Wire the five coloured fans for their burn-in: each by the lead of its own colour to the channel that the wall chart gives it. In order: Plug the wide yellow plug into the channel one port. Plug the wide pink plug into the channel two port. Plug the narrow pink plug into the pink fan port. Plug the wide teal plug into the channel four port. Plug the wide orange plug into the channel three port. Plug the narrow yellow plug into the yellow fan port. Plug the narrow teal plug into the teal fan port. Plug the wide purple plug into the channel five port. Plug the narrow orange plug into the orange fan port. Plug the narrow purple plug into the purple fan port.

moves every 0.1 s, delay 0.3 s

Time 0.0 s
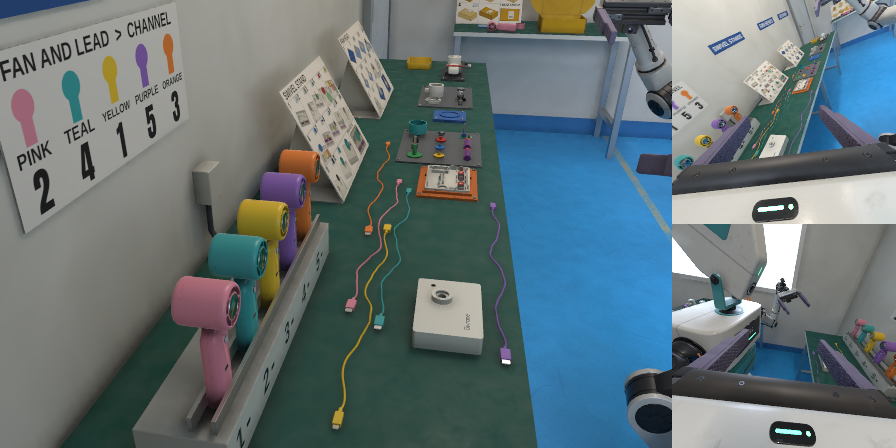C527 R646547542485522404401500515128e700593608 L606570426465528589591533526128e640626363

hold
B504500499
B514500497
B528500494
B542500492
B551499490
B557499488
B559499488
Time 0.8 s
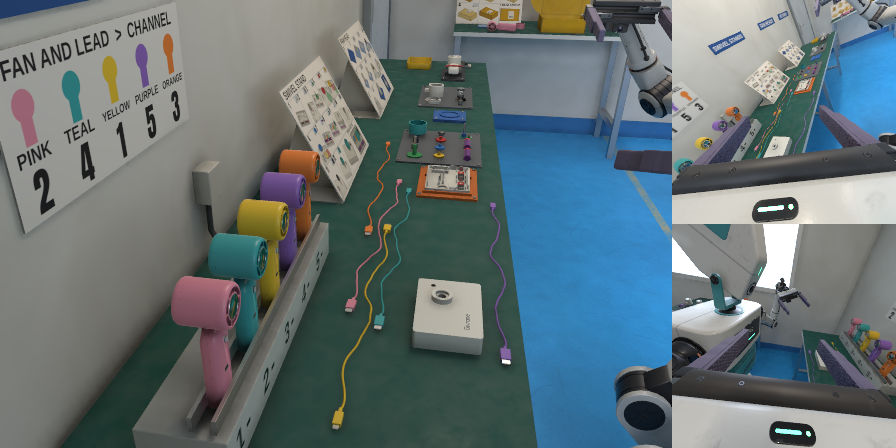C527 R640547545484522404401500517128e696593611 L598570430466527590591534525128e633626366

B557500488
B552500489
B544500491
B533499493
B519500496
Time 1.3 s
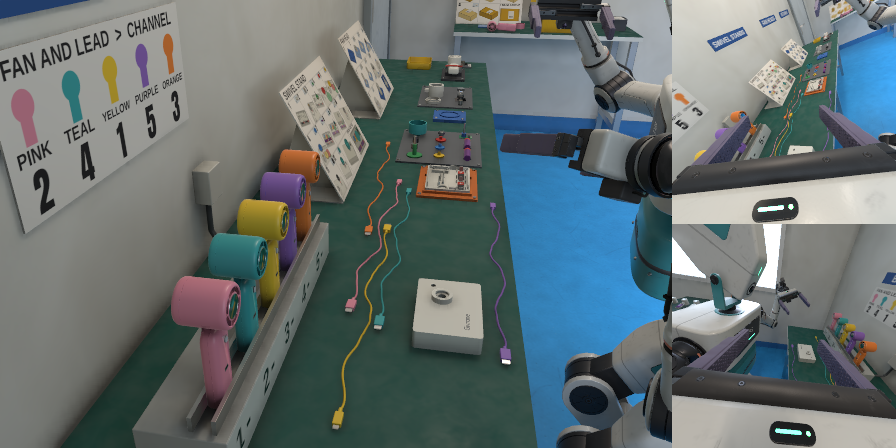C527 R613548560479522405402500521128e673593622 L566570447470528591592533520128e600626381

B506500501
B499500514
B498500531
L500500499 B500500546
R498500499 B501500554
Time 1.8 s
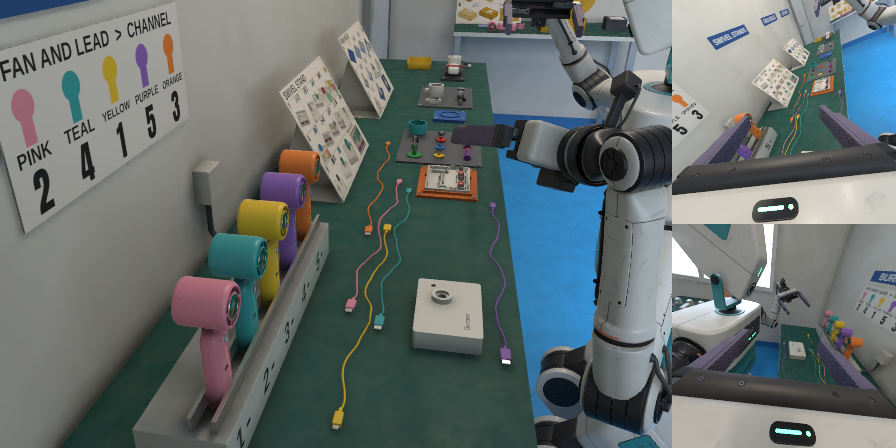C527 R603547565479522405402500522128e661593628 L554570453471528592592533519128e583626388

B501500553
B501500543
B500500527
R501500501
L500500501
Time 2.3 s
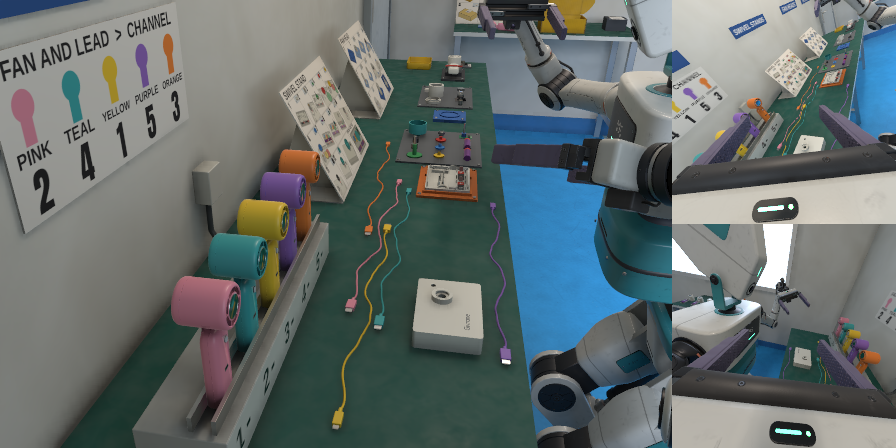C527 R590547554496522403400500504128e639593627 L563570435455527585587533536128e602626377

hold
hold
hold
L498504505498501499460
L495509512496503497460
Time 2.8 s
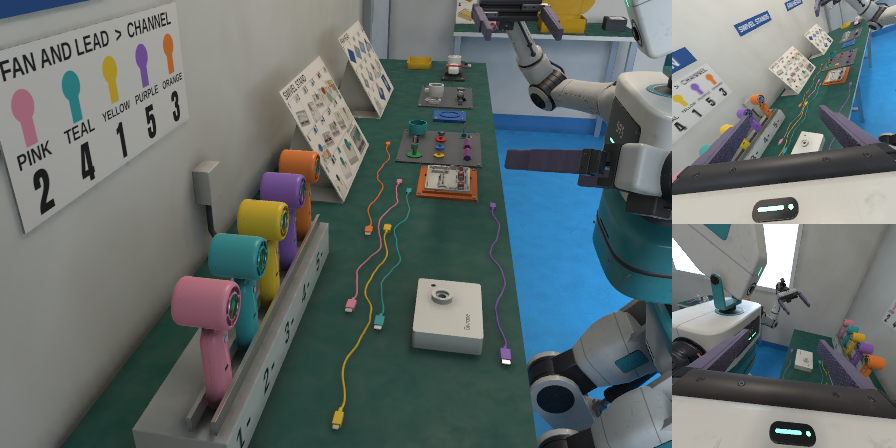C527 R589547553499522403400500501128e633593626 L565570432452527584586533538128e608626375

L491515522495504496460
L488520530494505496500
L485524536493505497460
L483526539493504496460
L482527541494504496460
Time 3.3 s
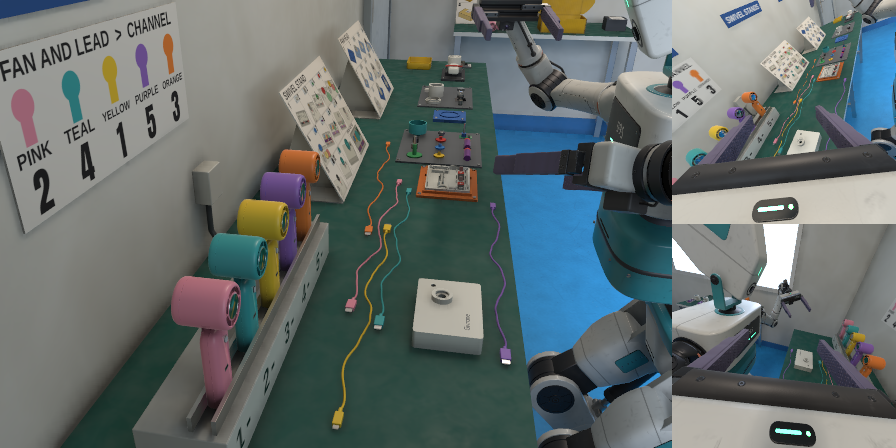C527 R589547552499522403400500501128e633593626 L562575440458535584589531532105e608624374

L482526540494505497460
L484523536495504497466
L487520531496503497500e493466489
L487519529496503497500e484474497
L485519529496503497500e468496514
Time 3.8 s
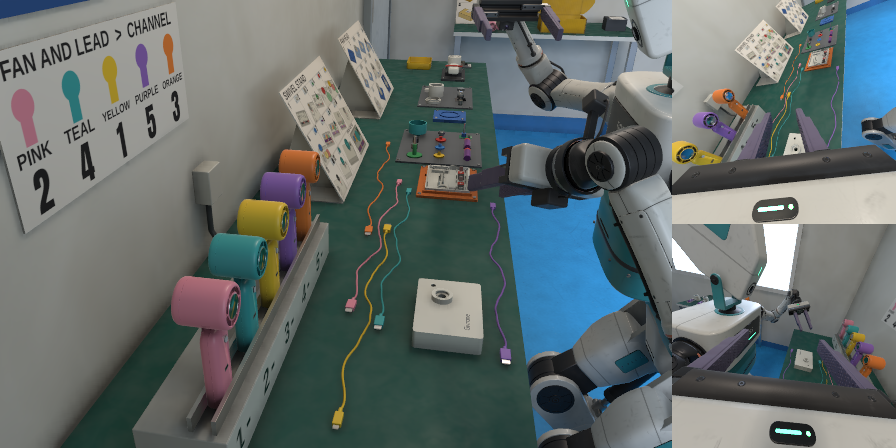C527 R589547552499522403400500501128e633593626 L553589461469549582594528519034e605615369

L484520532496503498500e459512528
L484522536495504497500
L484524539494504496500
L483526541493504496500
L482526541493505497500
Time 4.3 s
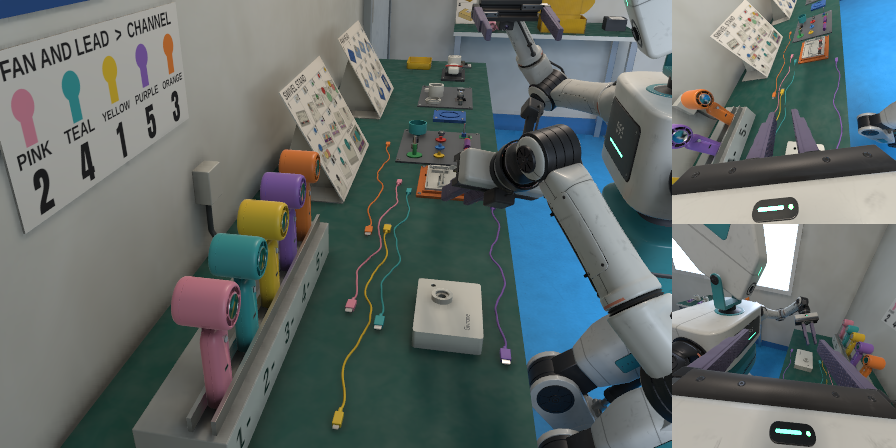C527 R589547552499522403400500501128e633593626 L545601479478558579597523510029e592608373

L482526541494505497500
L482526541494504496500
L482526540493504496500
L482526540493504496500
L483527541494505497500
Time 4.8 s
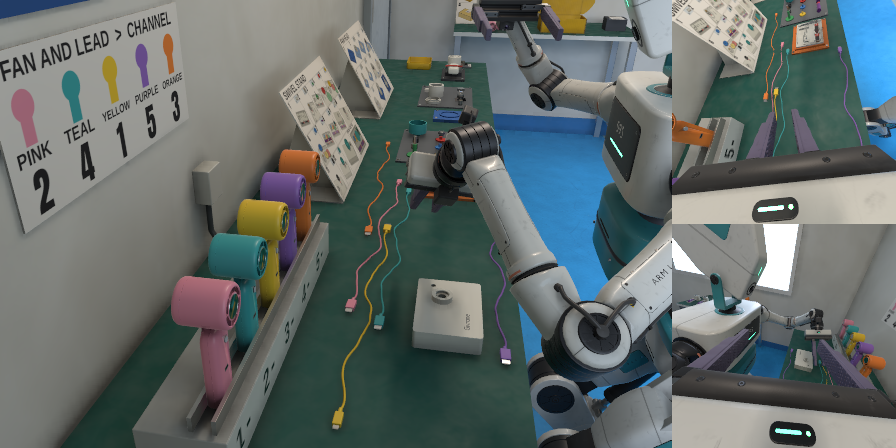C527 R589547552499522403400500501128e633593626 L536615501491569572599515498029e572612395

L483528540494505497500
L484526537493504497500
L487524534493504496500
L491519525495504497500
L495514515496503498500
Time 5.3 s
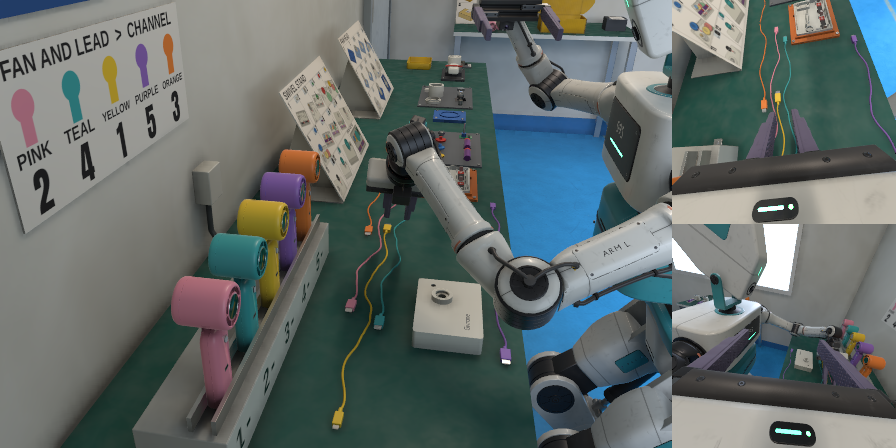C527 R589547552499522403400500501128e633593626 L526631523503578563599506487029e561611420

L498508508497502499500
hold
hold
hold
L502503519500499500491
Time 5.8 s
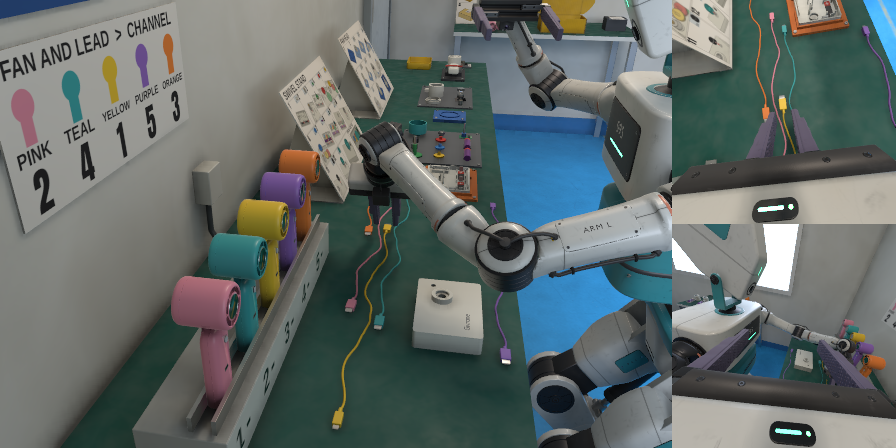C527 R589547552499522403400500501128e633593626 L523639533511583555598500480029e558607437

L505506538
L507511540500500500500
L506515532
L504516521
L503514511
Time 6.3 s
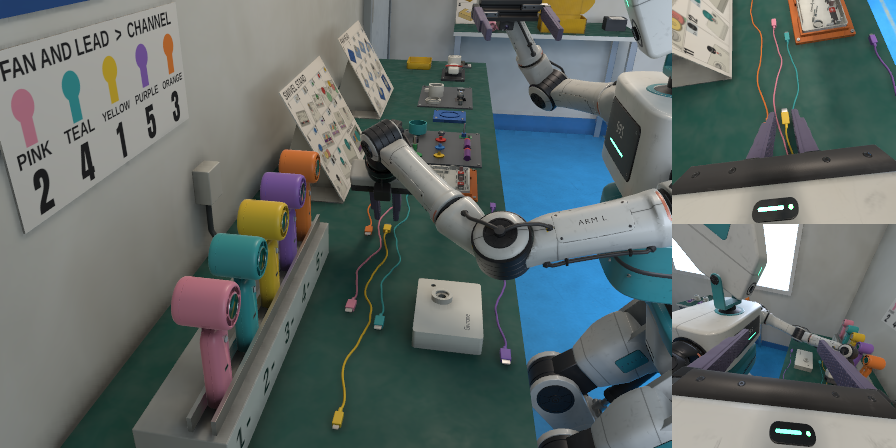C527 R589547553499522403400500501128e633593626 L524641543511583555598500481021e558606444

L501509503
L499504496
L497503488
L495503481
L495504479
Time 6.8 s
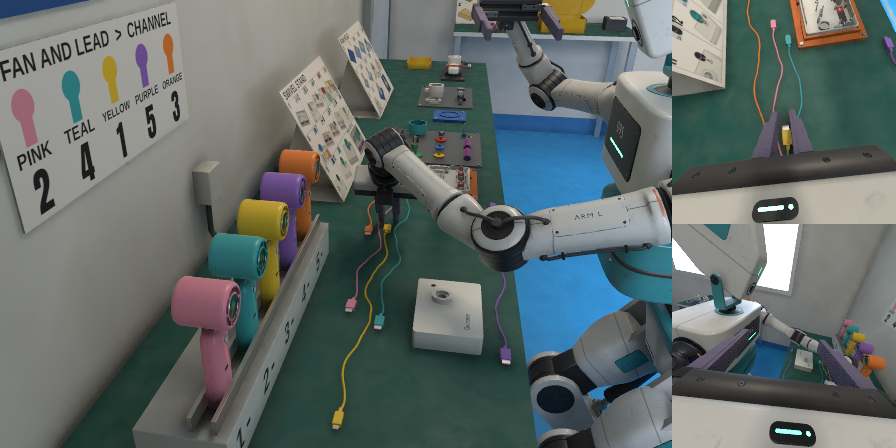C527 R589547552499522403400500501128e633593626 L526647551511582556598500481020e560607452

L496505481e500507488
L497505486
hold
L499505495498500500480
L499505495
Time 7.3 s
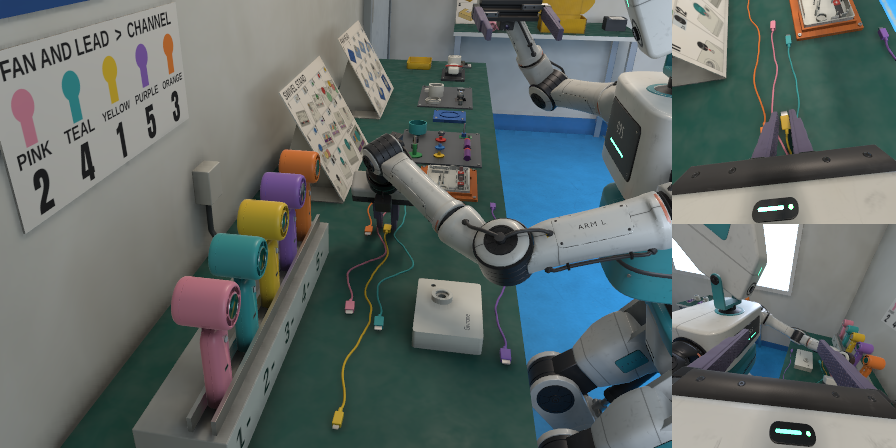C527 R589547553499522402400500501128e633593626 L525647544511582557598501481020e560610446

hold
hold
hold
hold
hold
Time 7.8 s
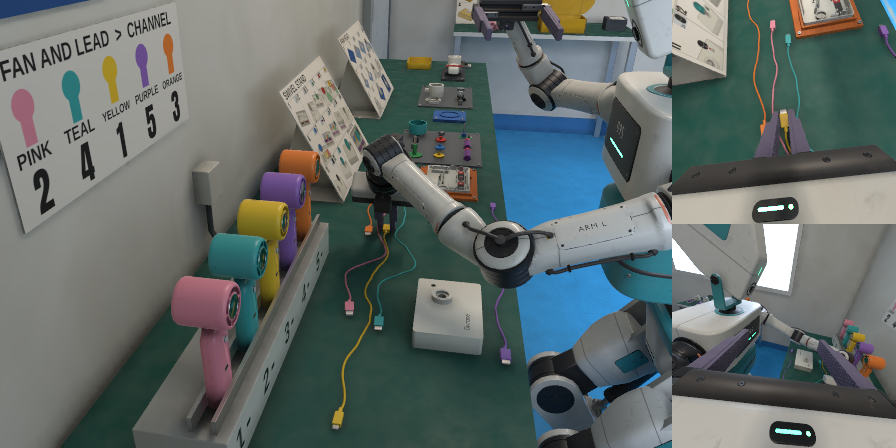C527 R589547552499522402400500501128e633593626 L524647543510582557598501480015e560610445

hold
L500500500500500500500
hold
hold
hold
L500501499500500500513
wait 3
L499499499
L499496498498500499500
L498489491
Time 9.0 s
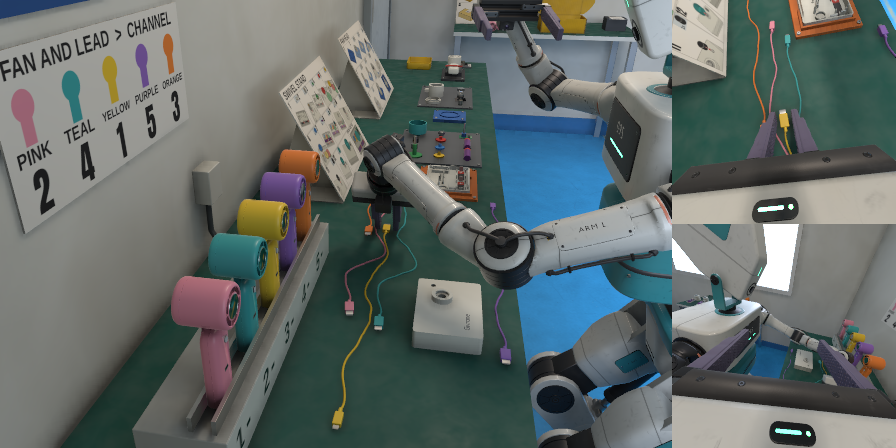C527 R589547552499522403400500501128e633593626 L525647543510581557598502480028e560610445

L496480477499500499500
L494479470
L497488483
L500497496
hold
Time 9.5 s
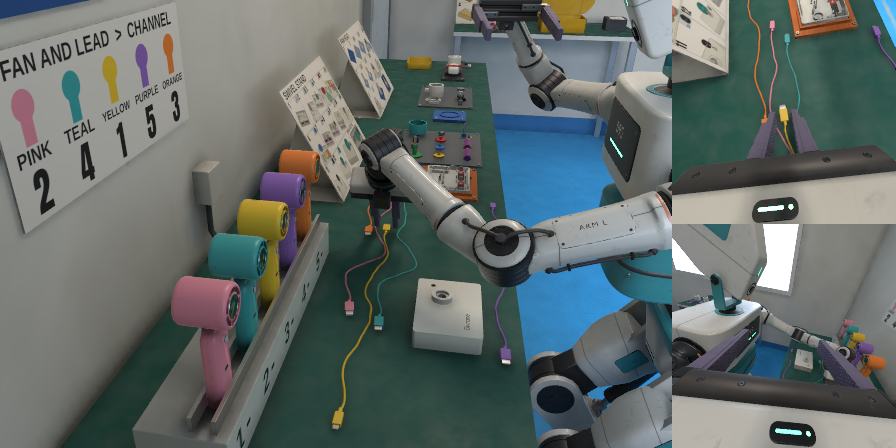C527 R589547553499522402400500501128e633593626 L523642538511583555598500480028e559608442

hold
L501505507500499500494
L502510514500498500500
L503513516500498500500
L503514515500498500500
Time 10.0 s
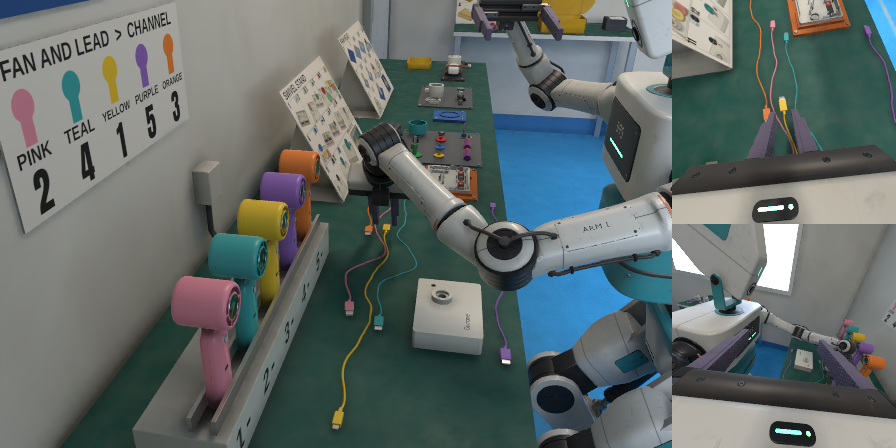C527 R589547552499522403400500501128e633593626 L523639533511583555598500480028e558607438

L502513512
L501511508
L501508504
L500506502
hold
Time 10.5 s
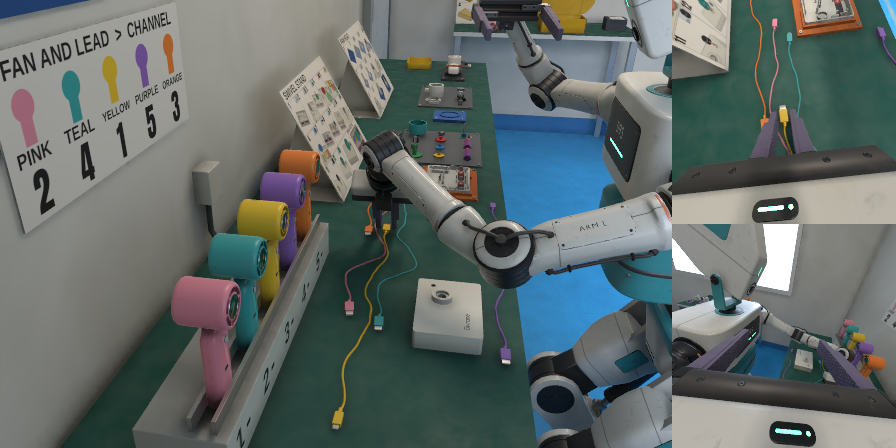C527 R589547552499522403400500501128e633593626 L524646541510583556599500483022e559609444

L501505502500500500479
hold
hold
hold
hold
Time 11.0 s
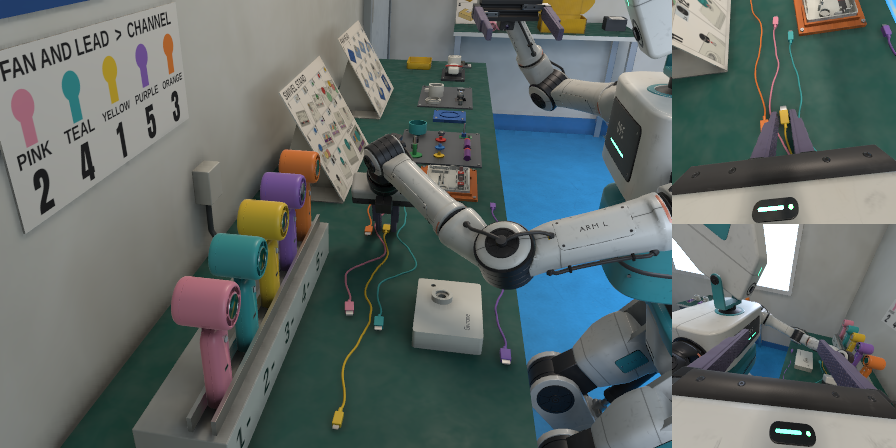C527 R589547552499522403400500501128e633593626 L524647541509583556599500484022e560610444

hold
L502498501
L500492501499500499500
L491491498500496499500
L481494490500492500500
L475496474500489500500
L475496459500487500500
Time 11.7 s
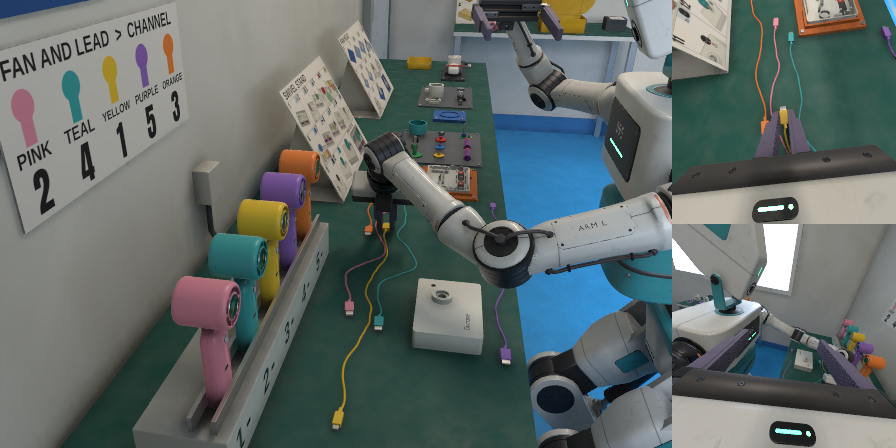C527 R589547553499522403400500501128e633594626 L524646542509583555599500484015e559609444

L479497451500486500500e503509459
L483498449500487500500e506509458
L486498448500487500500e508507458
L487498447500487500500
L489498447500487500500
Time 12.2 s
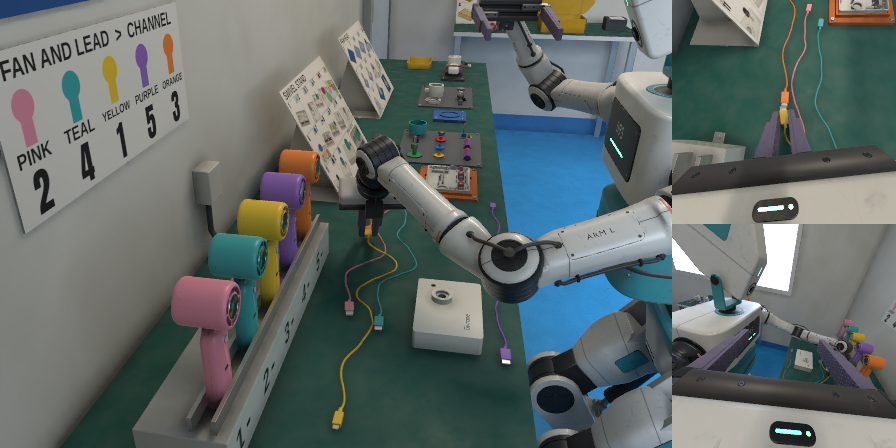C527 R589547552499522402400500501128e633594626 L512643526497583556600500506015e559610431

L490498447500486500500
L490499447499486499500
L490498446499487499500
L491498446500487500500
L492498446500486500500
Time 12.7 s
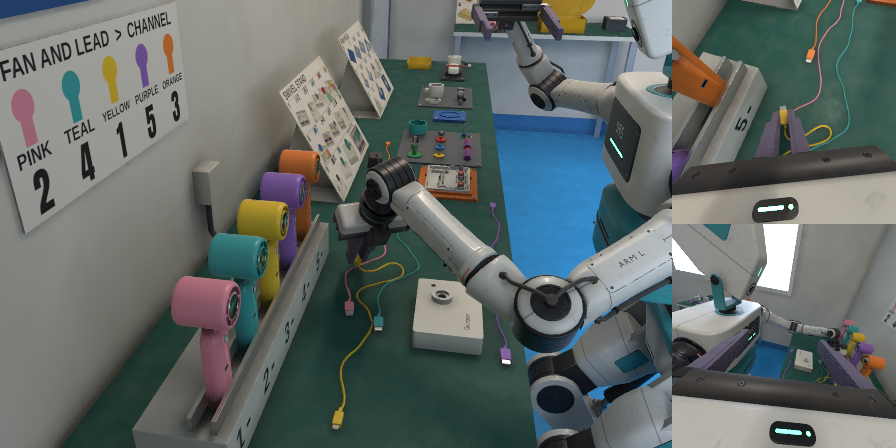C527 R589547552499522402400500501128e633594626 L505642496481582554595501532015e565612407

L492499447500486500500
L491499446499487500500
L491499446499487500500
L491498446500486500500
L492499446500486500500
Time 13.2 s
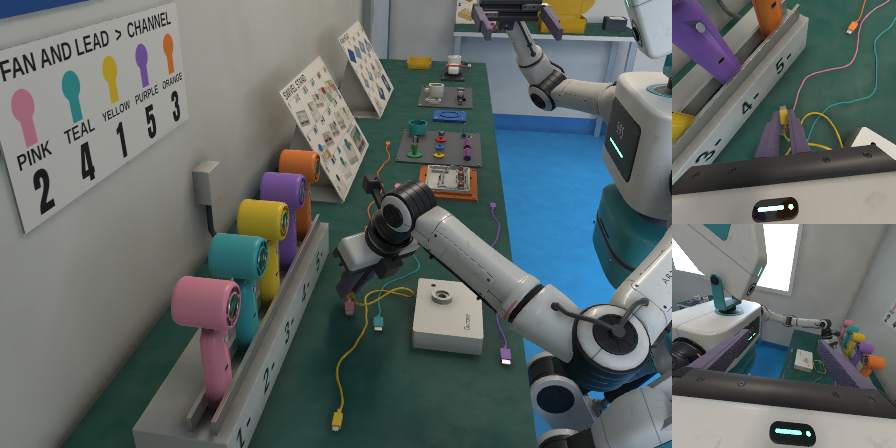C527 R589547552499522402400500501128e633594626 L500641466468582547583500556015e576610388

L491498445499486500500
L490499445499486500500
L489499446500487500500
L489498446500487500500
L488498445499486500500
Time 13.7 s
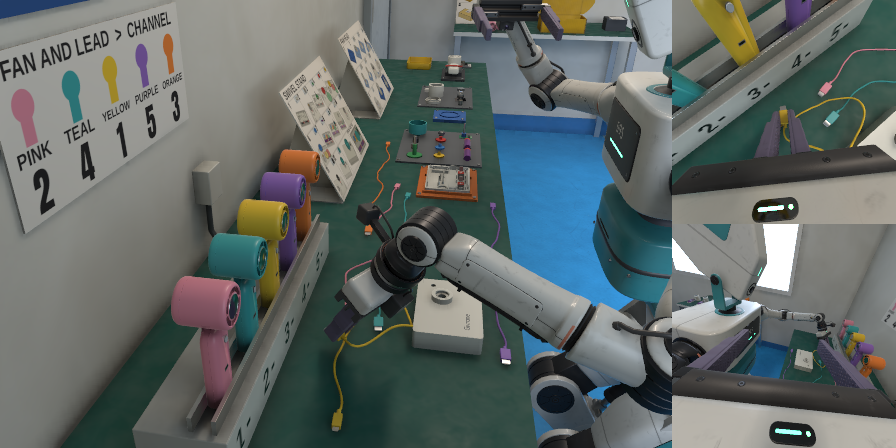C527 R589547552499522402400500501128e633594626 L495640436457582537566501575015e587605375

L486499446499486501500
L483499449499486501500
L480499456500486500500
L478499466500486500500
L480500479499487501500
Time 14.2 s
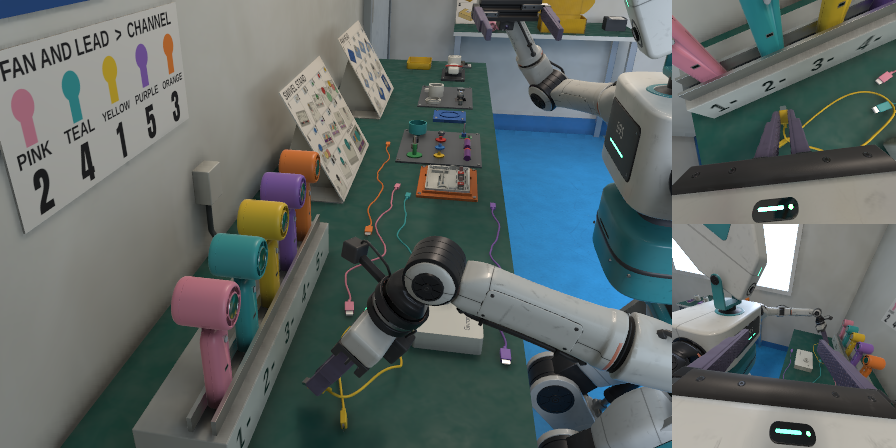C527 R589547552499522402400500501128e633594626 L488640405449582525544501590015e594600369

L484500492499490501500
L488500499499495500500
L492500501
L496500502
hold
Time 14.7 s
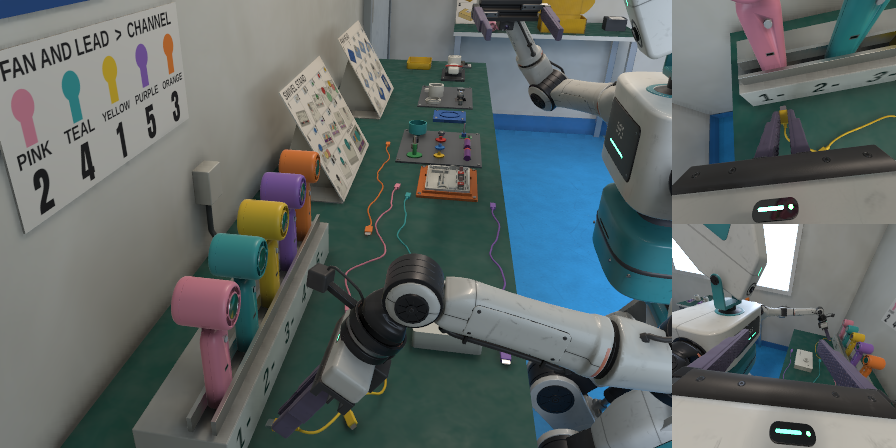C527 R589547552499522403400500501128e633593626 L478639389444582512522500598015e588601373

hold
L497500501501499500500
L493499502
L493499503
L495499501500499501500
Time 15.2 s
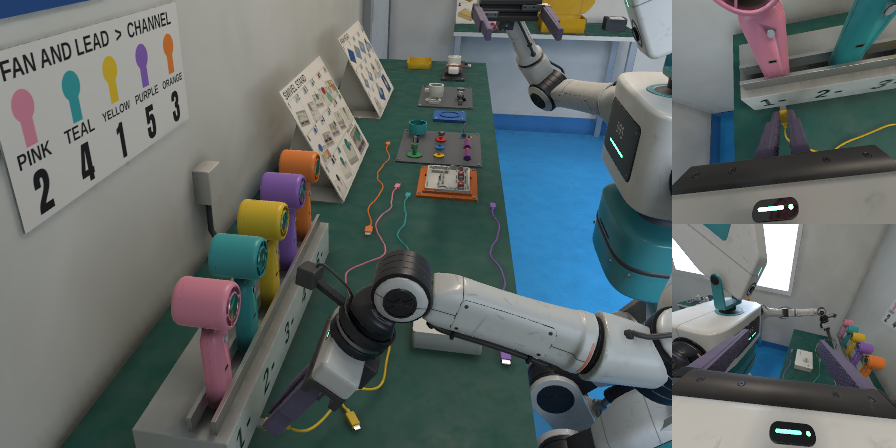C527 R589547552499522403400500501128e633593626 L475639390445582511521501598015e586601375

L496500501
L496501501
L497501500
L496502500
hold
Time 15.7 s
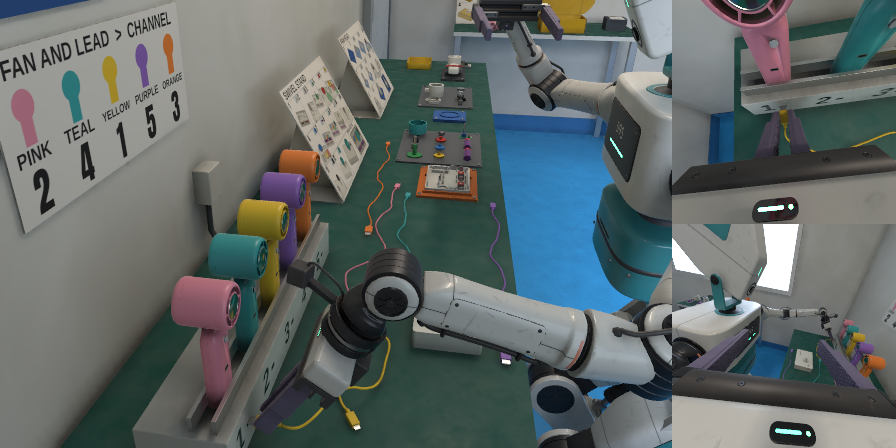C527 R589547552499522403400500501128e633593626 L472639391444582511519500598015e583601377

L495501501
L494500502
L491500502
L489500503
L488500503
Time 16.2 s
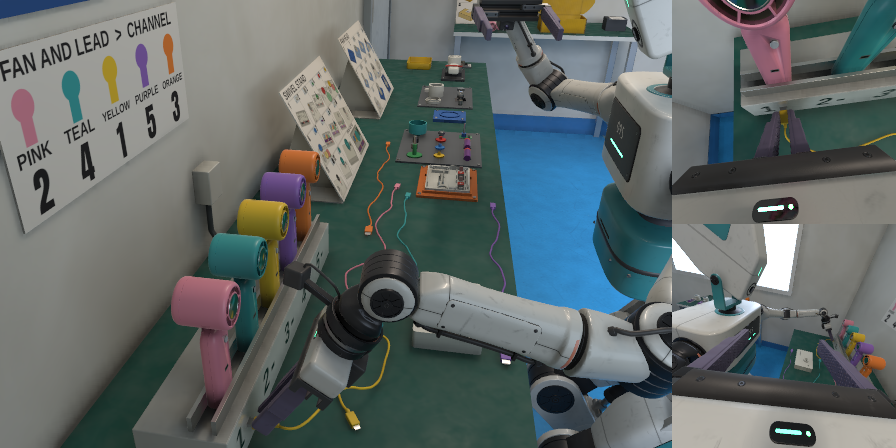C527 R589547552499522402400500501128e633593626 L472639391444582511519500598015e582602378

hold
hold
L497500501
L501500500
L502499500
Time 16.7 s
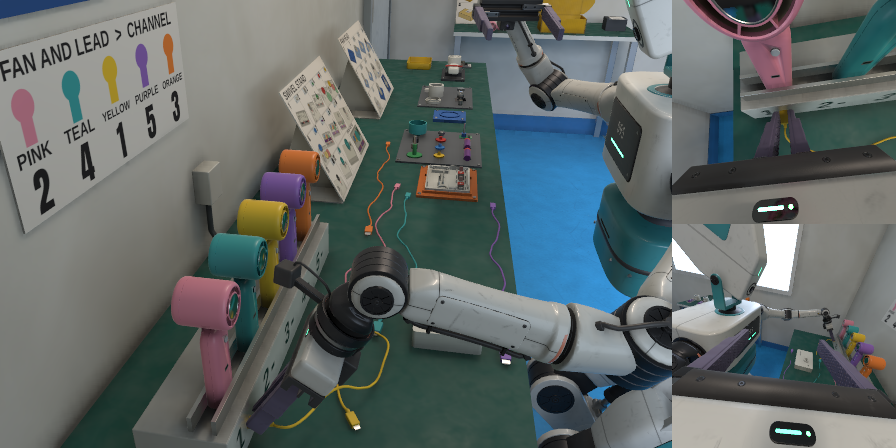C527 R589547552499522403400500501128e633594626 L470639391446583511519500598015e579601380

hold
hold
L501499501500501499513
hold
L502499500500500500500
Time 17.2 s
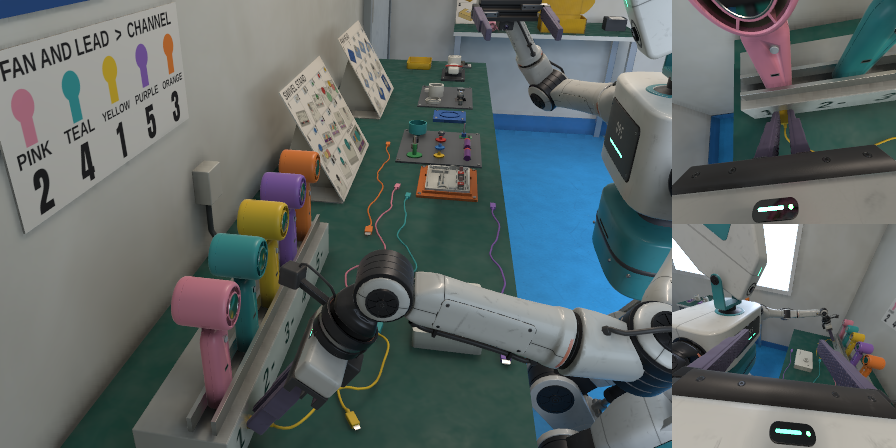C527 R589547552499522403400500501128e633594626 L470639391444582510519500598015e581602379

hold
hold
hold
L501500500
L505492499
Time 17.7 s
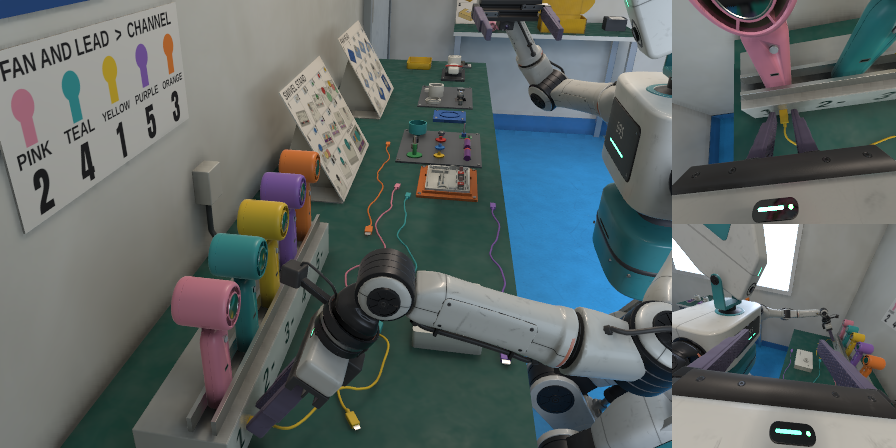C527 R589547552499522403400500501128e633593626 L471639391444582511519501598028e582601378

L510485499500499500500
L515485501500495500500
L518490506501489500500
L520492519501485500500
L522494531500483499500
L522496538500481499500
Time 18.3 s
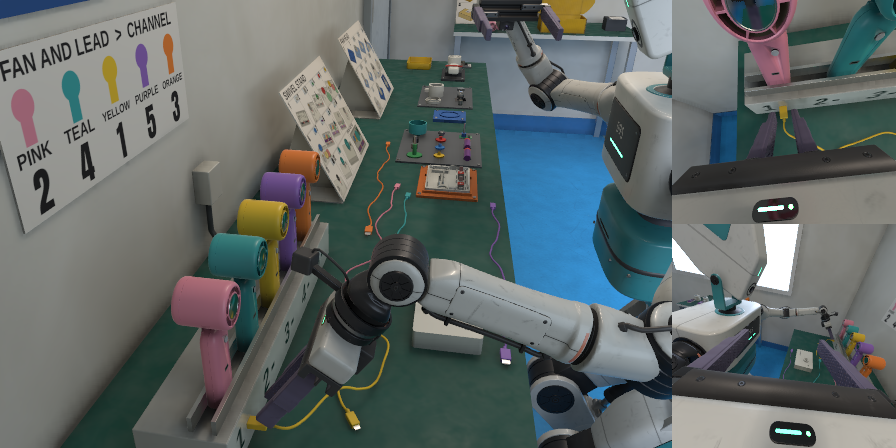C527 R589547552499522402400500501128e633594626 L475634391443582509516501599028e585600375

L520498540500481499500
L517499541500481499500
L516500542501481499500e473514530
L515501543501481499500e472510533
L514502543500481500500e471496532
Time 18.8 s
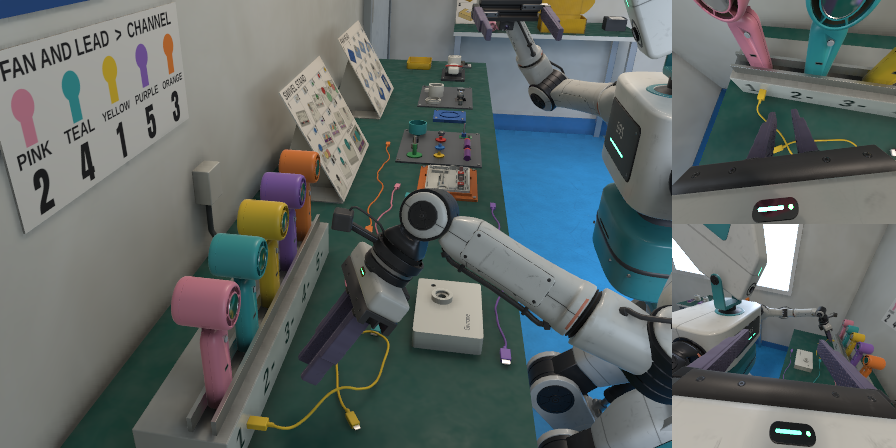C527 R589547552499522403400500501128e632593626 L487631407444582490483500599028e584601376

L514502543500481500500e471487533
L514502543500481499500e472485536
L513503543501481499500e473482540
L513504544501481500500e475479543
L512504544501481500500e478475545
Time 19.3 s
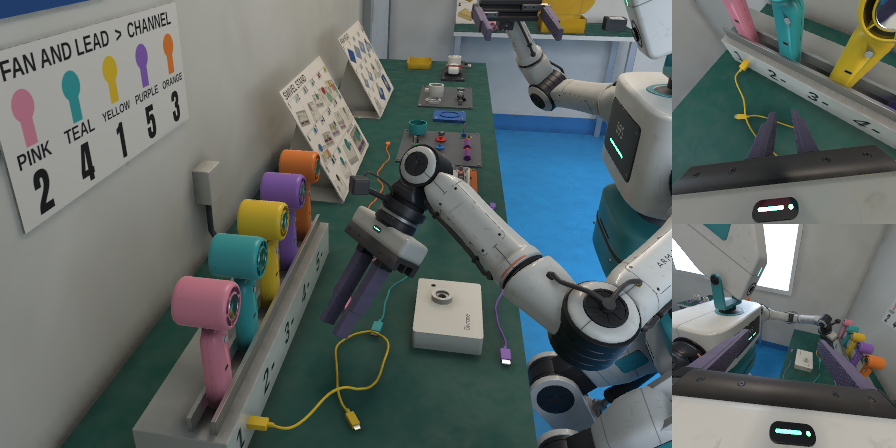C527 R589547552499522403400500501128e632593626 L495632431451582471449500586028e569602393

L511504544501481499500e482472547
L510505544501481499500e486476552
L509506544500481500500e491481556
L507508542500481500500e497485555
Re500499500 L504508536501482500500e501487552
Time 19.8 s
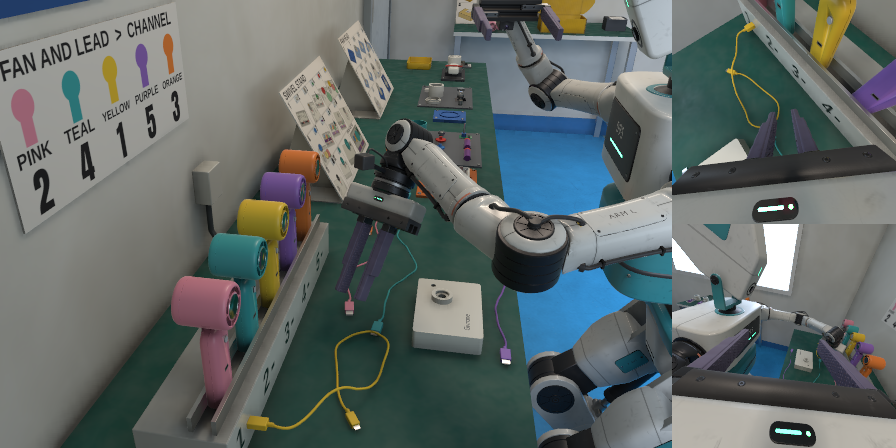C527 R589547552499522403400500501128e633593626 L502634455466583456421500562028e556590417

L500508524501484500500e503491541
Re500499500 L496507513501488501500e504494530
L497504505501493501500
hold
hold
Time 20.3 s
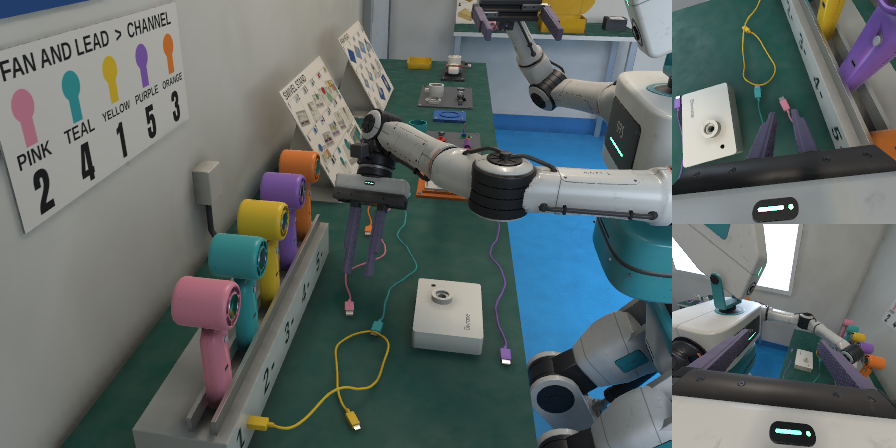C527 R589547553499522403400500501128e633593626 L505638475484583447405501530028e555582447

L497500495501496501500
L496500490501492503500e499493498
L496505488501490504500e499491497
L496509488501489504500e500497496
L496512486501490503500e499502495
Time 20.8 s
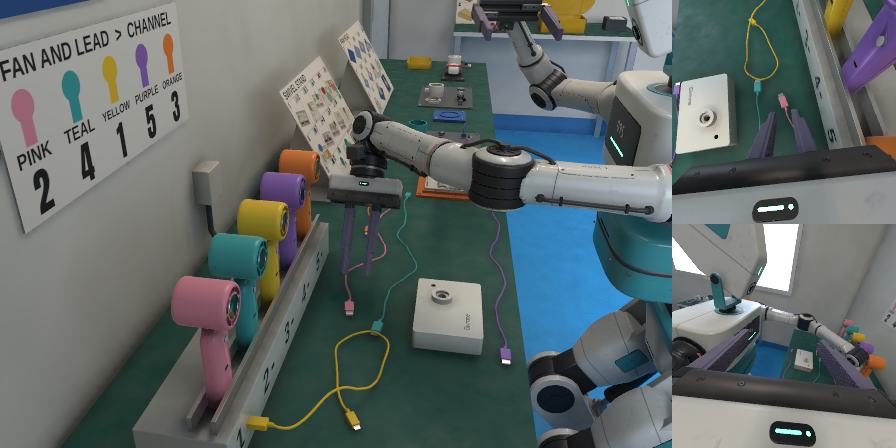C527 R589547552499522403400500501128e633593626 L504639476488583446402499521028e556581451

L497514484501492502500e498505491
L499514487500495502500e498508490
L500511492
L499507496500500500500
L499504498
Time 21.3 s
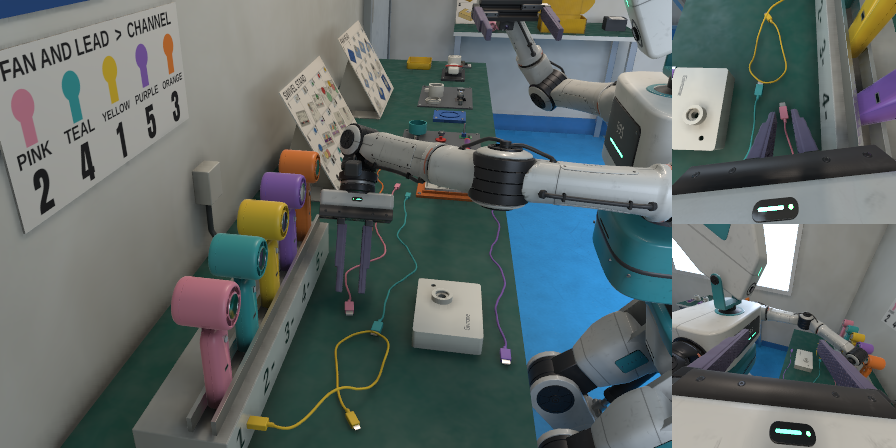C527 R589547552499522402400500501128e633593626 L502644468493584446400493503028e555580448

hold
hold
L500500500500500500497
L500500500500500500496
hold
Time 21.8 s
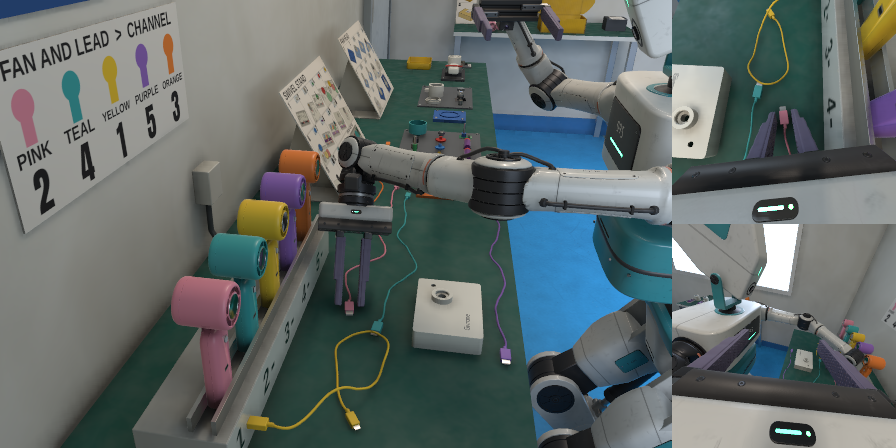C527 R589547552499522403400500501128e633593626 L501647466493583445400492501028e555582446

hold
L500500500500500500497
hold
L500500500500500500497
hold
L500500500500500500497
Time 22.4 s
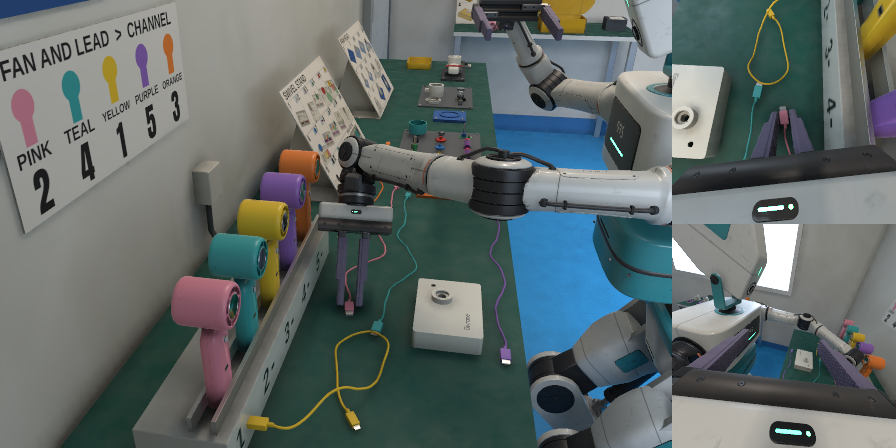C527 R589547552499522403400500501128e633593626 L501648466493583445400492501021e555582446

hold
L501500500
L504500500500500498500
L506501500500500496500
L507501501500500495500
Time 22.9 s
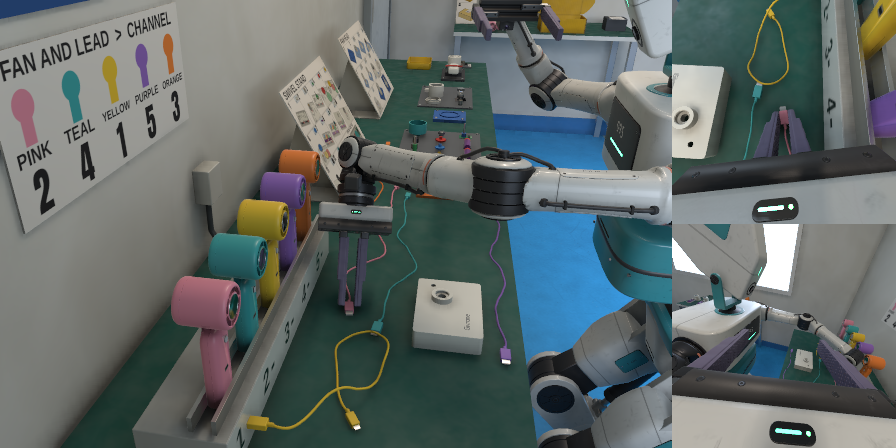C527 R589547552499522403400500501128e633593626 L501648466493583445400492501016e555582446

L507501501500500494500
L504501500
hold
L500501499500500500497
L500501499500500500496
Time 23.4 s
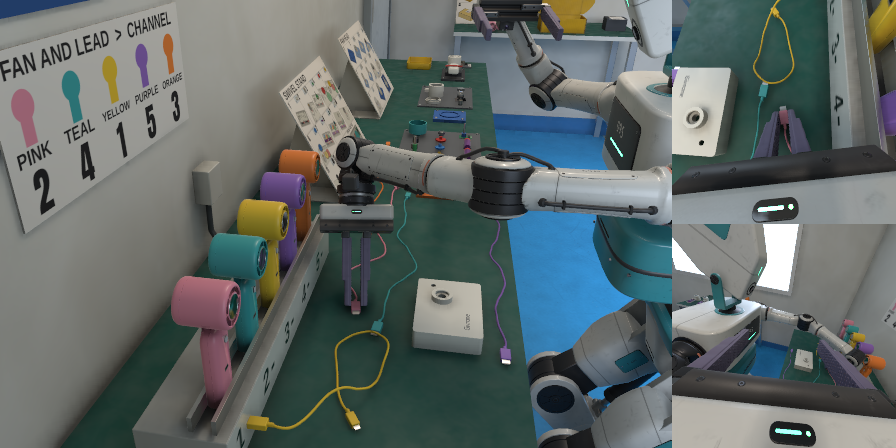C527 R589547552499522403400500501128e633593626 L504648466499584445400500501016e555583447

L500501499500500500508
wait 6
L500501499500500499490
hold
L500501500500500500500
hold
hold
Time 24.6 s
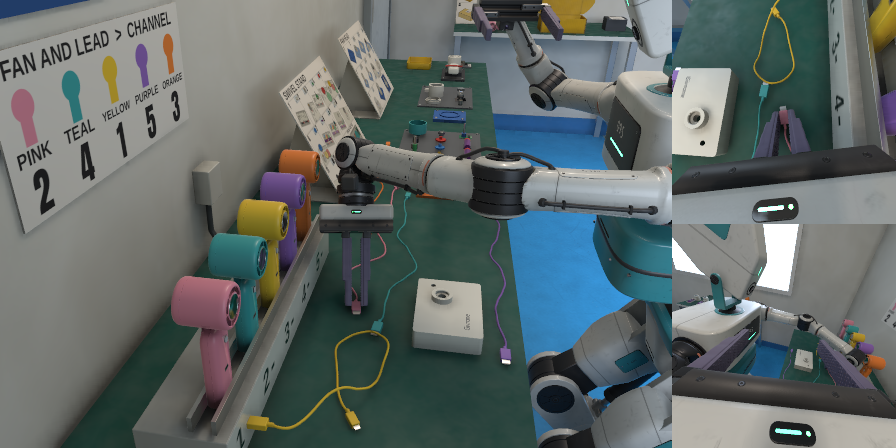C527 R589547553499522403400500501128e633593626 L505648466499584445400500502016e555583447

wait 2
L500494500
L500488499500501500500
L499485499500505500500e500484493
L498486497500510500500e499478489
L497485491500514500500e500475478
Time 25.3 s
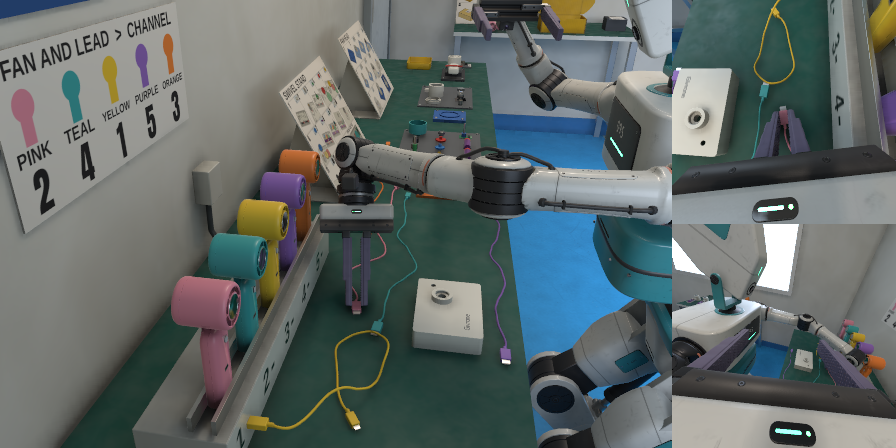C527 R589547552499522403400500501128e633593626 L505647466499584445400500502015e555582447

L496484485500517500500
L496486480500518499500
L495489478500518499500
L494491477500518500500
L494493476500518500500
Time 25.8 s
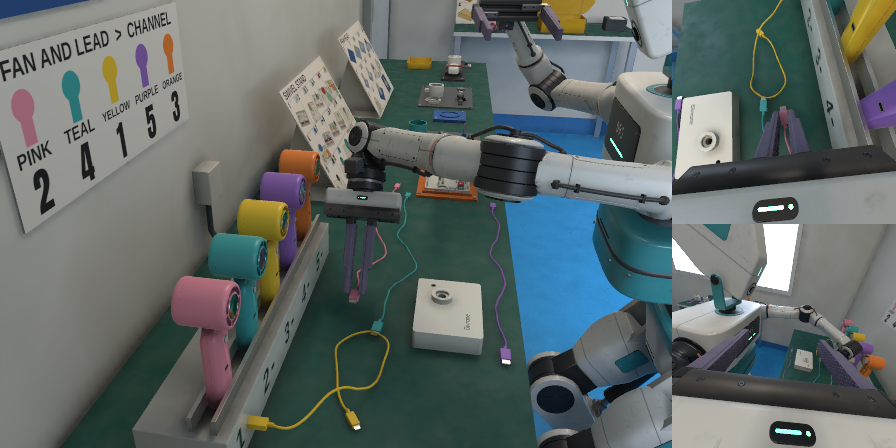C527 R589547552499522402400500501128e633593626 L503639462487584447403500523015e555571437

L494495476500518499500
L494497476500518499500
L494498476500518500500
L494498477500518500500
L494499477500518500500
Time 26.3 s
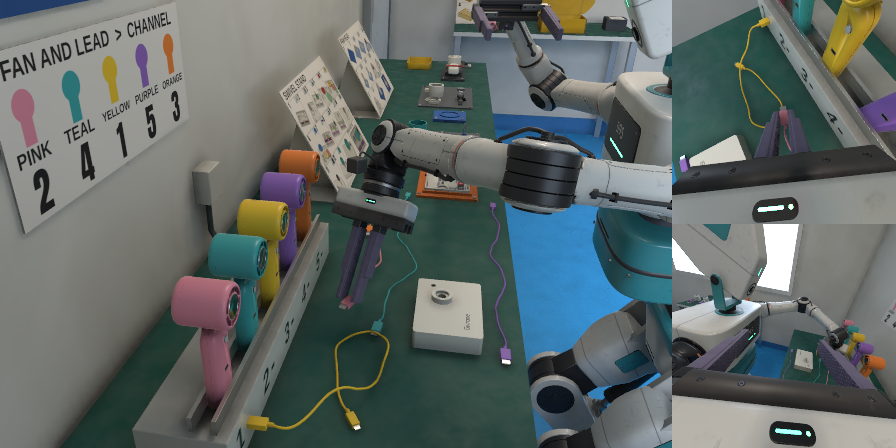C527 R589547552499522402400500501128e633593626 L500634449470584454417500555015e558566416

L493500476500518500500
L492501476500518500500
L492502477500518500500
L492502478500518500500
L492503479501518500500
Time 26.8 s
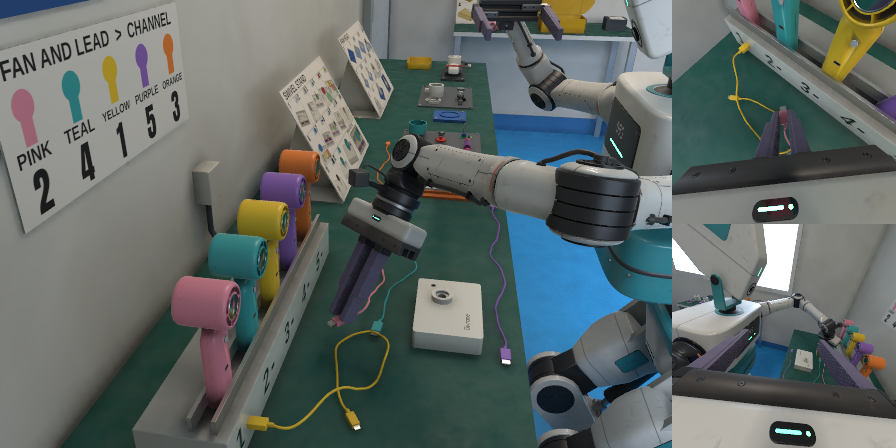C527 R589547552499522402400500501128e633593626 L497633436456584468441500581015e567566395

L491504479500518500500
L489505479500518500500
L487506481500518500500
L486507483500519501500
L485508488500519501500
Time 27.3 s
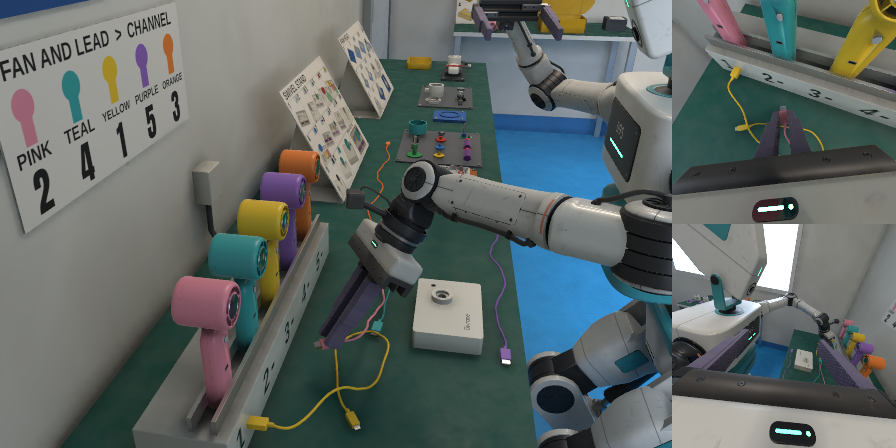C527 R589547552499522402400500501128e633593626 L492635424447584485473500596015e579571379

L486508494500518500500
L489506499500516500500
L492503501500512500500
L493502502500507500500
L493500502
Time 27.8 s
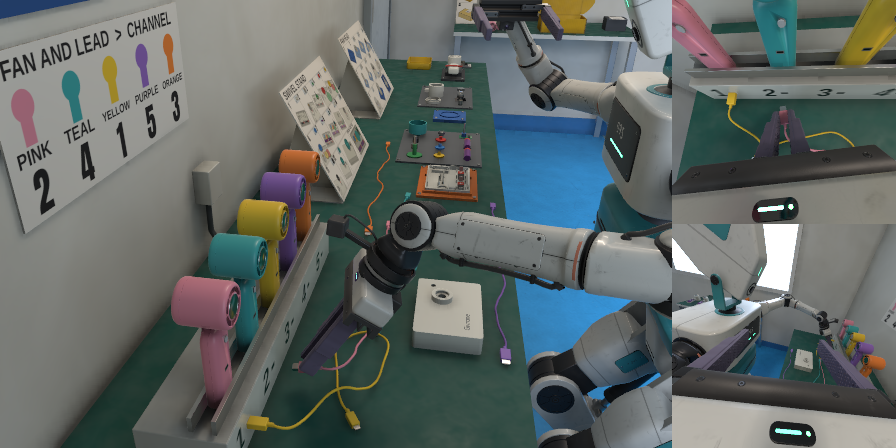C527 R589547552499522403400500501128e633593626 L484639416445584504508500600015e585575373

hold
L499500500
hold
hold
hold
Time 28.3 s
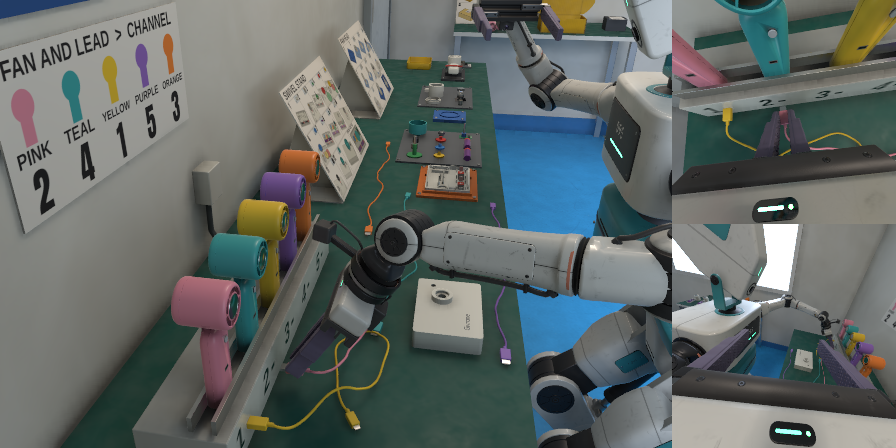C527 R589547552499522403400500501128e633593626 L480639417446584511520500598015e583576374

hold
L497500501
L494499502500501500500
L494499502
L495500501
L496500501
L496500500
L497500500
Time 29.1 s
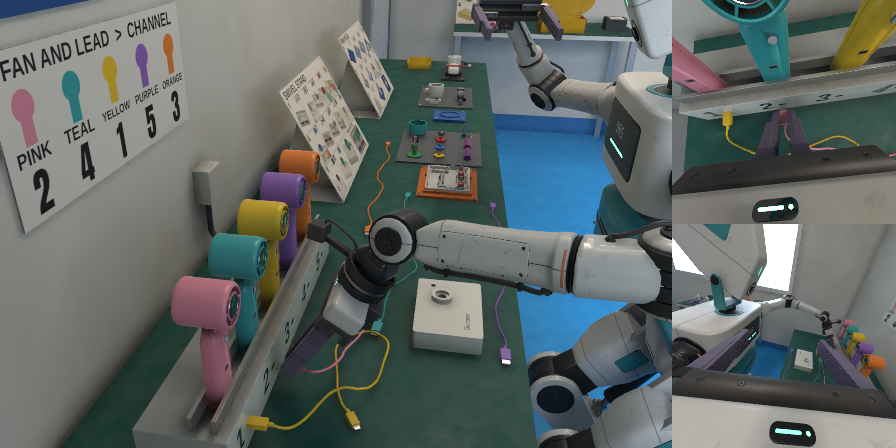C527 R589547552499522403400500501128e633593626 L479639418446584511520500598015e582576376

L497501500
L497502501
L496502501
L494501501
L492500502
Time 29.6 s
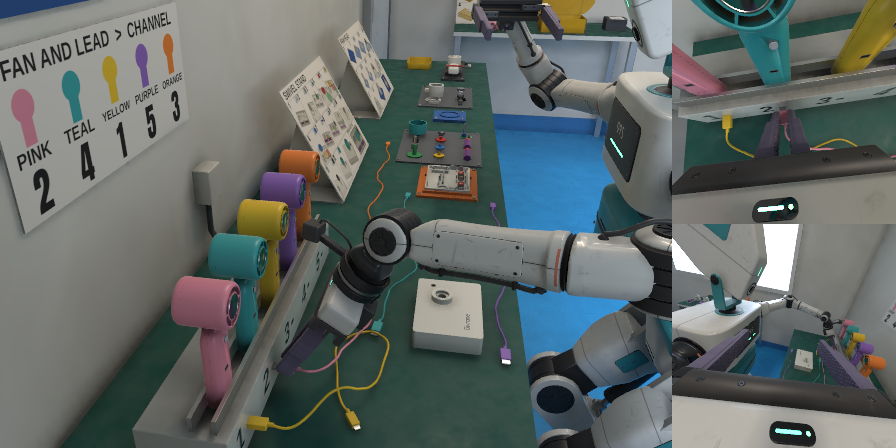C527 R589547552499522403400500501128e633593626 L477640418447584511521500598015e580576377

L490500502
L488501503500500502500
hold
hold
L497500501
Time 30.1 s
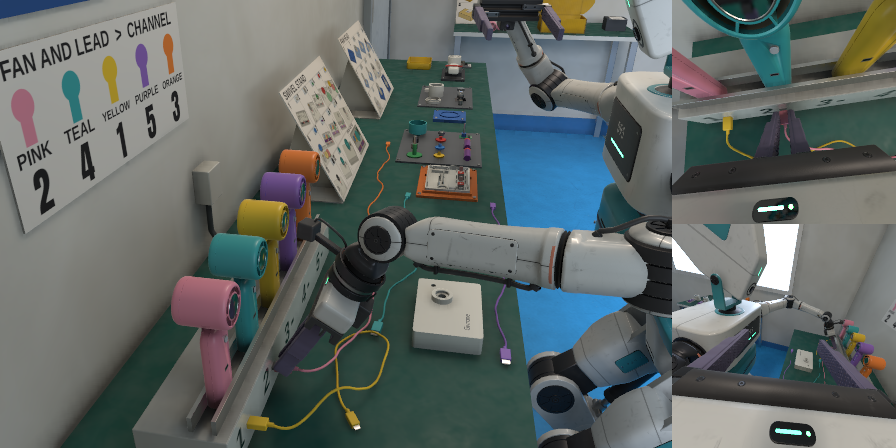C527 R589547552499522403400500501128e633593626 L476639418448584511520500598015e579576378

L502500500
hold
L502500501
hold
hold
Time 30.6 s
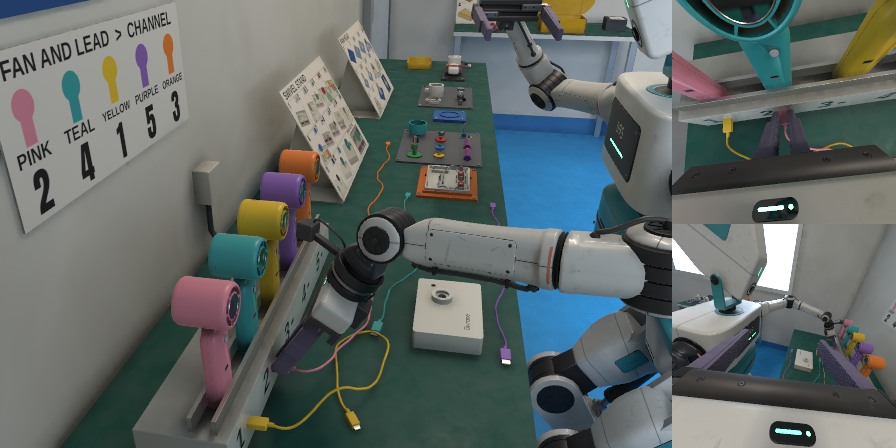C527 R589547552499522403400500501128e633593626 L475640418446584511520500598015e579576378

L502500501500500499510
hold
hold
hold
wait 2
L503496499
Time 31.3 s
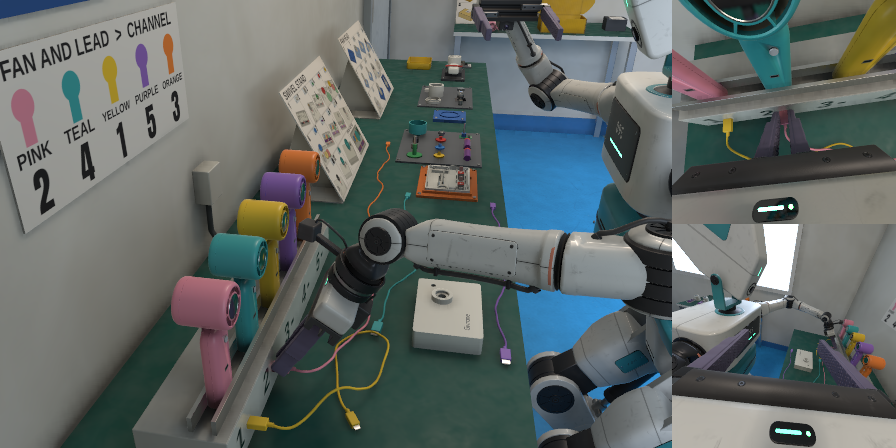C527 R589547552499522403400500501128e633593626 L475640418446583511520501598018e579576378

L508488498
L511484502500503500500
L512486511500508500500
L514491523500513500500e506495496
L517493538501516500500
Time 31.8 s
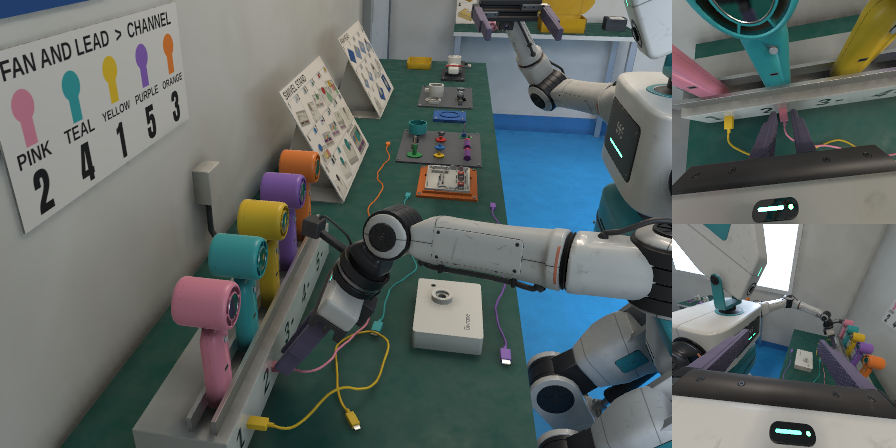C527 R589547552499522403400500501128e633593626 L478637418446584511520500598025e581575376

L518495547501517500500
L518497550500518500500
L518498551500519500500
L517499551500518500500
L517500550501518499500e487496513
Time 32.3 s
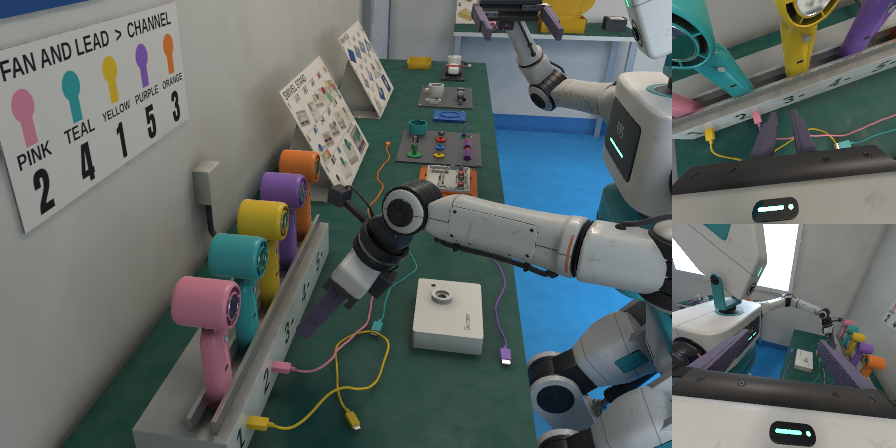C527 R589547552499522402400500501128e633593626 L486632433450583524543500590025e583574375

L517501550501518499500e486495515
L517501550501518500500
L517502550501518500500
L516502549500518500500
L516502549500518500500
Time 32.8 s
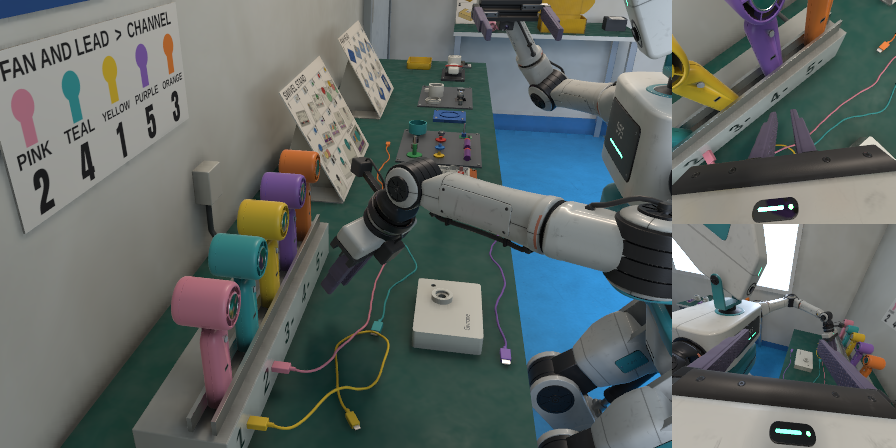C527 R589547552499522403400500501128e633593626 L496631461461583540572500570025e576572382

L517502550501518500500
L517503549501518500500
L516503549501518500500e484502530
L516504549501518500500
L516504549500518501500
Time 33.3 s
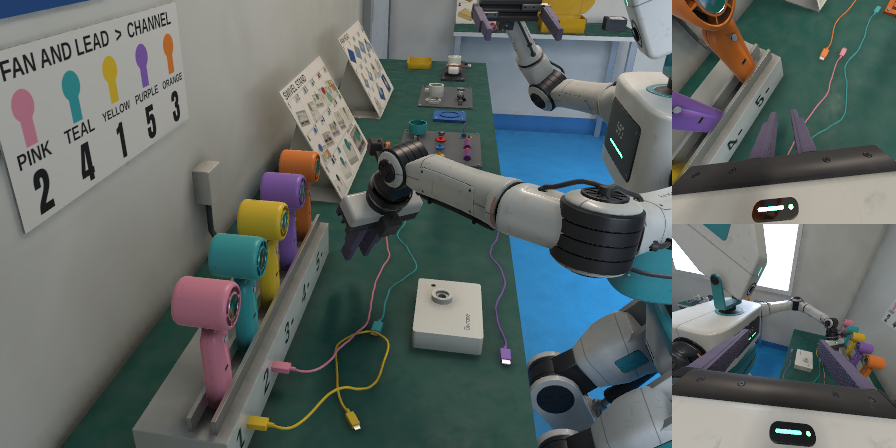C527 R589547552499522403400500501128e633593626 L505633489478583551591500541025e566573395

L517506548500518501500
L516506546501518500500
L514507542501518500500
L511507532501516500500
L508506521501513500500
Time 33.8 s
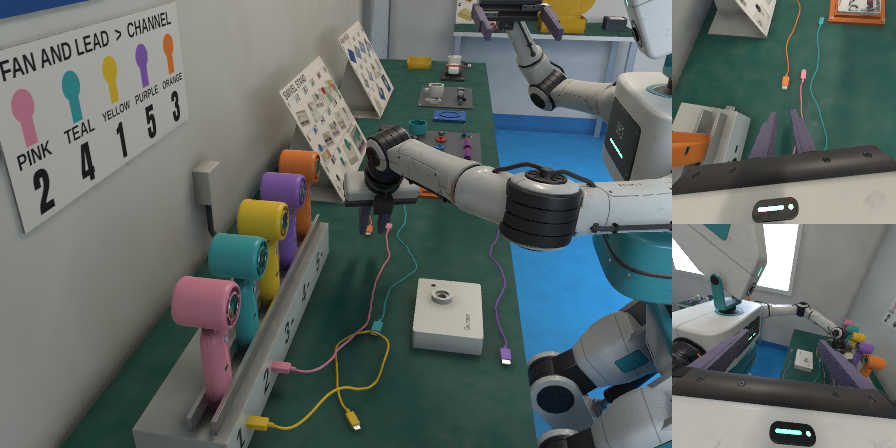C527 R589547552499522403400500501128e633593626 L515635516496583556600500507025e557576415

L505505511500509501500
L502502504500504501500
hold
hold
hold
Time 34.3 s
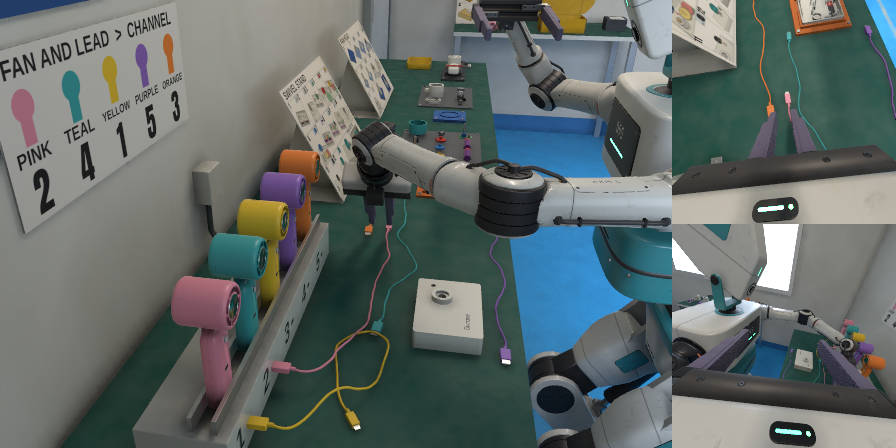C527 R589547552499522403400500501128e633593626 L520639532512582555598500479025e554582432

hold
L505506510500499500493
L510511520500498500500
L512514523
L509515520500498500500
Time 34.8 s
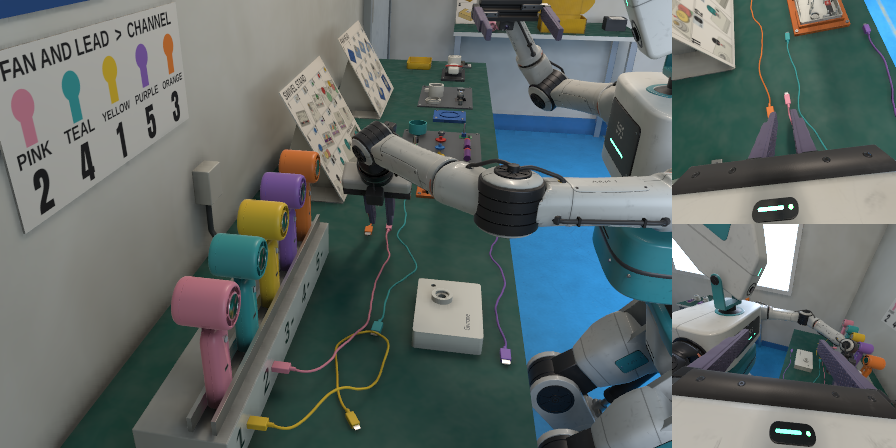C527 R589547552499522403400500501128e633593626 L520639532512582555598500479025e554582432

L505513514
L502511508
L501509504
L500506502
L500503501
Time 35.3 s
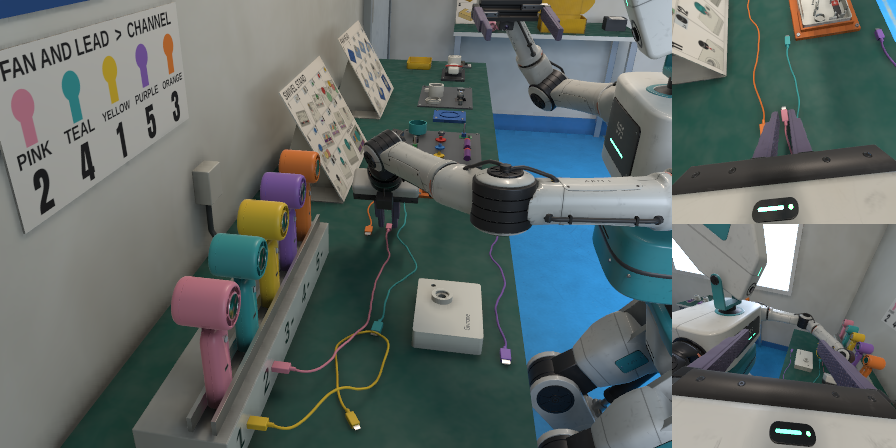C527 R589547552499522403400500501128e633593626 L525646543511582556598500481018e554585439

hold
L500502500500500500482
hold
hold
hold
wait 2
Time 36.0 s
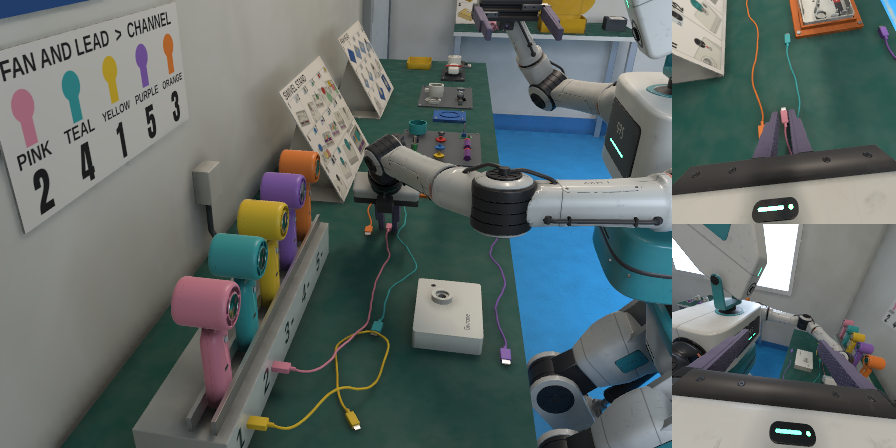C527 R589547552499522403400500501128e633594626 L525648543510582556598500481018e554586440

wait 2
L500495501
L500489499
L498483493500496500500
L495482484500492500500e499483481
L491482470500489499500
L488482457500487499500
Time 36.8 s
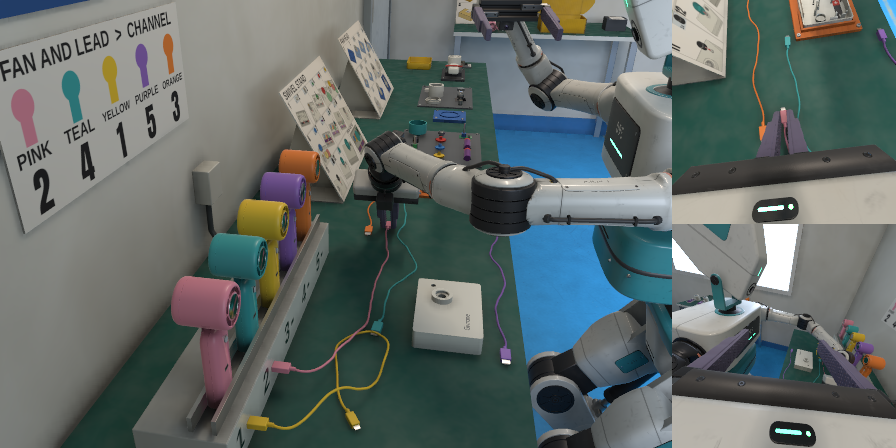C527 R589547553499522402400500501128e633594626 L525646543510582556598500481011e554585439

L486484450500486500500
L485486449500487500500
L485489449500487499500
L485491448499486499500
L485491447499486500500e517491462
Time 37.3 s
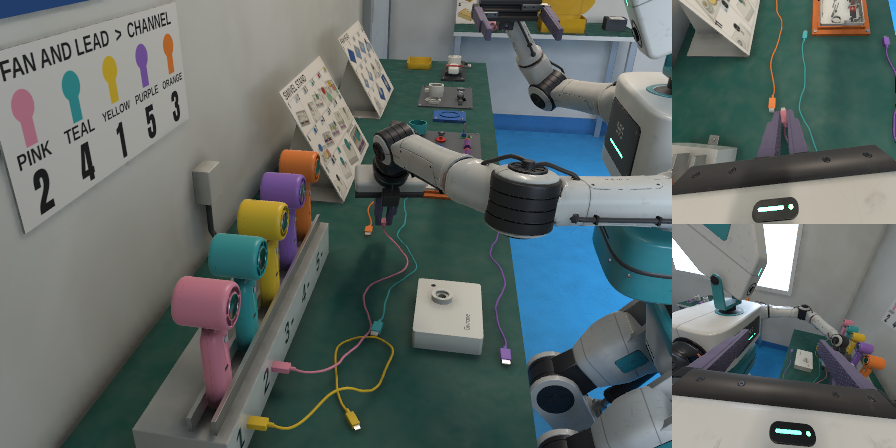C527 R589547552499522402400500501128e633594626 L520636525498582557600500504011e556576419

L485491447499487500500e519492464
L485492448500487499500e520495467
L485493448500486499500
L485493448499486500500
L484493447499486500500
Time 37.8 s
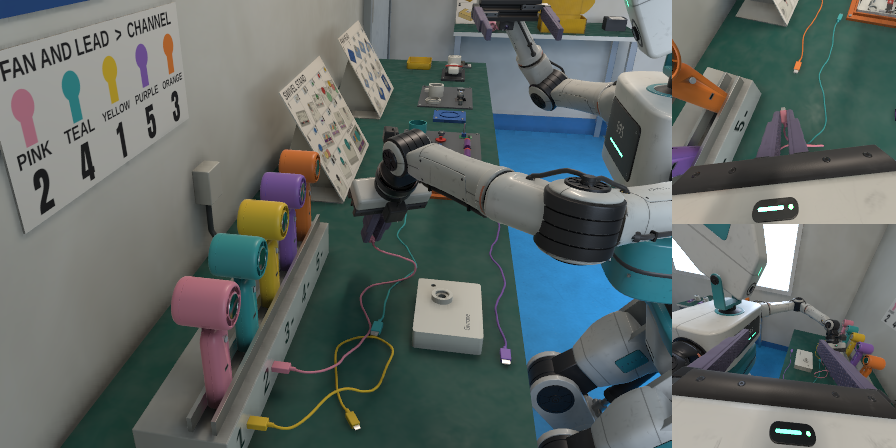C527 R589547552499522402400500501128e633593626 L511630496483582554596500530011e565572396

L483493447500486500500
L483493447500486500500
L483494447499486500500
L484494447499486500500e517500485
L483494448500486500500e516499487
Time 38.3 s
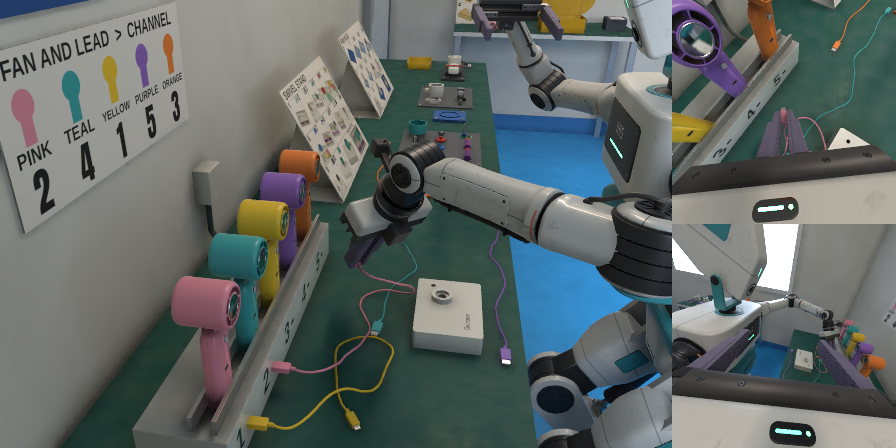C527 R589547552499522402400500501128e632594626 L503626466469582548584500554011e577572381

L482494447500486500500e514501489
L482495447499486500500e511500492
L482495447499486500500
L481495447499486500500
L480495447500486500500
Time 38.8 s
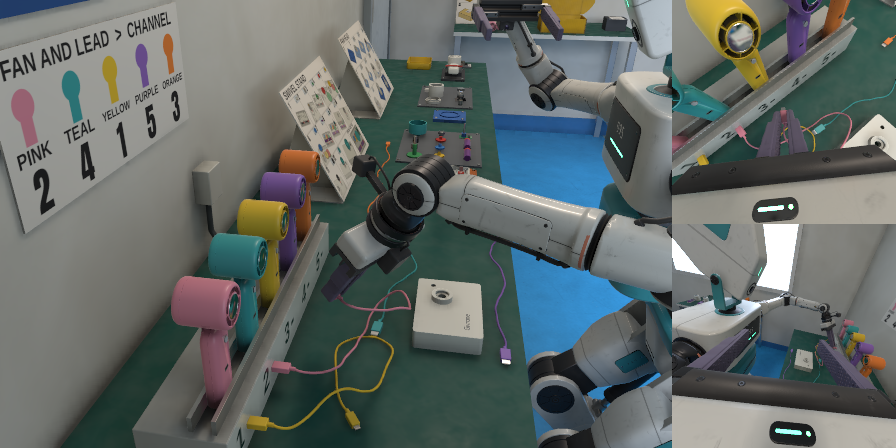C527 R589547552499522402400500501128e633593626 L493623437458582538567499575011e586573372

L479495449500486501500
L478496450499486501500
L477496456499485500500
L477497465499486500500
L481498478499488501500
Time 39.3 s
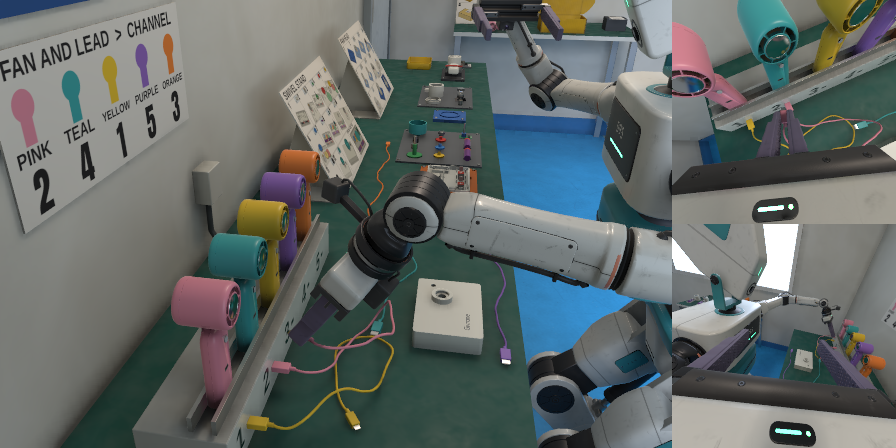C527 R589547552499522403400500501128e633593626 L482620407449582526545499589011e589574371

L485499489499490501500
L488499497499494500500
L491500501
L496500501
hold
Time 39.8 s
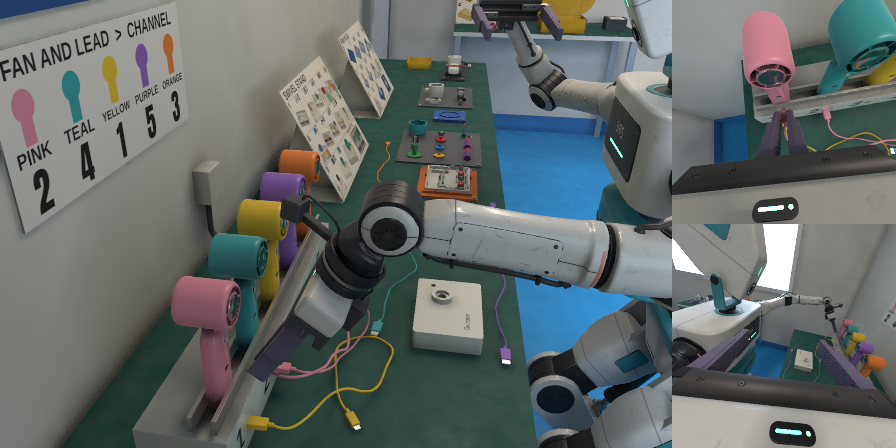C527 R589547552499522403400500501128e633593626 L472618391445582514524500597011e583573375

hold
hold
L496500501500500501500
L494499501
L494499502
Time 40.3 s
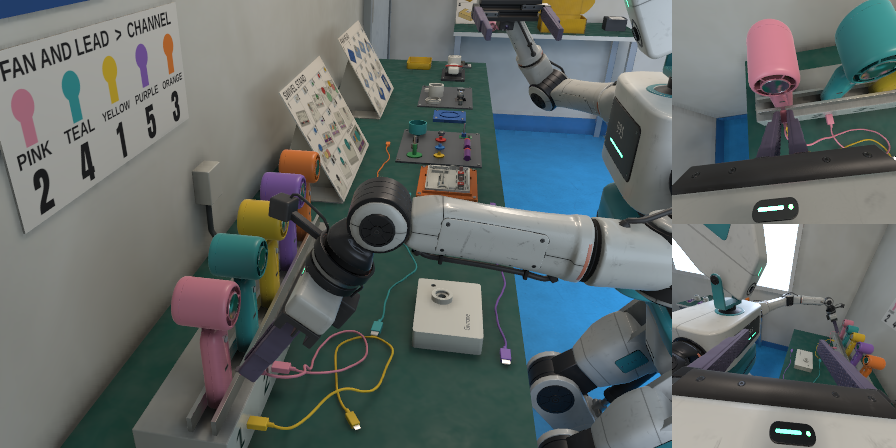C527 R589547552499522403400500501128e633593626 L469618391445583511520500598011e581572377

L494500501
L494500501
L494499502
L492500502
L490500502501500501500
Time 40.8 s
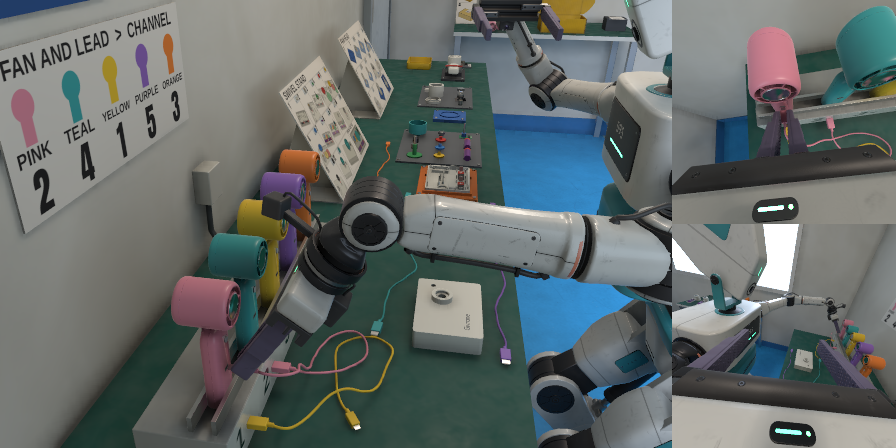C527 R589547552499522403400500501128e633593626 L466618392444582511520500598011e579572379

L488500503
L486500503
hold
hold
L495500501e505497495
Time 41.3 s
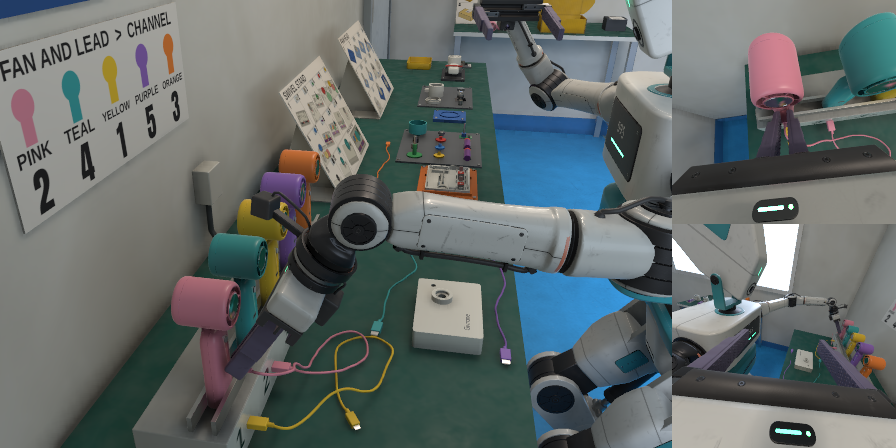C527 R589547552499522403400500501128e633593626 L464618392446583512520499598011e575572382

L501500500
L502500500
L501500501500500501500
hold
hold
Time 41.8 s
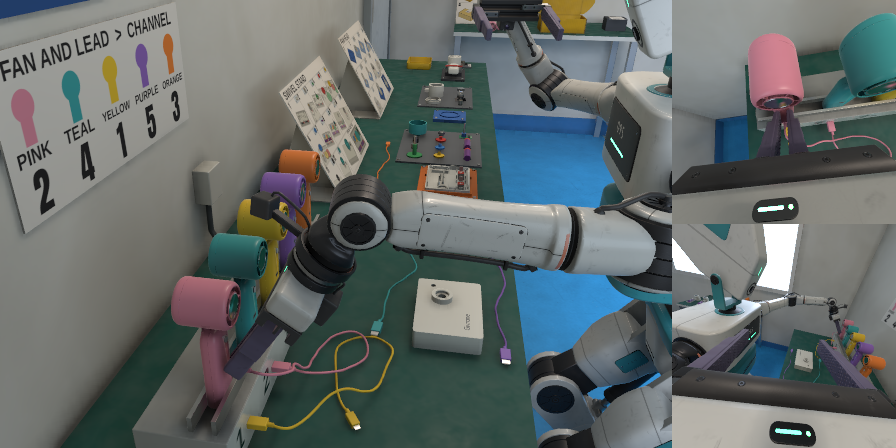C527 R589547552499522403400500501128e633593626 L465618392445582511520500598011e577571381

L501500501500500500517
hold
hold
hold
hold
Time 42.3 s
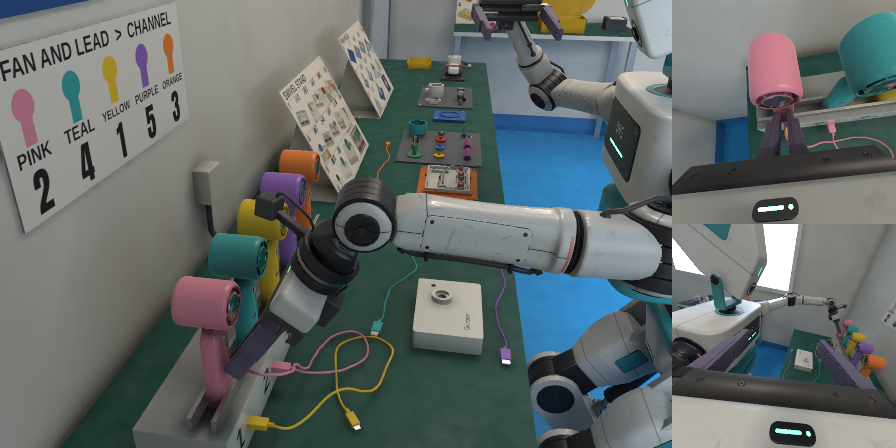C527 R589547552499522403400500501128e633593626 L465618392443582511519501598011e578571380

hold
L501498499
L505492498
L510486499
L513486502501495500500
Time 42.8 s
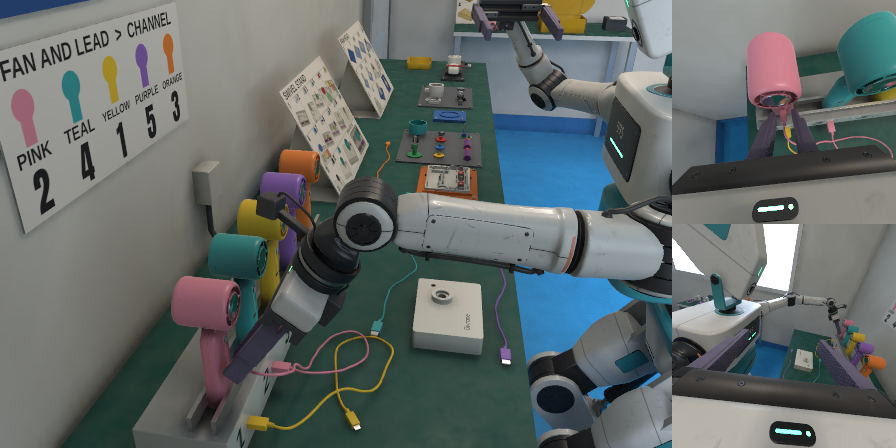C527 R589547552499522403400500501128e633593626 L465618392444582511520500598028e578571380

L514491508501489499500
L518499518500485499500
L522503528500483499500
L524506532500482499500
L523508533500481499500
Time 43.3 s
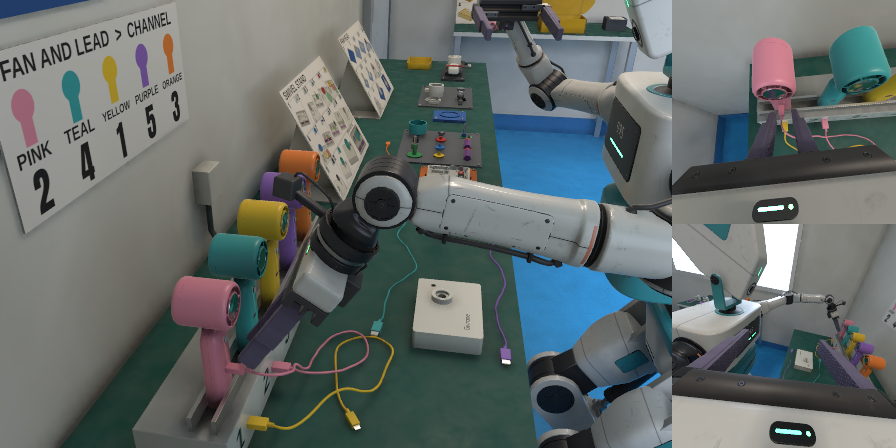C527 R589547552499522403400500501128e633593626 L470613393443582507512500599028e582569376

L522510533501481499500
L521510534501481499500
L521511534500481499500e483489519
L521512534500481499500e481488523
L521512533501481499500
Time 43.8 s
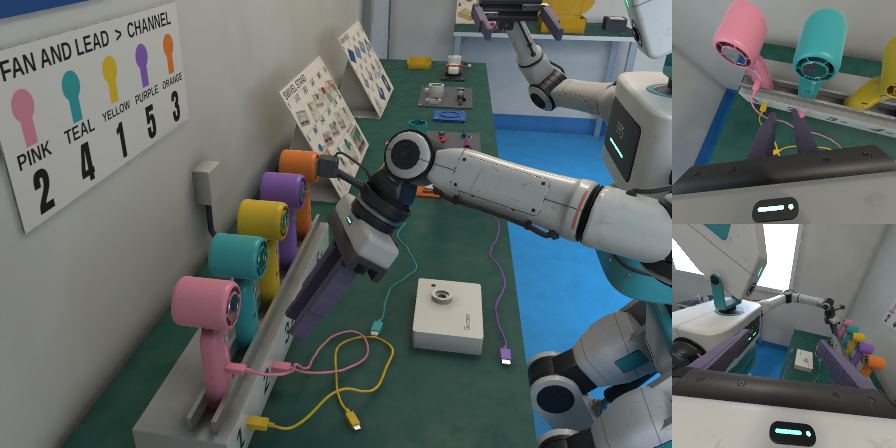C527 R589547552499522403400500501128e633593626 L483616410445582487477500597028e583567377

L522513533501481499500
L522514534500481499500
L521514534500482500500
L521514534501482500500
L521514534501481499500
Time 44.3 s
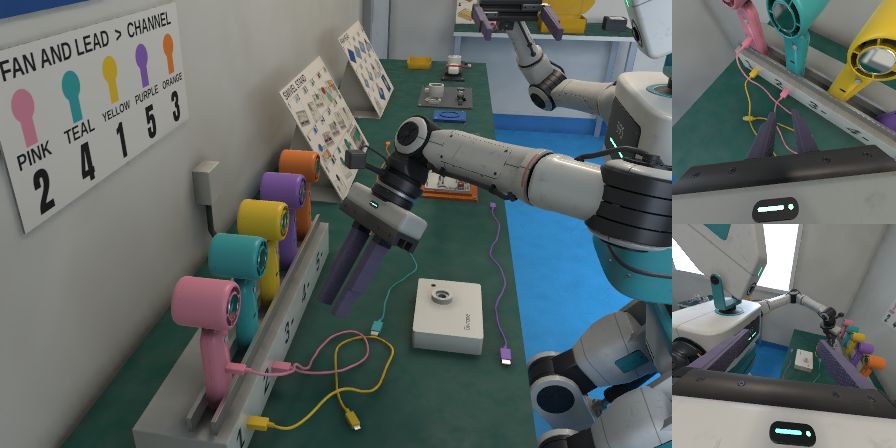C527 R589547552499522403400500501128e633593626 L495623429454583469444499583028e572562390

L521515533500481499500e483501542
L521517533500482499500
L519516530501482500500
L517516526501482500500e491505536
L512514517500484499500e495501529
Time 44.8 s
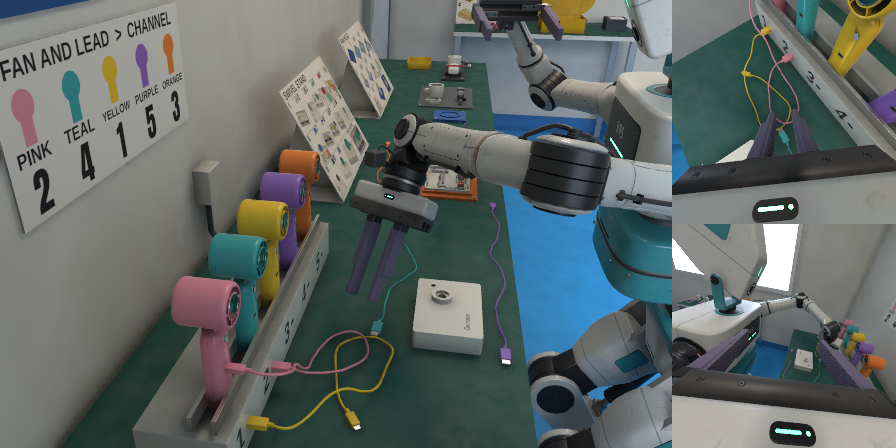C527 R589547552499522403400500501128e633593626 L507631448468583455419500558028e561562411

L507510509501487499500e497501520
L503505503501493500500e499501508
hold
L500500500
hold
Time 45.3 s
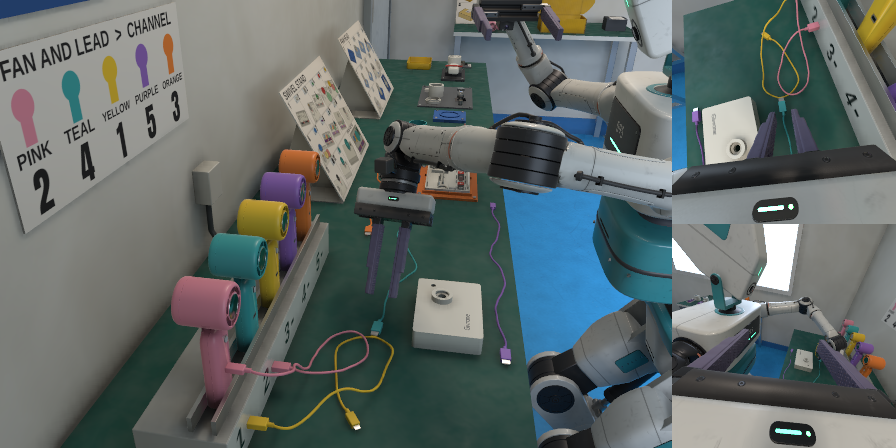C527 R589547553499522403400500501128e633593626 L515638459484584448404501530028e556565428

L499501499
L498505493
L497510487
L496514485
L496515485
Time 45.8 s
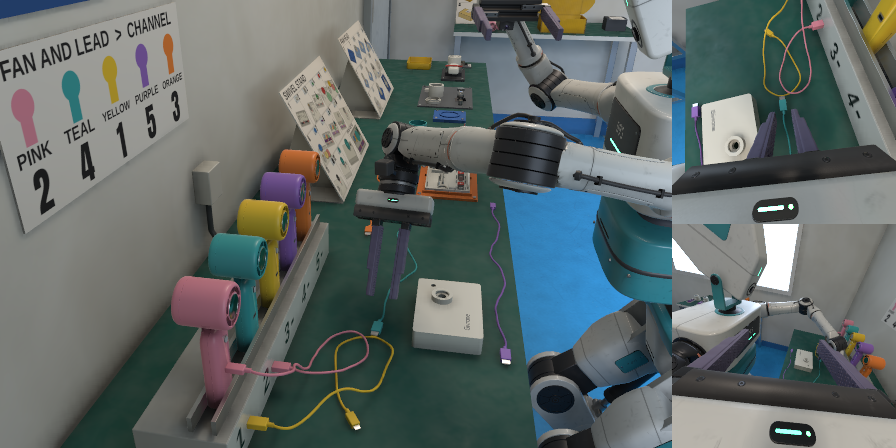C527 R589547553499522402400500501128e633593626 L515639459485584448404500528028e556565428

L497513489
L498510492
L499508496
L499506498
L499503499
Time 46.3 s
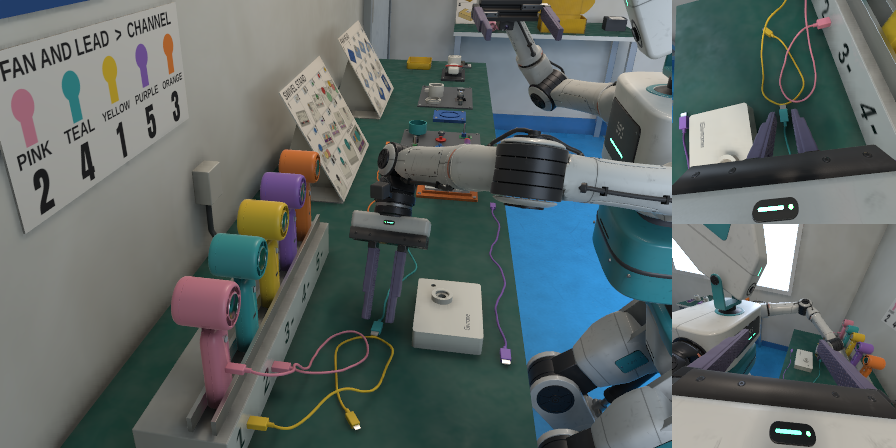C527 R589547552499522403400500501128e633593626 L513646452485584448404500528028e556568423

hold
L500501500500500500472
hold
hold
hold
hold
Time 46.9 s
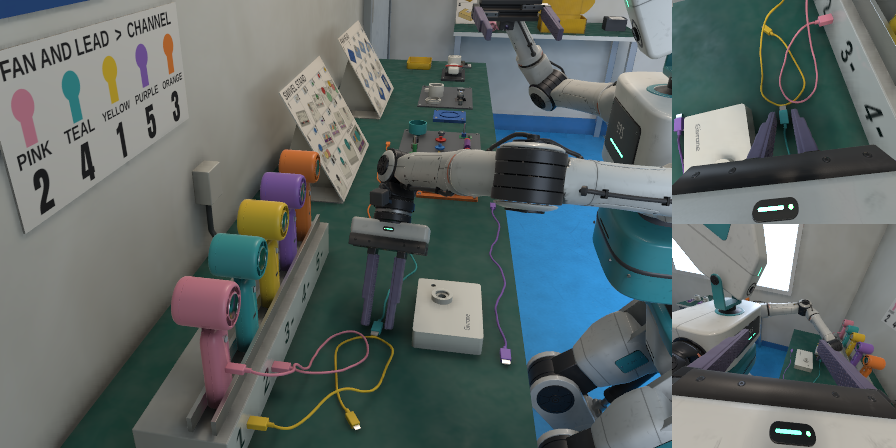C527 R589547552499522403400500501128e633593626 L513648451484584448404500528028e556569423

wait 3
L500495499
L500489499501501500500
L499488501501505500500
L498491502500510500500
L495492503499515500500
L494491504500517500500
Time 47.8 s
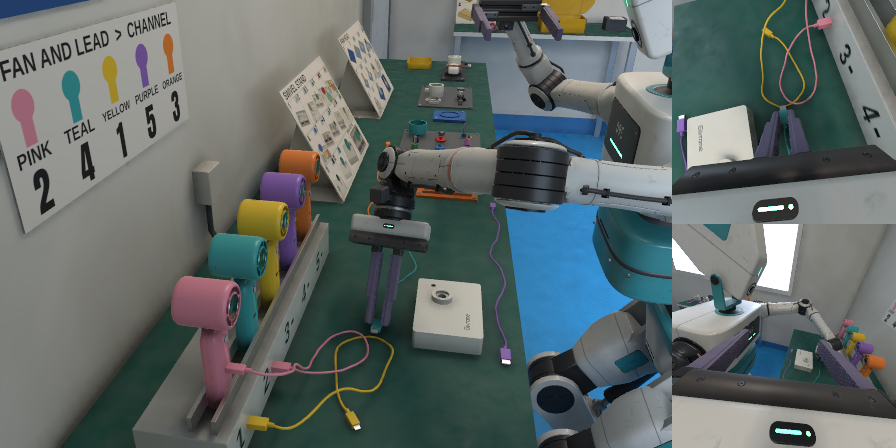C527 R589547552499522403400500501128e633593626 L513646451484584449404500529015e557568421

L493492507500518500500
L492493509500519500500
L490495510500518500500
L490496510500518500500
L490498511500519500500
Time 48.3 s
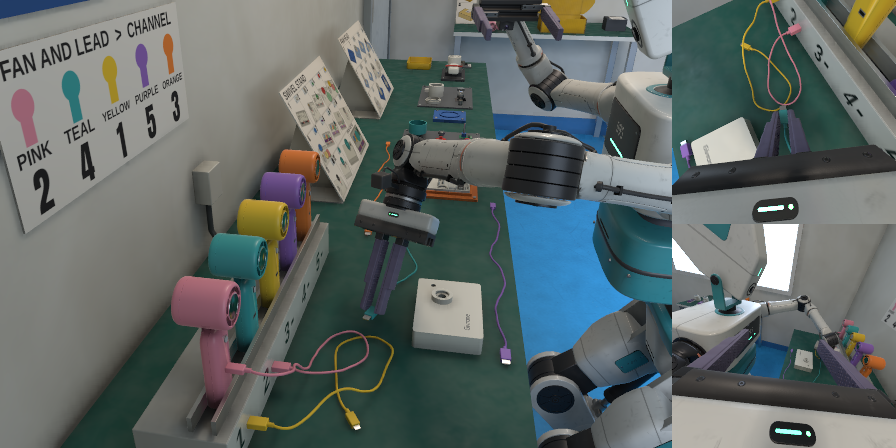C527 R589547552499522402400500501128e633593626 L510641453470584455416500554015e558564417

L490499511500519500500
L490500511501518500500
L490500511501518500500e503498492
L490500510500518500500
L490501510500519500500
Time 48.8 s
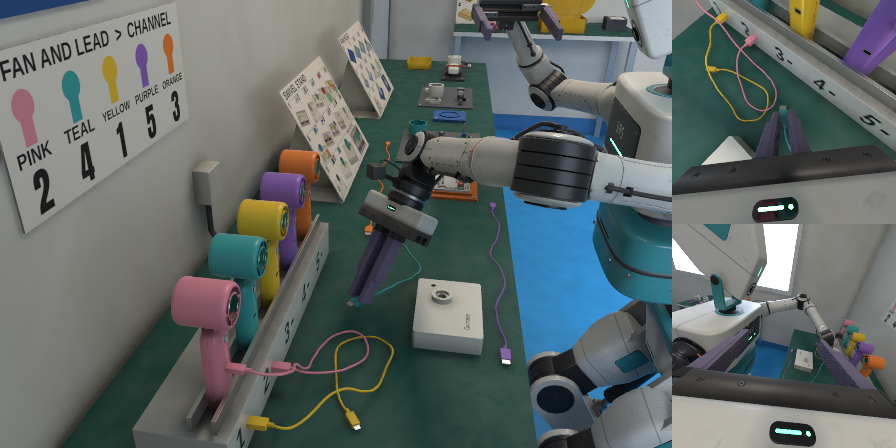C527 R589547552499522402400500501128e633593626 L505639459456584467441500581015e560563413

L490502510500519500500
L490501510501518500500
L490501510501518501500
L490501509500518501500
L491501508500519500500
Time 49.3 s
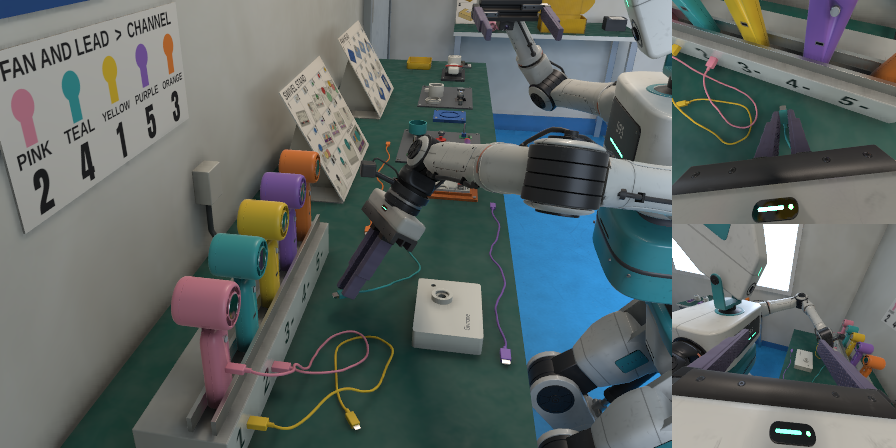C527 R589547552499522403400500501128e633593626 L499640465448584485473500596015e561563408

L492501506500518500500
L495500504500516500500e505500490
L496500504501513500500
L495499502501507500500
L494501501
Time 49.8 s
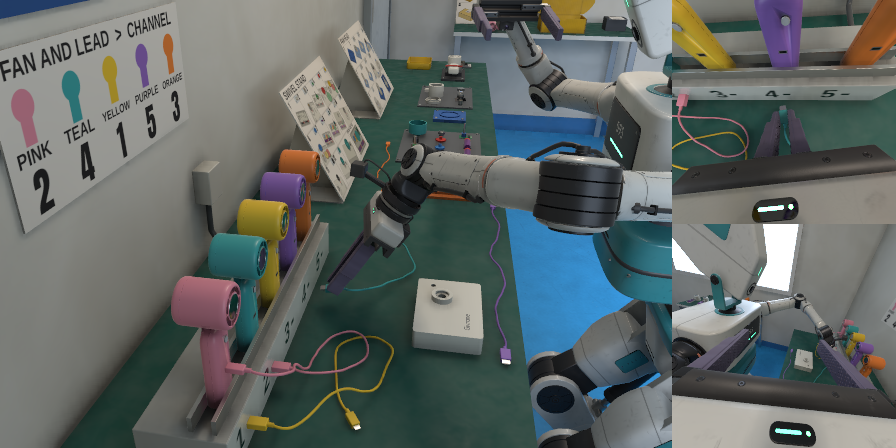C527 R589547552499522402400500501128e633593626 L494640469446584504508500600015e563566401

hold
L499500501
hold
hold
L497500500499500500500
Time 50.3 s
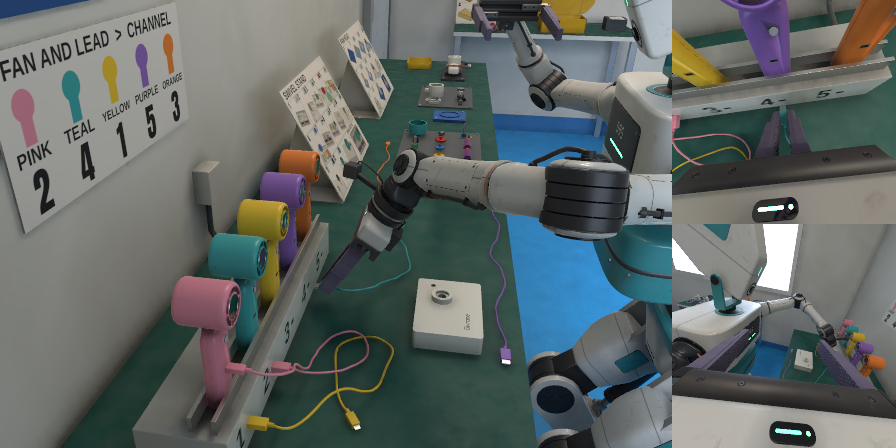C527 R589547553499522403400500501128e633593626 L491640471447584511520499598015e564566400

L495499501499501500500
L494499501
L495500501
L495500501
L494500501
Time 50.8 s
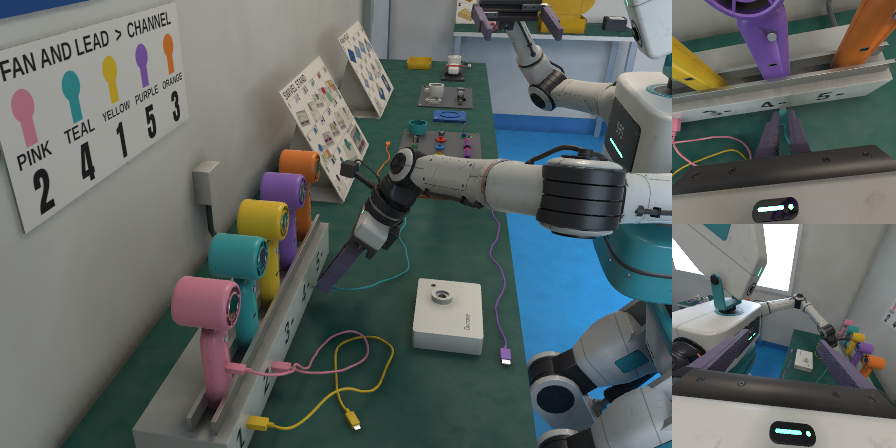C527 R589547552499522403400500501128e633593626 L490640471447584511521500598015e564566401

L492500502
L491499502
L489500502
L487500502
hold
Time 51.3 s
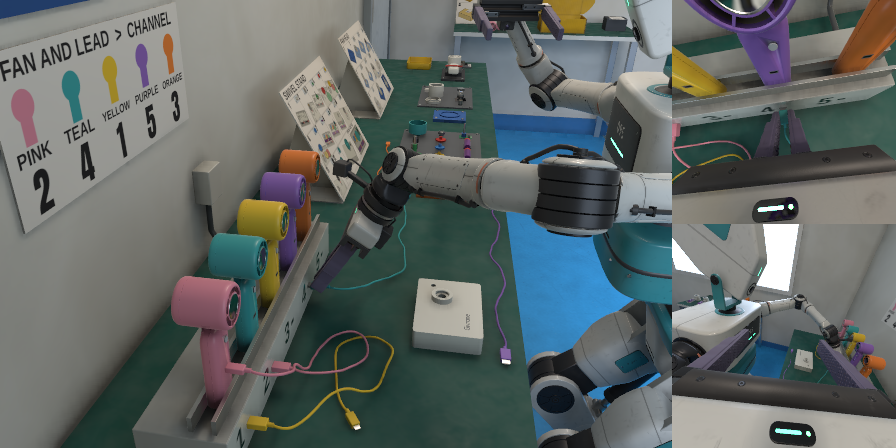C527 R589547552499522403400500501128e633593626 L488640472448585511520500598015e563566403

L492500501
L497500500
L501500499
L502499499
hold
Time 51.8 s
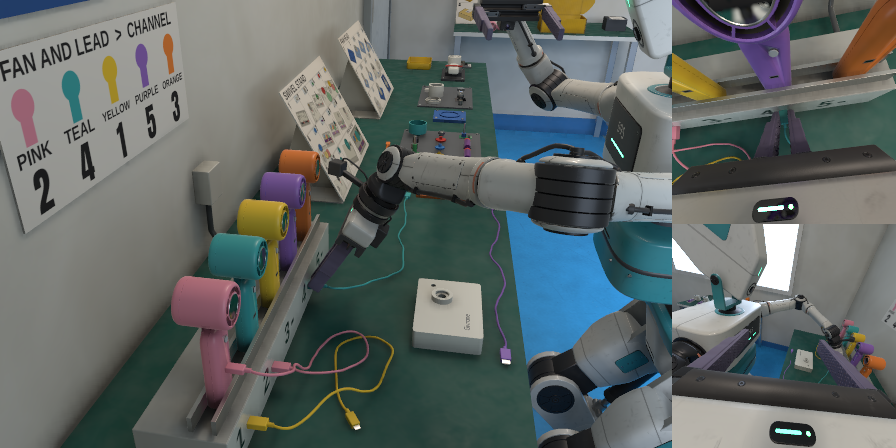C527 R589547552499522403400500501128e633593626 L486640472449585510521500598015e562567404

hold
L500500500
hold
hold
hold
L501500499500500500513
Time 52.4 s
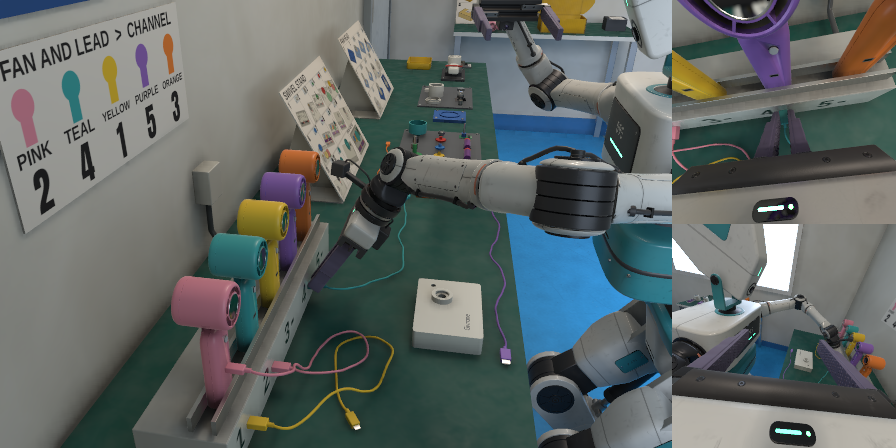C527 R589547552499522403400500501128e633593626 L486640472447584511521500598015e563567403

hold
hold
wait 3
L502496500
L507489499
L513481497
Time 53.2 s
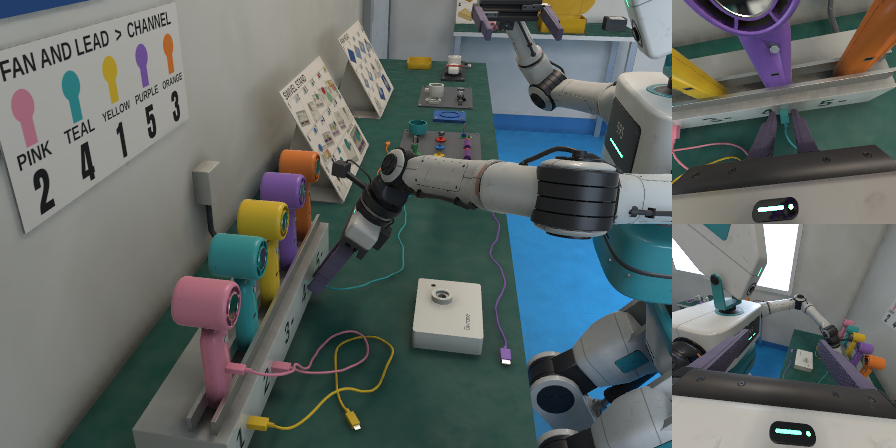C527 R589547552499522403400500501128e633593626 L487640472447584511521500598028e563567402

L518473496
L521467496
L524463496
L522467496500498500500
L514481496500492500500e505486501
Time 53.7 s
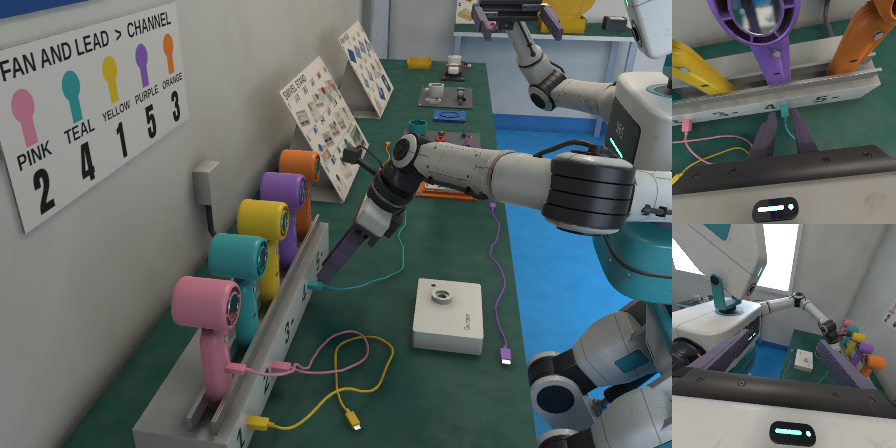C527 R589547552499522402400500501128e633593626 L492632470446584511521500598028e566563399

L508493497500487499500
L509497499499484499500
L511496499500482499500
L512495501500481500500
L512496502500480500500
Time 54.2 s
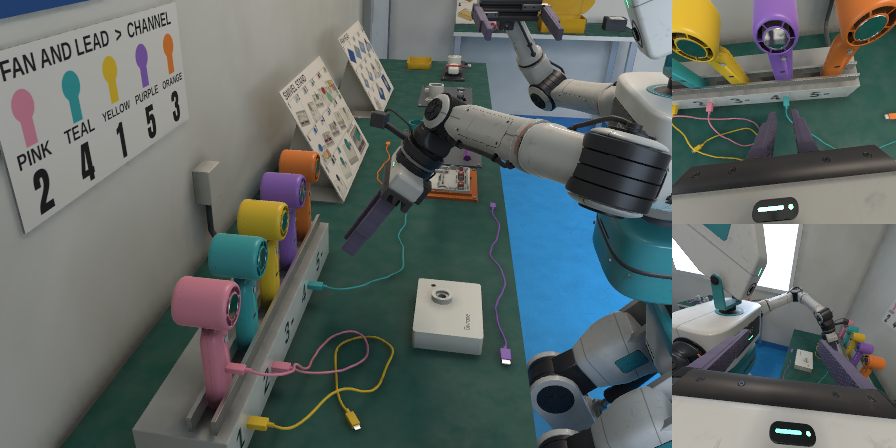C527 R589547552499522402400500501128e633594626 L501619468445584505510500600028e570556396

L512497503500481500500
L512497504500481500500
L512498505500481499500
L511498505500481499500e495491528
L511499506499481500500
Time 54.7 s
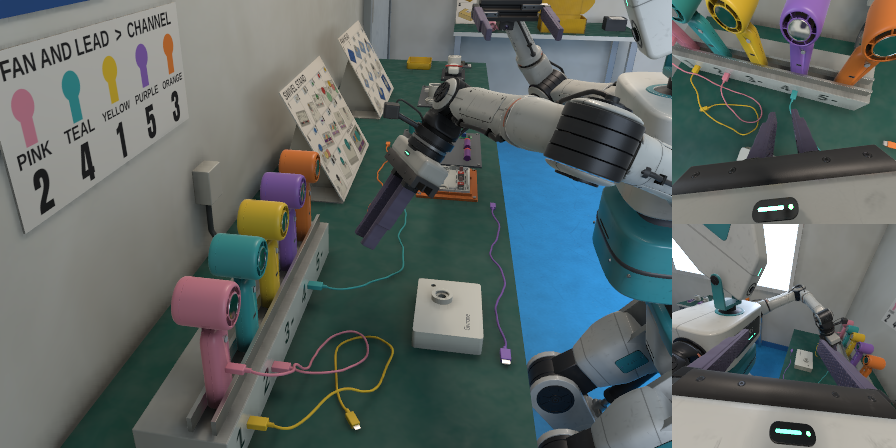C527 R589547552499522403400500501128e632594626 L508617469447584486474500597028e566551407

L511498507499481500500
L511499507500481500500
L511499507501481500500
L511499508500481500500
L510499509500481500500e500498528
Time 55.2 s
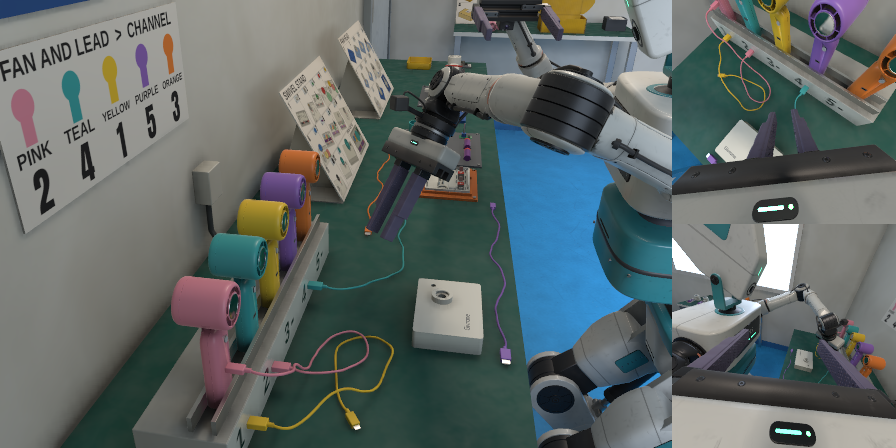C527 R589547552499522403400500501128e633593626 L514615472457584467441500580028e563548422

L510500510500481500500e504493529
L509499510500481500500e503496528
L509500511500481500500e503498527
L508501511500481500500e504498528
L506501512500481500500e503504526
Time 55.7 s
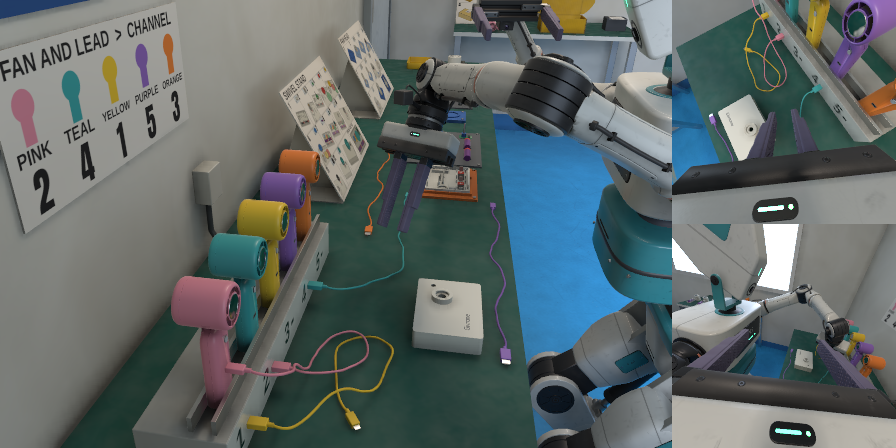C527 R589547552499522403400500501128e632594626 L520615477471584454415500553028e563546437

L504502511501481500500e501509524
L501503509500482500500e499513522
L499502507500483500500e499513520
L499503505500485500500e499513516
L498502502500489500500
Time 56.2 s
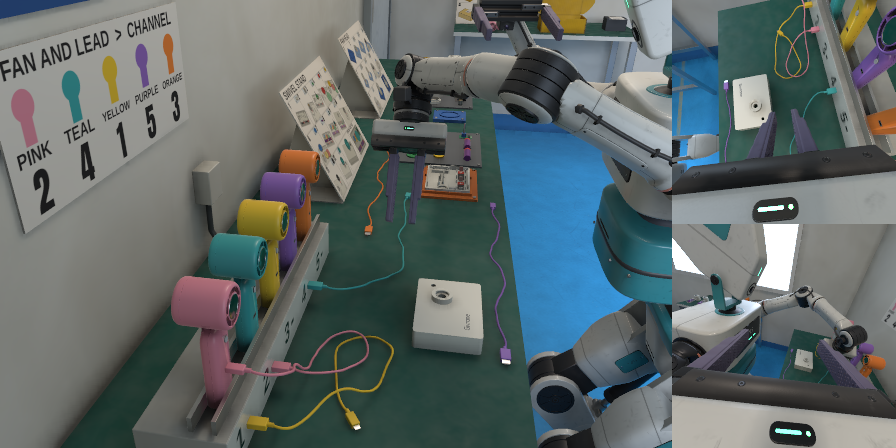C527 R589547553499522403400500501128e633594626 L524616483490584447402500518028e564548452

L499501500500495500500
hold
L500500500
hold
B500500498
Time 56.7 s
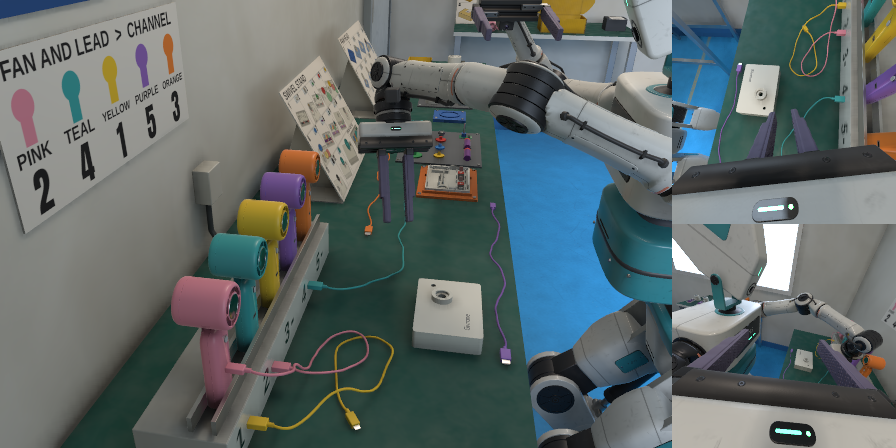C527 R589547552499522403400500501128e633593626 L524616485503584446400500494028e564554459

B500500493
B500500486
B500500477
B500500468
R501500501 L500500501 B500500460
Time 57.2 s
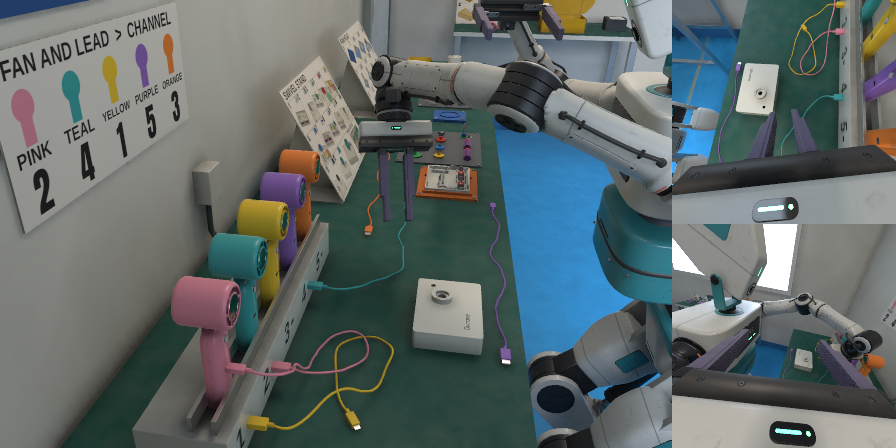C527 R590547553497522403400500503128e634593626 L523616487502584446400500496028e563554460

B500500453
B500500446
B500500440
B500500434
L501500501 B500500430
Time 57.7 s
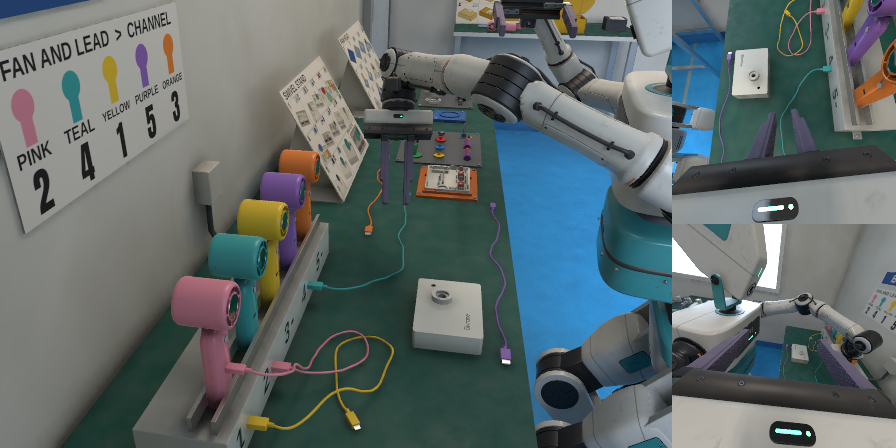C527 R600547563483522404402500517128e652593628 L524616507494584446401500511028e560554473

B500500426
B500500423
B500500421
R501500500 B500500420
B500500420
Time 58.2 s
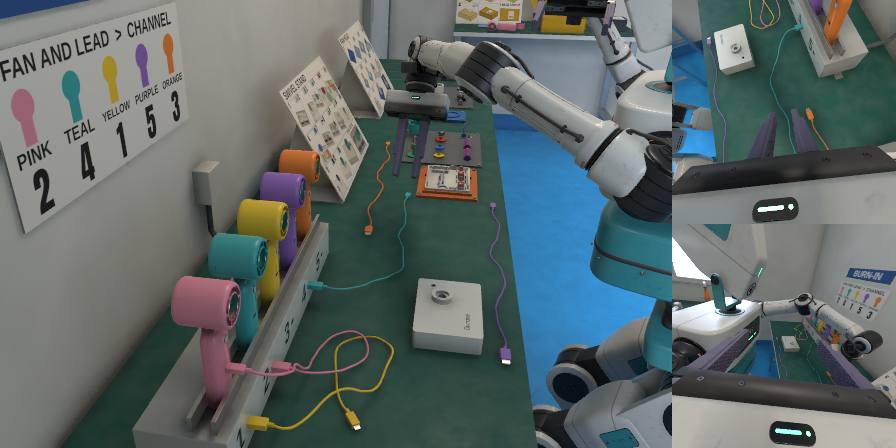C527 R621547575458522412410500543128e687593624 L534616542480584450407500537028e559554498

B500500421
B500500423
B500500425
B500500429
B500500434
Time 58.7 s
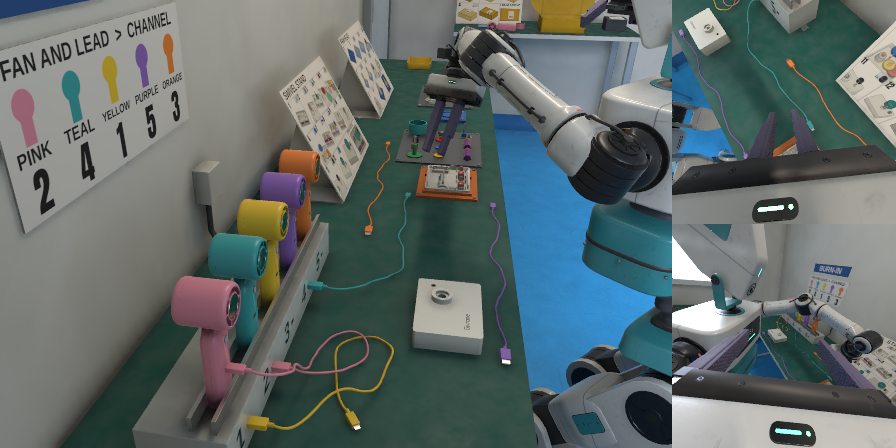C527 R648547582433522429427500569128e727594608 L555616577466584458423500564028e566554528

R499500500 B500500439
B500500444
L499500500 B500500451
B500500459
B500500466
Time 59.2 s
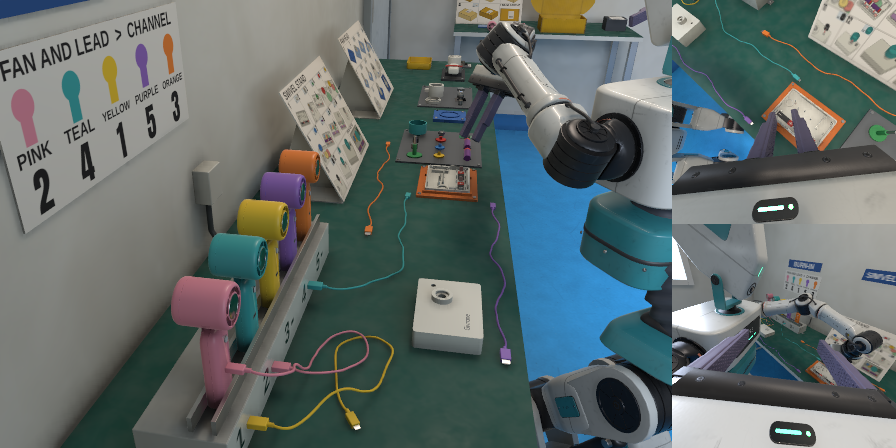C527 R672547581417522449447500585128e755594585 L580616600456584468442500581028e579554550

R499500500 B500500474
B500500483
L499500499 B500500492
R499500500 B505500498
L499500500 B517500500
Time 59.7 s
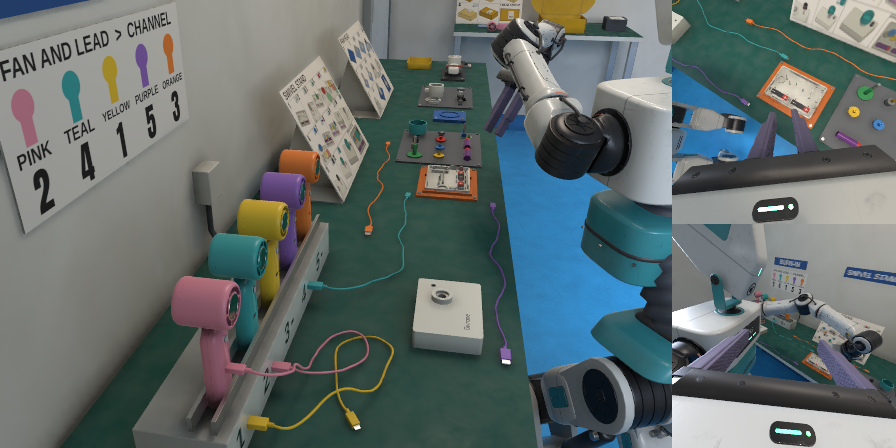C527 R684547578411522460459500591128e768593569 L596616609452584475453500589028e588554561

B532500500
B545500500
B552500499
B553500499
B548500499
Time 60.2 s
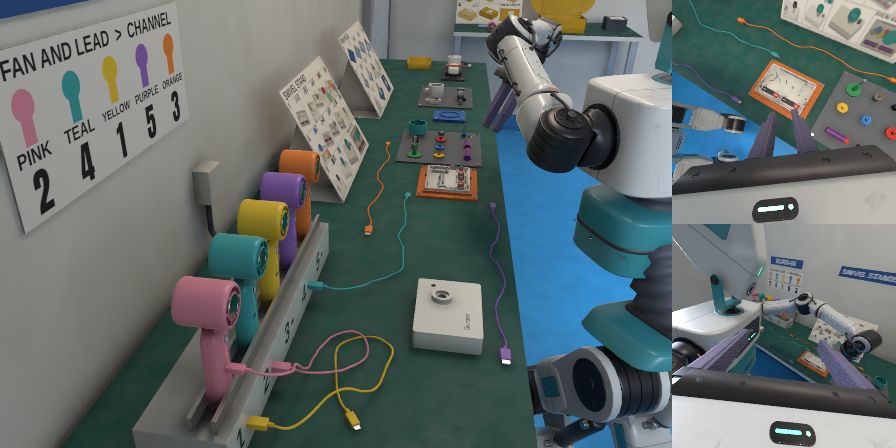C527 R682547587411522461460500592128e768593575 L594616619452584476454500589028e587554569

B537500500
B522500500
B507500501
B499500506
B498500516
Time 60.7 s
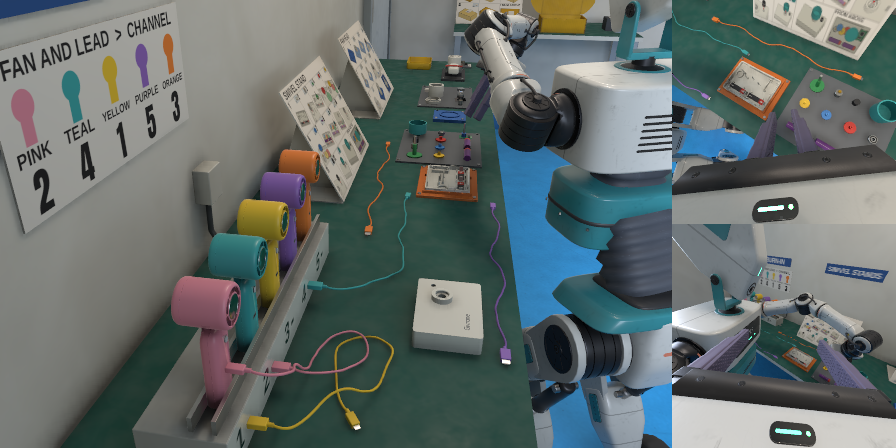C527 R677548613411522461460500592128e762594601 L589617644452584475454501589028e582554595

B500500526
L499500501500499500500 B501500536
R499500500 L499500500 B501500544
B500500552
L499500499 B500500560
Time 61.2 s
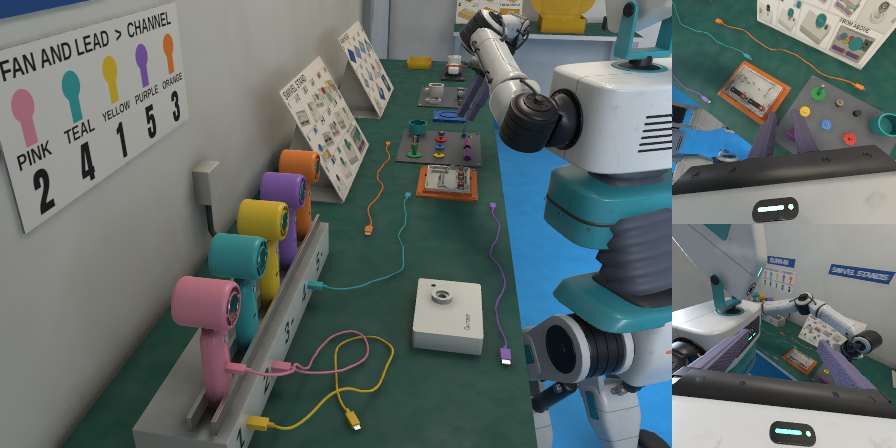C527 R672547614413522456455500589128e758593607 L582616641454584472449500586028e578554594

R499500500 B500500566
B500500570
B500500574
L500500500 B500500577
B500500578
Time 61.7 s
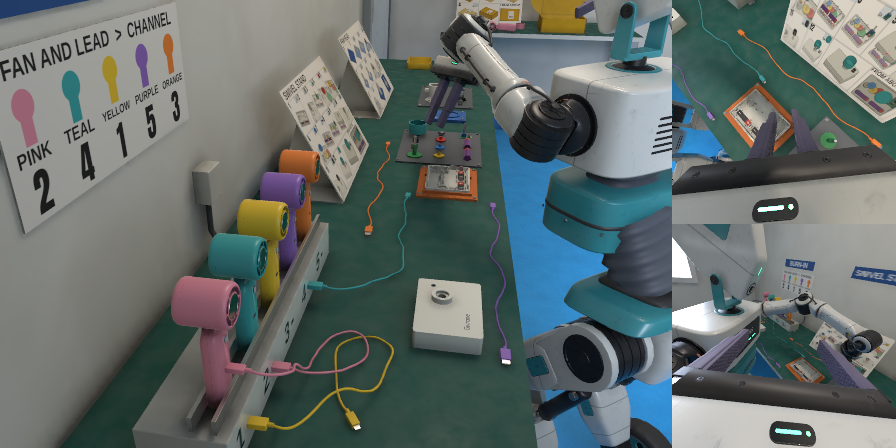C527 R651547617425522437436500577128e738594629 L557616622461584463431500572028e565554577

B500500578
B500500577
B500500575
R500500500500500500500 B500500571
L500500500500500500500 B500500566
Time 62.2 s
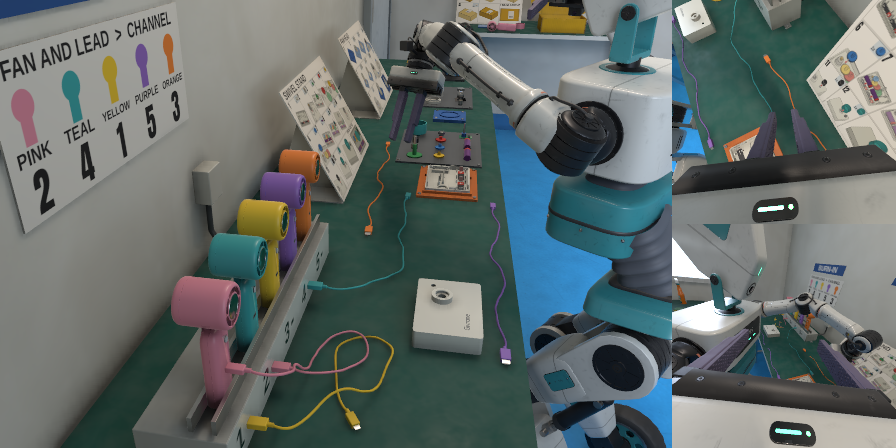C527 R624547614447522418416500554128e704594651 L533616591474584453412500548028e554554551

B500500559
B500500552
B500500545
B500500536
R501500501 L501500501 B500500526
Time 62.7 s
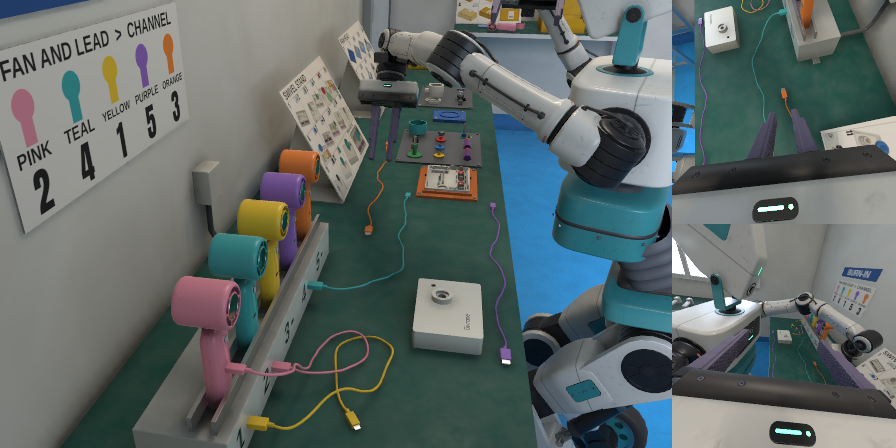C527 R602547604470522407405500531128e669594661 L520616560487585448403500524028e550554525

B500500517
L501500502
L500500501
hold
hold
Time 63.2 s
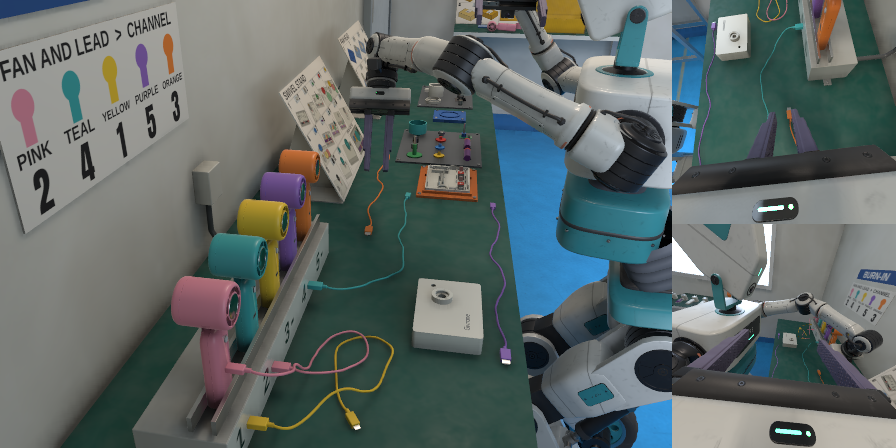C527 R594547599480522405402500520128e652594663 L517616546493584447401500514028e551554513

hold
L498520505
L496541509500501500500
L495551505
L496548499500501500500
L498530498501501500500
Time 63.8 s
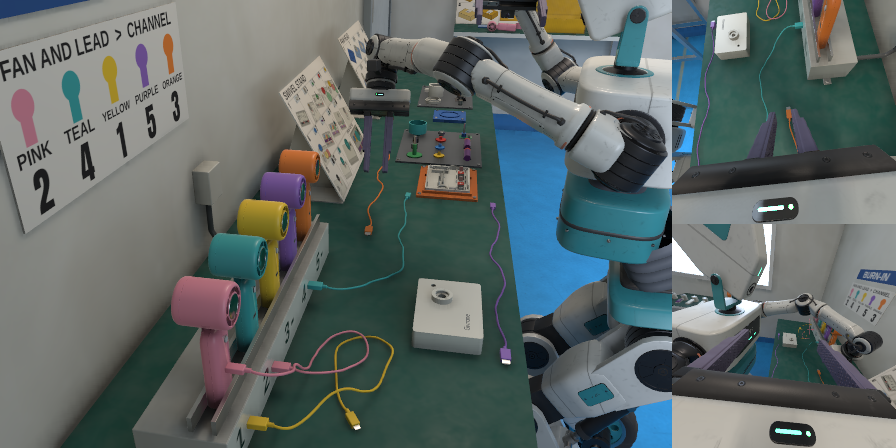C527 R595547599480522405402500521128e652594663 L517620547493584447401500514028e551556514

hold
L500500500
hold
L499501499
L498505493
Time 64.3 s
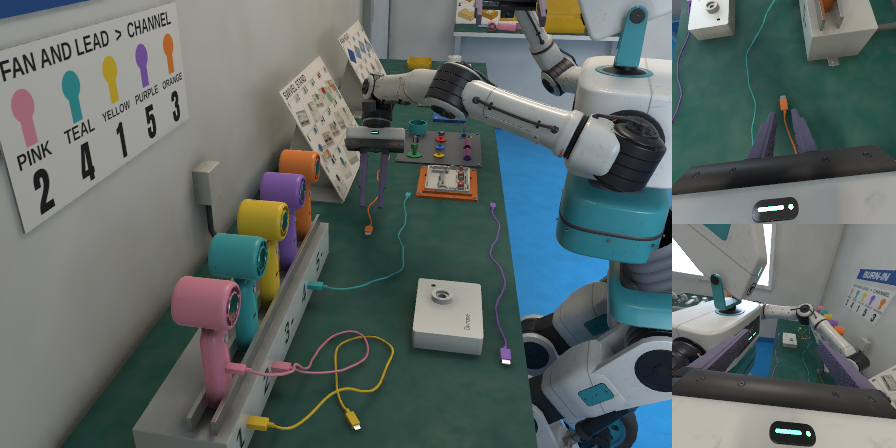C527 R594547599480522405402500521128e652593663 L515639548492585447401500515028e549566516

L498510487
L497513484500500501500
L497514484
L498513488
L499511493
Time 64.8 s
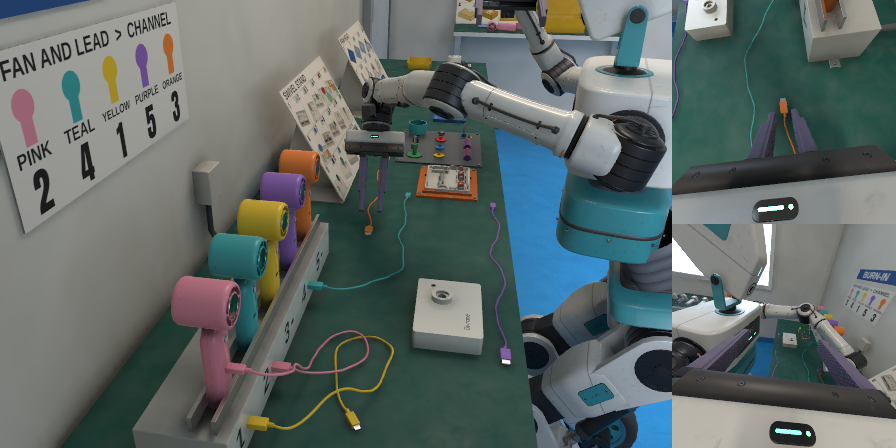C527 R594547599480522405402500521128e652594663 L515641545492585447401500516028e547565513

L500509497
L500506498
hold
hold
L500501499500500500472
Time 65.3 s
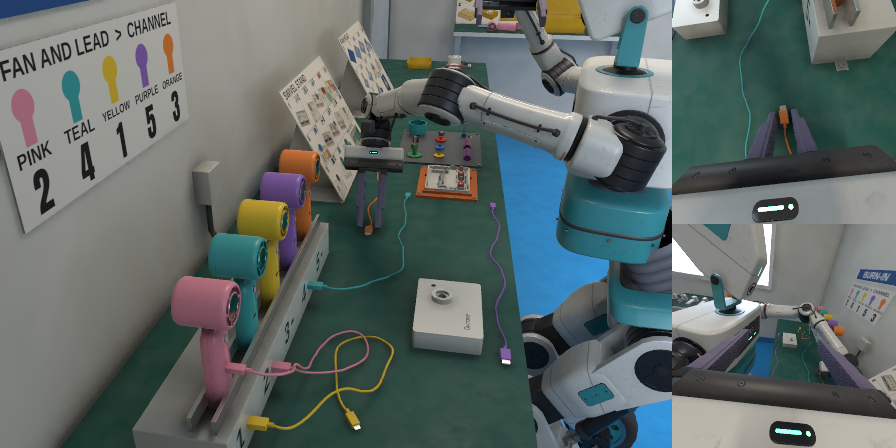C527 R594547599480522405402500521128e652594663 L514648539491585447401499516028e545567508

hold
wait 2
L498501500
hold
L499501500
hold
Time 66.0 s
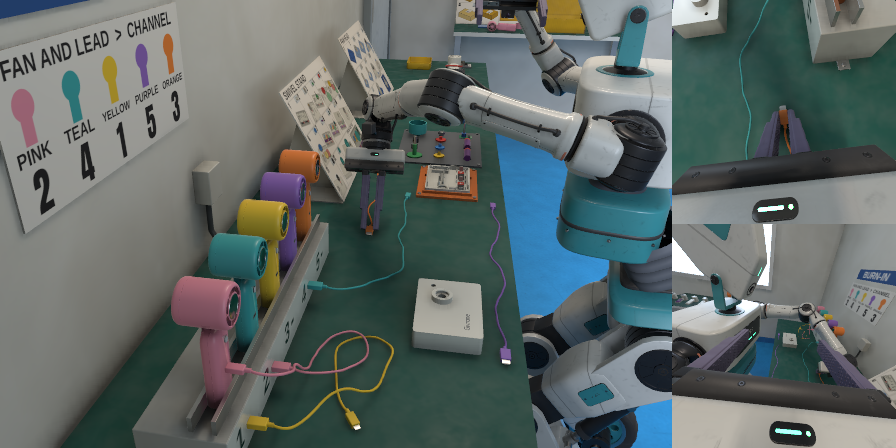C527 R595547599480522405402500521128e652594663 L514648539491585447401499516015e544567508

hold
L499494500
L499488500500501500500
L499486499500505500500
L498488497500510500500
L496486493500515500500
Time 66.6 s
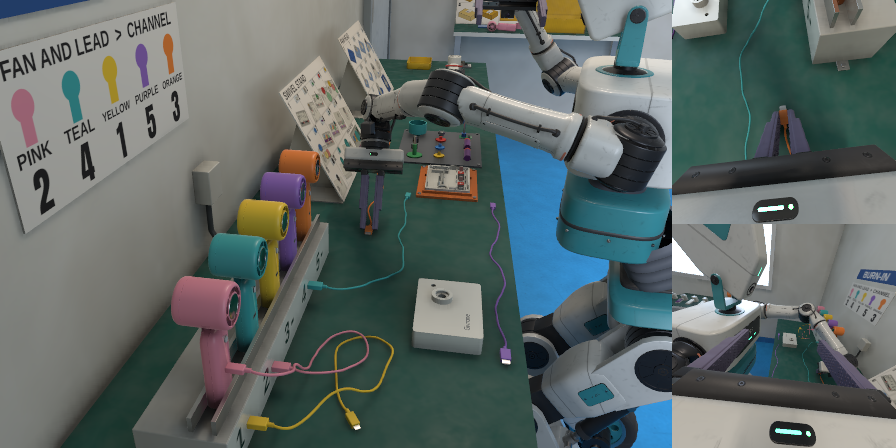C527 R594548599480522405402500521128e652594663 L514647539491584447401500515015e544566508

L494484489500517500500
L494484486500517499500
L493485485500517499500
L493485485500518500500
L493486484500518500500
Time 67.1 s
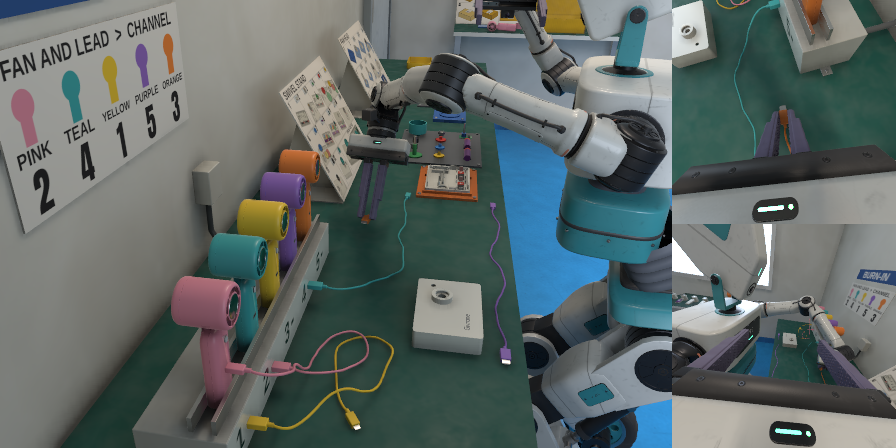C527 R594547599480522405402500521128e652594663 L512639536480585450407499536015e544558500

L493486483499517500500
L493487483499517499500
L493487484500518499500
L493487484500518500500e506488465
L494488484500517500500e507490465
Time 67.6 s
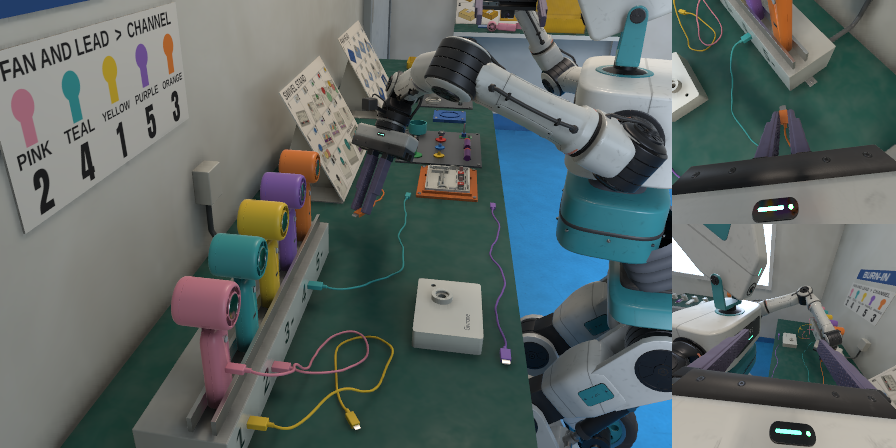C527 R594547599480522405402500521128e652594663 L508631527465584460424499566015e544549484

L494488484500517500500e507494463
L494488483500518500500
L494488483500518500500
L494489484499517500500
L494489484499517500500
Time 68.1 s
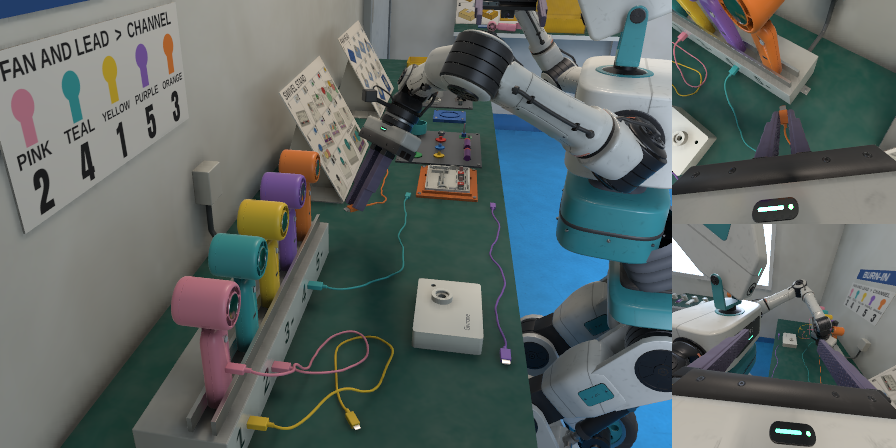C527 R594547599480522405402500521128e652594663 L504624518453585474451500587015e547544465

L494489484500518500500
L495489484500518500500
L495489484500518500500e513522461
L495489483500518500500
L494489482500517500500
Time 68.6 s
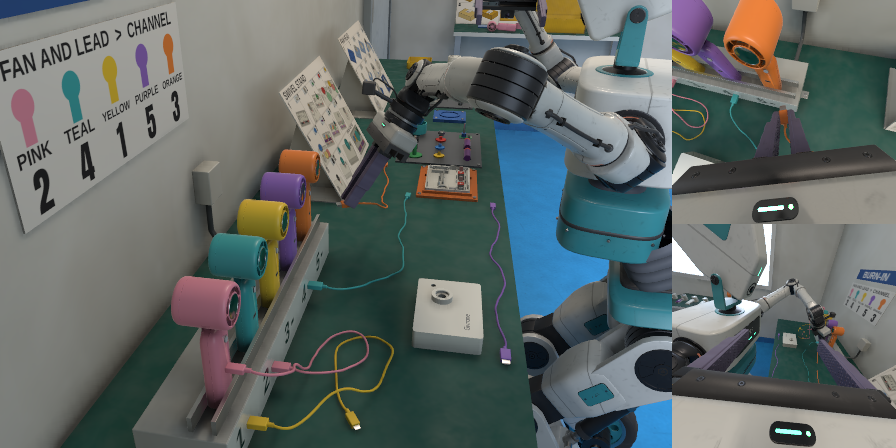C527 R594547599480522405402500521128e652594663 L501618509447585492484500599015e553547442

L495488484500518500500
L496489484499518500500
L495490483500518500500
L496491485500518500500
L497492487500517500500
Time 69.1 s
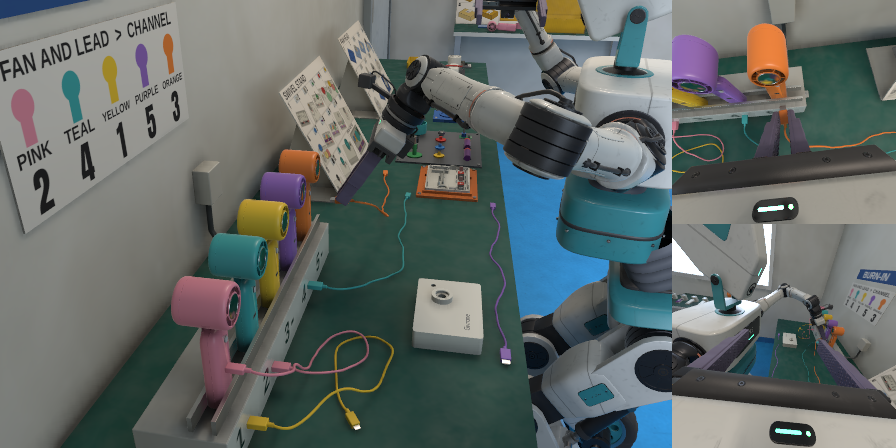C527 R594547599480522405402500521128e652594663 L498611500448584511519500598015e562558423

L498493491499515500500
L499496495499512500500
L499498498500507500500
hold
L500500500
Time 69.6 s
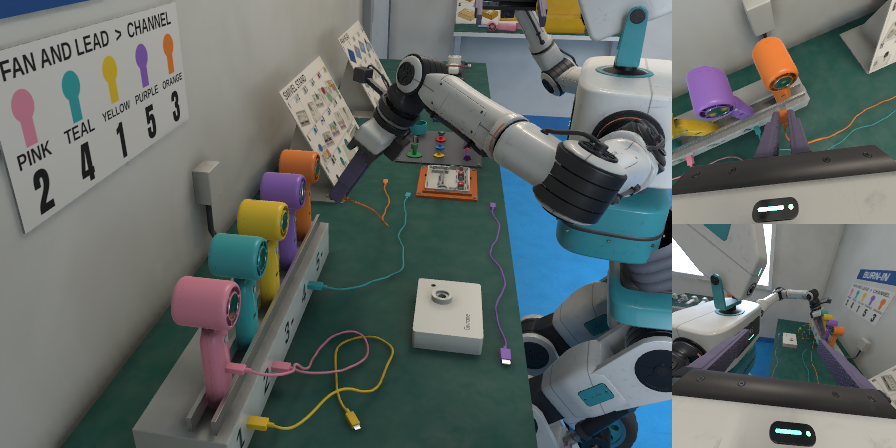C527 R594547599480522405402500521128e652594663 L496606492454584527550500587015e569568414

hold
hold
B500500508
B500500523
L500500498 B500500539
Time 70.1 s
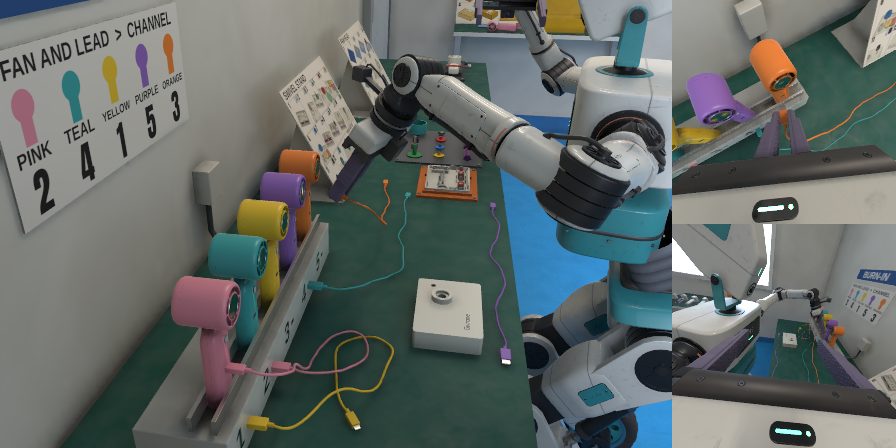C527 R594547599480522405402500521128e652594663 L496606492455584530555500584015e569568413

R499500499 B500500552
B500500561
B500500567
L501500499 B500500567
B500500564
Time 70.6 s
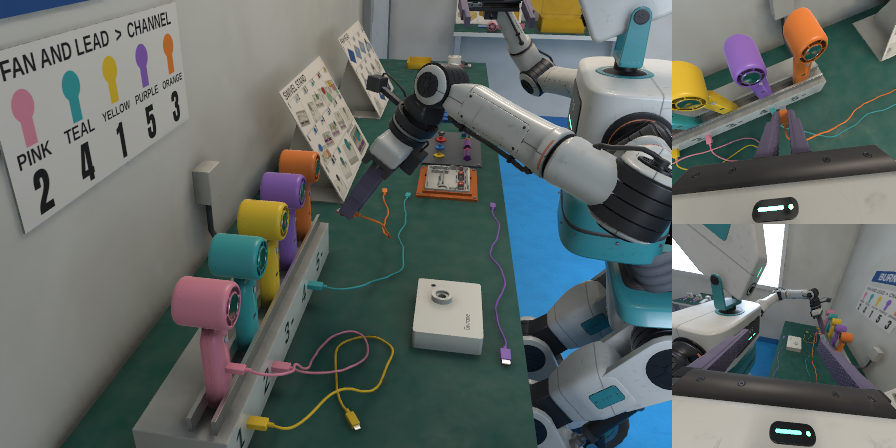C527 R585547591493522403400500507128e637594662 L502606471452584523543500590015e582569405

L500500500 B500500556
R500500500 B500500545
L499500501 B500500531
B500500515
R501500501 L499500502
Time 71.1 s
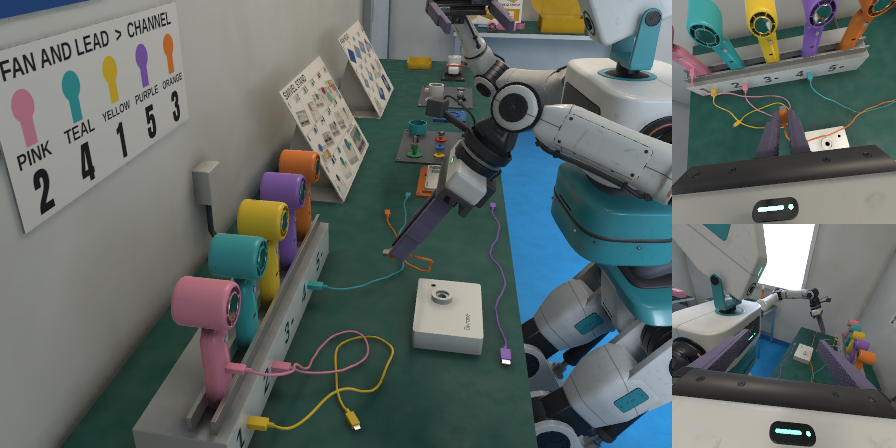C527 R571547574516522404401500483128e604594655 L520606438447584511521500598015e614569392

hold
R500500501
hold
hold
L494508502
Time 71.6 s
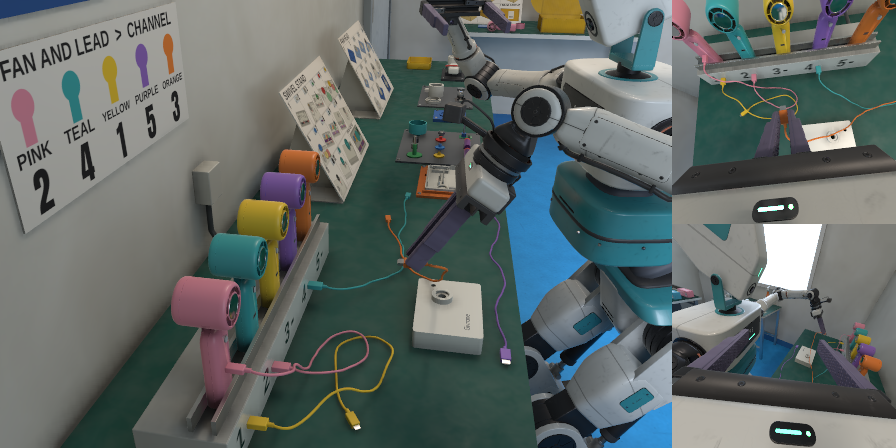C527 R569547571520522405402500480128e596594652 L523606433447584509516500599015e621568391

L487518504500501500500
L479529506
L473536509
L469539510500501501500
L467538510
L466536509500501501500e469495514
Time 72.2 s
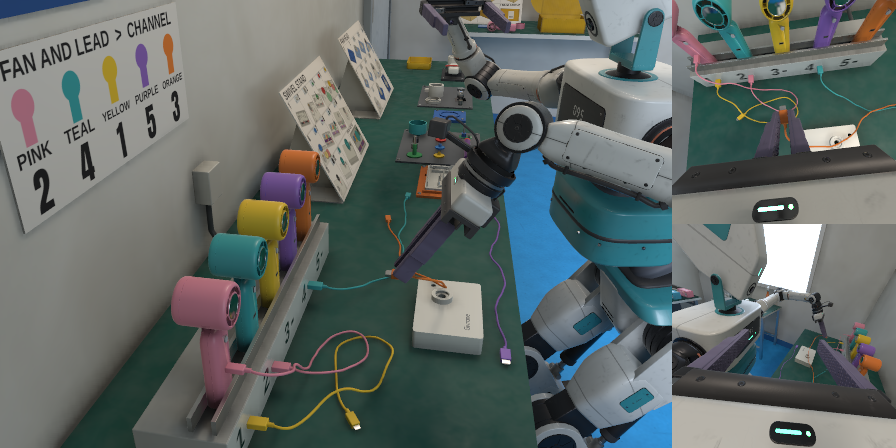C527 R569547571520522405402500480128e596594652 L517613435448585509517500598015e617568392

L465533510500501501500
L466527509500501501500
L469520508500501501500
L476511506500501501500
L483504504500501501500
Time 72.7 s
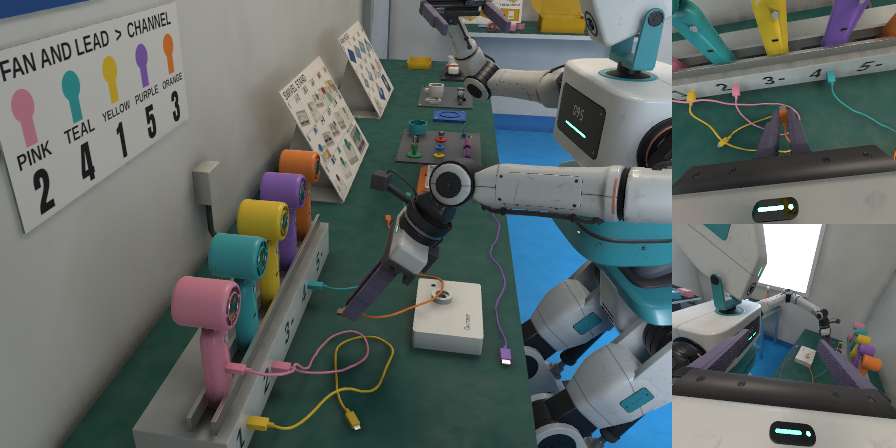C527 R569547571520522405402500480128e596593652 L499634441448585510519500598015e600565399

L489500502
L492500502
L495499501
hold
hold
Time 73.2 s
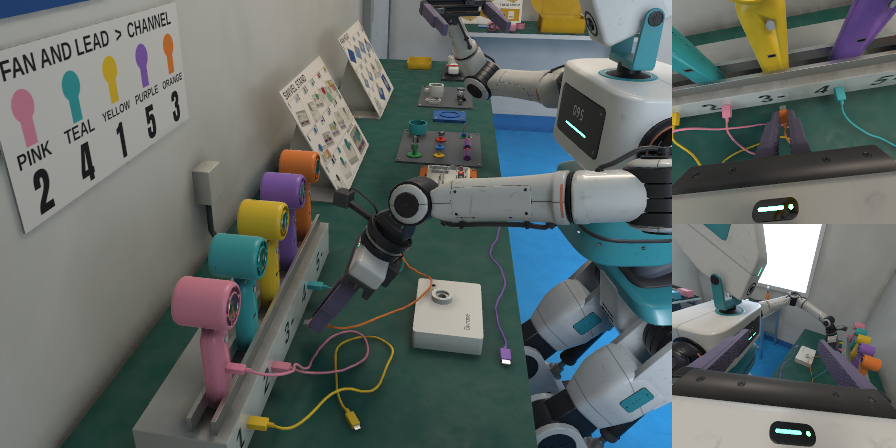C527 R569547571520522405402500480128e596594652 L487640444448584511521500598015e590567405

hold
L497500501
L494500501
L494500501
L494501501
L494500501
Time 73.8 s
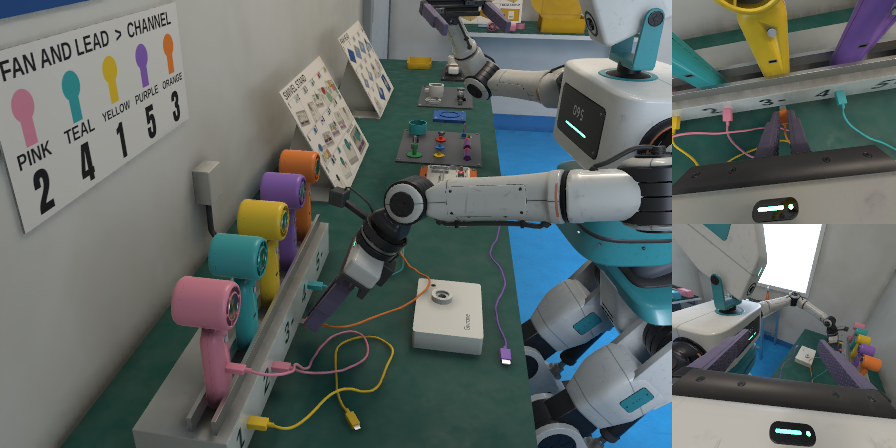C527 R569547571520522405402500480128e596594652 L486640444447584511521500598015e588567406

L494500501
L493499501
L491499502
L489499502
L488500502
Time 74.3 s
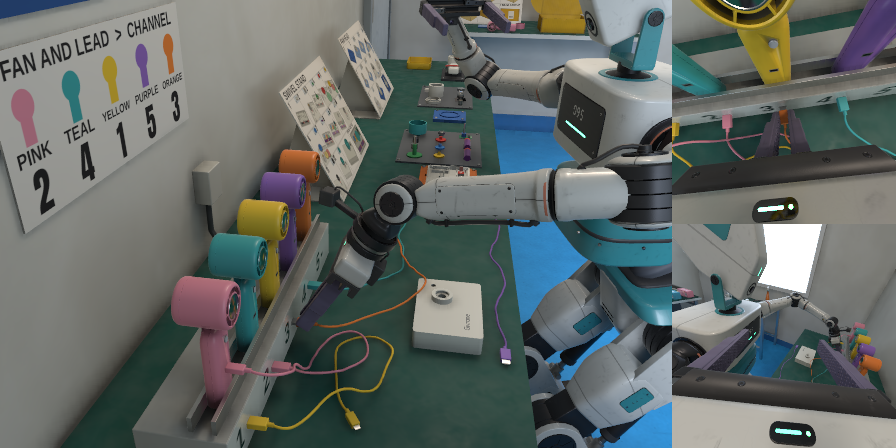C527 R569547571520522405402500480128e596594652 L483640445448585511521500598015e586568409

L489500503
L493499502
L497499501
L502499501
L503499500
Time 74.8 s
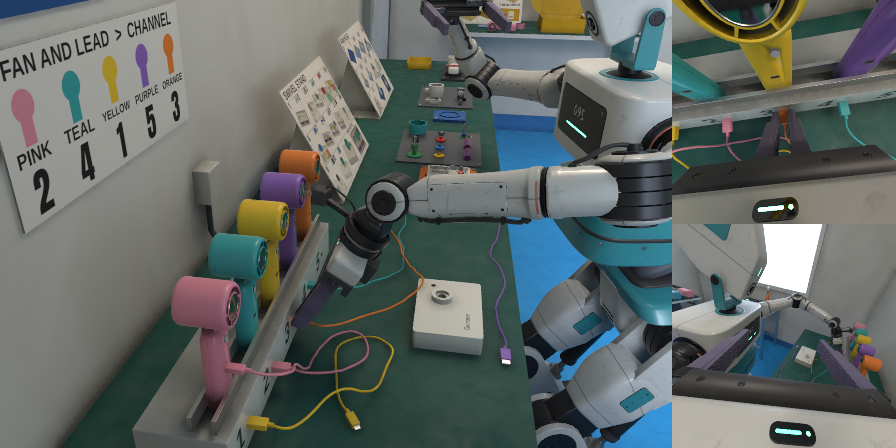C527 R570547571520522405402500479128e596594652 L481640445449585511521500598015e584568411

hold
hold
L500499500500500500500
hold
L501499500
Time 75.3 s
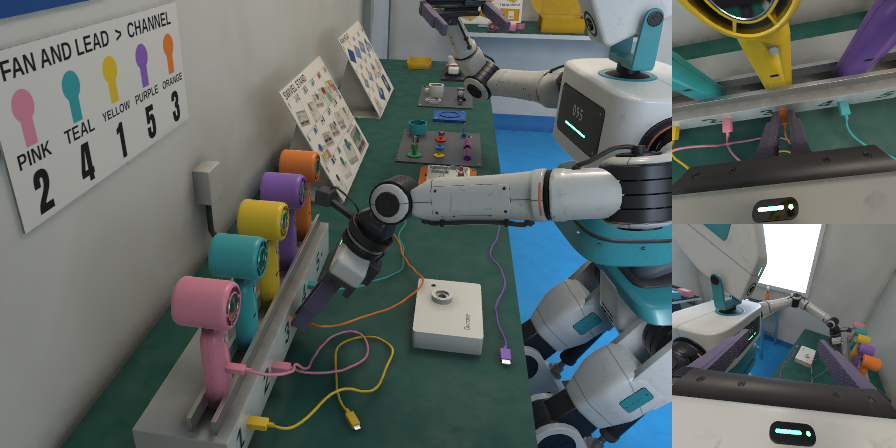C527 R569547571520522405402500480128e596594652 L481640445447584511521500598015e585568409

hold
L500500500
hold
hold
hold
L500500500500500500510
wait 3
L502498500
L507491499500501499500
L513482497
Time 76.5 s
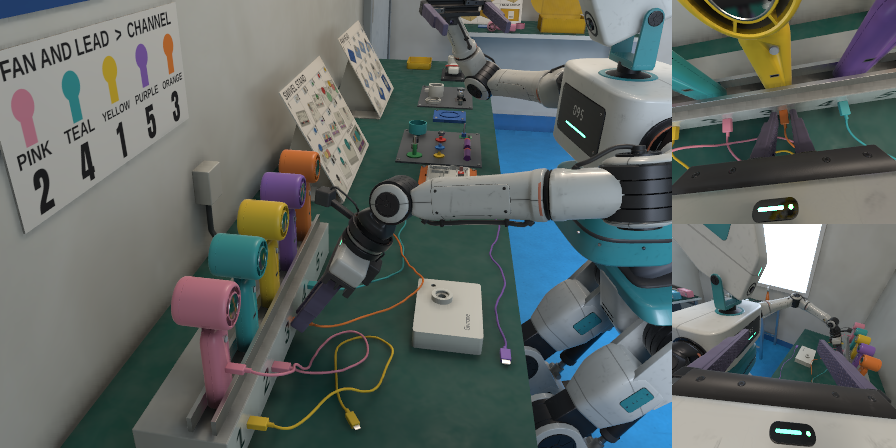C527 R569547571520522405402500480128e596594652 L481640445447584511521500598025e585568409

L517473496
L520468496
L523464495
L522465495500499500500
L514477496501494500500
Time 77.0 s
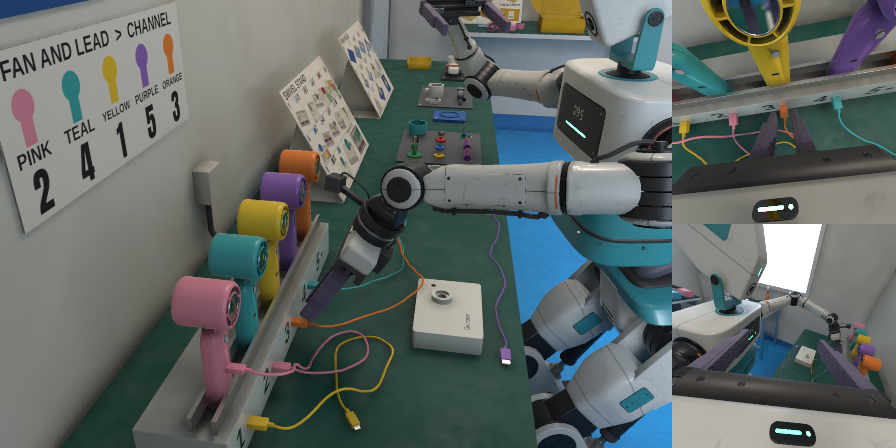C527 R569547571520522405402500480128e596594652 L486633444448584511522500598025e590565406

L506491495501489500500
L502499492500485501500e501492502
L502501489501482501500
L501501488501481501500
L501504487500481501500
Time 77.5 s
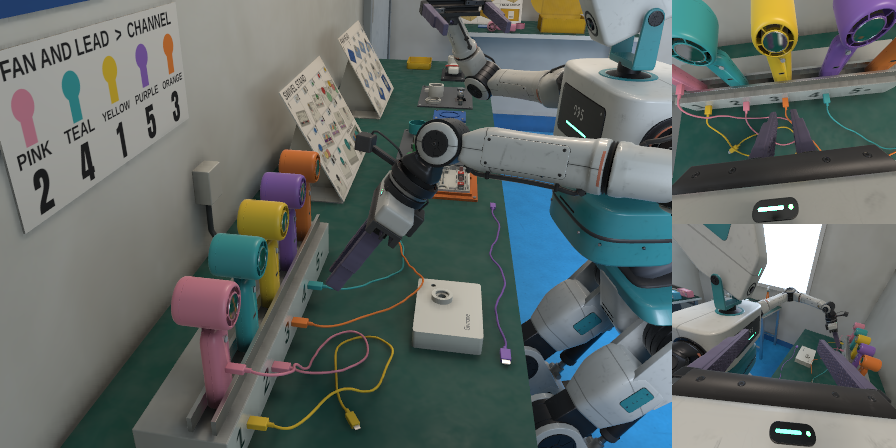C527 R569547571520522405402500480128e596594652 L495618441446584507513500599025e598561401

L500504488500482502500
L500504488501482502500
L500506488501481501500
L501506488501481501500
L501506488501481501500e491494509
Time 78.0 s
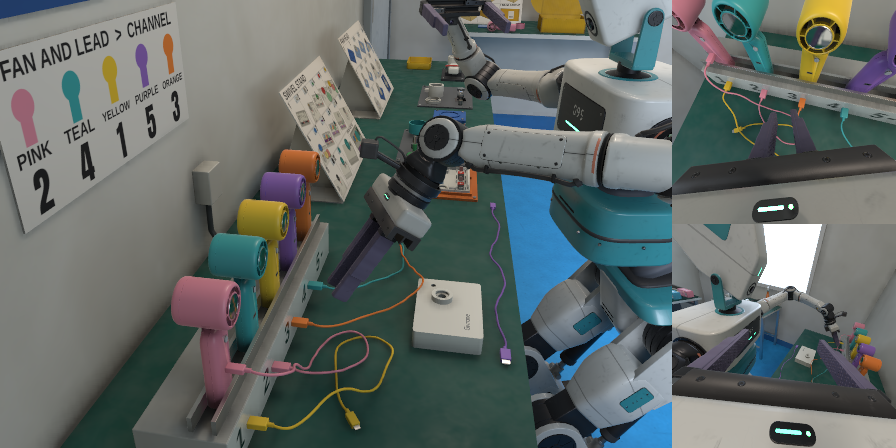C527 R569547571520522405402500480128e596594652 L495620434444582489478498597025e597559403

L501506488500481502500
L500505489500482502500
L501506489501482501500
L501506489501481501500e487506508
L501506490500481502500e486509508
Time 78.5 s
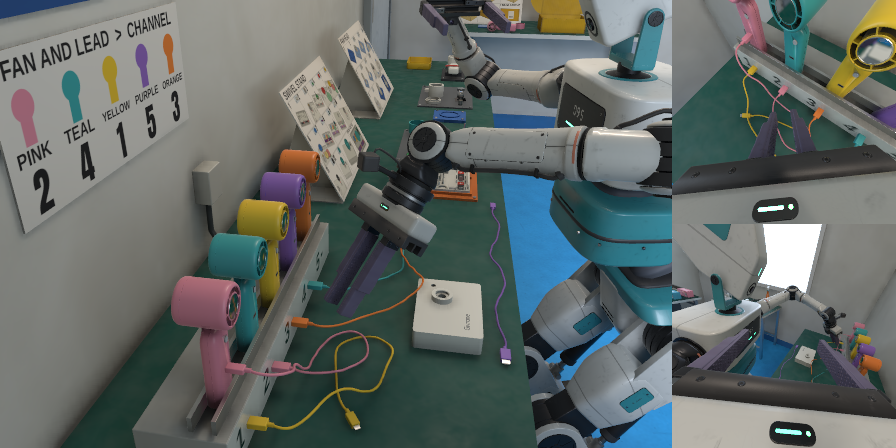C527 R569547571520522405402500480128e596594652 L496623428449581471444495583025e592557407

L501507490500481501500e487505510
L501507490501482501500e488502511
L502507491501482502500
L502507490500481502500
L502507490500481501500
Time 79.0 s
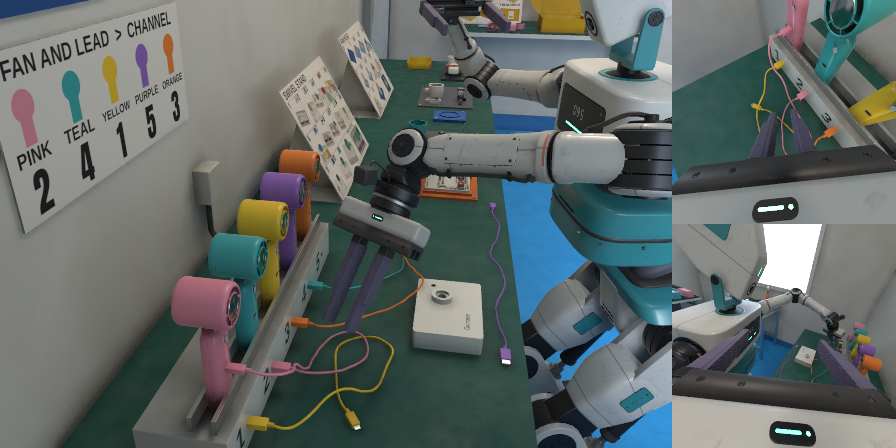C527 R569547571520522405402500480128e596594652 L496626422461581456419492558025e585559412

L502507491501482501500
L502507492501482502500
L502507492500482502500
L502507492500482501500
L502508492501481501500
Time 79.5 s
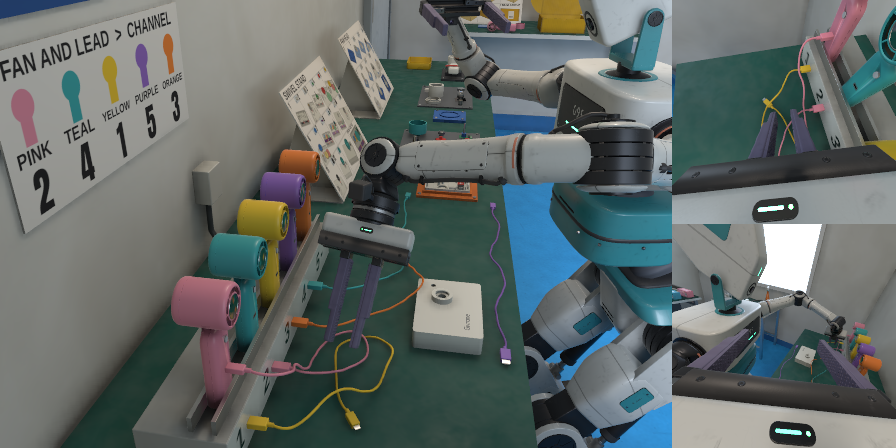C527 R569547571520522405402500480128e596594652 L497630417476581446404489525025e578561419

L502508493501481502500
L503508494501482502500
L503507494500482501500
L502506495500482501500
L502505498500485502500
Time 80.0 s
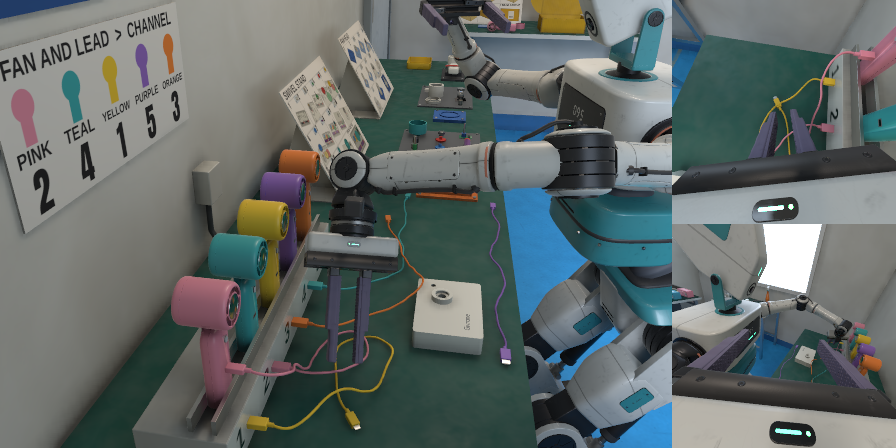C527 R569547571520522405402500480128e596594652 L498635412495581442402486489025e571566426

L502503499500488501500
hold
L500501500500499500500
hold
hold
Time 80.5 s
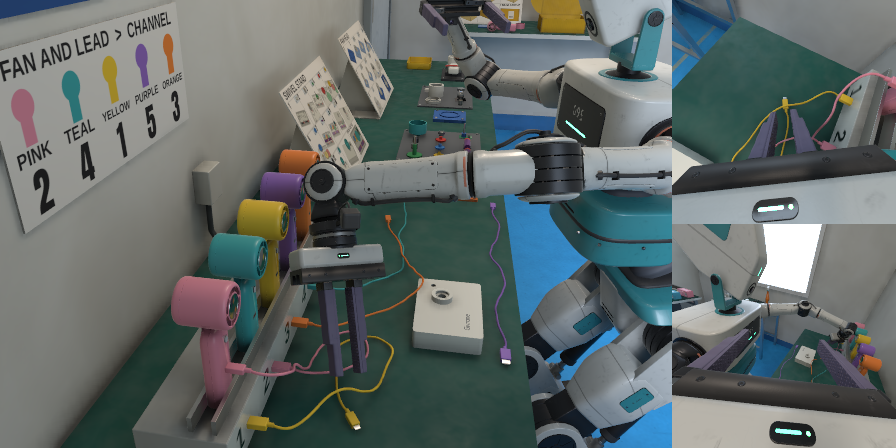C527 R569547571520522405402500480128e596594652 L500638410511582443410484460025e566572436

L497503500500508501500
L495508500500516502500
L495511499500518501500
L496513499500517500500
L497513497500514499500
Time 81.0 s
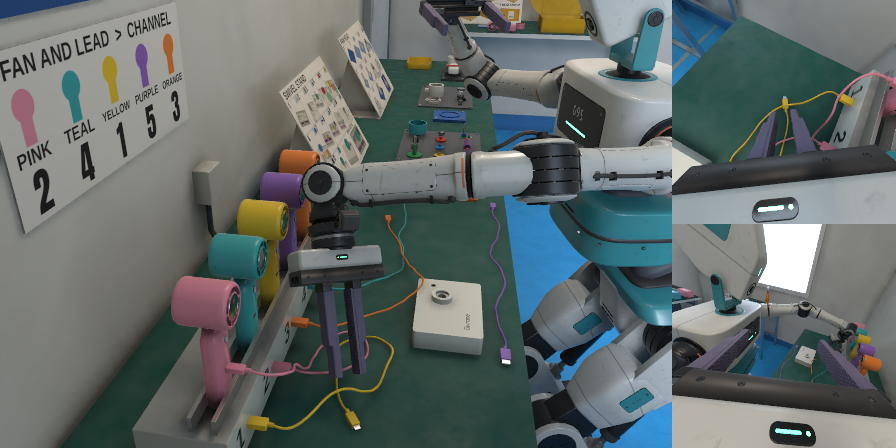C527 R569548571520522405402500480128e596594652 L499639410508582443408484463025e566572434

L500512493501509498500
L503509488501503494500
L504506485501498490500
L505505485502494490500
L506504485502491492500
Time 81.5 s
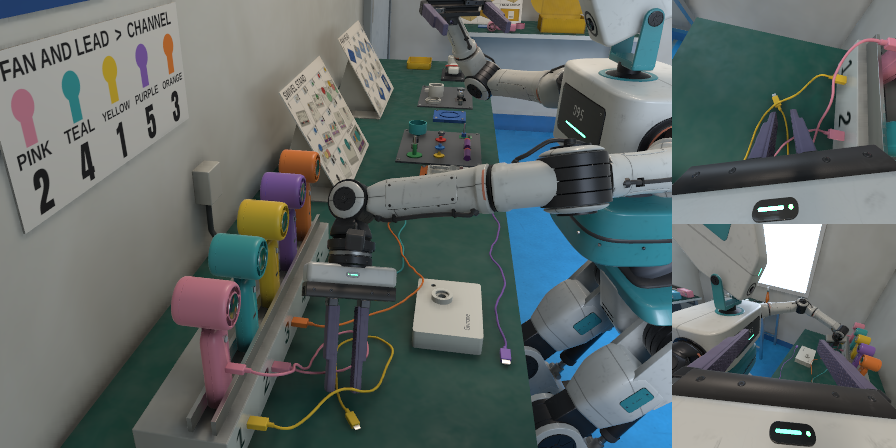C527 R569547571520522405402500480128e596594652 L498645409493582443402484490025e572571424

L505503489501493496500
L503503494500497499500
L502501497499499500500
L501500498499499500500
hold
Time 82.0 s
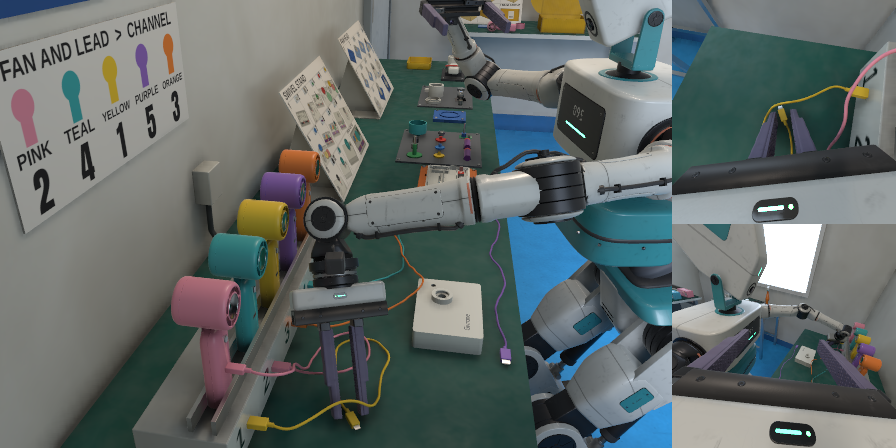C527 R569548571520522405402500480128e596594652 L500648401511583446402500480025e567578432

L500501500500500500475
hold
hold
hold
hold
hold
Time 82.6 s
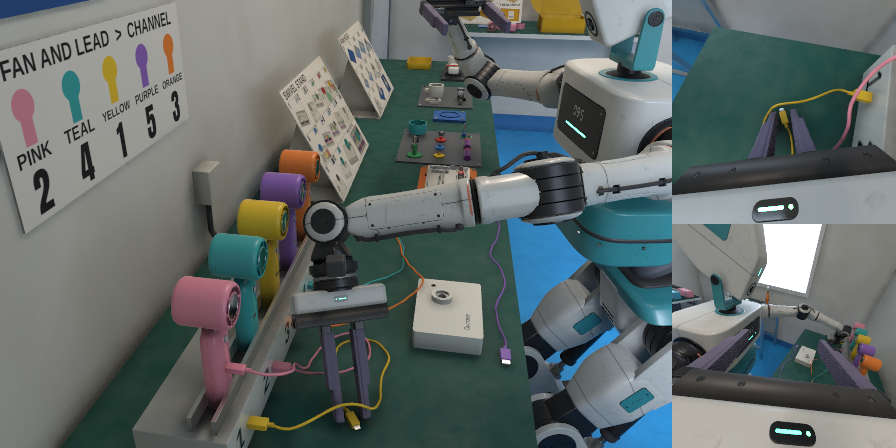C527 R569547571520522405402500480128e596594652 L501648400512583445402500479025e567578432

hold
hold
L496497506500508500500
L492494514500515500500
L491491519500518500500e507482490
L491490521500518500500
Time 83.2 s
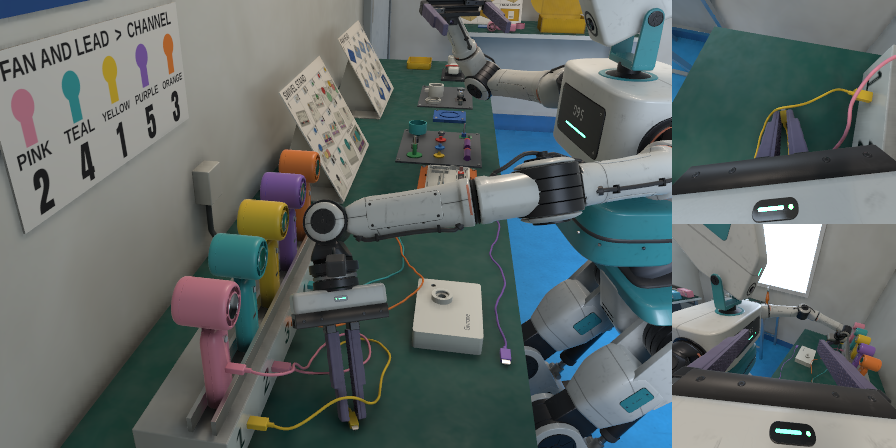C527 R569547571520522405402500480128e596594652 L500648400511583445402500480011e567578432

L494484519500518500500
L498477513500518500500
L504472507501518499500
L510471502501517499500
L514473502500517500500
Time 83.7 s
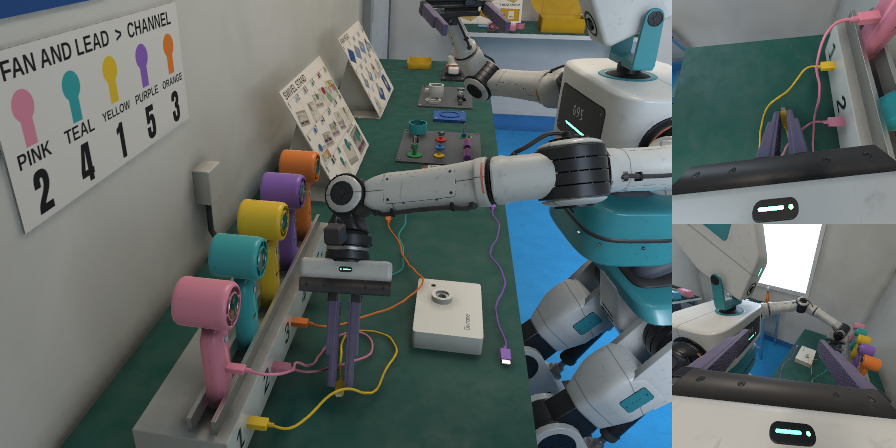C527 R569547571520522405402500479128e596594652 L496641410491582444401500515011e571569426

L517475504500518500500
L519477507500518499500
L520480510500517499500
L520483514500517499500
L519484518500518499500
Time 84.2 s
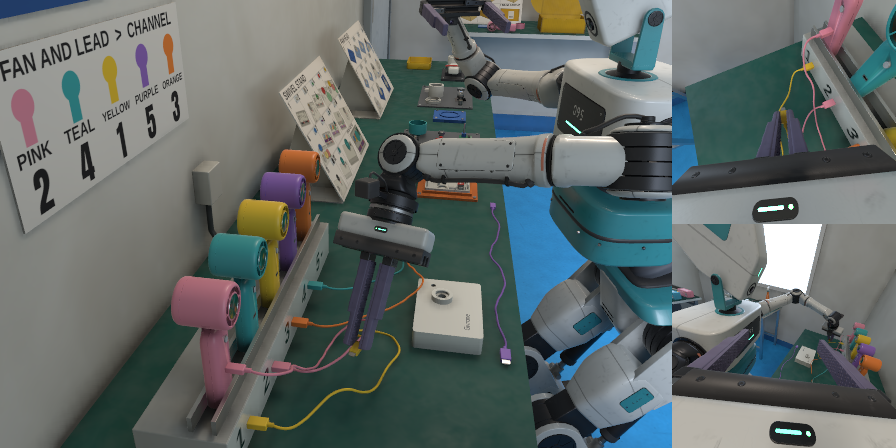C527 R569547571520522405402500479128e596594652 L503626413472582451412499548011e586560411

L514487521501518499500
L508490524501517499500
L499493525500517500500e506497498
L491496525500518500500e501496501
L485499523500518500500
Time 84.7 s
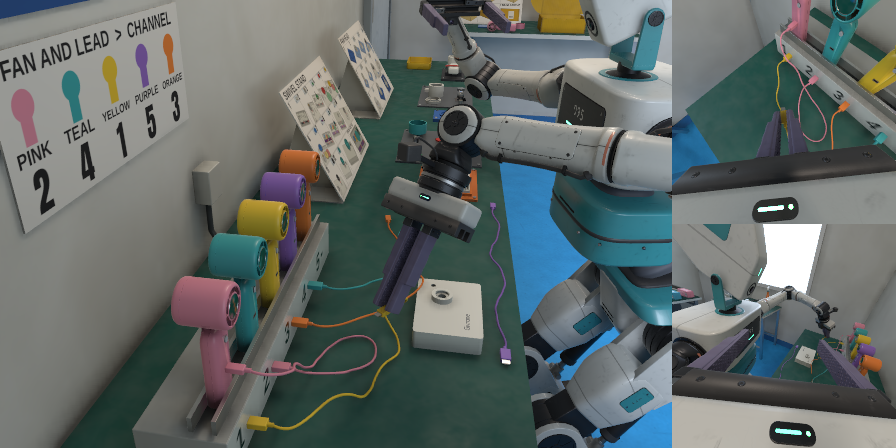C527 R569547571520522405402500479128e596594652 L513617422458583463434500575011e600559401

L482501521500518500500
L480502519501518500500
L478502517501518500500
L476502514500518501500
L475502513500518501500
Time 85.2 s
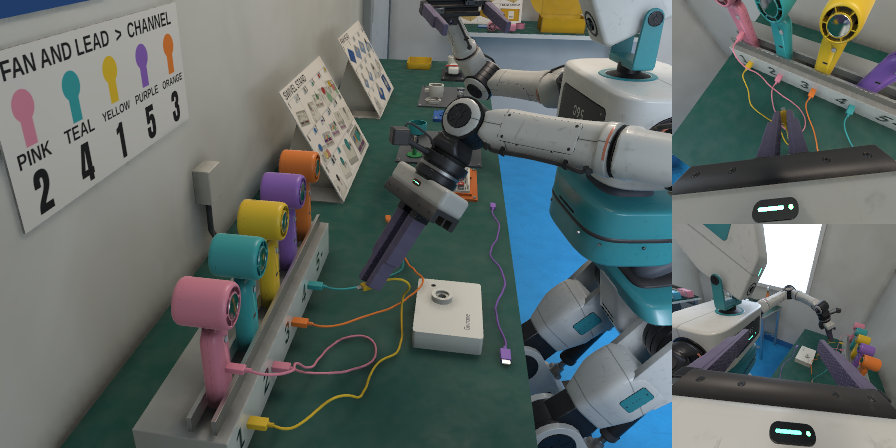C527 R569547571520522405402500480128e596594652 L506616435448583479463501593011e600558401

L473502511500518500500
L472503509500518500500
L473502507501518501500
L475502505501516501500
L481501503500512501500e490502507
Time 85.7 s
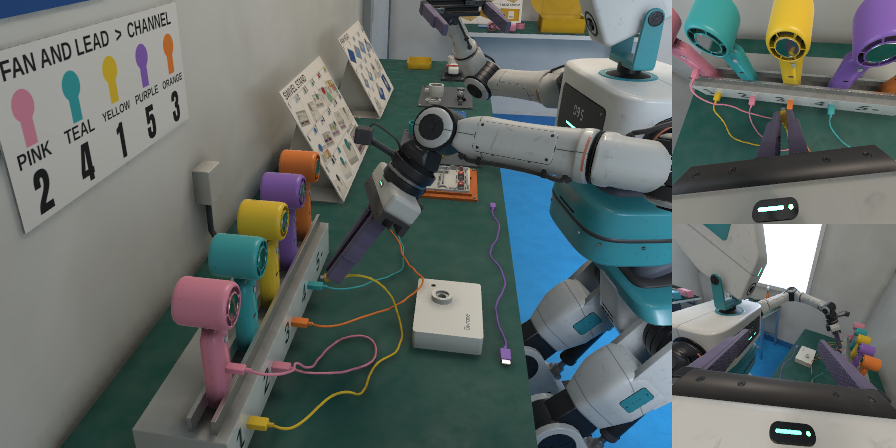C527 R569547571520522405402500480128e596594652 L494617442444583496493500600011e595560404

L487501502500508501500
L491500501
L492500501
L495500502499500500500
L499500501
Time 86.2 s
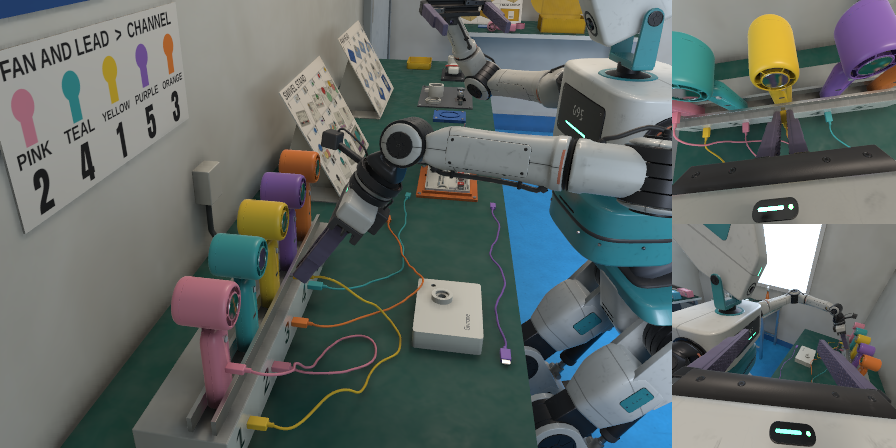C527 R569547571520522405402500480128e596594652 L482618445445583511520500598011e589563408

hold
hold
L497500500
L494500500501501499500
L493500501
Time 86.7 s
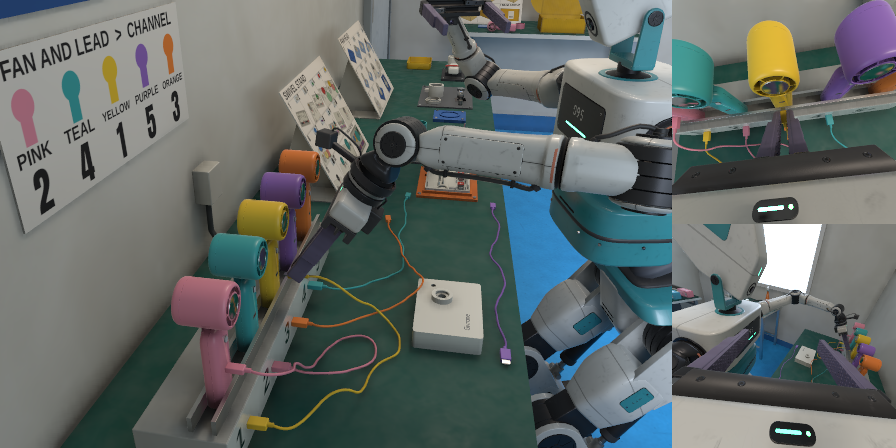C527 R569547571520522405402500480128e596594652 L480618445445583511520500598011e587563409

L494500501500500500500
L495500501
L494500501
L493500501
L490499502
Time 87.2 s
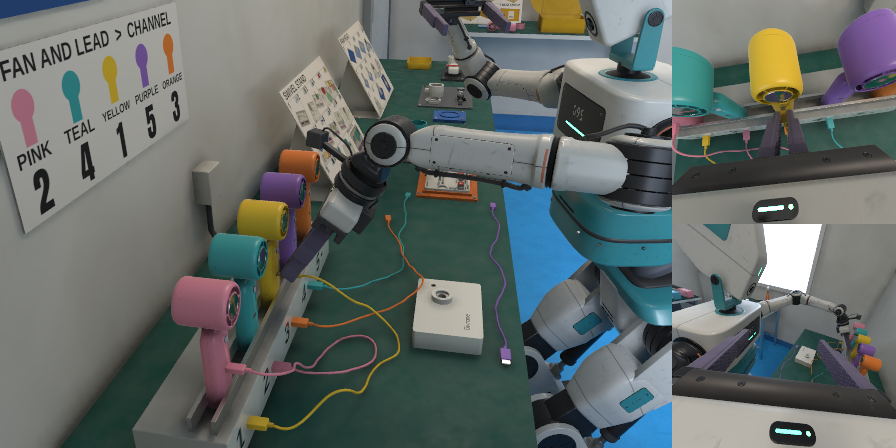C527 R569547571520522405402500480128e596594652 L477618445446583512521499598011e585563411

L487499502
L487499502
L489499501
L491499501
L496499500
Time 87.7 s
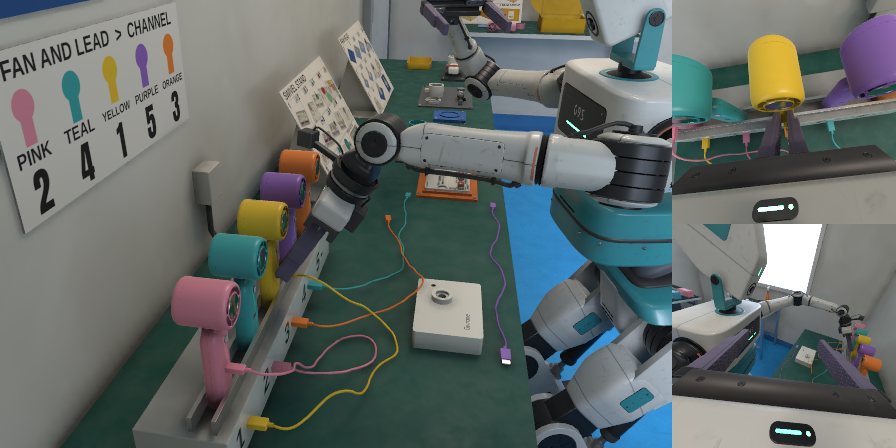C527 R570547571520522405402500479128e596594652 L475618446448584512521499598011e582563414

L502499499
L503499499
hold
hold
L500499500500500500500
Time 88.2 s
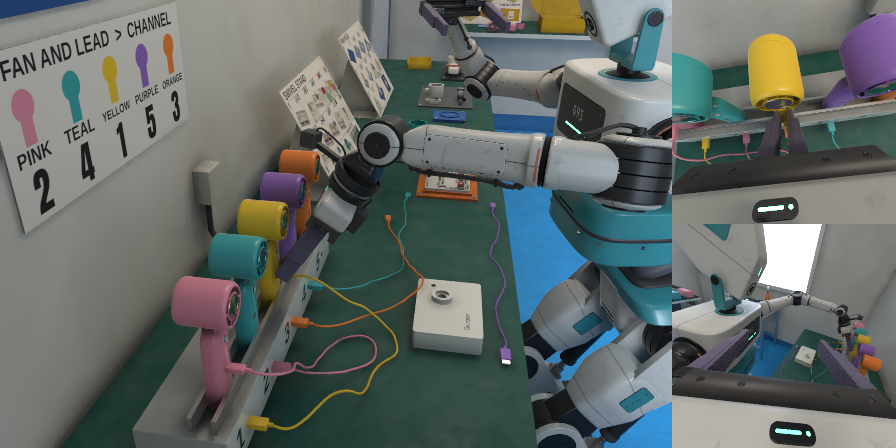C527 R569548571520522405402500480128e596594652 L475618446445583512520500598011e583563413

hold
hold
hold
L500500500
hold
hold
hold
L500500500500500500514
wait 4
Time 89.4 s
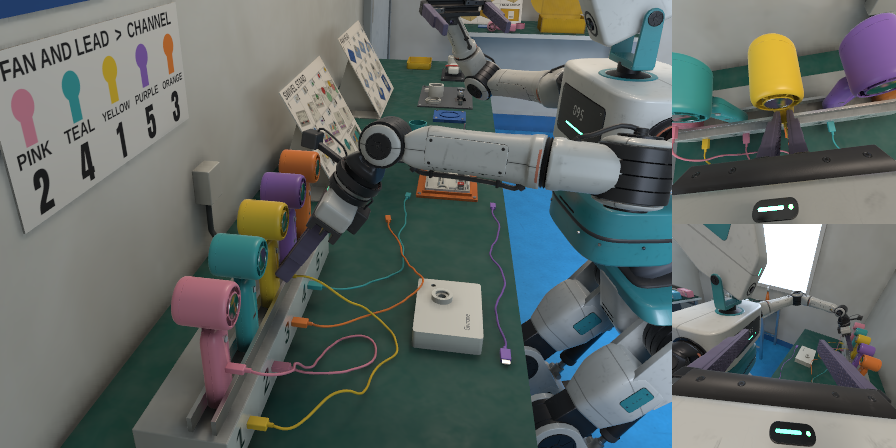C527 R569547571520522405402500480128e596594652 L475618446445583512520500598011e583563412

L504495499
L510487498
L514484503500503500500
L516489513500508499500
L518495527500513499500
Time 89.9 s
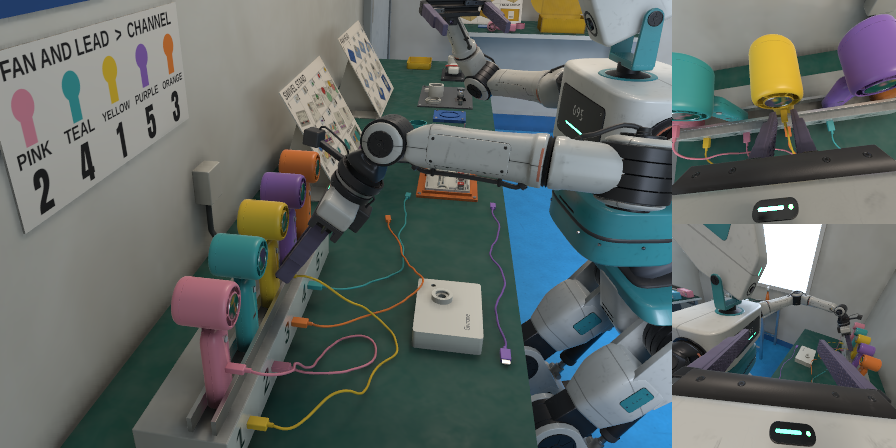C527 R569548571520522405402500480128e596594652 L476617446445583512520500598025e584563412

L522500542500516500500
L524503551500517500500
L524506553500517500500
L523508554501517500500e494498506
L522508553501517500500
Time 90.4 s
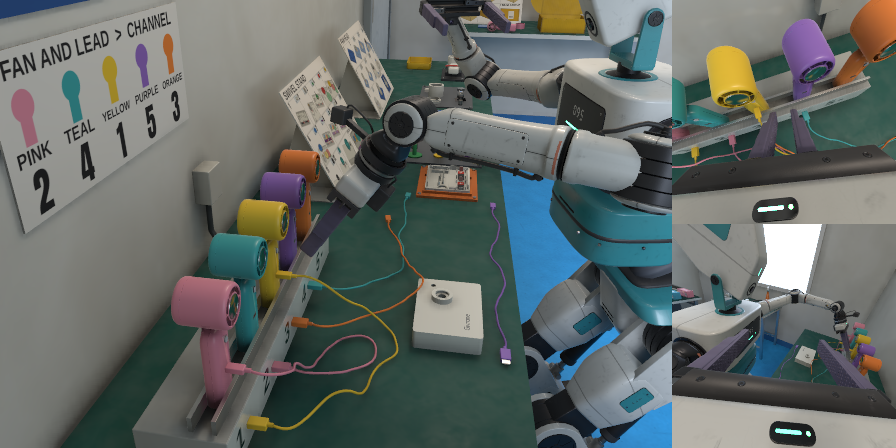C527 R569547571520522405402500480128e596594652 L487613460449583523540500591025e588562409

L523508553500518500500
L523509553500518499500
L522509553501518499500
L522509552501517500500
L522510552501517500500e484501519
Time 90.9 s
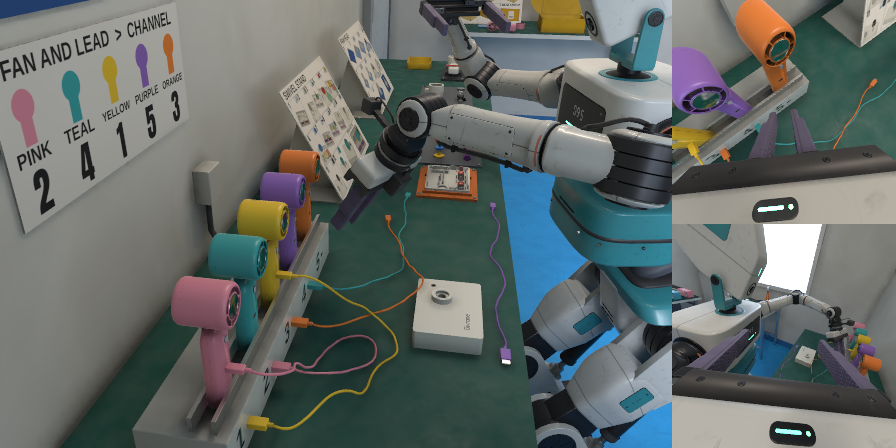C527 R569547571520522405402500480128e596594652 L500617489459583538568500573025e584562412

L522510553500518500500
L522511552500517500500
L522511551501517500500
L522511551501517500500
L522511551500517500500
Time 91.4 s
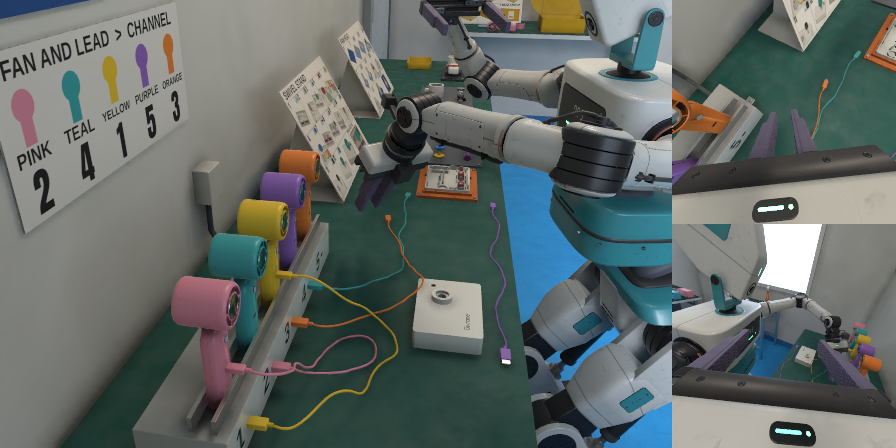C527 R569547571520522405402500480128e596594652 L512623519474583549589500546025e575563423

L522511551500518500500
L521512551501517500500
L522513550501517500500
L522513550501517501500e490510542
L520513547501517501500e492513544
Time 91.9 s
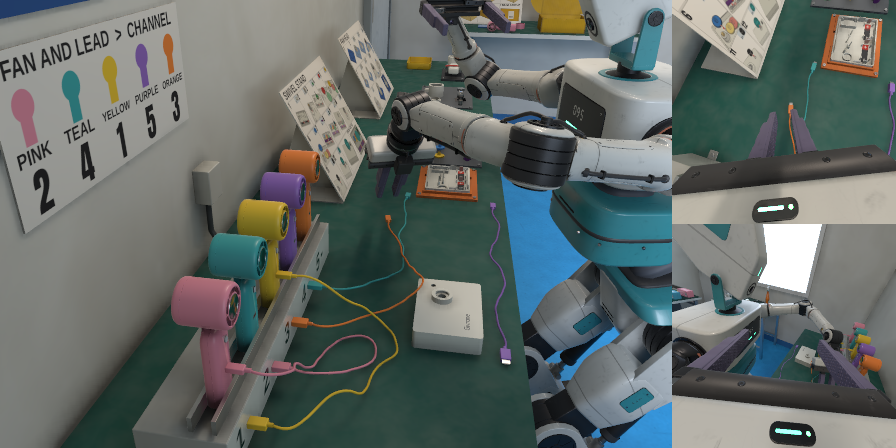C527 R569547571520522405402500480128e596594652 L525629547492583555599500515025e564568440

L518513542500517500500e495517544
L515512532500515500500e498516536
L510510521501513501500e500512525
L505506510501509501500
L501502503
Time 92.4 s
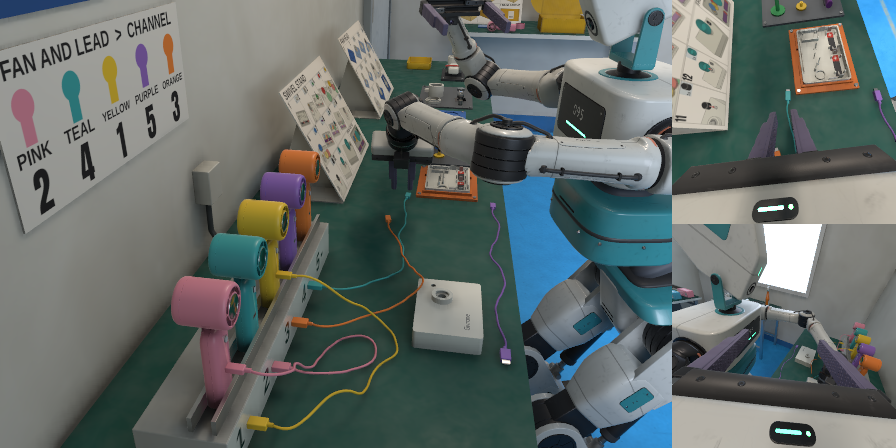C527 R569547571520522405402500480128e596593652 L536636573511583555598499481025e559576465

L501501501500500500500
hold
L500500500500500500493
L501503504
L503508510
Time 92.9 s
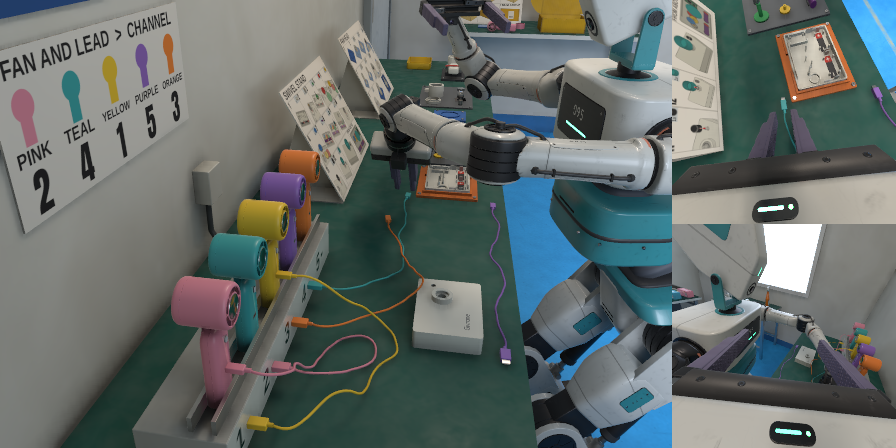C527 R569547571520522405402500480128e596593652 L538639577516582554596500471025e559580472

L505513515
L504514516
L504514513
L503512509
L501509505
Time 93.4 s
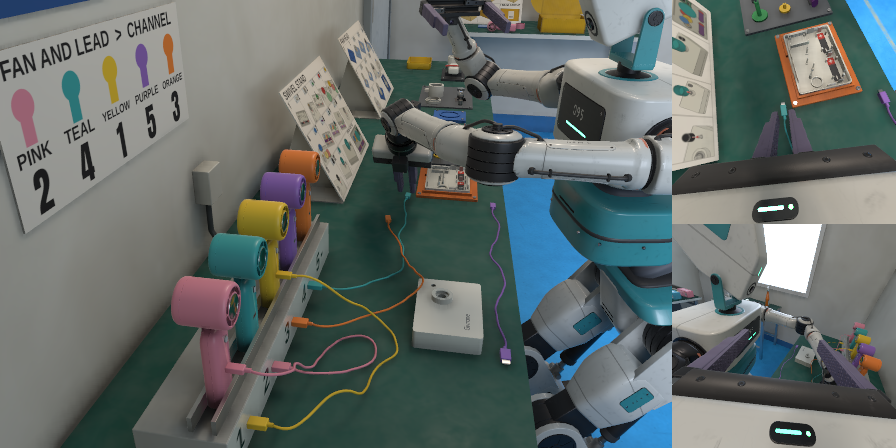C527 R569547571520522405402500480128e596593652 L540643582516582554596500471018e560582476

L500507503
L500505501
hold
hold
L500502500499500500482
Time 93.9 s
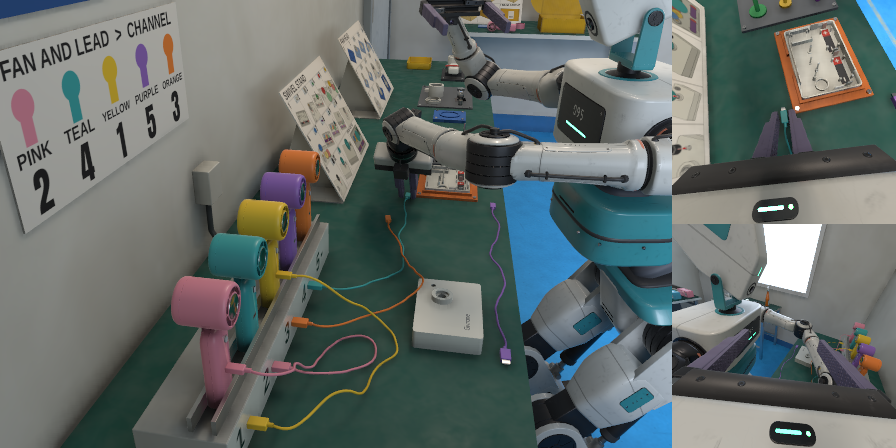C527 R569547571520522405402500480128e596593652 L541648586516582554596500471018e560585480

hold
hold
hold
hold
hold
hold
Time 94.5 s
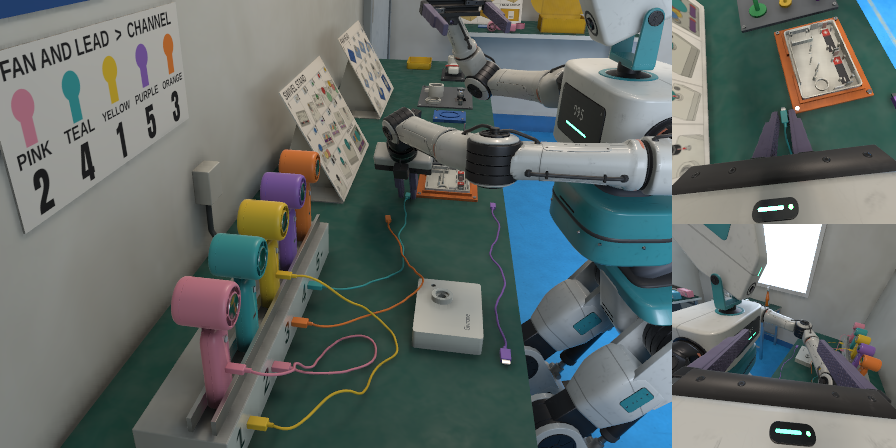C527 R569547571520522405402500480128e597594652 L541648586516583554596500471019e560585481

hold
L500495500
L500488499
L500482493500498500500
L499480485500495499500
L497474474501492499500
L496468464500490500500
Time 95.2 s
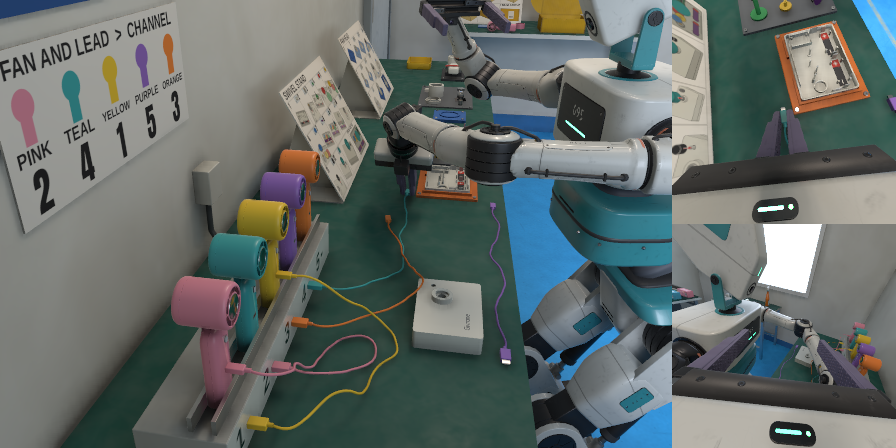C527 R569547571520522405402500480128e597594652 L541645585516583554596500472011e560584480

L496468457500489500500
L496472455500489499500
L496476453500489499500
L495479452499489499500
L494481451499489499500e517483456
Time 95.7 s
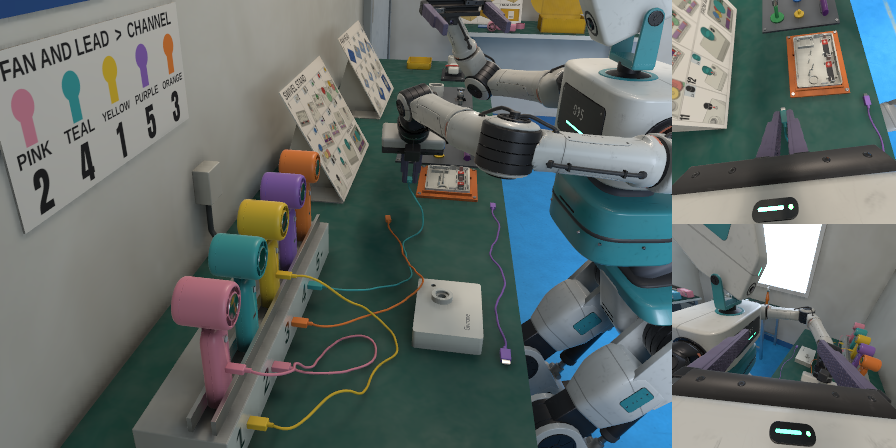C527 R569547571520522405402500480128e597594652 L539629567505582557599501490011e560572460

L494482451499489499500
L494484450499489500500
L494485450500489500500
L494487450500488499500
L493487450499488499500
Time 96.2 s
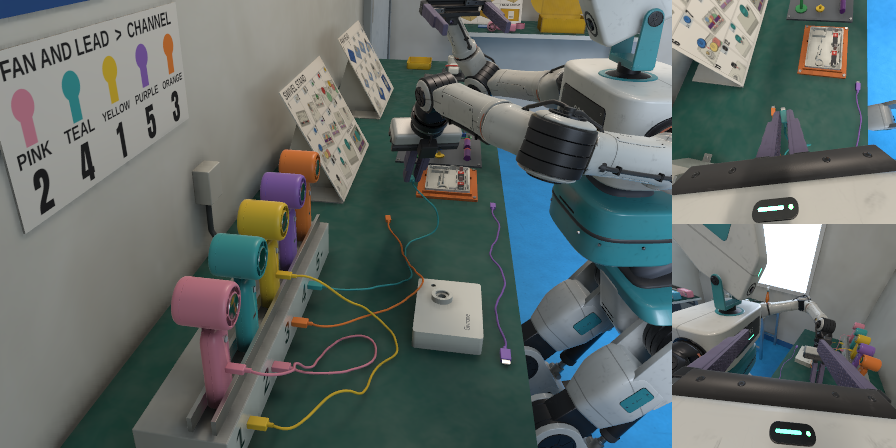C527 R569547571520522405402500480128e596594652 L536618540493582556599500512011e568563435

L493488449499489500500e528498468
L493489449500489500500e530498470
L493491450500489499500
L492492450499489499500
L492492450499488500500
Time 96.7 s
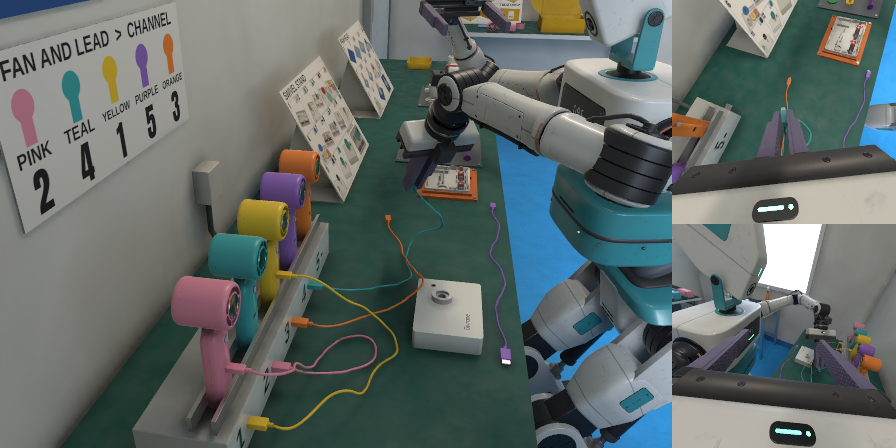C527 R569547571520522405402500480128e596594652 L532611512481582554594500534011e583562414

L492492450499488500500
L491493449499489500500
L490495449500489500500
L491496450500488500500
L491496450499488499500e521504490
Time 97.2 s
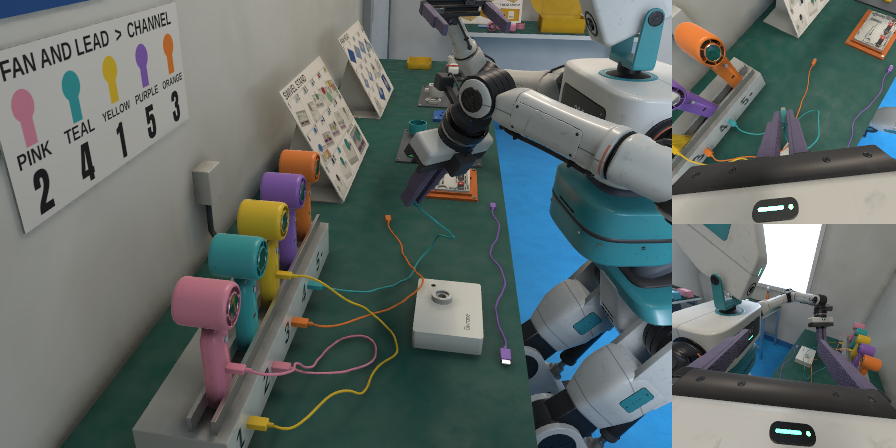C527 R569547571520522405402500480128e596594652 L528606484470582548584500554011e599565400

L490497450499488500500
L489499450499488500500
L489500450500488500500
L488501450500489500500
L486503451499489500500
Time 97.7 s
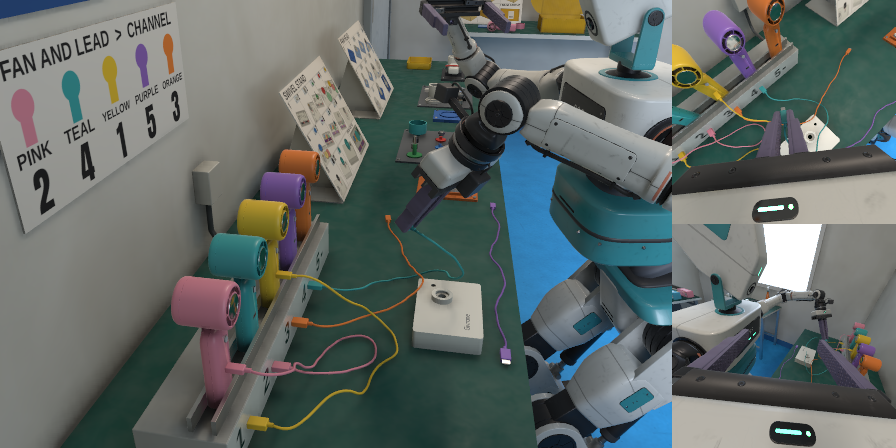C527 R569547571520522405402500480128e597593652 L522604456460582540570500571011e611569393

L483505453499488500500
L477508456499488500500
L471511460499488500500
L464515469499488500500e482494507
L459518477500488501500e475491510
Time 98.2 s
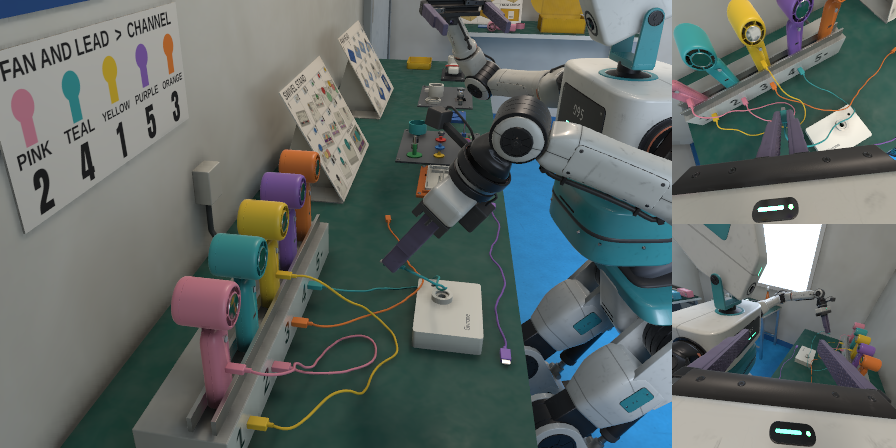C527 R569547571520522405402500480128e597593652 L514605429452582530553500585011e616573391

L454517487499488501500e469494514
L452517495499488501500e464496518
L455514502499489501500
L461509506499491501500
L472505507499493501500
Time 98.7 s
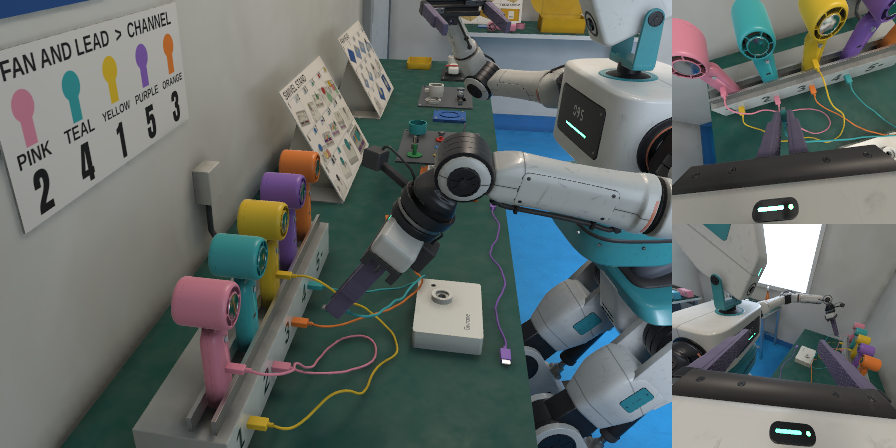C527 R569547571520522405402500480128e596594652 L492614415448583519533499594011e604570396

L482503506500496501500
L488501504
L491500503
hold
hold
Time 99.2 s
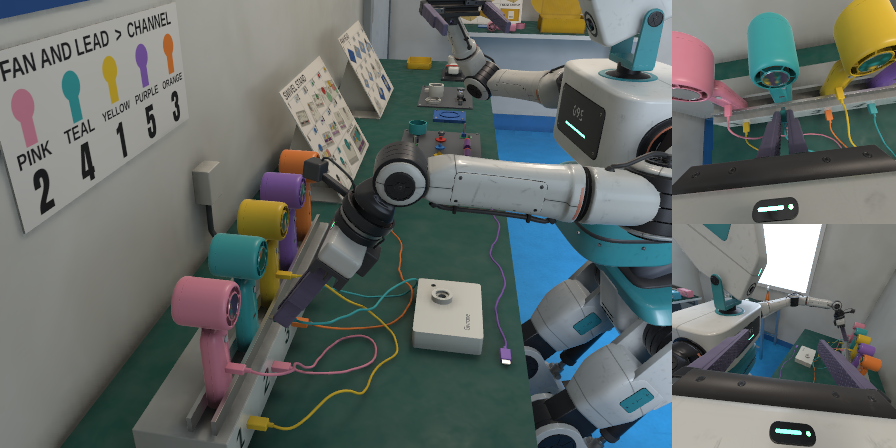C527 R569547571520522405402500480128e596594652 L476618418445583512521500598011e589569406

hold
L496499501500498500500
L493499501
L493500501
L494500501
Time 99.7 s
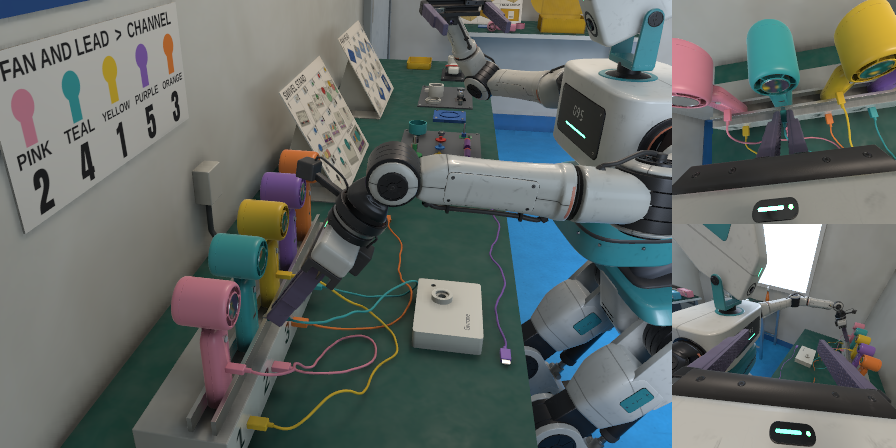C527 R569547571520522405402500480128e596594652 L475618418445583512520500598011e587569407

L495500501
L494500502
L492499502
L490499502
L488499503
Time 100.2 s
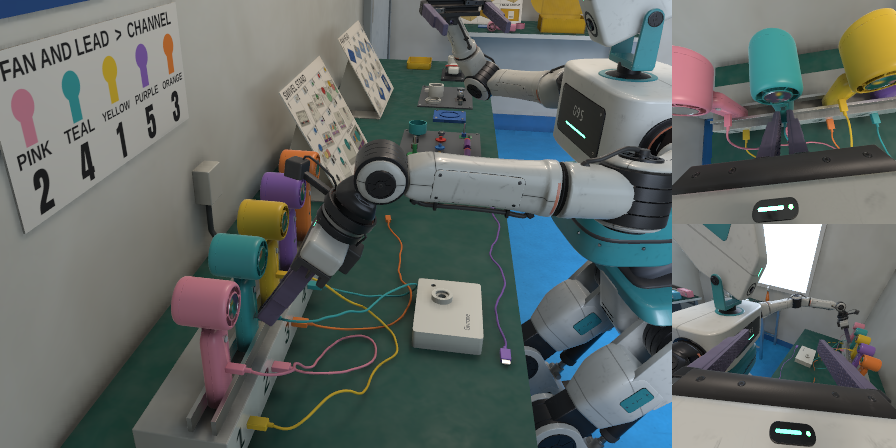C527 R569547571520522405402500480128e596594652 L471618419445583511519500598011e584569410

L486499503
L489499502
L490499502
L496499501500499504500
L501499500
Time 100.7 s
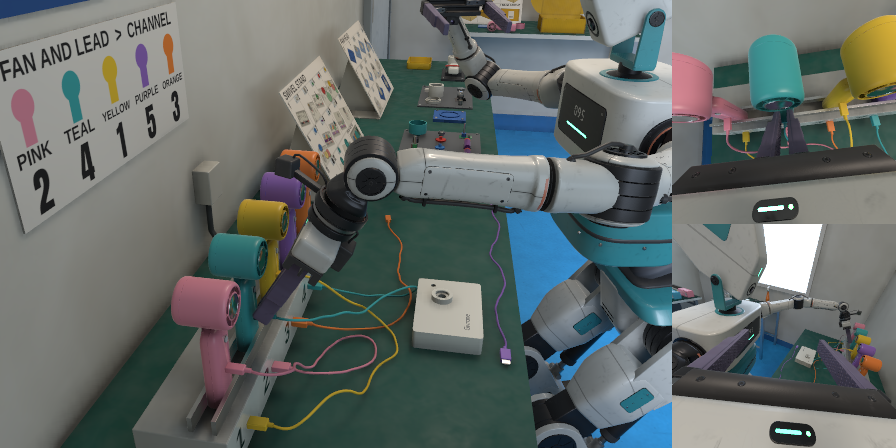C527 R570547571520522405402500479128e596594652 L470618419447584511519499598011e580569414

L502499500
L502499500
hold
hold
L500499500500500500500
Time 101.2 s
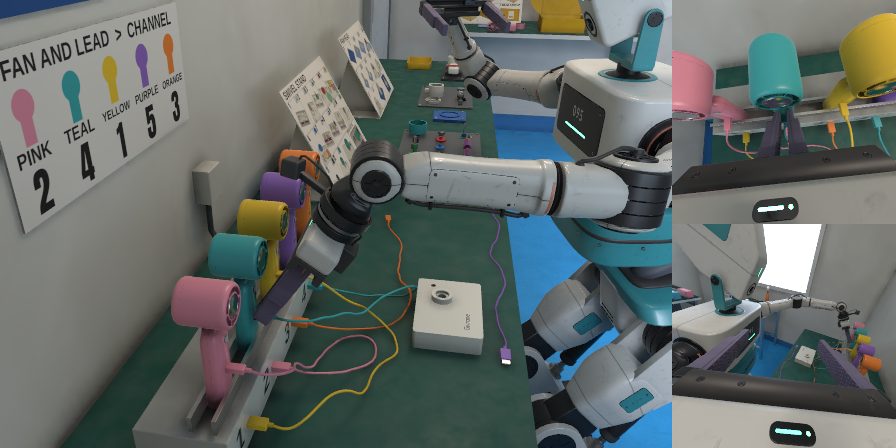C527 R569547571520522405402500480128e596594652 L470618419444583510519500598011e582569411

hold
hold
hold
L500500500
hold
hold
hold
L500500500500500500517
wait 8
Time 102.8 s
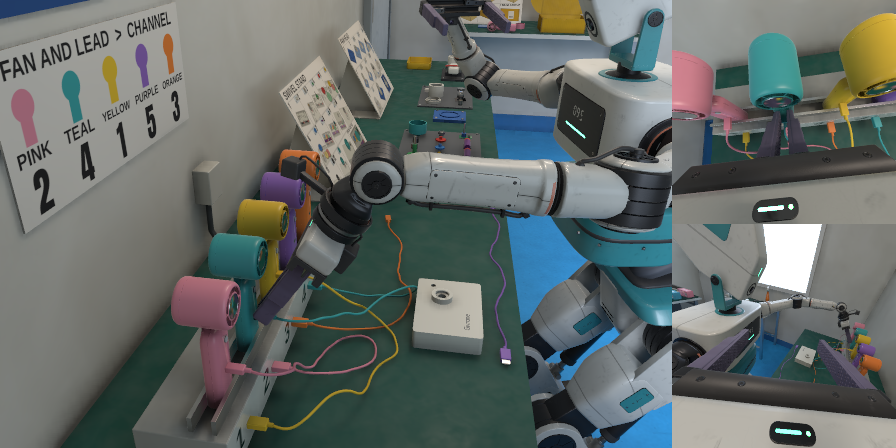C527 R569547571520522405402500480128e596594652 L470618419444582510519500598011e582569411

hold
L502498500
L507491499
L513485497500499500500
L517486497500494500500
L522492499500489499500
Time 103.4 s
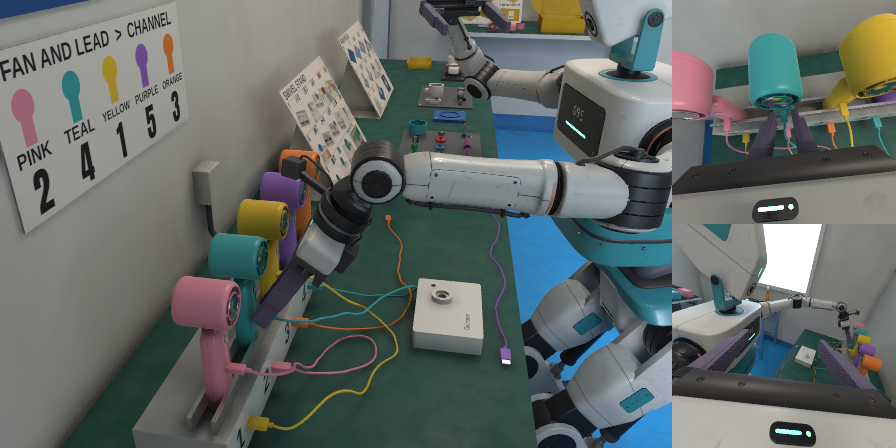C527 R569547571520522405402500480128e596594652 L470618419444582510519500598028e583569411

L532497502501485499500
L541501505501482499500
L545504507501481499500
L544506509501481499500
L544509510500480499500
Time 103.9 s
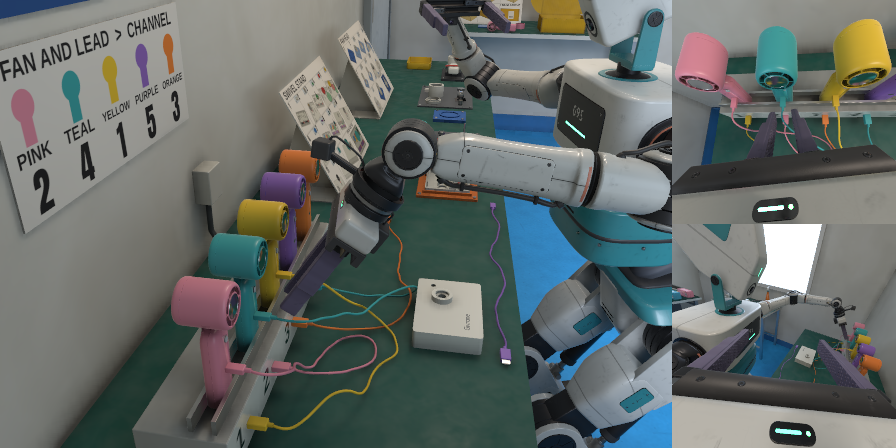C527 R569548571520522405402500480128e596594652 L482612419444583502503500600028e593566403

L545510510500480498500e514498494
L544511511501481498500
L544512511501481498500
L544513512500480498500
L544513512500480498500
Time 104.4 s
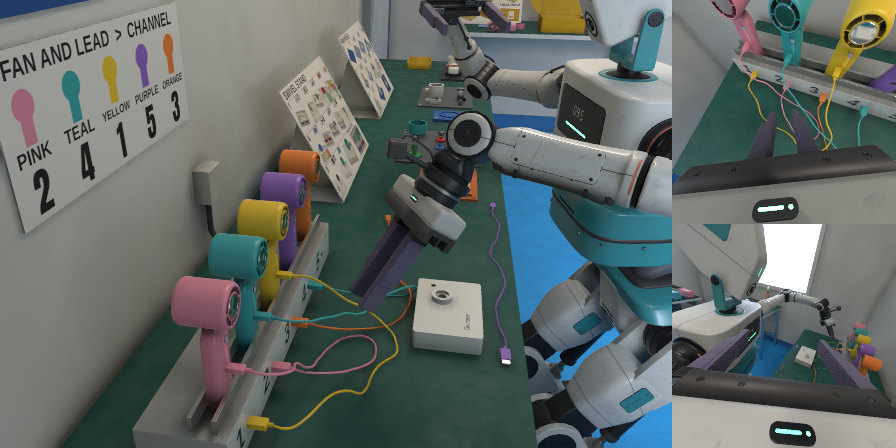C527 R569547571520522405402500479128e596594652 L506616423447583482467499594028e606566396

L544514513501481498500
L544515513501481498500e493495504
L544515513500480498500e488492507
L543516514500480498500e484493509
L543518515501480498500e482495510
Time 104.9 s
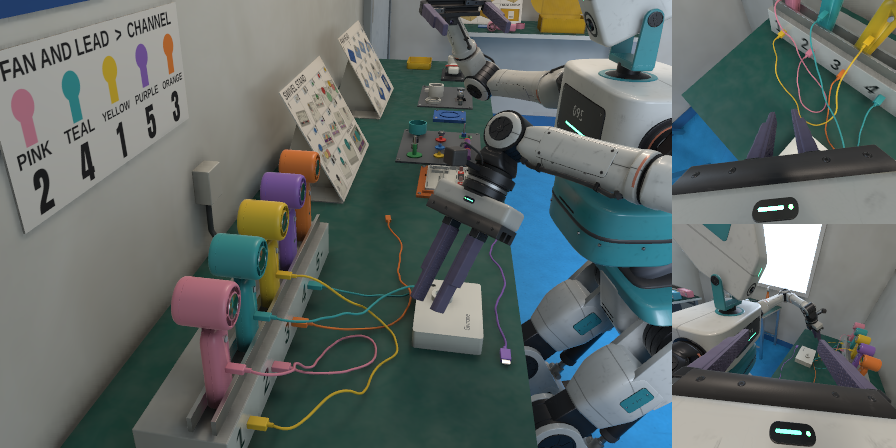C527 R569547571520522405402500479128e596594652 L531623430457584465435498576028e608567395

L542518514501480498500e481495511
L538518514500481498500
L531518512500481498500
L519516509500483498500
L508512505500487498500
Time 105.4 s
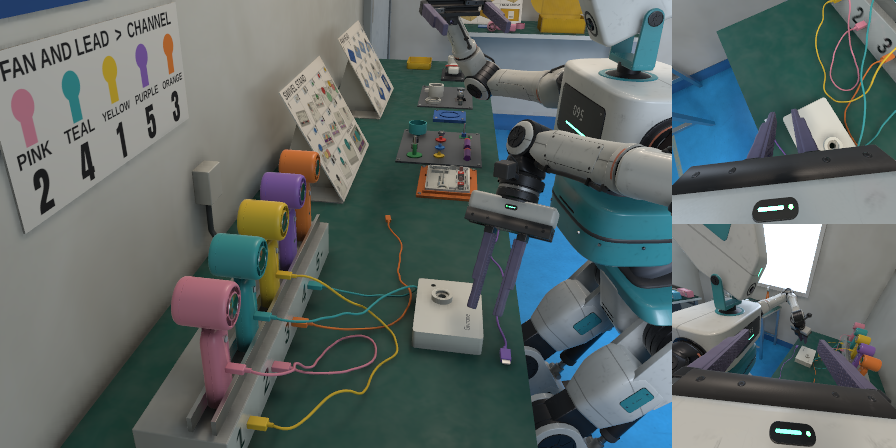C527 R569547571520522405402500480128e596594652 L554631438473584454412498547028e600563400

L502506502501493499500
hold
hold
L500500500
L500501499
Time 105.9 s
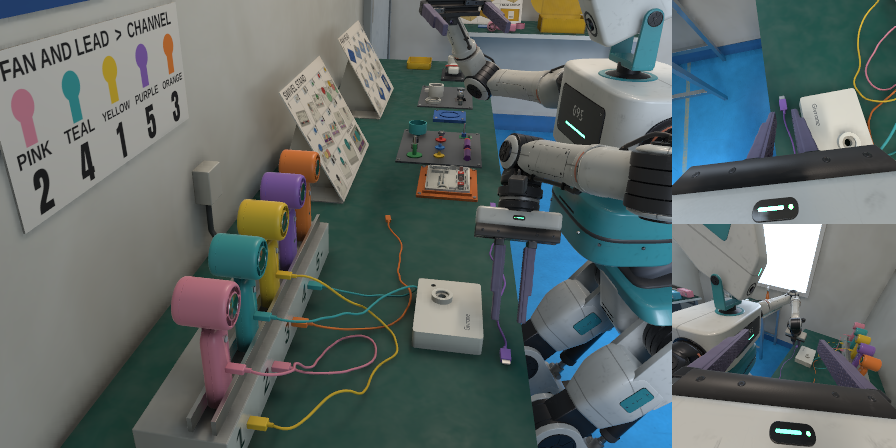C527 R569548571520522405402500480128e596594652 L564639442488585448403500522028e591564406

L498506493500499500500
L497511487
L496514484500499500500
L497514484500499500500
L498513489
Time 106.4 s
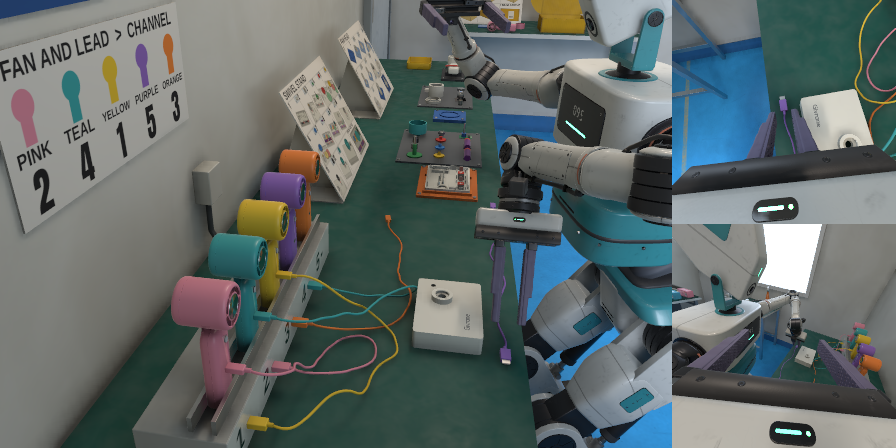C527 R569547571520522405402500480128e596594652 L563640440488585449402500522028e592565405

L498511494
L499508496
L500505498
L500503500
hold
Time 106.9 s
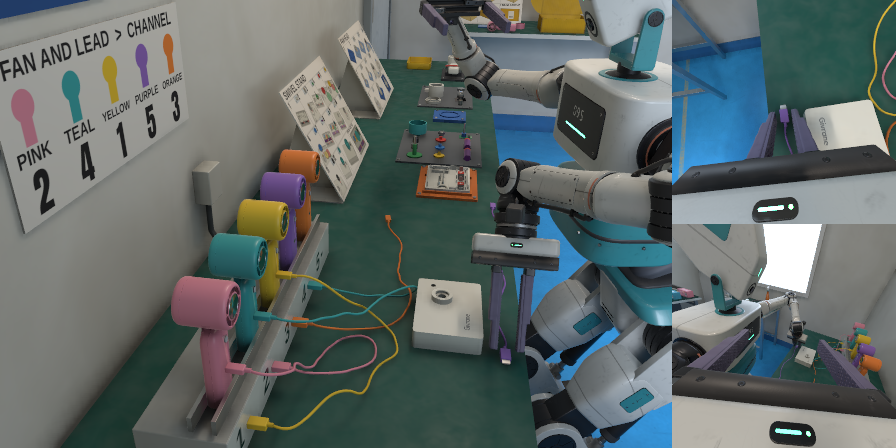C527 R569547571520522405402500480128e596594652 L562647434489585449402500520028e596570401

hold
L500501500500500500472
hold
hold
hold
hold
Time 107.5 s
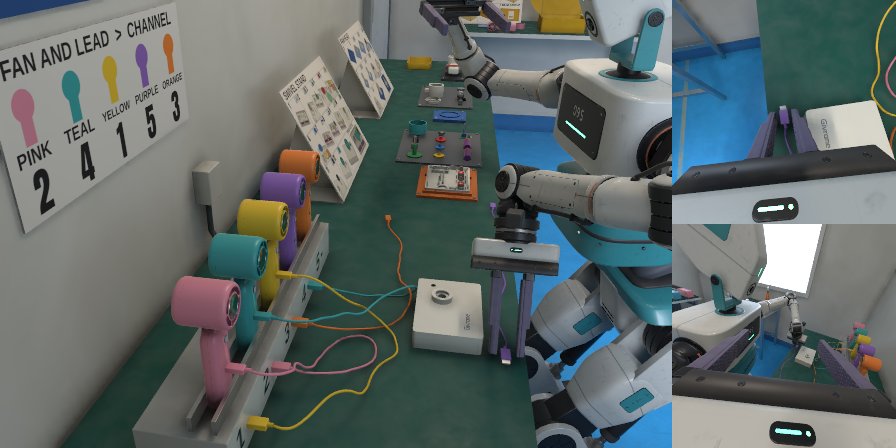C527 R569547571520522405402500480128e596594652 L562648433489585448402500520028e596570401

hold
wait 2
L500494500
L500487501e503493499
L502483505500503500500e502490501
L505481511500508500500e501488503
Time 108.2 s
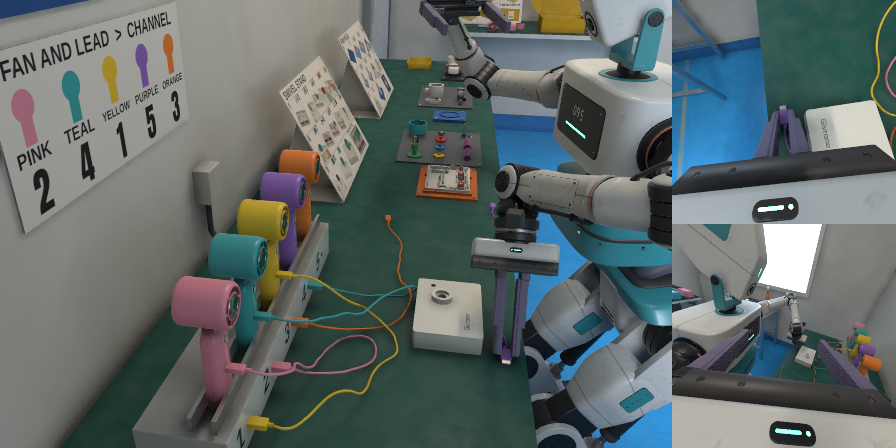C527 R569547571520522405402500480128e596594652 L562648433489585448402500520015e596570401

L504475520500512500500e497487505
L501468526500515500500e494482509
L495467529500517499500e492477513
L488469531500518499500e492470517
L483473532500518500500e492471519
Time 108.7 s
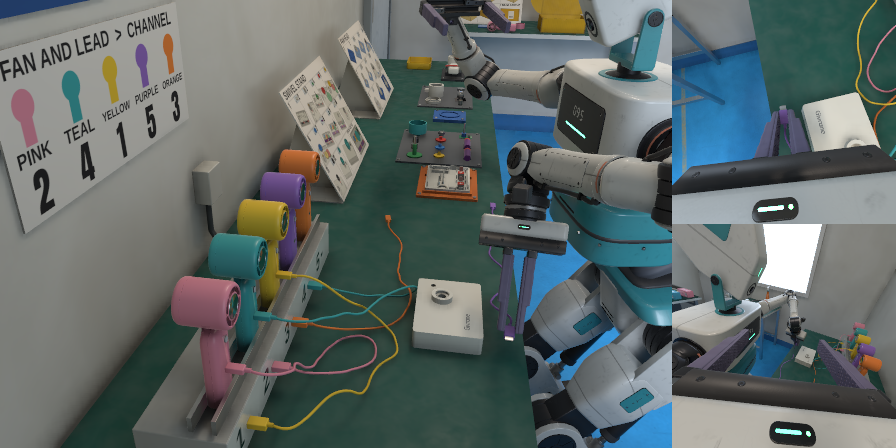C527 R569547571520522405402500480128e596594652 L563638438483585450405499531015e596565401

L480476532500517500500
L478481533500517500500
L477485535501518500500
L477490536501518501500
L477496537501517501500
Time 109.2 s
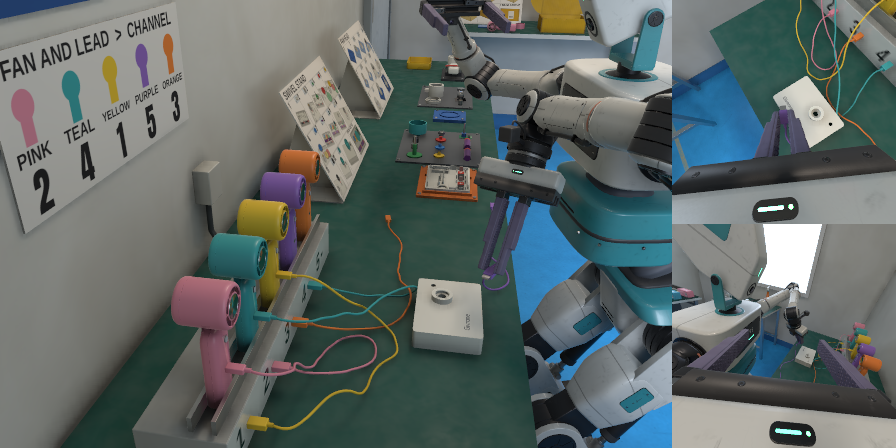C527 R569547571520522405402500479128e596594652 L556622455468585458421500561015e591551411

L476501537500517500500e485496519
L474505536500518500500e486499517
L473509533501518501500e486507513
L471512530501518501500e485515508
L468515527501518501500
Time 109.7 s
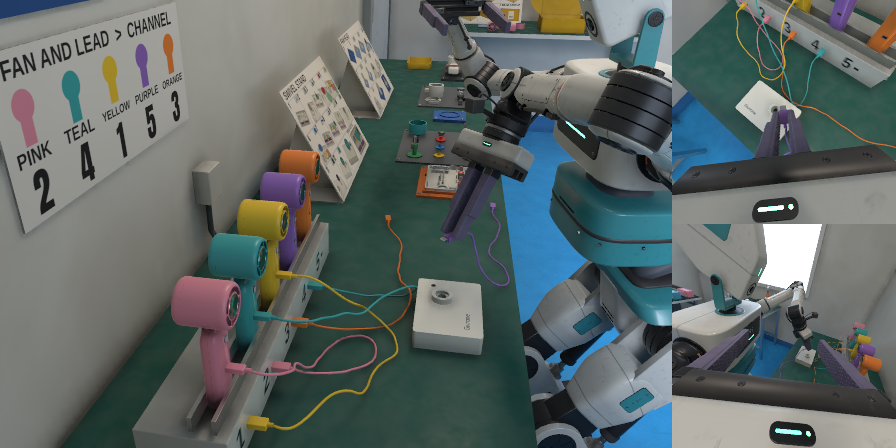C527 R569547571520522405402500480128e596594652 L543617476456585471445501583015e583547422

L466518524500518501500
L464520519500518500500
L462521515501518500500
L460522510501518501500
L459522505501517501500
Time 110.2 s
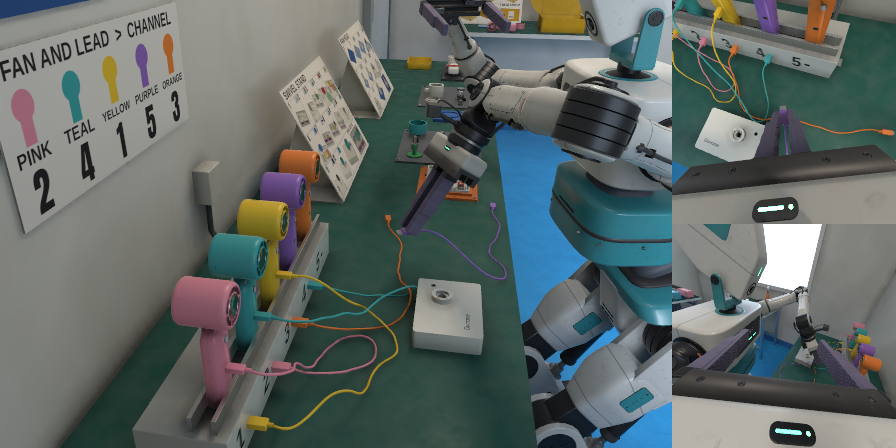C527 R569547571520522405402500480128e596593652 L527624492449585487476501597015e575554428

L463520501501515501500e498515496
L468517499500513501500
L477512499500510501500
L485508499501506501500
L490504499
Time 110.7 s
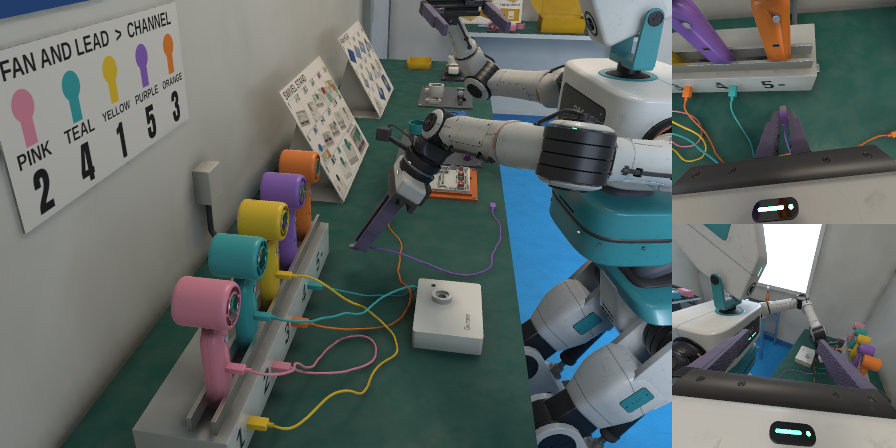C527 R569547571520522405402500480128e596594652 L506636498448585505509500600015e572564427

L492501500500501500500
L496500501
hold
hold
L497501500
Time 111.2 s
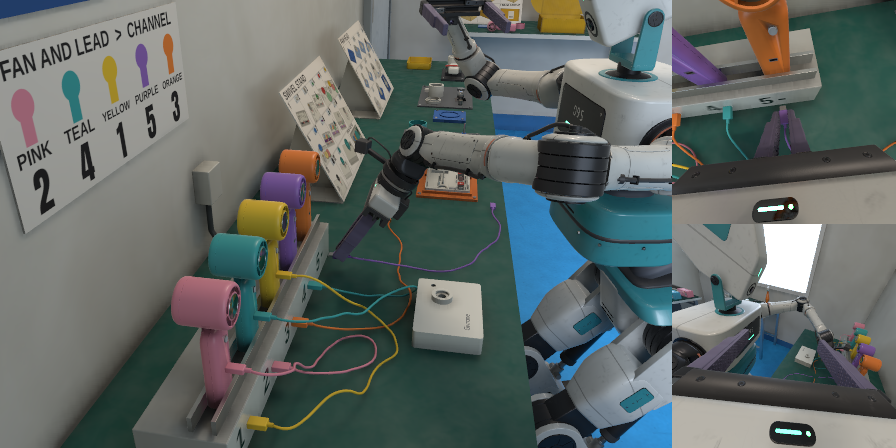C527 R569547571520522405402500480128e596594652 L497640498448585511520500598015e571568427

L494501500
L494501501
L495500501
L495500501
L494500501
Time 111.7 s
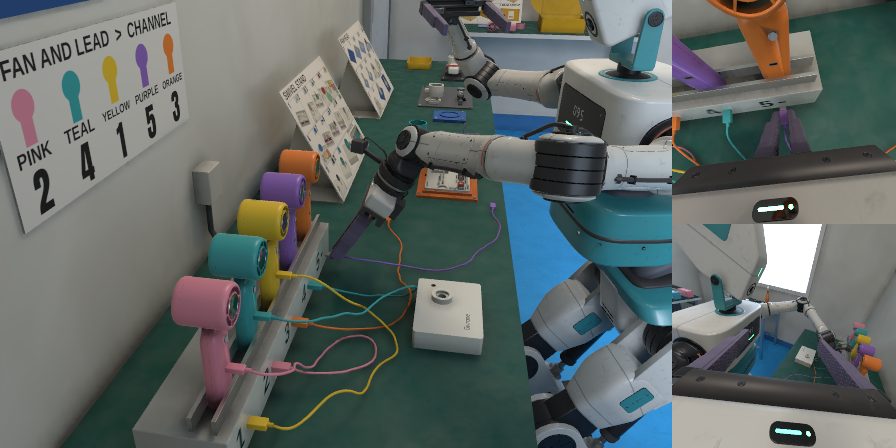C527 R569547571520522405402500480128e596594652 L496640498448585511520500598015e570568428

L493499501
L491499501
L489500502
L488500502
hold
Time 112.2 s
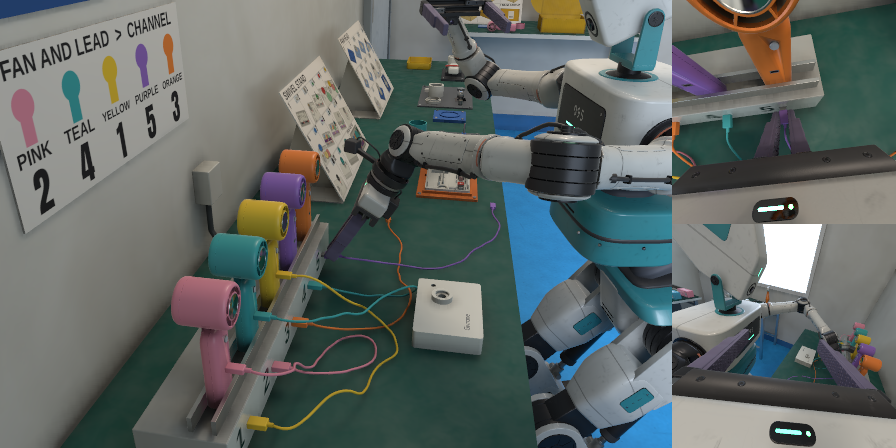C527 R570547571520522405402500480128e596594652 L493640499449585510520500598015e569568430

hold
L497500500
L502500499
L503499499
hold
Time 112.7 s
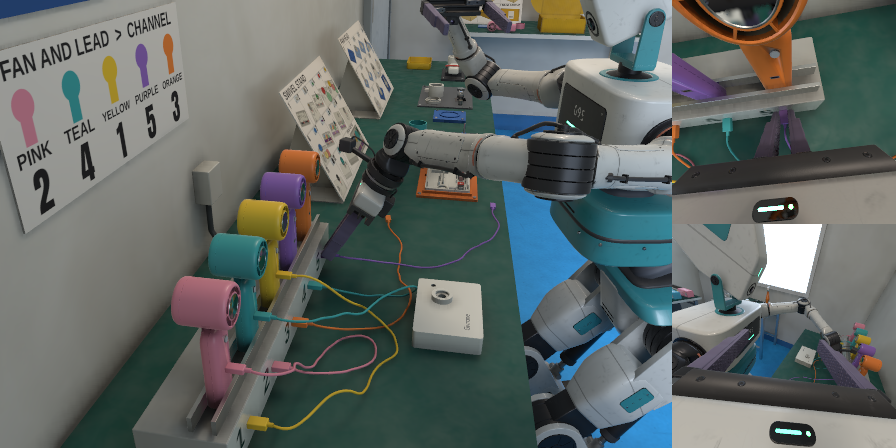C527 R570547571520522405402500480128e596594652 L492640499450586510520500598015e568569432

hold
L501499500500500500500
hold
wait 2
L500500500
hold
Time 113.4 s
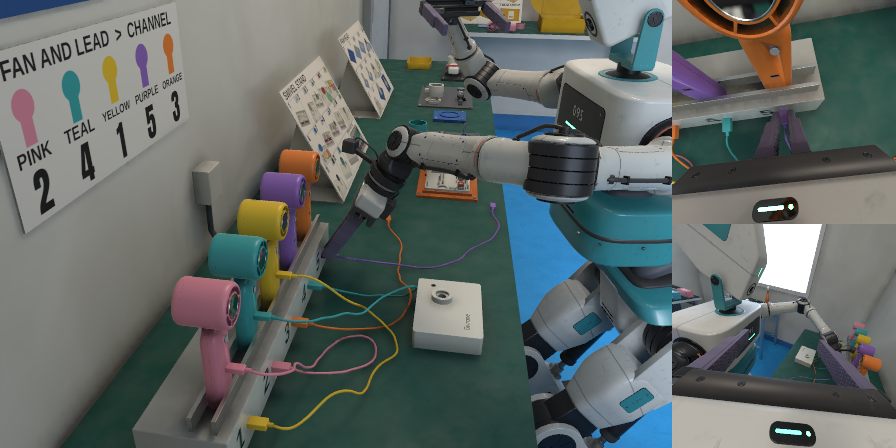C527 R569547571520522405402500480128e596594652 L492640499448585511520500598015e569569430

hold
hold
L500500500500500500510
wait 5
L502498500
L507491498
L512482497
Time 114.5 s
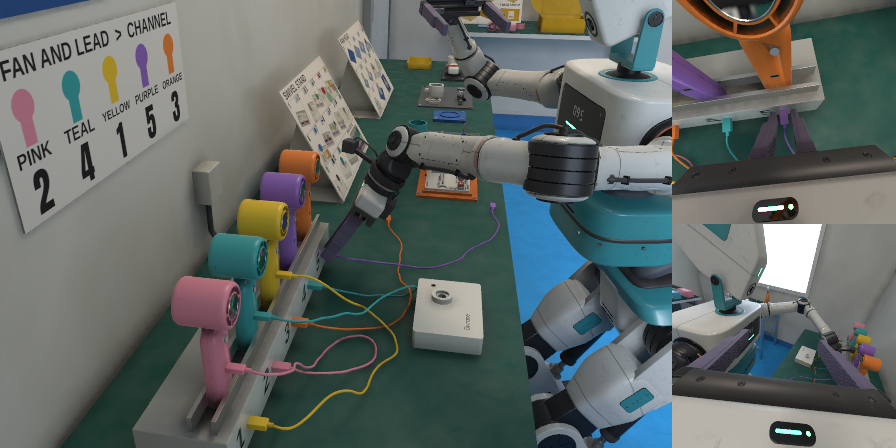C527 R569547571520522405402500480128e596594652 L492640499448585511520500598025e569569430

L517474496500500499500
L520467496
L523463496
L523464497500501500500
L517475501500506500500
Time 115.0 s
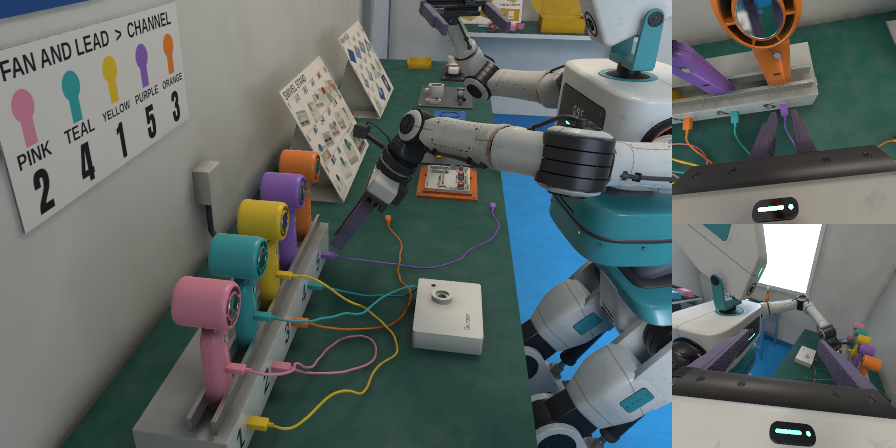C527 R569547571520522405402500480128e596594652 L498631497448585511520500598025e571565427

L511488507500511500500
L511498516500515499500e503498497
L514502525500518499500
L513505528500519500500
L512508528501519500500
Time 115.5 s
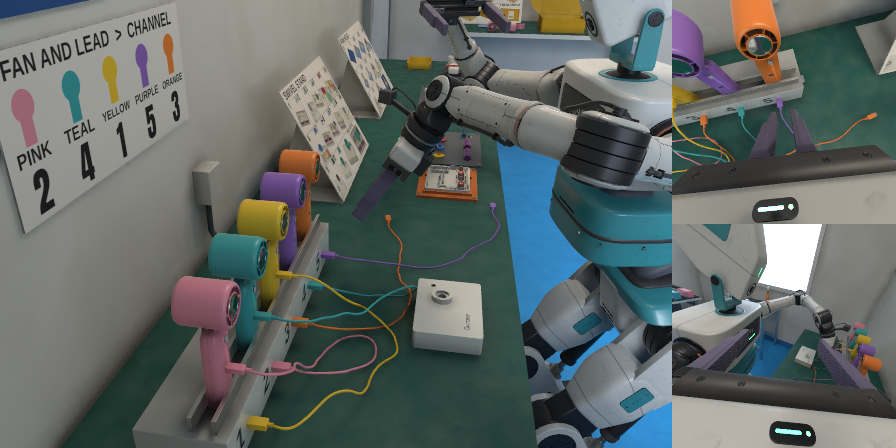C527 R569547571520522405402500480128e596594652 L508618499449584517531500595025e577559421

L511510528501519500500
L510510528501519501500
L510510528501519501500
L510511527500519500500
L510512527500518500500
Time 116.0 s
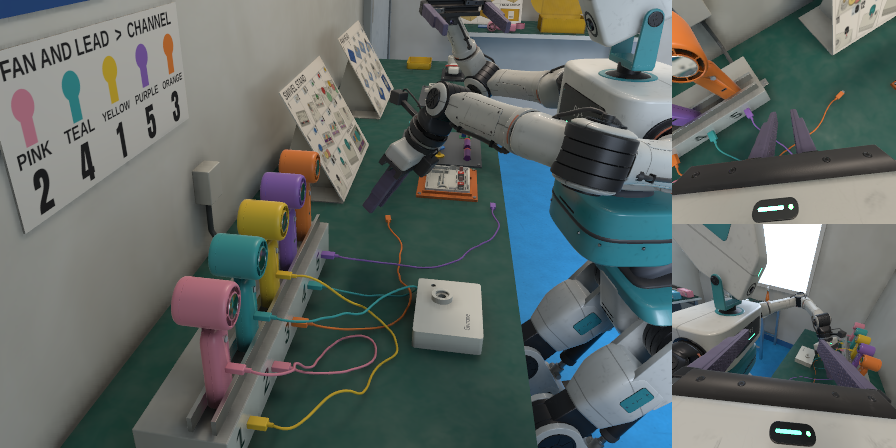C527 R569547571520522405402500480128e596594652 L514621514459584534563499578025e575562422

L510513527501518500500
L509513526501519500500
L509513525501519500500
L509514525501519501500
L509515524500519501500
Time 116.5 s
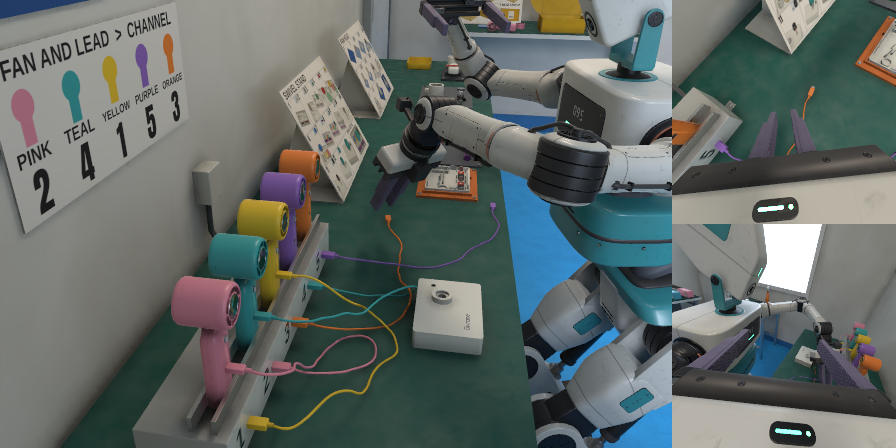C527 R569547571520522405402500480128e596594652 L519627528471584546585499553025e570568428

L508514522500519500500
L507513518501518500500
L505511512501515501500
L503507507501512501500
L502504502500507500500
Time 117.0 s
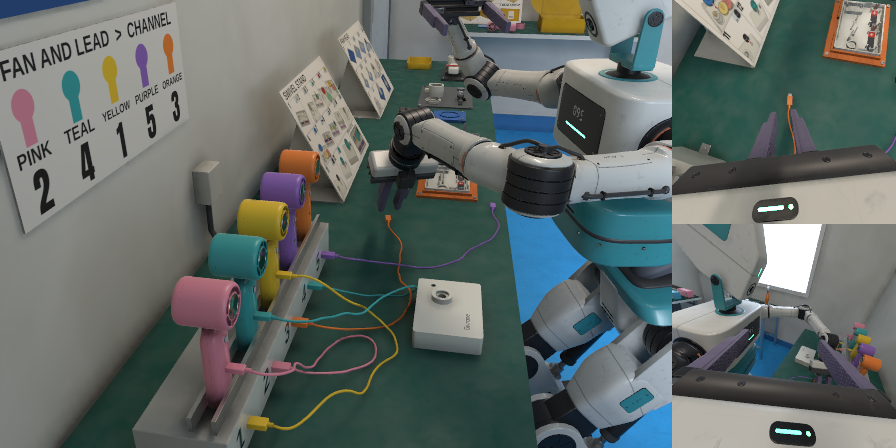C527 R569547571520522405402500480128e596594652 L525636542492584554599499516025e564577437

hold
hold
L499505507
L499510515e496502513
L500514518e495502516
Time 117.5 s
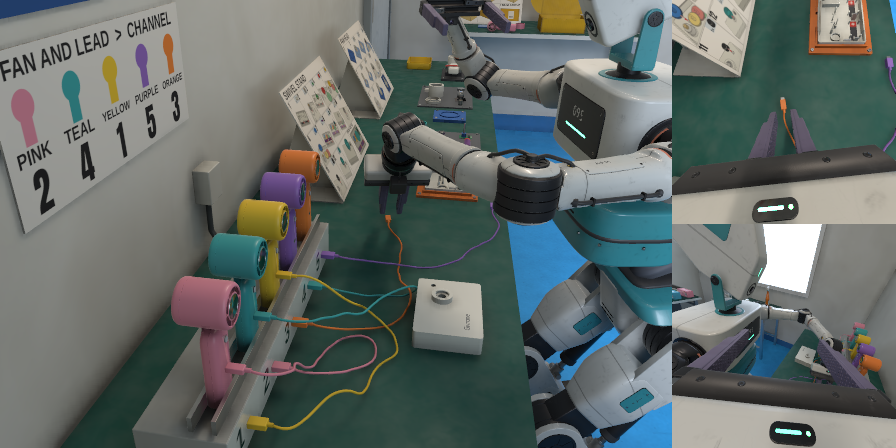C527 R569547571520522405402500480128e596594652 L526638545500583556600500501025e563582441

L500515516500501500500
L500514511
L499511507
L499508504
L500506502
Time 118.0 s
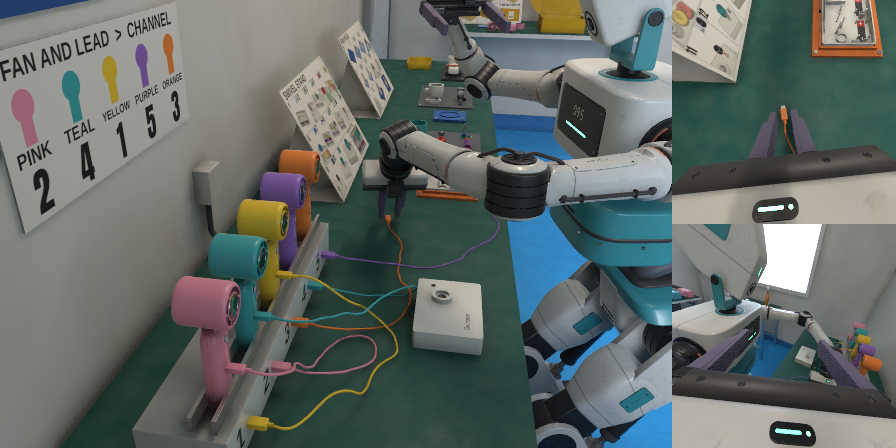C527 R569547571520522405402500480128e596594652 L526645552501583555600499500025e561583448

L500503501
hold
L500501501500500500475
hold
hold
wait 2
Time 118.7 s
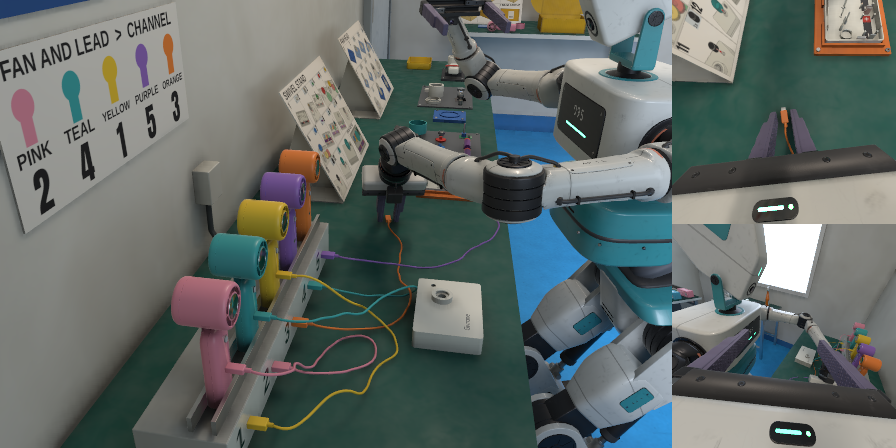C527 R569547571520522405402500480128e596594652 L526648554500583556600500500025e561586450

hold
L500501500
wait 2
L500494500
L500488500500499500500
L499483498500494500500
L497483494500489500500
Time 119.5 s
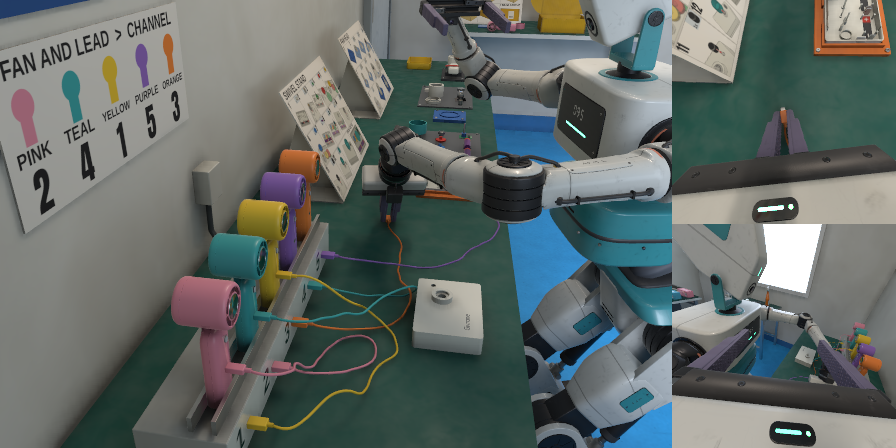C527 R569547571520522405402500480128e596594652 L526648554500583556600500500011e561586450

L493480485500485500500
L490477477500483500500
L489478472500482500500
L488481469500481500500
L487483468500481500500
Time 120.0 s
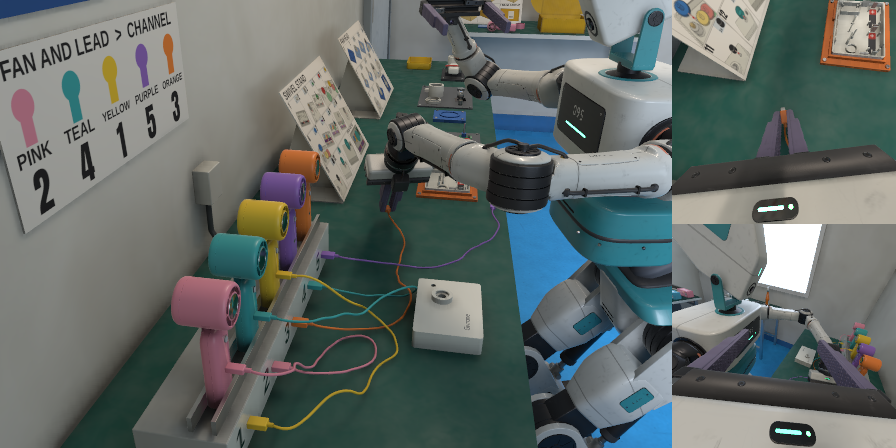C527 R569547571520522405402500480128e596594652 L524639551492583555599500515011e562579445

L486485467500481499500
L486487466499481499500
L485488466499481500500e512484484
L484488466500481500500
L483489466500481500500
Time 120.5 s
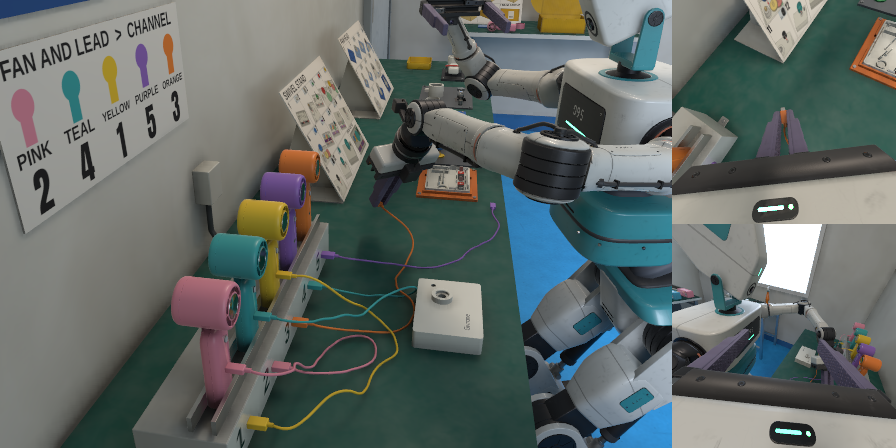C527 R569547571520522405402500480128e596594652 L517629534472583549587500550011e568569432

L483490466499481500500
L481490466499481500500
L479490468500481500500
L477492470500481500500
L476494476500481500500
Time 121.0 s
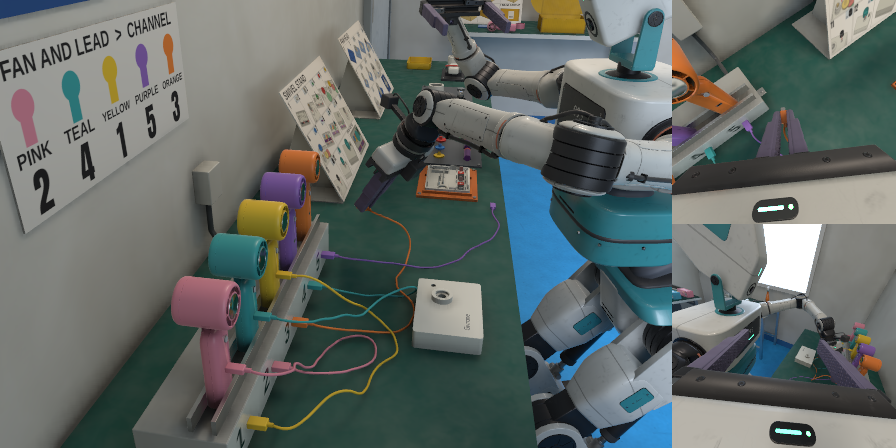C527 R569547571520522405402500480128e596594652 L508622514457583535563500578011e573563425

L477495483500482500500e496491511
L482497490499484501500
L488499496499487501500
L491500499500492500500
L492500501
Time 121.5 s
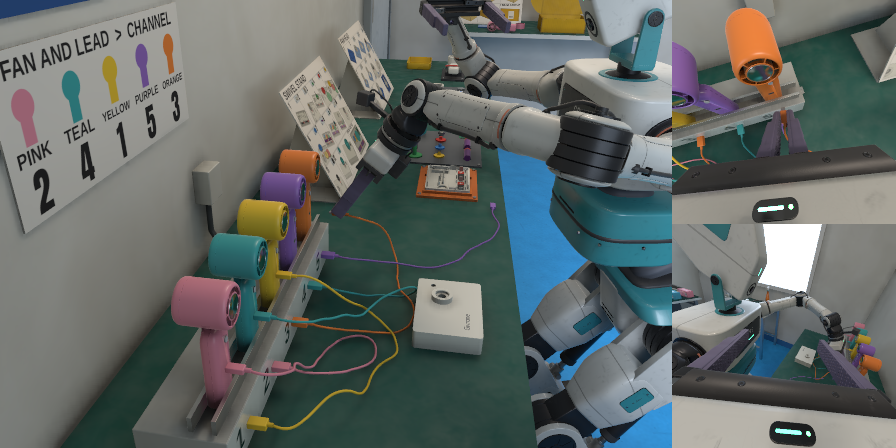C527 R569547571520522405402500480128e596594652 L496618500448583518532499595011e574560426

L496500501
hold
L500500500
hold
hold
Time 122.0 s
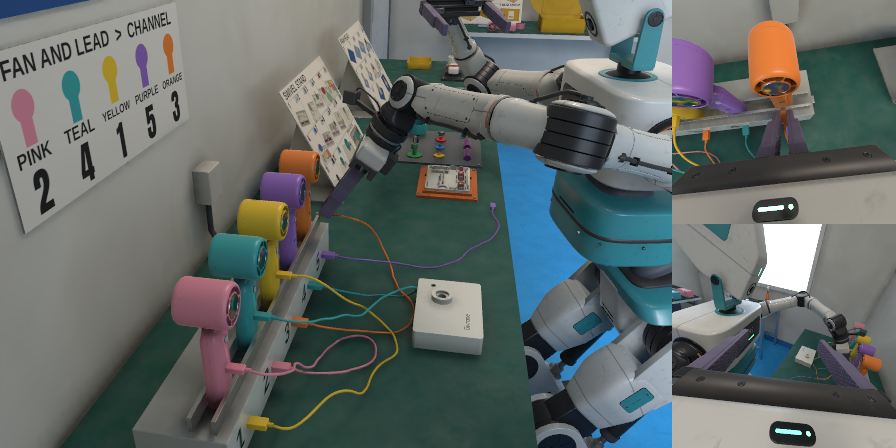C527 R569547571520522405402500480128e596594652 L491618499446583511519499598011e572559430

L497500501
L494501501499501500500
L494501501
L494500501
L495500502
L494500501
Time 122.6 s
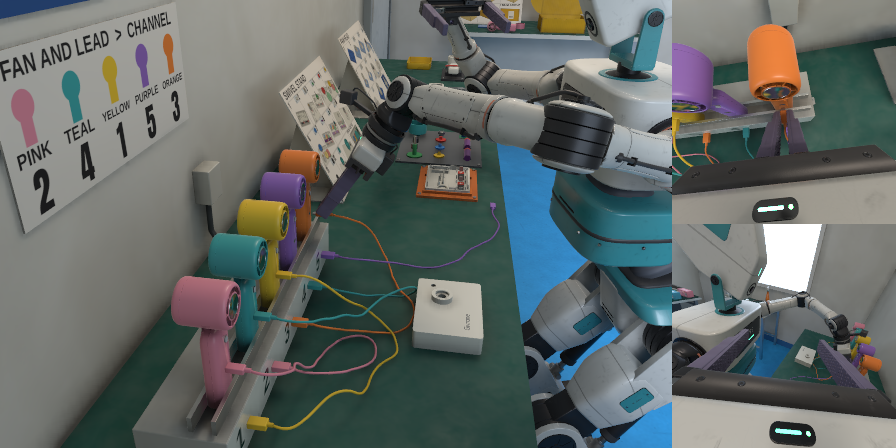C527 R569547571520522405402500480128e596594652 L489618499446583511520500598011e571559431

L492500501
L490500502
L488500502
L486500502
hold
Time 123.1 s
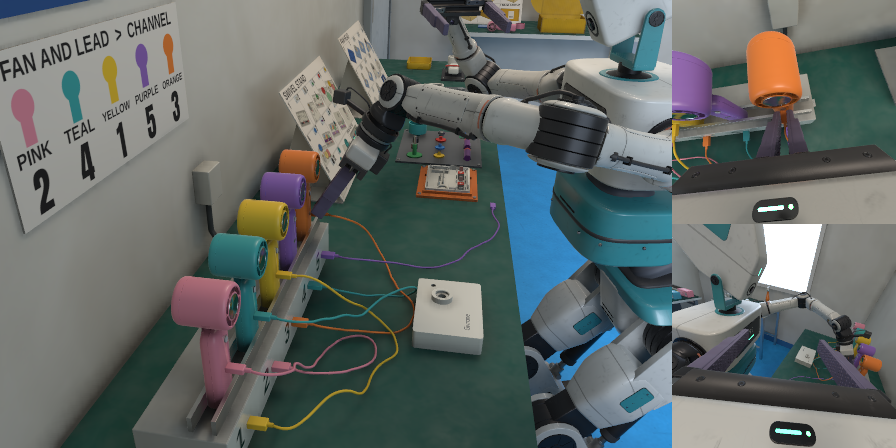C527 R570547571520522405402500480128e596594652 L487618500447584511520500598011e570559433

L490500502
L495500500
L501500499
L502500499
hold
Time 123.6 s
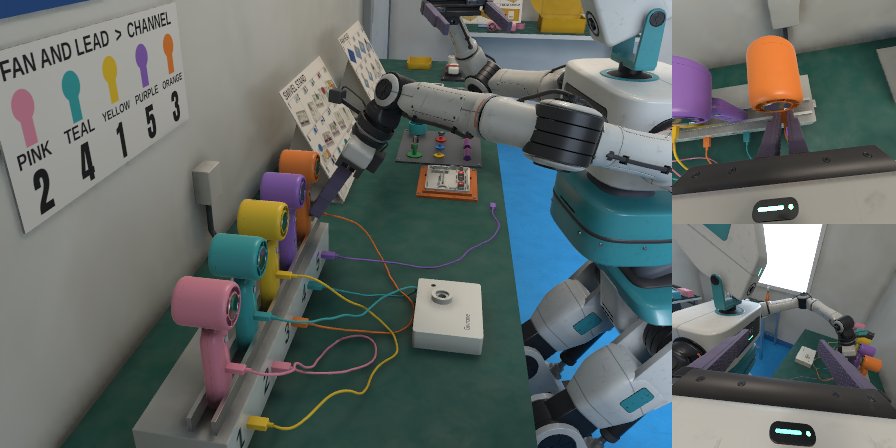C527 R570547571520522405402500480128e596594652 L486618500448585510520501598011e569560435

hold
L501499500500500500514
hold
hold
hold
L503496499
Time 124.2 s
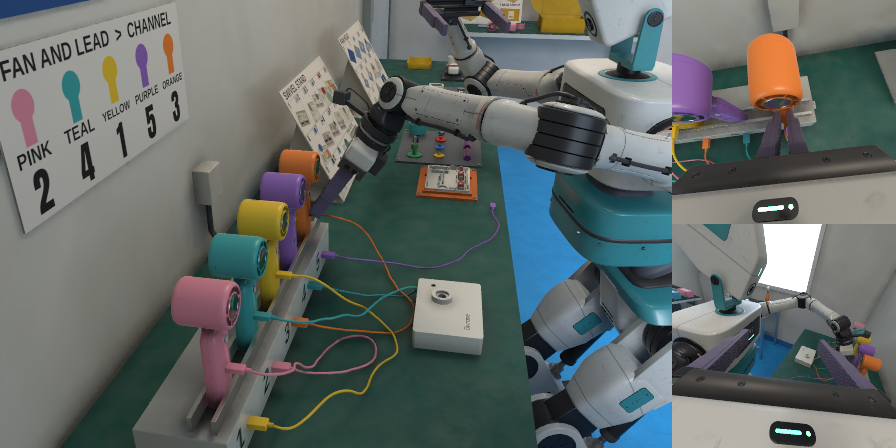C527 R569547571520522405402500480128e596594652 L486618500445583511520500598013e570560433

L508489498
L514485501500502500500
L517488505500507500500
L525495512500513499500
L535500520500516499500
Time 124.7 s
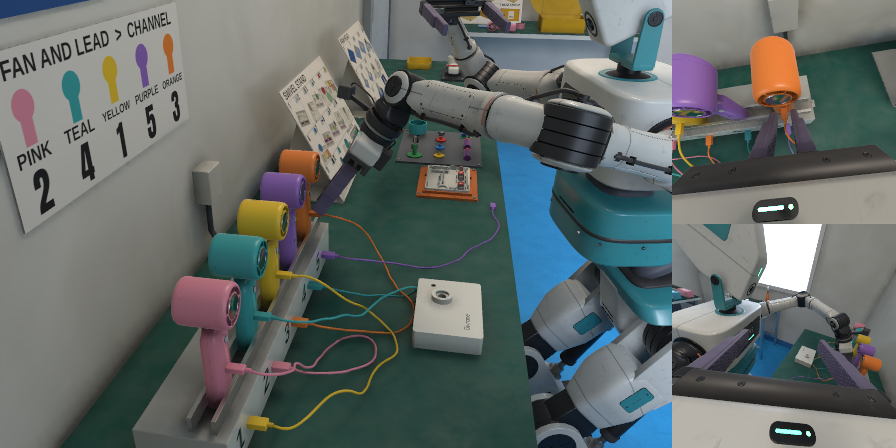C527 R569547571520522405402500480128e596594652 L489615499445583511521500598025e571559432

L541503525500517500500e508498489
L543506527500518500500e506498492
L542508527500518499500
L542509527500518499500
L542510528500518499500
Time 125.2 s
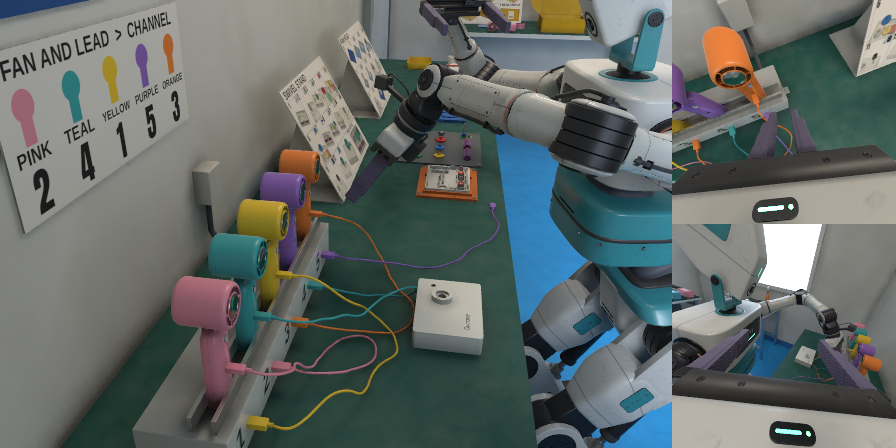C527 R569547571520522405402500480128e596594652 L507614509450583525546501589025e575557426

L542509528500518499500
L542510528500519499500
L542511527500519500500e496502506
L542512527500518500500
L542512527500518499500
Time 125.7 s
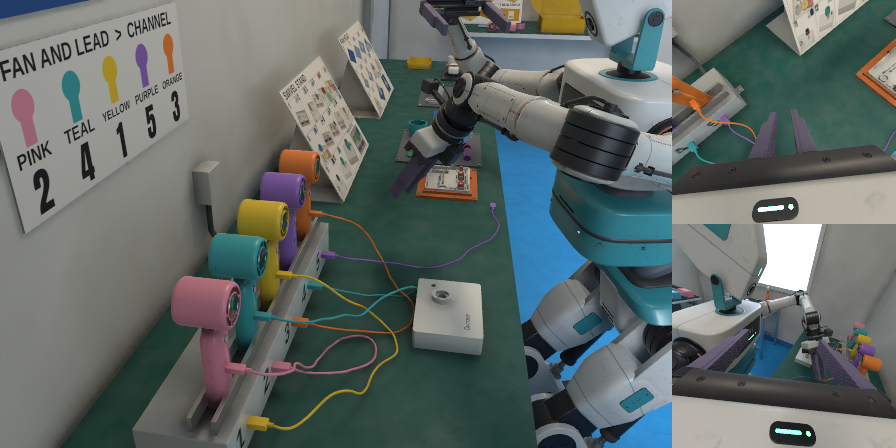C527 R569547571520522405402500480128e596594652 L530619524462583540573501568025e575559424

L541512527500518499500
L541512527500518499500
L541512527500518500500e489503519
L541513527500518500500e489502522
L541514527500518499500
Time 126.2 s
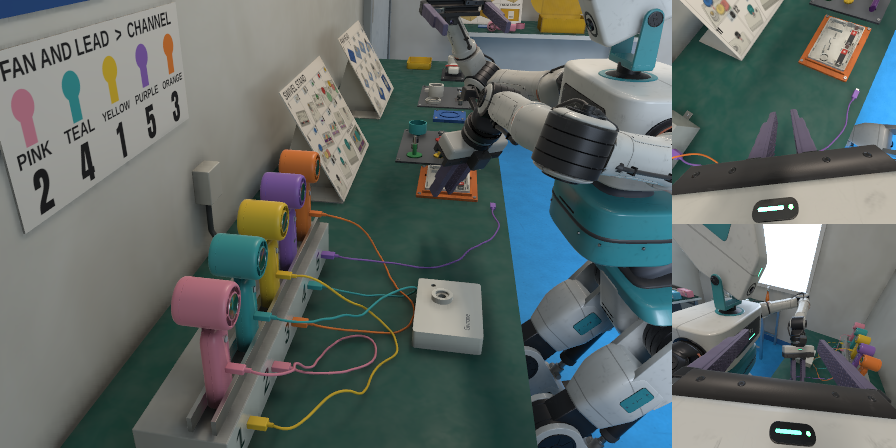C527 R569547571520522405402500480128e596594652 L554625539478584550592501538025e571561429

L541515527500518499500
L539515525500518500500
L535514522500518500500
L527513518501517499500
L518511512501514499500
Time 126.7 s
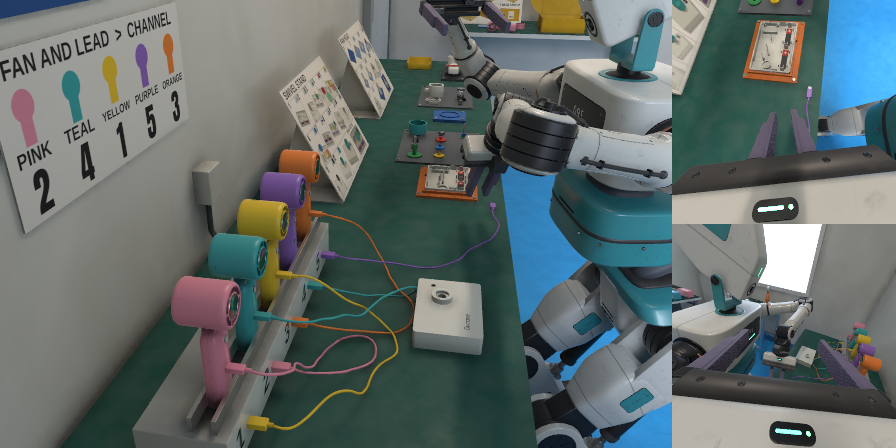C527 R569547571520522405402500480128e596594652 L577633554497584554600501505025e565564443

L510507506500509500500
L504502502500504500500
L500500500
hold
hold
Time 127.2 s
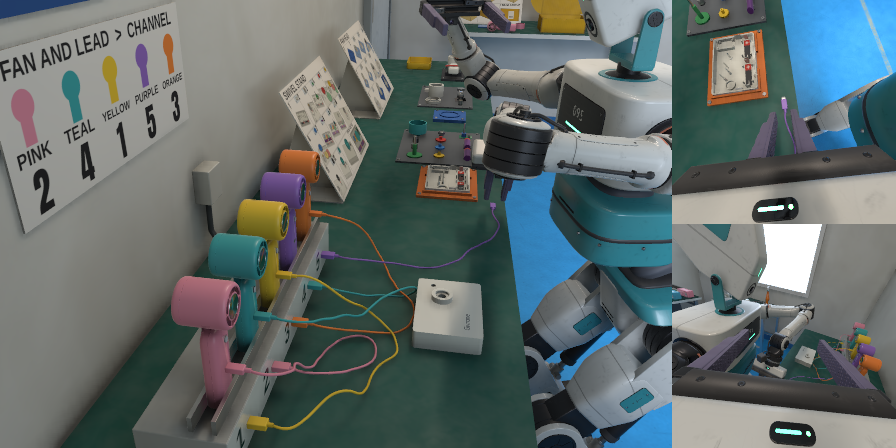C527 R569547571520522405402500480128e596594652 L588638561511584553598500480025e561570453

L502506507
L504511514e497503517
L504514517e497504520
L503515515e498506519
L502514511
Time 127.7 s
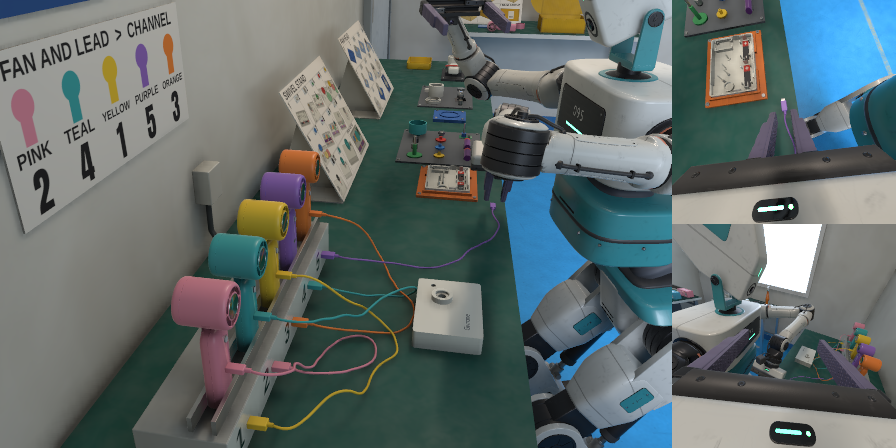C527 R569547571520522405402500480128e596594652 L588640563511584553598500479025e561571455

L502510507500500500500
L501508504
L500506502
L500503501
hold
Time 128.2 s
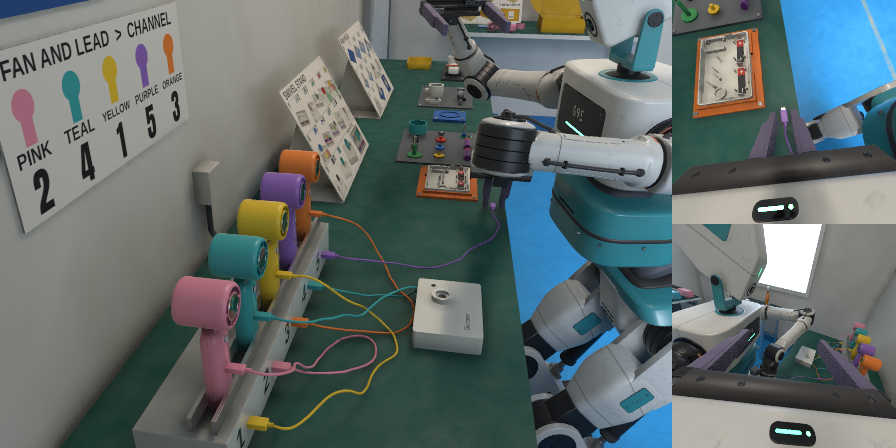C527 R569547571520522405402500480128e596594652 L590647570511584553598500479025e559574464

L500501500500500500475
hold
hold
hold
hold
hold
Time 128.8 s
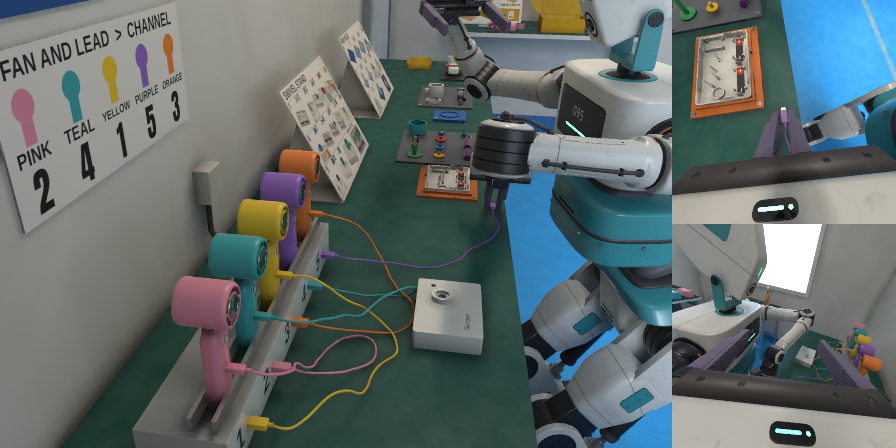C527 R569547571520522405402500480128e596594652 L590648570511584553598500479012e559575464

L500495500
L499487500500499500500
L495482496500496500500
L490481490500492500500
L481478480500488500500
L472476470500485500500
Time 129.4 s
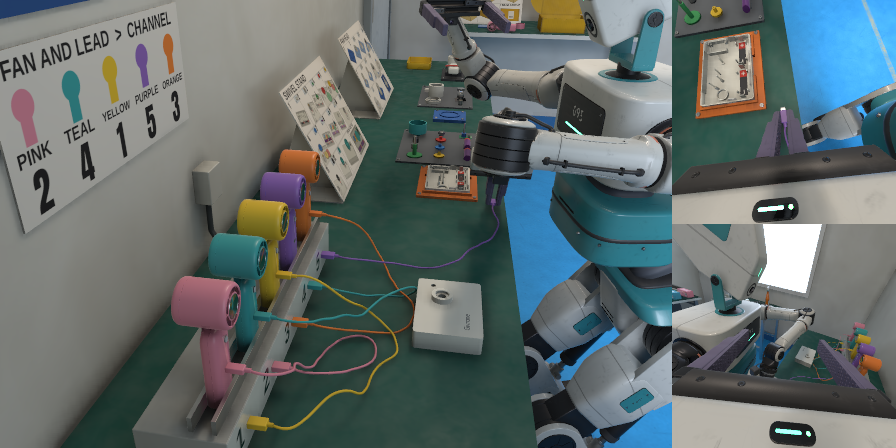C527 R569548571520522405402500480128e596594652 L590645570511584553598500480011e560573464

L467477465500485500500e511483458
L466481463499485500500
L466483463499485500500
L466484462500485500500
L465485462500485500500
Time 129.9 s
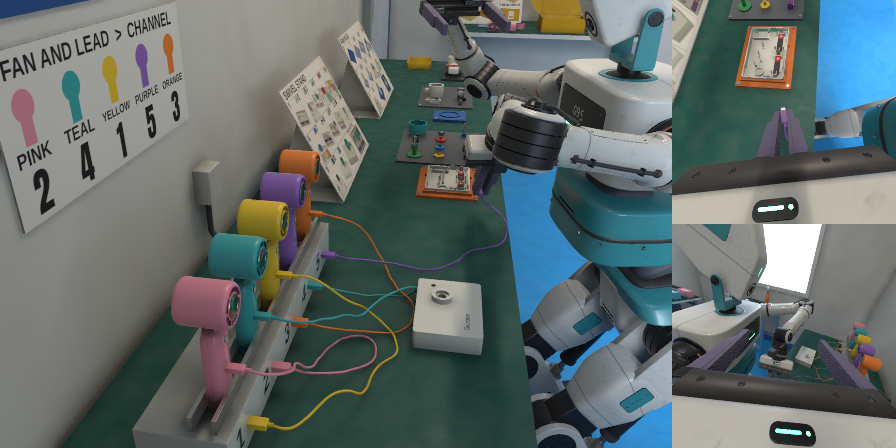C527 R569547571520522405402500480128e596594652 L578633557498584555600500503011e563565448

L464486462499485500500
L464487462499484500500
L464487462500484500500e520496474
L464488462500485500500e519496478
L463489461499485500500
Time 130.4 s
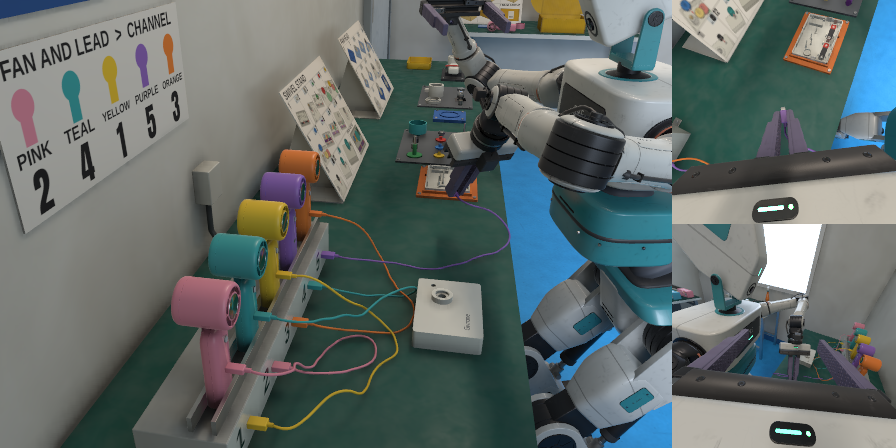C527 R569547571520522405402500480128e596594652 L556624534481584551594500535011e573562426

L463490461499485500500
L462490461500485500500
L462490462500484501500
L462491462499484501500
L462493462499485500500
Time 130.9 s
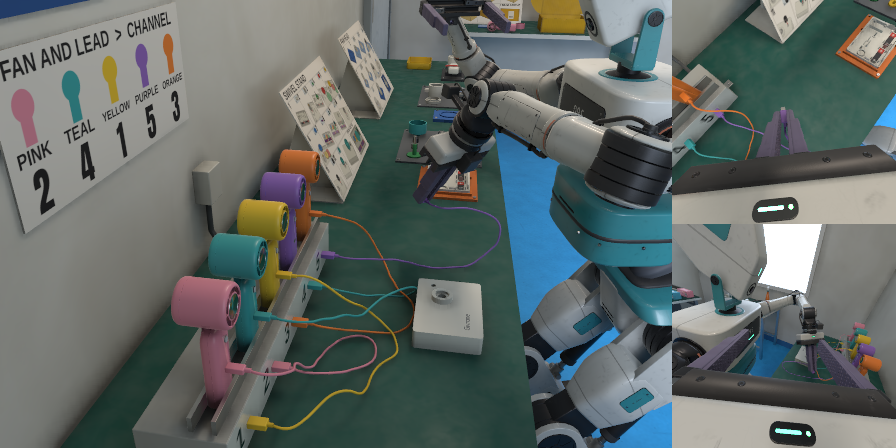C527 R569547571520522405402500480128e596594652 L536617513468584544580499560011e583562413

L462494462500485500500e506497496
L461496462500484501500
L460496463499484501500
L459499465499485500500
L459501467500485500500
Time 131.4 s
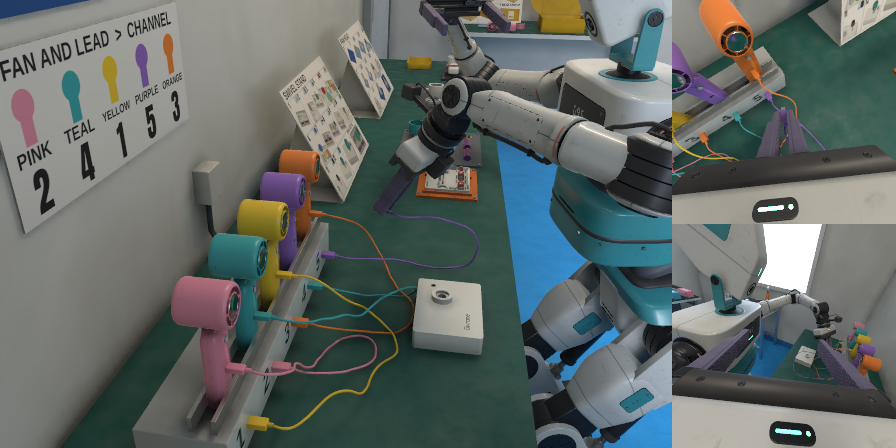C527 R569547571520522405402500480128e596594652 L514613491456584533559499581011e588563409

L462505473500484501500
L467509480499485501500
L476509488499487501500
L485509495500489501500
L491507500500494501500
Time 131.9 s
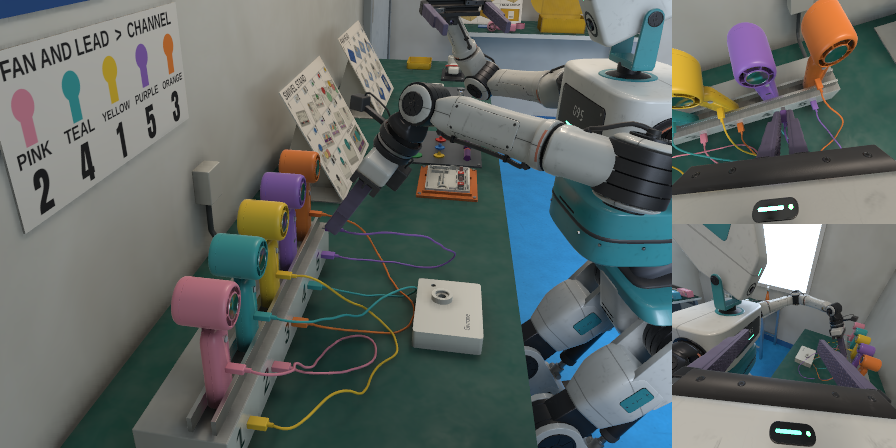C527 R569547571520522405402500480128e596594652 L492614474449584518532499595011e584563412

L494506502
L497503501
hold
hold
hold
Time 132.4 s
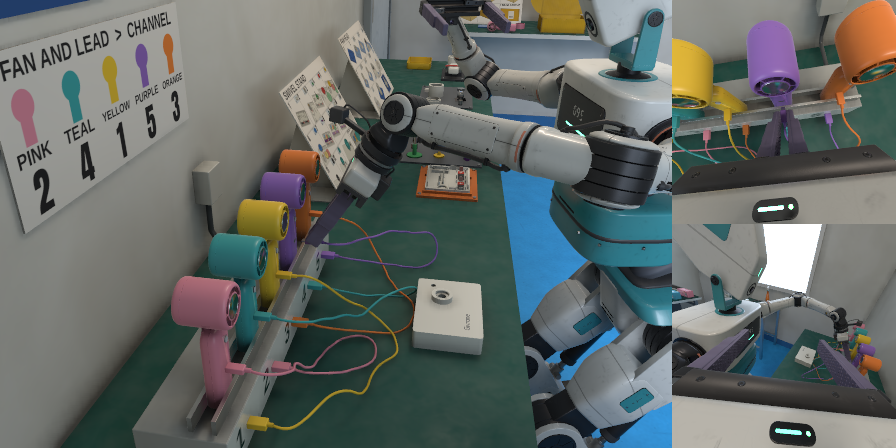C527 R569547571520522405402500480128e596594652 L486618472447584511520500598011e580564416

hold
L500500500
hold
L498500500
L495500500
L494501501
L494501502
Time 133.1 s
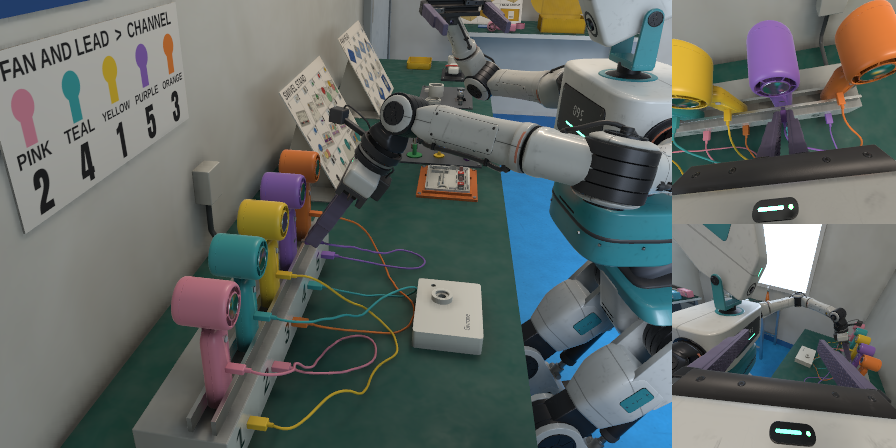C527 R569547571520522405402500480128e596594652 L485618472447584511520500598011e580564416

L494500501
L494500501
L494499501
L492499502
L489499502
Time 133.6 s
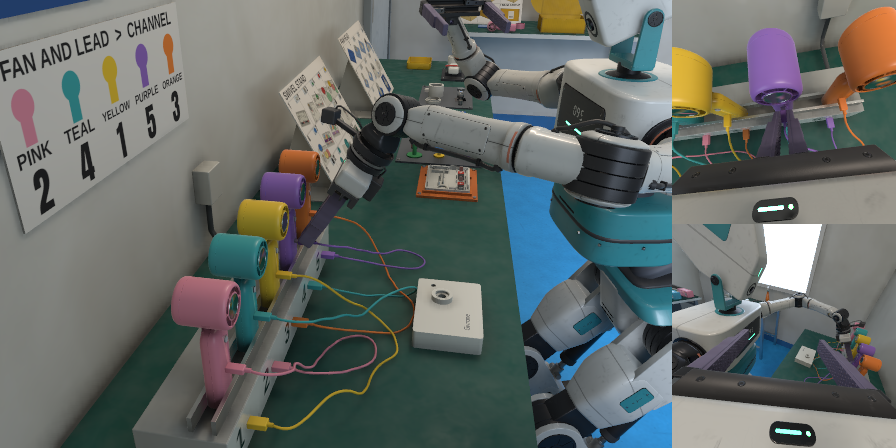C527 R569547571520522405402500480128e596594652 L483618473447584511520500598011e578564418

L487499502
L487499502e496498506
hold
L491499501
L497499500
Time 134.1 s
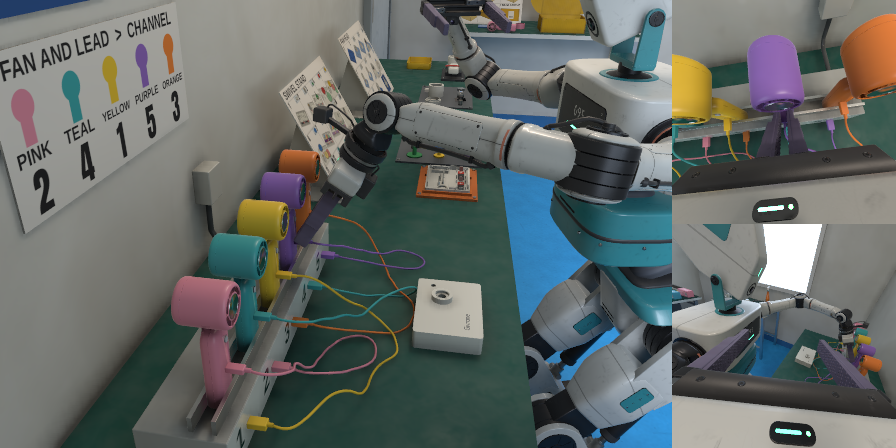C527 R570547571520522405402500479128e596594652 L481618473449585511520500598011e576565421

L501499499
L502499500
L501499500
hold
hold
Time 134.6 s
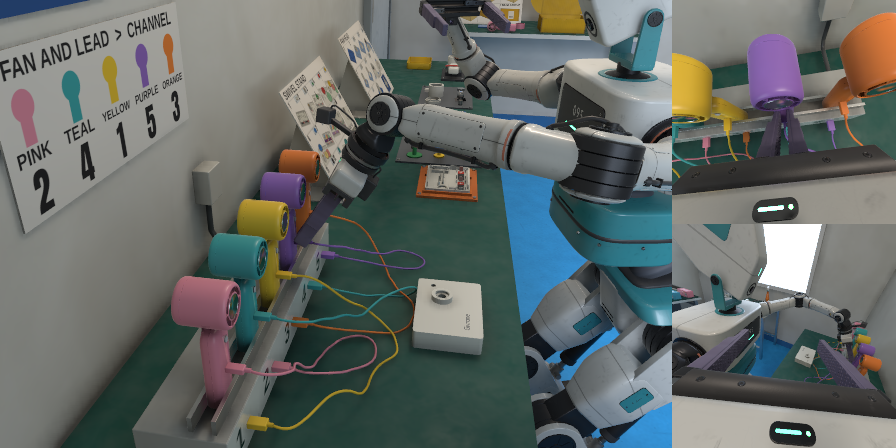C527 R569548571520522405402500480128e596594652 L481618473447584511520500598011e577564420

L501499500500500500527
hold
hold
hold
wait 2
L502497500
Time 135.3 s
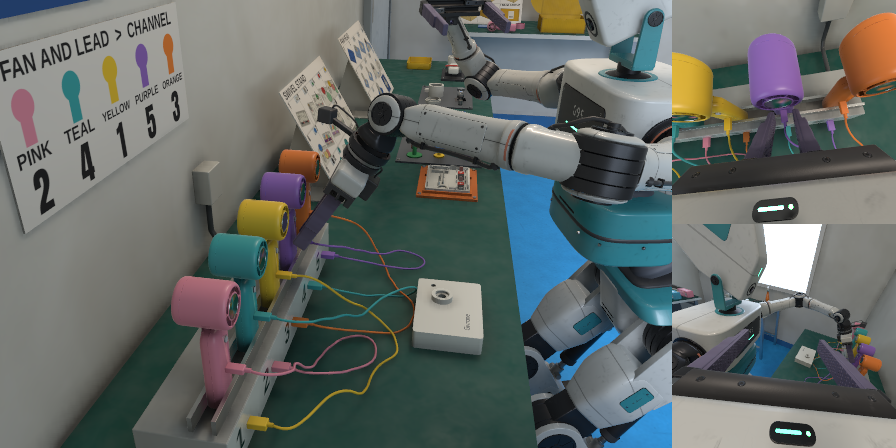C527 R569547571520522405402500480128e596594652 L481618473446584511520500598039e577564419

L507490499
L512484496
L515485493
L520488488500499499500
L529489480
L537491474500499500500
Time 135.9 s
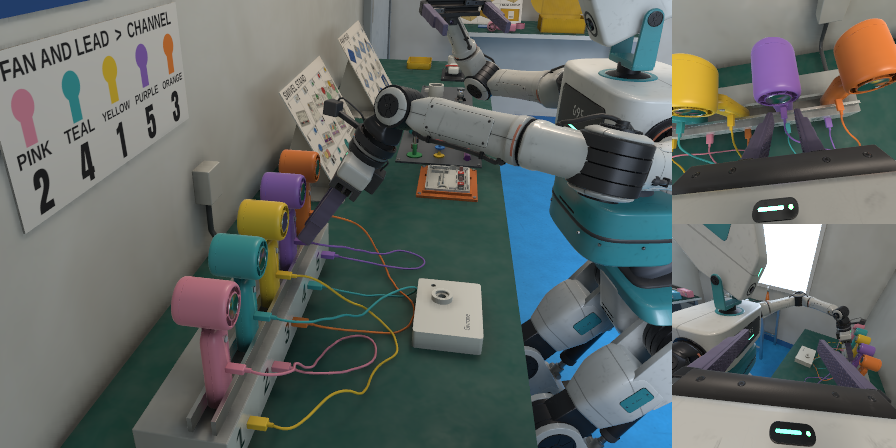C527 R569547571520522405402500480128e596594652 L484614472446584511520500598038e579562417

L540494471500499500500
L540497469500499499500e537505473
L539499469500498498500
L539500469
L539501468500499499500
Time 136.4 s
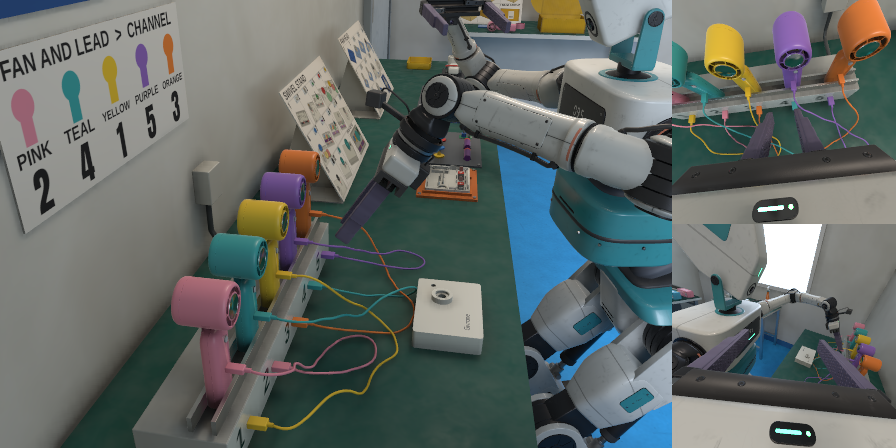C527 R569547571520522405402500480128e596594652 L501609460446584510518500598038e593563404

L538501469500499499500
L535502472500499499500
L529503477500499498500
L520502483
L512501490499499499500
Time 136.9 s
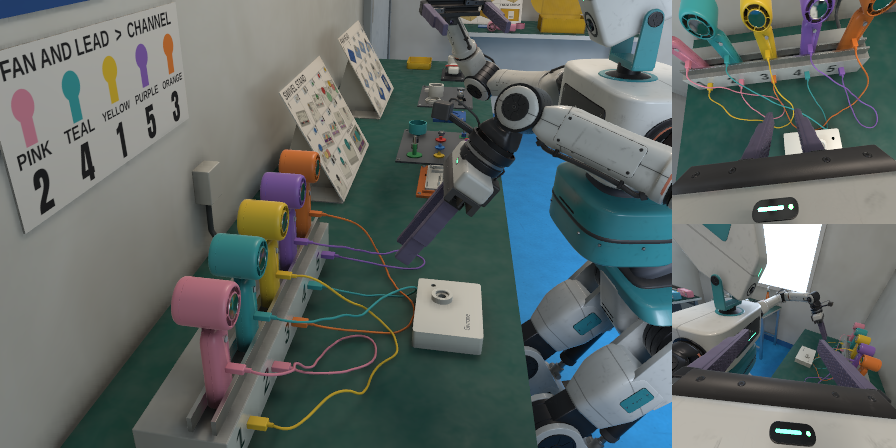C527 R569547571520522405402500480128e596594652 L522608443446584509516500599038e616571392

L505501495
hold
L500500500
hold
hold
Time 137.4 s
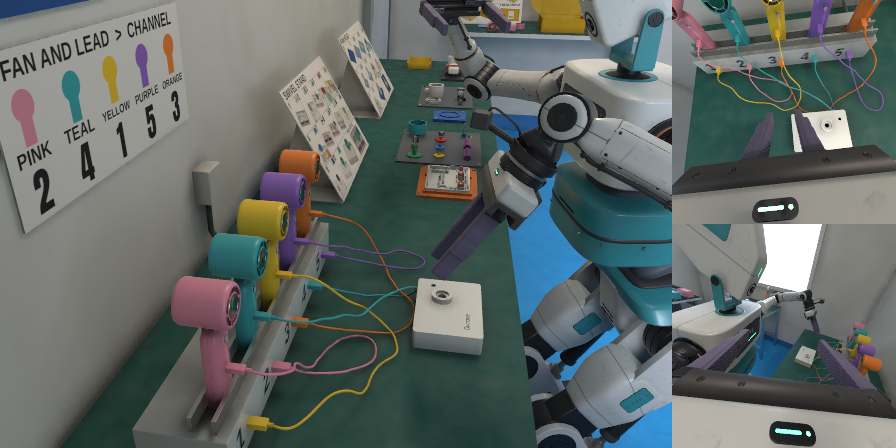C527 R569547571520522405402500480128e596594652 L532609435447584508514500599038e626577389

hold
hold
hold
hold
hold
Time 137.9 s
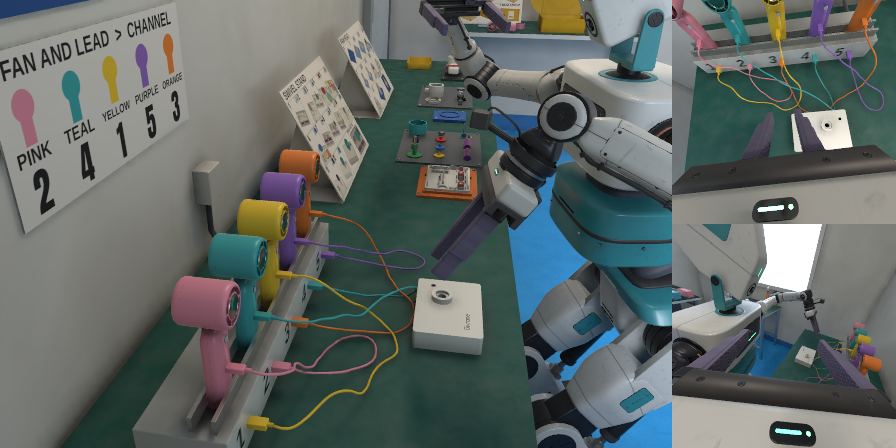C527 R569547571520522405402500480128e596594652 L532609435447585508514500599038e626576389

hold
hold
hold
hold
hold
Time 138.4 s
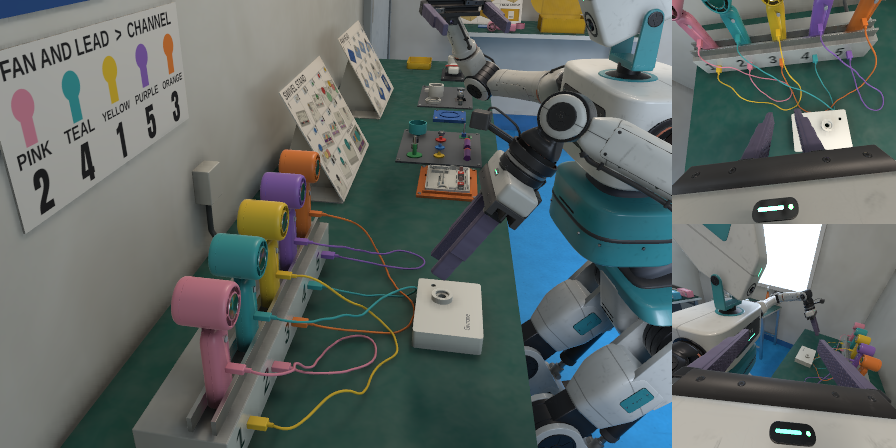C527 R569547571520522405402500480128e596594652 L532609435447585508514500599038e626576389

done
